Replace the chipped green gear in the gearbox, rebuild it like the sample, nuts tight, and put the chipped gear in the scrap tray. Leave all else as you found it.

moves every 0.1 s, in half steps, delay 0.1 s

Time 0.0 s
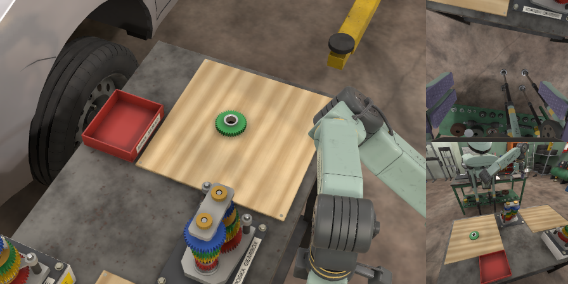C552 R538727344500600500525500597120e557708422

hold
R500494500
R500480500e500482500
R500464500e500464500
R500452500e500452500
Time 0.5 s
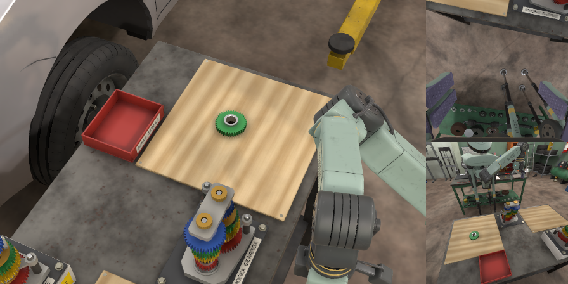C552 R538722344500600500525500597120e557704421

R500448500e502450498
R500452500e502454498
R500462500e500460500
R500478500e497472505
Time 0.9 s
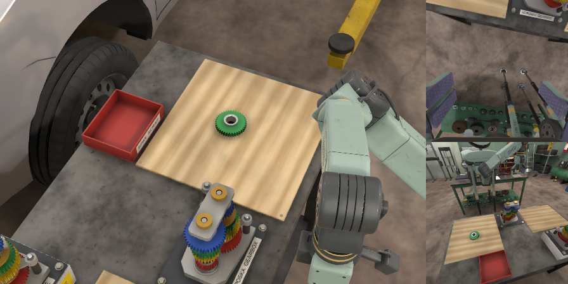C552 R538713344500600500525500597120e557695421

hold
hold
hold
hold
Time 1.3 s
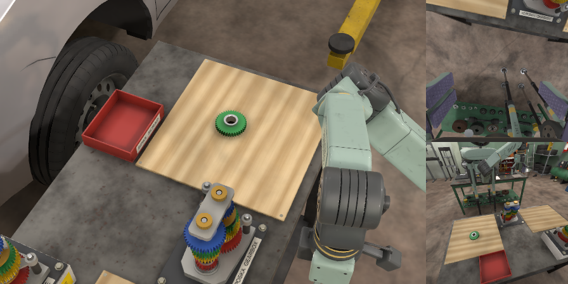C552 R538712344500600500525500597120e557693422

hold
B505499500
B517497500
B533494499
B547492499
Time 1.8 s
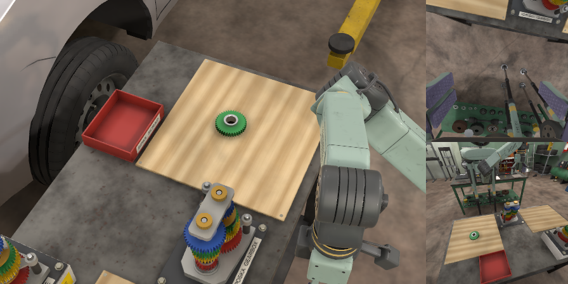C552 R535711346500600500525500597120e551693424

B555490499
B557490500
B556490499
B548492499
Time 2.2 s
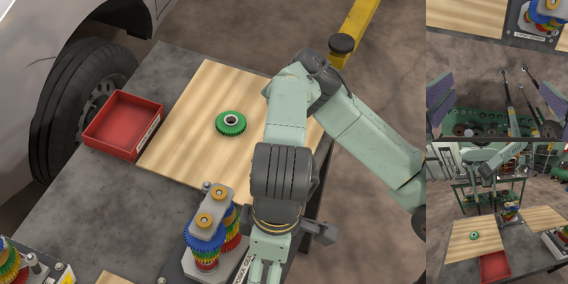C552 R513712356500600500525500597120e530693435

B537493499
B523496500
hold
hold
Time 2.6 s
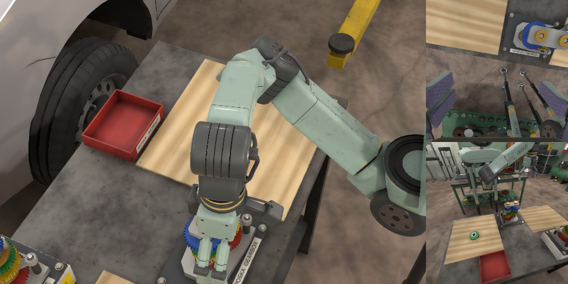C552 R500712363500600500526500597120e519693440

hold
hold
hold
hold
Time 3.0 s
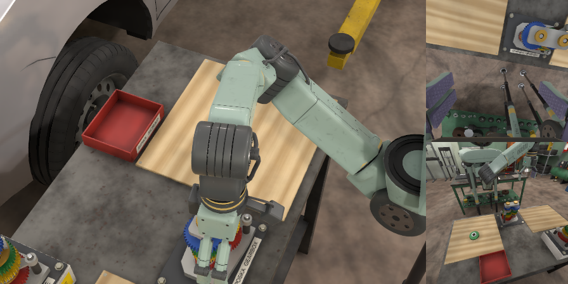C552 R501712362500600500525500597120e520693439

hold
R499500515500514500460
R498500535500528500460
R498500562500536500460
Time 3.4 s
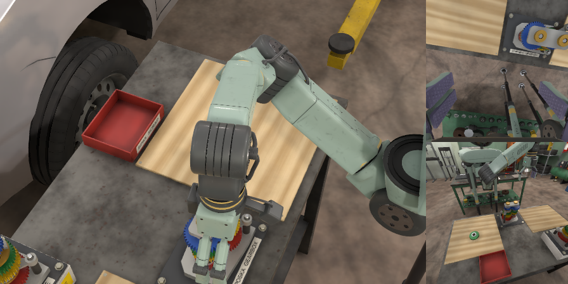C552 R501712364500600500532500595117e522693442

R499502584500536500460
R498508599500536500460
R497514601500536500460e556514575
R496522599502536500460e559516571
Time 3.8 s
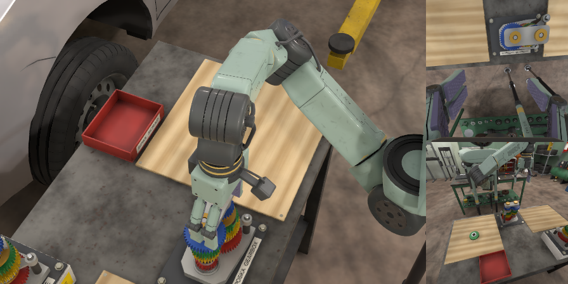C552 R500713382499600500555501583084e532696457

R498530597502536500464
R498544589500534500500
R498558582500536500500e567522559
R498572562502536498500e570506548
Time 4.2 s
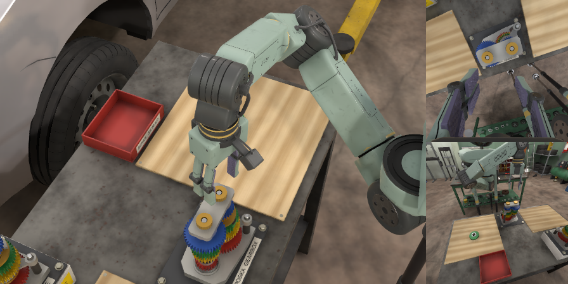C552 R499721401499600499575501567048e544701471

R498580546502536500500e557508536
R499566523500534500500e534510523
R500546510500532500500
R500522502500522500500
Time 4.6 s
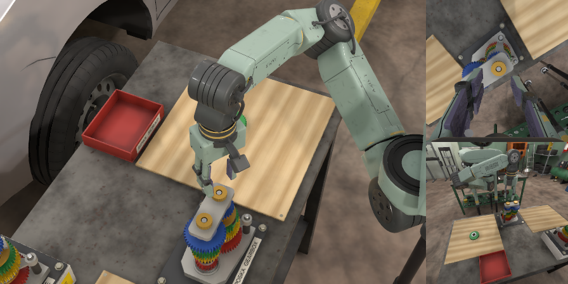C552 R499735409500600500589500545044e553703477

hold
hold
R500500500
hold
R500506500500506500500
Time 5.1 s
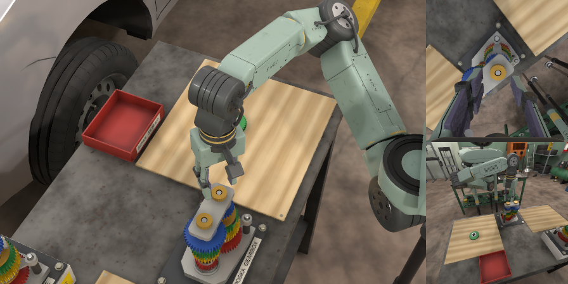C552 R499737409500600500592500539044e553702477

R500514502500518500500
R501524504500526500500
R501534504500528500500
R501536504500528500500
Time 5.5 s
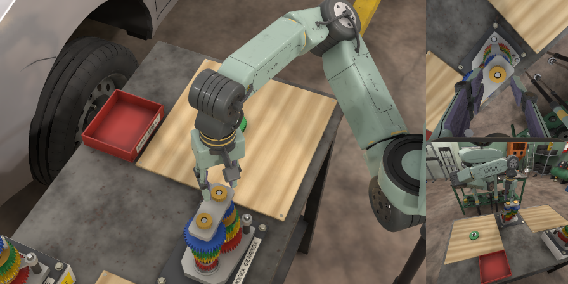C552 R499741410500600500596500527044e555702477

R500530502500528500500
R500518500500546500500e506496501
R500508500500576500500e506494499
R500502500500600500500e502498500
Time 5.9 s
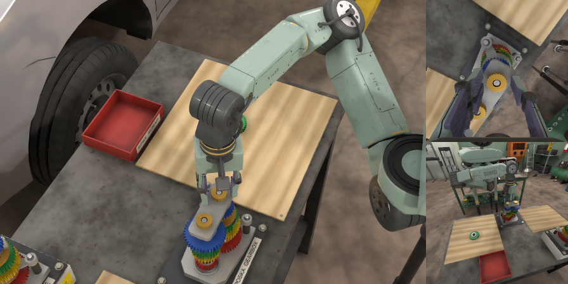C552 R499746410500600500600500498044e557701478

R500500500500610500500e500500500
R498500500500612502500e500500500
R500500500500610502500e498504500
R500500500500588500500
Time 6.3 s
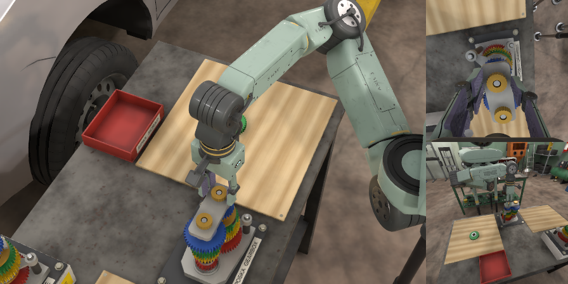C552 R499746410500600500570500428044e557702478

R500500500500546500500
R500500500500512500500
hold
R500500500500498500474
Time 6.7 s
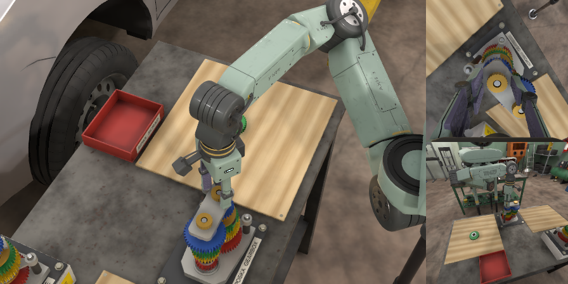C552 R499746410500600500545500411044e558700477

hold
R500500500500500500500
hold
hold
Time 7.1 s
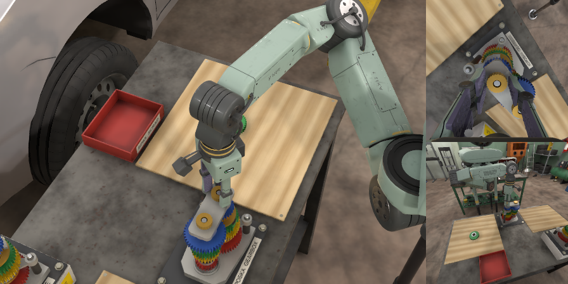C552 R499746410500600500545500411031e558700477

hold
hold
hold
R500500500500476500500
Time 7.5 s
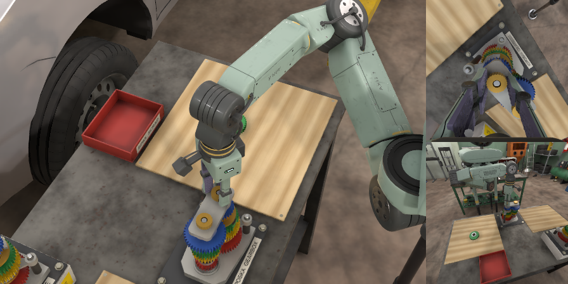C552 R499746410500600500545500411030e558700477

R500500500500430500500
R500498500500396500500
R500498500500386500500e467552510
R500498500500386500500e482528504
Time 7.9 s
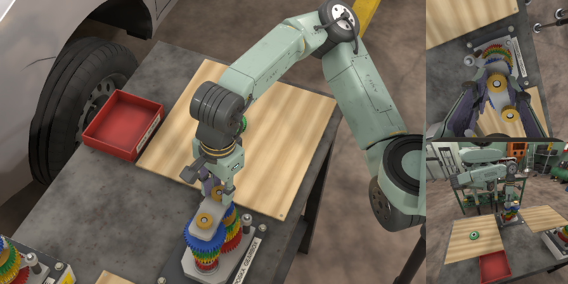C552 R499746410500600500584500445030e552709479

R500500500500384500500e496506501
R500500500500384500500e506492499
R500500500500382500500e500502500
R500500500500384500500e498504500
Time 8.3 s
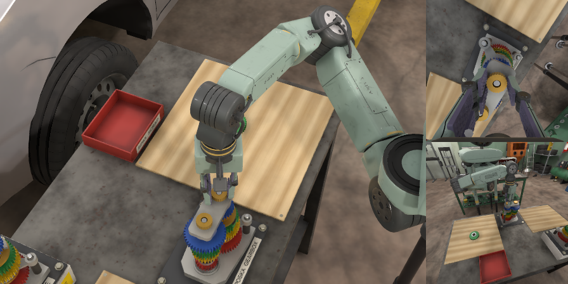C552 R499746410500600500597500525030e552710479

R498500500500386500500e502496500
R500500500500384500500e498502500
R500500500500384500500e498504500
R500500500500386500500e502496498
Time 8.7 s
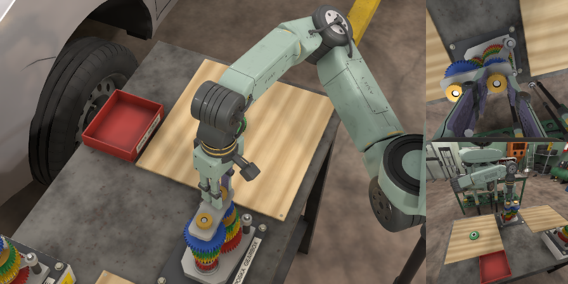C552 R499746410500600500546500589030e551711480

R500500500500388500500e503492497
R500500500500384500500e498500498
R500500500500386500500
R500500498500408500500
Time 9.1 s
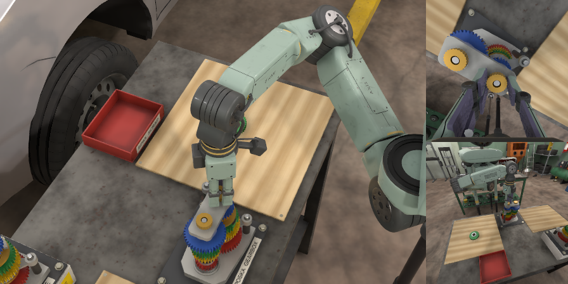C552 R499746410500600500468500595030e551712480

R500500500500452500500e485520499
R500500500500488500500
hold
hold
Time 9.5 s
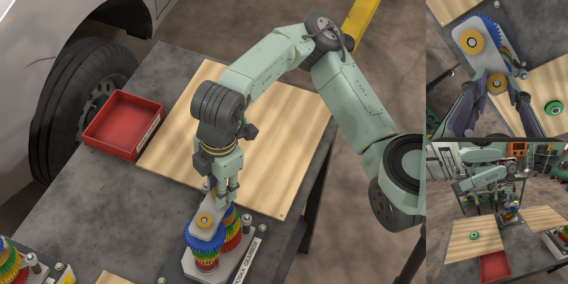C552 R499746410500600500440500580030e549715480

R500500500500500500514
R500500500500500500510
hold
hold
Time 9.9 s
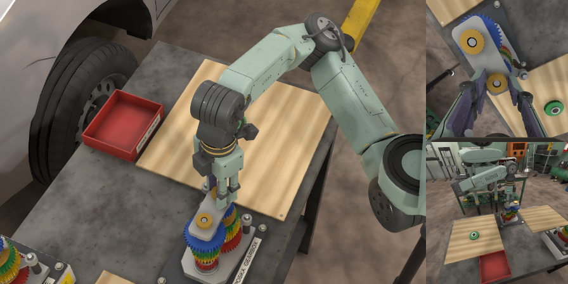C552 R499746410500600500440500580041e549715480

R500500498500524500500
R500500498500566500500
R500498500500598500500
R500498502500610500500e539438491
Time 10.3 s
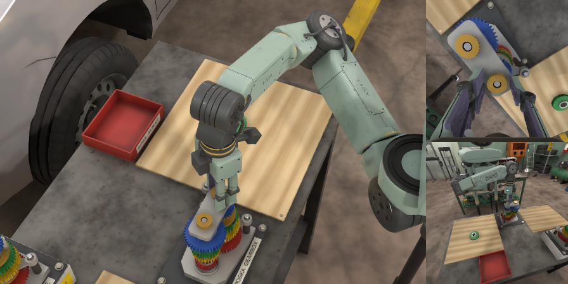C552 R499746410500600500466500594040e552709479

R500500502500612500500
R500500500500610500500e521468493
R500500500500612500500e502498500
R500500500498612500500e504498499
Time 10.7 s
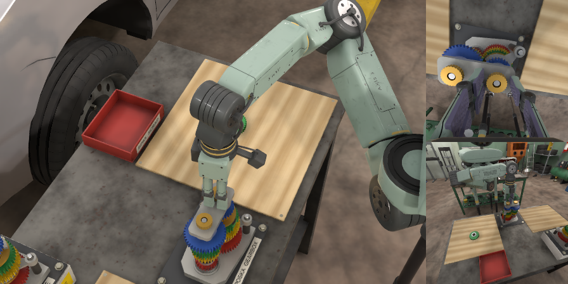C552 R499746410500600501544500590040e557702478

R500500500500612500500e504494499
R500500500500610500500e498502500
R500500500500610500500e496506501
R500500500500612500500e498502500
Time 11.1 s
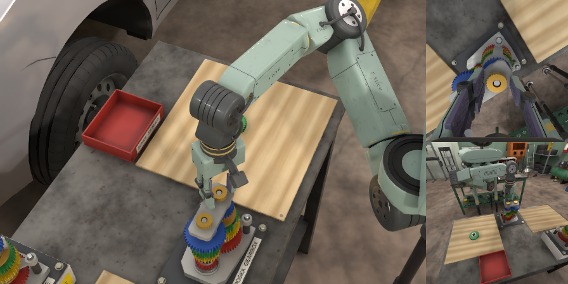C552 R499746410500600500595500530040e557702478

R500500500500612500500e498502500
R500500500500612500500e500500500
R500500500500612500500e502498500
R500500500500610500500e500500500
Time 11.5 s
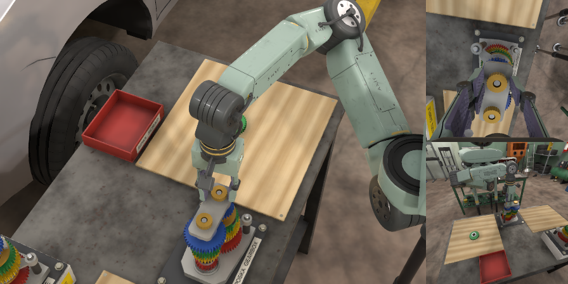C552 R499746410500600500588500452040e557701478

R500500500500612500500e497508503
R500500500500614500500e504496499
R500500500500610500500e504494499
R500500500500610500500e498502500
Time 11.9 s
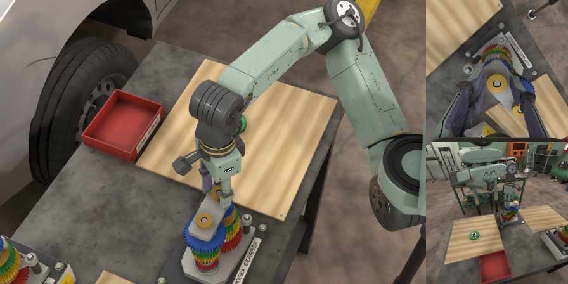C552 R499746410500600500526500404040e557701478

R500500500500610500500e496506501
R500500500500612500500e500502500
R500500500500610500500e498504500
R500500500500612500500e502498500
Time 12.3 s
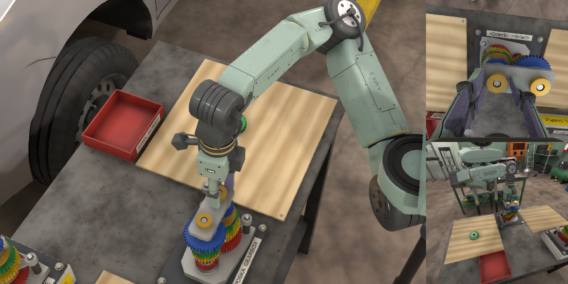C552 R499746410500600499449500414040e557702478

R500500500500610500500e502496498
R500500500502612500500e500498498
R500500500500612500500e507486494
R500500500500612500500e507486496
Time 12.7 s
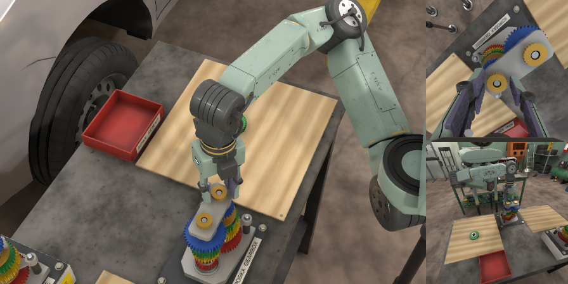C552 R499746410500600500403500476040e558701478

R500500500500588500500e507486496
R500500500500546500500
R500500500
hold
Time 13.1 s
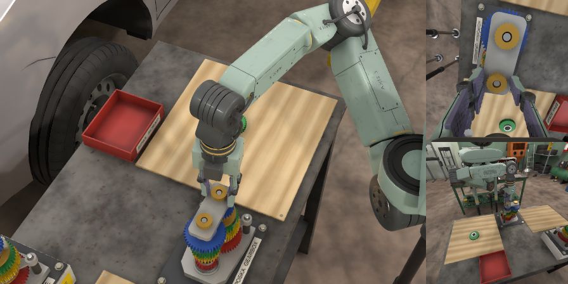C552 R499746410500600500404500526040e559698477

R500500500500498500478
hold
hold
hold
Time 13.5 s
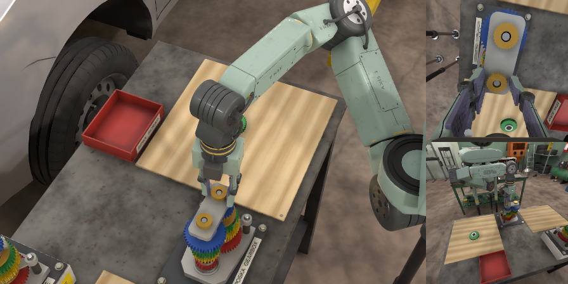C552 R499746410500600500403500526036e559698477

hold
hold
hold
hold
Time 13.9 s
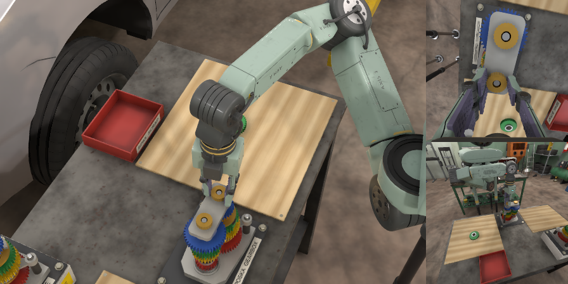C552 R499746410500600500403500526030e559698477

R500500500500476500500
R500500500500434500500
R500500500500402500500e464558514
R500500500500392500500
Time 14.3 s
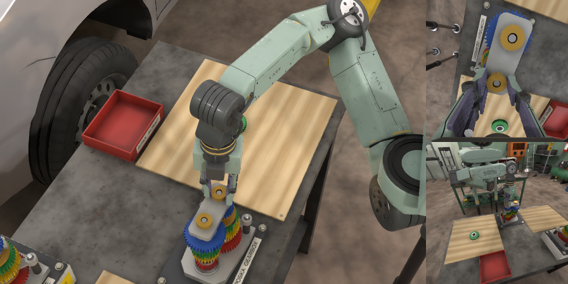C552 R499746410500600500400500505030e557701478

R500500500500390500500e477538505
R500500500500388500500e492512502
R500500500500388500500e496506501
R500500500500390500500e500498500
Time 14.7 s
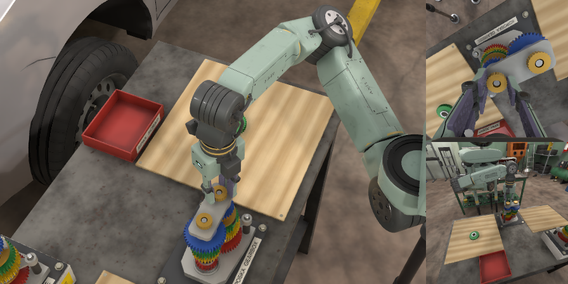C552 R499746410500600500434500425030e552710480

R500500500500388500500e502496498
R500500500500390500500e498500498
R500500500500388500500e498500498
R500500500500390500500e494506499
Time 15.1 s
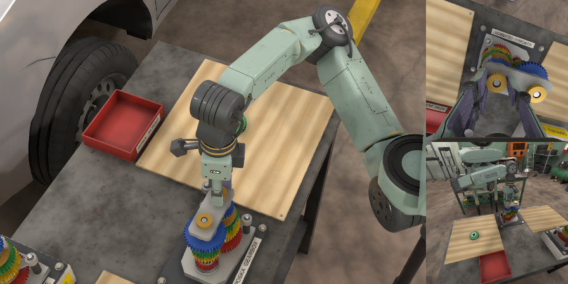C552 R499746410500600500508500400030e552710479

R500500500500388500500e498502498
R500500500500390500500e504494499
R500500500500390500500e498500498
R500500500500388500500e498502500
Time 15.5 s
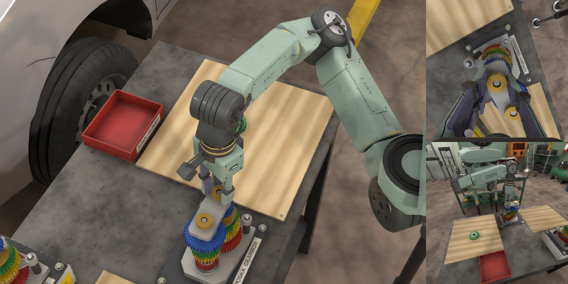C552 R499746410500600500577500436030e551710479

R500500500500388500500e502494498
R498500500500388500500e498502500
R498500500500390500500e498502500
R498500500500388500500e504494499
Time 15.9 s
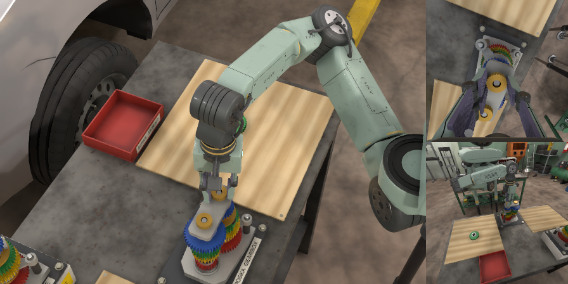C552 R499746410500600500599500511030e551710479

R500500500500388500500e500502500
R500500500500386500500e498504500
R500500500500386500500e502496500
R500500500500388500500e500500500
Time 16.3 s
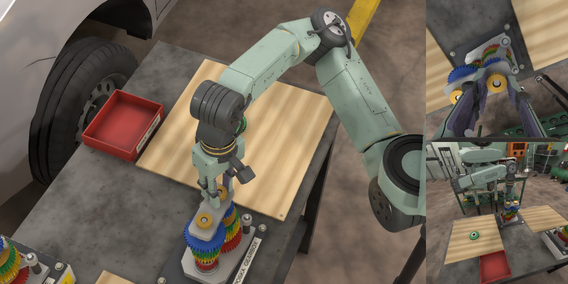C552 R499746410500600500561500580030e552710479

R500500500500390500500e500502500
R500500498500390500500e502496500
R500500498500388500500e496506501
R500500500500386500500e482528502
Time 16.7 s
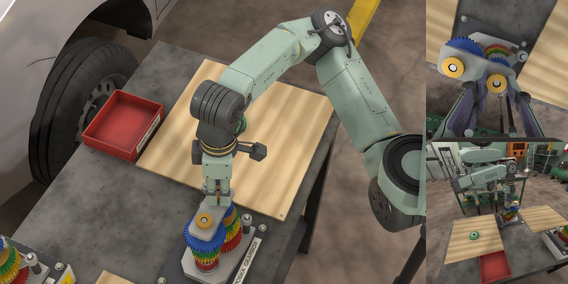C552 R499746410500600500486500599030e551710479

R500500500500412500500e486524503
R500500500500456500500
hold
hold
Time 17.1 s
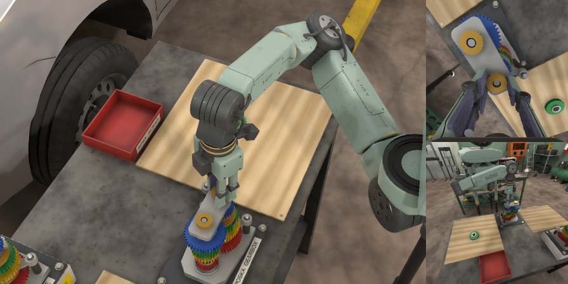C552 R499746410500600500440500580030e549714480

R500500498500500500514
R500500498500500500510
R500500500
hold
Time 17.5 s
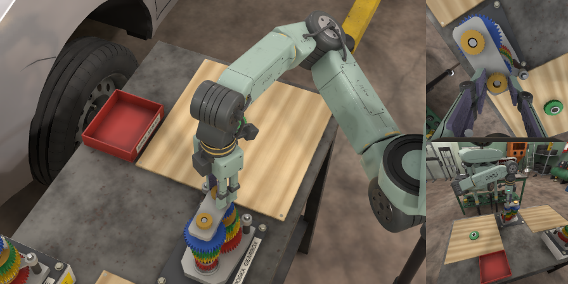C552 R499746410500600500440500580040e549714480

R500500500500508500500
R500500500500544500500
R500500500500584500500e532450495
R500500500500608500500
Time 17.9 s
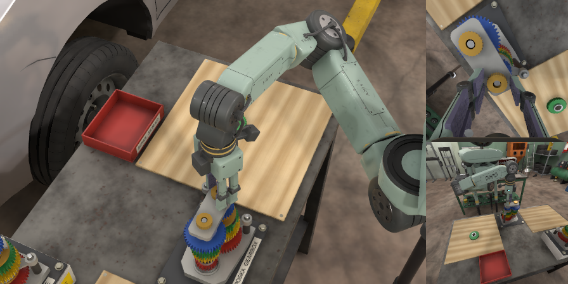C552 R499746410500600500458500591040e552709479

R500500500500612500500
R500500500498610500500e521470493
R500498500498610500500e508492500
R500500502500610500500e500502502
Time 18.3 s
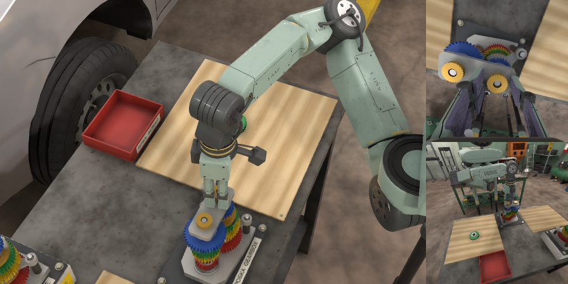C552 R499746410500600500536500593040e557701478

R500500502500610500500e500502500
R500500500500610500500e496506501
R500500500500612500500e502498500
R500500500500612500500e502494498
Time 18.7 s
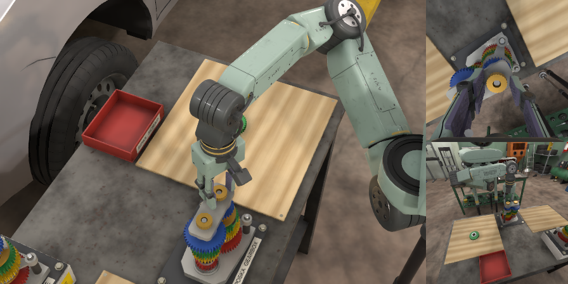C552 R499746410500600500592500540040e557701478

R500500500500612500500e498502500
R500500500500612500500e494508501
R500500500500612500500e502496498
R500500500500610500500e503494497
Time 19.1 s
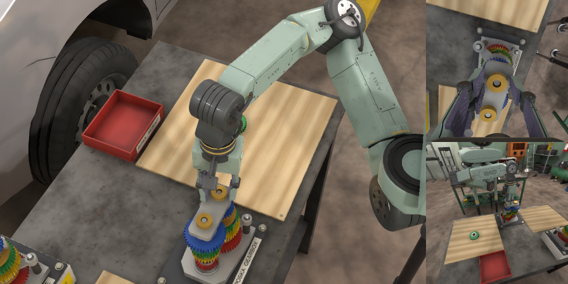C552 R499746410500600500592500461040e557701478

R500500500500612500500e500502500
R500500500500614500500e498504500
R500500500500614500500e498502500
R500500500500612500500e496504501
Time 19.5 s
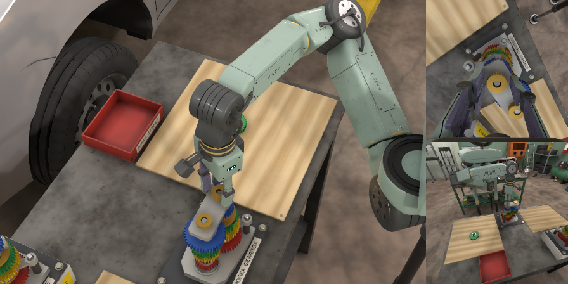C552 R499746410500600500536500407040e557701478

R500500500500610500500e502498500
R500500500500612500500e503494497
R500500500500614500500e500500500
R500500500500610500500e494508501
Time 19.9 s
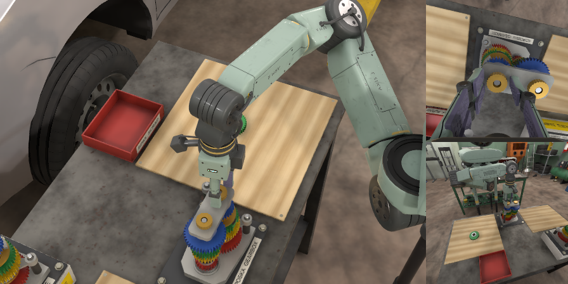C552 R499746410500600500458500409040e557701478

R500500500500608500500e496506501
R500500500500610500500e500500498
R500500500500610500500e502496498
R500500500500610500500e507486496
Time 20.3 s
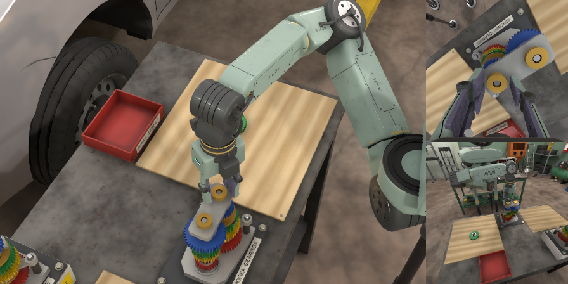C552 R499746410500600500406500467040e557702478

R500500500500604500500
R500500500500566500500
R500500500500528500500
hold
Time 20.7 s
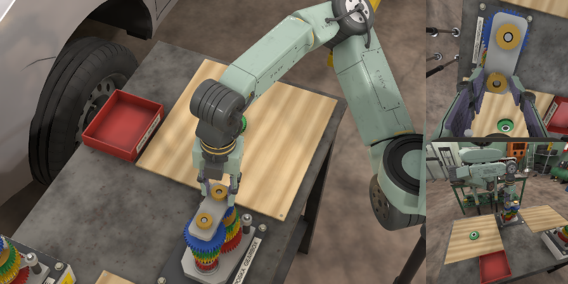C552 R499746410500600500403500526040e560696476

R500500500500500500478
hold
hold
hold
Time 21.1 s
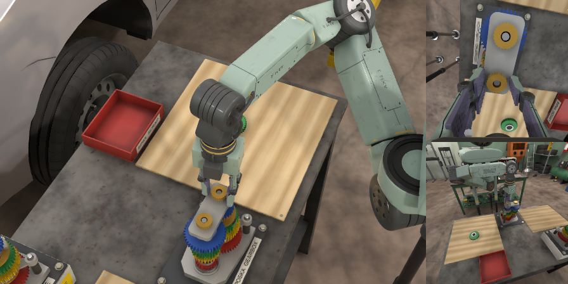C552 R499746410500600500404500526032e560696476

hold
hold
R500500500500492500500
R500500500500454500500e480532511
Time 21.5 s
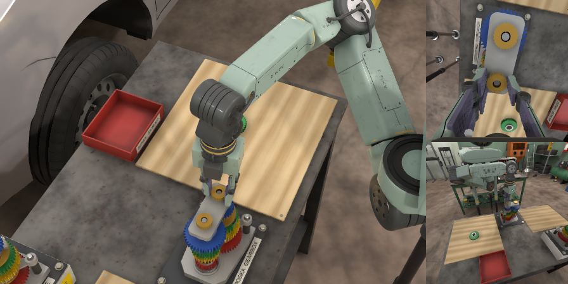C552 R499746410500600500403500526030e560696476

R500500500500414500500
R500500500500392500500
R500500500500390500500e461562511
R500500500500388498500e471544507
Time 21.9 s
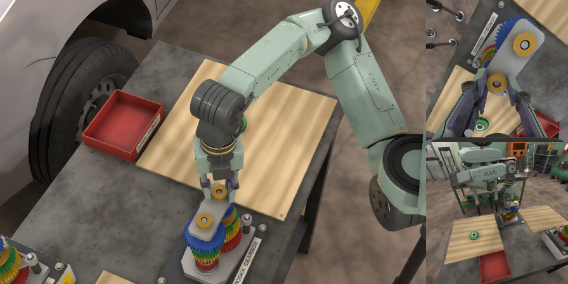C552 R499746410500600500406500467030e553708479

R500500500500388498500e486520501
R500500500500388500500e498500498
R500500500500388500500e500500500
R500500500500390500500e500498500
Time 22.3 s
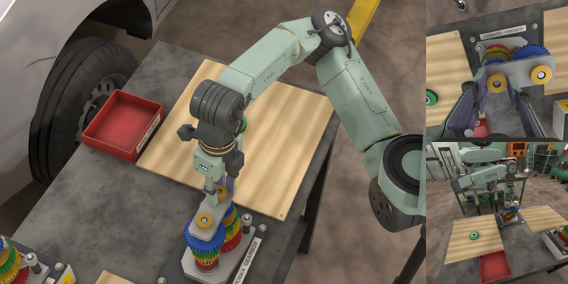C552 R499745410500600500458500409030e551710479

R500500500500386500500e500498500
R500500500500388500500e500500500
R500500500500390500500e500500500
R500500500500390500500e500500500
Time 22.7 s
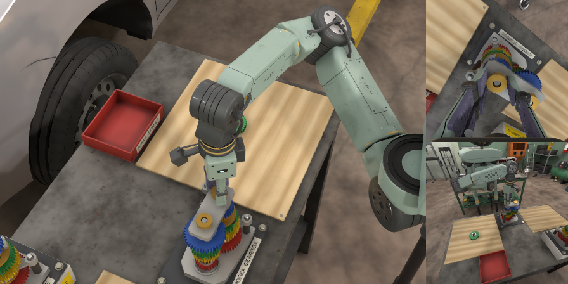C552 R499745410500600500538500407030e551710479

R500500500500390500500e500500500
R500500500500388500500e500500500
R500500500500388500500e502498500
R500500500500388500500e502498500
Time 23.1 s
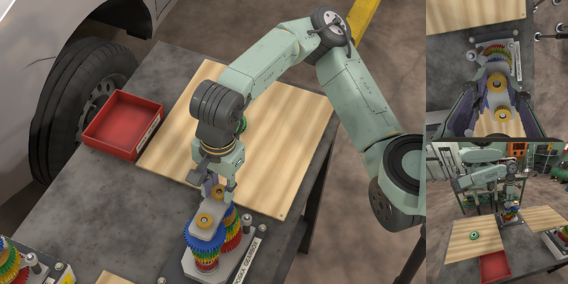C552 R499745410500600500593500462030e551710479

R500500500500388500500e500500500
R500500500500390500500e500500500
R500500500500388500500e500500500
R500500500500390500500e500502500
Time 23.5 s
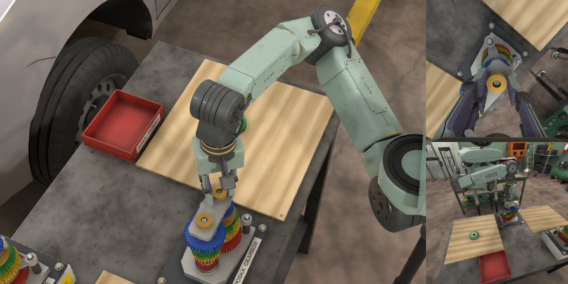C552 R499745410500600500591500541030e551710479

R500500500500390500500e500500500
R500500500500390500500e500500500
R500500500500388500500e500500500
R500500500500388500500e500500500
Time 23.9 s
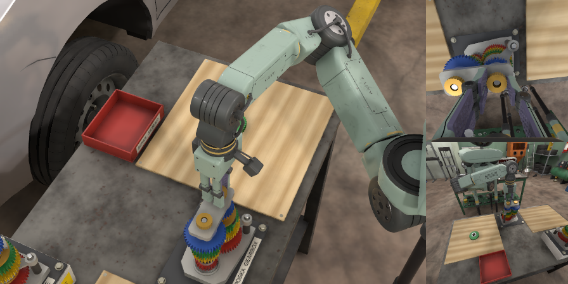C552 R499745410500600500535500593030e551710479

R500500500500386500500e500500500
R500500500500390500500e494508499
R500500500500394500500
R500500500500436500500
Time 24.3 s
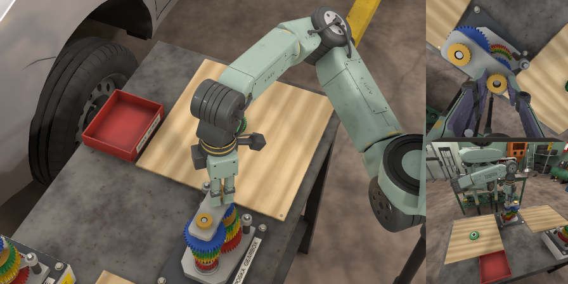C552 R499745410500600500457500590030e550713480

R500500500500474500500
hold
hold
R500500500500502500515
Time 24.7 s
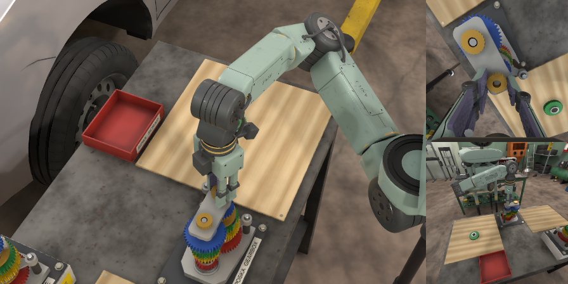C552 R499745410500600500439500580030e549715480

R500500500500502500510
R500500500500500500500
hold
R500500500500508500500
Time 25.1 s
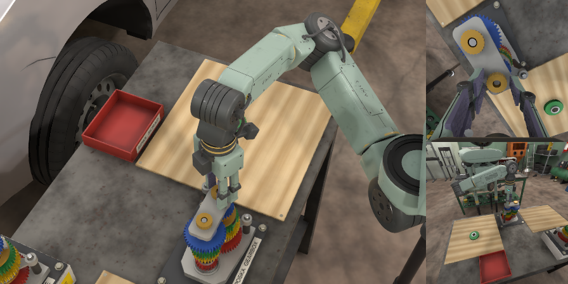C552 R499745410500600500440500580040e549715480

R500500500500546500500e518470498
R500500500500588500500
R502500500500608500500
R500500500500614500500e538440487
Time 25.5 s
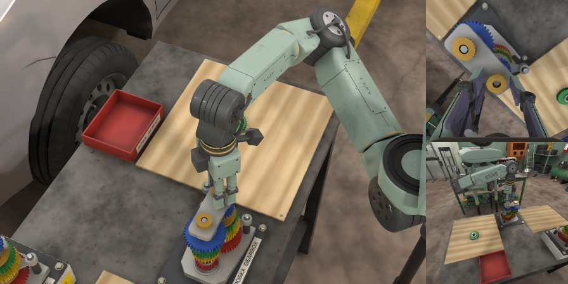C552 R499745410500600500478500597040e554707479

R500500500500616500500e524460490
R500498500500616500500e508488498
R500500500498616500500e502500502
R498500500498618500500e502500502
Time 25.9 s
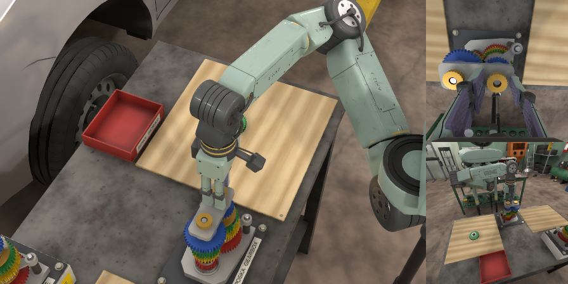C552 R499745410500600501557500582040e557701478

R500500500500616500500e498504500
R500500500500612500500e502496498
R500500500500614500500e506492499
R500500500500614500500e500498500
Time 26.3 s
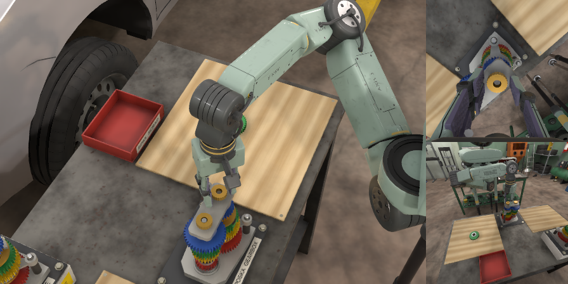C552 R499745410500600500599500514040e557700477

R500500500500616500500e496506501
R500500500500614500500e500502500
R500500500500616500500e502498500
R500500500500618500500e498502500
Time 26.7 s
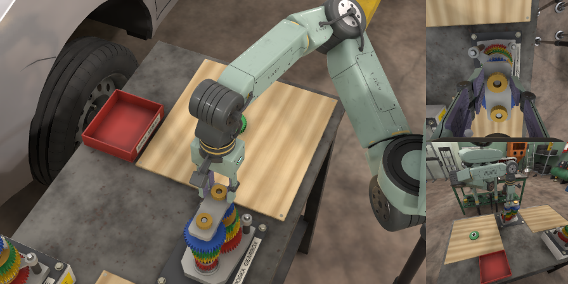C552 R499745410500600500577500436040e557701477

R500500500500616500500e497506503
R500500500500616500500e498502500
R500500500500616500500e500500500
R500500500500614500500e498504500
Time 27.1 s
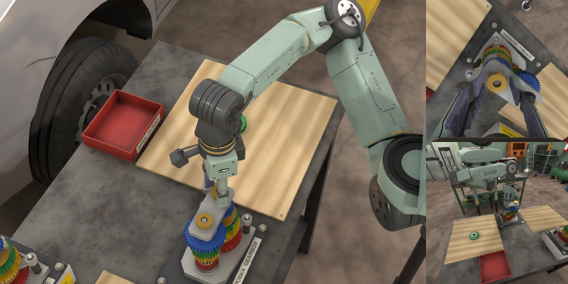C552 R499745410500600500504500400040e557701478

R500500500500616500500e496506501
R500500500500616500500e503494497
R500500500500614500500e503492497
R500500500500608500500e504494499
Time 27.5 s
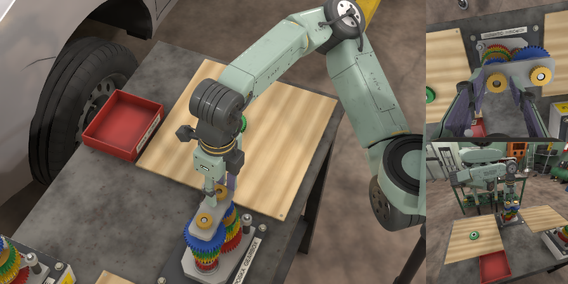C552 R499745410500600500429500429040e557701478

R500500500500570500500e500500500
hold
R500500500500504500500
R500500500500500500478
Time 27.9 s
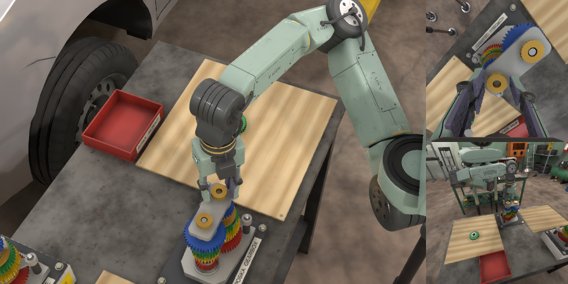C552 R499745410500600500407500464040e557701478

hold
hold
hold
hold
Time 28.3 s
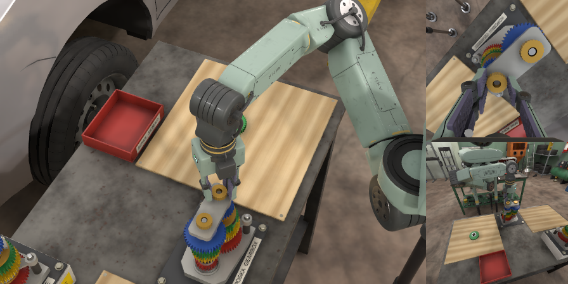C552 R499745410500600500407500464031e557701478

hold
R500500500500492500500
R500500500500454500500
R500500500500412500500
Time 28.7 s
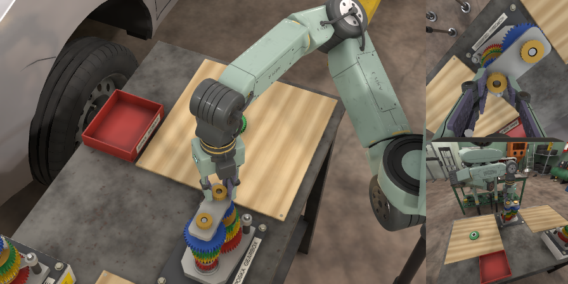C552 R499745410500600500407500462030e557701478

R500500500500390500500
R500500500500386500500e476532503
R500498500500386500500e492510500
R500498500500384500500e498502498
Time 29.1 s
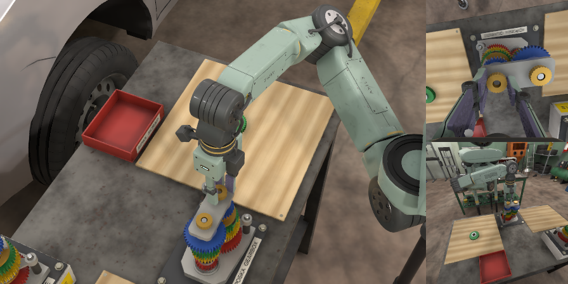C552 R499745410500600500464500407030e552710479

R500498500500384500500e500500500
R500498500500386500500e504492499
R500498500500386500500e498500500
R500498500500386500500e496506501
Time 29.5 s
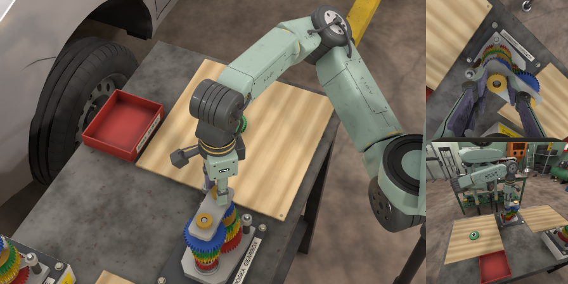C552 R499745410500600500545500411030e551710479

R500498500500384500500e502496500
R500498500500384500500e506490499
R500498500500386500500e498502500
R500498500500382500500e498504500
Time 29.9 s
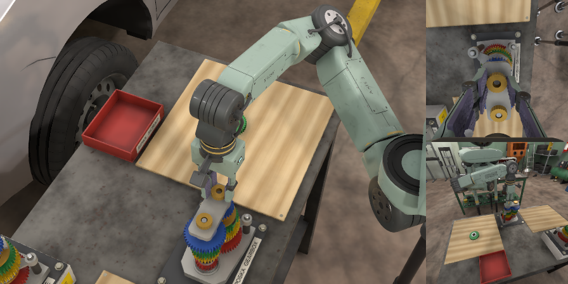C552 R499745410500600500596500472030e551710479

R500498500500384500500e502498500
R500498500500384500500e502496500
R498498500500386500500e500500500
R498498500500382500500e498502500
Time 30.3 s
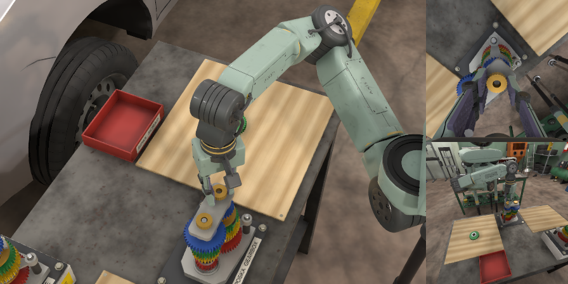C552 R499745410500600500585500553030e552710479

R500498500500384500500e498502500
R500498500500384500500e500500500
R500498500500384500500e504494499
R500498500500388500500e498504500
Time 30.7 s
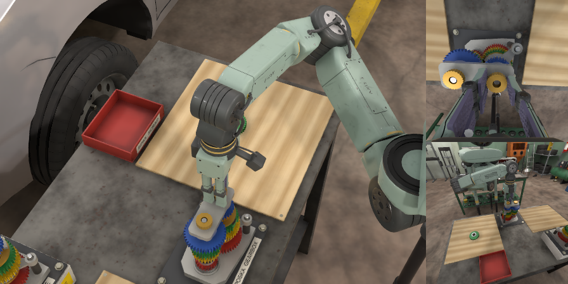C552 R499745410500600500517500598030e552710479

R500498500500386500500e496506501
R500496500500392500500
R500490500500432500500e485516499
R500484498500472500500e493502497
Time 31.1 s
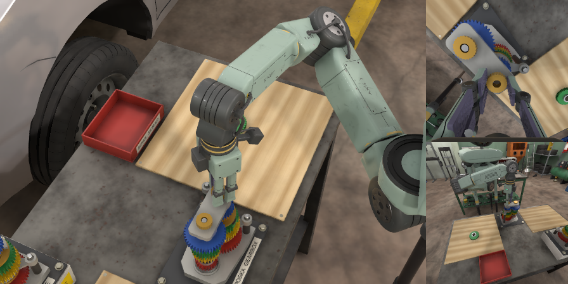C552 R499744410500600500444500583030e549713480

R500480498e499486494
R500482500
R500488500
R500496500
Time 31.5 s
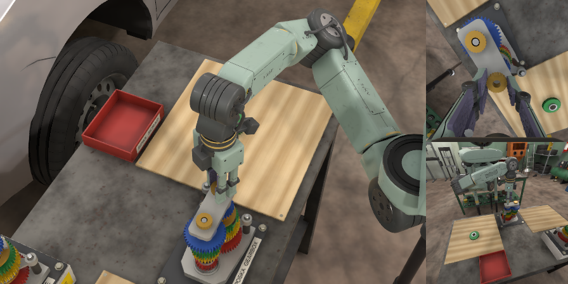C552 R499741410500600500440500580030e549711479

hold
hold
R508500517500516500500
R521500536500532500500
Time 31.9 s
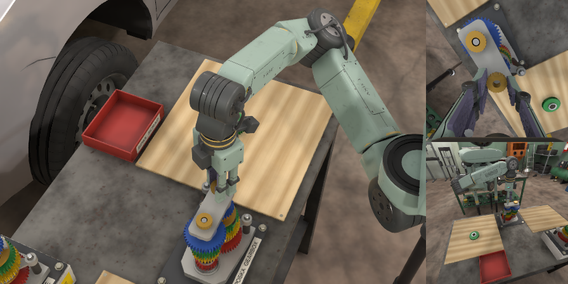C552 R500741411500600500443500582030e551711479

R535500564500538500500
R546506586500540500500e608496535
R550524593500540498500e628492530
R549542587500540498500e618508524
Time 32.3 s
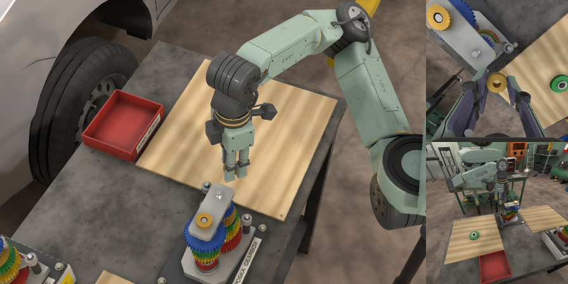C552 R508743427499600500468500595030e571711486

R542566575500540498500e596534523
R532586560500540500500e578544519
R524598542502538500500
R517604531502538500500
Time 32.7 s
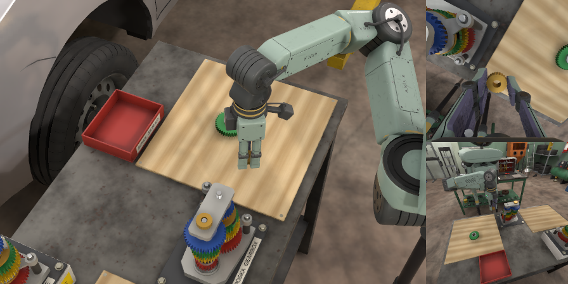C552 R515760440500600499497501600030e588719490

R511606522502538500500
R507610515500538500500
R504602507500538502500
R503592503500536502500
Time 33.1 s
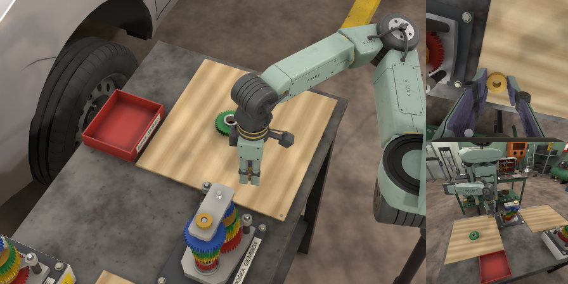C552 R517782444500600500525500597030e593728492

R502564500500522500500
R500538500500508500514
R500518500
R500506500
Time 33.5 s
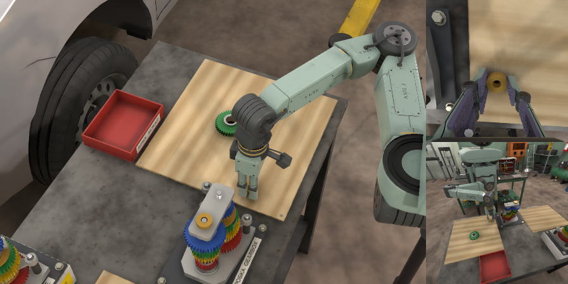C552 R517792444500600500534500594034e593732492

hold
hold
hold
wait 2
R500484500
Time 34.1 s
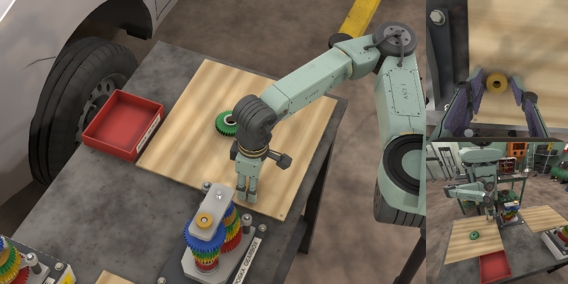C552 R517792444500600500534500594044e594732492

R500462500500504500500
R498434498500516500500
R497412495500530500500
R496398491500536500500
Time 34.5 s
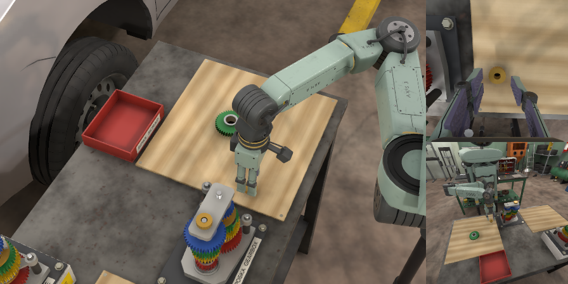C552 R517780443500600500544500590044e593725491

R493394485500538500500e490426484
R486398476500538500500
R482398467500538500500
R475404454500538498500
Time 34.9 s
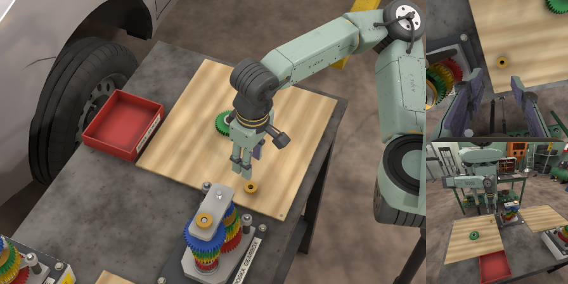C552 R515758439499600501566500575044e590710487

R471414445500538498500e445438474
R464428430498538500500e425456476
R457442422498538500500e407474478
R454458414500538500500e394484475
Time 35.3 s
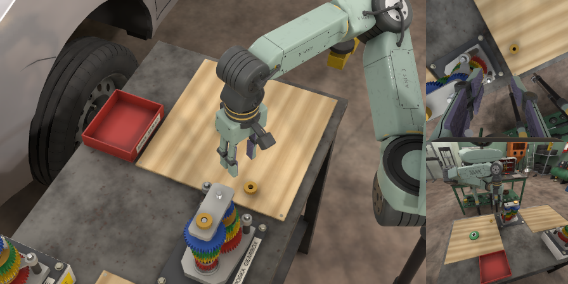C552 R508743425500600500584500554044e575700482

R452472408500538500500e394486467
R451486404500538500500e391494461
R452498406498538500500e394502459
R453514410498538500500e400512457
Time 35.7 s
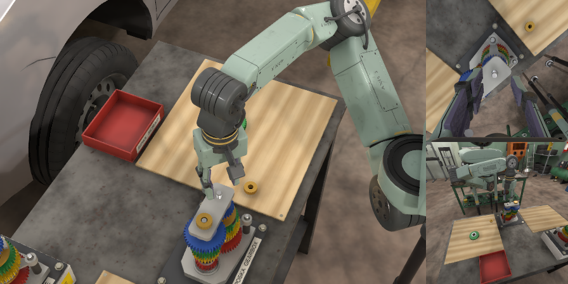C552 R498739406501600500596499529044e552698474

R457526422500534502500e410524463
R475536452500522502500e443530482
R490536482498510502500
R500524500
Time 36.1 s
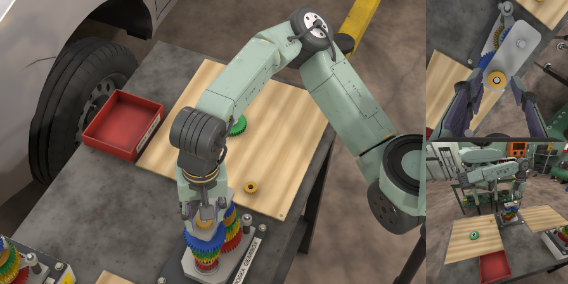C552 R492745395500600501599500513044e540703469

hold
R500502500500500500500
hold
R500500502500508500500
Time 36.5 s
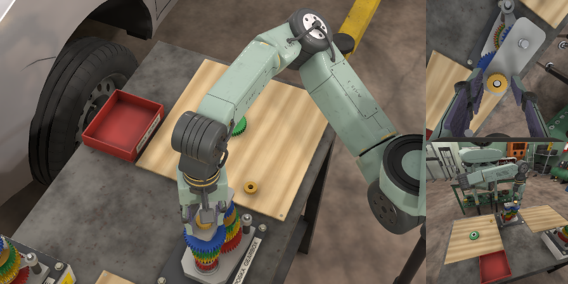C552 R492746395500600500599500513044e540703469

R500500502500542500500e508488498
R500500500500578500500e504492499
R500500500500598500500e500500500
R500500500500602500500e502498500
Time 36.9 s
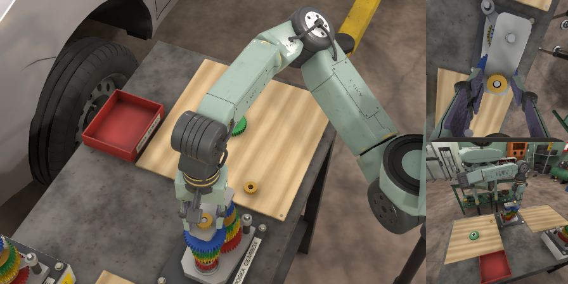C552 R492746395500600500594500466044e540702469

R500500500500602500500e498504500
R500498500500594500500e502496500
R500500500500562500500
R500500500
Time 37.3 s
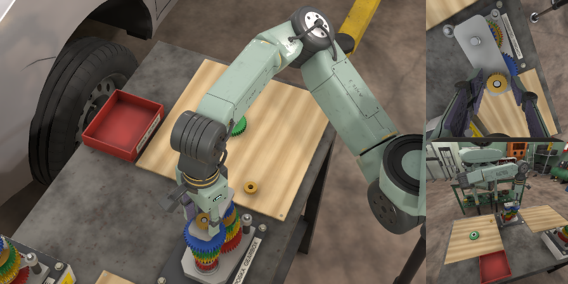C552 R492746395500600500557500418044e541701469

R500500500500504500500
R500500500500500500474
hold
R500500500
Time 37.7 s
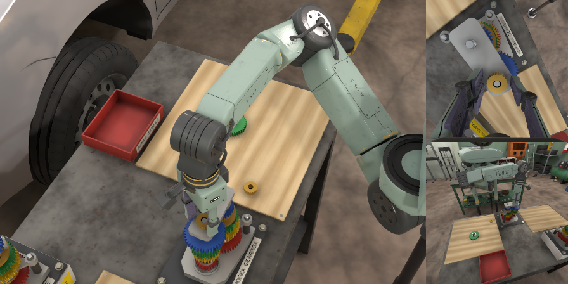C552 R492746395500600500555500416037e541701469

hold
hold
hold
R498500500500492500500
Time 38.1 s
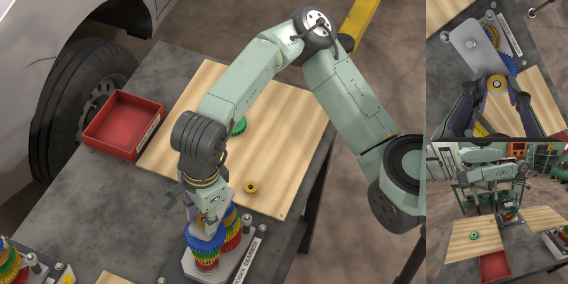C552 R492746395500600500555500417030e541701469

R498500500500454500500
R498500500500412500500
R498500500500390500500
R500500500498384500500e478540503
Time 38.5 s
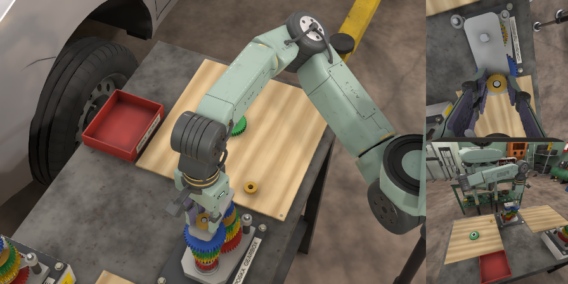C552 R492746395500600501589500454030e537708470

R500500500498384500500e488524503
R500500500500384500500e498504500
R500500500500384500500e498502498
R500500500500384500500e500502500
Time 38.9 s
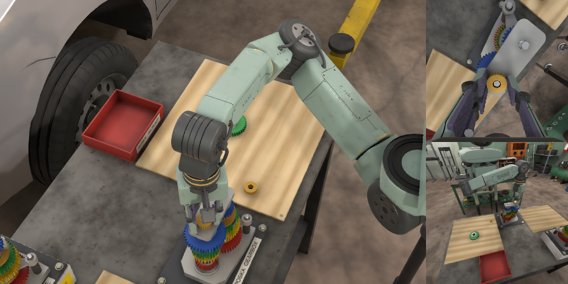C552 R492746395500600500594500535030e536710470

R500500500500384500500e500500500
R500500500500384500500e502496500
R500500500500386500500e502496500
R500500500500384500500e502496500
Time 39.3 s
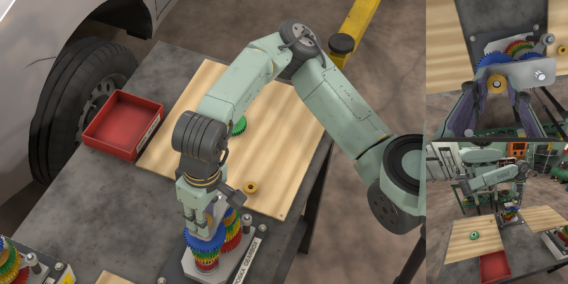C552 R492746395500600500537500593030e536710470

R500500500500386500500e498504500
R500500500500384500500e500500500
R500500500500382500500e494512499
R500500500500394500500
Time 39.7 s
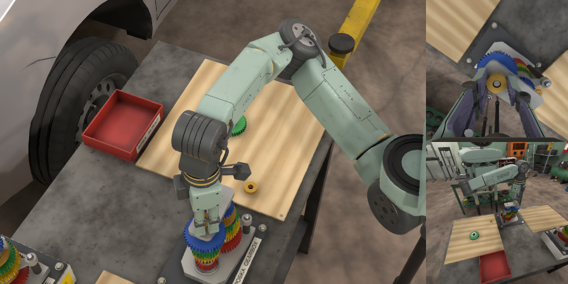C552 R492746395500600500457500590030e535711470

R500500500500430500500
hold
hold
hold
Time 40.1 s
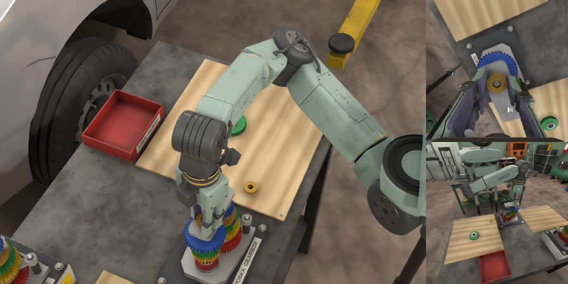C552 R492746395500600500431500573030e533715470

R500500500500500500515
R500500500500500500510
hold
hold
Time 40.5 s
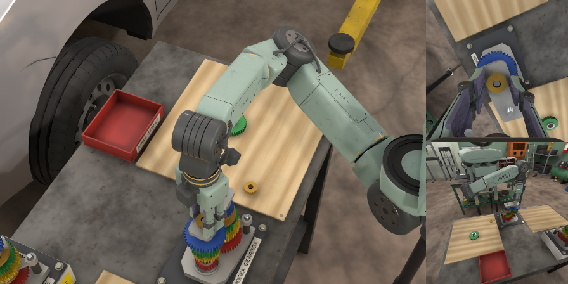C552 R492746395500600500431500573040e533715470

R500500500500524500500
R500500500500566500500
R500500500500600500500e529450500
R500500500500612500500
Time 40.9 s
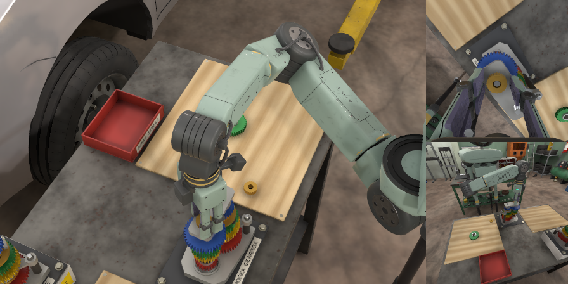C552 R492746395500600500466500594040e536709470

R500500500500610500500
R500500500500610500500e520468497
R500500500500610500500e514480499
R500500500498610500500e504496501
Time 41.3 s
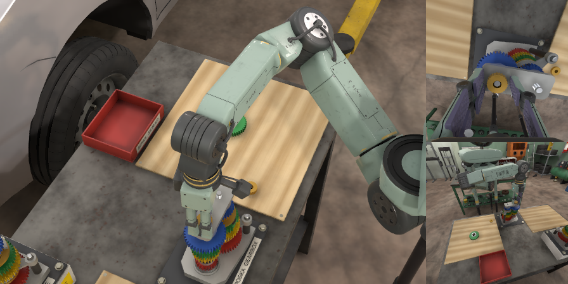C552 R492746395500600501544500590040e541701469

R500498500498610500500e497508503
R500500500500610500500e500500502
R500500500500610500500e500500500
R500500500500612500500e502498500
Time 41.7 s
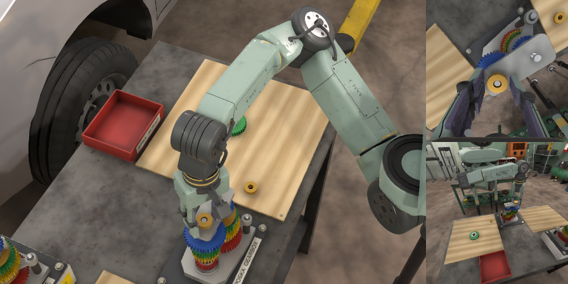C552 R492746395500600500595500532040e541701469

R500500500500614500500e500500500
R500500502500610500500e498504500
R500500500500612500500e498502500
R500500500500610500500e500500500
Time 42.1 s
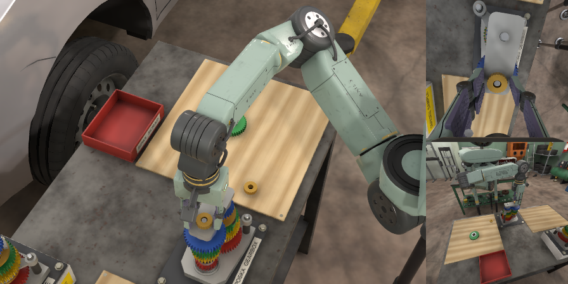C552 R492746395500600500589500454040e541702469

R500500500500612500500e498504500
R500500500500612500500e498504500
R500500500500612500500e502496500
R500500500500610500500e500498500
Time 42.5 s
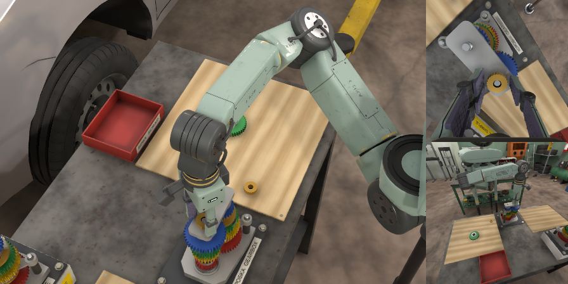C552 R492746395500600500528500404040e541702469

R500500500500610500500e498504500
R500500500500612500500e500502500
R500500500500612500500e500502500
R500500500500612500500e504494499
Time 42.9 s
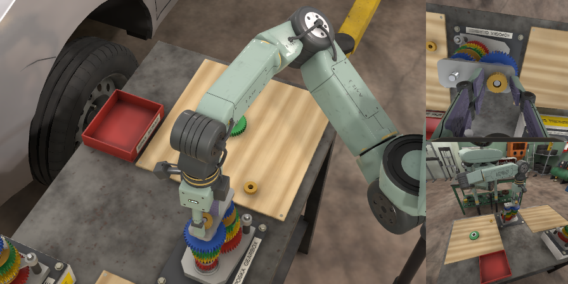C552 R492746395500600500460500408040e541702469

R500500500500614500500e500498500
R500500500500612500500e496506501
R500500500500612500500e502496500
R500500500500610500500
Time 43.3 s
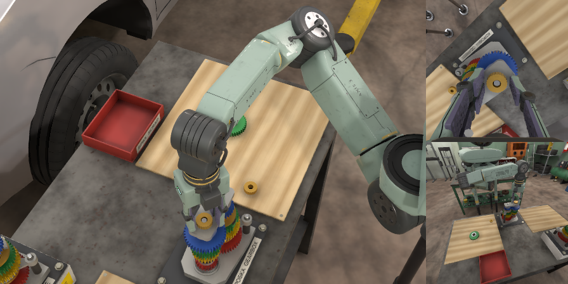C552 R492746395500600500403500475040e541702469

R500500500500588500500
R500500500500544500500
R500500500500512500500
hold
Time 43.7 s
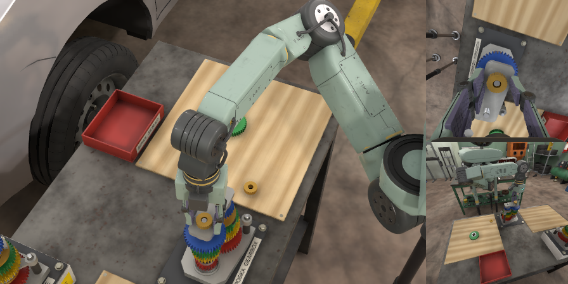C552 R492746395500600500401500515040e544696468

R500500500500500500478
R500500500
hold
hold
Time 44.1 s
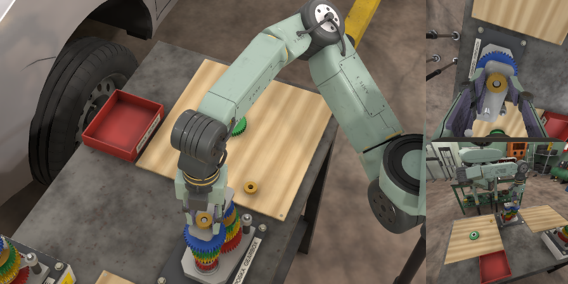C552 R492746395500600500401500515031e544696468

hold
hold
hold
hold
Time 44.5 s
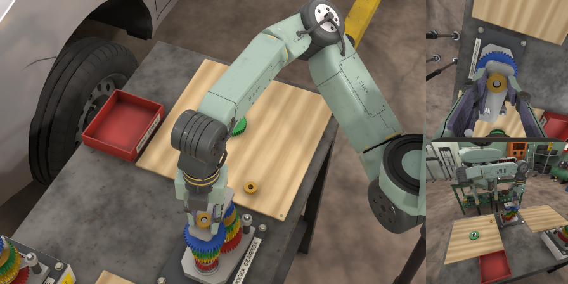C552 R492746395500600500401500515030e544696468

R500500500500474500500e489518505
R500498500500432500500
R500498500500402500500
R500498500500390500500e465558508
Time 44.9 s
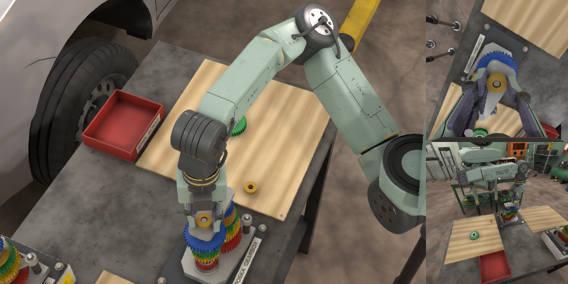C552 R492746395500600500403500474030e541702469

R500498500500390500500
R500498500500390500500e480532501
R500498500500388500500e490516500
R500498500500388500500e500500500
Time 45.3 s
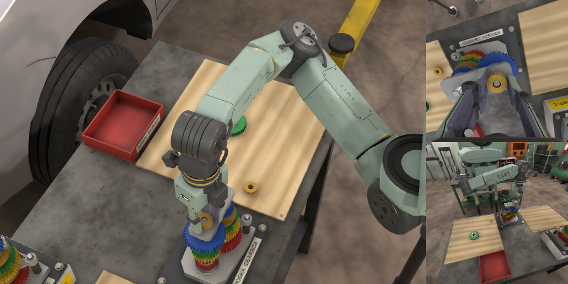C552 R492746395500600500451500413030e536710470

R500498500500388500500e502498500
R500500500500388500500e500500500
R500498500500388500500e500498500
R500500500500388500500e498502500
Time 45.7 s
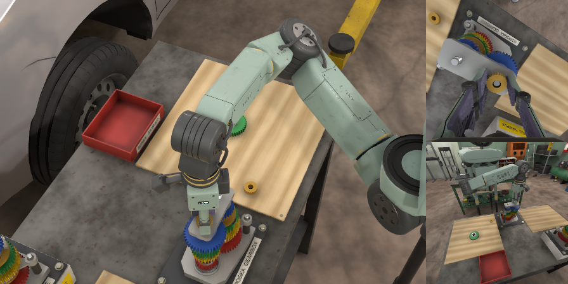C552 R492746395500600500528500404030e536710470

R500500500500386500500e502498500
R498500500500386500500e500500500
R498500500500390500500e498502498
R498500500500388500500e500500500
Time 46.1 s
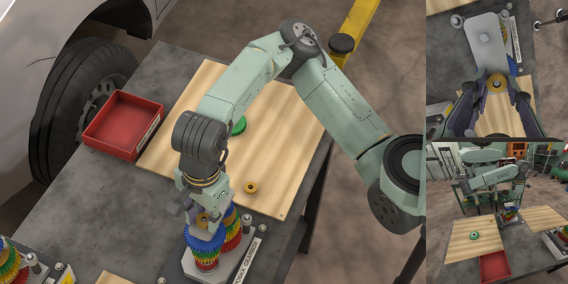C552 R492746395500600500589500454030e536710470

R498500500500388500500e498502498
R498500500500386500500e502496500
R498500500500386500500e500500500
R498500500500390500500e498504500
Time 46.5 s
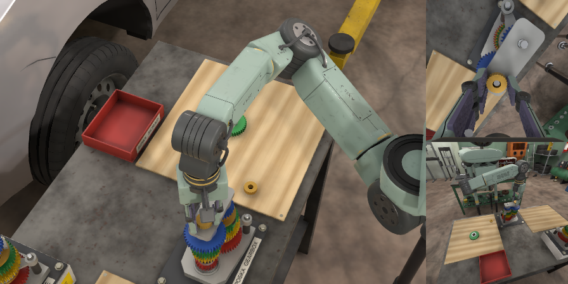C552 R492746395500600500595500532030e536710470

R498500500500388500500e500498498
R500500500500388500500e498502498
R500500500500388500500e500498498
R500500500500390500500e500500500
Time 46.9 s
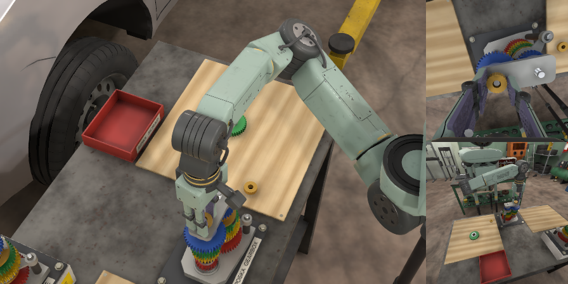C552 R492746395500600500543500590030e536710470

R500500500500388500500e498502498
R500500500500388500500e500498498
R500500500500386500500e496506499
R500500500500390500500e485524499
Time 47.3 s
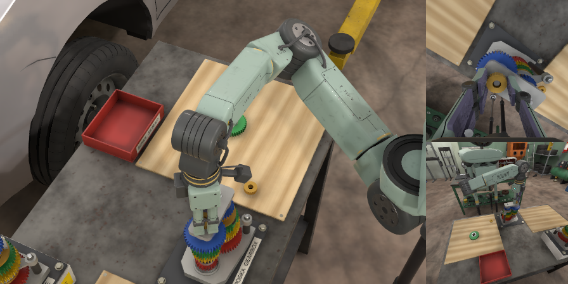C552 R492746395500600500466500594030e536711470

R500500500500410500500e487518497
R500500500500456500500
R500500500500488500500
hold
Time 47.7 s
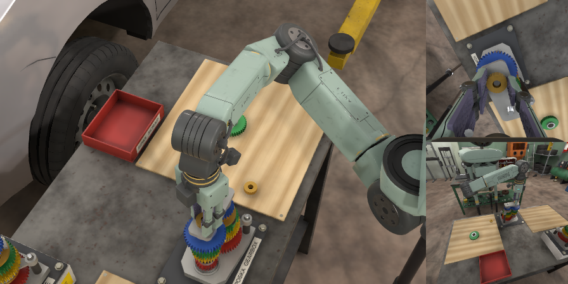C552 R492746395500600500431500573030e534713470

hold
R500500500500500500515
R500500500500500500510
hold
hold
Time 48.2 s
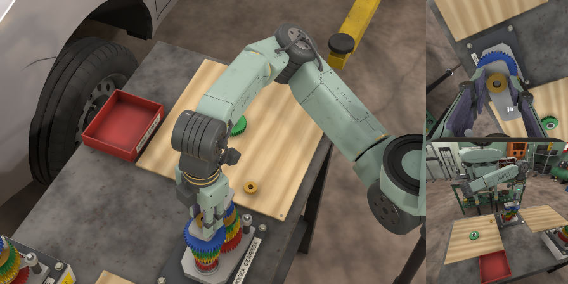C552 R492746395500600500431500572040e534713470

hold
hold
R500500500500524500500
R500500500500566500500
R500498500500600500500e531448499
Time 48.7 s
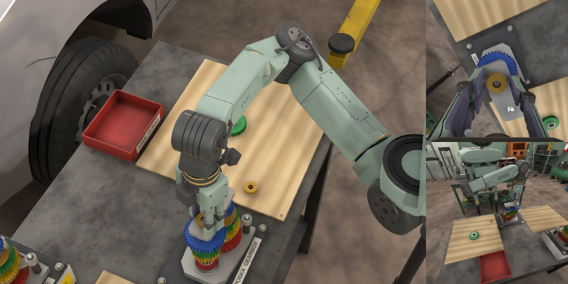C552 R492746395500600500440500580040e535711470

R500498500500612500500
R500500500500612500500e526458496
R500500500500612500500e514478497
R500500500500610500500e504494499
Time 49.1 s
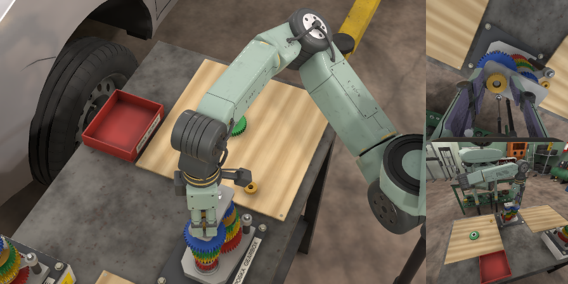C552 R492746395500600500515500599040e540702469

R500498500500612500500e500502502
R500500500498610500500e500502502
R500500500500610500500e498504502
R500500500500610500500e504494499
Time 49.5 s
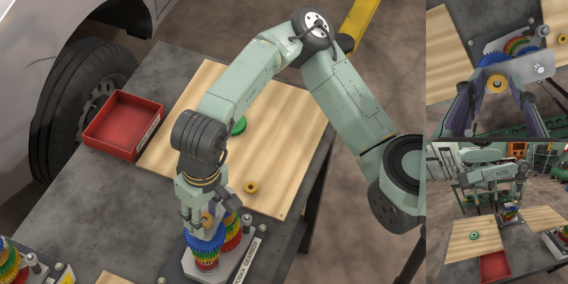C552 R492746395500600500581500558040e540702469

R500500500500612500500e502498500
R500500500500610500500e496506501
R500500500500610500500e500500500
R500500500500610500500e500500500
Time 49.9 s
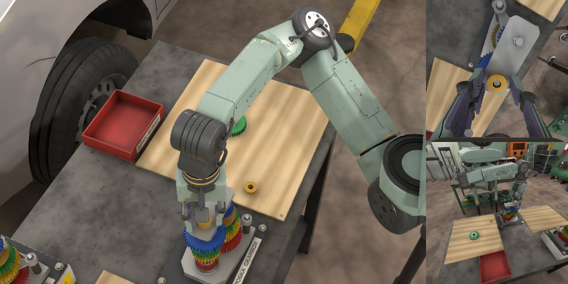C552 R492746395500600500598500482040e541702469

R500498500500612500500e502498500
R500498500500614500500e502498500
R500500500500612500500e498504500
R500500500500612500500e498502500
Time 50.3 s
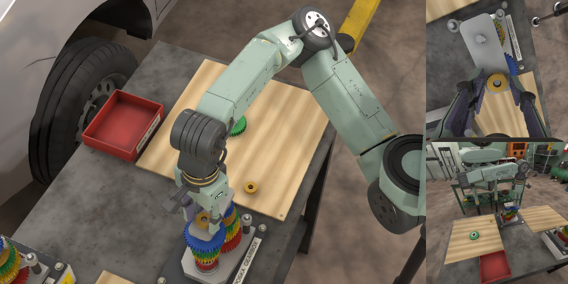C552 R492745395500600500555500416040e541702469

R500500500500610500500e502496500
R500500500500612500500e502498500
R500500500500610500500e498504500
R500500500500608500500e500500498
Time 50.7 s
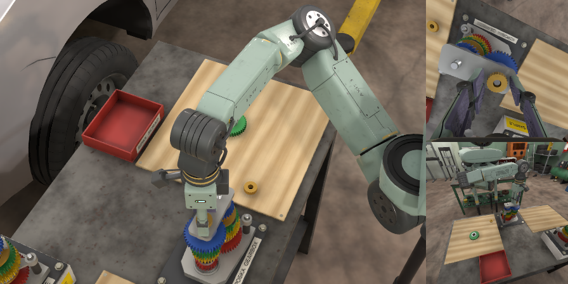C552 R492745395500600500478500403040e541702469

R500500500500610500500e498500498
R500500500500612500500e498502500
R500500500500612500500e500498498
R500500500500612500500e503492497
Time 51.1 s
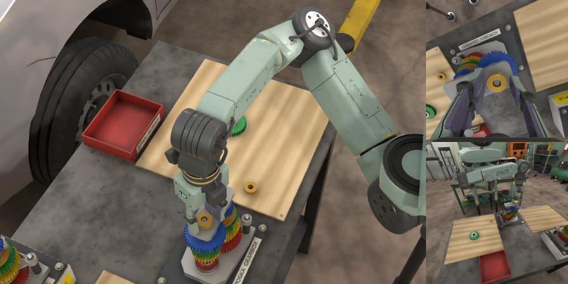C552 R492745395500600500415500447040e541701469

R500500500500612500500e505488497
R500500500500588500500
R500500500500544500500
hold
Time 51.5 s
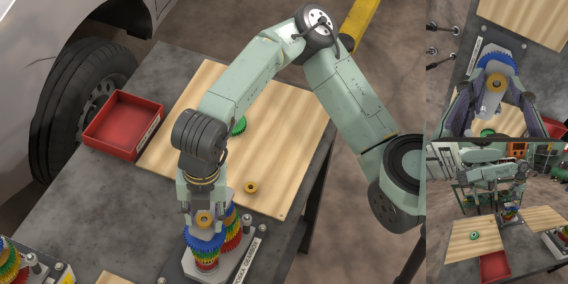C552 R492745395500600500401500513040e543698469

hold
R500500500500500500478
hold
hold
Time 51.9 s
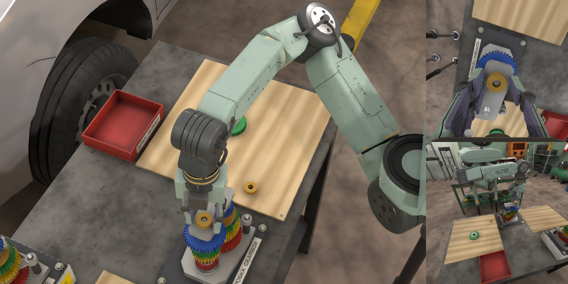C552 R492745395500600500401500515036e543698469

hold
hold
hold
R500500500500476500500
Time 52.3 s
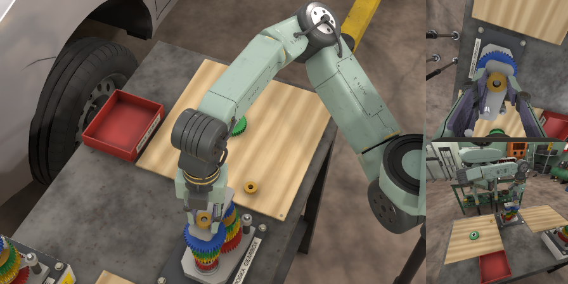C552 R492745395500600500401500515030e543698469

R500500500500434500500e475540506
R500500500500402500500
R500500500500390500500
R500500500500388500500e474544502
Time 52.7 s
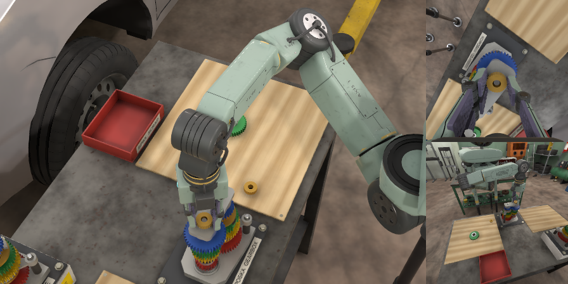C552 R492745395500600500403500475030e539704470

R500500500500390500500e485522499
R500500500500390500500e498502498
R500500500500388500500e498502498
R500500500500388500500e500498498
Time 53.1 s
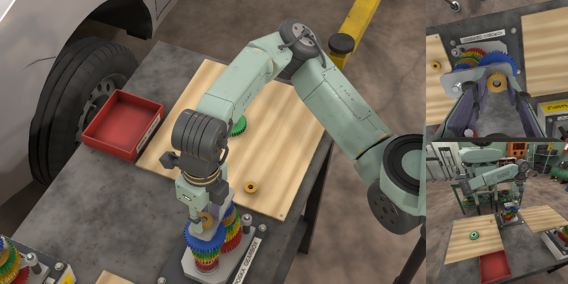C552 R492745395500600500459500409030e536710470

R500500500500388500500e500498498
R500500500500390500500e498500498
R498500500500390500500e500500500
R498500500500386500500e498502498
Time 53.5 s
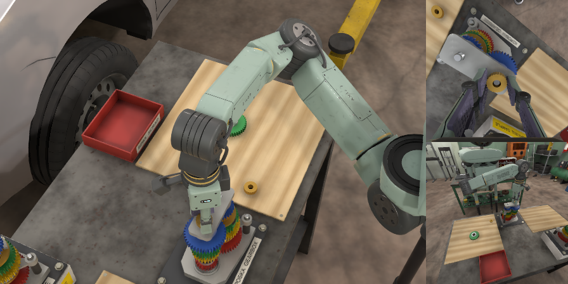C552 R492745395500600500538500407030e536710470

R498500500500388500500e500498498
R498500500500390500500e500498500
R498500500500390502500e498504500
R498500500500388502500e502498500
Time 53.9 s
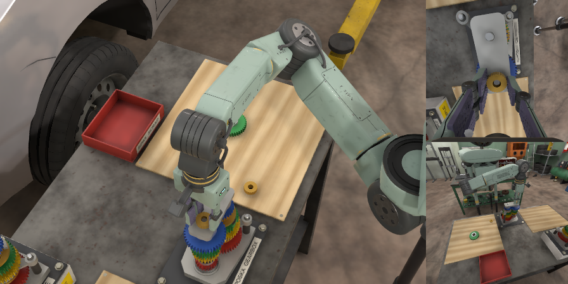C552 R492745395500600500593500462030e535710470

R498500500500388500500e500502500
R498500500500388500500e502498502
R498500500500388500500e500500500
R500500500500388500500e502498502
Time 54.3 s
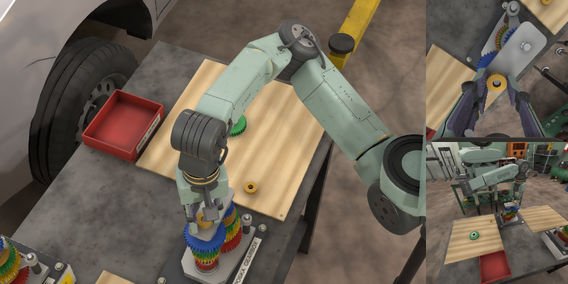C552 R492745395500600500591500541030e535710470

R500500500500388500500e504494501
R500500500500386500500e504494501
R500500500500388500500e500500500
R500500500500390500500e502498500
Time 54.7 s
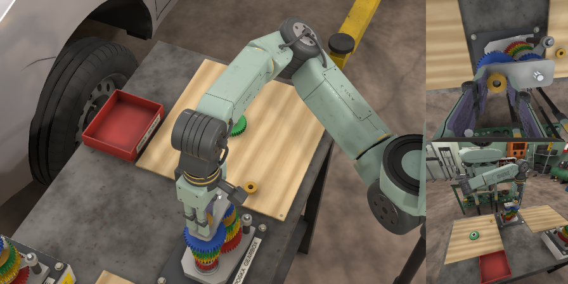C552 R492745395500600500533500594030e536710470

R500500500500390500500e498504500
R500500500500390500500e500500500
R500500500500388500500e492514500
R500500500500412500500
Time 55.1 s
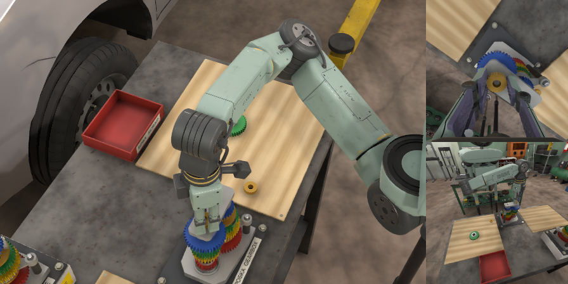C552 R492745395500600500455500590030e535711470

R500500500500456500500
hold
hold
R500500500500500500515
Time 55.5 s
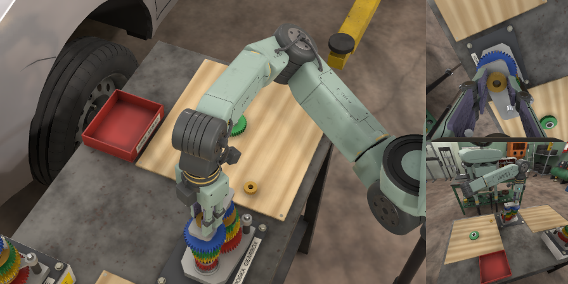C552 R492745395500600500431500572030e534713470

R500500500500500500510
hold
hold
R500500500500508500500
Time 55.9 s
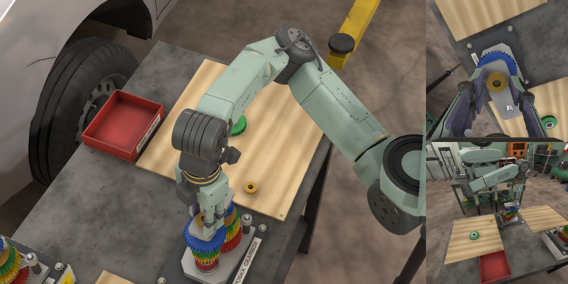C552 R492745395500600500431500572040e534713470

R500500500500546500500
R500500500500588500500
R500500500500612500500e534442498
R500500500500614500500
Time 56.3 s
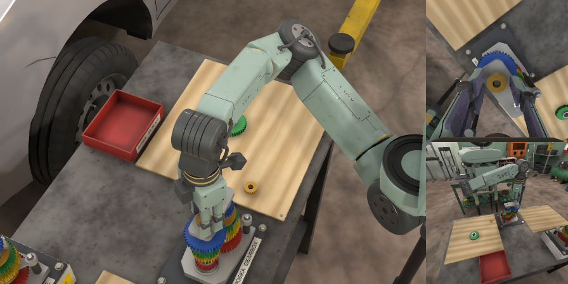C552 R492745395500600500467500594040e538706469

R500500500498614500500e520468497
R500500500498618500500e512486499
R500500502498618500500e504498501
R500500502500614500500e498504500
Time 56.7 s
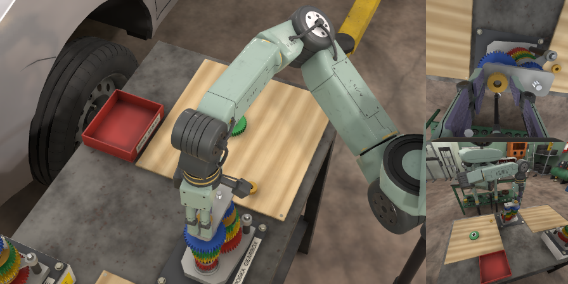C552 R492745395500600500547500588040e541701469

R500500500500616500500e494508501
R500500500500614500500e500498498
R500500500500616500500e500500500
R500500500500616500500e496504501
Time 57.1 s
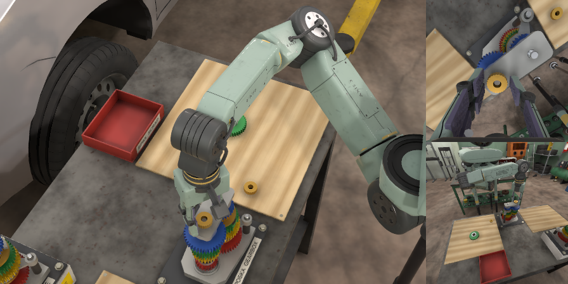C552 R492745395500600500597500524040e541701469

R500500500500614500500e502498500
R500500500500616500500e502498500
R500500500500616500500e498504500
R500498498500616500500e502496500
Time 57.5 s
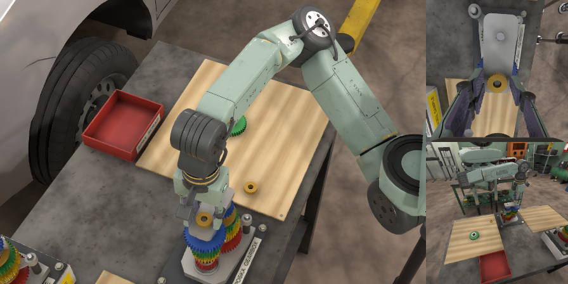C552 R492745395500600500583500445040e541702469

R500500500500614500500e502498500
R500500500500618500500e498504502
R500500500500616500500e502498502
R500500500500614500500e502498500
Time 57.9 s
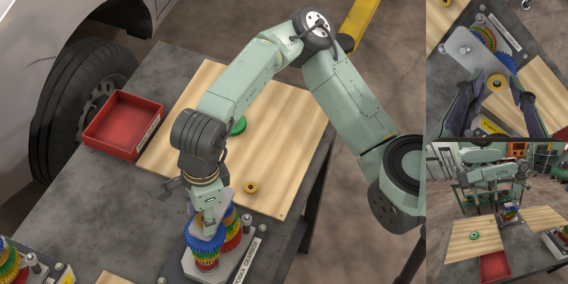C552 R492745395500600500514500401040e541701469

R500500500500614500500e498504500
R500500500500616500500e498504500
R500500500500616500500e498502500
R500500500500606500500e502496500
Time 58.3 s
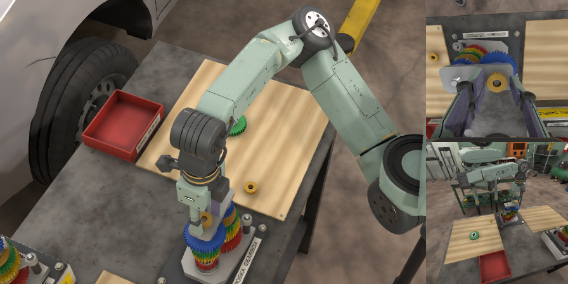C552 R492745395500600500437500422040e541701469

R500500500500568500500e502496500
R500500500500528500500
R500500500
R500500500500500500478
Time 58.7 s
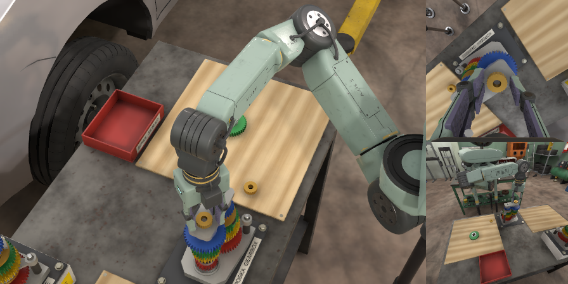C552 R492745395500600500411500454040e541701469

hold
hold
hold
hold
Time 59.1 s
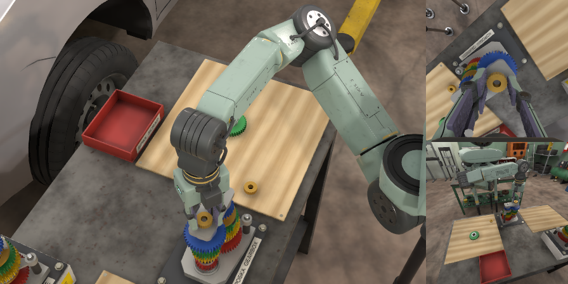C552 R492745395500600500411500454031e541701469

hold
R500500500500492500500
R500500500500454500500
R500500500500412500500e470546505
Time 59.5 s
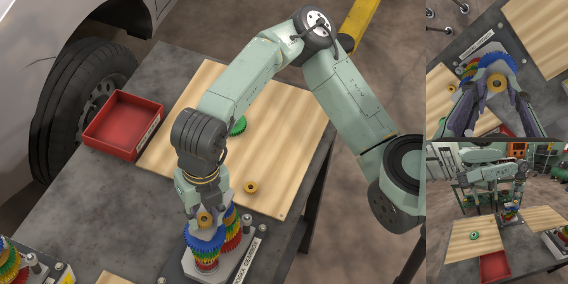C552 R492745395500600500414500449030e540703469

R500500500500390500500
R500500500500384500500e479530499
R500500500500384500500e492514500
R500500500500386500500e498504500
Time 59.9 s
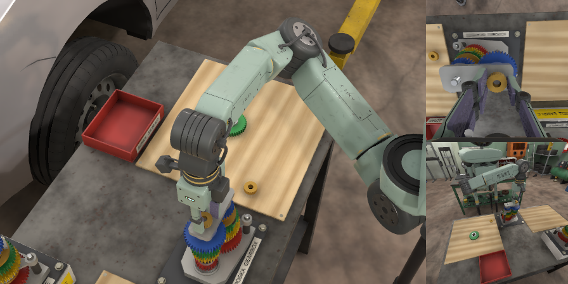C552 R492745395500600500474500403030e536710470

R500500500500384500500e500500500
R500498500500382500500e502498502
R500498500500386500500e502496500
R500498500500386500500e502496502
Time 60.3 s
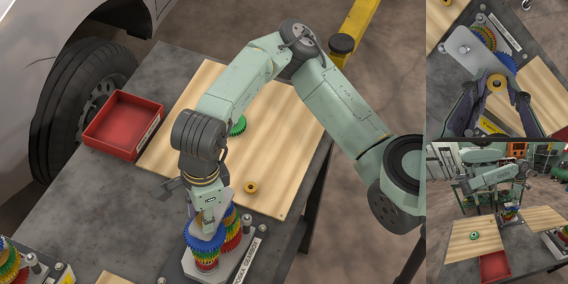C552 R492745395500600500554500416030e535710470

R500498500500382500500e498504500
R500498500500386500500e500500500
R500498500500386500500e498504500
R500498500500386500500e500502502
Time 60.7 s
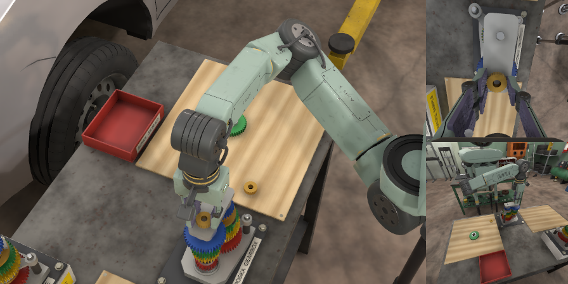C552 R492745395500600500599500484030e535710470

R498498500500386500500e506492501
R498498500500386500500e502498502
R498498500500384500500e498502500
R498498500500384500500e500500500
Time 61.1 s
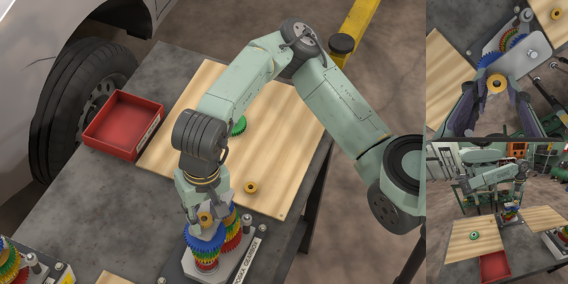C552 R492745395500600500578500562030e535710470

R500498500500384500500e498504500
R500498500500386500500e500500500
R500498500500382500500e504492499
R500498500500384500500e500498498
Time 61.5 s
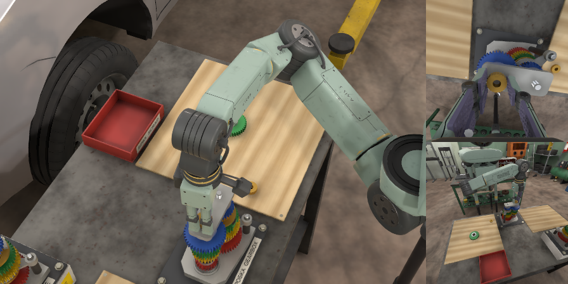C552 R492745395500600500508500600030e536710470

R500498500500384500500e489516498
R500498500500394500500e494510499
R500492500500430500500
R500484500
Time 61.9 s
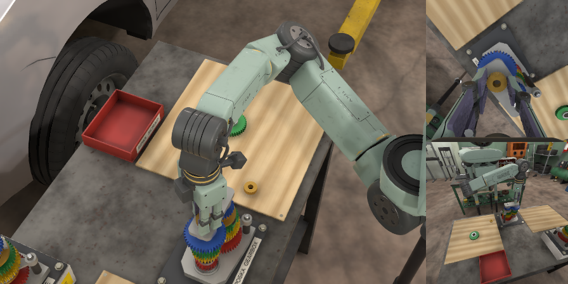C552 R492744395500600500435500576030e535711470

R500480500500496500500
R500480500
hold
R500496500
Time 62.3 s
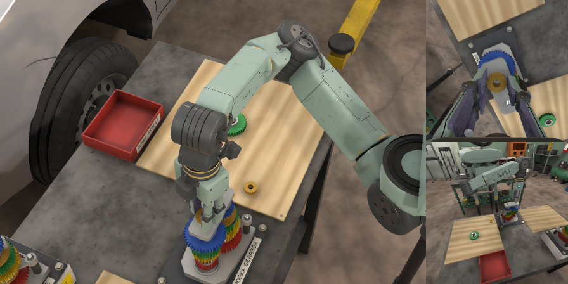C552 R492740395500600500431500573030e535710469

hold
hold
R500500516500516500500
R499500539500530500500e533490519
R498500570500538500500
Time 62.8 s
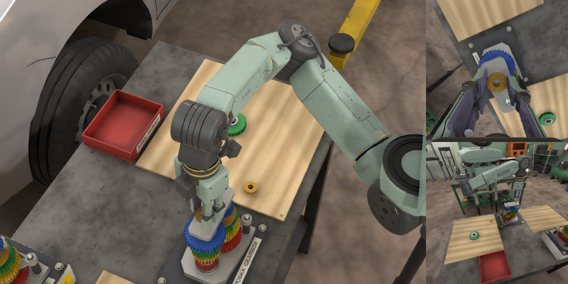C552 R492740397500600500437500577030e538709471

R499498595500538500500
R498500607500538500500
R498500609502538500500
R497504612502540500500e571502533
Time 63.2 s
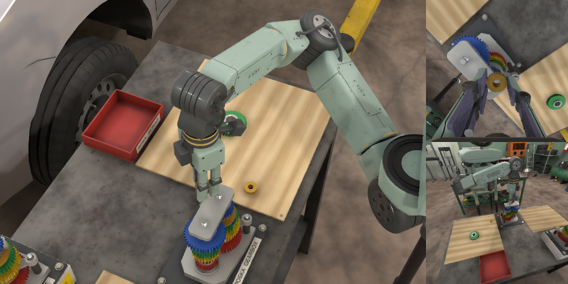C552 R491740416500600499460500592030e551712480

R498512609502540500500e582480524
R498530601500538500500e572488520
R500548597500538500500e560510521
R497570579500538500500e544532523
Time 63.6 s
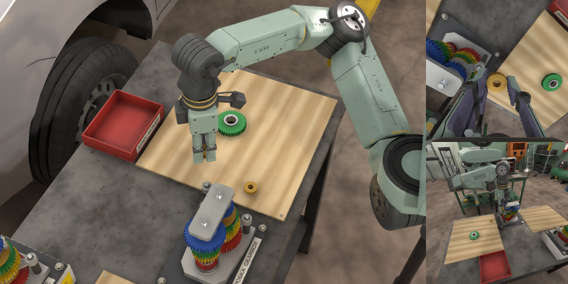C552 R491745439500600499487501599030e566711485

R498586564502538500500e535536521
R499596548502538500500
R500602537502538500500
R500604525500538502500
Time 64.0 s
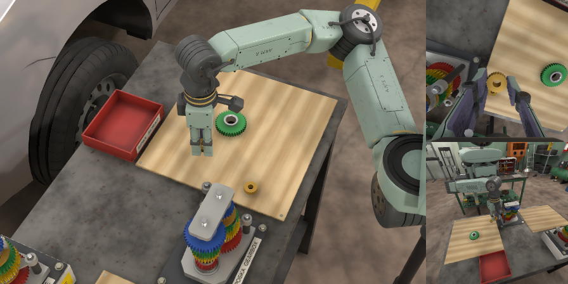C552 R491763451501600500515500599030e571720489

R499606515500536502500
R500600508500536502500
R501586504500532500500
R500562502500520500500
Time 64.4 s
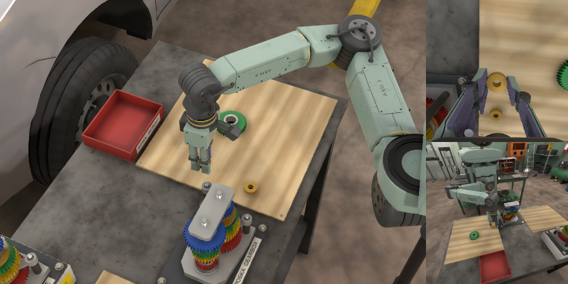C552 R490785454500600500541500591030e573729491

R500538500500508500514
R500516498
R502504500
hold
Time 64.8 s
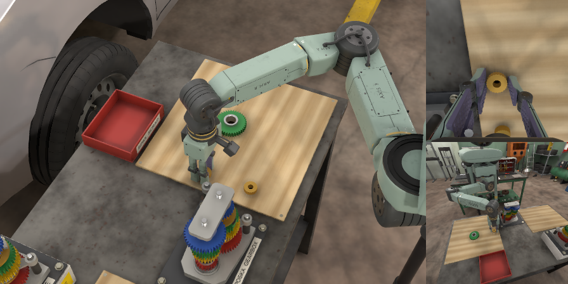C552 R490792454500600500547500589041e573731491

R500500500
hold
hold
hold
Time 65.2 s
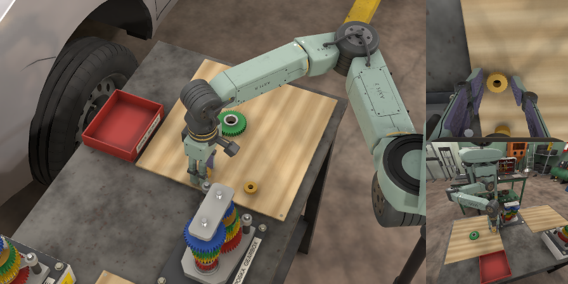C552 R490792454500600500546500589044e573731491

R500482500500502500500
R500462500500508500520
R500442500500520500500
R500430498500532500500
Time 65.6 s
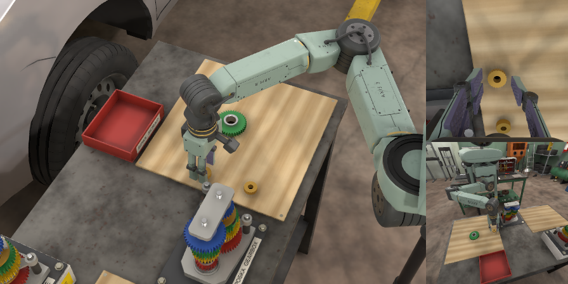C552 R490785454500600500552500585051e573727491

R501424494500538500500
R501420487500540500500
R502422483500542500500
R501422479500542500500
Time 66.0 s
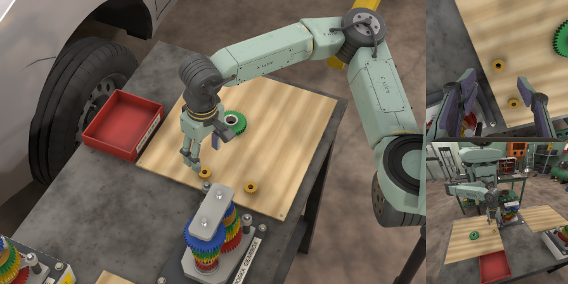C552 R491769452500600500574500567064e573717488

R502426473500540500500
R503428467500540498500
R505436458500540498500
R504438448500540500500
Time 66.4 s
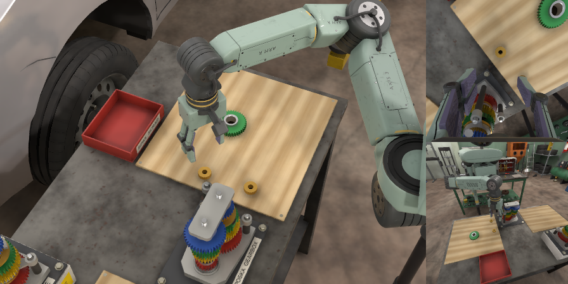C552 R491754445500600500591500542064e572707485

R505448441500540500500e479470482
R506456435498540500500e474480483
R506466429498540500500e472482484
R507474424500540500500e463486484
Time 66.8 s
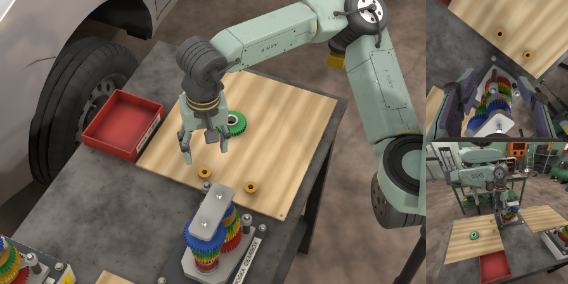C552 R493744432500600500599500514064e567700481

R509486422500540498500e458494485
R506492421498540498500e453500484
R506498421498540500500e455498482
R506500421500542500500e450502481
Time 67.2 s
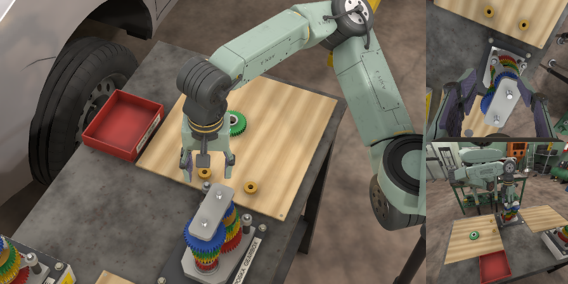C552 R494742416500600500599500486064e558699477

R508512426500542500500e450504481
R506524437498538500500e454516488
R504532462498526500500e470520496
R501534485498514500500e486518501
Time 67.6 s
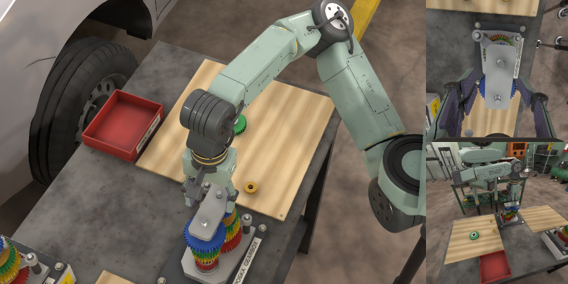C552 R496746403500600500592500461064e549701474

R500522498
hold
R500500502500500500500
R500500500500500500471
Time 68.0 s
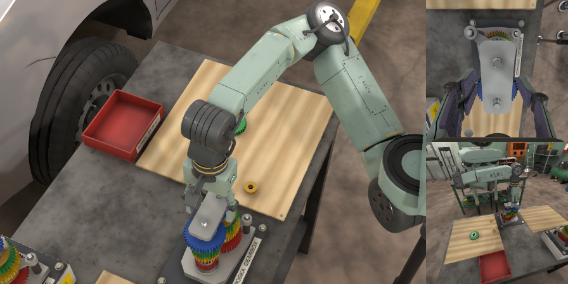C552 R496749403500600500591500458064e549703475

hold
hold
hold
hold
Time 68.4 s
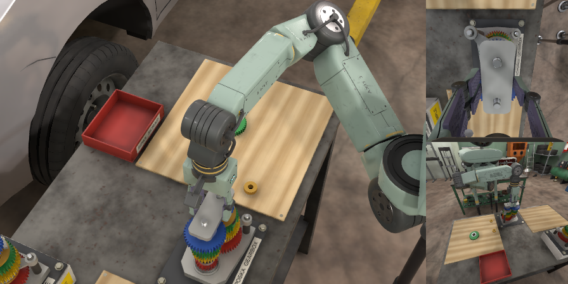C552 R496749403500600500591500458048e549703475

hold
hold
hold
R500498500
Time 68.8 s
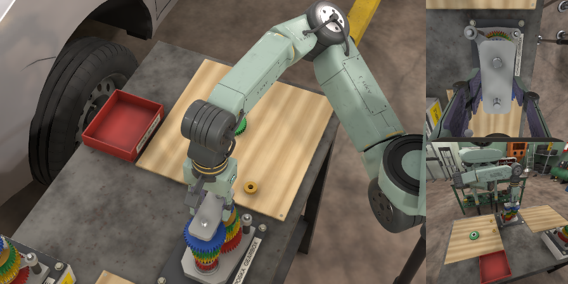C552 R496749403500600500591500458047e549703475

R500492500
R500482500
R500472500
R500466500
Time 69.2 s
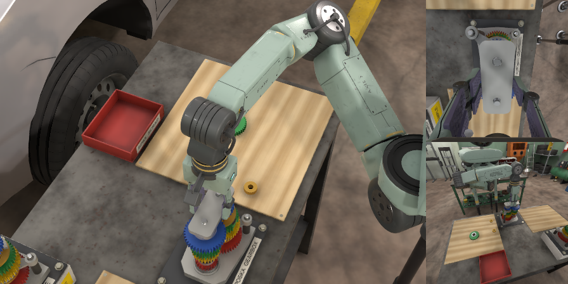C552 R496746403500600500591500458047e549701474

R500466500
R500474500
R500486500
hold
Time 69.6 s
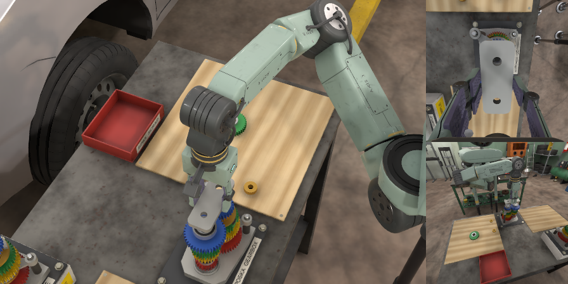C552 R496741403500600500591500458047e549699473

hold
R509500514
R522500532
R540498557
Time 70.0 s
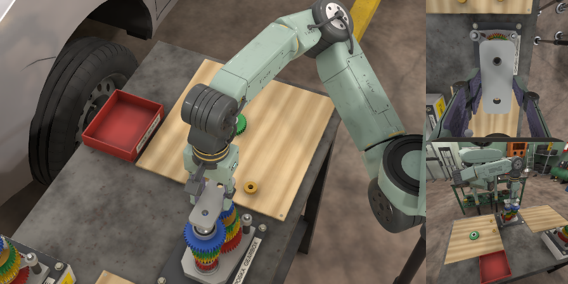C552 R497741405500600500591500458047e552700475

R552498576
R559498587
R559500589
R562500591502500498500e605520529
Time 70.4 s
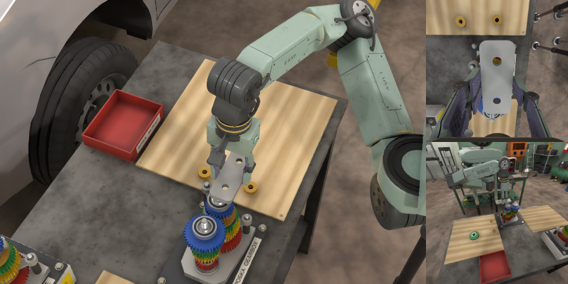C552 R509741423499600499591501458047e569708485

R561502589e618500514
R561508587e626494504
R558520585e619508499
R556536582e613514493
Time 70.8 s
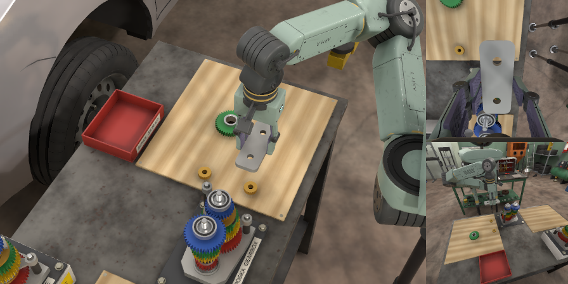C552 R521743441500600500591500458047e595709487

R552552576e605524490
R544568566e593516485
R535582554e575526489
R528592541e552544496
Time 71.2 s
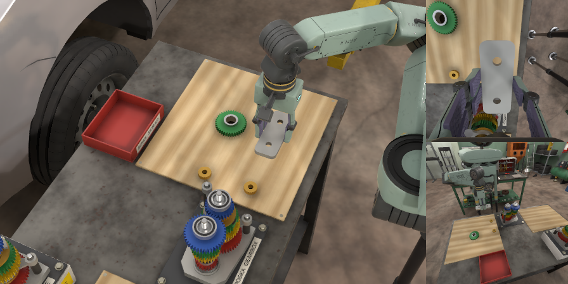C552 R531756455500600500591500458047e614714484

R521600530e539556501
R515602521
R509600514
R506594507
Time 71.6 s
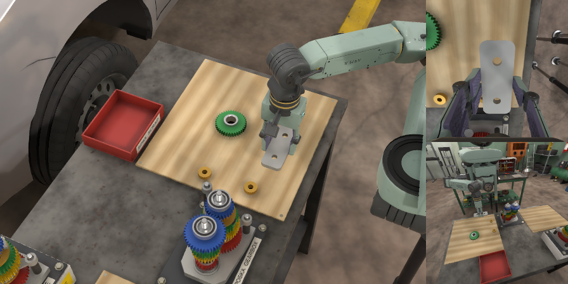C552 R534778460500600500591500458047e620726485

R503584503
R500560500
R500536500500500502516
R500516500
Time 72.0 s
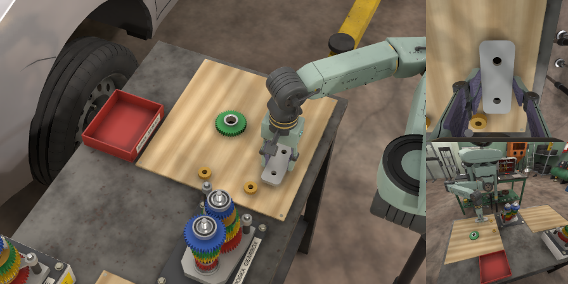C552 R534792460500600500591500459049e621733486

R500504500
hold
hold
hold
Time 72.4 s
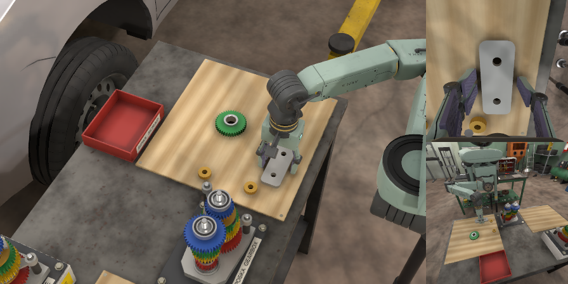C552 R534792460500600500591500458064e622733486

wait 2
R500480500
R500458500500500498507
R497426497
R494404491
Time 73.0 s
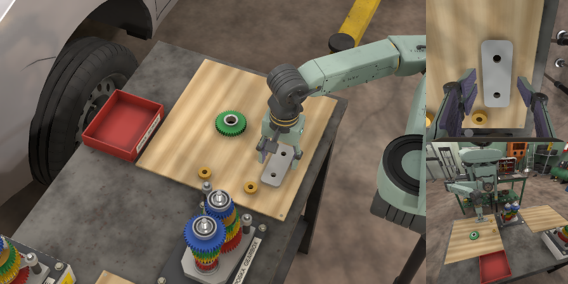C552 R534784460500600500591500458069e621728485

R488392484
R482392475500500500500
R473396463
R466404450
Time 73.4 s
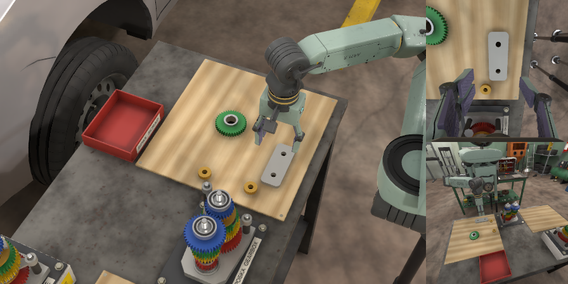C552 R531762455500600500591500458071e615716485

R457418438
R449432430
R440448419e399452498
R437462412e387468499
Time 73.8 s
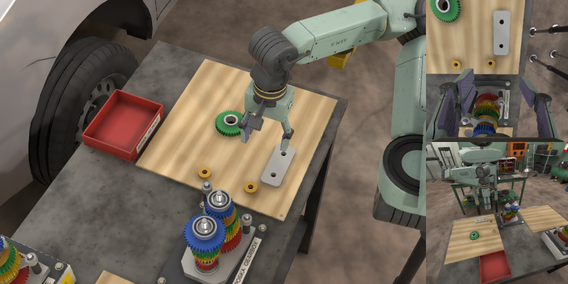C552 R521746441500600500591500458071e598703484

R434480408e383474492
R434490408e376488489
R434498408e375496483
R436508410e374512480
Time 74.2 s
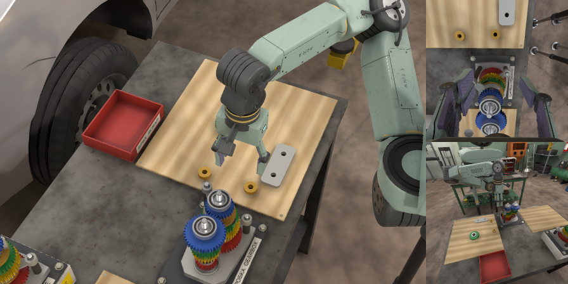C552 R507743421501600500591499459071e572700481

R449538430e402522483
R467566454e439526493
R484568477e472524502
R494552493
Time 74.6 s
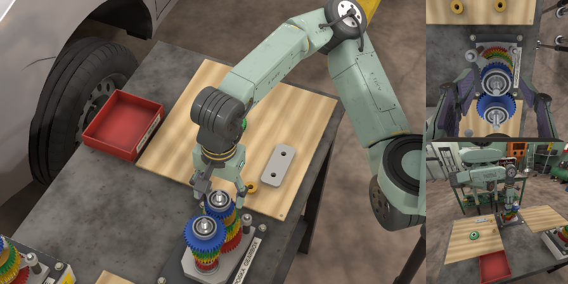C552 R499754410501600500591499458071e556704479

R500528502
hold
hold
R500500500500500500471
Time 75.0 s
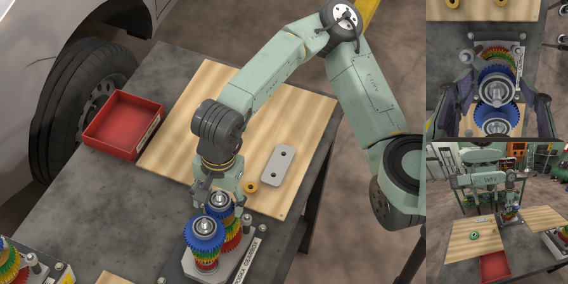C552 R499757410500600500591500458071e557706480

hold
hold
hold
hold
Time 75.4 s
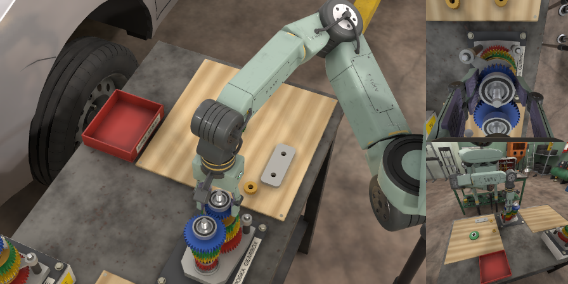C552 R499757410500600500591500458054e556706480

hold
hold
hold
R500498500
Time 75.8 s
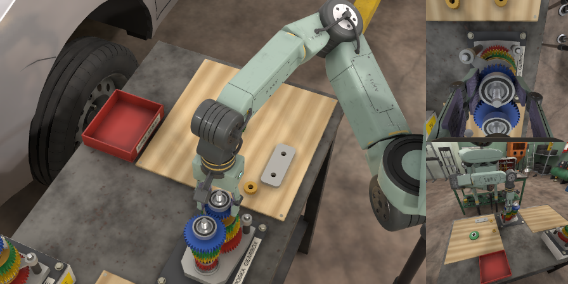C552 R499757410500600500591500458054e556706480

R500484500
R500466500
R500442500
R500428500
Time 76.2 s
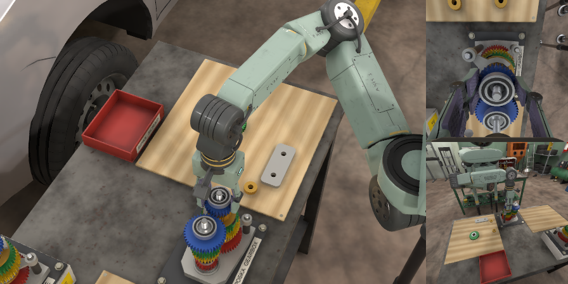C552 R499751410500600500591500458054e557703479

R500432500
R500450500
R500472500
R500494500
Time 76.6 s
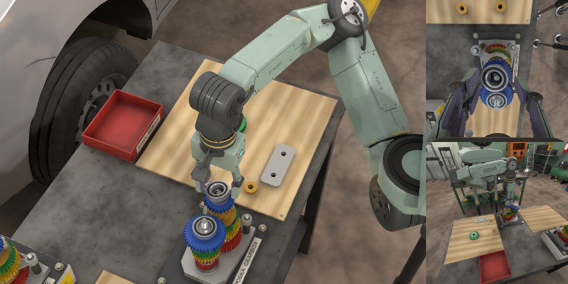C552 R499740410500600500591500458055e557699477

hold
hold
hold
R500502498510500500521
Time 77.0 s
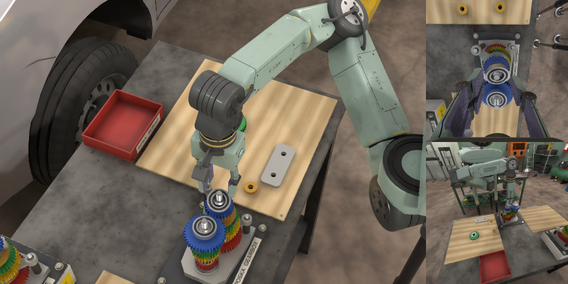C552 R499740410500600500591500458042e557699477

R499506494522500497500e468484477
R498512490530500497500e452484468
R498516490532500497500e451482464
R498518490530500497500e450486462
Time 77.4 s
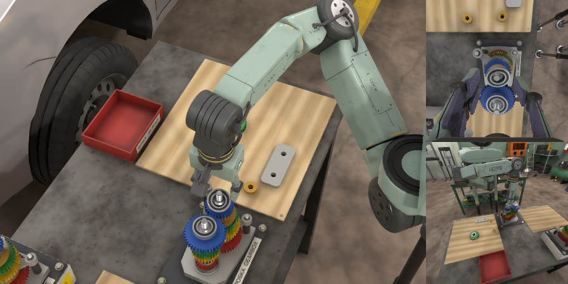C552 R499743409502598518591506459062e549695471

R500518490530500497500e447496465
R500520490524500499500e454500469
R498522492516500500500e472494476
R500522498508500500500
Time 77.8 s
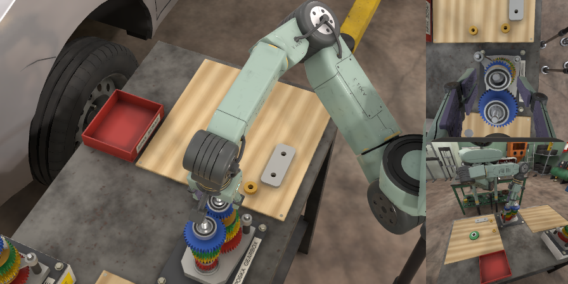C552 R499747407503593535591512460063e541694464

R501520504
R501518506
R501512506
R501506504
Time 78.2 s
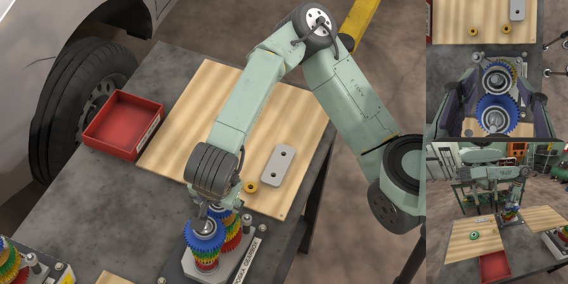C552 R499751408504593536591512460063e540695465

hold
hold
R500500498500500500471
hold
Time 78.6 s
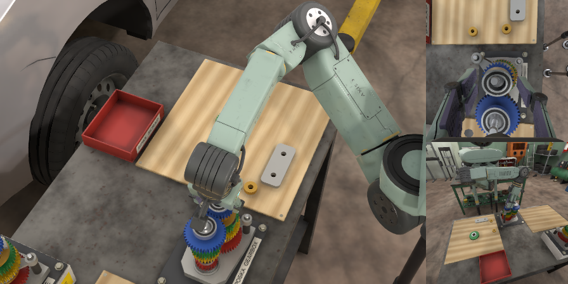C552 R499751408503593536591512460062e540695465

hold
hold
hold
hold
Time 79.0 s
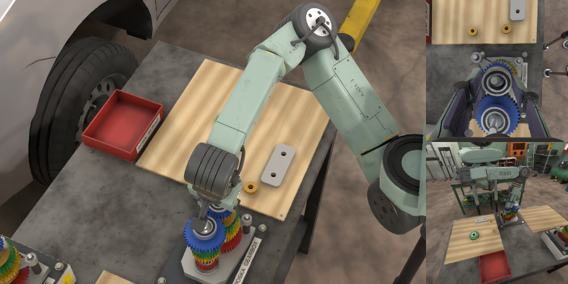C552 R499751408503593536591512460046e540695465

hold
hold
hold
R498498502492500500500
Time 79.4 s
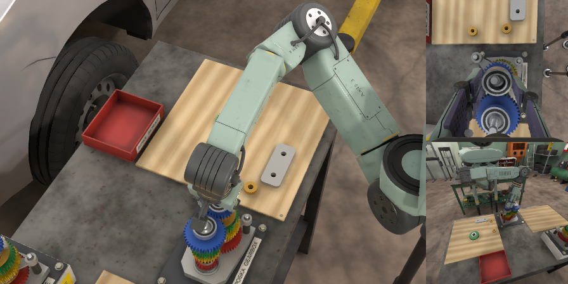C552 R499751408503593536591512460046e540695465

R499494504484500502500
R501492506476500503500
R501490506472500502500
R501490506470500503500
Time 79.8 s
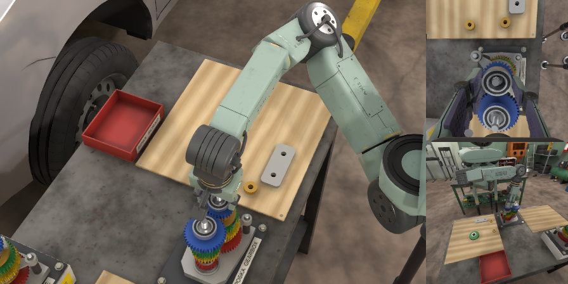C552 R499749409502598521591507459045e545701472

R502490508470500503500
R502492508472500502500
R501494506478500501500
R500496502488500501500
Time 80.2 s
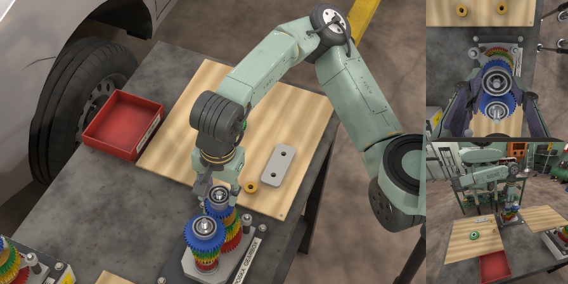C552 R499748410500600502591500458045e552709479

hold
hold
hold
R500510500
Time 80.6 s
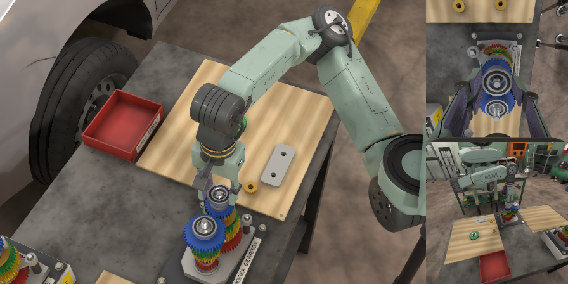C552 R499747410500600500591500458045e552710480

R500518498
R500524498
R500522500
hold
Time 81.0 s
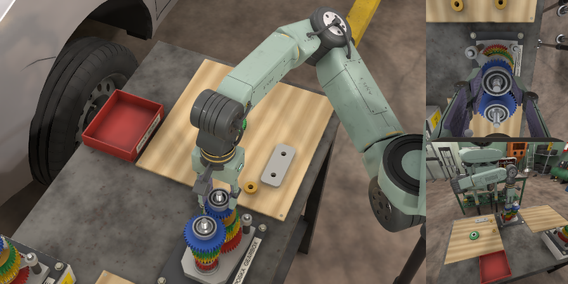C552 R499752410500600500591500458045e552712480

R500504500
hold
hold
R500502500500500500525
hold
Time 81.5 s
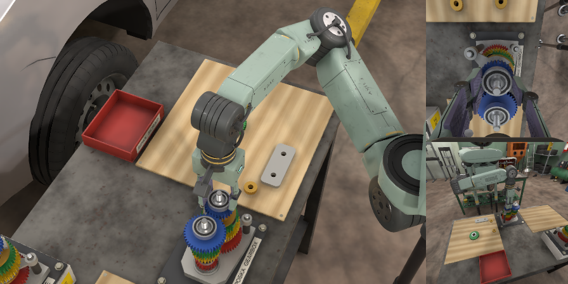C552 R499752410500600500591500458045e552712480

hold
hold
hold
hold
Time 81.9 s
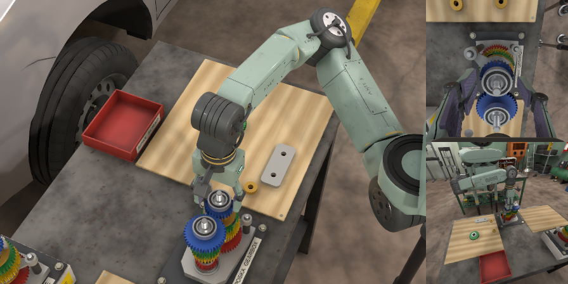C552 R499752410500600500591500458071e552712480

hold
hold
R500506500
R500516500
R500524502
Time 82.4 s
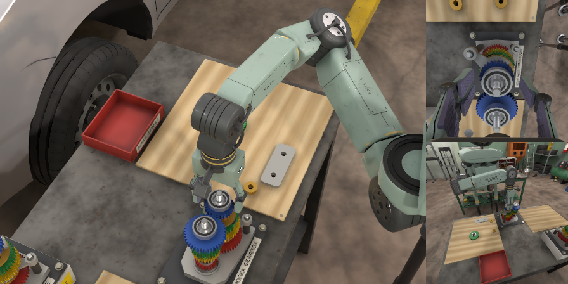C552 R499754410500600500591500458071e552713481

R500524502
R500518500
hold
hold
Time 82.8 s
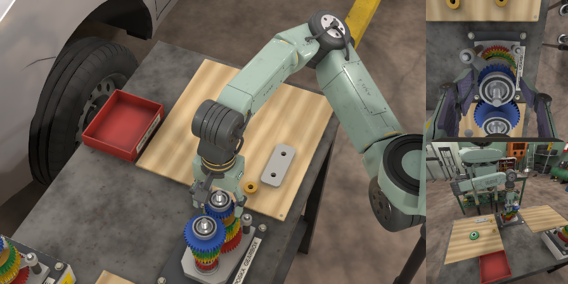C552 R499758410500600500591500458071e552715481

hold
R500500500498500500471
hold
hold
hold
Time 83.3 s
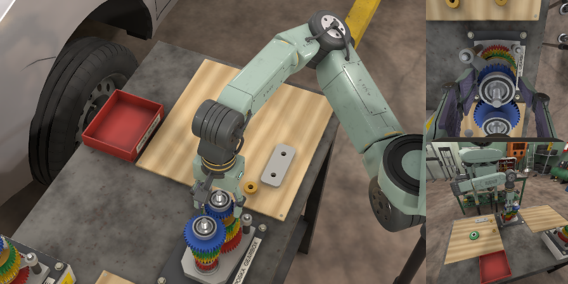C552 R499757410500600500591500458060e552715481

hold
hold
hold
hold
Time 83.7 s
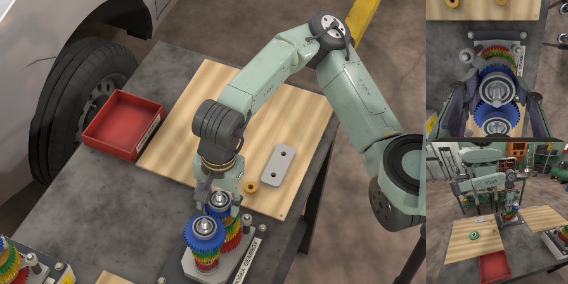C552 R499757410500600500591500458054e552715481

R500494500
R500484500
R500470500
R500456500
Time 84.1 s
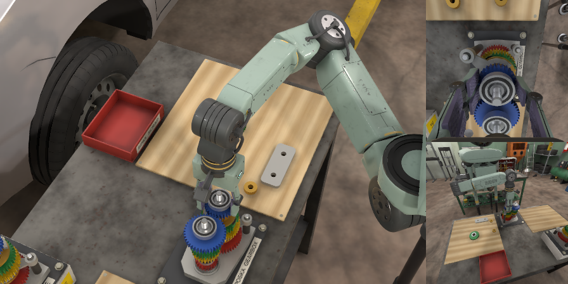C552 R499756410500600500591500458054e552714481

R500444500
R500440500
R500448500
R500462500
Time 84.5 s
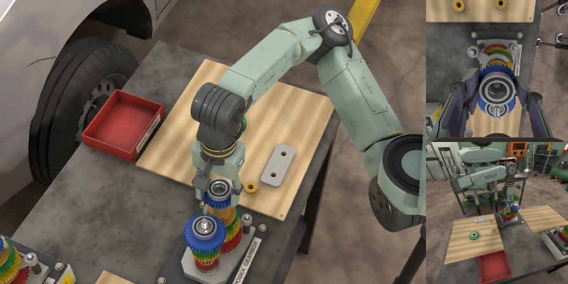C552 R499745410500600500591500458054e552708479

R500474500
hold
hold
hold
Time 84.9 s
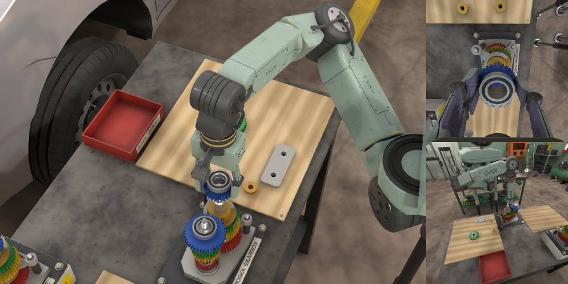C552 R499740410500600500591500458054e552707478

R504498518
R507498539
R514498569e557506524
R519500592e580500527
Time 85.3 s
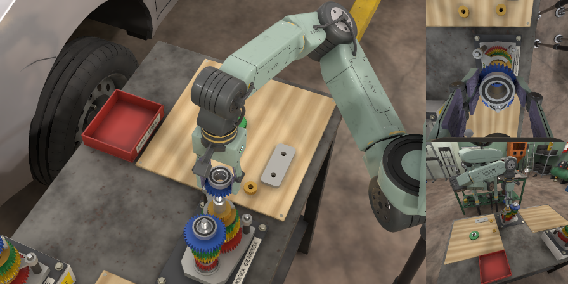C552 R500740415500600499591500458054e558709482

R522506606e596496525
R522514604502500500500e593500520
R521532600e582514518
R519548592e579512513
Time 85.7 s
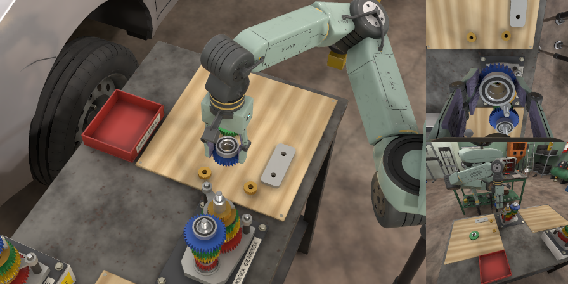C552 R504742434500600500591500458054e573709486

R516568580e568520511
R515580566e552536513
R511590549
R509600539
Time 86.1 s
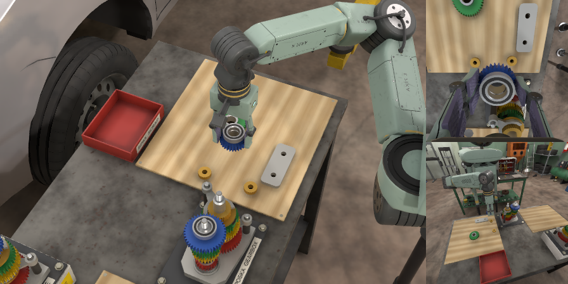C552 R508758453500600500591500458054e589717490

R506604527
R504604518
R502596508
R500586502500500500500
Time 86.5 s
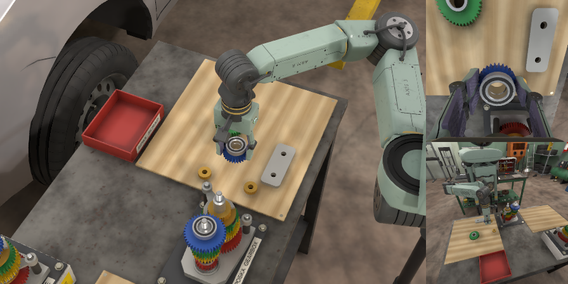C552 R509780458500600500591500458054e592729492

R500560500
R502538500500500500516
R502514500
hold
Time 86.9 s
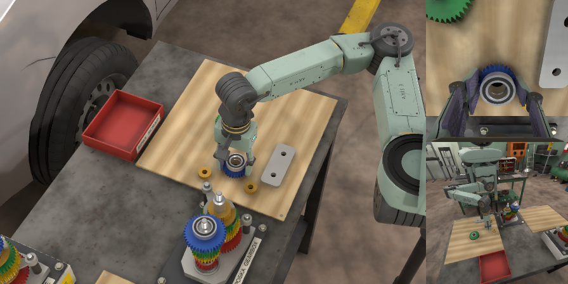C552 R509792458500600500591500458058e592733492

hold
hold
R500500500
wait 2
R500480500
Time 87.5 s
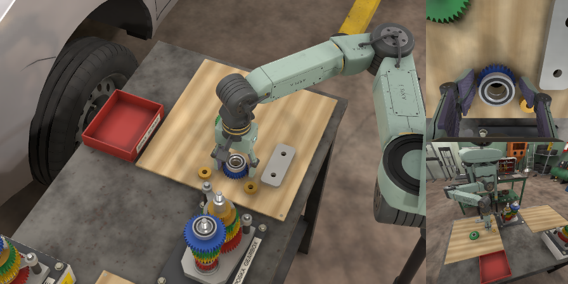C552 R509792458500600500591500458070e592733492

R500458500
R500426498
R496402493500500500525
R494390483
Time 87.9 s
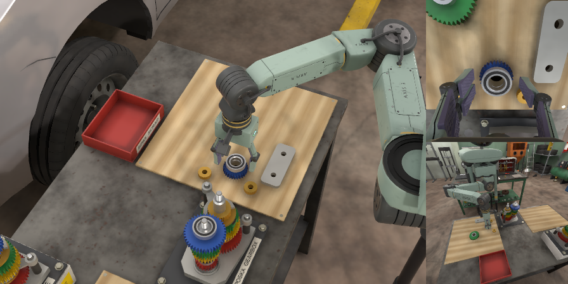C552 R509781458500600500591500458070e592726491

R491394469
R486404450
R480412433
R477428417
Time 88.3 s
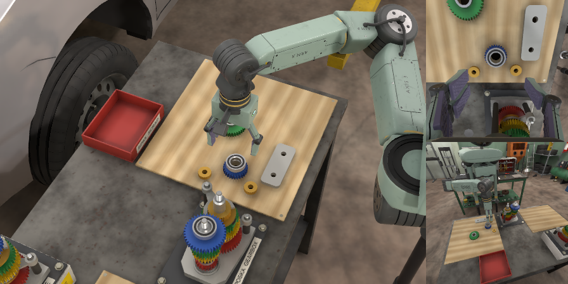C552 R507759450500600500591500458094e585714489

R474442405
R472458396
R472472394
R469484392
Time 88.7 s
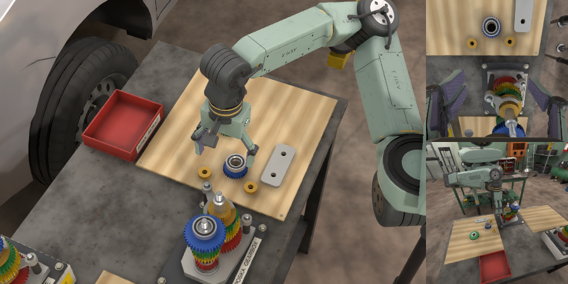C552 R501748430500600501591500458095e569703483

R471492390e402494467
R470498386e397502462
R472508394e401512461
R475530409e410524465
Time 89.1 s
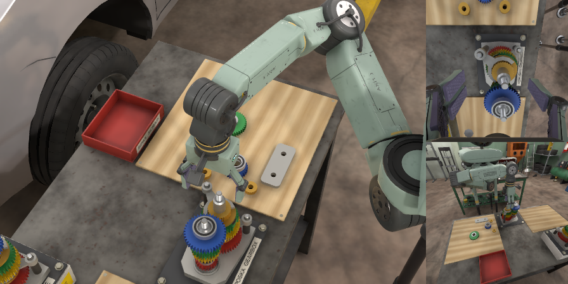C552 R495747407501600501591500458095e549702474

R480552431e431530475
R489556461
R497546486
R500526500
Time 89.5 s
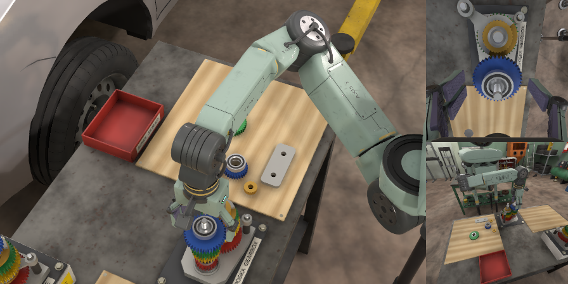C552 R492756395501600501591500458095e539707471

hold
hold
R500500502500500500471
hold
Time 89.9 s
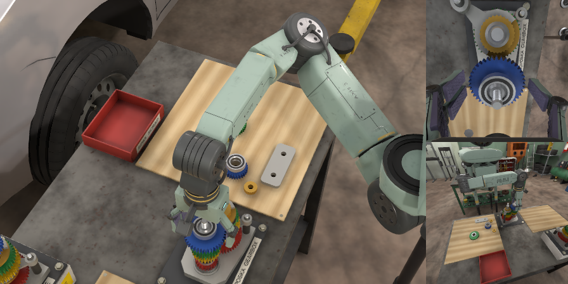C552 R492758395500600500591500458095e539707471

hold
hold
hold
hold
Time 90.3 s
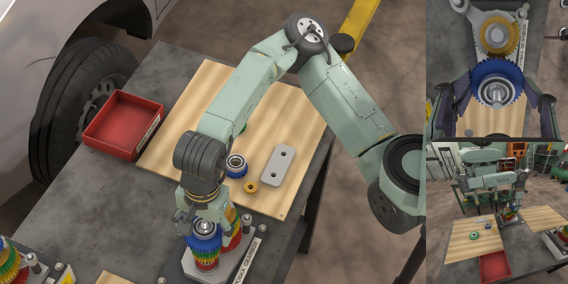C552 R492758395500600500591500458078e539707471

hold
hold
R498498500
R498484500
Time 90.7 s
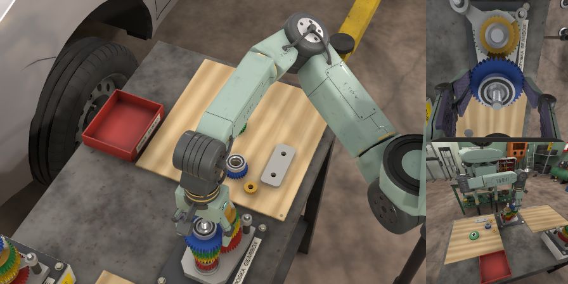C552 R492758395501600500591500458078e539707471

R500464500
R500440500
R500426500
R500428500
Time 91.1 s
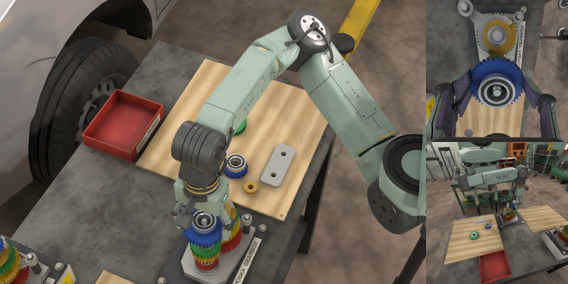C552 R492749395501600500591500458078e540703470

R500442498
R500468498
R500488500
hold
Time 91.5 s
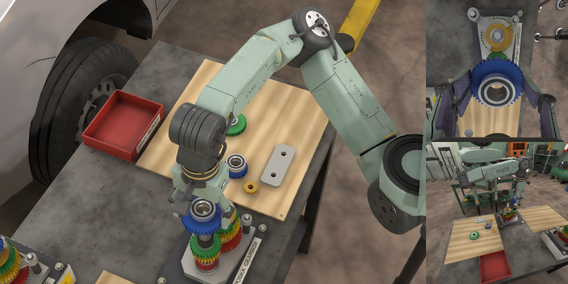C552 R492741395501600500591500458078e540700468

hold
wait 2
R495496515
R490496537
R483496568
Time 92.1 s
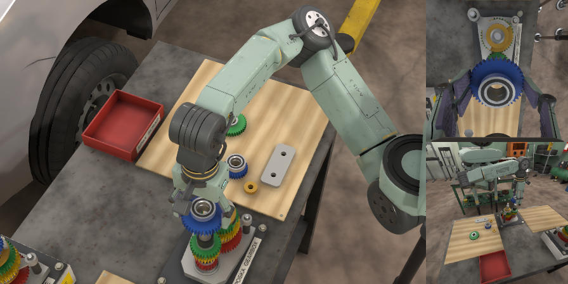C552 R491741397500600501591500458078e542701470

R477496589
R475496604
R476498608
R475502606
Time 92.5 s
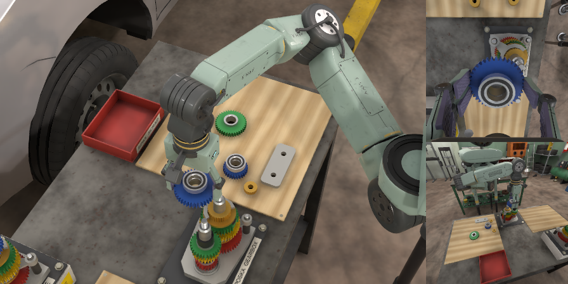C552 R487741416501600500591499458078e549707477

R473508607
R474516602e535510519
R474524602e540498515
R476534600e532506515
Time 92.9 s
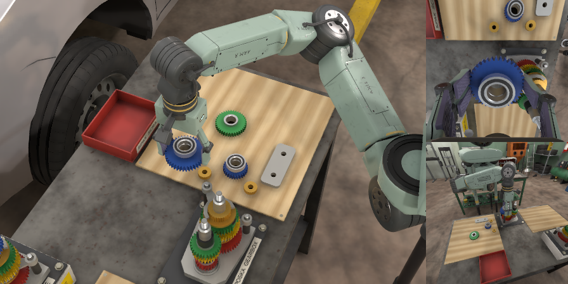C552 R481745438501600500591499458078e556710481

R476544594e521528518
R479560587e514536517
R481572576
R485582561
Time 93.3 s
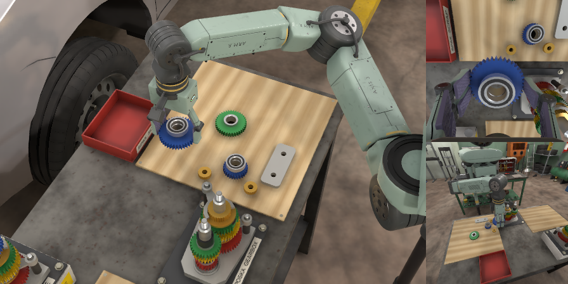C552 R476756457501600500591499458078e559717485

R487592550
R490596535500500502500
R493602524
R497596513
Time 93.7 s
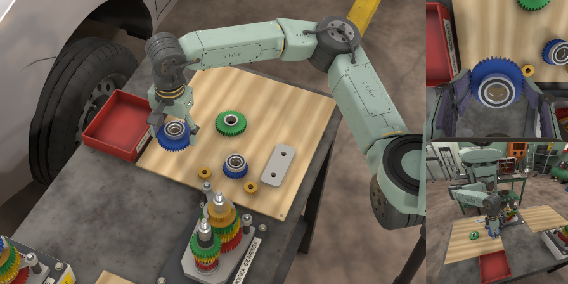C552 R474775467501600500591500458078e561727488

R499586506
R500560500
R500536498500500500517
R500514500
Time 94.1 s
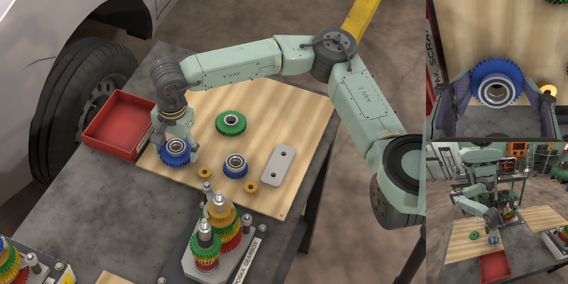C552 R473792468500600500591500458078e561734489

R500504500
hold
hold
hold
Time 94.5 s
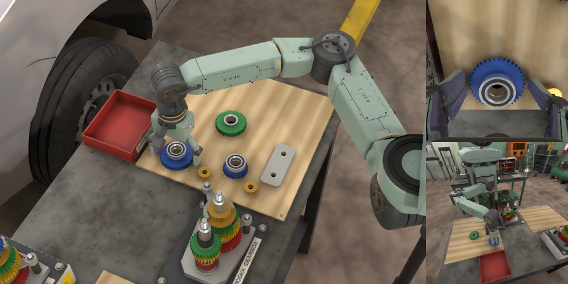C552 R473793468500600500591500458095e561735489

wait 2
R500484500
R500466500500498500500
R502436500500492500500
R503414495500486500460
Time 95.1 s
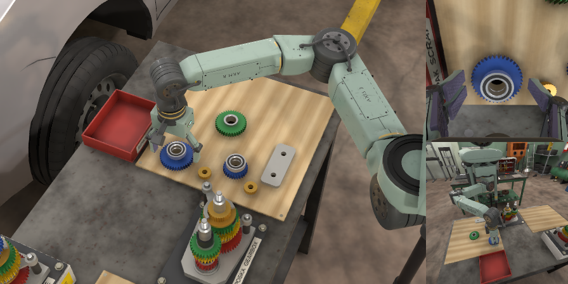C552 R473786468500600500592500460095e561731488

R506400488500478500460
R508402480500474500460
R514404464500472500460e504442489
R521414450500472500460e509434486
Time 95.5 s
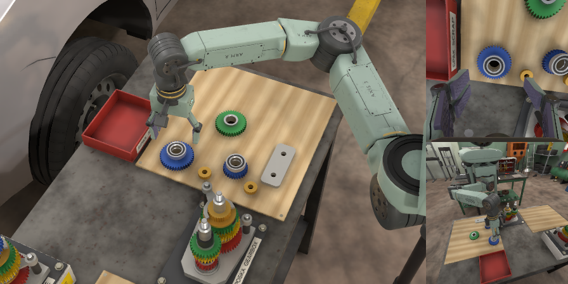C552 R475766463500600500597501477075e561721487

R530428434500472498460e509442486
R534444423500472498468
R536464414500472498500
R539476409498470500500
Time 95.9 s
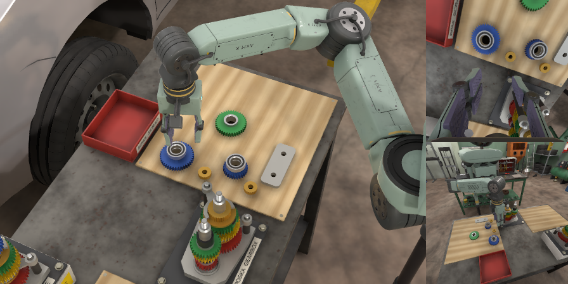C552 R482753448500600501600500497039e563711484

R542490404498470500500
R540502407498472498500
R538522413500472498500
R531540429500474498500
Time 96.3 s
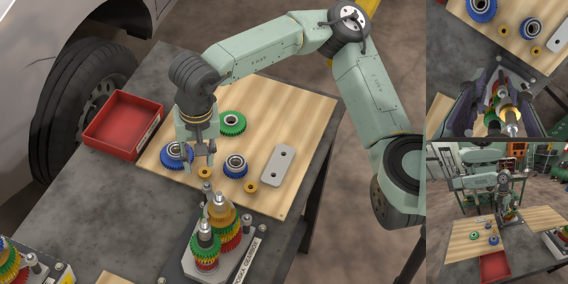C552 R491754429500600501598500518034e561710483

R517544459498482498500
R507538484498490498500
R500522498
hold
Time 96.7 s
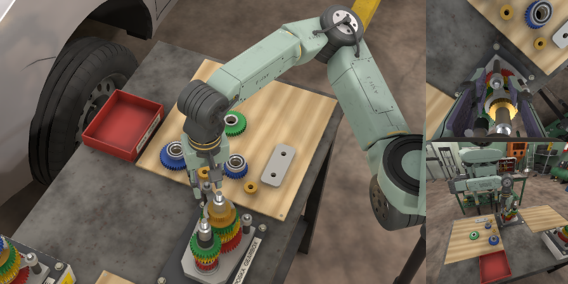C552 R493761424500600500596500527034e559714484

hold
R500500500500500500475
hold
hold
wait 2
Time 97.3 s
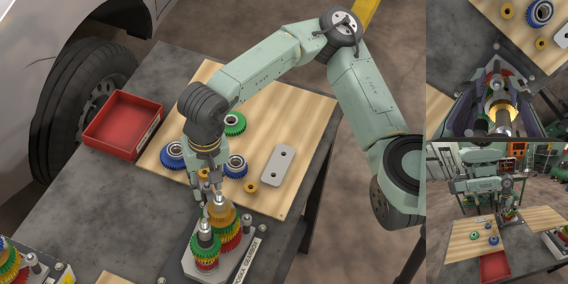C552 R493761424500600500596500527028e559714484

hold
hold
hold
hold
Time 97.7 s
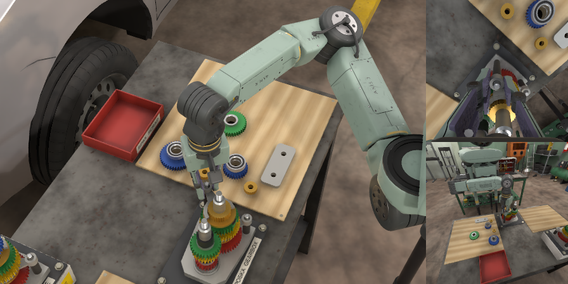C552 R493761424500600500596500527020e559714484

hold
R500498500
R500490500
R500480500
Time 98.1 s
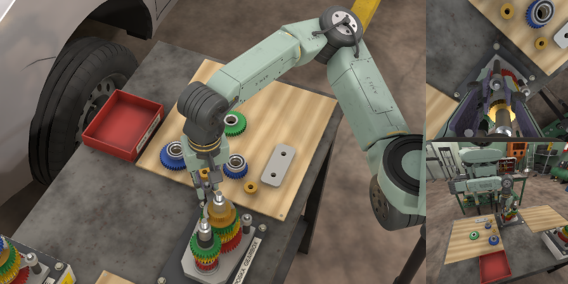C552 R493760424500600500596500527020e559714484

R500472500
R500466500
R500468500
R500474500
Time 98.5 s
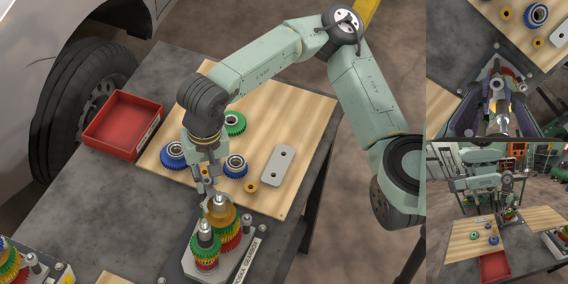C552 R493754424500600500596500527020e559711483

hold
R500496500
hold
hold
R493500516
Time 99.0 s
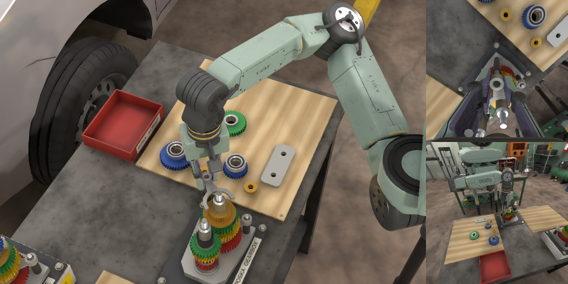C552 R493752424500600500596500527020e559710482

R488500536
R490500564
R499500586
R522500597e569514523
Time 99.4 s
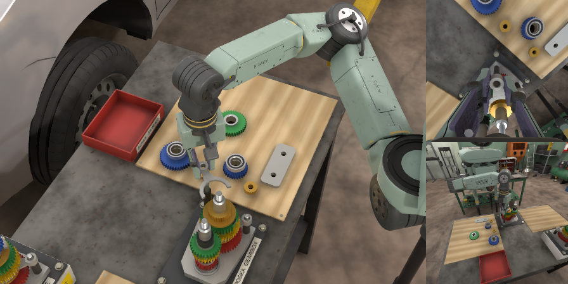C552 R491752436500600500596500527020e564713485

R546502594e594490515
R558504591e604490513
R560506591e593508512
R558510591e591502504
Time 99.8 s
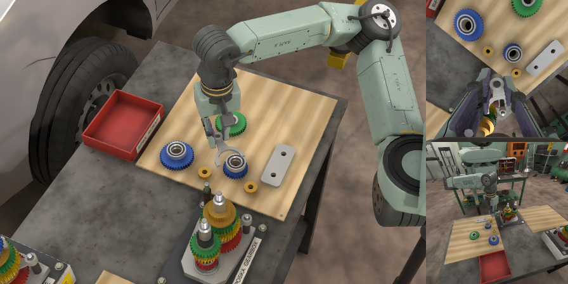C552 R502753455500600500596500527020e583714488

R557516589e591494496
R557518588e583506495
R557524588e574528500
R555534586e567528497
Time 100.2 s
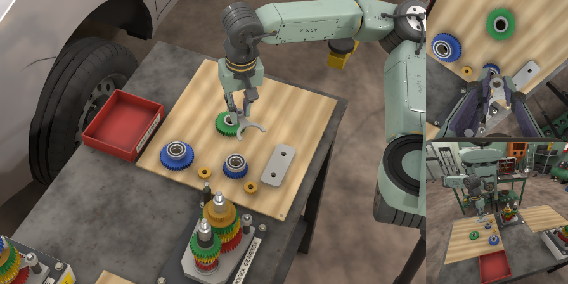C552 R514757474500600500596500527020e601716488

R554544584e567504487
R548554577e560504486
R545566570
R536580557
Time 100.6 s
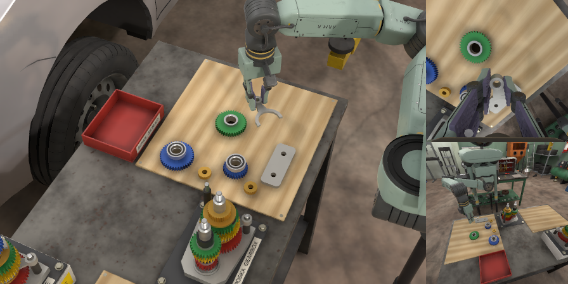C552 R523767489500600500596500527020e611717486

R529588545
R519590529
R509584514
R503562503
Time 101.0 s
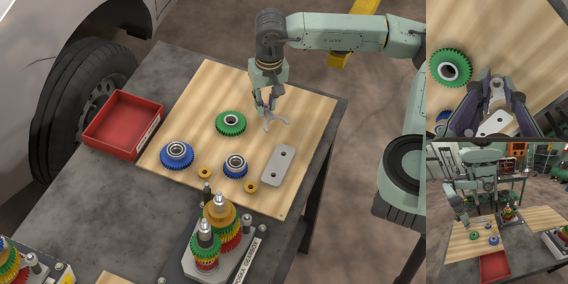C552 R528787498500600500596500527020e618729487

R500538500500500502514
R500516500
hold
hold
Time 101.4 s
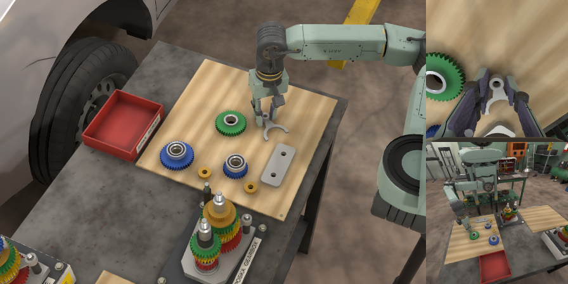C552 R528792498499600500596500527034e618732487

hold
hold
R500480500500502500500
R500458498500504500529
R499426494500510500500
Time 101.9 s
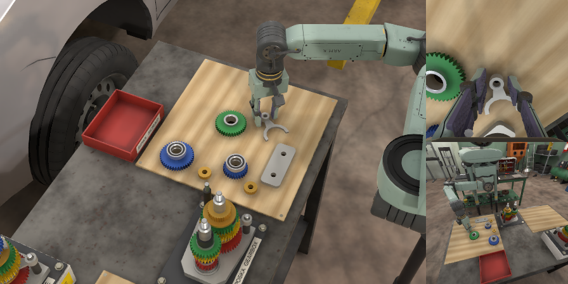C552 R528789498499600500597501526034e618730486

R494404485500514498500
R489396470500518498500
R483398455500518500500
R480410439500518500500
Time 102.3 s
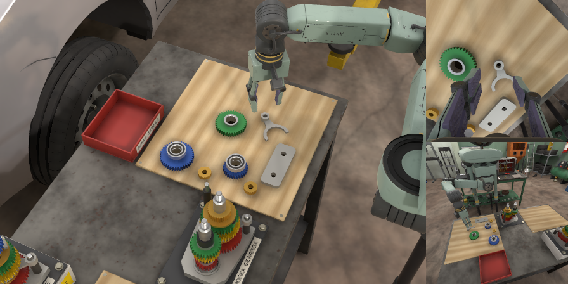C552 R527770493500600500599500516060e616718485

R475422426500518500500
R470436414498520498500
R468446407498520498500
R465460399498518500500e452466499
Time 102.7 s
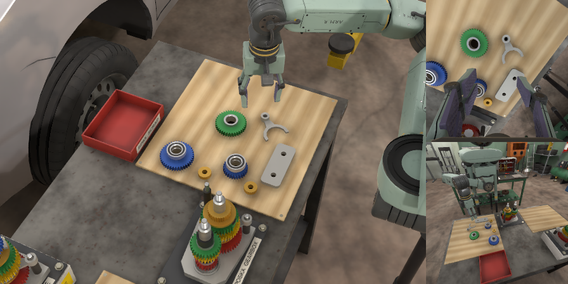C552 R522754477500600500600500502063e609707483

R464468395500518500500e444480505
R463476393498520500500e430494510
R463482392498520500500e424496509
R463490392498518500500
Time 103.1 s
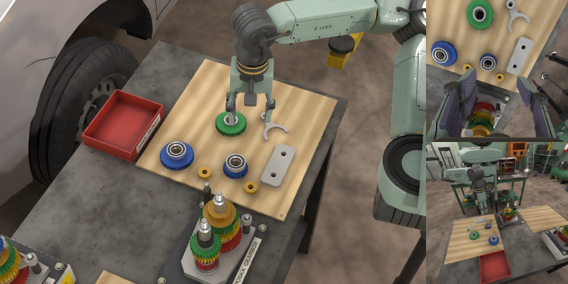C552 R514748455500600500599500488063e596704485

R463494392498518500500e419480494
R462498390498518500500e406492495
R462502390498520500500e394508495
R463506392500520500500e394500485
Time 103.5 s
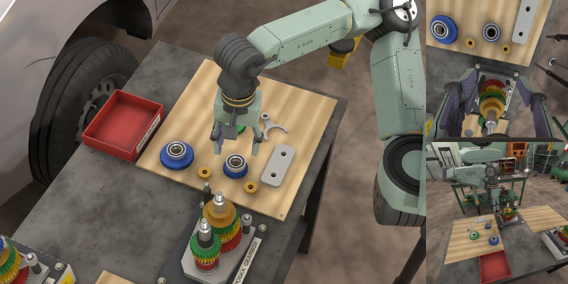C552 R507746433500600500597500475063e577702483

R464514397498518500500e395508481
R470542414498518500500e414514485
R477568437498518500500e431532493
R489568468498512502500e456548506
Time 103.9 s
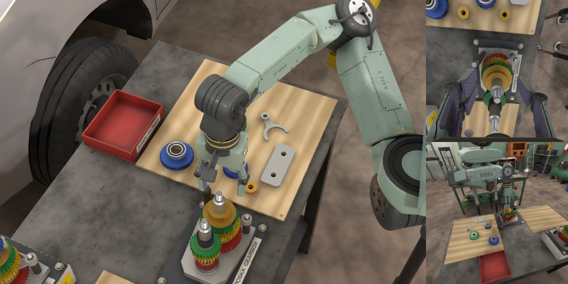C552 R500752413501600500593499462063e558704479

R497552488498506502500e478546511
R500526500
hold
R500500502500500500500
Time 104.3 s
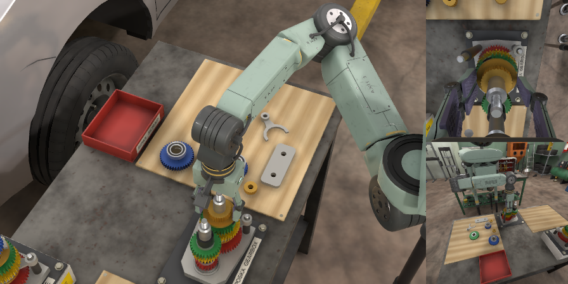C552 R499761410500600500591500458063e555710481

R500500502500500500471
hold
hold
hold
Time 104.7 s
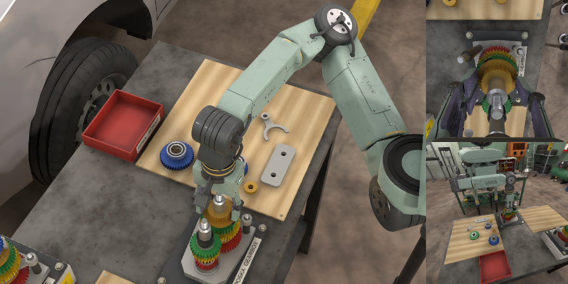C552 R499761410500600500591500458051e555710481

hold
hold
hold
hold
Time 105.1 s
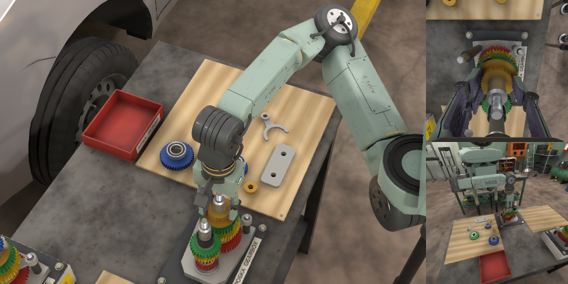C552 R499761410500600500591500458047e555710481

R500498500
R500486500
R500470500
R500450500
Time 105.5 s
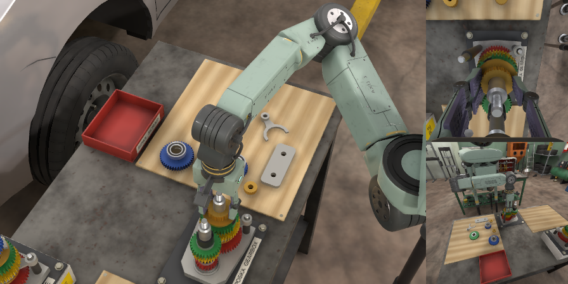C552 R499759410500600500591500458047e555709481

R500434500
R500424500
R500426500
R500440500
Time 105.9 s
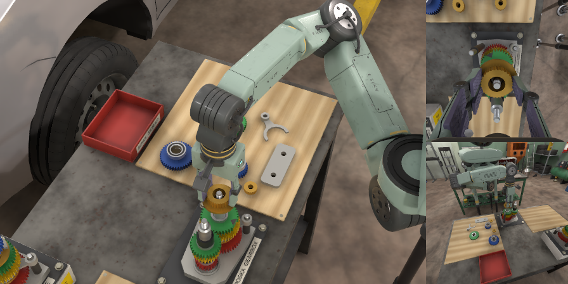C552 R499745410500600500591500458047e556703478

R500456500
R500476500
hold
hold
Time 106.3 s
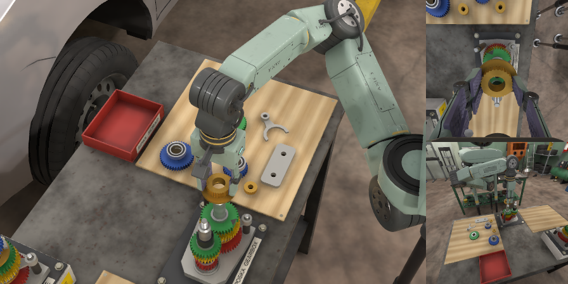C552 R499739410500600500591500458047e556701477

hold
hold
R495498515
R490498535
R482498564
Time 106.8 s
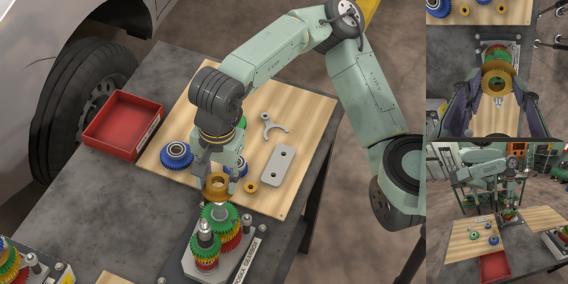C552 R498739414500600500591500458047e557702478

R476498585
R473498598
R473498605
R470500603e524516513
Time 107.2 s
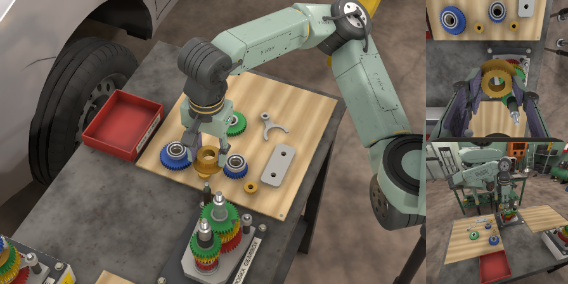C552 R493739433500600499591500458047e562708483

R470502603e530492505
R472508601e525490502
R472512601e518504506
R472522603
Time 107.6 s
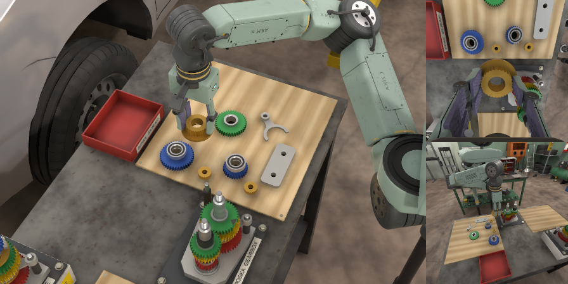C552 R487741454500600499591500458047e567708484

R473528598
R474538592
R474548586e499514504
R476560581e500506502
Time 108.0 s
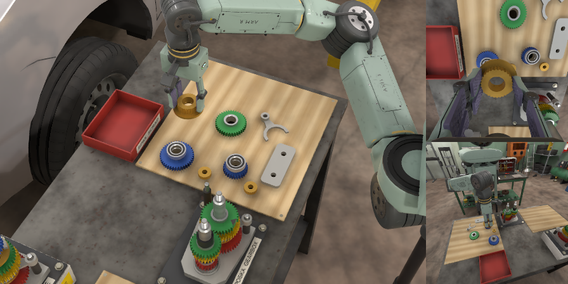C552 R481749474500600499591499458047e567713486

R478568575e499514504
R481580562
R484590549
R488596536
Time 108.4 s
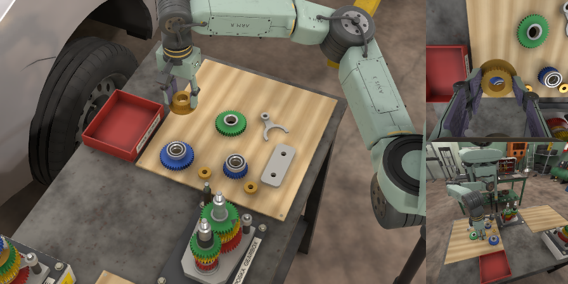C552 R477766487500600499591499458047e566719488

R491598525
R495594513
R497582505
R498556500
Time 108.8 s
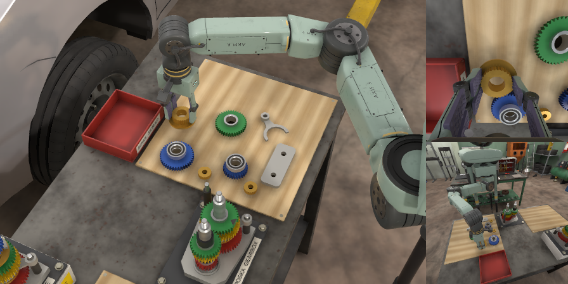C552 R476786491500600500591500458047e566729489

R500534500500500500516
R500514500
R500504498
hold
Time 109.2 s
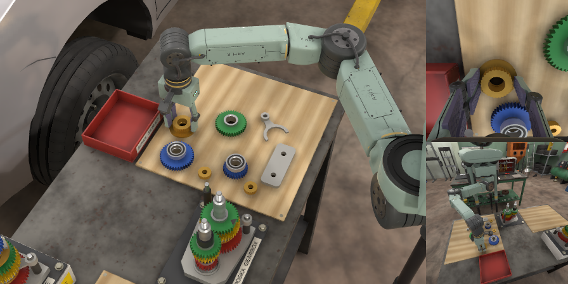C552 R476790491500600500591500458061e566731490

hold
hold
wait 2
R500482500
R500460500
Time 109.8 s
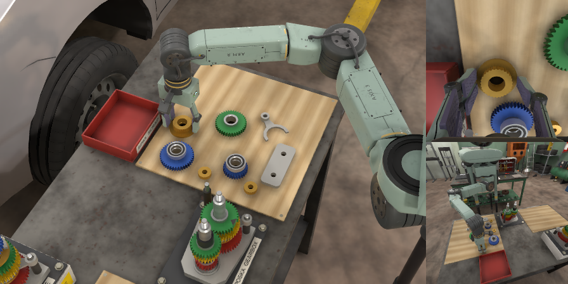C552 R476789491500600500591500458063e566731490

R502430498
R504408491500500500527
R507398476
R511400458
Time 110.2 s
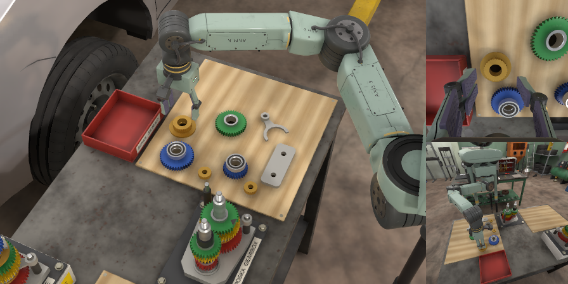C552 R477772489500600500591500458066e567722488

R518414436
R523428421
R527446410
R527458404
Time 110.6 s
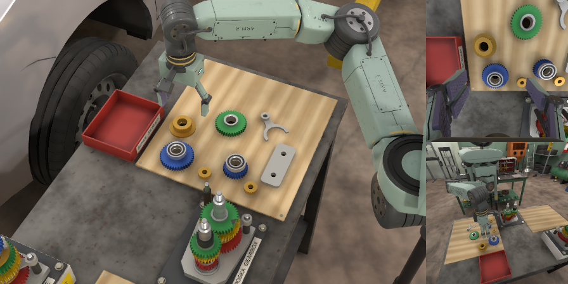C552 R481756473500600501591501458090e569713486

R528468399
R528476397
R529484393
R528490391
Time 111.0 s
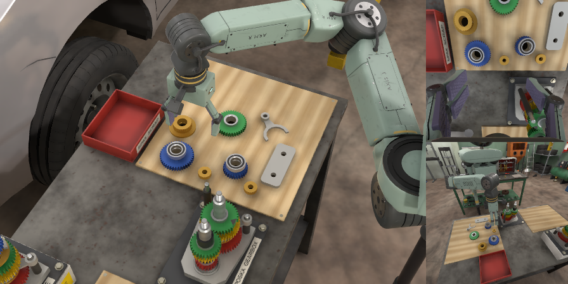C552 R487751452500600501591501458090e570707484

R529494393
R531496392
R530500390
R529504393e460498489
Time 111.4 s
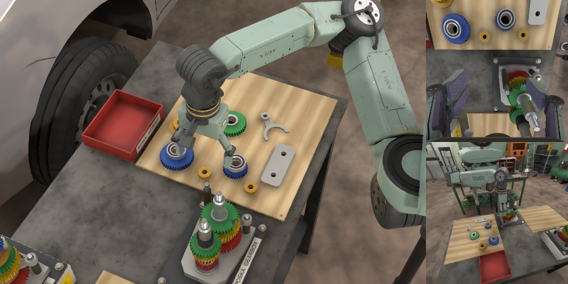C552 R494750430500600501591501458090e566703481

R528518397e449518493
R526538408e449520493
R518568436
R507586470
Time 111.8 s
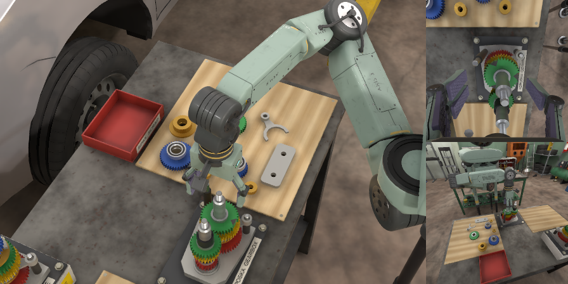C552 R499757412500600501591501458090e557705480

R502578489
R500552498
R500524500
R500508500
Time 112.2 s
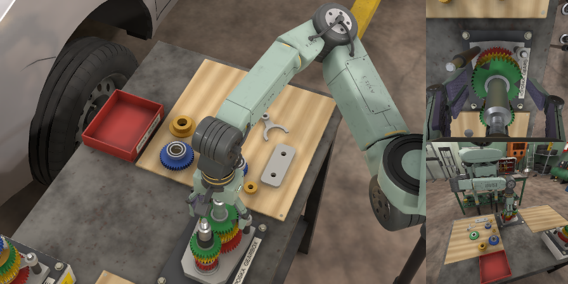C552 R499769410500600500591500458090e555710481

hold
R500500500500500500471
hold
hold
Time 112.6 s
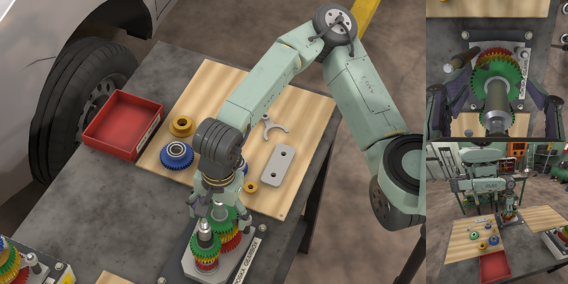C552 R499769410500600500591500458085e555710481

hold
hold
hold
hold
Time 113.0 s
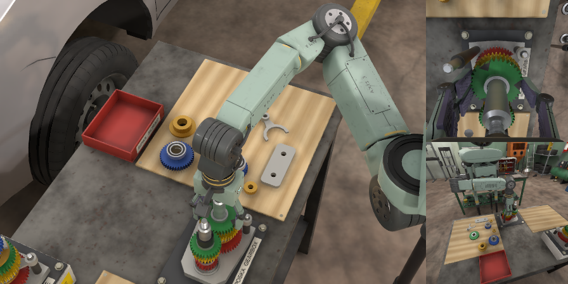C552 R499769410500600500591500458074e555710481

hold
R500498500
R500488500
R500474500
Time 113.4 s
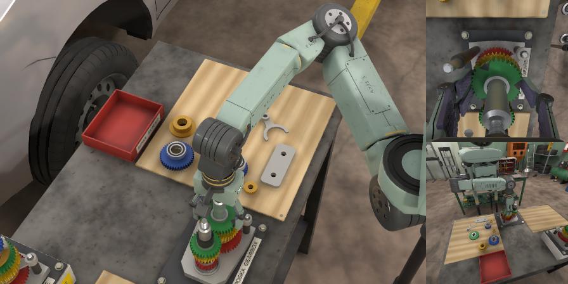C552 R499769410500600500591500458074e555710481

R500452500
R500434500
R500428500
R500430500
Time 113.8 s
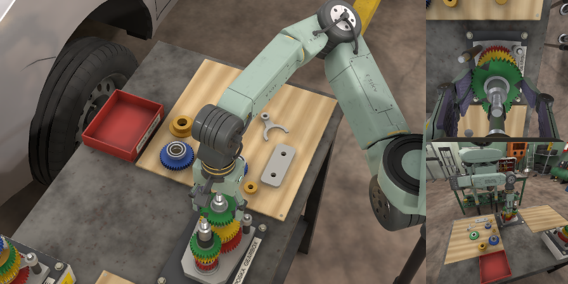C552 R499757410500600500591500458074e556705480

R500430500
R500432500
R500444500
R500460500
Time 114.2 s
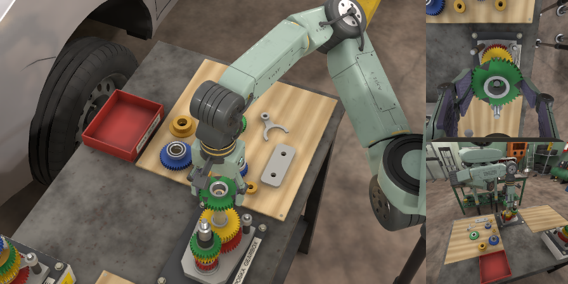C552 R499744410500600500591500458074e557700477

R500478500
R500490500
hold
R500498500
hold
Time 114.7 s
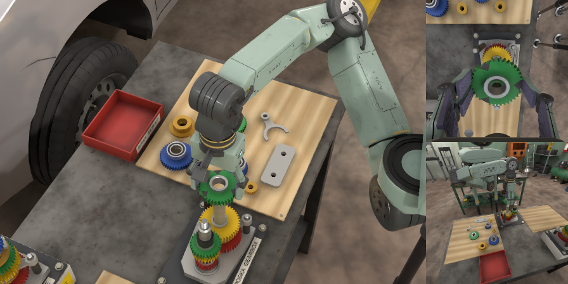C552 R499741410500600500591500458074e557699477

hold
hold
hold
R502498500
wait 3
R489498515
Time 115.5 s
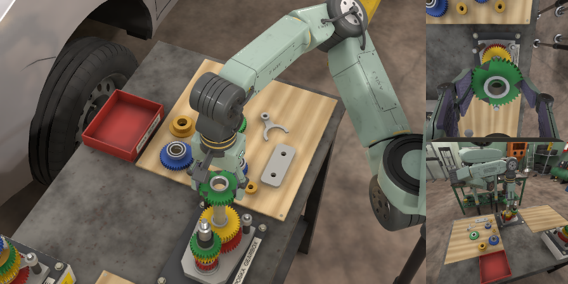C552 R499741410500600500591500458074e557699477

R475498532
R454498560
R440496577
R434498587
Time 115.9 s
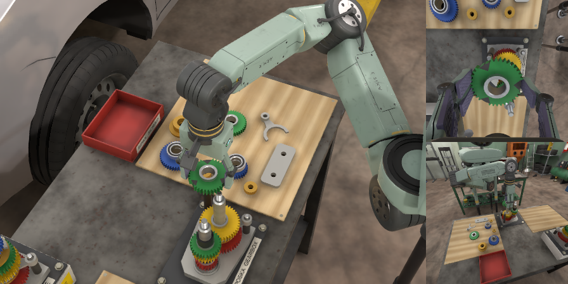C552 R491741421501600500591499458074e557703479

R430500590
R430504590
R430506590
R432508589
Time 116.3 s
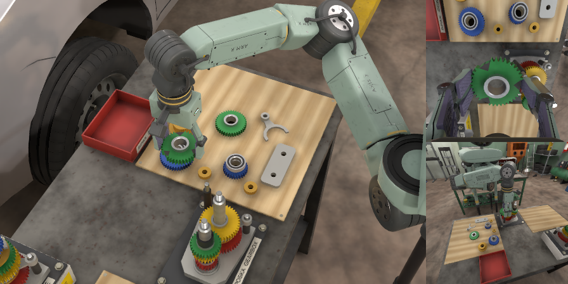C552 R478742437501600499591499458074e555706479

R430512590
R430516588
R430520588
R432526587
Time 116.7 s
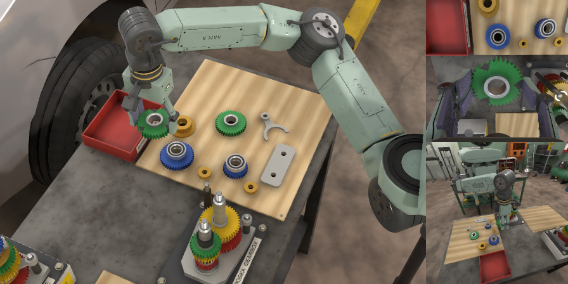C552 R462746458501600499591499458074e546711477

R433532585
R435542583
R436550578
R443562573
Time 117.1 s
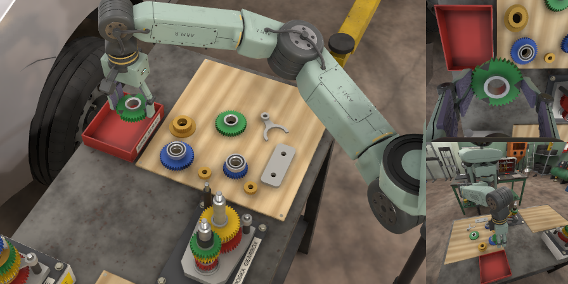C552 R448755476501600499591499458074e535716472

R449572563
R460586548
R471592533
R484576518
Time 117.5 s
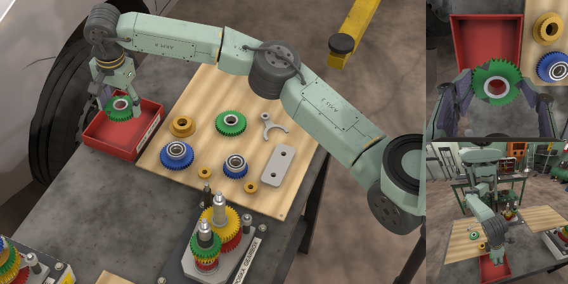C552 R440774487501600500591499458074e527726468

R493550506
R498522500
hold
hold
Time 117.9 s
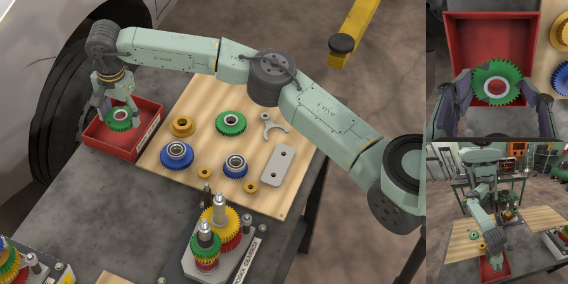C552 R439781488500600500591500458074e527729469

hold
R500496498
hold
R500494498
R500494498
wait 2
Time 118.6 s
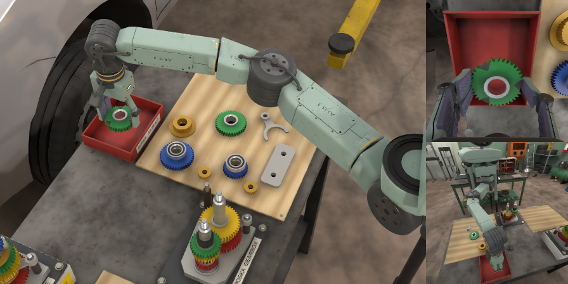C552 R439780487500600500591500458074e527729468

hold
R495510503
R491526506
R493546506
R498556502
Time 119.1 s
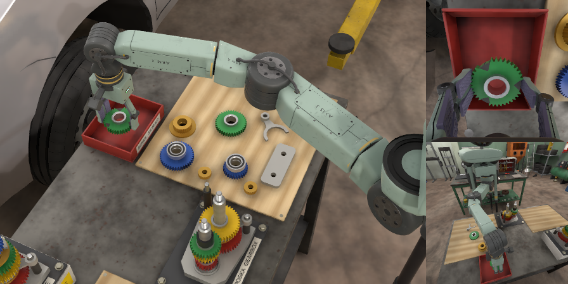C552 R437786488500600500591500458074e525732467

R500546500
R500532500500500500514
R500514500500498500511
hold
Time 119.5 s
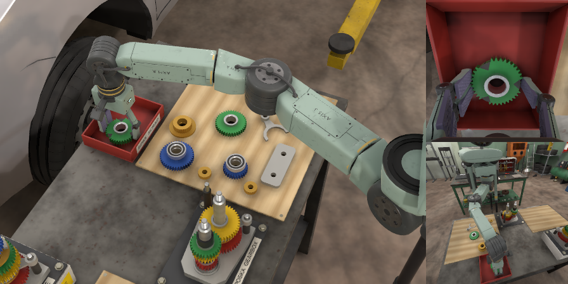C552 R437793488500600500591500459082e525736468

R500502500500500500500
hold
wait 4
R500500502
hold
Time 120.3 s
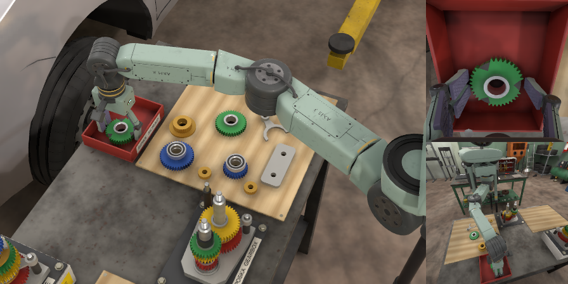C552 R437794488500600500591500459085e525736468

hold
hold
R500486500
R502466500
R513440501
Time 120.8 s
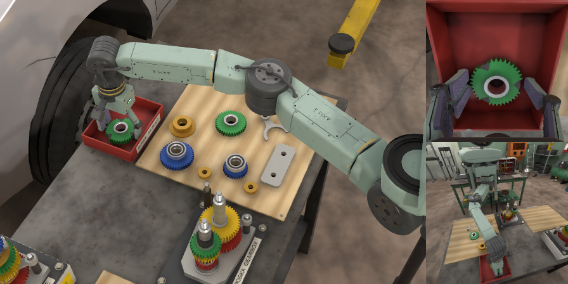C552 R437791488500600500591500459085e525734468

R529428502500500500505
R558438503
R585464505
R604484507
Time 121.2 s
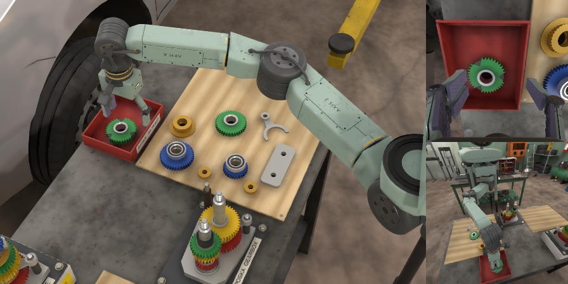C552 R449779489500600501591500459090e538728477

R604492505
R604498505
R606500507
R606500507
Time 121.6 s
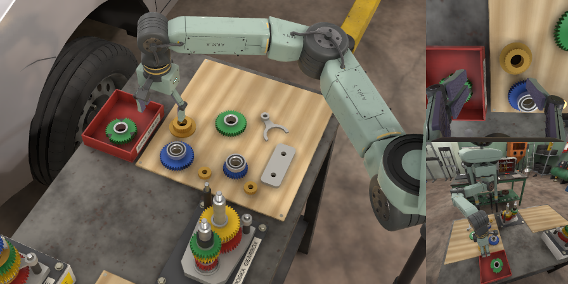C552 R470778490499600501591501459090e561727487

R606500507
R604504505
R606508507
R602514505
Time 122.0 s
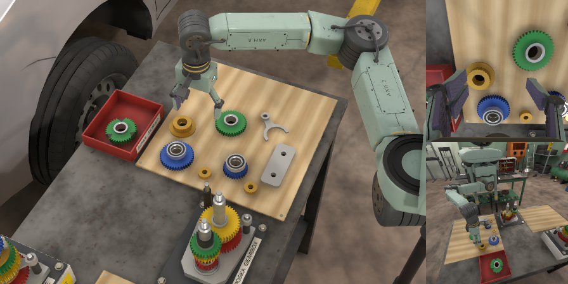C552 R492778492499600501591501459090e582727491

R595522505
R566528503
R535528502
R513520501
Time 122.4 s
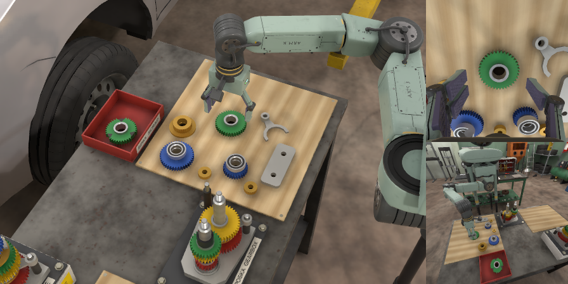C552 R506783492500600500591500459090e597729492

hold
hold
hold
R498516500500496500500
R497534503500490500500
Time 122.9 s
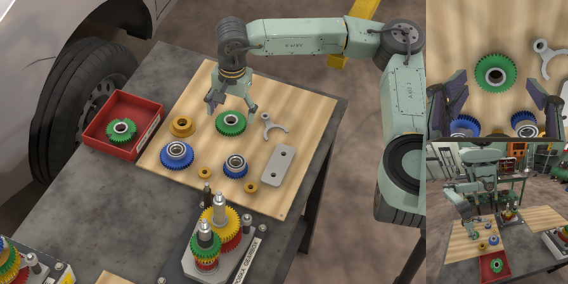C552 R507784493500600500591500459090e597730492

R498544502
R500538502
R500522500
hold
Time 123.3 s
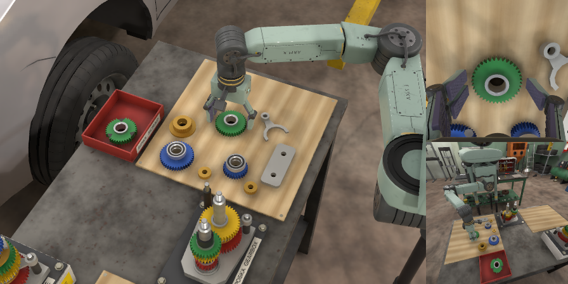C552 R507792493500600500593500463090e597734492

hold
R500500500500500500471
hold
hold
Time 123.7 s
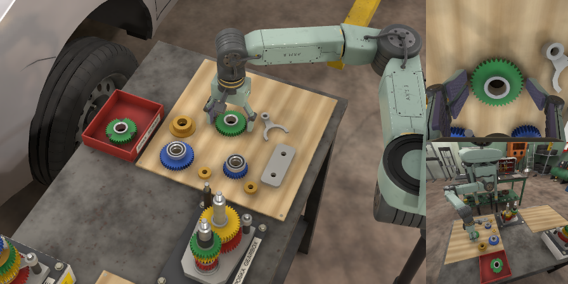C552 R506793493500600500593500463086e597734492

hold
hold
hold
hold
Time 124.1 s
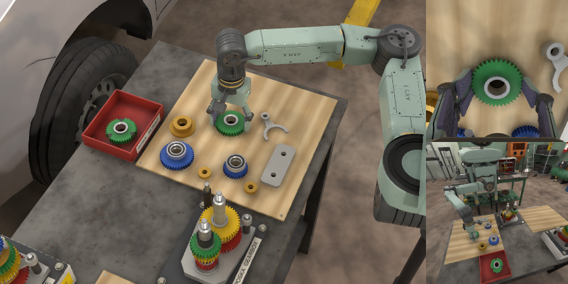C552 R506793493500600500593500463073e597734492

hold
R500496500
R500480500
R500462500
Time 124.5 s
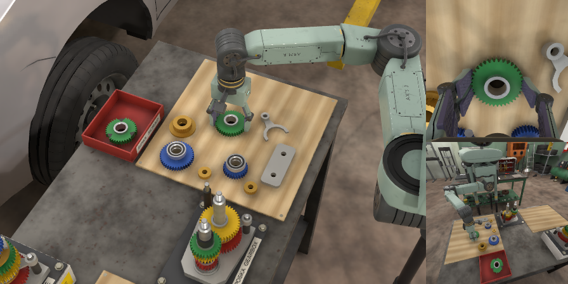C552 R506792493500600500593500463073e597734492

R500452500
R500452500e498484498
R500468500
R500486500
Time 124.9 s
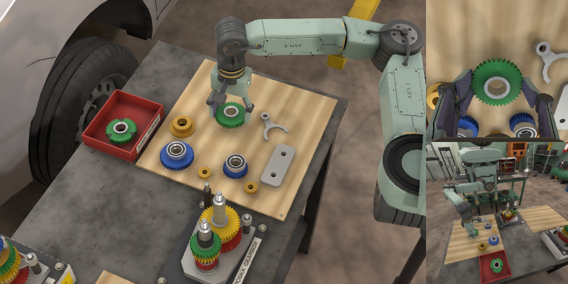C552 R506783493500600500593500463073e597730492

hold
hold
R500478498
R499456496
R499424486
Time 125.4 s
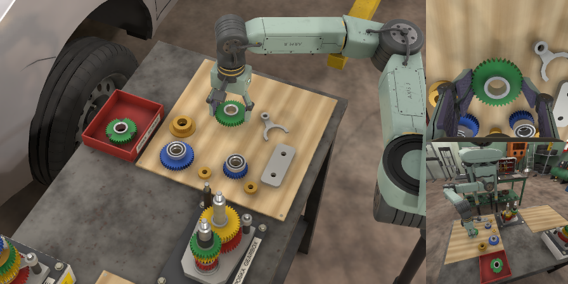C552 R506781493500600500593500463073e596728491

R498406474500502500500
R496398456500502500500
R494406440
R492416422
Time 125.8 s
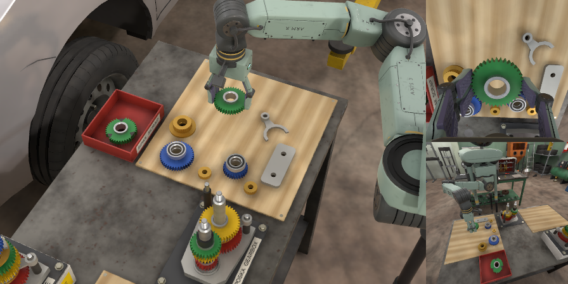C552 R506762486500600500592500462073e594718489

R492430412500502500500
R492442403
R490450395
R490462392
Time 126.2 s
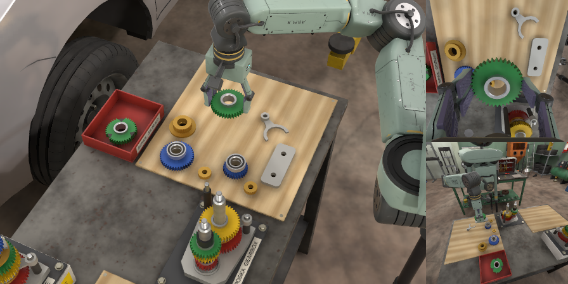C552 R504748467500600501592500461073e589709487

R489470390498502500500
R489476390
R489480390
R491486387e439480483
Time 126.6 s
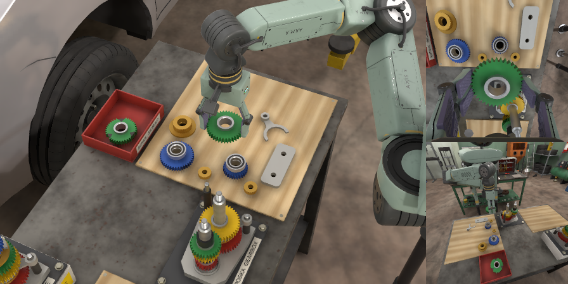C552 R502743444500600500592500460073e580701483

R490490385500502500500e427490484
R489494388e421490479
R489496390498502500500e415500478
R493498413e430504481
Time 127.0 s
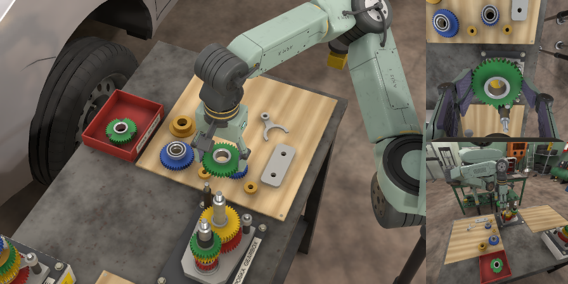C552 R500741421500600501591501459073e563699479

R493498444
R496498472
hold
R500498500
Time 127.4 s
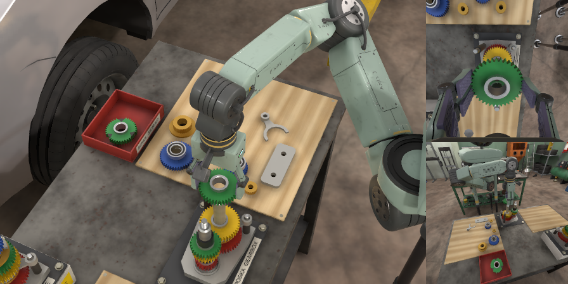C552 R499741410500600500591500459073e558699477

hold
R500498500
R500510500
R500524500500502500500
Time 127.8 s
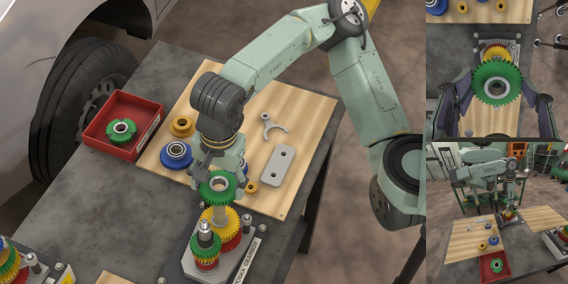C552 R499741410500600500591500459073e558700477

R500536500
R500540500
R500542500
R502542500
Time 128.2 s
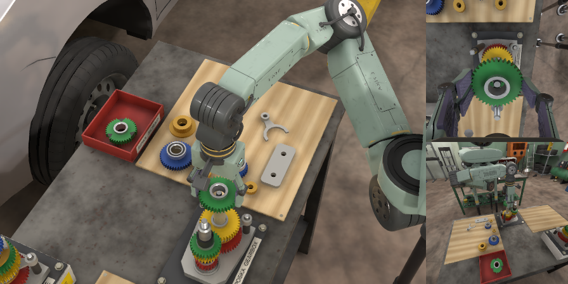C552 R499750410500600500591500458073e557703479

R500550500
R500560500
R500560500
R500552500
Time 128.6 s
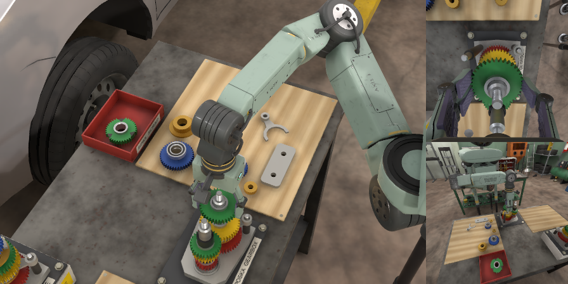C552 R499762410500600500591500458073e556708480

R502538500
R502522500
R500510500
R500502500
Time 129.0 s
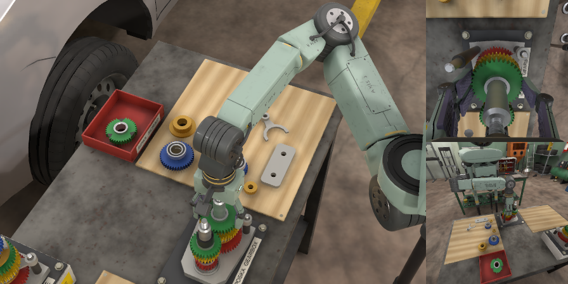C552 R499769410500600500591500458073e556710481

hold
hold
R500502500500500500517
hold
hold
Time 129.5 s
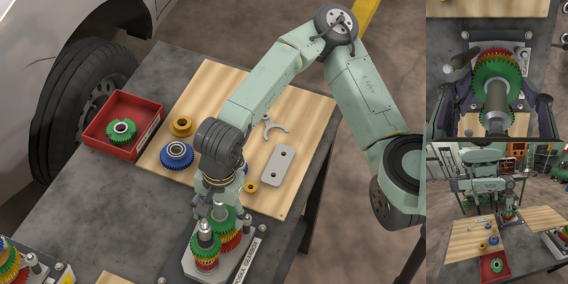C552 R499769410500600499591500458076e556710481

hold
hold
hold
R500490500
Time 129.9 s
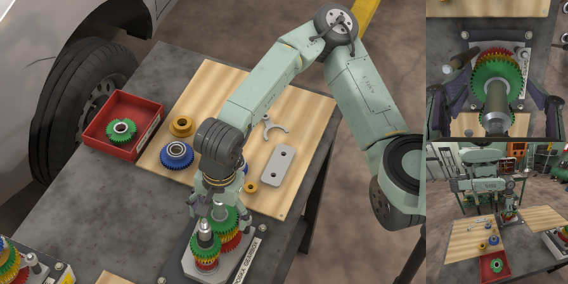C552 R499770410500600500591500458090e556710481

R500474500
R500448500
R500418500
R495408515
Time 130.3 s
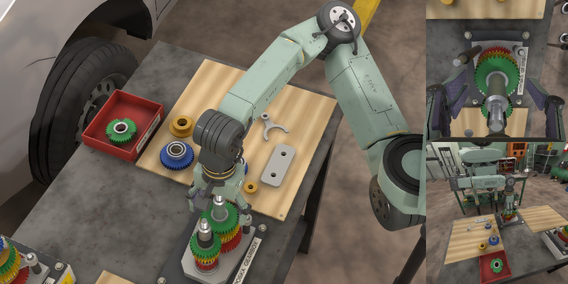C552 R499759410499600500591500458090e557706480

R489418542
R480444572502500498473
R474474592
R470492603500500500500
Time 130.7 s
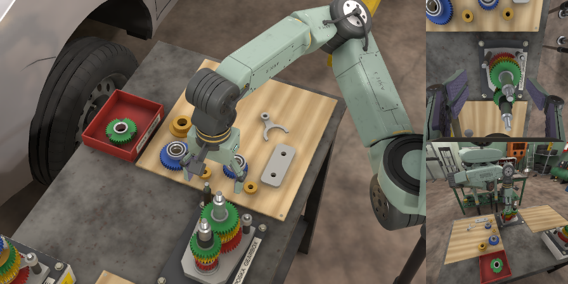C552 R496747423500600500591500458084e562705481

R469500608
R470504610
R469506608
R469510608
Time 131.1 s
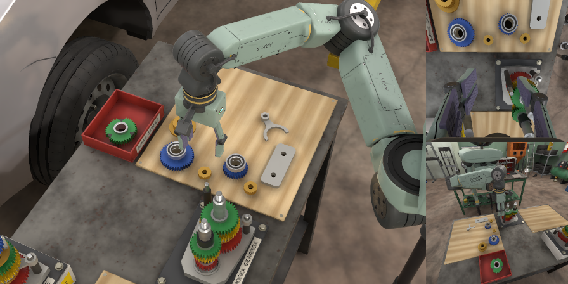C552 R489747445500600499591500458063e567710485

R471516605
R471522605e505514505
R471530605e510494500
R473538598e502496500
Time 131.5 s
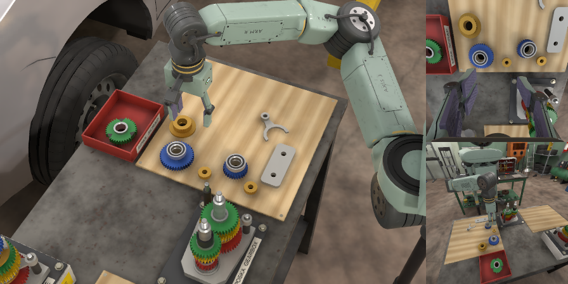C552 R483751467500600499591499458063e568713486

R473548596
R474562586
R477576577
R483590561
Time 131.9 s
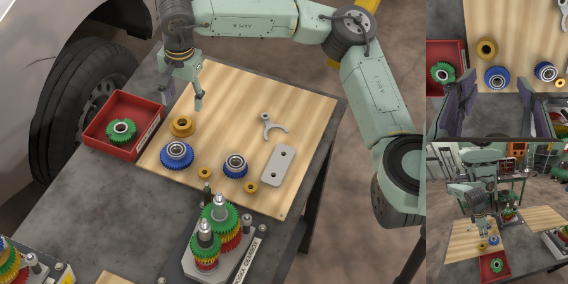C552 R478763485500600499591499458063e567718487

R487598542
R491590525
R496566511
R498540502
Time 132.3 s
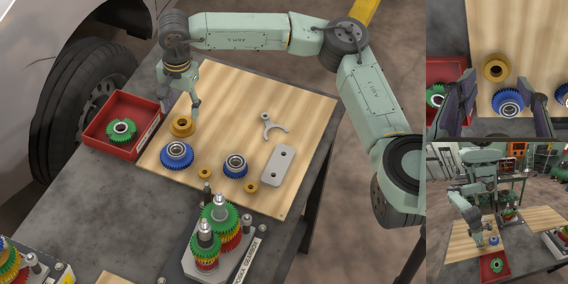C552 R476780491500600499591500458063e566727489

hold
hold
hold
R500516500
R500532500
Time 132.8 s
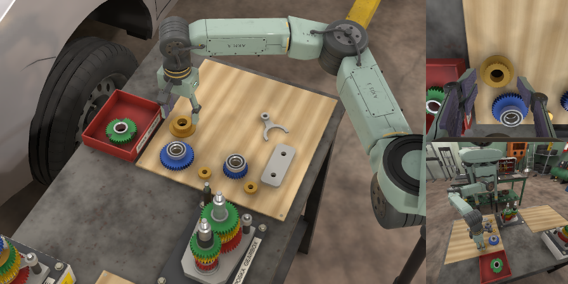C552 R476783491500600500591500458063e566729489

R500540500
R500534500
R500520500
hold
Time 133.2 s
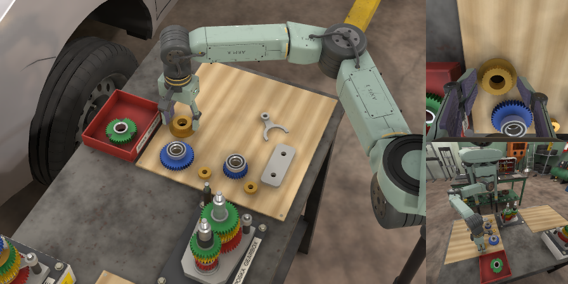C552 R476790491500600500591500458063e566732490

hold
R500500500500500500471
hold
hold
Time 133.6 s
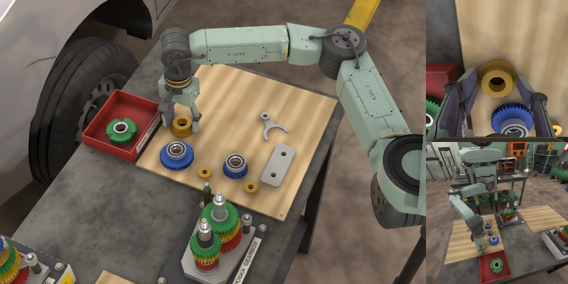C552 R476790491500600500591500458058e566732490

hold
hold
hold
hold
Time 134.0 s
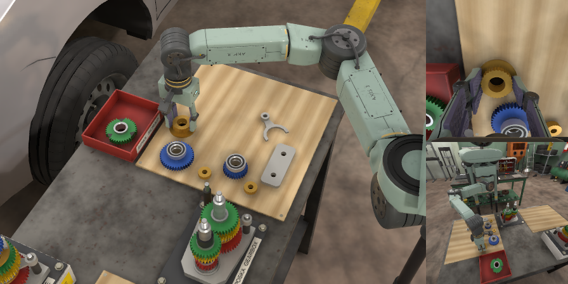C552 R476790491500600500591500458047e566732490

hold
R500490500
R500472500
R500456500
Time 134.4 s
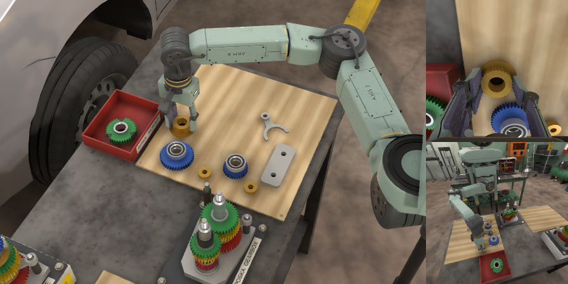C552 R476788491500600500591500458047e566731490

R500450500
R500460500
R500478500
hold
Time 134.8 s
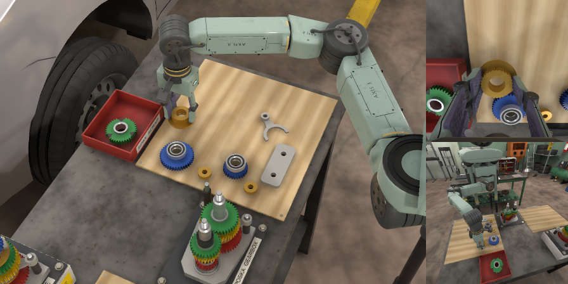C552 R476781491500600500591500458047e566727489

hold
R500478498
R501456496
R503424485
R508404473
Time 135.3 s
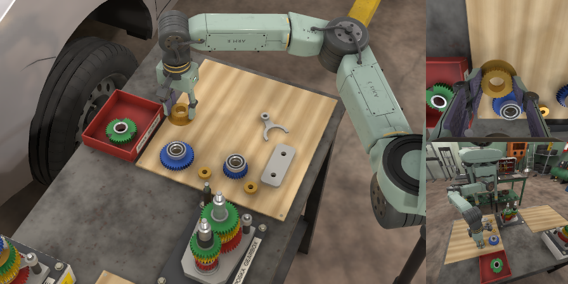C552 R476775491500600500591500458047e566723488

R513396456
R519404438
R522420425
R526430414
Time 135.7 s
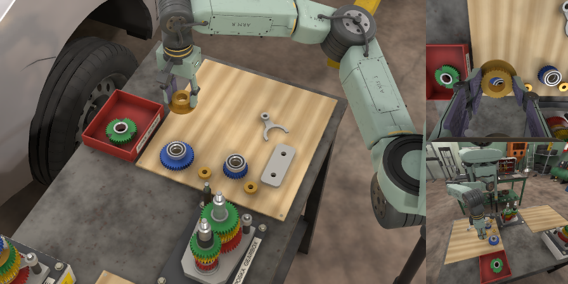C552 R479755480499600500591501458047e568713486

R527442404
R530452397
R531462392
R531470392
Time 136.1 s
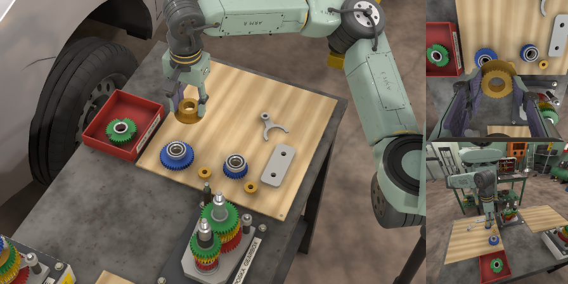C552 R485744460499600501591501458047e569705484

R530476390
R532482388
R532486388
R532490390
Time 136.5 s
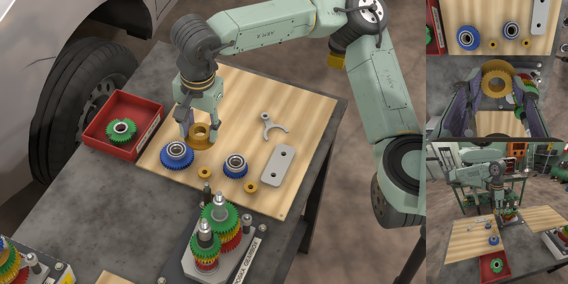C552 R492740438500600501591501458047e568700480

R532494388e458498487
R531498392e450504487
R524500415e458498485
R515498441e469500489
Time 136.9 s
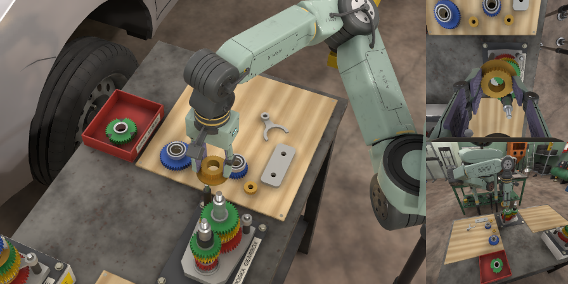C552 R498739416500600501591501458047e560698477

R507498470e478508495
hold
hold
hold
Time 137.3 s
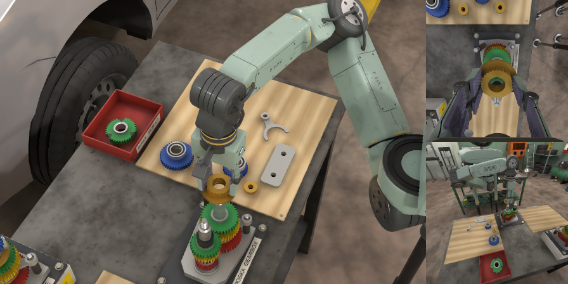C552 R499739410500600500591500458047e557699477

R500512500
R500528500
R500540500
R500542500
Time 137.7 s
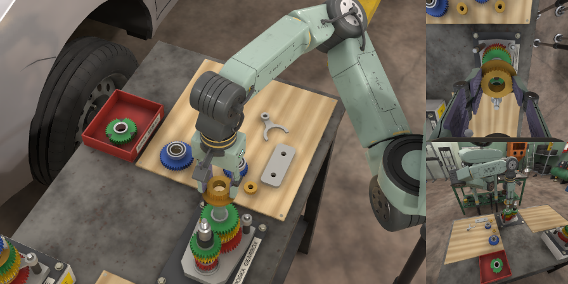C552 R499743410500600500591500458047e557701478

R500544500
R500546500
R500552500
R500554500
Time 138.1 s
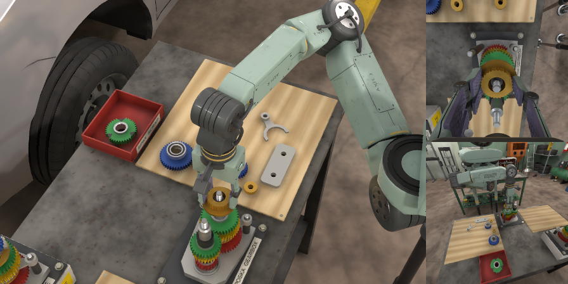C552 R499753410500600500591500458047e556705480

R500542500
R502526500
R502510500
R500502500
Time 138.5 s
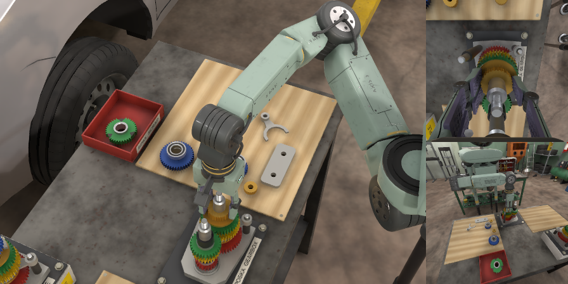C552 R499761410500600500591500458047e556708480

R500500500
hold
R500502500500498500516
hold
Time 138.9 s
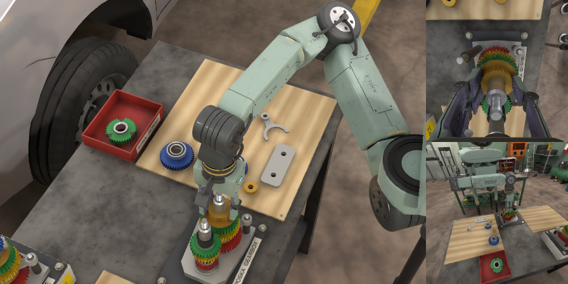C552 R499761410500600500591500458047e556708481

hold
hold
hold
hold
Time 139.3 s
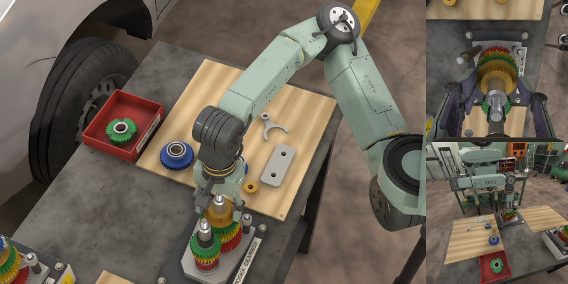C552 R499762410500600500591500459063e556709481

R500496500
R500482500
R500464500
R500436500500494500500
R501414506500488500500
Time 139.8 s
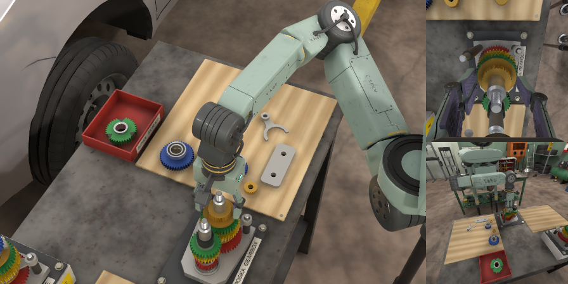C552 R499756410500600500591500459063e556706480

R512428536502484500500
R524456570502484500471
R532480593500484498500
R533494601500484498500e585526532
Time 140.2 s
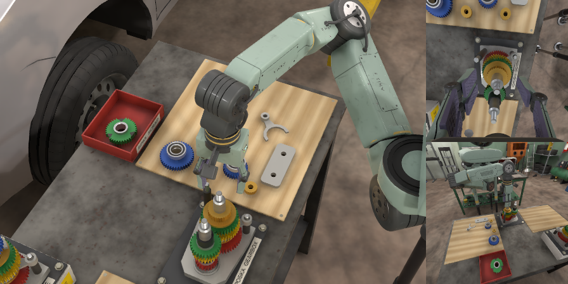C552 R503743420499600500595501469060e566707483

R534500603500484500500e594516524
R536500603502484500500e595502513
R536500603502484500500e592502508
R534502603502484498500e588496500
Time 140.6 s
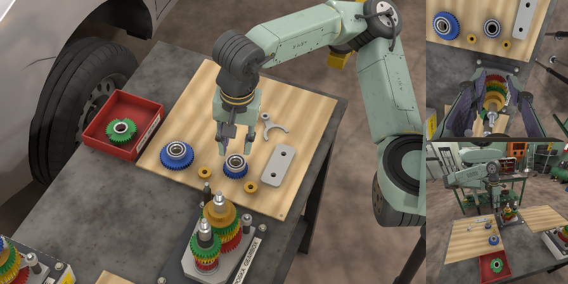C552 R510743441499600500598500481034e585710487

R534502603500484498500e585500497
R533504601502484500500e576496491
R533510601502484500500e570500490
R533518601502484500500e560508492
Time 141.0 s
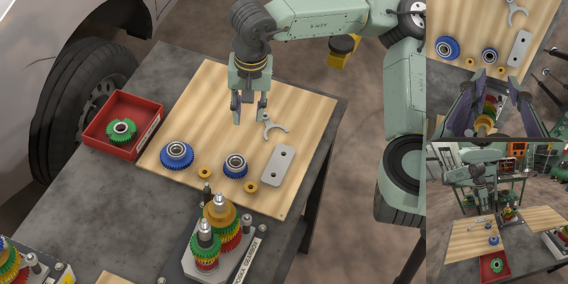C552 R517744463500600500600500492034e601710486

R532528597500484500500e555508491
R532538595502484500500e548514493
R530552587502484500500e538524497
R524566577502484500500e536518496
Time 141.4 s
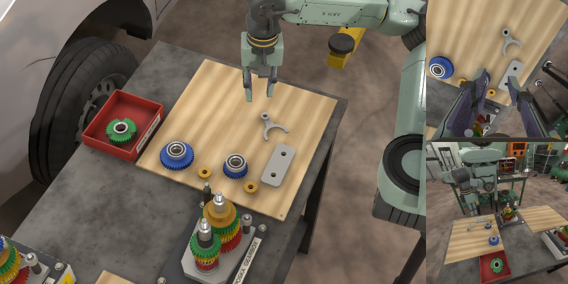C552 R524750483500600499600500504034e612713485

R521582563502484500500e530522497
R517588549502484502500e523538503
R510596535500484502500
R505596521500484500500
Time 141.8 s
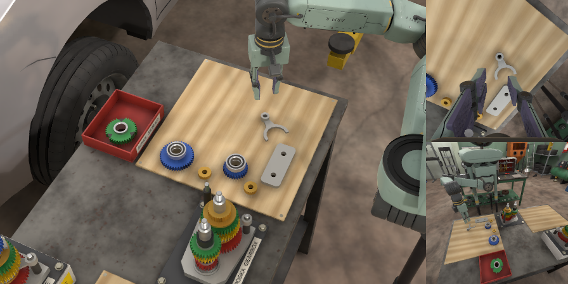C552 R528767496500600500599500516034e617721485

R504578509502484500500
R503550503502486500500
R500526500500490502500
hold
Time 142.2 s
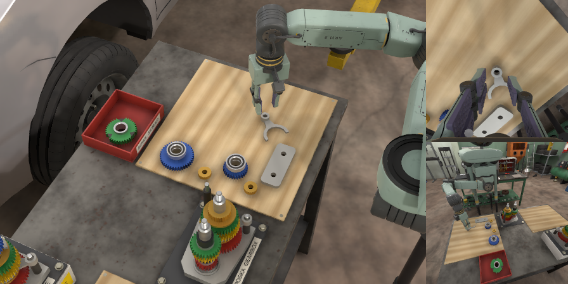C552 R528782498500600500596500526034e618728486

R500500500
hold
R500502500
R500518500
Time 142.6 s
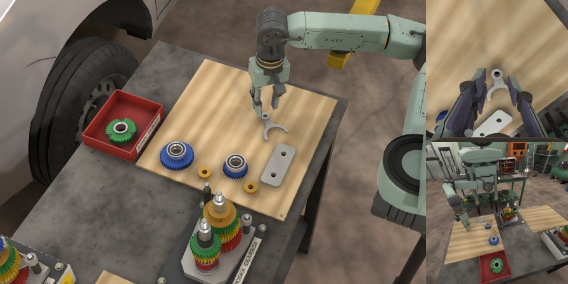C552 R528782498499600500596501527034e618728486

R500536500
R500546500
R500542500
R500524498
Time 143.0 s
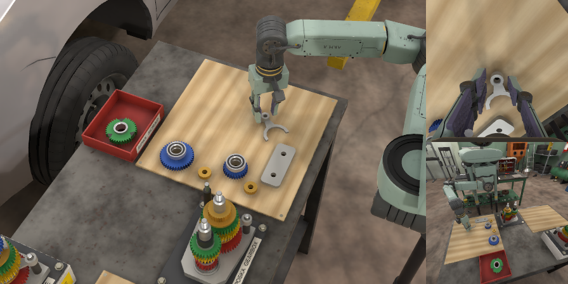C552 R528790498500600500596500527034e618732487

R500510498502502500500
hold
R500500500500500500475
hold
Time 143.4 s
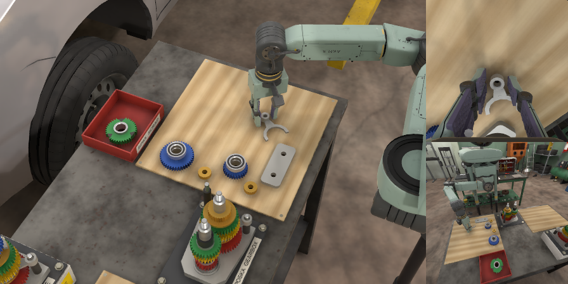C552 R528792497500600500596500527033e618732487

hold
hold
hold
hold
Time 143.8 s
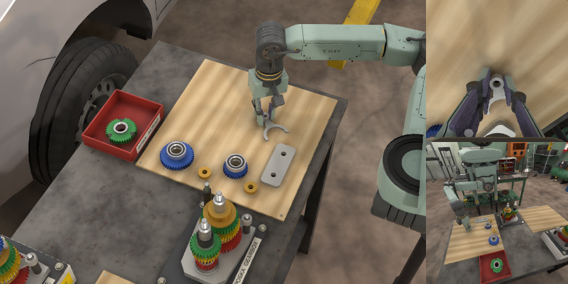C552 R528792498500600500596500527020e618732487

R500496500
R500482500
R500464500
R500454502
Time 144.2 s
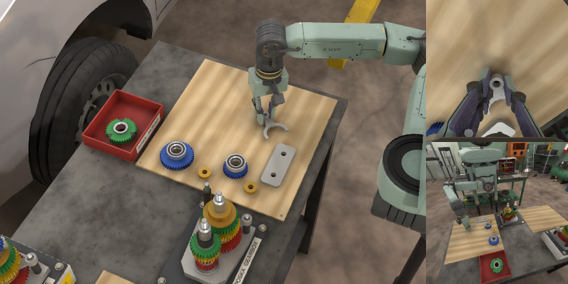C552 R528788498500600500596500527020e618731487

R500456500
R500472500500500498500
hold
hold
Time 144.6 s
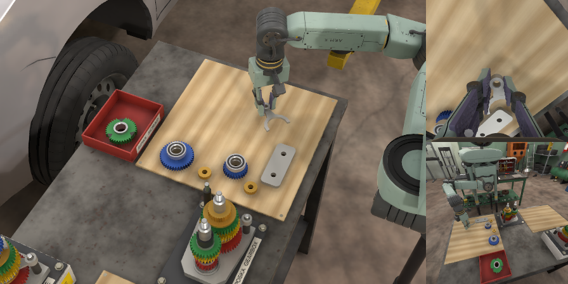C552 R528782498500600500596500527020e617727486

hold
R500484500
R500464498
R493436489
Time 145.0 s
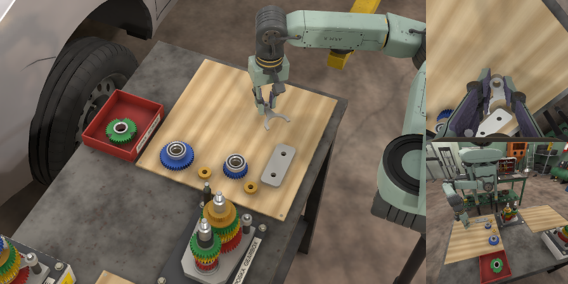C552 R528779497500600500596500527020e617726486

R484416477
R475410461
R466416448
R459430436500502500500
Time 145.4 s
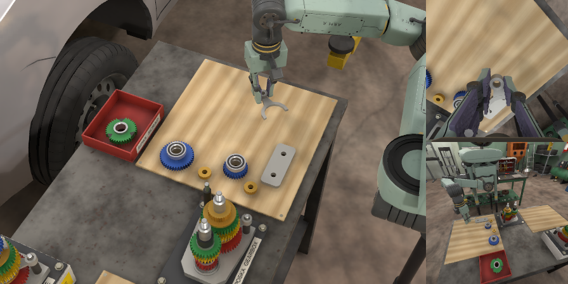C552 R524763492500600500596500527020e614719486

R455442428
R449452419
R445462414
R443472412
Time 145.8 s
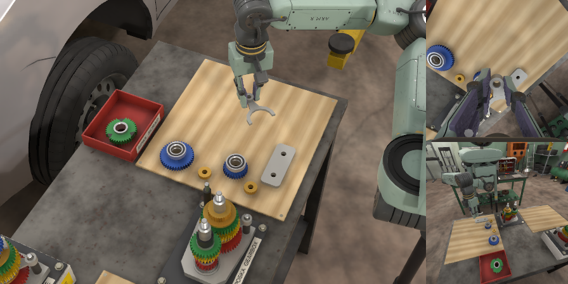C552 R513751474500600501597499526020e601708485

R443478412e433464493
R444482414e432466489
R445486412e423488495
R443492412e414508501
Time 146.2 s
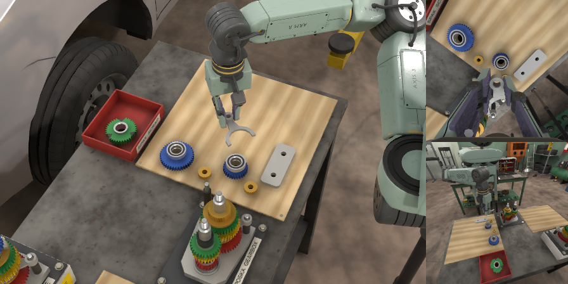C552 R502747455501600501597499526020e585702484

R443496412
R446498408
R456500405e415508487
R483508407e435518492
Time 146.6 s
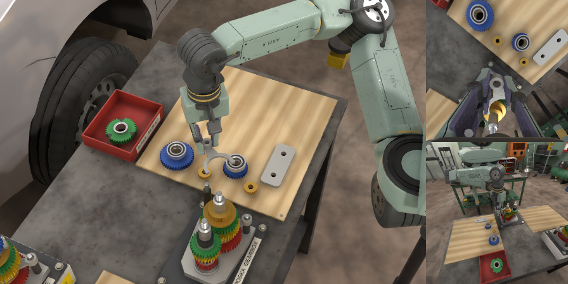C552 R491746436501600501597499526020e567702481

R509518416498502500500
R520526444
R512530473
R503524493
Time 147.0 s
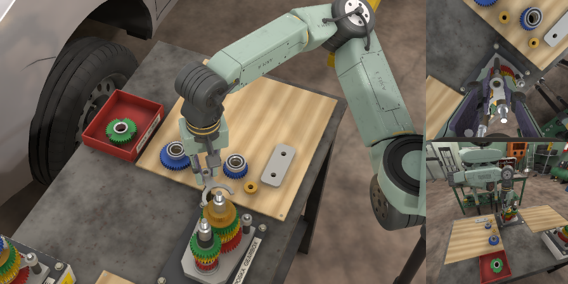C552 R493751424500600501597500525020e562703480

R500510500
hold
hold
R500508500
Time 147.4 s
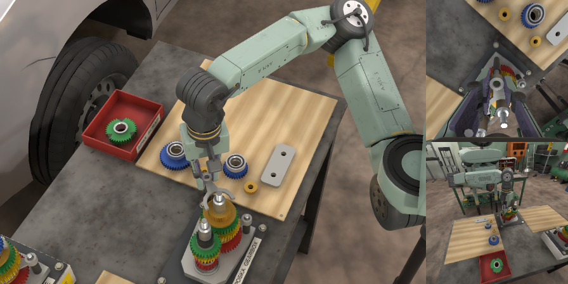C552 R493752424500600500597500525020e562704481

R500516500
R500522500
R500520500
R500522500
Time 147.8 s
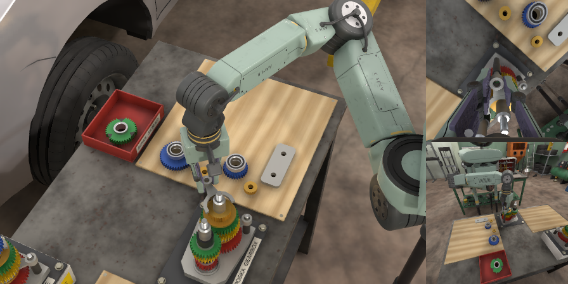C552 R493756424501600500597500525020e561706481

R500522500500500502500
R500522500
R500518500
R500510500
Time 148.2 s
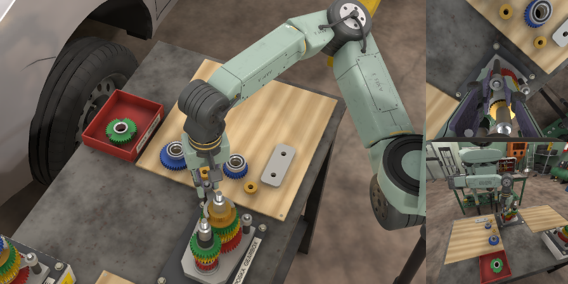C552 R493761424500600500597500525020e562708482

R500504500
hold
hold
R500502500500500500514
hold
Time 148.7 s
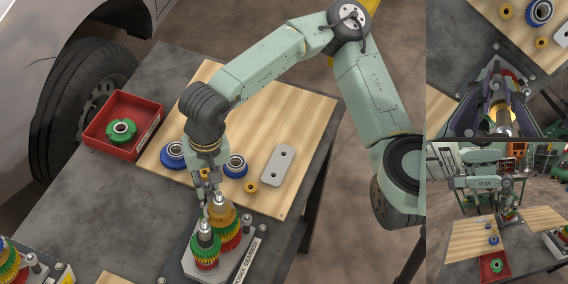C552 R493761424500600500597500525021e562708482

hold
hold
hold
hold
R500490500
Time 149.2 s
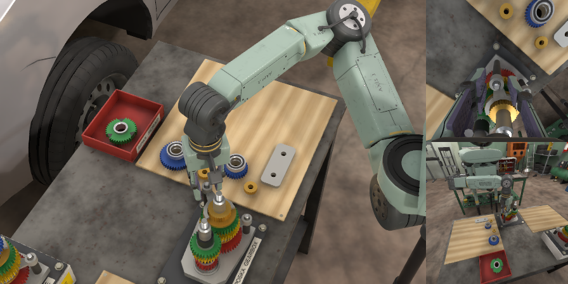C552 R493761424500600500597500525034e562708482

R500476500
R494466518500506500540
R480462548500516500540
R466472575500524500540
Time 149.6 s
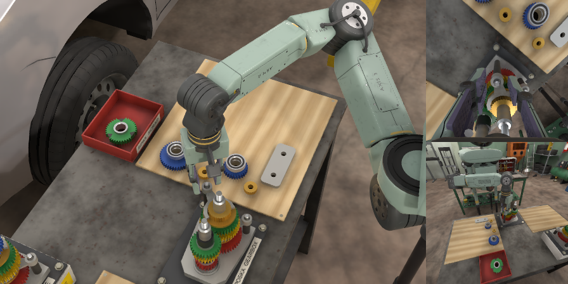C552 R491755428499600500598501520038e563706482

R461488591500528498540
R460502593500528500540
R458512594500526500540
R461526589502526500532
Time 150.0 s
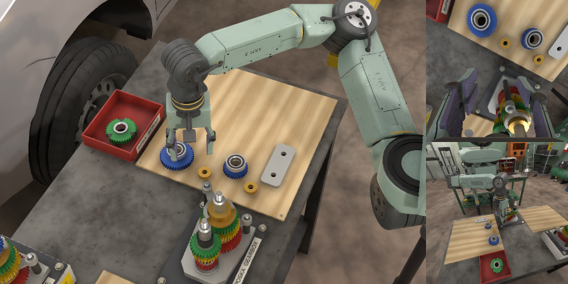C552 R483754447500600499600500500071e564707483

R462542587502526500500
R466558575502526502500
R471574562502526502500
R478588548502528502500
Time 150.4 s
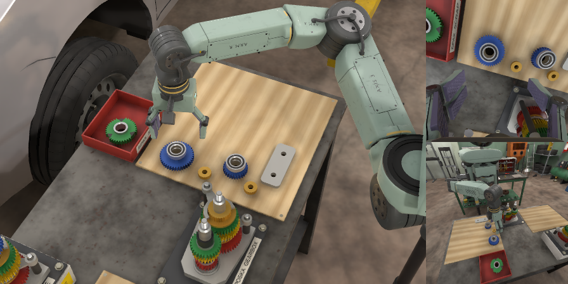C552 R476766463501600500598499481094e562713485

R485594532500528502500
R492584518500526502500
R497564507502526502500
R500536500502520502500
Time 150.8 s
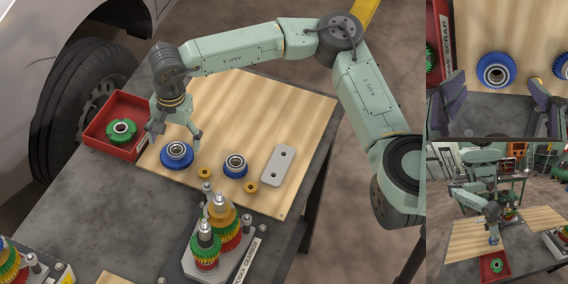C552 R473783468501600500593499463094e562721487

R500514500
hold
R500500500500500500500
hold
R500510500
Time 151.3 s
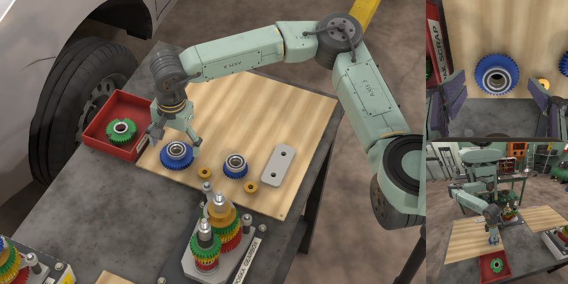C552 R473784468500600501591500459094e562721487

R500526500
R500538498
R500540498
R500530500
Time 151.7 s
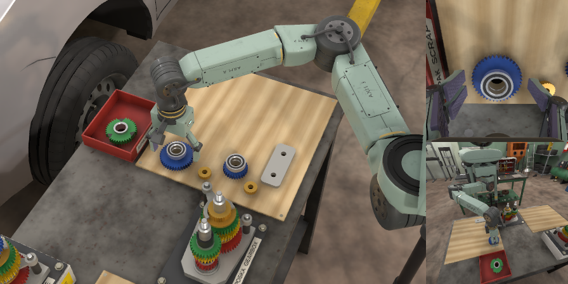C552 R473791468500600500591500459094e561724487

R500514500
hold
hold
R500500500500500500471
hold
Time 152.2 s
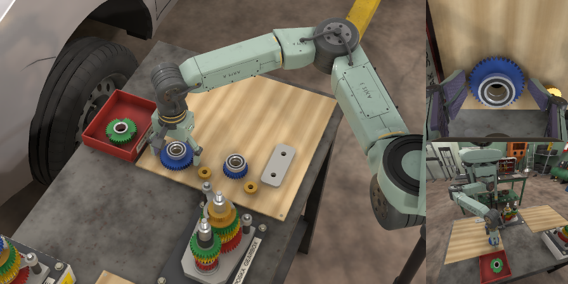C552 R473793468500600501591500459094e561725487

hold
hold
hold
hold
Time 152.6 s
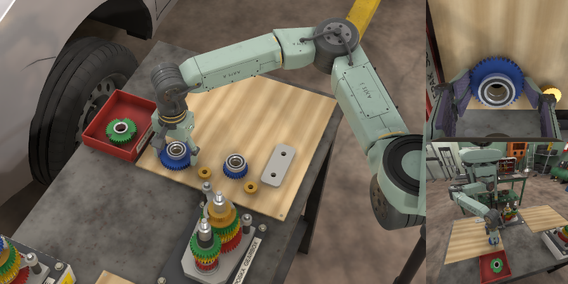C552 R473793468500600500591500459078e561725487

hold
hold
R500490500
R500472500
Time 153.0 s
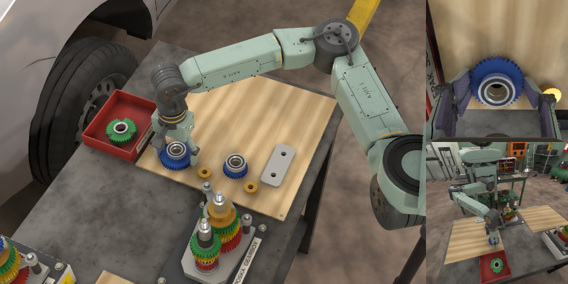C552 R473793468500600500591500459078e561725487

R498454500
R500448500
R500456500
R500476500
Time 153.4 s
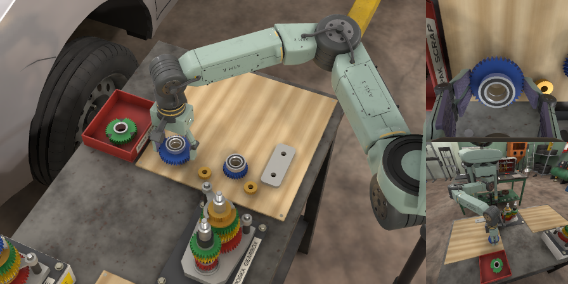C552 R473785468500600501591500459078e562721487

hold
hold
R500480500
R502458498
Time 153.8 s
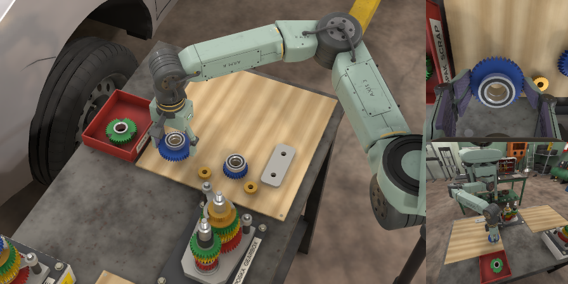C552 R473783468500600500591500459078e562720487

R502426491
R505406485
R508396472
R513398456
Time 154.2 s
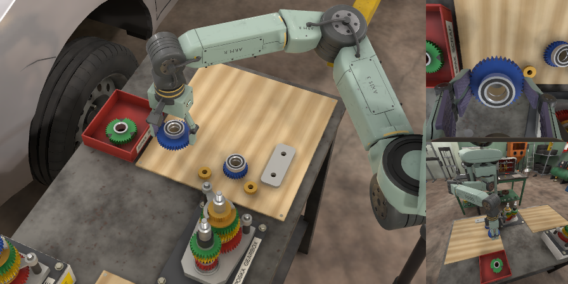C552 R474765465500600500591500459078e562712484

R515410439
R518420426498500500500
R522434415e491474486
R524446408e483488489
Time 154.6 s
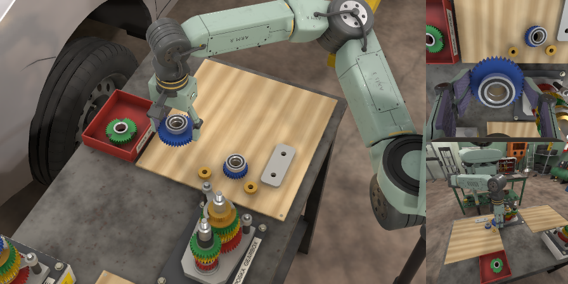C552 R478748450500600500591501458078e562703480

R525460402e478486486
R526470398
R527478393e469490482
R525484396e460504485
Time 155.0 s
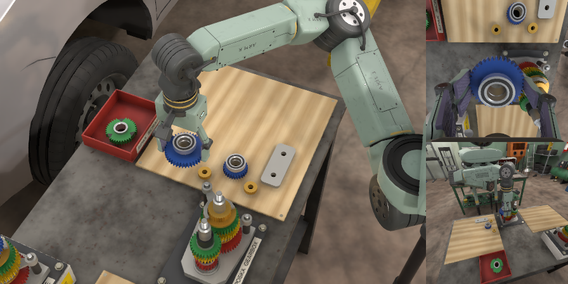C552 R484742429500600500591501458078e557700477

R525492394e457500481
R527494393e457488475
R529496393e447502473
R526496400e444504470
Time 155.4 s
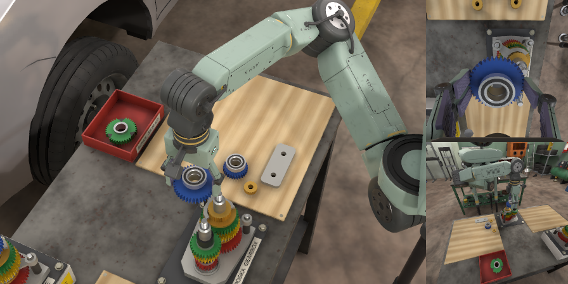C552 R489741407500600500591501458078e548700473

R519498422
R513496448
R506496474
hold
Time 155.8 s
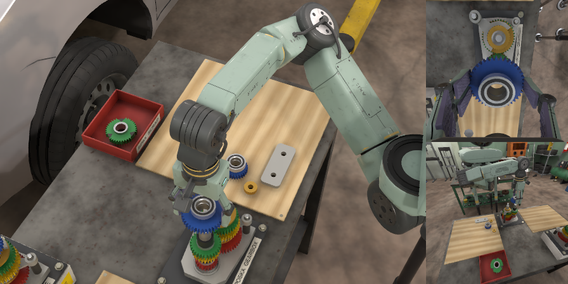C552 R492741395500600500591500458078e542699468

R500498500
hold
R500498502
R500512500
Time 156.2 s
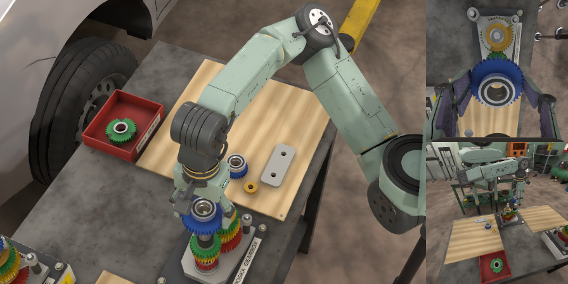C552 R492741395500600500591500458078e542699468

R500530500
R500540500
R500542500
R502544500
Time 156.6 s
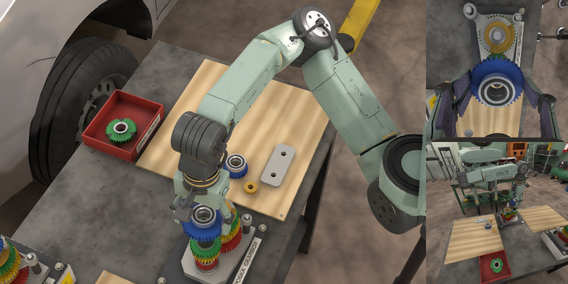C552 R492749395500600500591500458078e541702470

R502544500
R500536500
R500526500
R500512500
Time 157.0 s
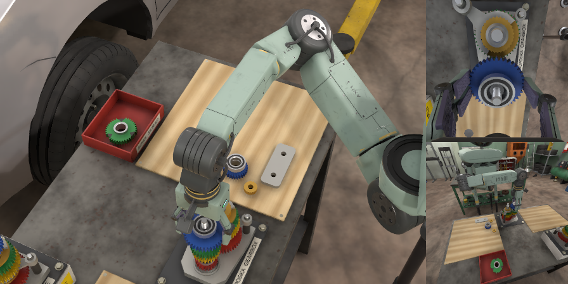C552 R492758395500600500591500458078e540706471

hold
hold
R500502500500500500517
hold
hold
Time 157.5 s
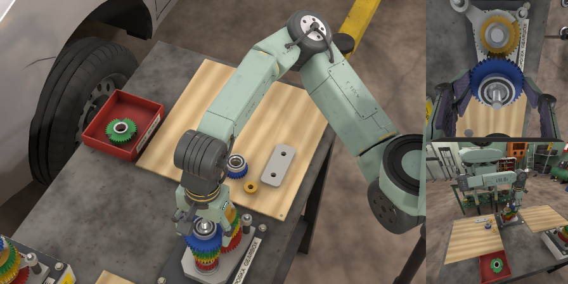C552 R492759395500600500591500458080e540706471

hold
hold
hold
R500490500
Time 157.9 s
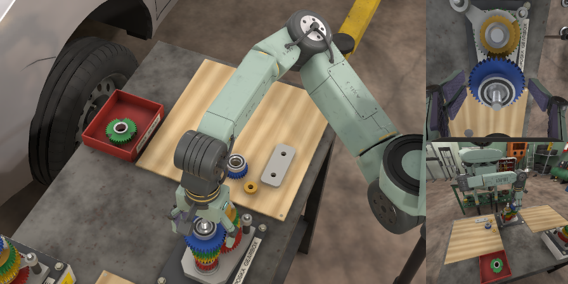C552 R492759395500600500591500458095e540706471

R500476500
R505458511
R510446533
R515448558500500500475
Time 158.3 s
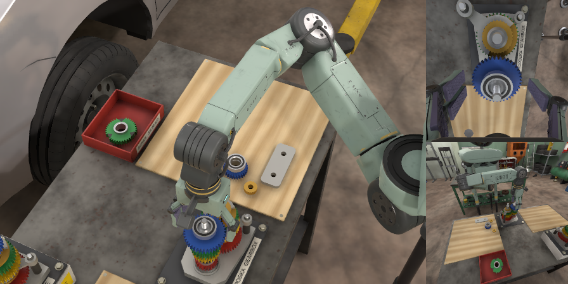C552 R493753396500600500591500458095e541704471

R521468583
R526490597
R528500602
R527506600502500498500
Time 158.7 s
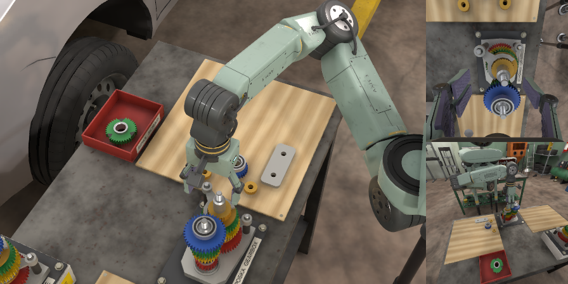C552 R498747416499600499591500458072e558708481

R528512602
R525520599e590508525
R527530599e590506518
R526540595e582518516
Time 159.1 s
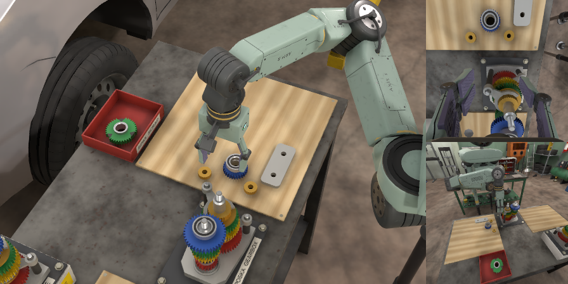C552 R503751437500600500591500458070e576712487

R522552587e578512511
R519566576e565516508
R519578563e552534511
R513588546
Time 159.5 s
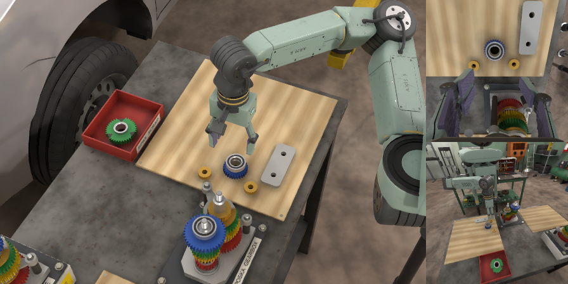C552 R508764454500600500591500458070e589717490

R508596533
R504584518
R502560508
R500536502
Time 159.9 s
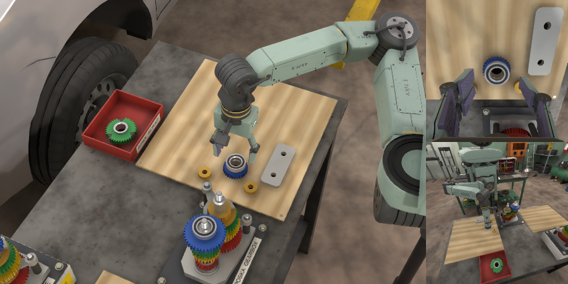C552 R509780458501600500591499458070e592725491

hold
hold
hold
R500500500
R500504500
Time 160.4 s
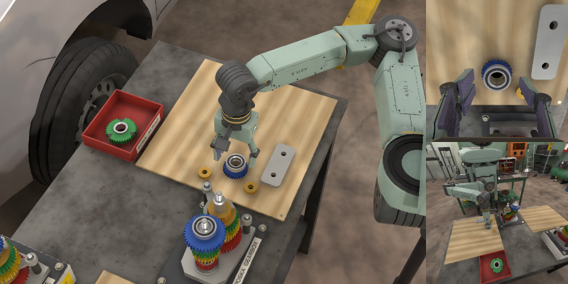C552 R509783458500600500591500458070e593727492

R500518500
R500534500
R500542498
R500540500
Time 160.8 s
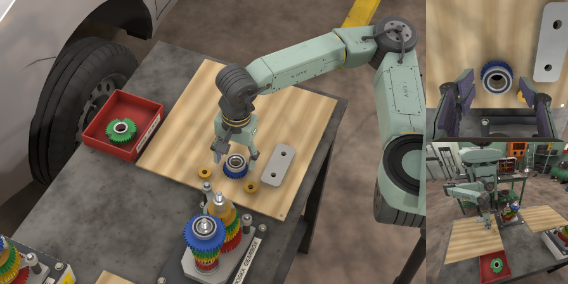C552 R509788458500600500591500458070e592730492

R500524500
hold
hold
R500500500500500500471
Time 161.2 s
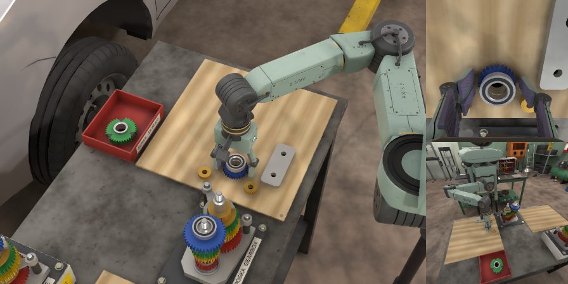C552 R509792458500600500591500458070e592731492

R500500500
hold
hold
hold
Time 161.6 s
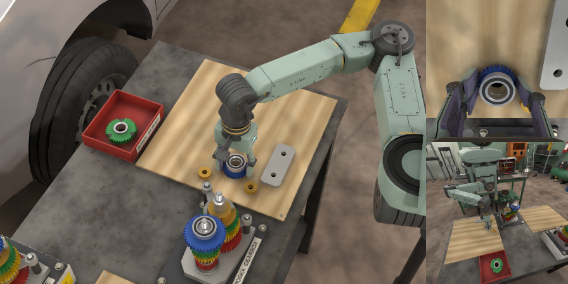C552 R509792458500600500591500458054e592731492

hold
hold
hold
R500496500
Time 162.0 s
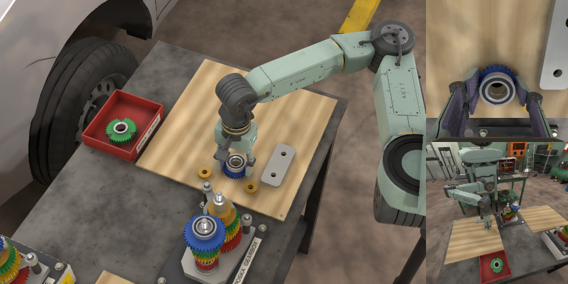C552 R509792458500600500591500458054e592731492

R500480500
R500462500
R500452500
R500456500
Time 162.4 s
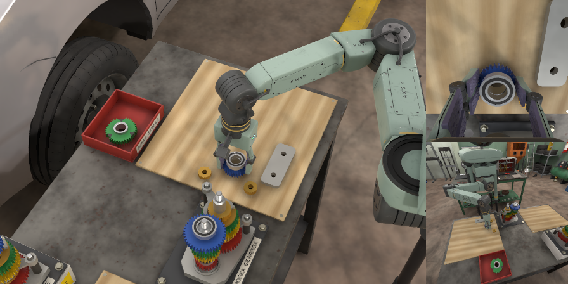C552 R509787458500600500591500458054e593728492

R500470500
hold
hold
hold
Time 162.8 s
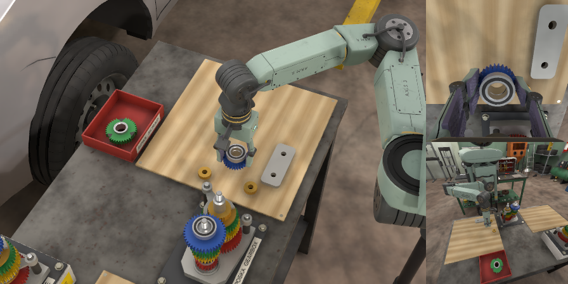C552 R509782458500600500591500458054e592726491

R500482500
R500460498
R499430494
R497406488
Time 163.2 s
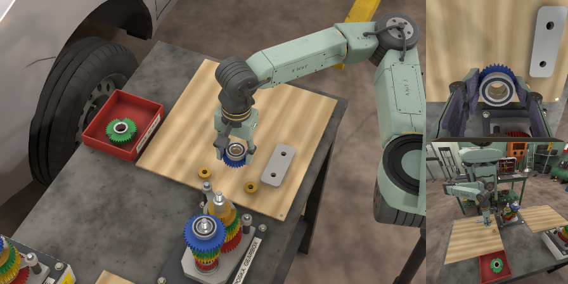C552 R509777458500600500591500458054e592723491

R496396481
R493398469
R491404453500500500500
R488412439
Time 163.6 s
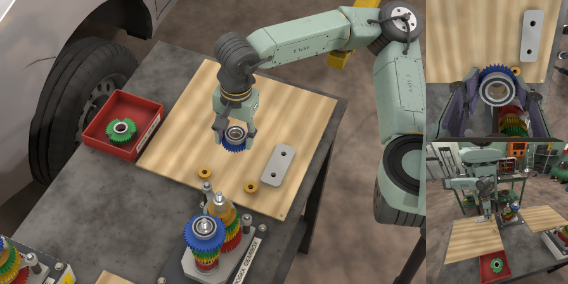C552 R508756453500600500591500458054e588711488

R485428424
R481442410
R479462400
R478476396e425474476
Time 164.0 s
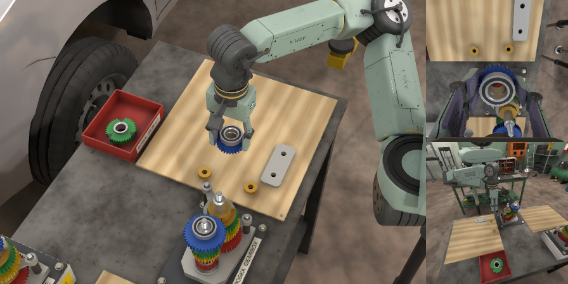C552 R504742436500600500591500458054e577701483

R478490396e415494480
R479496400e419494476
R484498422e434500480
R490498447e446514490
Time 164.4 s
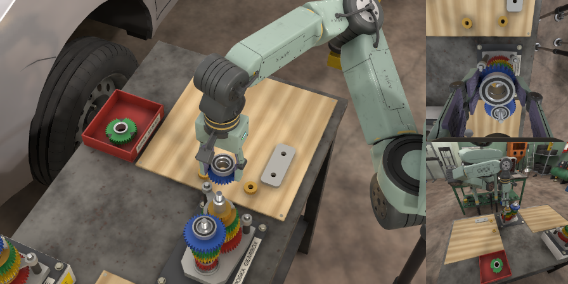C552 R500740415500600501591500458054e560699478

R494500475e469516499
hold
hold
hold
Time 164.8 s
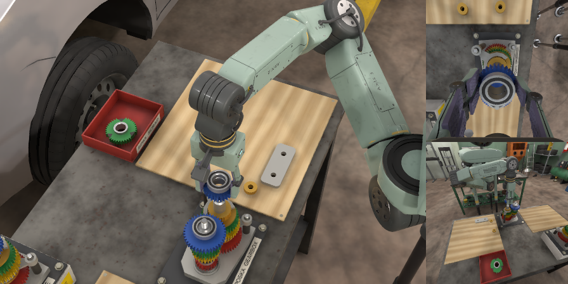C552 R499741410500600500591500458054e556701477

R500514500
R500530500
R500542500
R500544500
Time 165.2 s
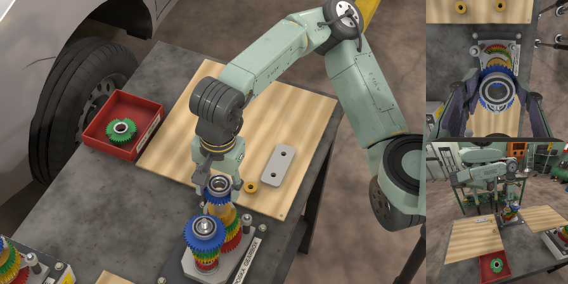C552 R499746410500600500591500458054e556703478

R500548500
R500546500
R500538500
R500526500
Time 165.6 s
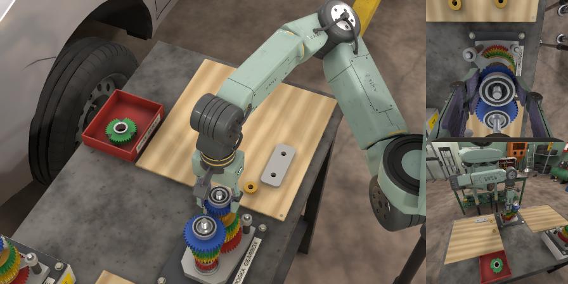C552 R499756410500600500591500458054e555707480

R500514500
hold
hold
R500502500500500502516
hold
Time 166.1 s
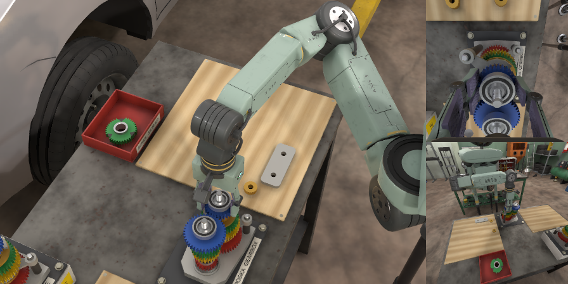C552 R499758410500600500591500458054e555708480

hold
hold
hold
hold
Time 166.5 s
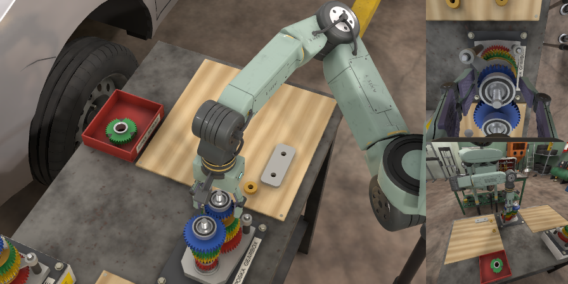C552 R499758410499600500591501458070e555708480

R500490500
R500474500
R504450507
R512430518
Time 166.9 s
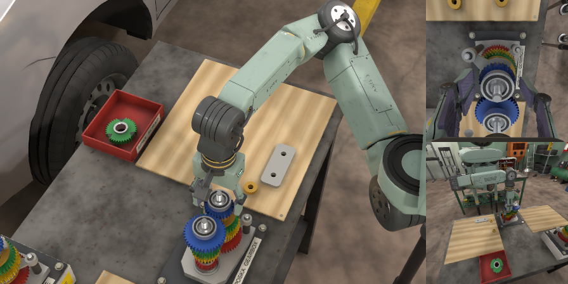C552 R499753411499600500591501458070e556706480

R527432539500500498494
R547462563
R560488583
R564500592500500500500
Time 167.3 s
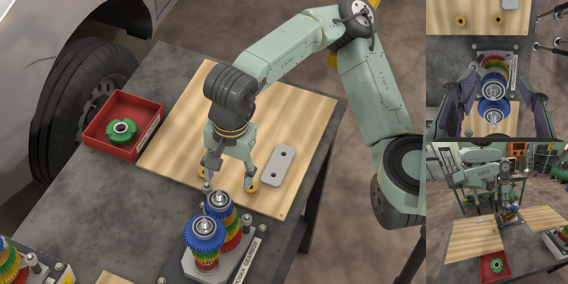C552 R508743423500600500591500458064e569707484

R564508592e620520522
R564516590e633500507
R562526584e627502498
R558540581e615512492
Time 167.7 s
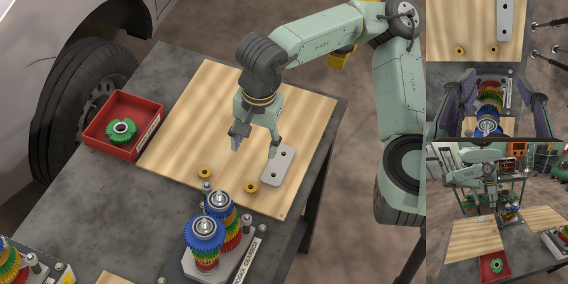C552 R521746441499600500591501458064e595711487

R552556574e604520489
R549570569e592534489
R542582556e580524484
R530592542e560524486
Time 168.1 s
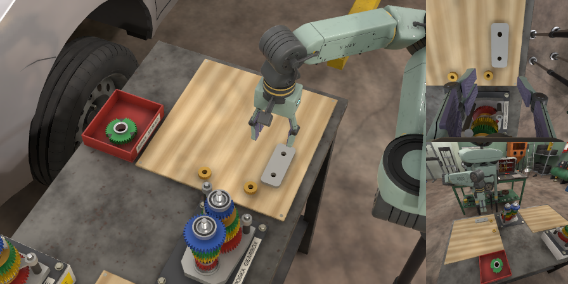C552 R531760455500600499591500458064e615716485

R521598530e542536495
R515600519
R509588512
R503564505
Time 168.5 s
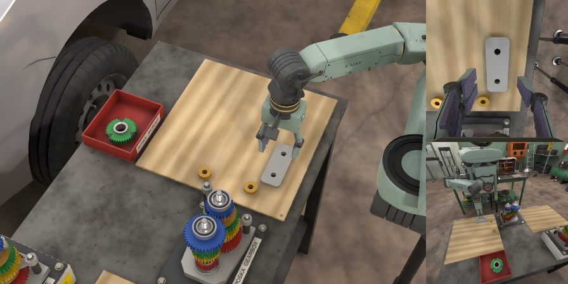C552 R534781460500600499591500458064e621725484

R500536500
R500514500
hold
hold
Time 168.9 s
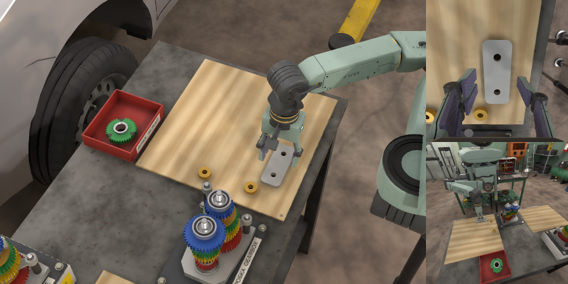C552 R534786461500600500591500458064e622727485

hold
R500514500
R500526500
R500532498
R500528498
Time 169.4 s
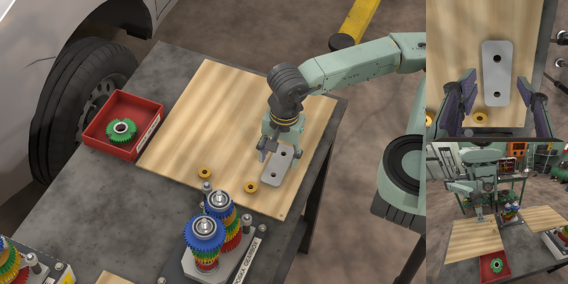C552 R534789461500600500591500458064e622729485

R500518500
hold
hold
R500498500500500500471
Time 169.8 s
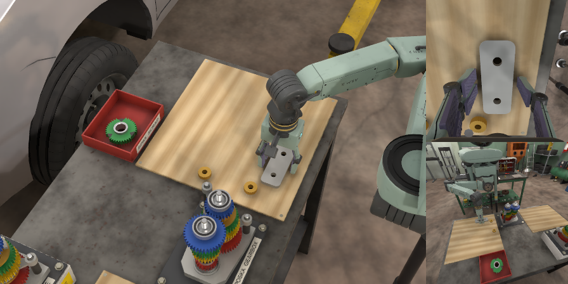C552 R534792460500600500591500458064e621730485

hold
hold
hold
hold
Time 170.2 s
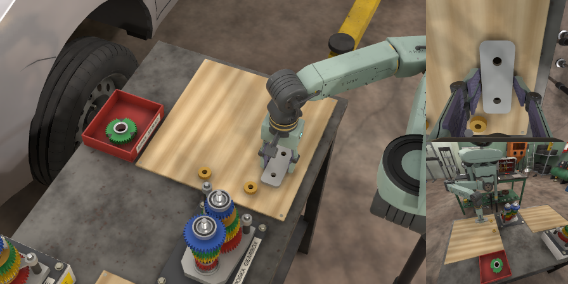C552 R534792460500600500591500458048e621730485

hold
hold
hold
R500498500
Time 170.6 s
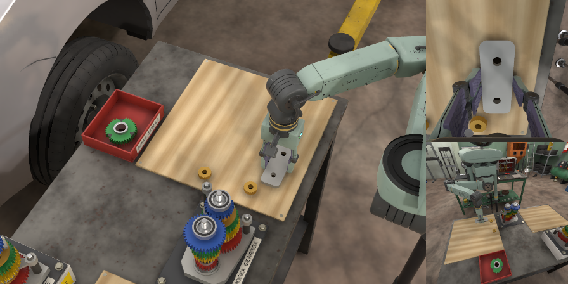C552 R534792460500600500591500458047e621730485

R500482500
R500464500
R500454500
R500456500
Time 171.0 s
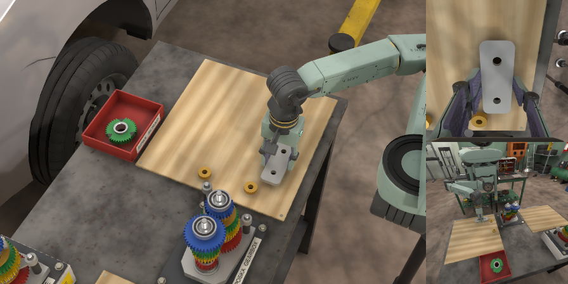C552 R534787460500600500591500458047e622727485

R500472500
hold
hold
hold
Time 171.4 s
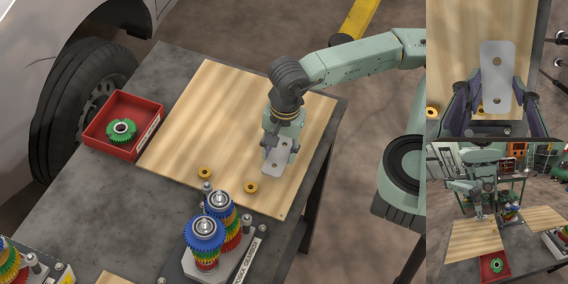C552 R534783460500600500591500458047e622726485

R500482500
R500462500
R497434497
R494412491
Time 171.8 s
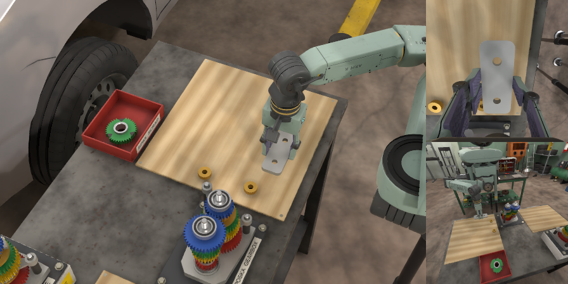C552 R534775460500600500591500458047e621722484

R488398482
R482400473
R475406463
R466412450
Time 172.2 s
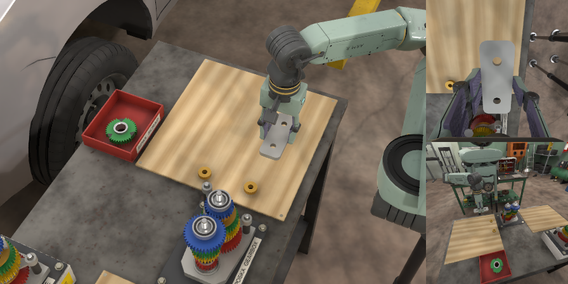C552 R531754455500600500591500458047e615711483

R457428438
R451444427e413464506
R444460418e391490515
R442476415e384496512
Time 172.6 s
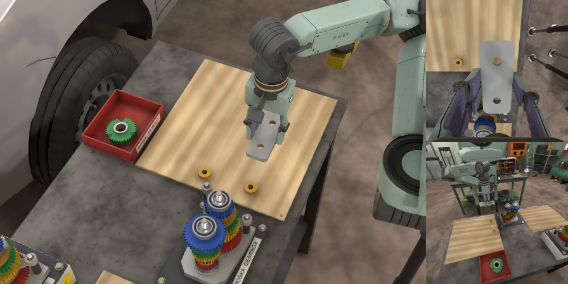C552 R521742440500600500591500458047e597703484

R441488413e392478494
R438496409e391480488
R440500409e387490483
R439500411e383502480
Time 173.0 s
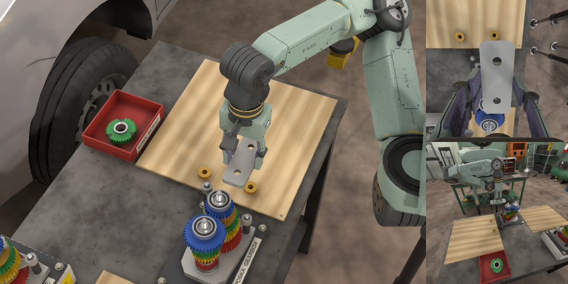C552 R509741422500600500591500458047e573699481

R442500415e387504472
R444500418e400498465
R457500436e423504470
R470500458e440516481
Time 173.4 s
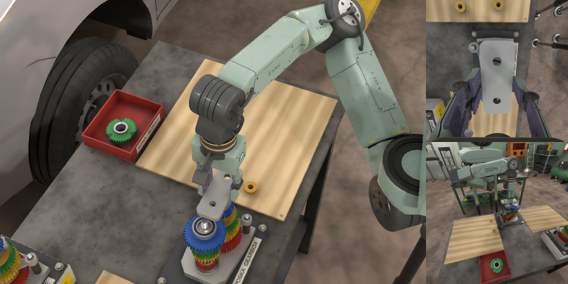C552 R498741406501600500591500458047e556699476

R486500483e468520495
hold
R500500500
hold
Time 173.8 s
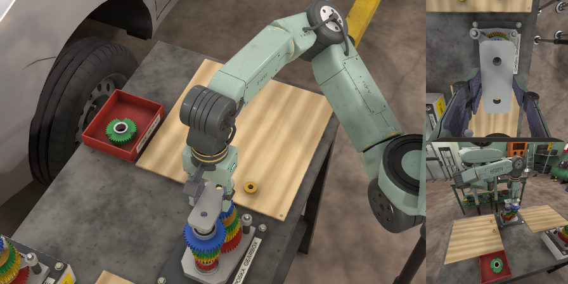C552 R496741403500600500591500458047e548702473

hold
R500508500
R500518500
R500526500
R500526500
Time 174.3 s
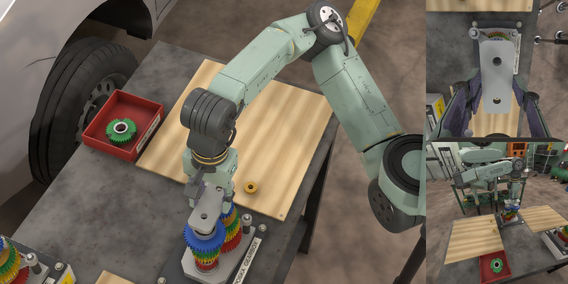C552 R496743402500600500591500458047e547703474

R500528500
R500526500
R500516500
hold
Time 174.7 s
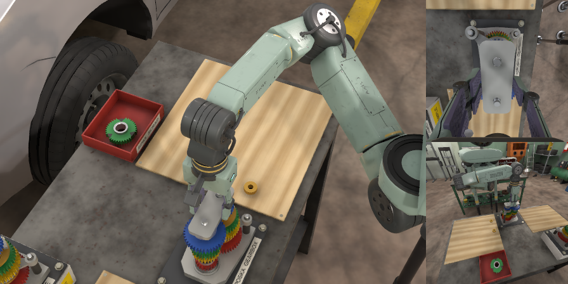C552 R496749402500600500591500458047e547705475

R500502500
hold
R500504500500500500516
hold
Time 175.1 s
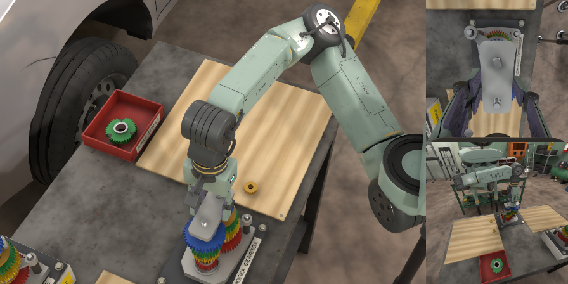C552 R496749402500600500591500458049e547705475

R500502500
hold
hold
hold
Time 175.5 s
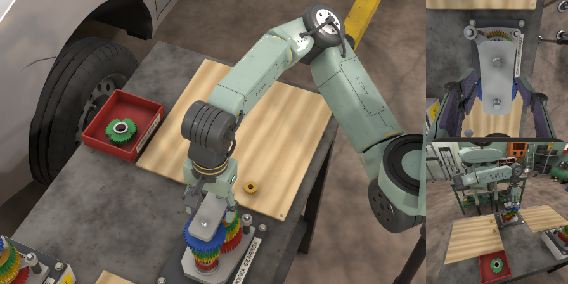C552 R496749402500600500591500458064e547705475

R500496500
R500482502500496500500
R500464508500490500481
R497450533500480500500
R492448565500468500500
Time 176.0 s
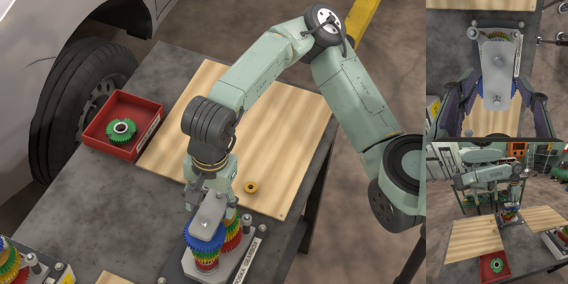C552 R496746403500600500592500461063e547704475

R491464594500462500500
R489488605500462500500e552516531
R490510609502462500500e568500528
R490524609502460500500e565504524
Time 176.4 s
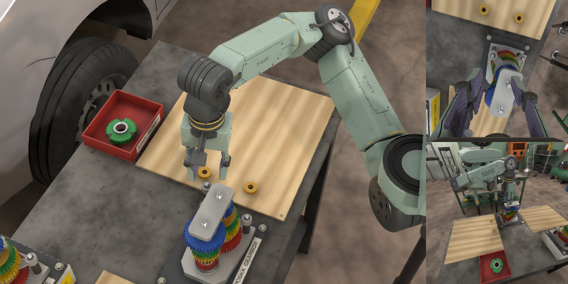C552 R493738423500600499599500488045e558708481

R490542601502460500500e554516522
R489558595502460500500e548524522
R492576580500460500500e538534522
R494588563500462500500e535530519
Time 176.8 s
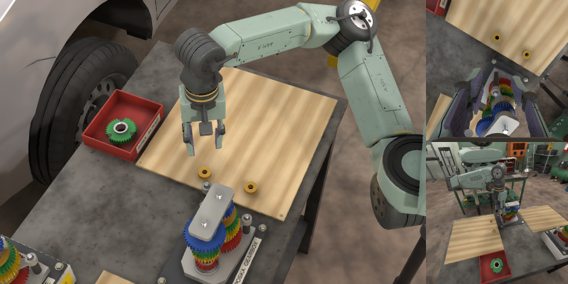C552 R491748444500600499599500517045e568713486

R497598548502462502500e528534516
R498604535502462502500e518550516
R497606523500462502500
R497606515500460500500
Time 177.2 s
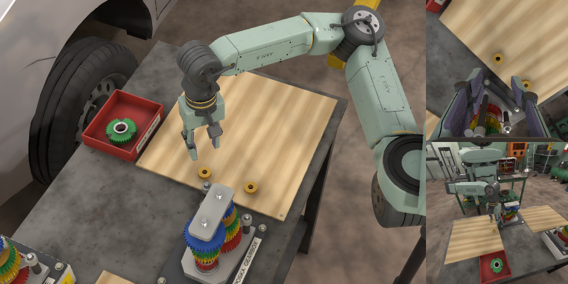C552 R490769453500600500590500543045e572723490

R499582506500460500500
R500552500500464502500
R500526500500478502500
hold
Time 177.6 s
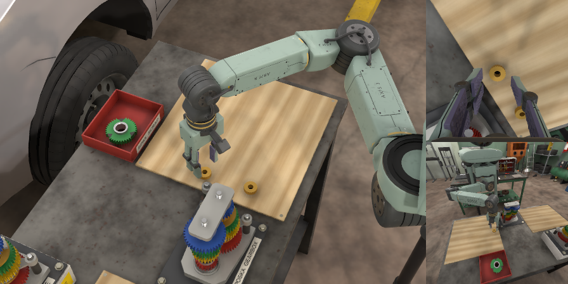C552 R490784454500600500575500566045e573731491

R500500500500498500500
hold
hold
R500514500
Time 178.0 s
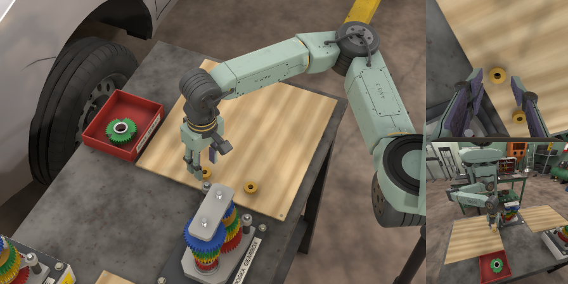C552 R490785454500600500574500567045e573731491

R500530502
R500536502
R500530500
R500518500
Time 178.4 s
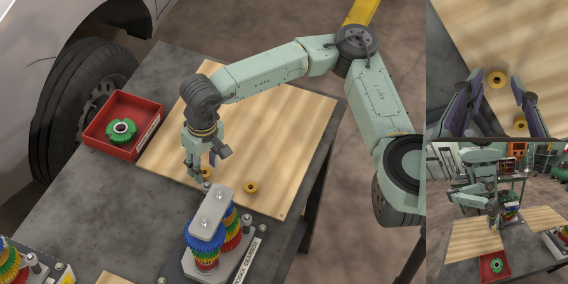C552 R490790455500600500574500567045e573734491

hold
hold
R502500498500500500474
hold
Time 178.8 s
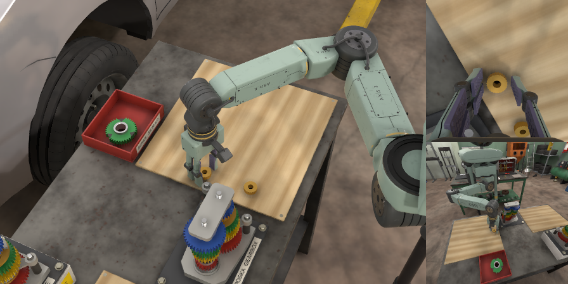C552 R490792455500600500574500567044e573734491

R500500500
hold
hold
hold
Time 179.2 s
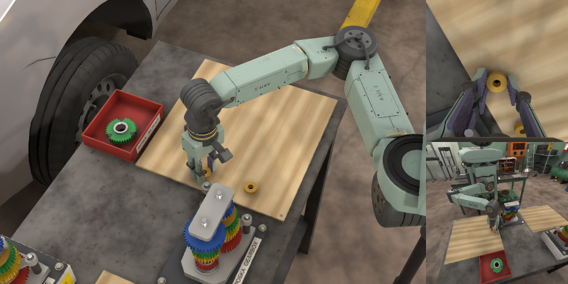C552 R490792455500600500574500567031e573734491

R500496500
R500482500
R500464500
R500454500
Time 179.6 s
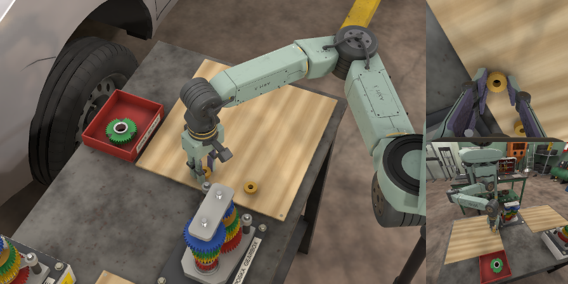C552 R490789454500600500574500567030e573733491

R500456500
R500472500
hold
hold
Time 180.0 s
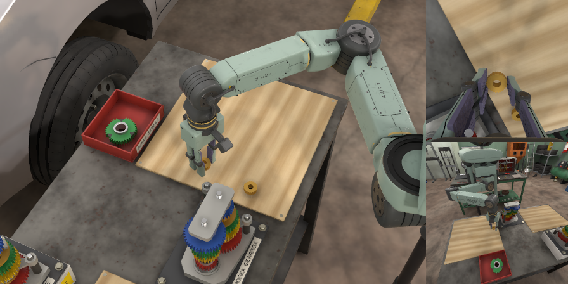C552 R490782454500600500574500567030e573729491

hold
R500484500500486500500
R500464498500470500500
R501434494500464500500
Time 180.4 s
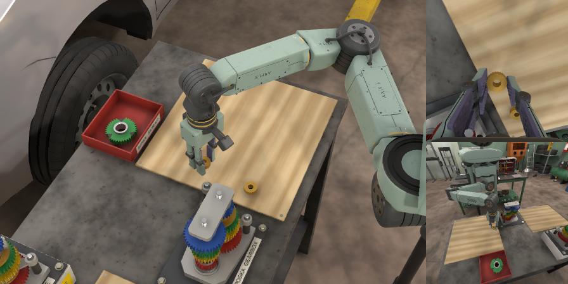C552 R490779454500600500567500574030e573728491

R501412487500464500500e495444489
R501400477502462500500e492422481
R500398463502462500500e483430479
R501410449500464500500e475452481
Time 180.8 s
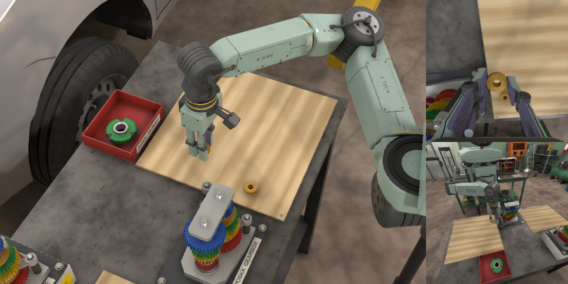C552 R491759450500600500545500589030e571715488

R502420436500464498500
R503432423500464498500
R502444409500462500500
R500462403500462500500
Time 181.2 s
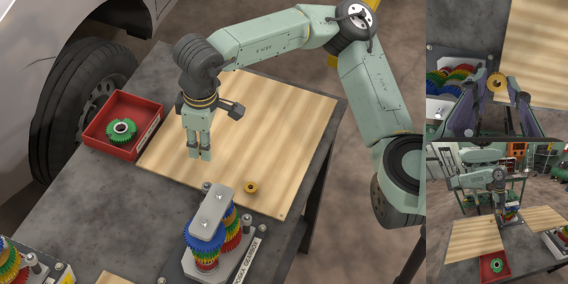C552 R491744434500600500520500598030e563708483

R502472399500464498500
R503484397498464498500e441482468
R503492395498464500500e441484466
R503498395498462500500e438488463
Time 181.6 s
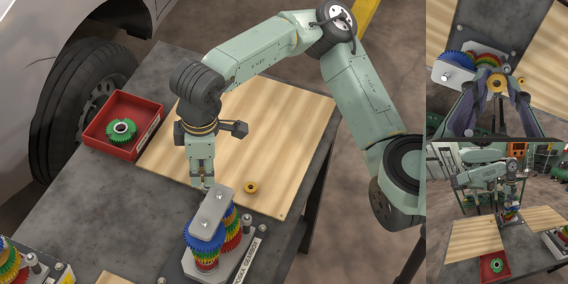C552 R492740413500600501493499600030e550704476

R502500401498462500500
R503500421500464500500
R503500448500466500500
R500500475498478500500
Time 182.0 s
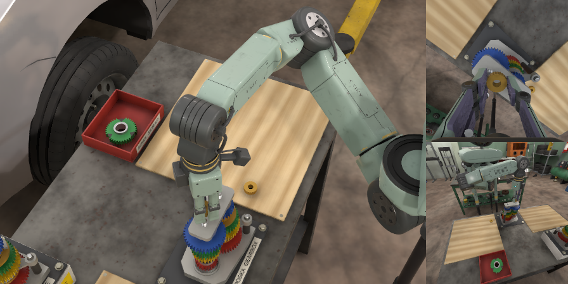C552 R492740396500600501467499594030e539703469

hold
hold
R500500500500500500500
hold
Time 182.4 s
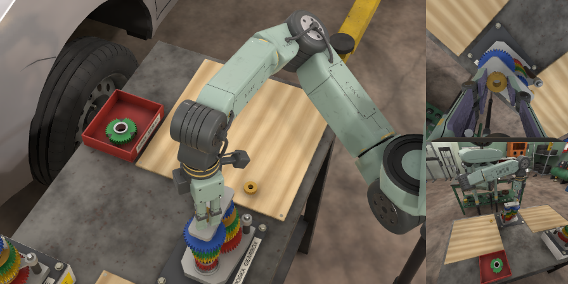C552 R492740395500600500464500593030e538704469

R500506500
R500512500
R500518500
R500518500
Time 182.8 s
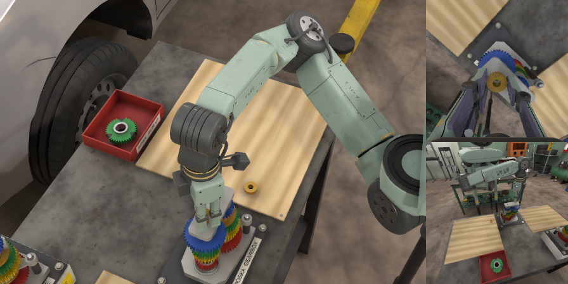C552 R492743395500600500464500593030e538705469

R500514500
R500512500500508500500
R500508500500544500500
R500504500500586500500
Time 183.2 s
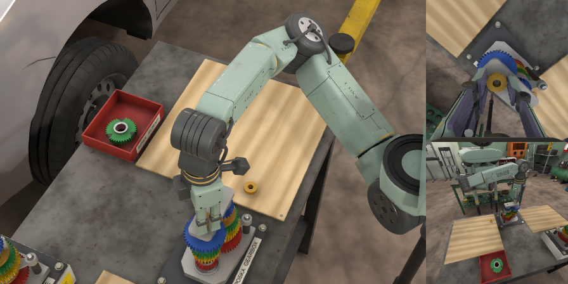C552 R492745395500600500475500597030e539705470

R500504500500608500500e518474496
R500504500500614500500e502498500
R500504500500614500500e500502500
R500504500500612500500e500500500
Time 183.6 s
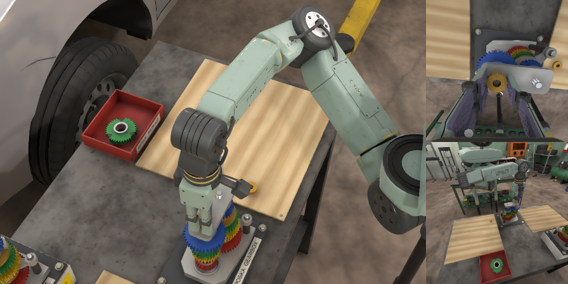C552 R492745395500600500550500587030e541702469

R500504500500614500500e496506501
R500504500500614500500e498502500
R500504500500614500500e502498500
R500504500500612500500e502498500
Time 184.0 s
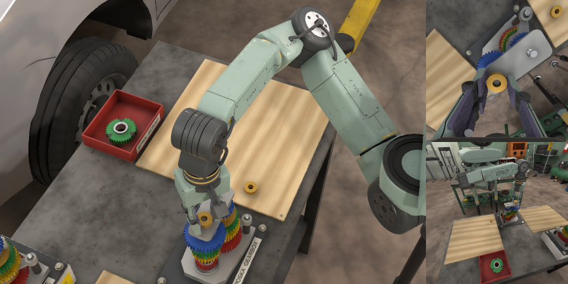C552 R492745395500600500597500523030e541701469

R500504500500612500500e498502498
R500504500500612500500e498504500
R500504500500616500500e498504500
R500504500500614500500e504494499
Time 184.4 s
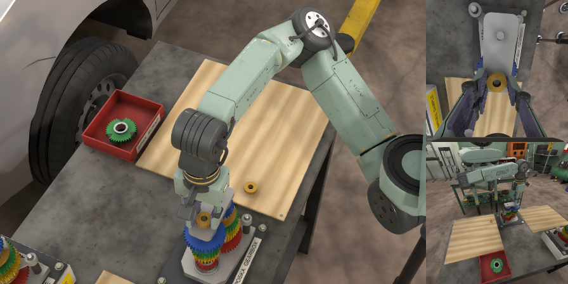C552 R492745395500600500584500446030e541702469

R500504500500612500500e500498500
R500504500500610500500e496506501
R500504500500610500500e500500500
R500504500500614500500e500502500
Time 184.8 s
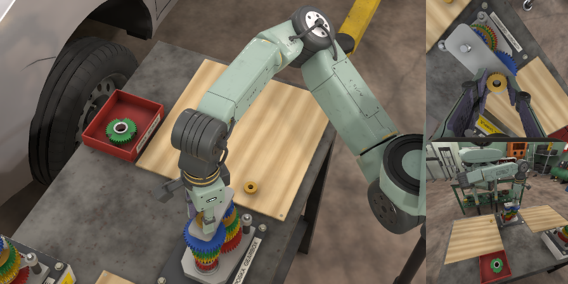C552 R492745395500600500530500405030e541701469

R500504500500614500500e497508503
R500504500500614500500e500502502
R500504500500614500500e500500502
R500504500500612500500e504496501
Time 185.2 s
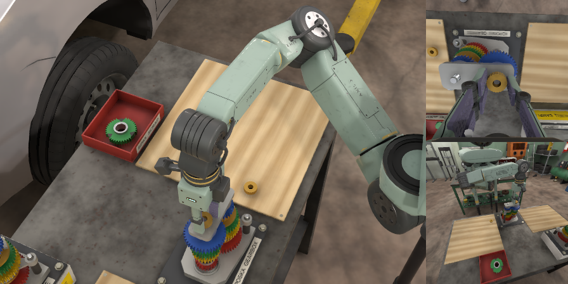C552 R492745395500600500443500418030e541701469

R500504500500614500500e502498502
R500504500500612500500e499508504
R500504500500612500500e506494501
R500504500500604500500
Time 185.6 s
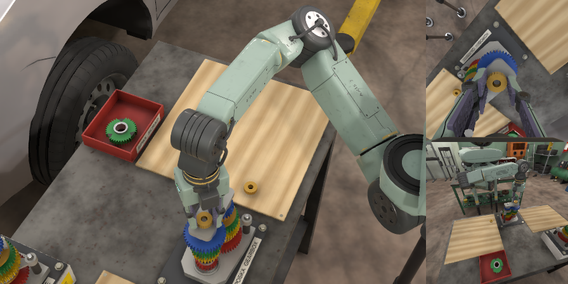C552 R492745395500600500401500483030e541701469

R500504500500570500500
R500504500500528500500
hold
hold
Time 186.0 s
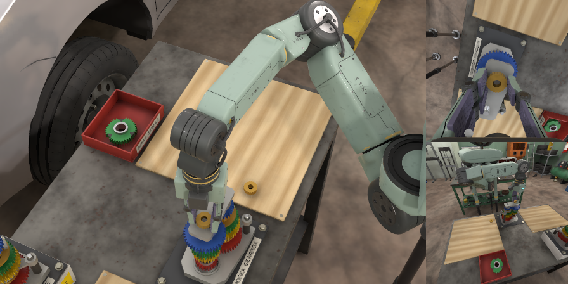C552 R492745395500600500401500514030e544697468

R500504500500500500515
R500504500500500500510
hold
hold
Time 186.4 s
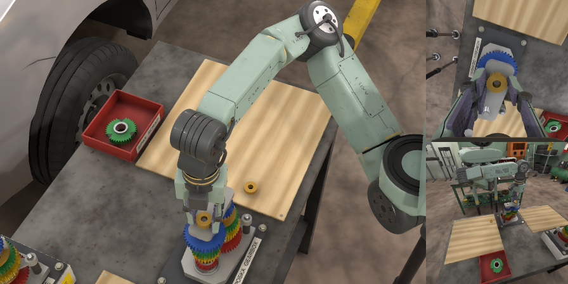C552 R492746395500600500401500514040e544697468

R500498500500494500500
R500498500500456500500
R500500500500414500500e472548511
R500502498500392500500
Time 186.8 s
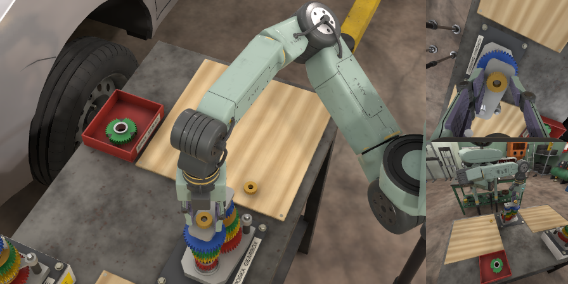C552 R492745395500600500400500493040e543698468

R500500498500392500500
R500500500500390500500
R500500500500390500500e486526503
R500500500500390500500e498502500
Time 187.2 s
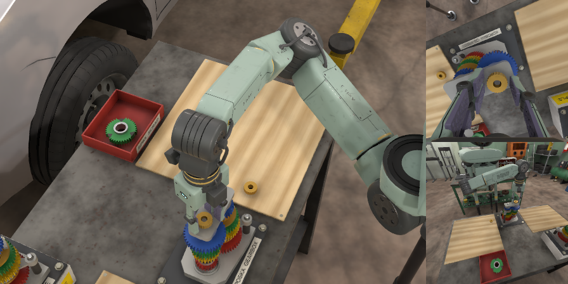C552 R492746395500600500443500418040e535711470

R502498500500388500500e500500500
R500500500500392500500e502498500
R498500500500388500500e498502498
R500500500500388500500e500498500
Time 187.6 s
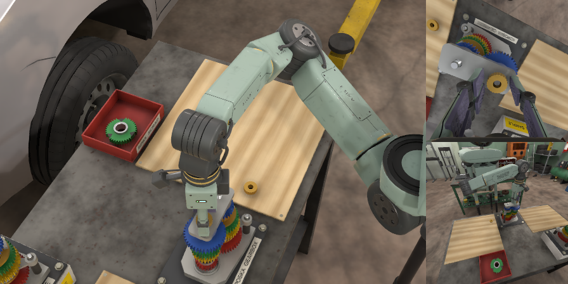C552 R492745395500600500519500402040e536710470

R502500500500390500500e502498502
R500500500500390500500e498502498
R500500500500390500500e500498498
R500500500500390500500e500500500
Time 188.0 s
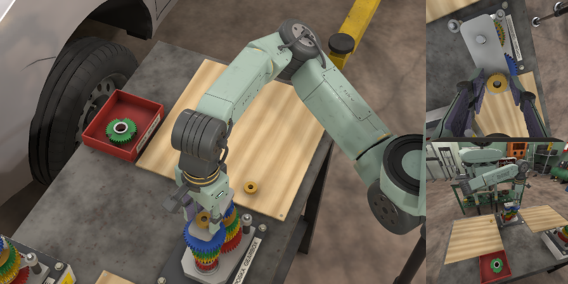C552 R492745395500600500584500446040e535710470

R500500500500390500500e502496500
R500498500500390500500e504492499
R500498500500388500500e502496500
R500500500500388500500e500500500
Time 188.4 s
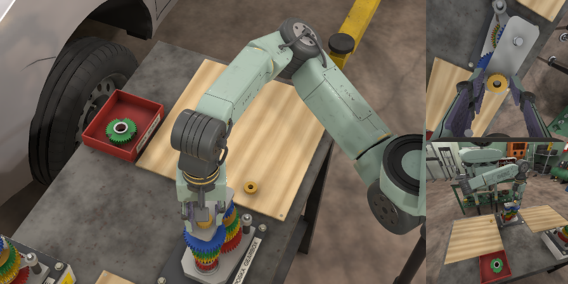C552 R492745395500600500597500522040e536709470

R500500500500390500500e500500500
R500500500500390500500e498502500
R500500500500390500500e502496500
R500500500500388500500e500502500
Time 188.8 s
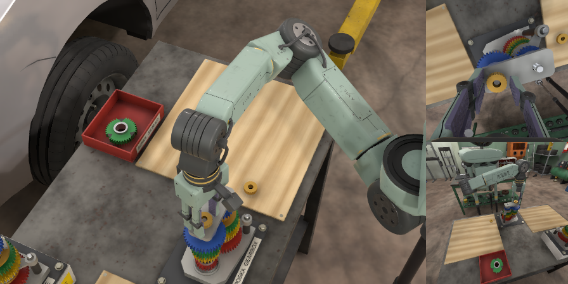C552 R492745395500600500552500586040e536710470

R500500500500398500500e502498500
R500500500500432500500
hold
R500500500
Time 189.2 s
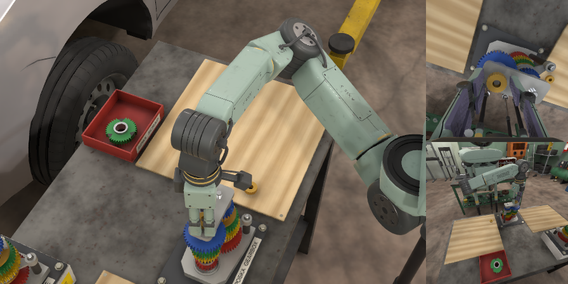C552 R492745395500600500505500600040e536710470

R500500500500500500478
hold
hold
hold
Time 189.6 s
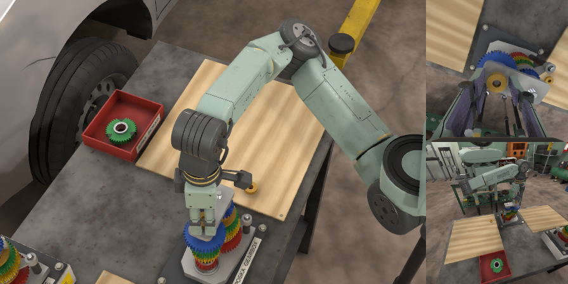C552 R492745395500600500505500600031e536710470

hold
hold
hold
hold
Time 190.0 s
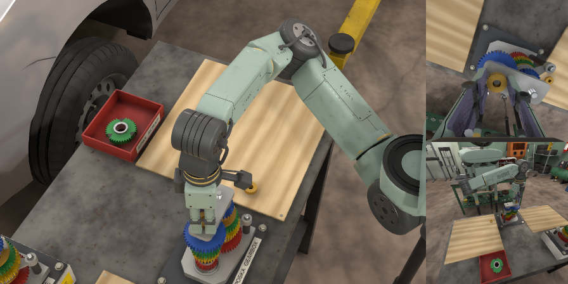C552 R492745395500600500505500600030e536710470

R500500500500508500500
R500500500500546500500
R500500500500584500500e528452496
R500500500500606500500
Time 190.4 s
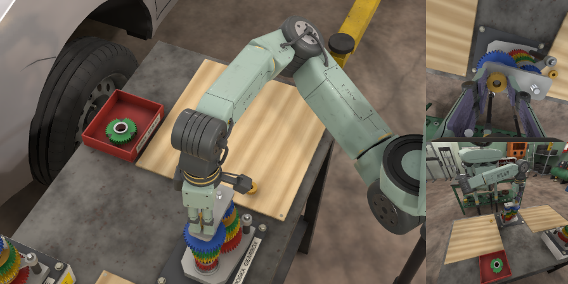C552 R492745395500600500534500594030e538706470

R500500500500612500500e519468496
R500500500500612500500e502496500
R500500500500612500500e500498500
R500500500500612500500e500500500
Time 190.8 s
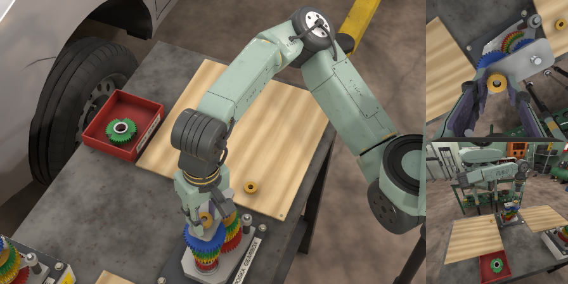C552 R492745395500600500591500541030e541701469

R500500500500612500500e496506501
R500500502500612500500e500500500
R500500502500612500500e500500500
R500500502500610500500e504496499
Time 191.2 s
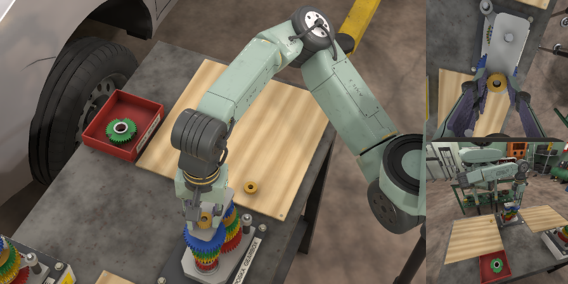C552 R492745395500600500593500463030e541702469

R500500500500612500500e502498500
R500500500500610500500e498504500
R500500502500610500500e500500500
R500500502500610500500e502498500
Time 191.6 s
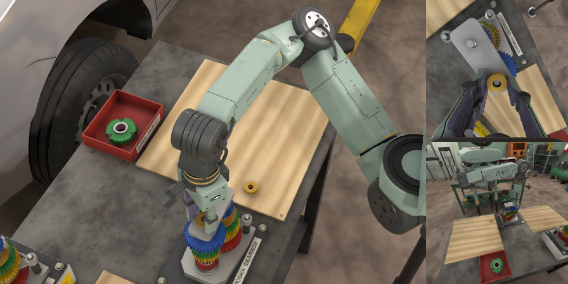C552 R492745395500600500538500408030e541702469

R500500502500614500500e496506501
R500500502500612500500e500502500
R500500502500610500500e502496500
R500500502500610500500e502498500
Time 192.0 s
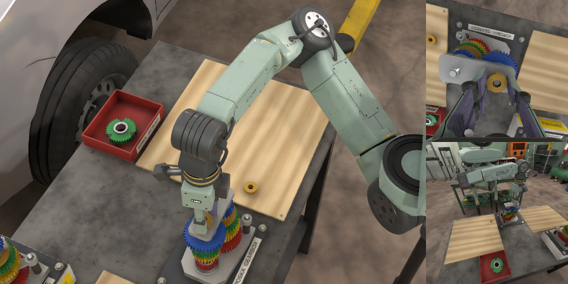C552 R492745395500600500459500409030e541701469

R500500502500610500500e500500500
R500500500500610500500e498502500
R500500500500612500500e498502500
R500500500500612500500e506492499
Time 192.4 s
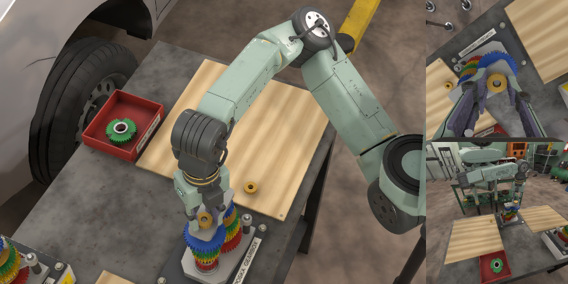C552 R492745395500600500410500456030e541702469

R500500500500604500500
R500500500500566500500
hold
R500500500500504500500
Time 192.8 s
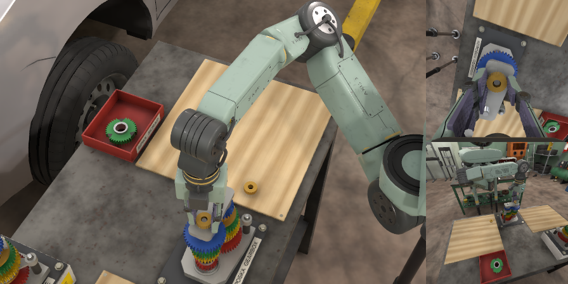C552 R492745395500600500401500514030e544697468

hold
R500500500500500500514
R500500500500500500510
hold
hold
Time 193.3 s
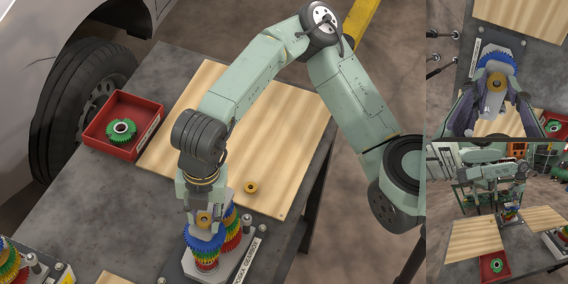C552 R492745395500600500401500514037e544697468

R500500500500492500500
R500500500500456500500e483528508
R500500500500416500500
R500500500500394500500
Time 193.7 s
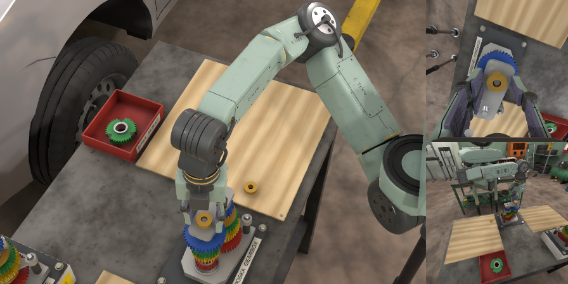C552 R492745395500600500400500494043e541702469

R500500500500388500500e464558504
R500500500500388500500e476538501
R500502500500386500500e488522501
R500500500500390500500e500500498
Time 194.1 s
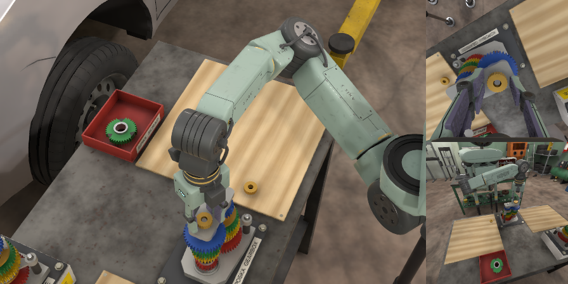C552 R492745395500600500435500424040e536710470

R500500500500392500500e497500497
R500498500500388500500e500498500
R500500500500390500500e500498500
R500500500500388500500e498502500
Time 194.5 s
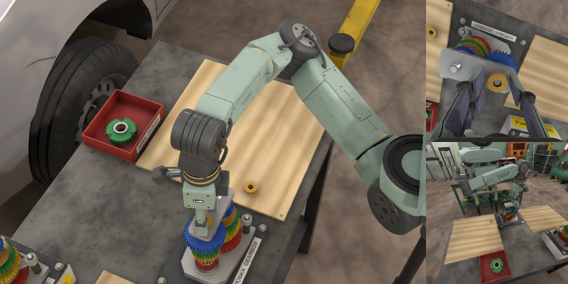C552 R492745395500600500509500400040e536710470

R500500500500390500500e502496500
R500500500500388500500e500502500
R500500500500390500500e500502500
R500500500500386500500e500500500
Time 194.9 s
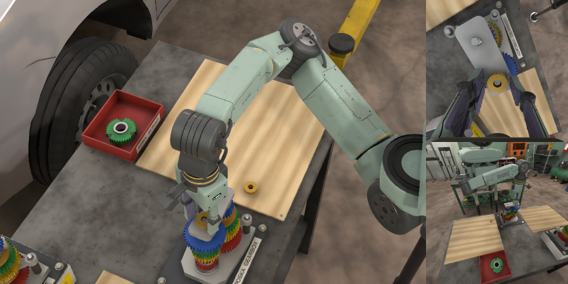C552 R492745395500600500577500436040e535710470

R500500500500388500500e498502500
R500500500500390500500e502498502
R500500500500390500500e500502502
R500500500500390500500e500500500
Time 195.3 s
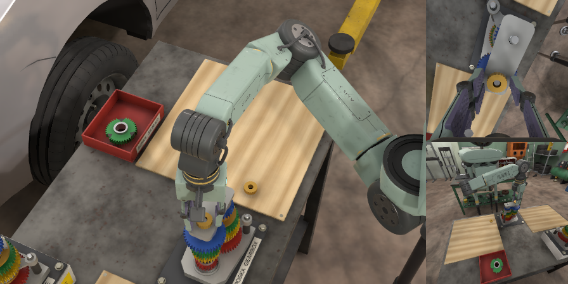C552 R492745395500600500599500513040e535710470

R500500500500390500500e500498500
R500500500500390500500e498504500
R500500500500390500500e502498500
R500500500500390500500e506490499
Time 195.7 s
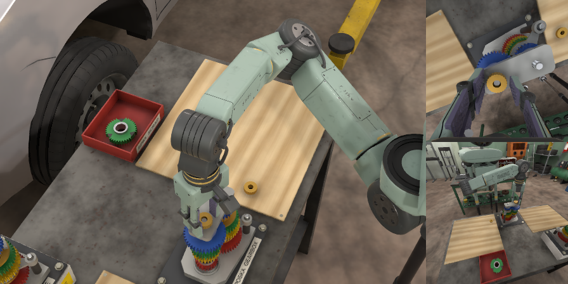C552 R492745395500600500561500579040e535711470

R500500500500396500500e504492499
R500500500500434500500
hold
hold
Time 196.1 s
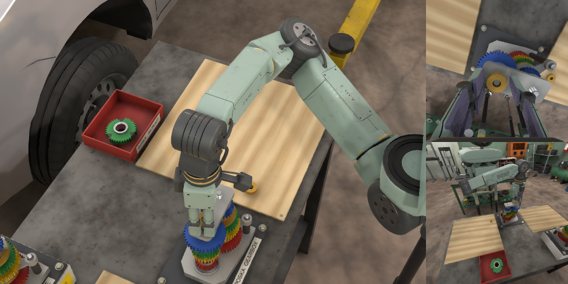C552 R492745395500600500505500600040e535710470

R500500500500500500478
hold
R500500500
hold
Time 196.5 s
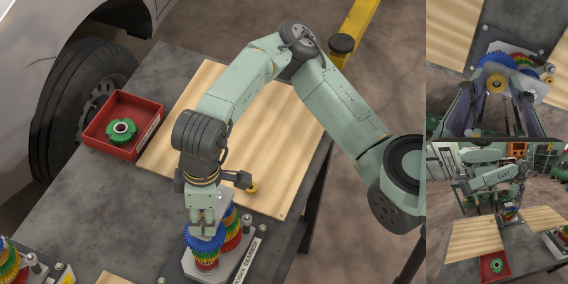C552 R492745395500600500505500600031e535710470

hold
hold
R500500500500508500500
R500500500500546500500
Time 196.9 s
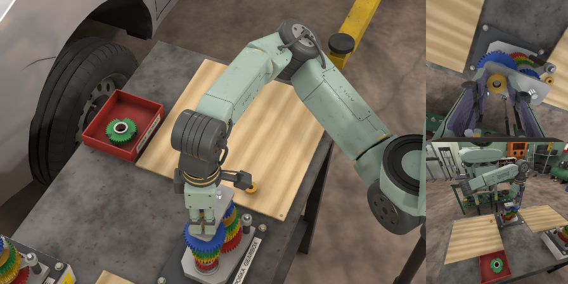C552 R492745395500600500505500600030e536710470

R500500500500584500500
R500500500500606500500
R500500500500610500500e519466496
R500500500500612500500e512480497
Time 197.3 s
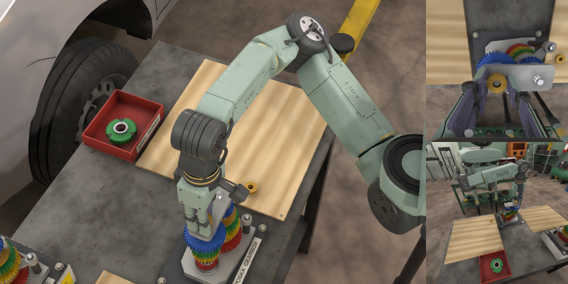C552 R492746395500600500560500580030e540702469

R500500500500612500500e506492499
R500500500500612500500e502498500
R500500500500610500500e500500500
R500500500500612500500e498502500
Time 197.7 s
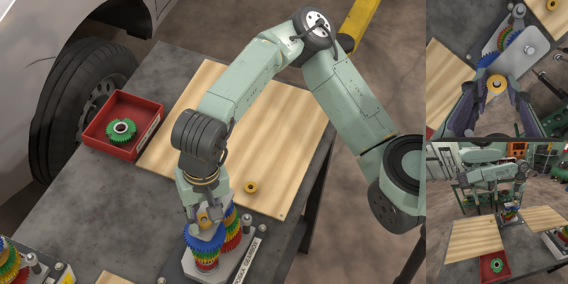C552 R492746395500600500599500512030e541701469

R500500500500612500500e498502500
R500500500500614500500e498502500
R500500500500612500500e498502500
R498500500500610500500e498502500
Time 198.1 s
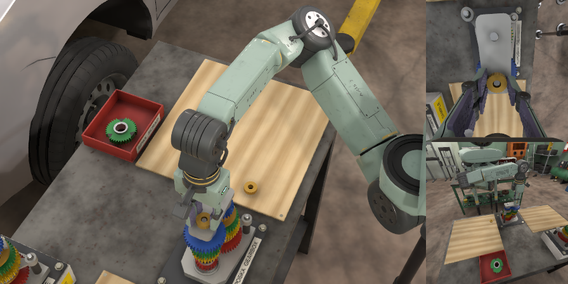C552 R492746395500600500583500444030e541702469

R498500500500612500500e504494499
R498500500500610500500e502498500
R498500500500610500500e498506500
R498500500500610500500e500500500
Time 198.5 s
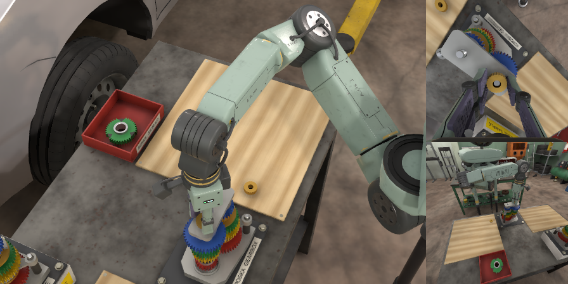C552 R492746395500600500509500400030e541702469

R498500500500614500500e500500500
R498500502500614500500e504494499
R498500502500610500500e502498500
R498500502500612500500e496506501
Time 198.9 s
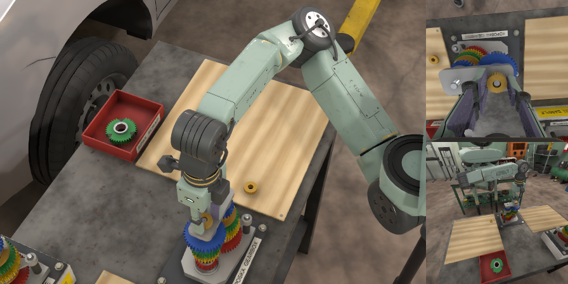C552 R492746395500600500434500425030e541701469

R498500502500610500500e504494499
R500500502500614500500e504494499
R500500502502606500500e509484496
R500498502502566500500
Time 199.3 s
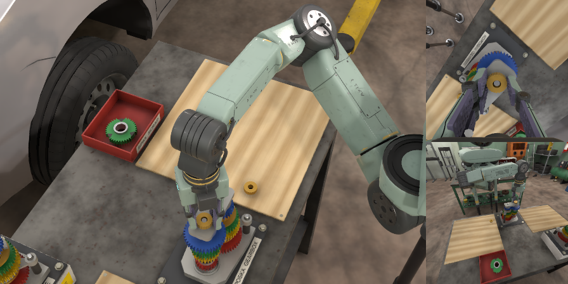C552 R492746395500600500400500494030e542700469

hold
hold
hold
R500498502500500500514
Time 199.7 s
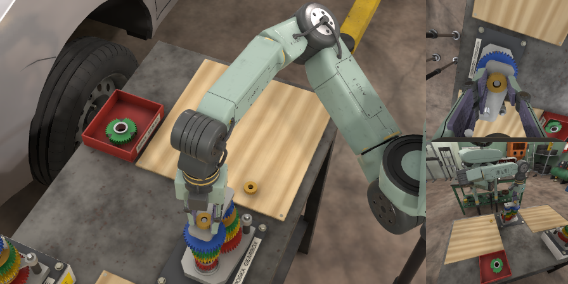C552 R492746395500600500401500514030e543699469

R500498502500500500510
hold
hold
hold
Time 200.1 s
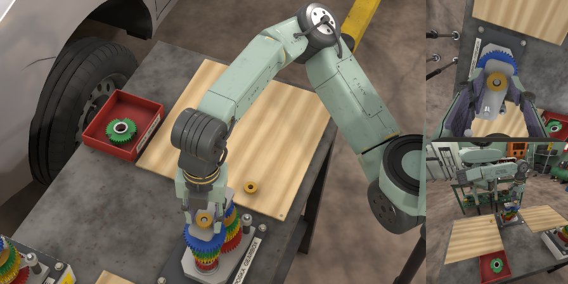C552 R492746395500600500401500515040e543699469

hold
R500502500500476500500
R500500500500432500500
R500500500500402500500e467552508
R500500500500388500500
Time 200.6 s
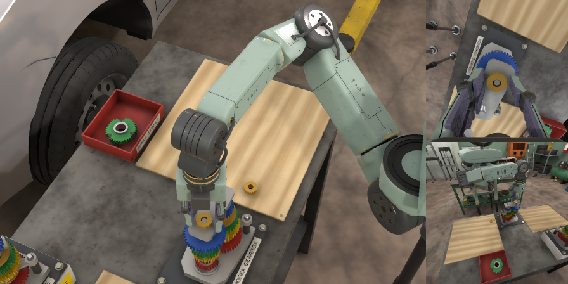C552 R492745395500600500401500484040e539705470

R500502500500390500500e474542502
R500502500500388500500e487520499
R500500498500392502500e500500500
R500500500500388502500e498502498
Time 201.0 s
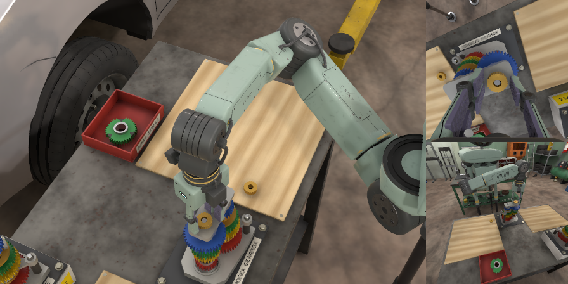C552 R492746395500600500442500418040e536710470

R500500500500388500500e500498500
R500500500500390500500e500498498
R500498500500388500500e498500498
R500500500500388500500e500498498
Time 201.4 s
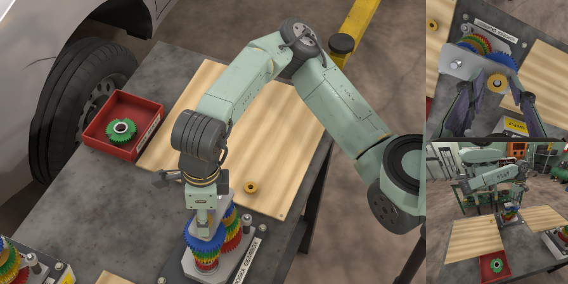C552 R492746395500600500519500402040e536710470

R500500500500390500500e498502498
R500500500500392500500e500500500
R500500500500390500500e500500500
R500500500500390500500e500500500
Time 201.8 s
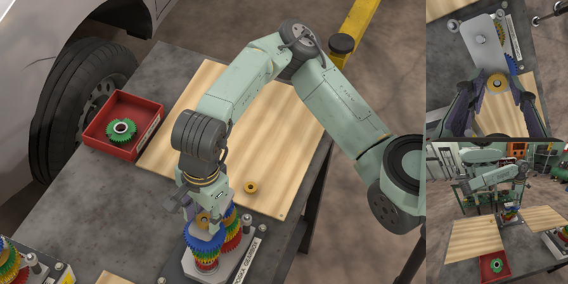C552 R492746395500600500583500445040e536710470

R500500500500388500500e502498500
R500500500500388500500e498502500
R500500500500390500500e500500500
R500500500500390500500e500500500
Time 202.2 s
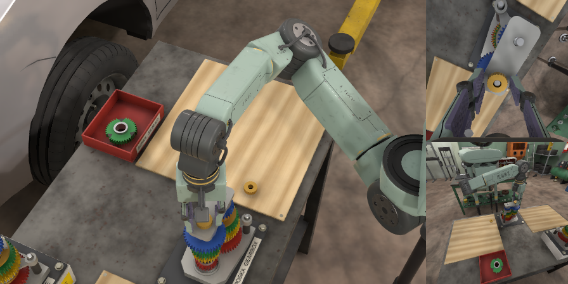C552 R492746395500600500598500521040e535710470

R500500502500388500500e500502500
R500500500500388500500e502496500
R500500500500388500500e498502500
R500500500500388500500e500498500
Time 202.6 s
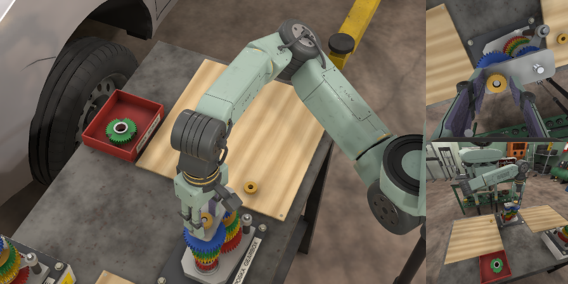C552 R492746395500600500552500586040e535710470

R500500500500414500500
R500500500500456500500
hold
hold
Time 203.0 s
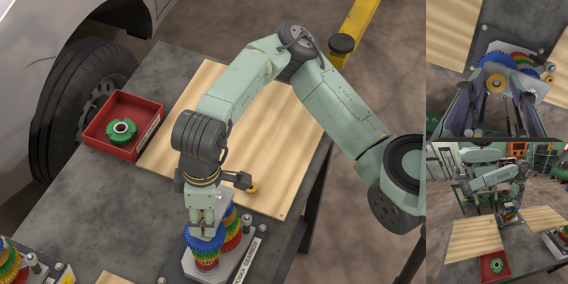C552 R492746395500600500505500600040e535712470

R500500500500500500478
hold
hold
hold
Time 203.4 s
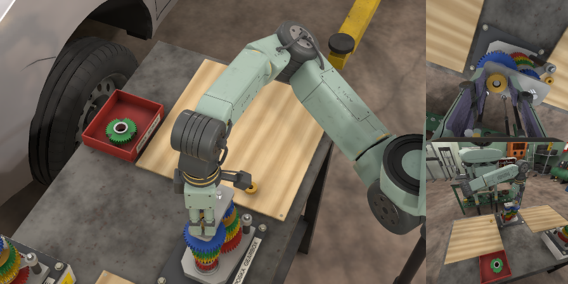C552 R492746395500600500505500600031e535712470

hold
hold
hold
hold
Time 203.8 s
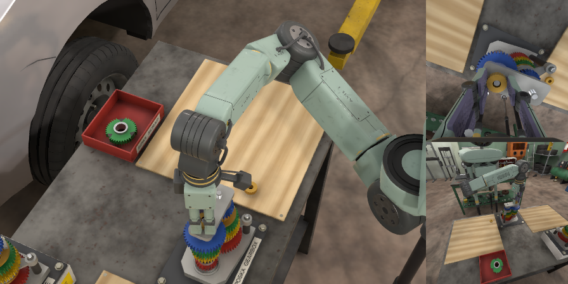C552 R492746395500600500505500600030e535712470

R500500500500524500500e510482500
R500500500500564500500
R500500500500594500500
R500500500500602500500
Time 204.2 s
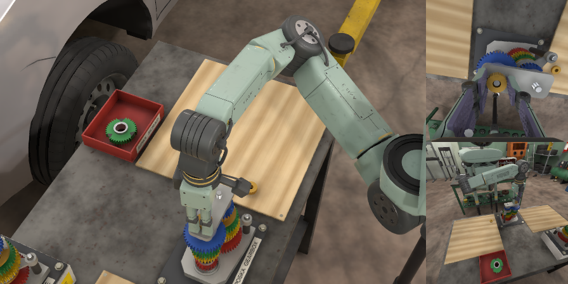C552 R492746395500600500543500590030e538706470

R500500500500602500500e519468496
R500500500500604500500e506492499
R500500500500606500500e500500500
R500500500500606500500e496506501
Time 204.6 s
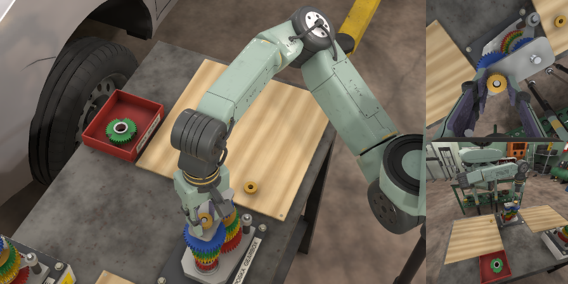C552 R492746395500600500593500537030e541702469

R500500500500604500500e500498498
R500500500500606500500e500500498
R500500500500608500500e500498498
R500500500500604500500e500498498
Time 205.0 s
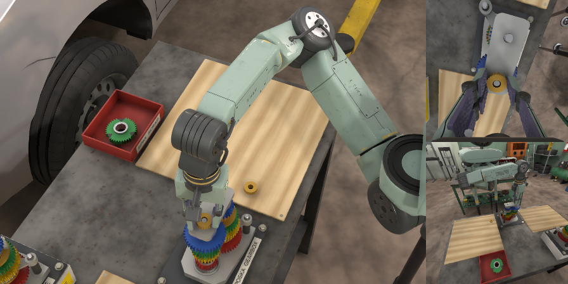C552 R492746395500600500593500463030e541702469

R498500500500606500500e498500498
R498500500500608500500e502496498
R498500500500608500500e500500498
R498500500500604500500e500500500
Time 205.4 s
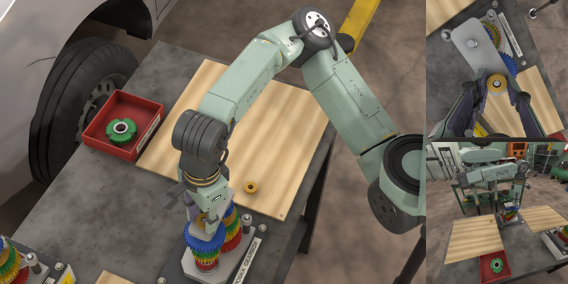C552 R492746395500600500542500409030e541702469

R498500500500606500500e500498500
R498500500500606500500e498500500
R498500500500606500500e502496500
R498500502500604500500e500500500
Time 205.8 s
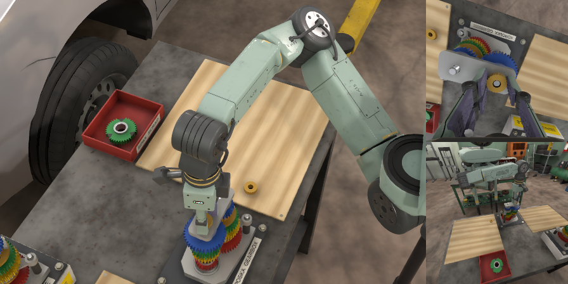C552 R492746395500600500468500405030e541701469

R498500502500604500500e500500500
R498500502500606500500e500502500
R498500502500596500500e494510501
R498500502500576500500e498506502
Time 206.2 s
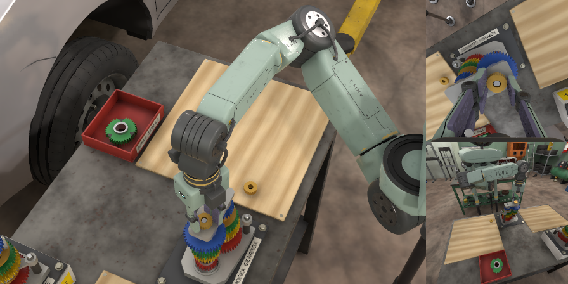C552 R492746395500600500413500451030e540702469

R500500502500566500500
R500500502500560500500
R500500502500560500500e510484498
R500500500500560500500e498504500
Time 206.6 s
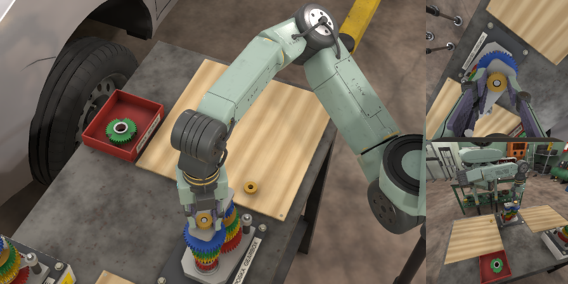C552 R492746395500600500400500492031e542699469

R500500500500548500500
R500500500500526500500
hold
hold
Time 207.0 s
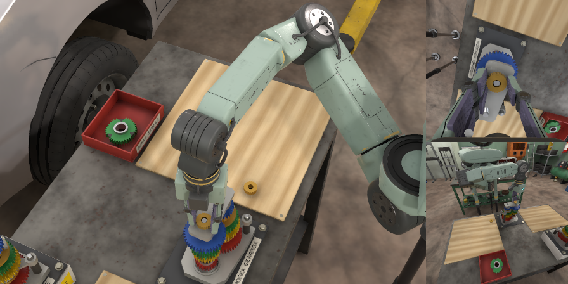C552 R492746395500600500401500514030e542699469

R500500500500500500514
hold
hold
hold
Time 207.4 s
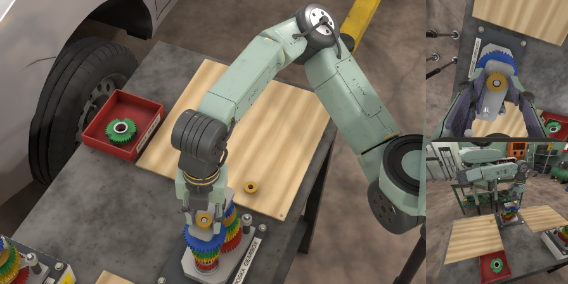C552 R492746395500600500401500514045e543699469

R500496500
R500482502
R504468507500494500500e504496501
R521464538500482500500e523510521
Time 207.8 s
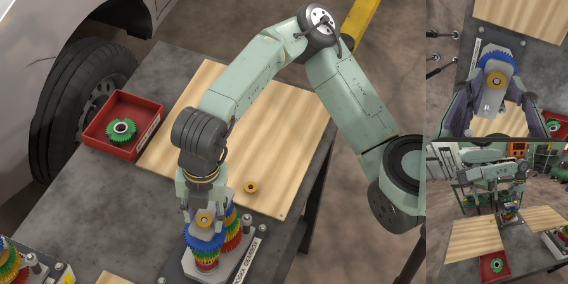C552 R492743395500600500401500512044e543698469

R537470572500468500500e547528545
R549484596500462500500e565546559
R551498597502462500500e571550558
R549512598502462500500e589534549
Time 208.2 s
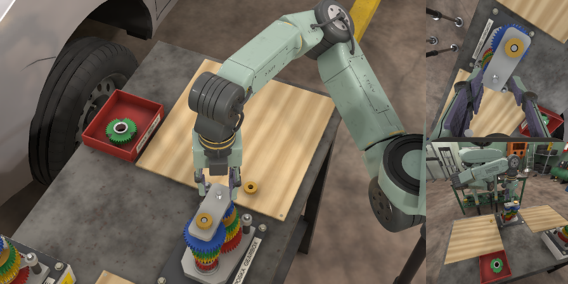C552 R501739412499600500401499488044e555707480

R549524598502460498500e604522542
R548540592502460498500e616510531
R543556582502462498500e611516526
R538572569500462500500e598520517
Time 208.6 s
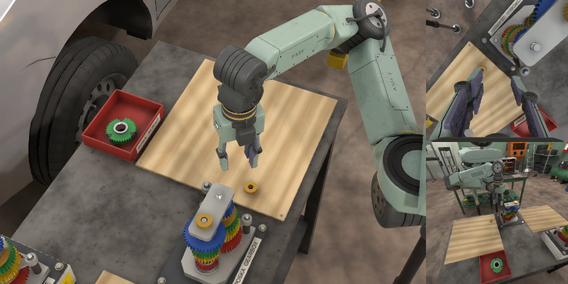C552 R511747431500600500408500461044e578711487

R532586560500460500500e582536516
R523596546502462500500e562532510
R518602533502462500500e543538509
R513604522500462500500
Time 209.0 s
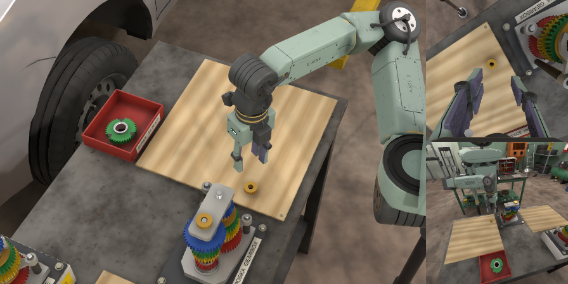C552 R516766442500600500422500437044e592718490

R507602515500460500500
R504582507500460500500
R500554502500464500500
R500524500502478502500
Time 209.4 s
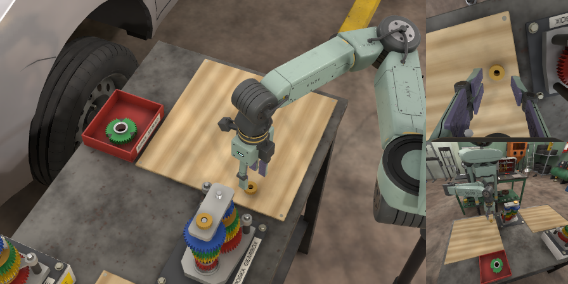C552 R517783444500600499443500418044e593729492

R500508500
hold
hold
R500514500
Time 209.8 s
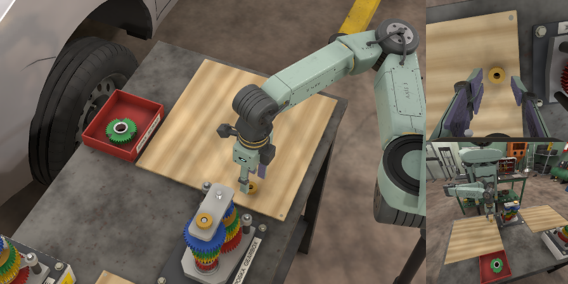C552 R517785444500600500446500416044e593730492

R500528500
R500534500
R500530500
R502520500
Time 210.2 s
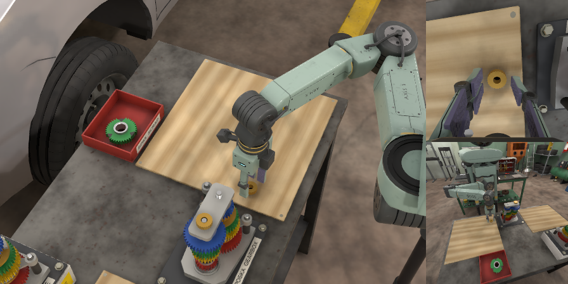C552 R517791444500600500446500416045e593733492

hold
hold
R500498500500500500474
hold
hold
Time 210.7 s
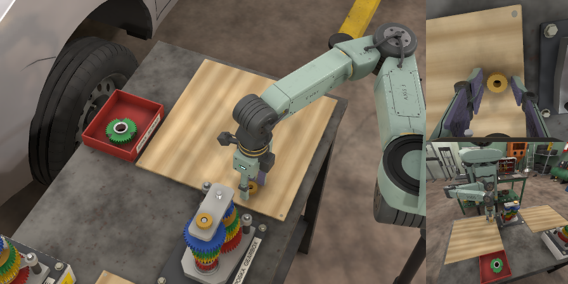C552 R517791444500600500446500416044e594733492

hold
hold
hold
hold
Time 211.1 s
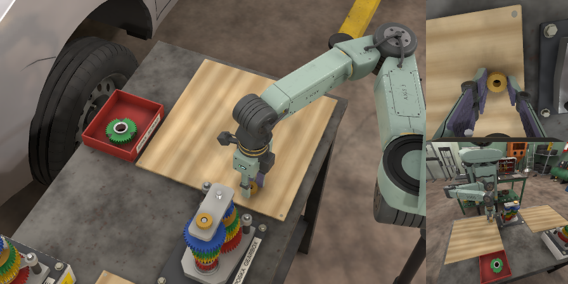C552 R517791444500600500446500416031e594733492

hold
R500498500
R500482500
R500464500
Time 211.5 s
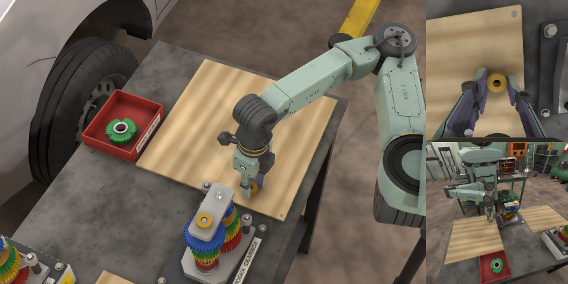C552 R517791444500600500446500416030e594732492

R500456500
R500458500
R498474500
hold
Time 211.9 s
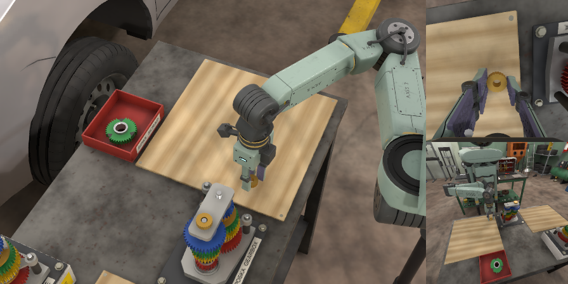C552 R517782444499600500446500416030e594728492

R500500500
hold
R500496500498498500500
R500482500498484500500
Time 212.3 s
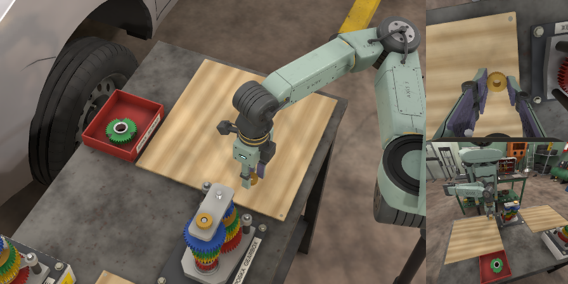C552 R517782444500600500446500416030e594728492

R500460500500470500500
R497430497502462500500
R494406491500462498500e487436489
R490392482500460498500e478426485
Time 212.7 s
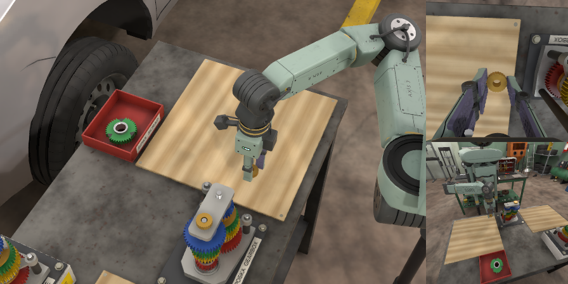C552 R517769443500600500468500405030e592722491

R488392474500460500500
R478400460500460500500
R470410447500462498500
R462428431500462498500
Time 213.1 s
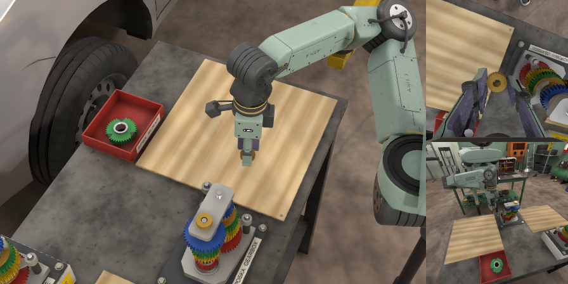C552 R512747435500600500496500400030e582710487

R455448418500460500500
R448472407500460500500
R450488409498462500500
R460498425498462500500
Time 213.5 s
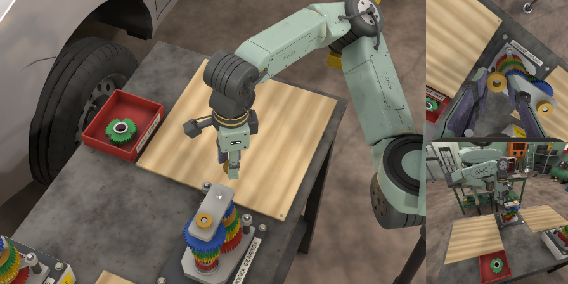C552 R503740417501600500524500403030e561703480

R472500451498464502500
R486500476498478502500
hold
R500500500500498500500
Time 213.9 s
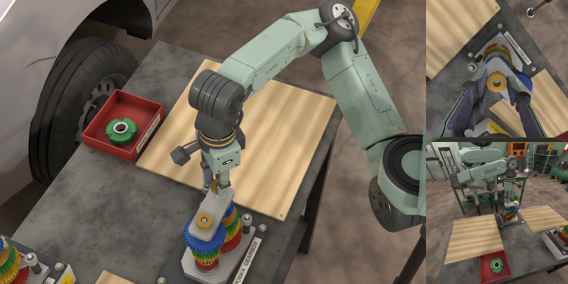C552 R499740410500600500540500409030e554704478

R500500500
R500500500500500500500
R500500500500494500500
R500500500500458500500
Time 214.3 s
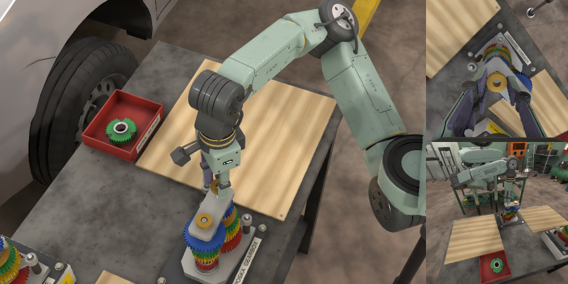C552 R499740410500600500542500409030e554704478

R500500500500420500500e481528504
R500500500500400500500e488516503
R500500500500396500500e498500498
R500500500500394500500e500498498
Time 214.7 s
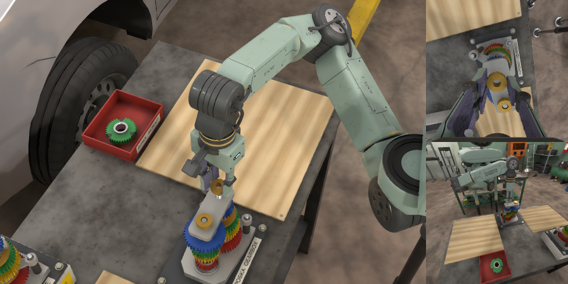C552 R499740410500600500584500445030e551708478

R500502502500400500500e498504500
R500506502500436500500
R500512500
R500516500500496500500
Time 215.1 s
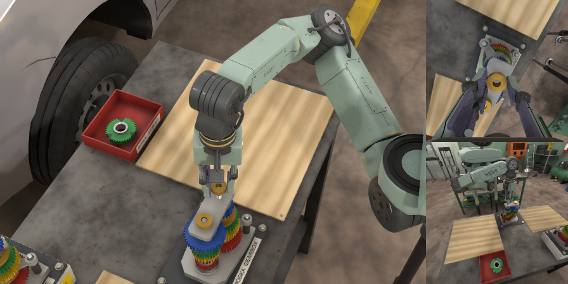C552 R499741410500600500600500499030e551710479

R502518500
R502516500
R500514500502508500500
R500508500502542500500
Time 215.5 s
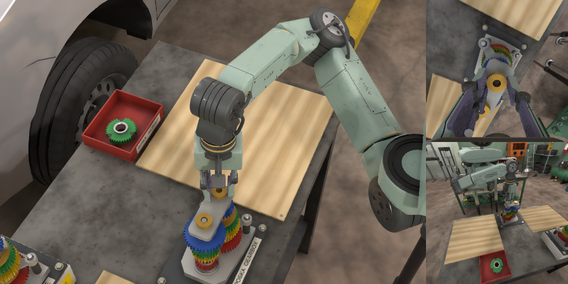C552 R499745410500600500600500498030e551711479

R500504502500580500500
R500504502500602500500e528462496
R500504502500606500500
R500504500500606500500e519472494
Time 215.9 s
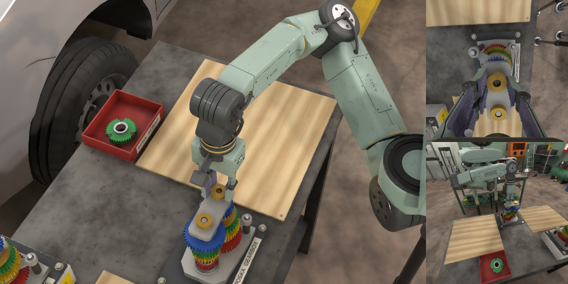C552 R499745410500600500579500438030e556703478

R500504500500606500500e509486496
R500504500500608500500e502500500
R500504500500608500500e504496499
R500504500500606500500e498504500
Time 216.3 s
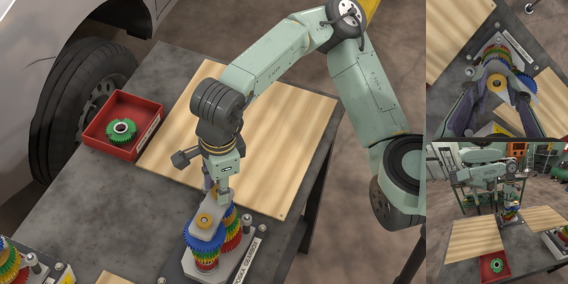C552 R499745410500600500515500401030e557701478

R500504500500606500500e502498500
R500504500500608498500e502498500
R500504500500608500500e498504502
R500504500500608500500e500500500
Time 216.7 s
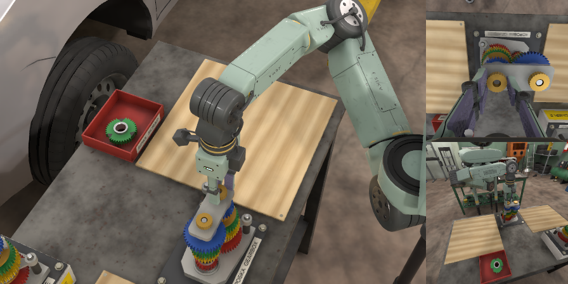C552 R499745410500600500443500418030e557701478

R500504500500606500500e500498500
R500504500500606500500e497506503
R500504500500608500500e500502500
R500504500498606500500e504498499
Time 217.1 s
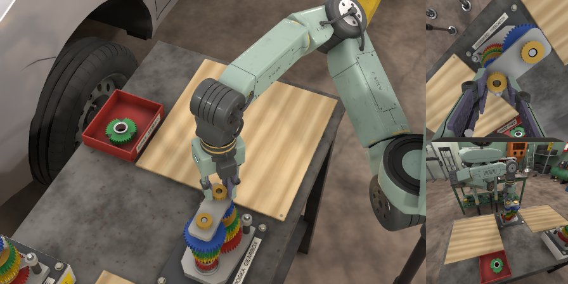C552 R499745410500600500402500480030e557701478

R500504500498598500500e513482495
R500504500500566500500
R500504500500528500500
hold
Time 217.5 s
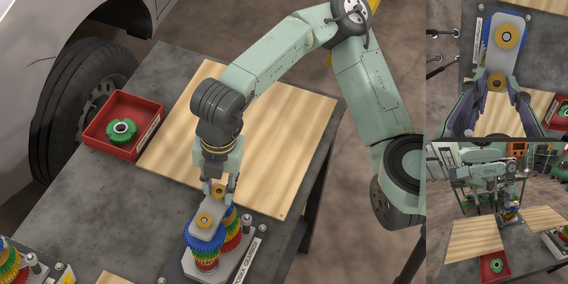C552 R499745410500600500403500526030e559698477

hold
R500504500500500500515
R500504500500500500510
hold
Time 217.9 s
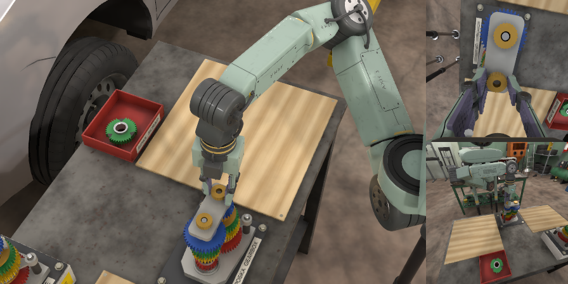C552 R499745410500600500404500526038e559698477

hold
R500500500500494500500
R500500498500456500500
R500500498500414500500e468550513
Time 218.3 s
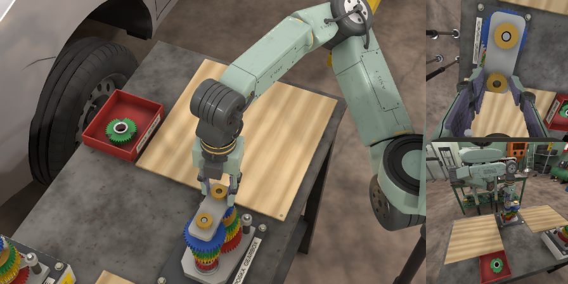C552 R499745410500600500402500522040e559698477

R500500500500394500500
R498500500500388500500
R500500500500388500500e478530503
R500500500500388500500e494508499
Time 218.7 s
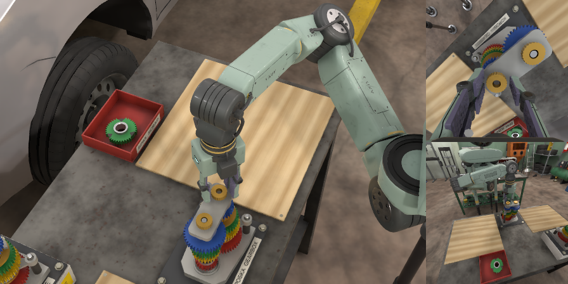C552 R499745410500600499419499441040e552710479

R500500500502388500500e500498500
R500500500500388500500e500498498
R500500500500390500500e500498500
R500500500500390500500e500500500
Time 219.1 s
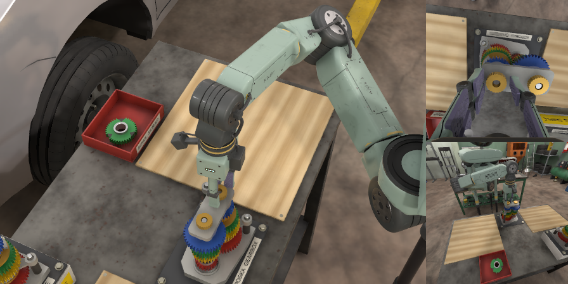C552 R499745410500600500487500401040e552710479

R500500500500390500500e500498498
R500500500500388500500e500498498
R500500500500386500500e500500500
R500500500500388500500e498502500
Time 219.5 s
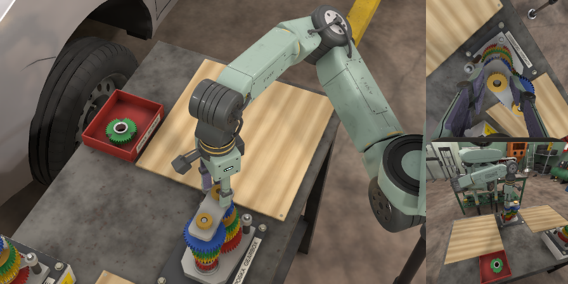C552 R499745410500600500554500416040e552710479

R500500500500388500500e500500500
R500500500500388500500e500500500
R500500500500388500500e500498500
R500500500500388500500e500498500
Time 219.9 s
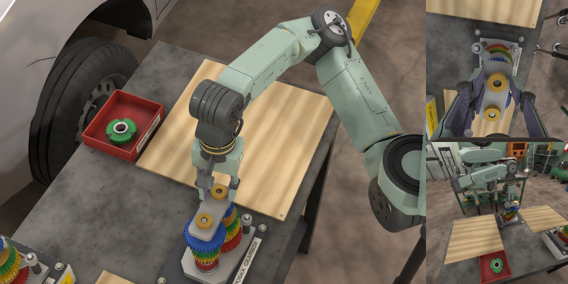C552 R499745410500600500598500481040e551710479

R500500500500390500500e500500500
R500500502500388500500e500500498
R500498500500390500500e500500500
R500500500500388500500e500500500
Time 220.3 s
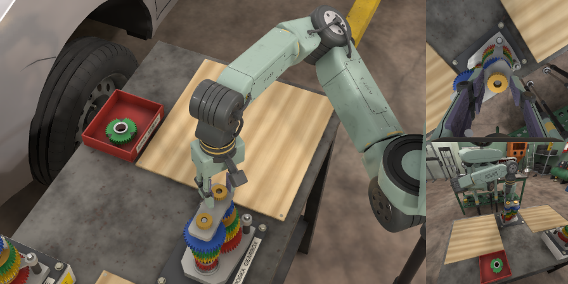C552 R499745410500600500576500565040e551710479

R500500500500390500500e500500500
R500500500500390500500e500500500
R500500500500388500500e500500500
R500500500500388500500e500500500
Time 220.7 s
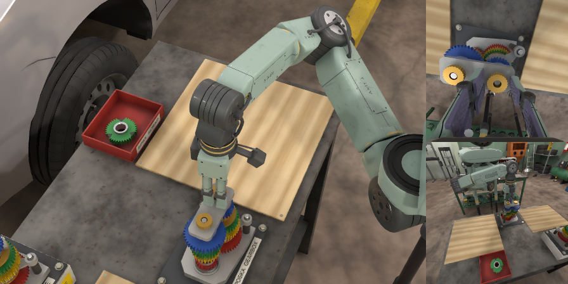C552 R499745410500600500507500600040e551710479

R500500500500388500500e490518502
R500500500500396500500e494510501
R500500500500432500500e502498500
R500500500500474500500
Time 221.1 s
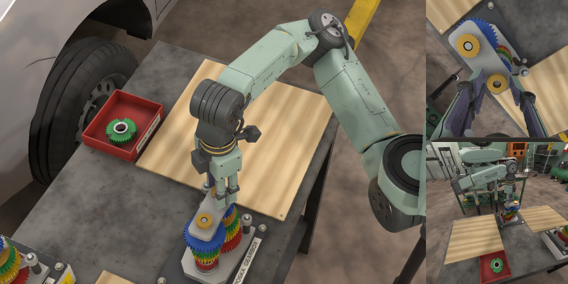C552 R499745410500600500442500582040e551711479

R500500500
R498500500500500500478
hold
hold
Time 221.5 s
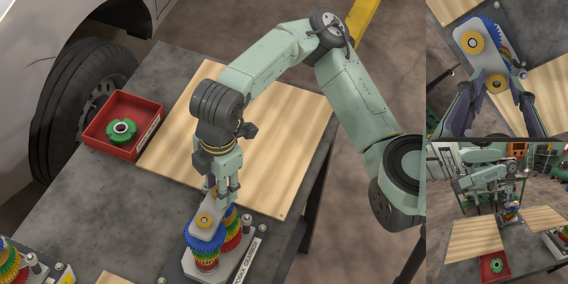C552 R499745410500600500440500580033e551711479

hold
hold
hold
R500500500500508500500
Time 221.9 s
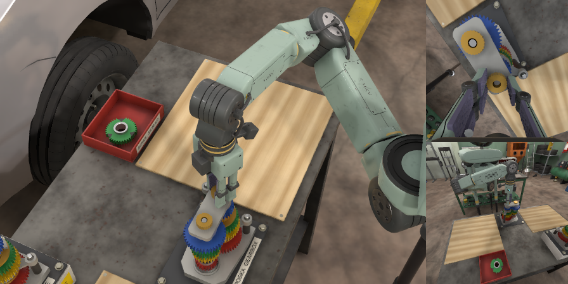C552 R499745410500600500440500580030e551711479

R500500500500544500500
R500500500500586500500e529452493
R500500500500608500500
R500500500500612500500e523464493
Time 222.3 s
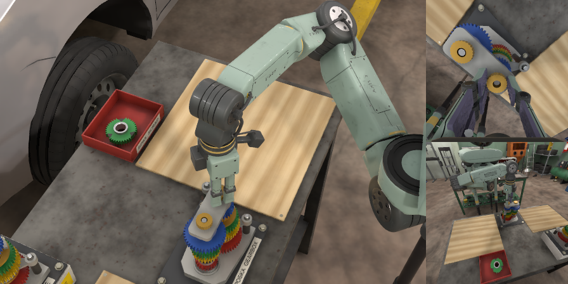C552 R499745410500600500487500599030e556703478

R500500500500610500500e513480493
R500500500500612500500e505490497
R500500500500612500500e498502500
R500500498500614500500e495508503
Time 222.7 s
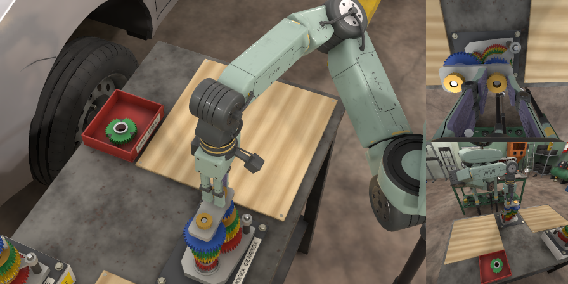C552 R499745410500600500562500578030e557701478

R500500498500610500500e496502499
R500500498500612500500e500498498
R500500498500612500500e500498498
R500500498500610500500e500496498
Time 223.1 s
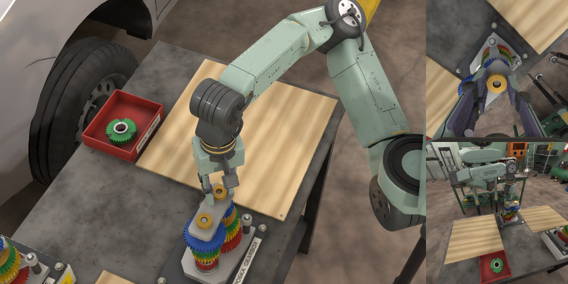C552 R499745411500600500600500509030e557701478

R500500498500610500500e500498498
R498500498500610500500e496504501
R498500498500612500500e492508502
R498500498500612500500e500496498
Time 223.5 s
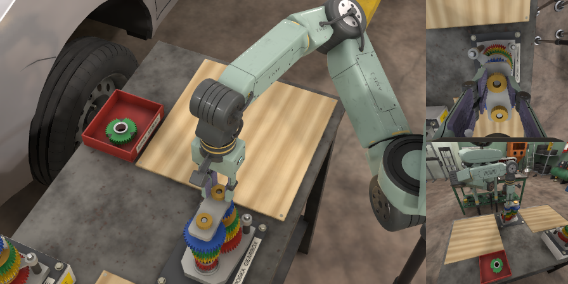C552 R499745410500600500576500435030e557702478

R498500498500612500500e502496500
R498500498500612500500e500502500
R498500498500610500500e498502500
R498500498500610500500e500502502
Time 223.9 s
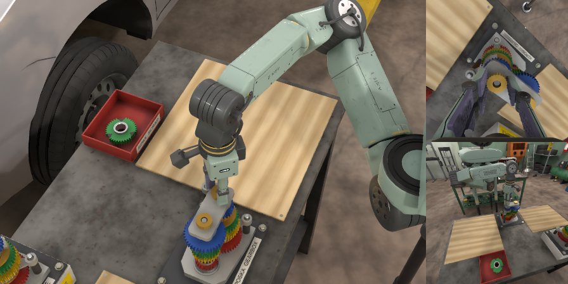C552 R499745410501600500506500400030e557701478

R498500500500610502500e497506503
R498500500500612502500e502498500
R498500500500612500500e504494499
R498500500500612500500e500500500
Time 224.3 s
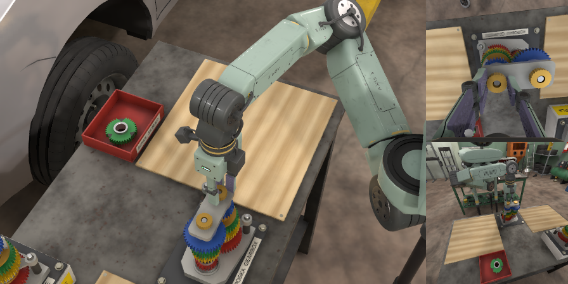C552 R499745410500600500432500427030e557701478

R498500500500610500500e496506501
R498500500500612500500e503494497
R498500500500610500500e507488496
R498500500500602500500e509484496
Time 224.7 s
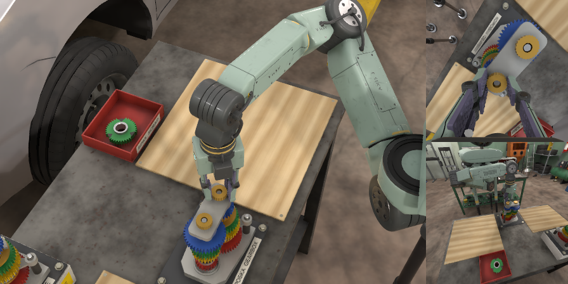C552 R499745410500600499400500496030e558700477

R498500502500568500500
R500500502500528500500
hold
hold
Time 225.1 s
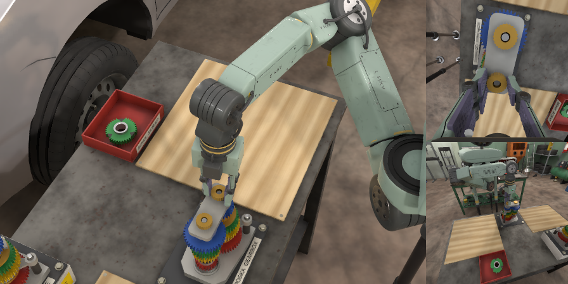C552 R499745410500600499404500527030e559698477

R500500500502500500514
R500500500502500500510
hold
hold
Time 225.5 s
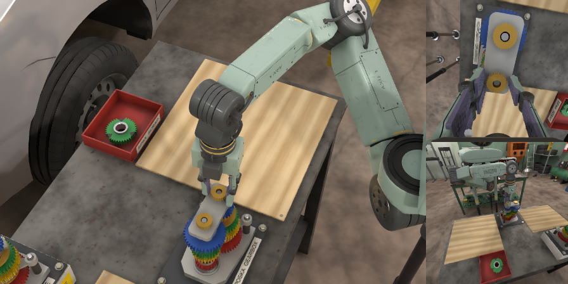C552 R499745410500600500404500527040e559698477

R500500500498492500500
R500500500498454500500e484532510
R500500500500414500500
R500500500500394500500
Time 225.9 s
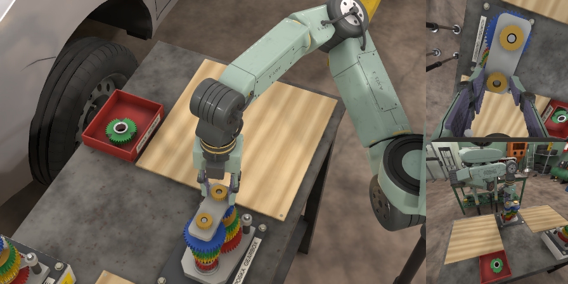C552 R499745410500600499400500497040e556703478

R500500500500388500500
R500502500500386500500e479532505
R500502500500386500500e496502499
R500500500502388500500e500498500
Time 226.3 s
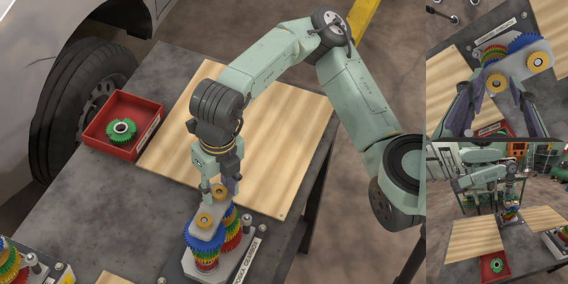C552 R499745410500600499433500426040e552710479

R500498500500390502500e498502498
R500500500500388500500e502496500
R500500502500388500500e500500500
R500500500500390500500e498504500
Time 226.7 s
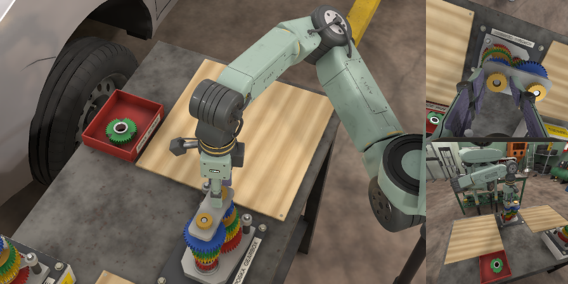C552 R499745410500600500507500400040e551710479

R500500500500388500500e502496500
R500500500500388500500e500500500
R500500500500390500500e498502500
R500500500500388500500e502498500
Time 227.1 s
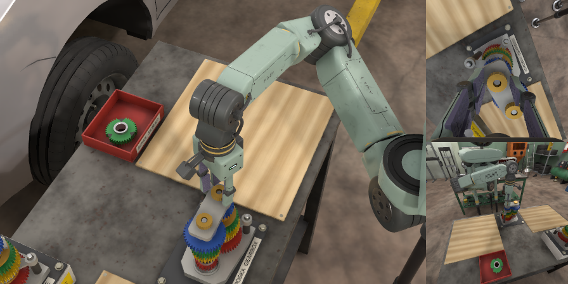C552 R499745410500600500577500436040e551710479

R500500500500392500500e500500500
R500500500500388500500e498504500
R500500500500388500500e502494498
R500500500500390500500e500500500
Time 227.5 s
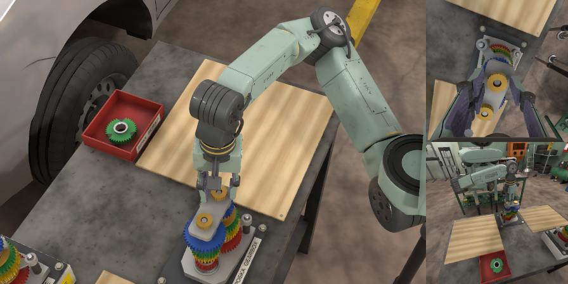C552 R499745410500600500599500511040e551710479

R500500500500390500500e498502500
R500500500500390500500e502496500
R500500500500388500500e500500500
R500500500500388500500e500502500
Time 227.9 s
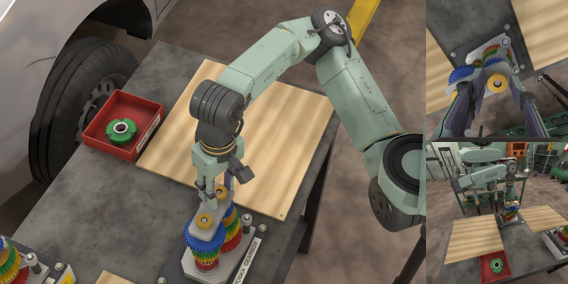C552 R499745410500600500562500579040e551710479

R500500500500388500500e504496499
R500500500500388500500e500500500
R500500500500390500500e496506501
R500500500500390500500e490516502
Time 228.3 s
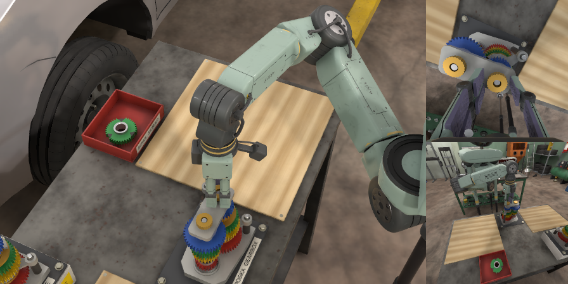C552 R499745410500600500486500599040e551710479

R500500500500396500500e496506501
R500500500500432500500
R500500500500472500500
hold
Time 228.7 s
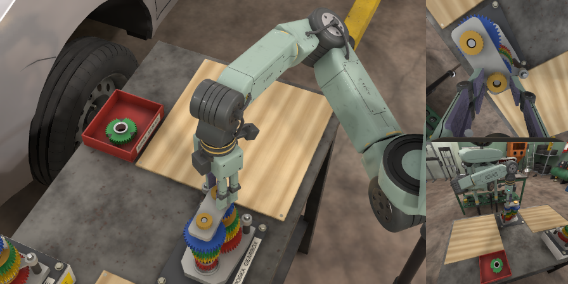C552 R499745410500600500440500580040e550712480

R500500500500500500478
R500500500
hold
hold
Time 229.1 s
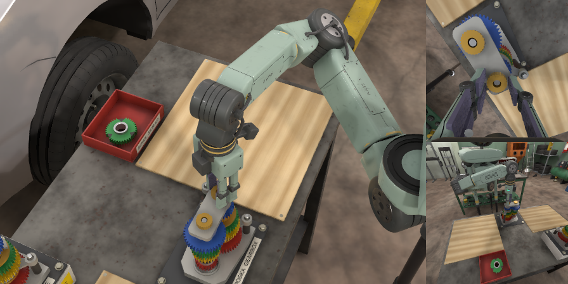C552 R499745410500600500440500580031e550712480

hold
hold
R500500500500508500500
R500500500500544500500e518472496
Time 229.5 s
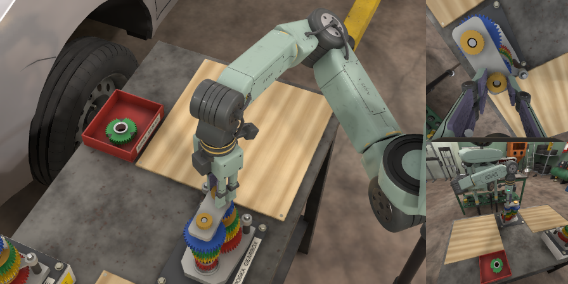C552 R499745410500600500442500581030e550712480

R500500500500586500500
R500500500500606500500
R500500500500612500500e526456490
R500500500500612500500e513476493
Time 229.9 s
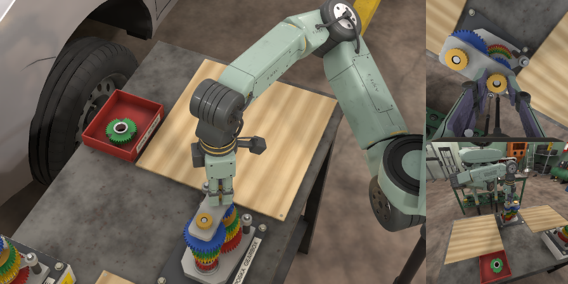C552 R499745410500600500507500600030e556702478

R500500500500612500500e503492497
R500500498500612500500e494504499
R500500498500610500500e500496498
R500500498500612500500e501494496
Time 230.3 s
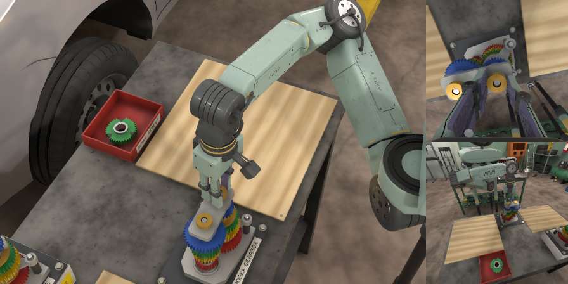C552 R499745410500600500577500564030e557701478

R500500498500610500500e498502498
R500500498500610500500e492508502
R498500498500610500500e494502499
R498500498500610500500e498500498
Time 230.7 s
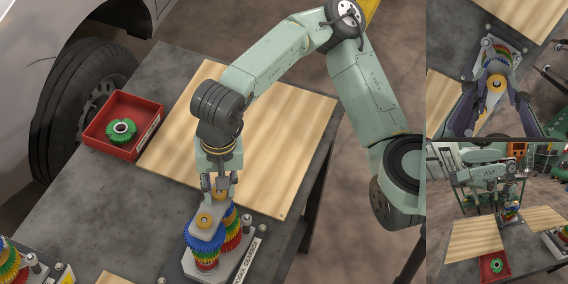C552 R499745410500600500600500491030e557702478

R498500498500614500500e500498498
R498500498500610500500e502494498
R498500498500612500500e500498500
R498500500500610500500e494508501
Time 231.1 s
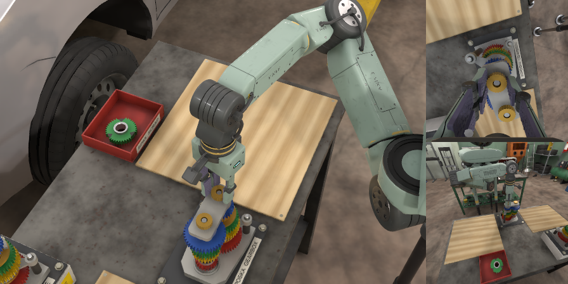C552 R499746410500600500562500421030e557701478

R498500500500612500500e500500500
R498500500500612500500e504494499
R498500500500612500500e500502502
R498500500500612500500e497508503
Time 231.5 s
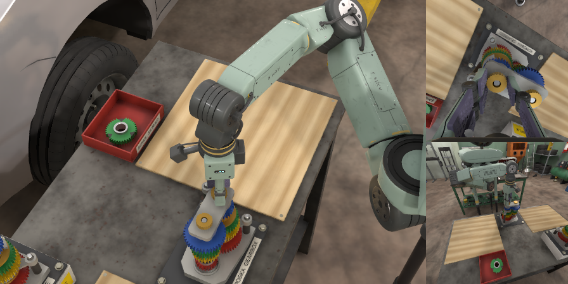C552 R499746410500600500486500401030e557701478

R498500500500610500500e498504502
R498500500500612500500e500500500
R498500500500612500500e502498500
R498500500500612500500e504496499
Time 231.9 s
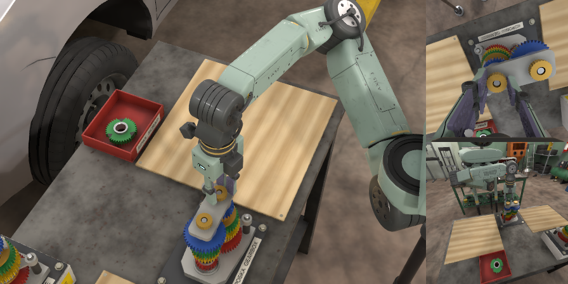C552 R499746410500600500419500442030e557701478

R498500500500610500500e502498500
R500500500500612500500e513480495
R500500500500604500500e509484496
R500500500500568500500e502496500
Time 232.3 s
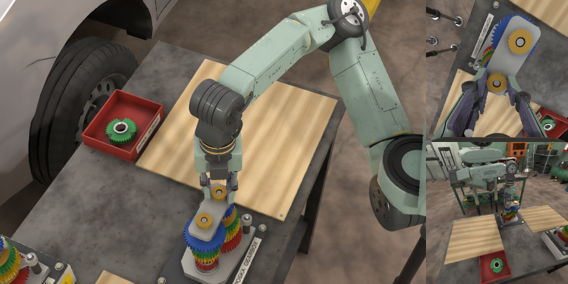C552 R499746410500600499401500515030e559699477

R500500500500528500500
hold
hold
R500500500500500500514
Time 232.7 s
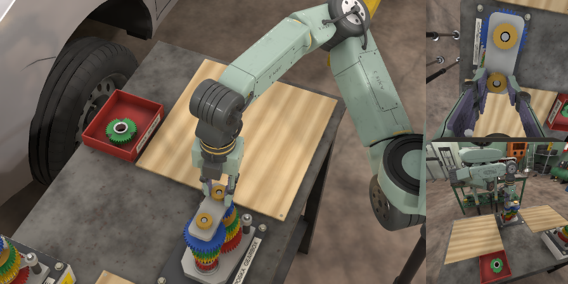C552 R499746410500600499404500527030e558699477

R500500500500500500510
hold
hold
R500500500500492500500
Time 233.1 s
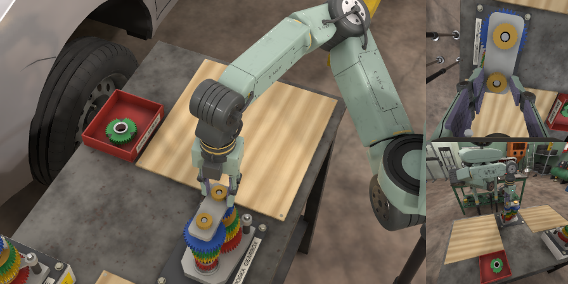C552 R499746410500600499404500527040e558699477

R500500500500452500500
R500500500500412500500e468552511
R500500500500388500500
R500500500500384500500e471544507
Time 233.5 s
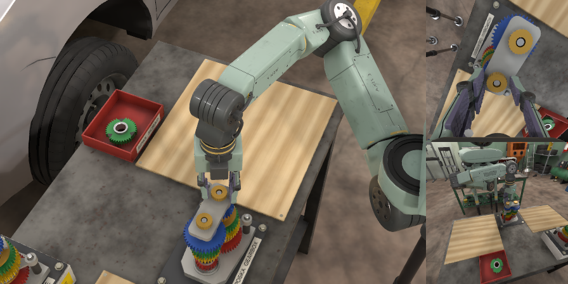C552 R499746410500600499403500475040e553708479

R500500500500384502500e486518501
R500500500500384502500e496504499
R500500500500384500500e502494498
R500500500502386500500e498500498
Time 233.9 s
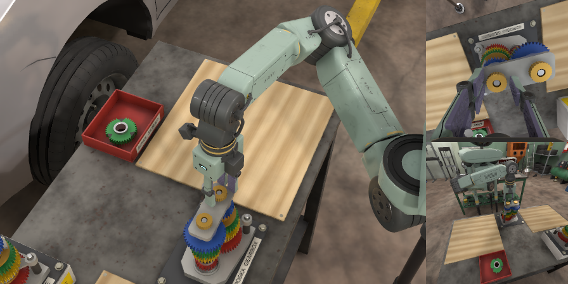C552 R499746410500600499454500411040e552710479

R500500500500386500500e496502499
R500500500500386500500e502498500
R500500500500386500500e506490499
R500500500500384500500e498502500
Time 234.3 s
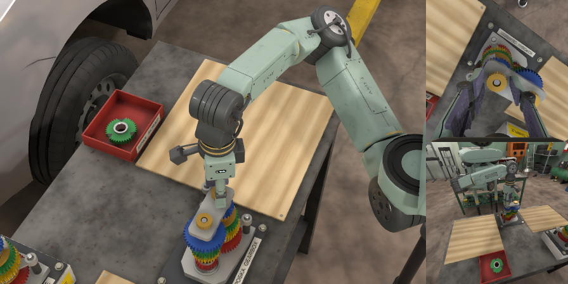C552 R499746410500600500533500406040e552709479

R500500500500382500500e498502500
R500502500500384500500e502498500
R500500500500384500500e498504500
R500498500500386500500e498504500
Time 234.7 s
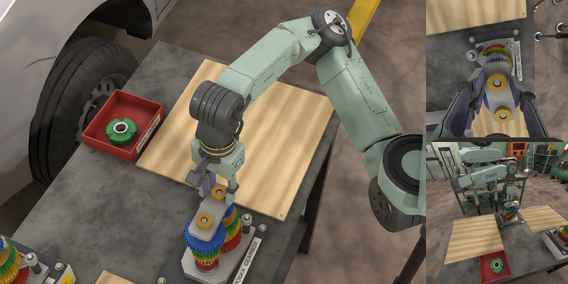C552 R499746410500600500592500462040e551710479

R500500500500384500500e502496500
R500500502500384500500e502496500
R500500500500386500500e500500500
R500500500500386500500e498502498
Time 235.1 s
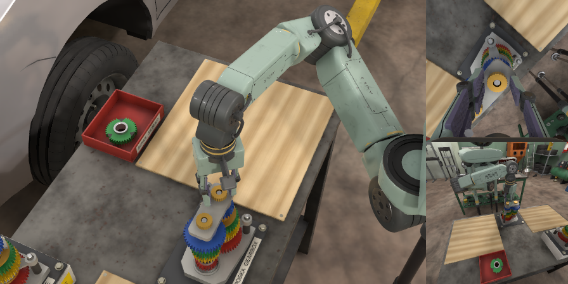C552 R499746410500600500591500542040e551710479

R500500500500384500500e498504500
R500500500500384500500e500500500
R500500500500384500500e504492499
R500500500500392500500e496504499
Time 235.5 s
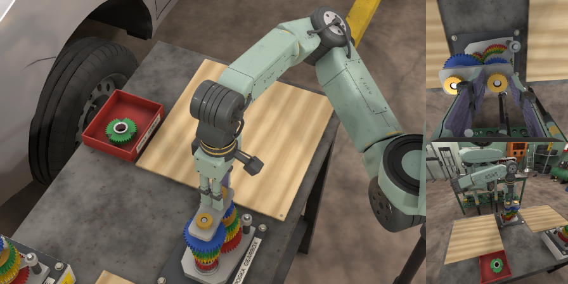C552 R499746410500600500529500596040e552710479

R500500500500432500500
R498502500500474500500
hold
R500500500500500500478
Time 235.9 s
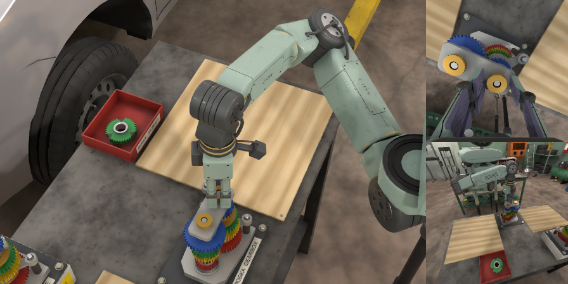C552 R499746410500600500499500600040e550712480

hold
hold
hold
hold
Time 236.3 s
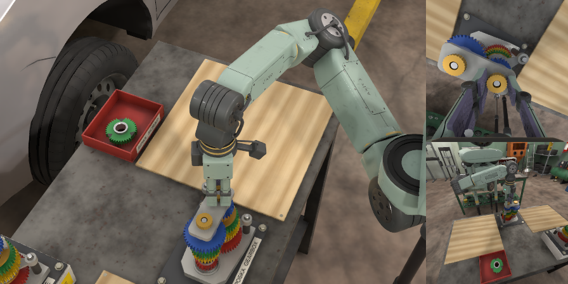C552 R499746410500600500499500600031e550712480

hold
hold
hold
R502500500500506500500
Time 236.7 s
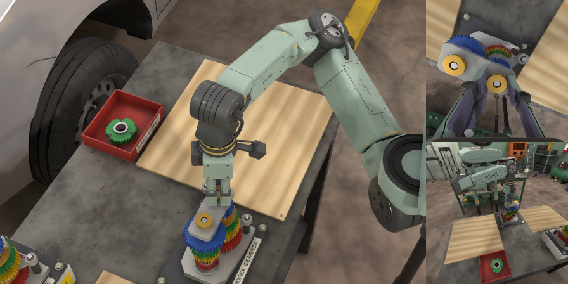C552 R499746410500600500499500600030e550712480

R502500500500544500500
R502500500500584500500
R502500500500606500500e536440488
R502500498500610500500e526454490
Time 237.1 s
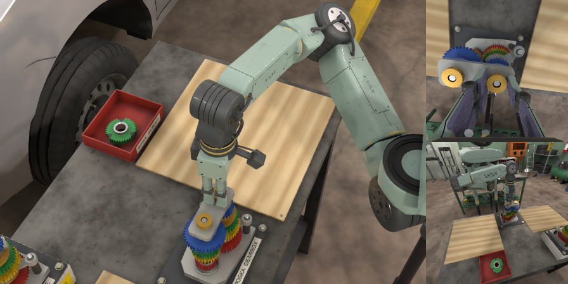C552 R499746410500600500547500588030e555704479

R500500498500610500500e511478493
R500500498500610500500e502494498
R500500498500610500500e500498498
R500500498500610500500e500498498
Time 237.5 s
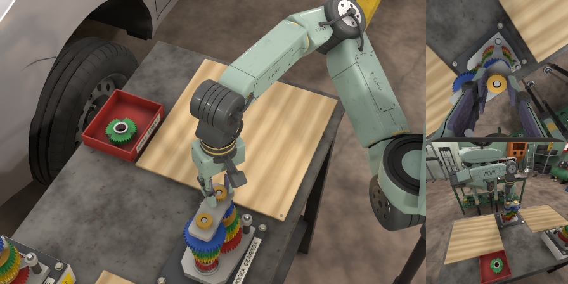C552 R499746411500600500596500528030e557702478

R500500498500610500500e498500498
R500500498500612500500e494506501
R498500498500612500500e500498500
R498500498500612500500e502496500
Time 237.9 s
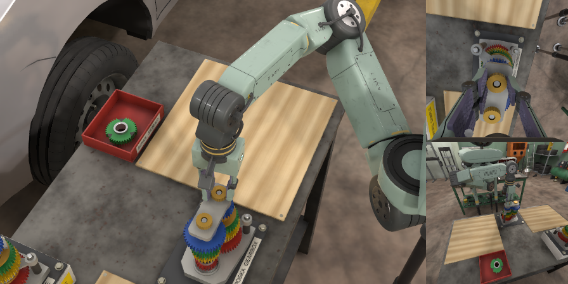C552 R499746410500600501588500452030e557701478

R498500498498610500500e498504500
R498500498500610500500e495510503
R498500498500610500500e502498500
R498500498500610500500e502498500
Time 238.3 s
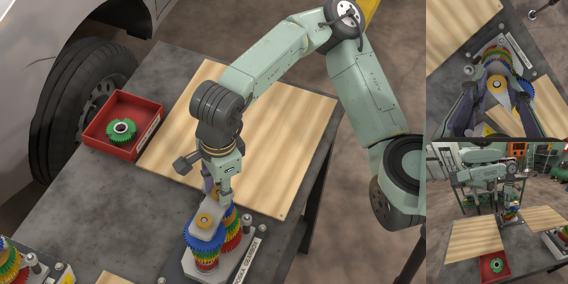C552 R499746410501600500527500404030e557702478

R498500498500610502500e498504502
R496500501500608502500e502496500
R496500501500608502500e504496499
R498500500500612502500e500502500
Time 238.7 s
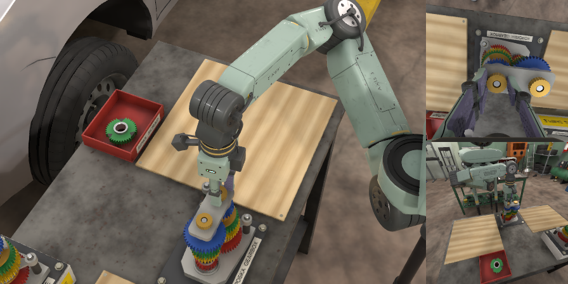C552 R499746410500600500450500413030e557701478

R498500500500610500500e498502500
R498500500500608500500e498502500
R498500500500590500500e500500500
R498500502500570500500e497508503
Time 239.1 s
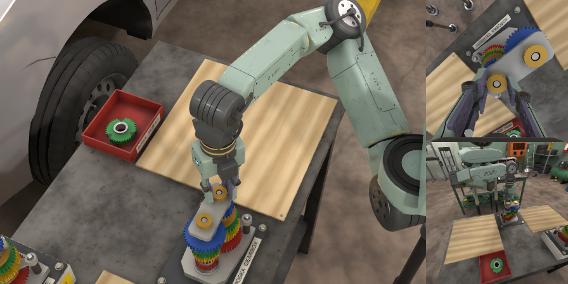C552 R499746410500600499405500469030e557702478

R498500500500560500500e502498500
R500500500500558500500
R500500500500560500500
R500500498500558500500e518468490
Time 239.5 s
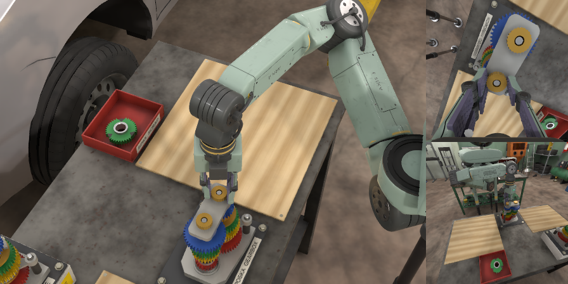C552 R499746411500600500400500510031e559699477

R499500496500538500500
hold
R500500500500504500500
hold
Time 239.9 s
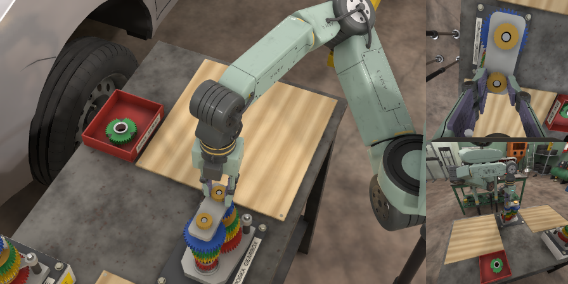C552 R499746410500600500403500526030e560696476

R500500500500502500514
hold
hold
hold
hold
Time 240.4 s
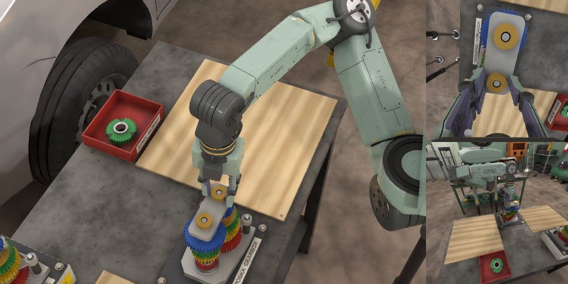C552 R499746410500600500404500527044e560696476

hold
R500496500
R500480500500498500500
R504464507500494500540
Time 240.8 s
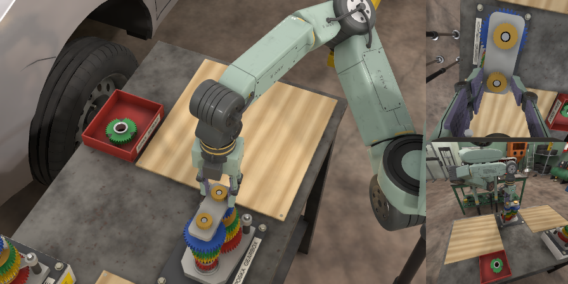C552 R499744410500600500403500526044e560696476

R521458536500480500540
R538460569500468500540e549534536
R550472593500462500540e564554547
R554486601500460500540e573556543
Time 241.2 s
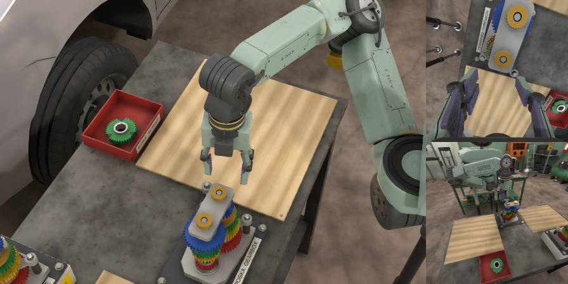C552 R506736423499600499400499507067e570701482

R553496599502460500533e589538529
R552500595502460498500e598520517
R542500575502460498500e579508506
R529500553502462498500e558502501
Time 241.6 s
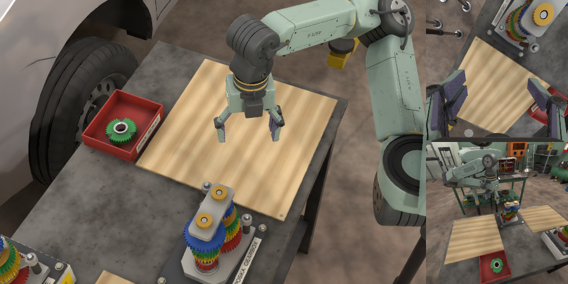C552 R516736441500600499402499478100e588707486

R514500526502476500500e528496498
hold
hold
hold
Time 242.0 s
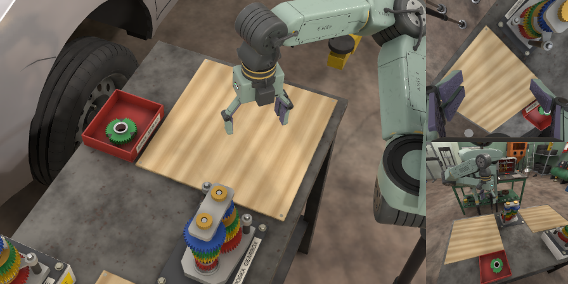C552 R518736445500600500405500468100e592707486

hold
hold
hold
hold
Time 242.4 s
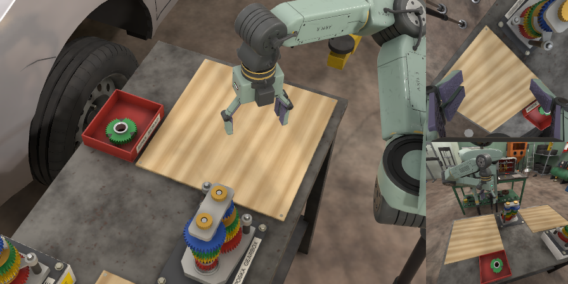C552 R518736445500600500405500468100e591707486

hold
hold
hold
hold
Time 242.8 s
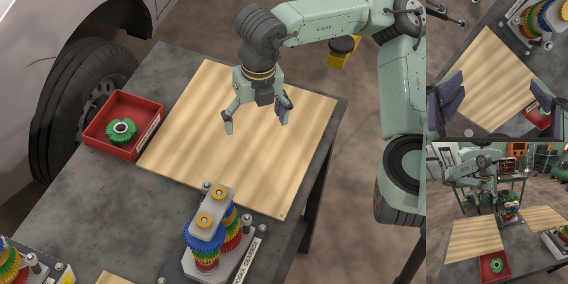C552 R518736445500600500405500468100e591707486

done
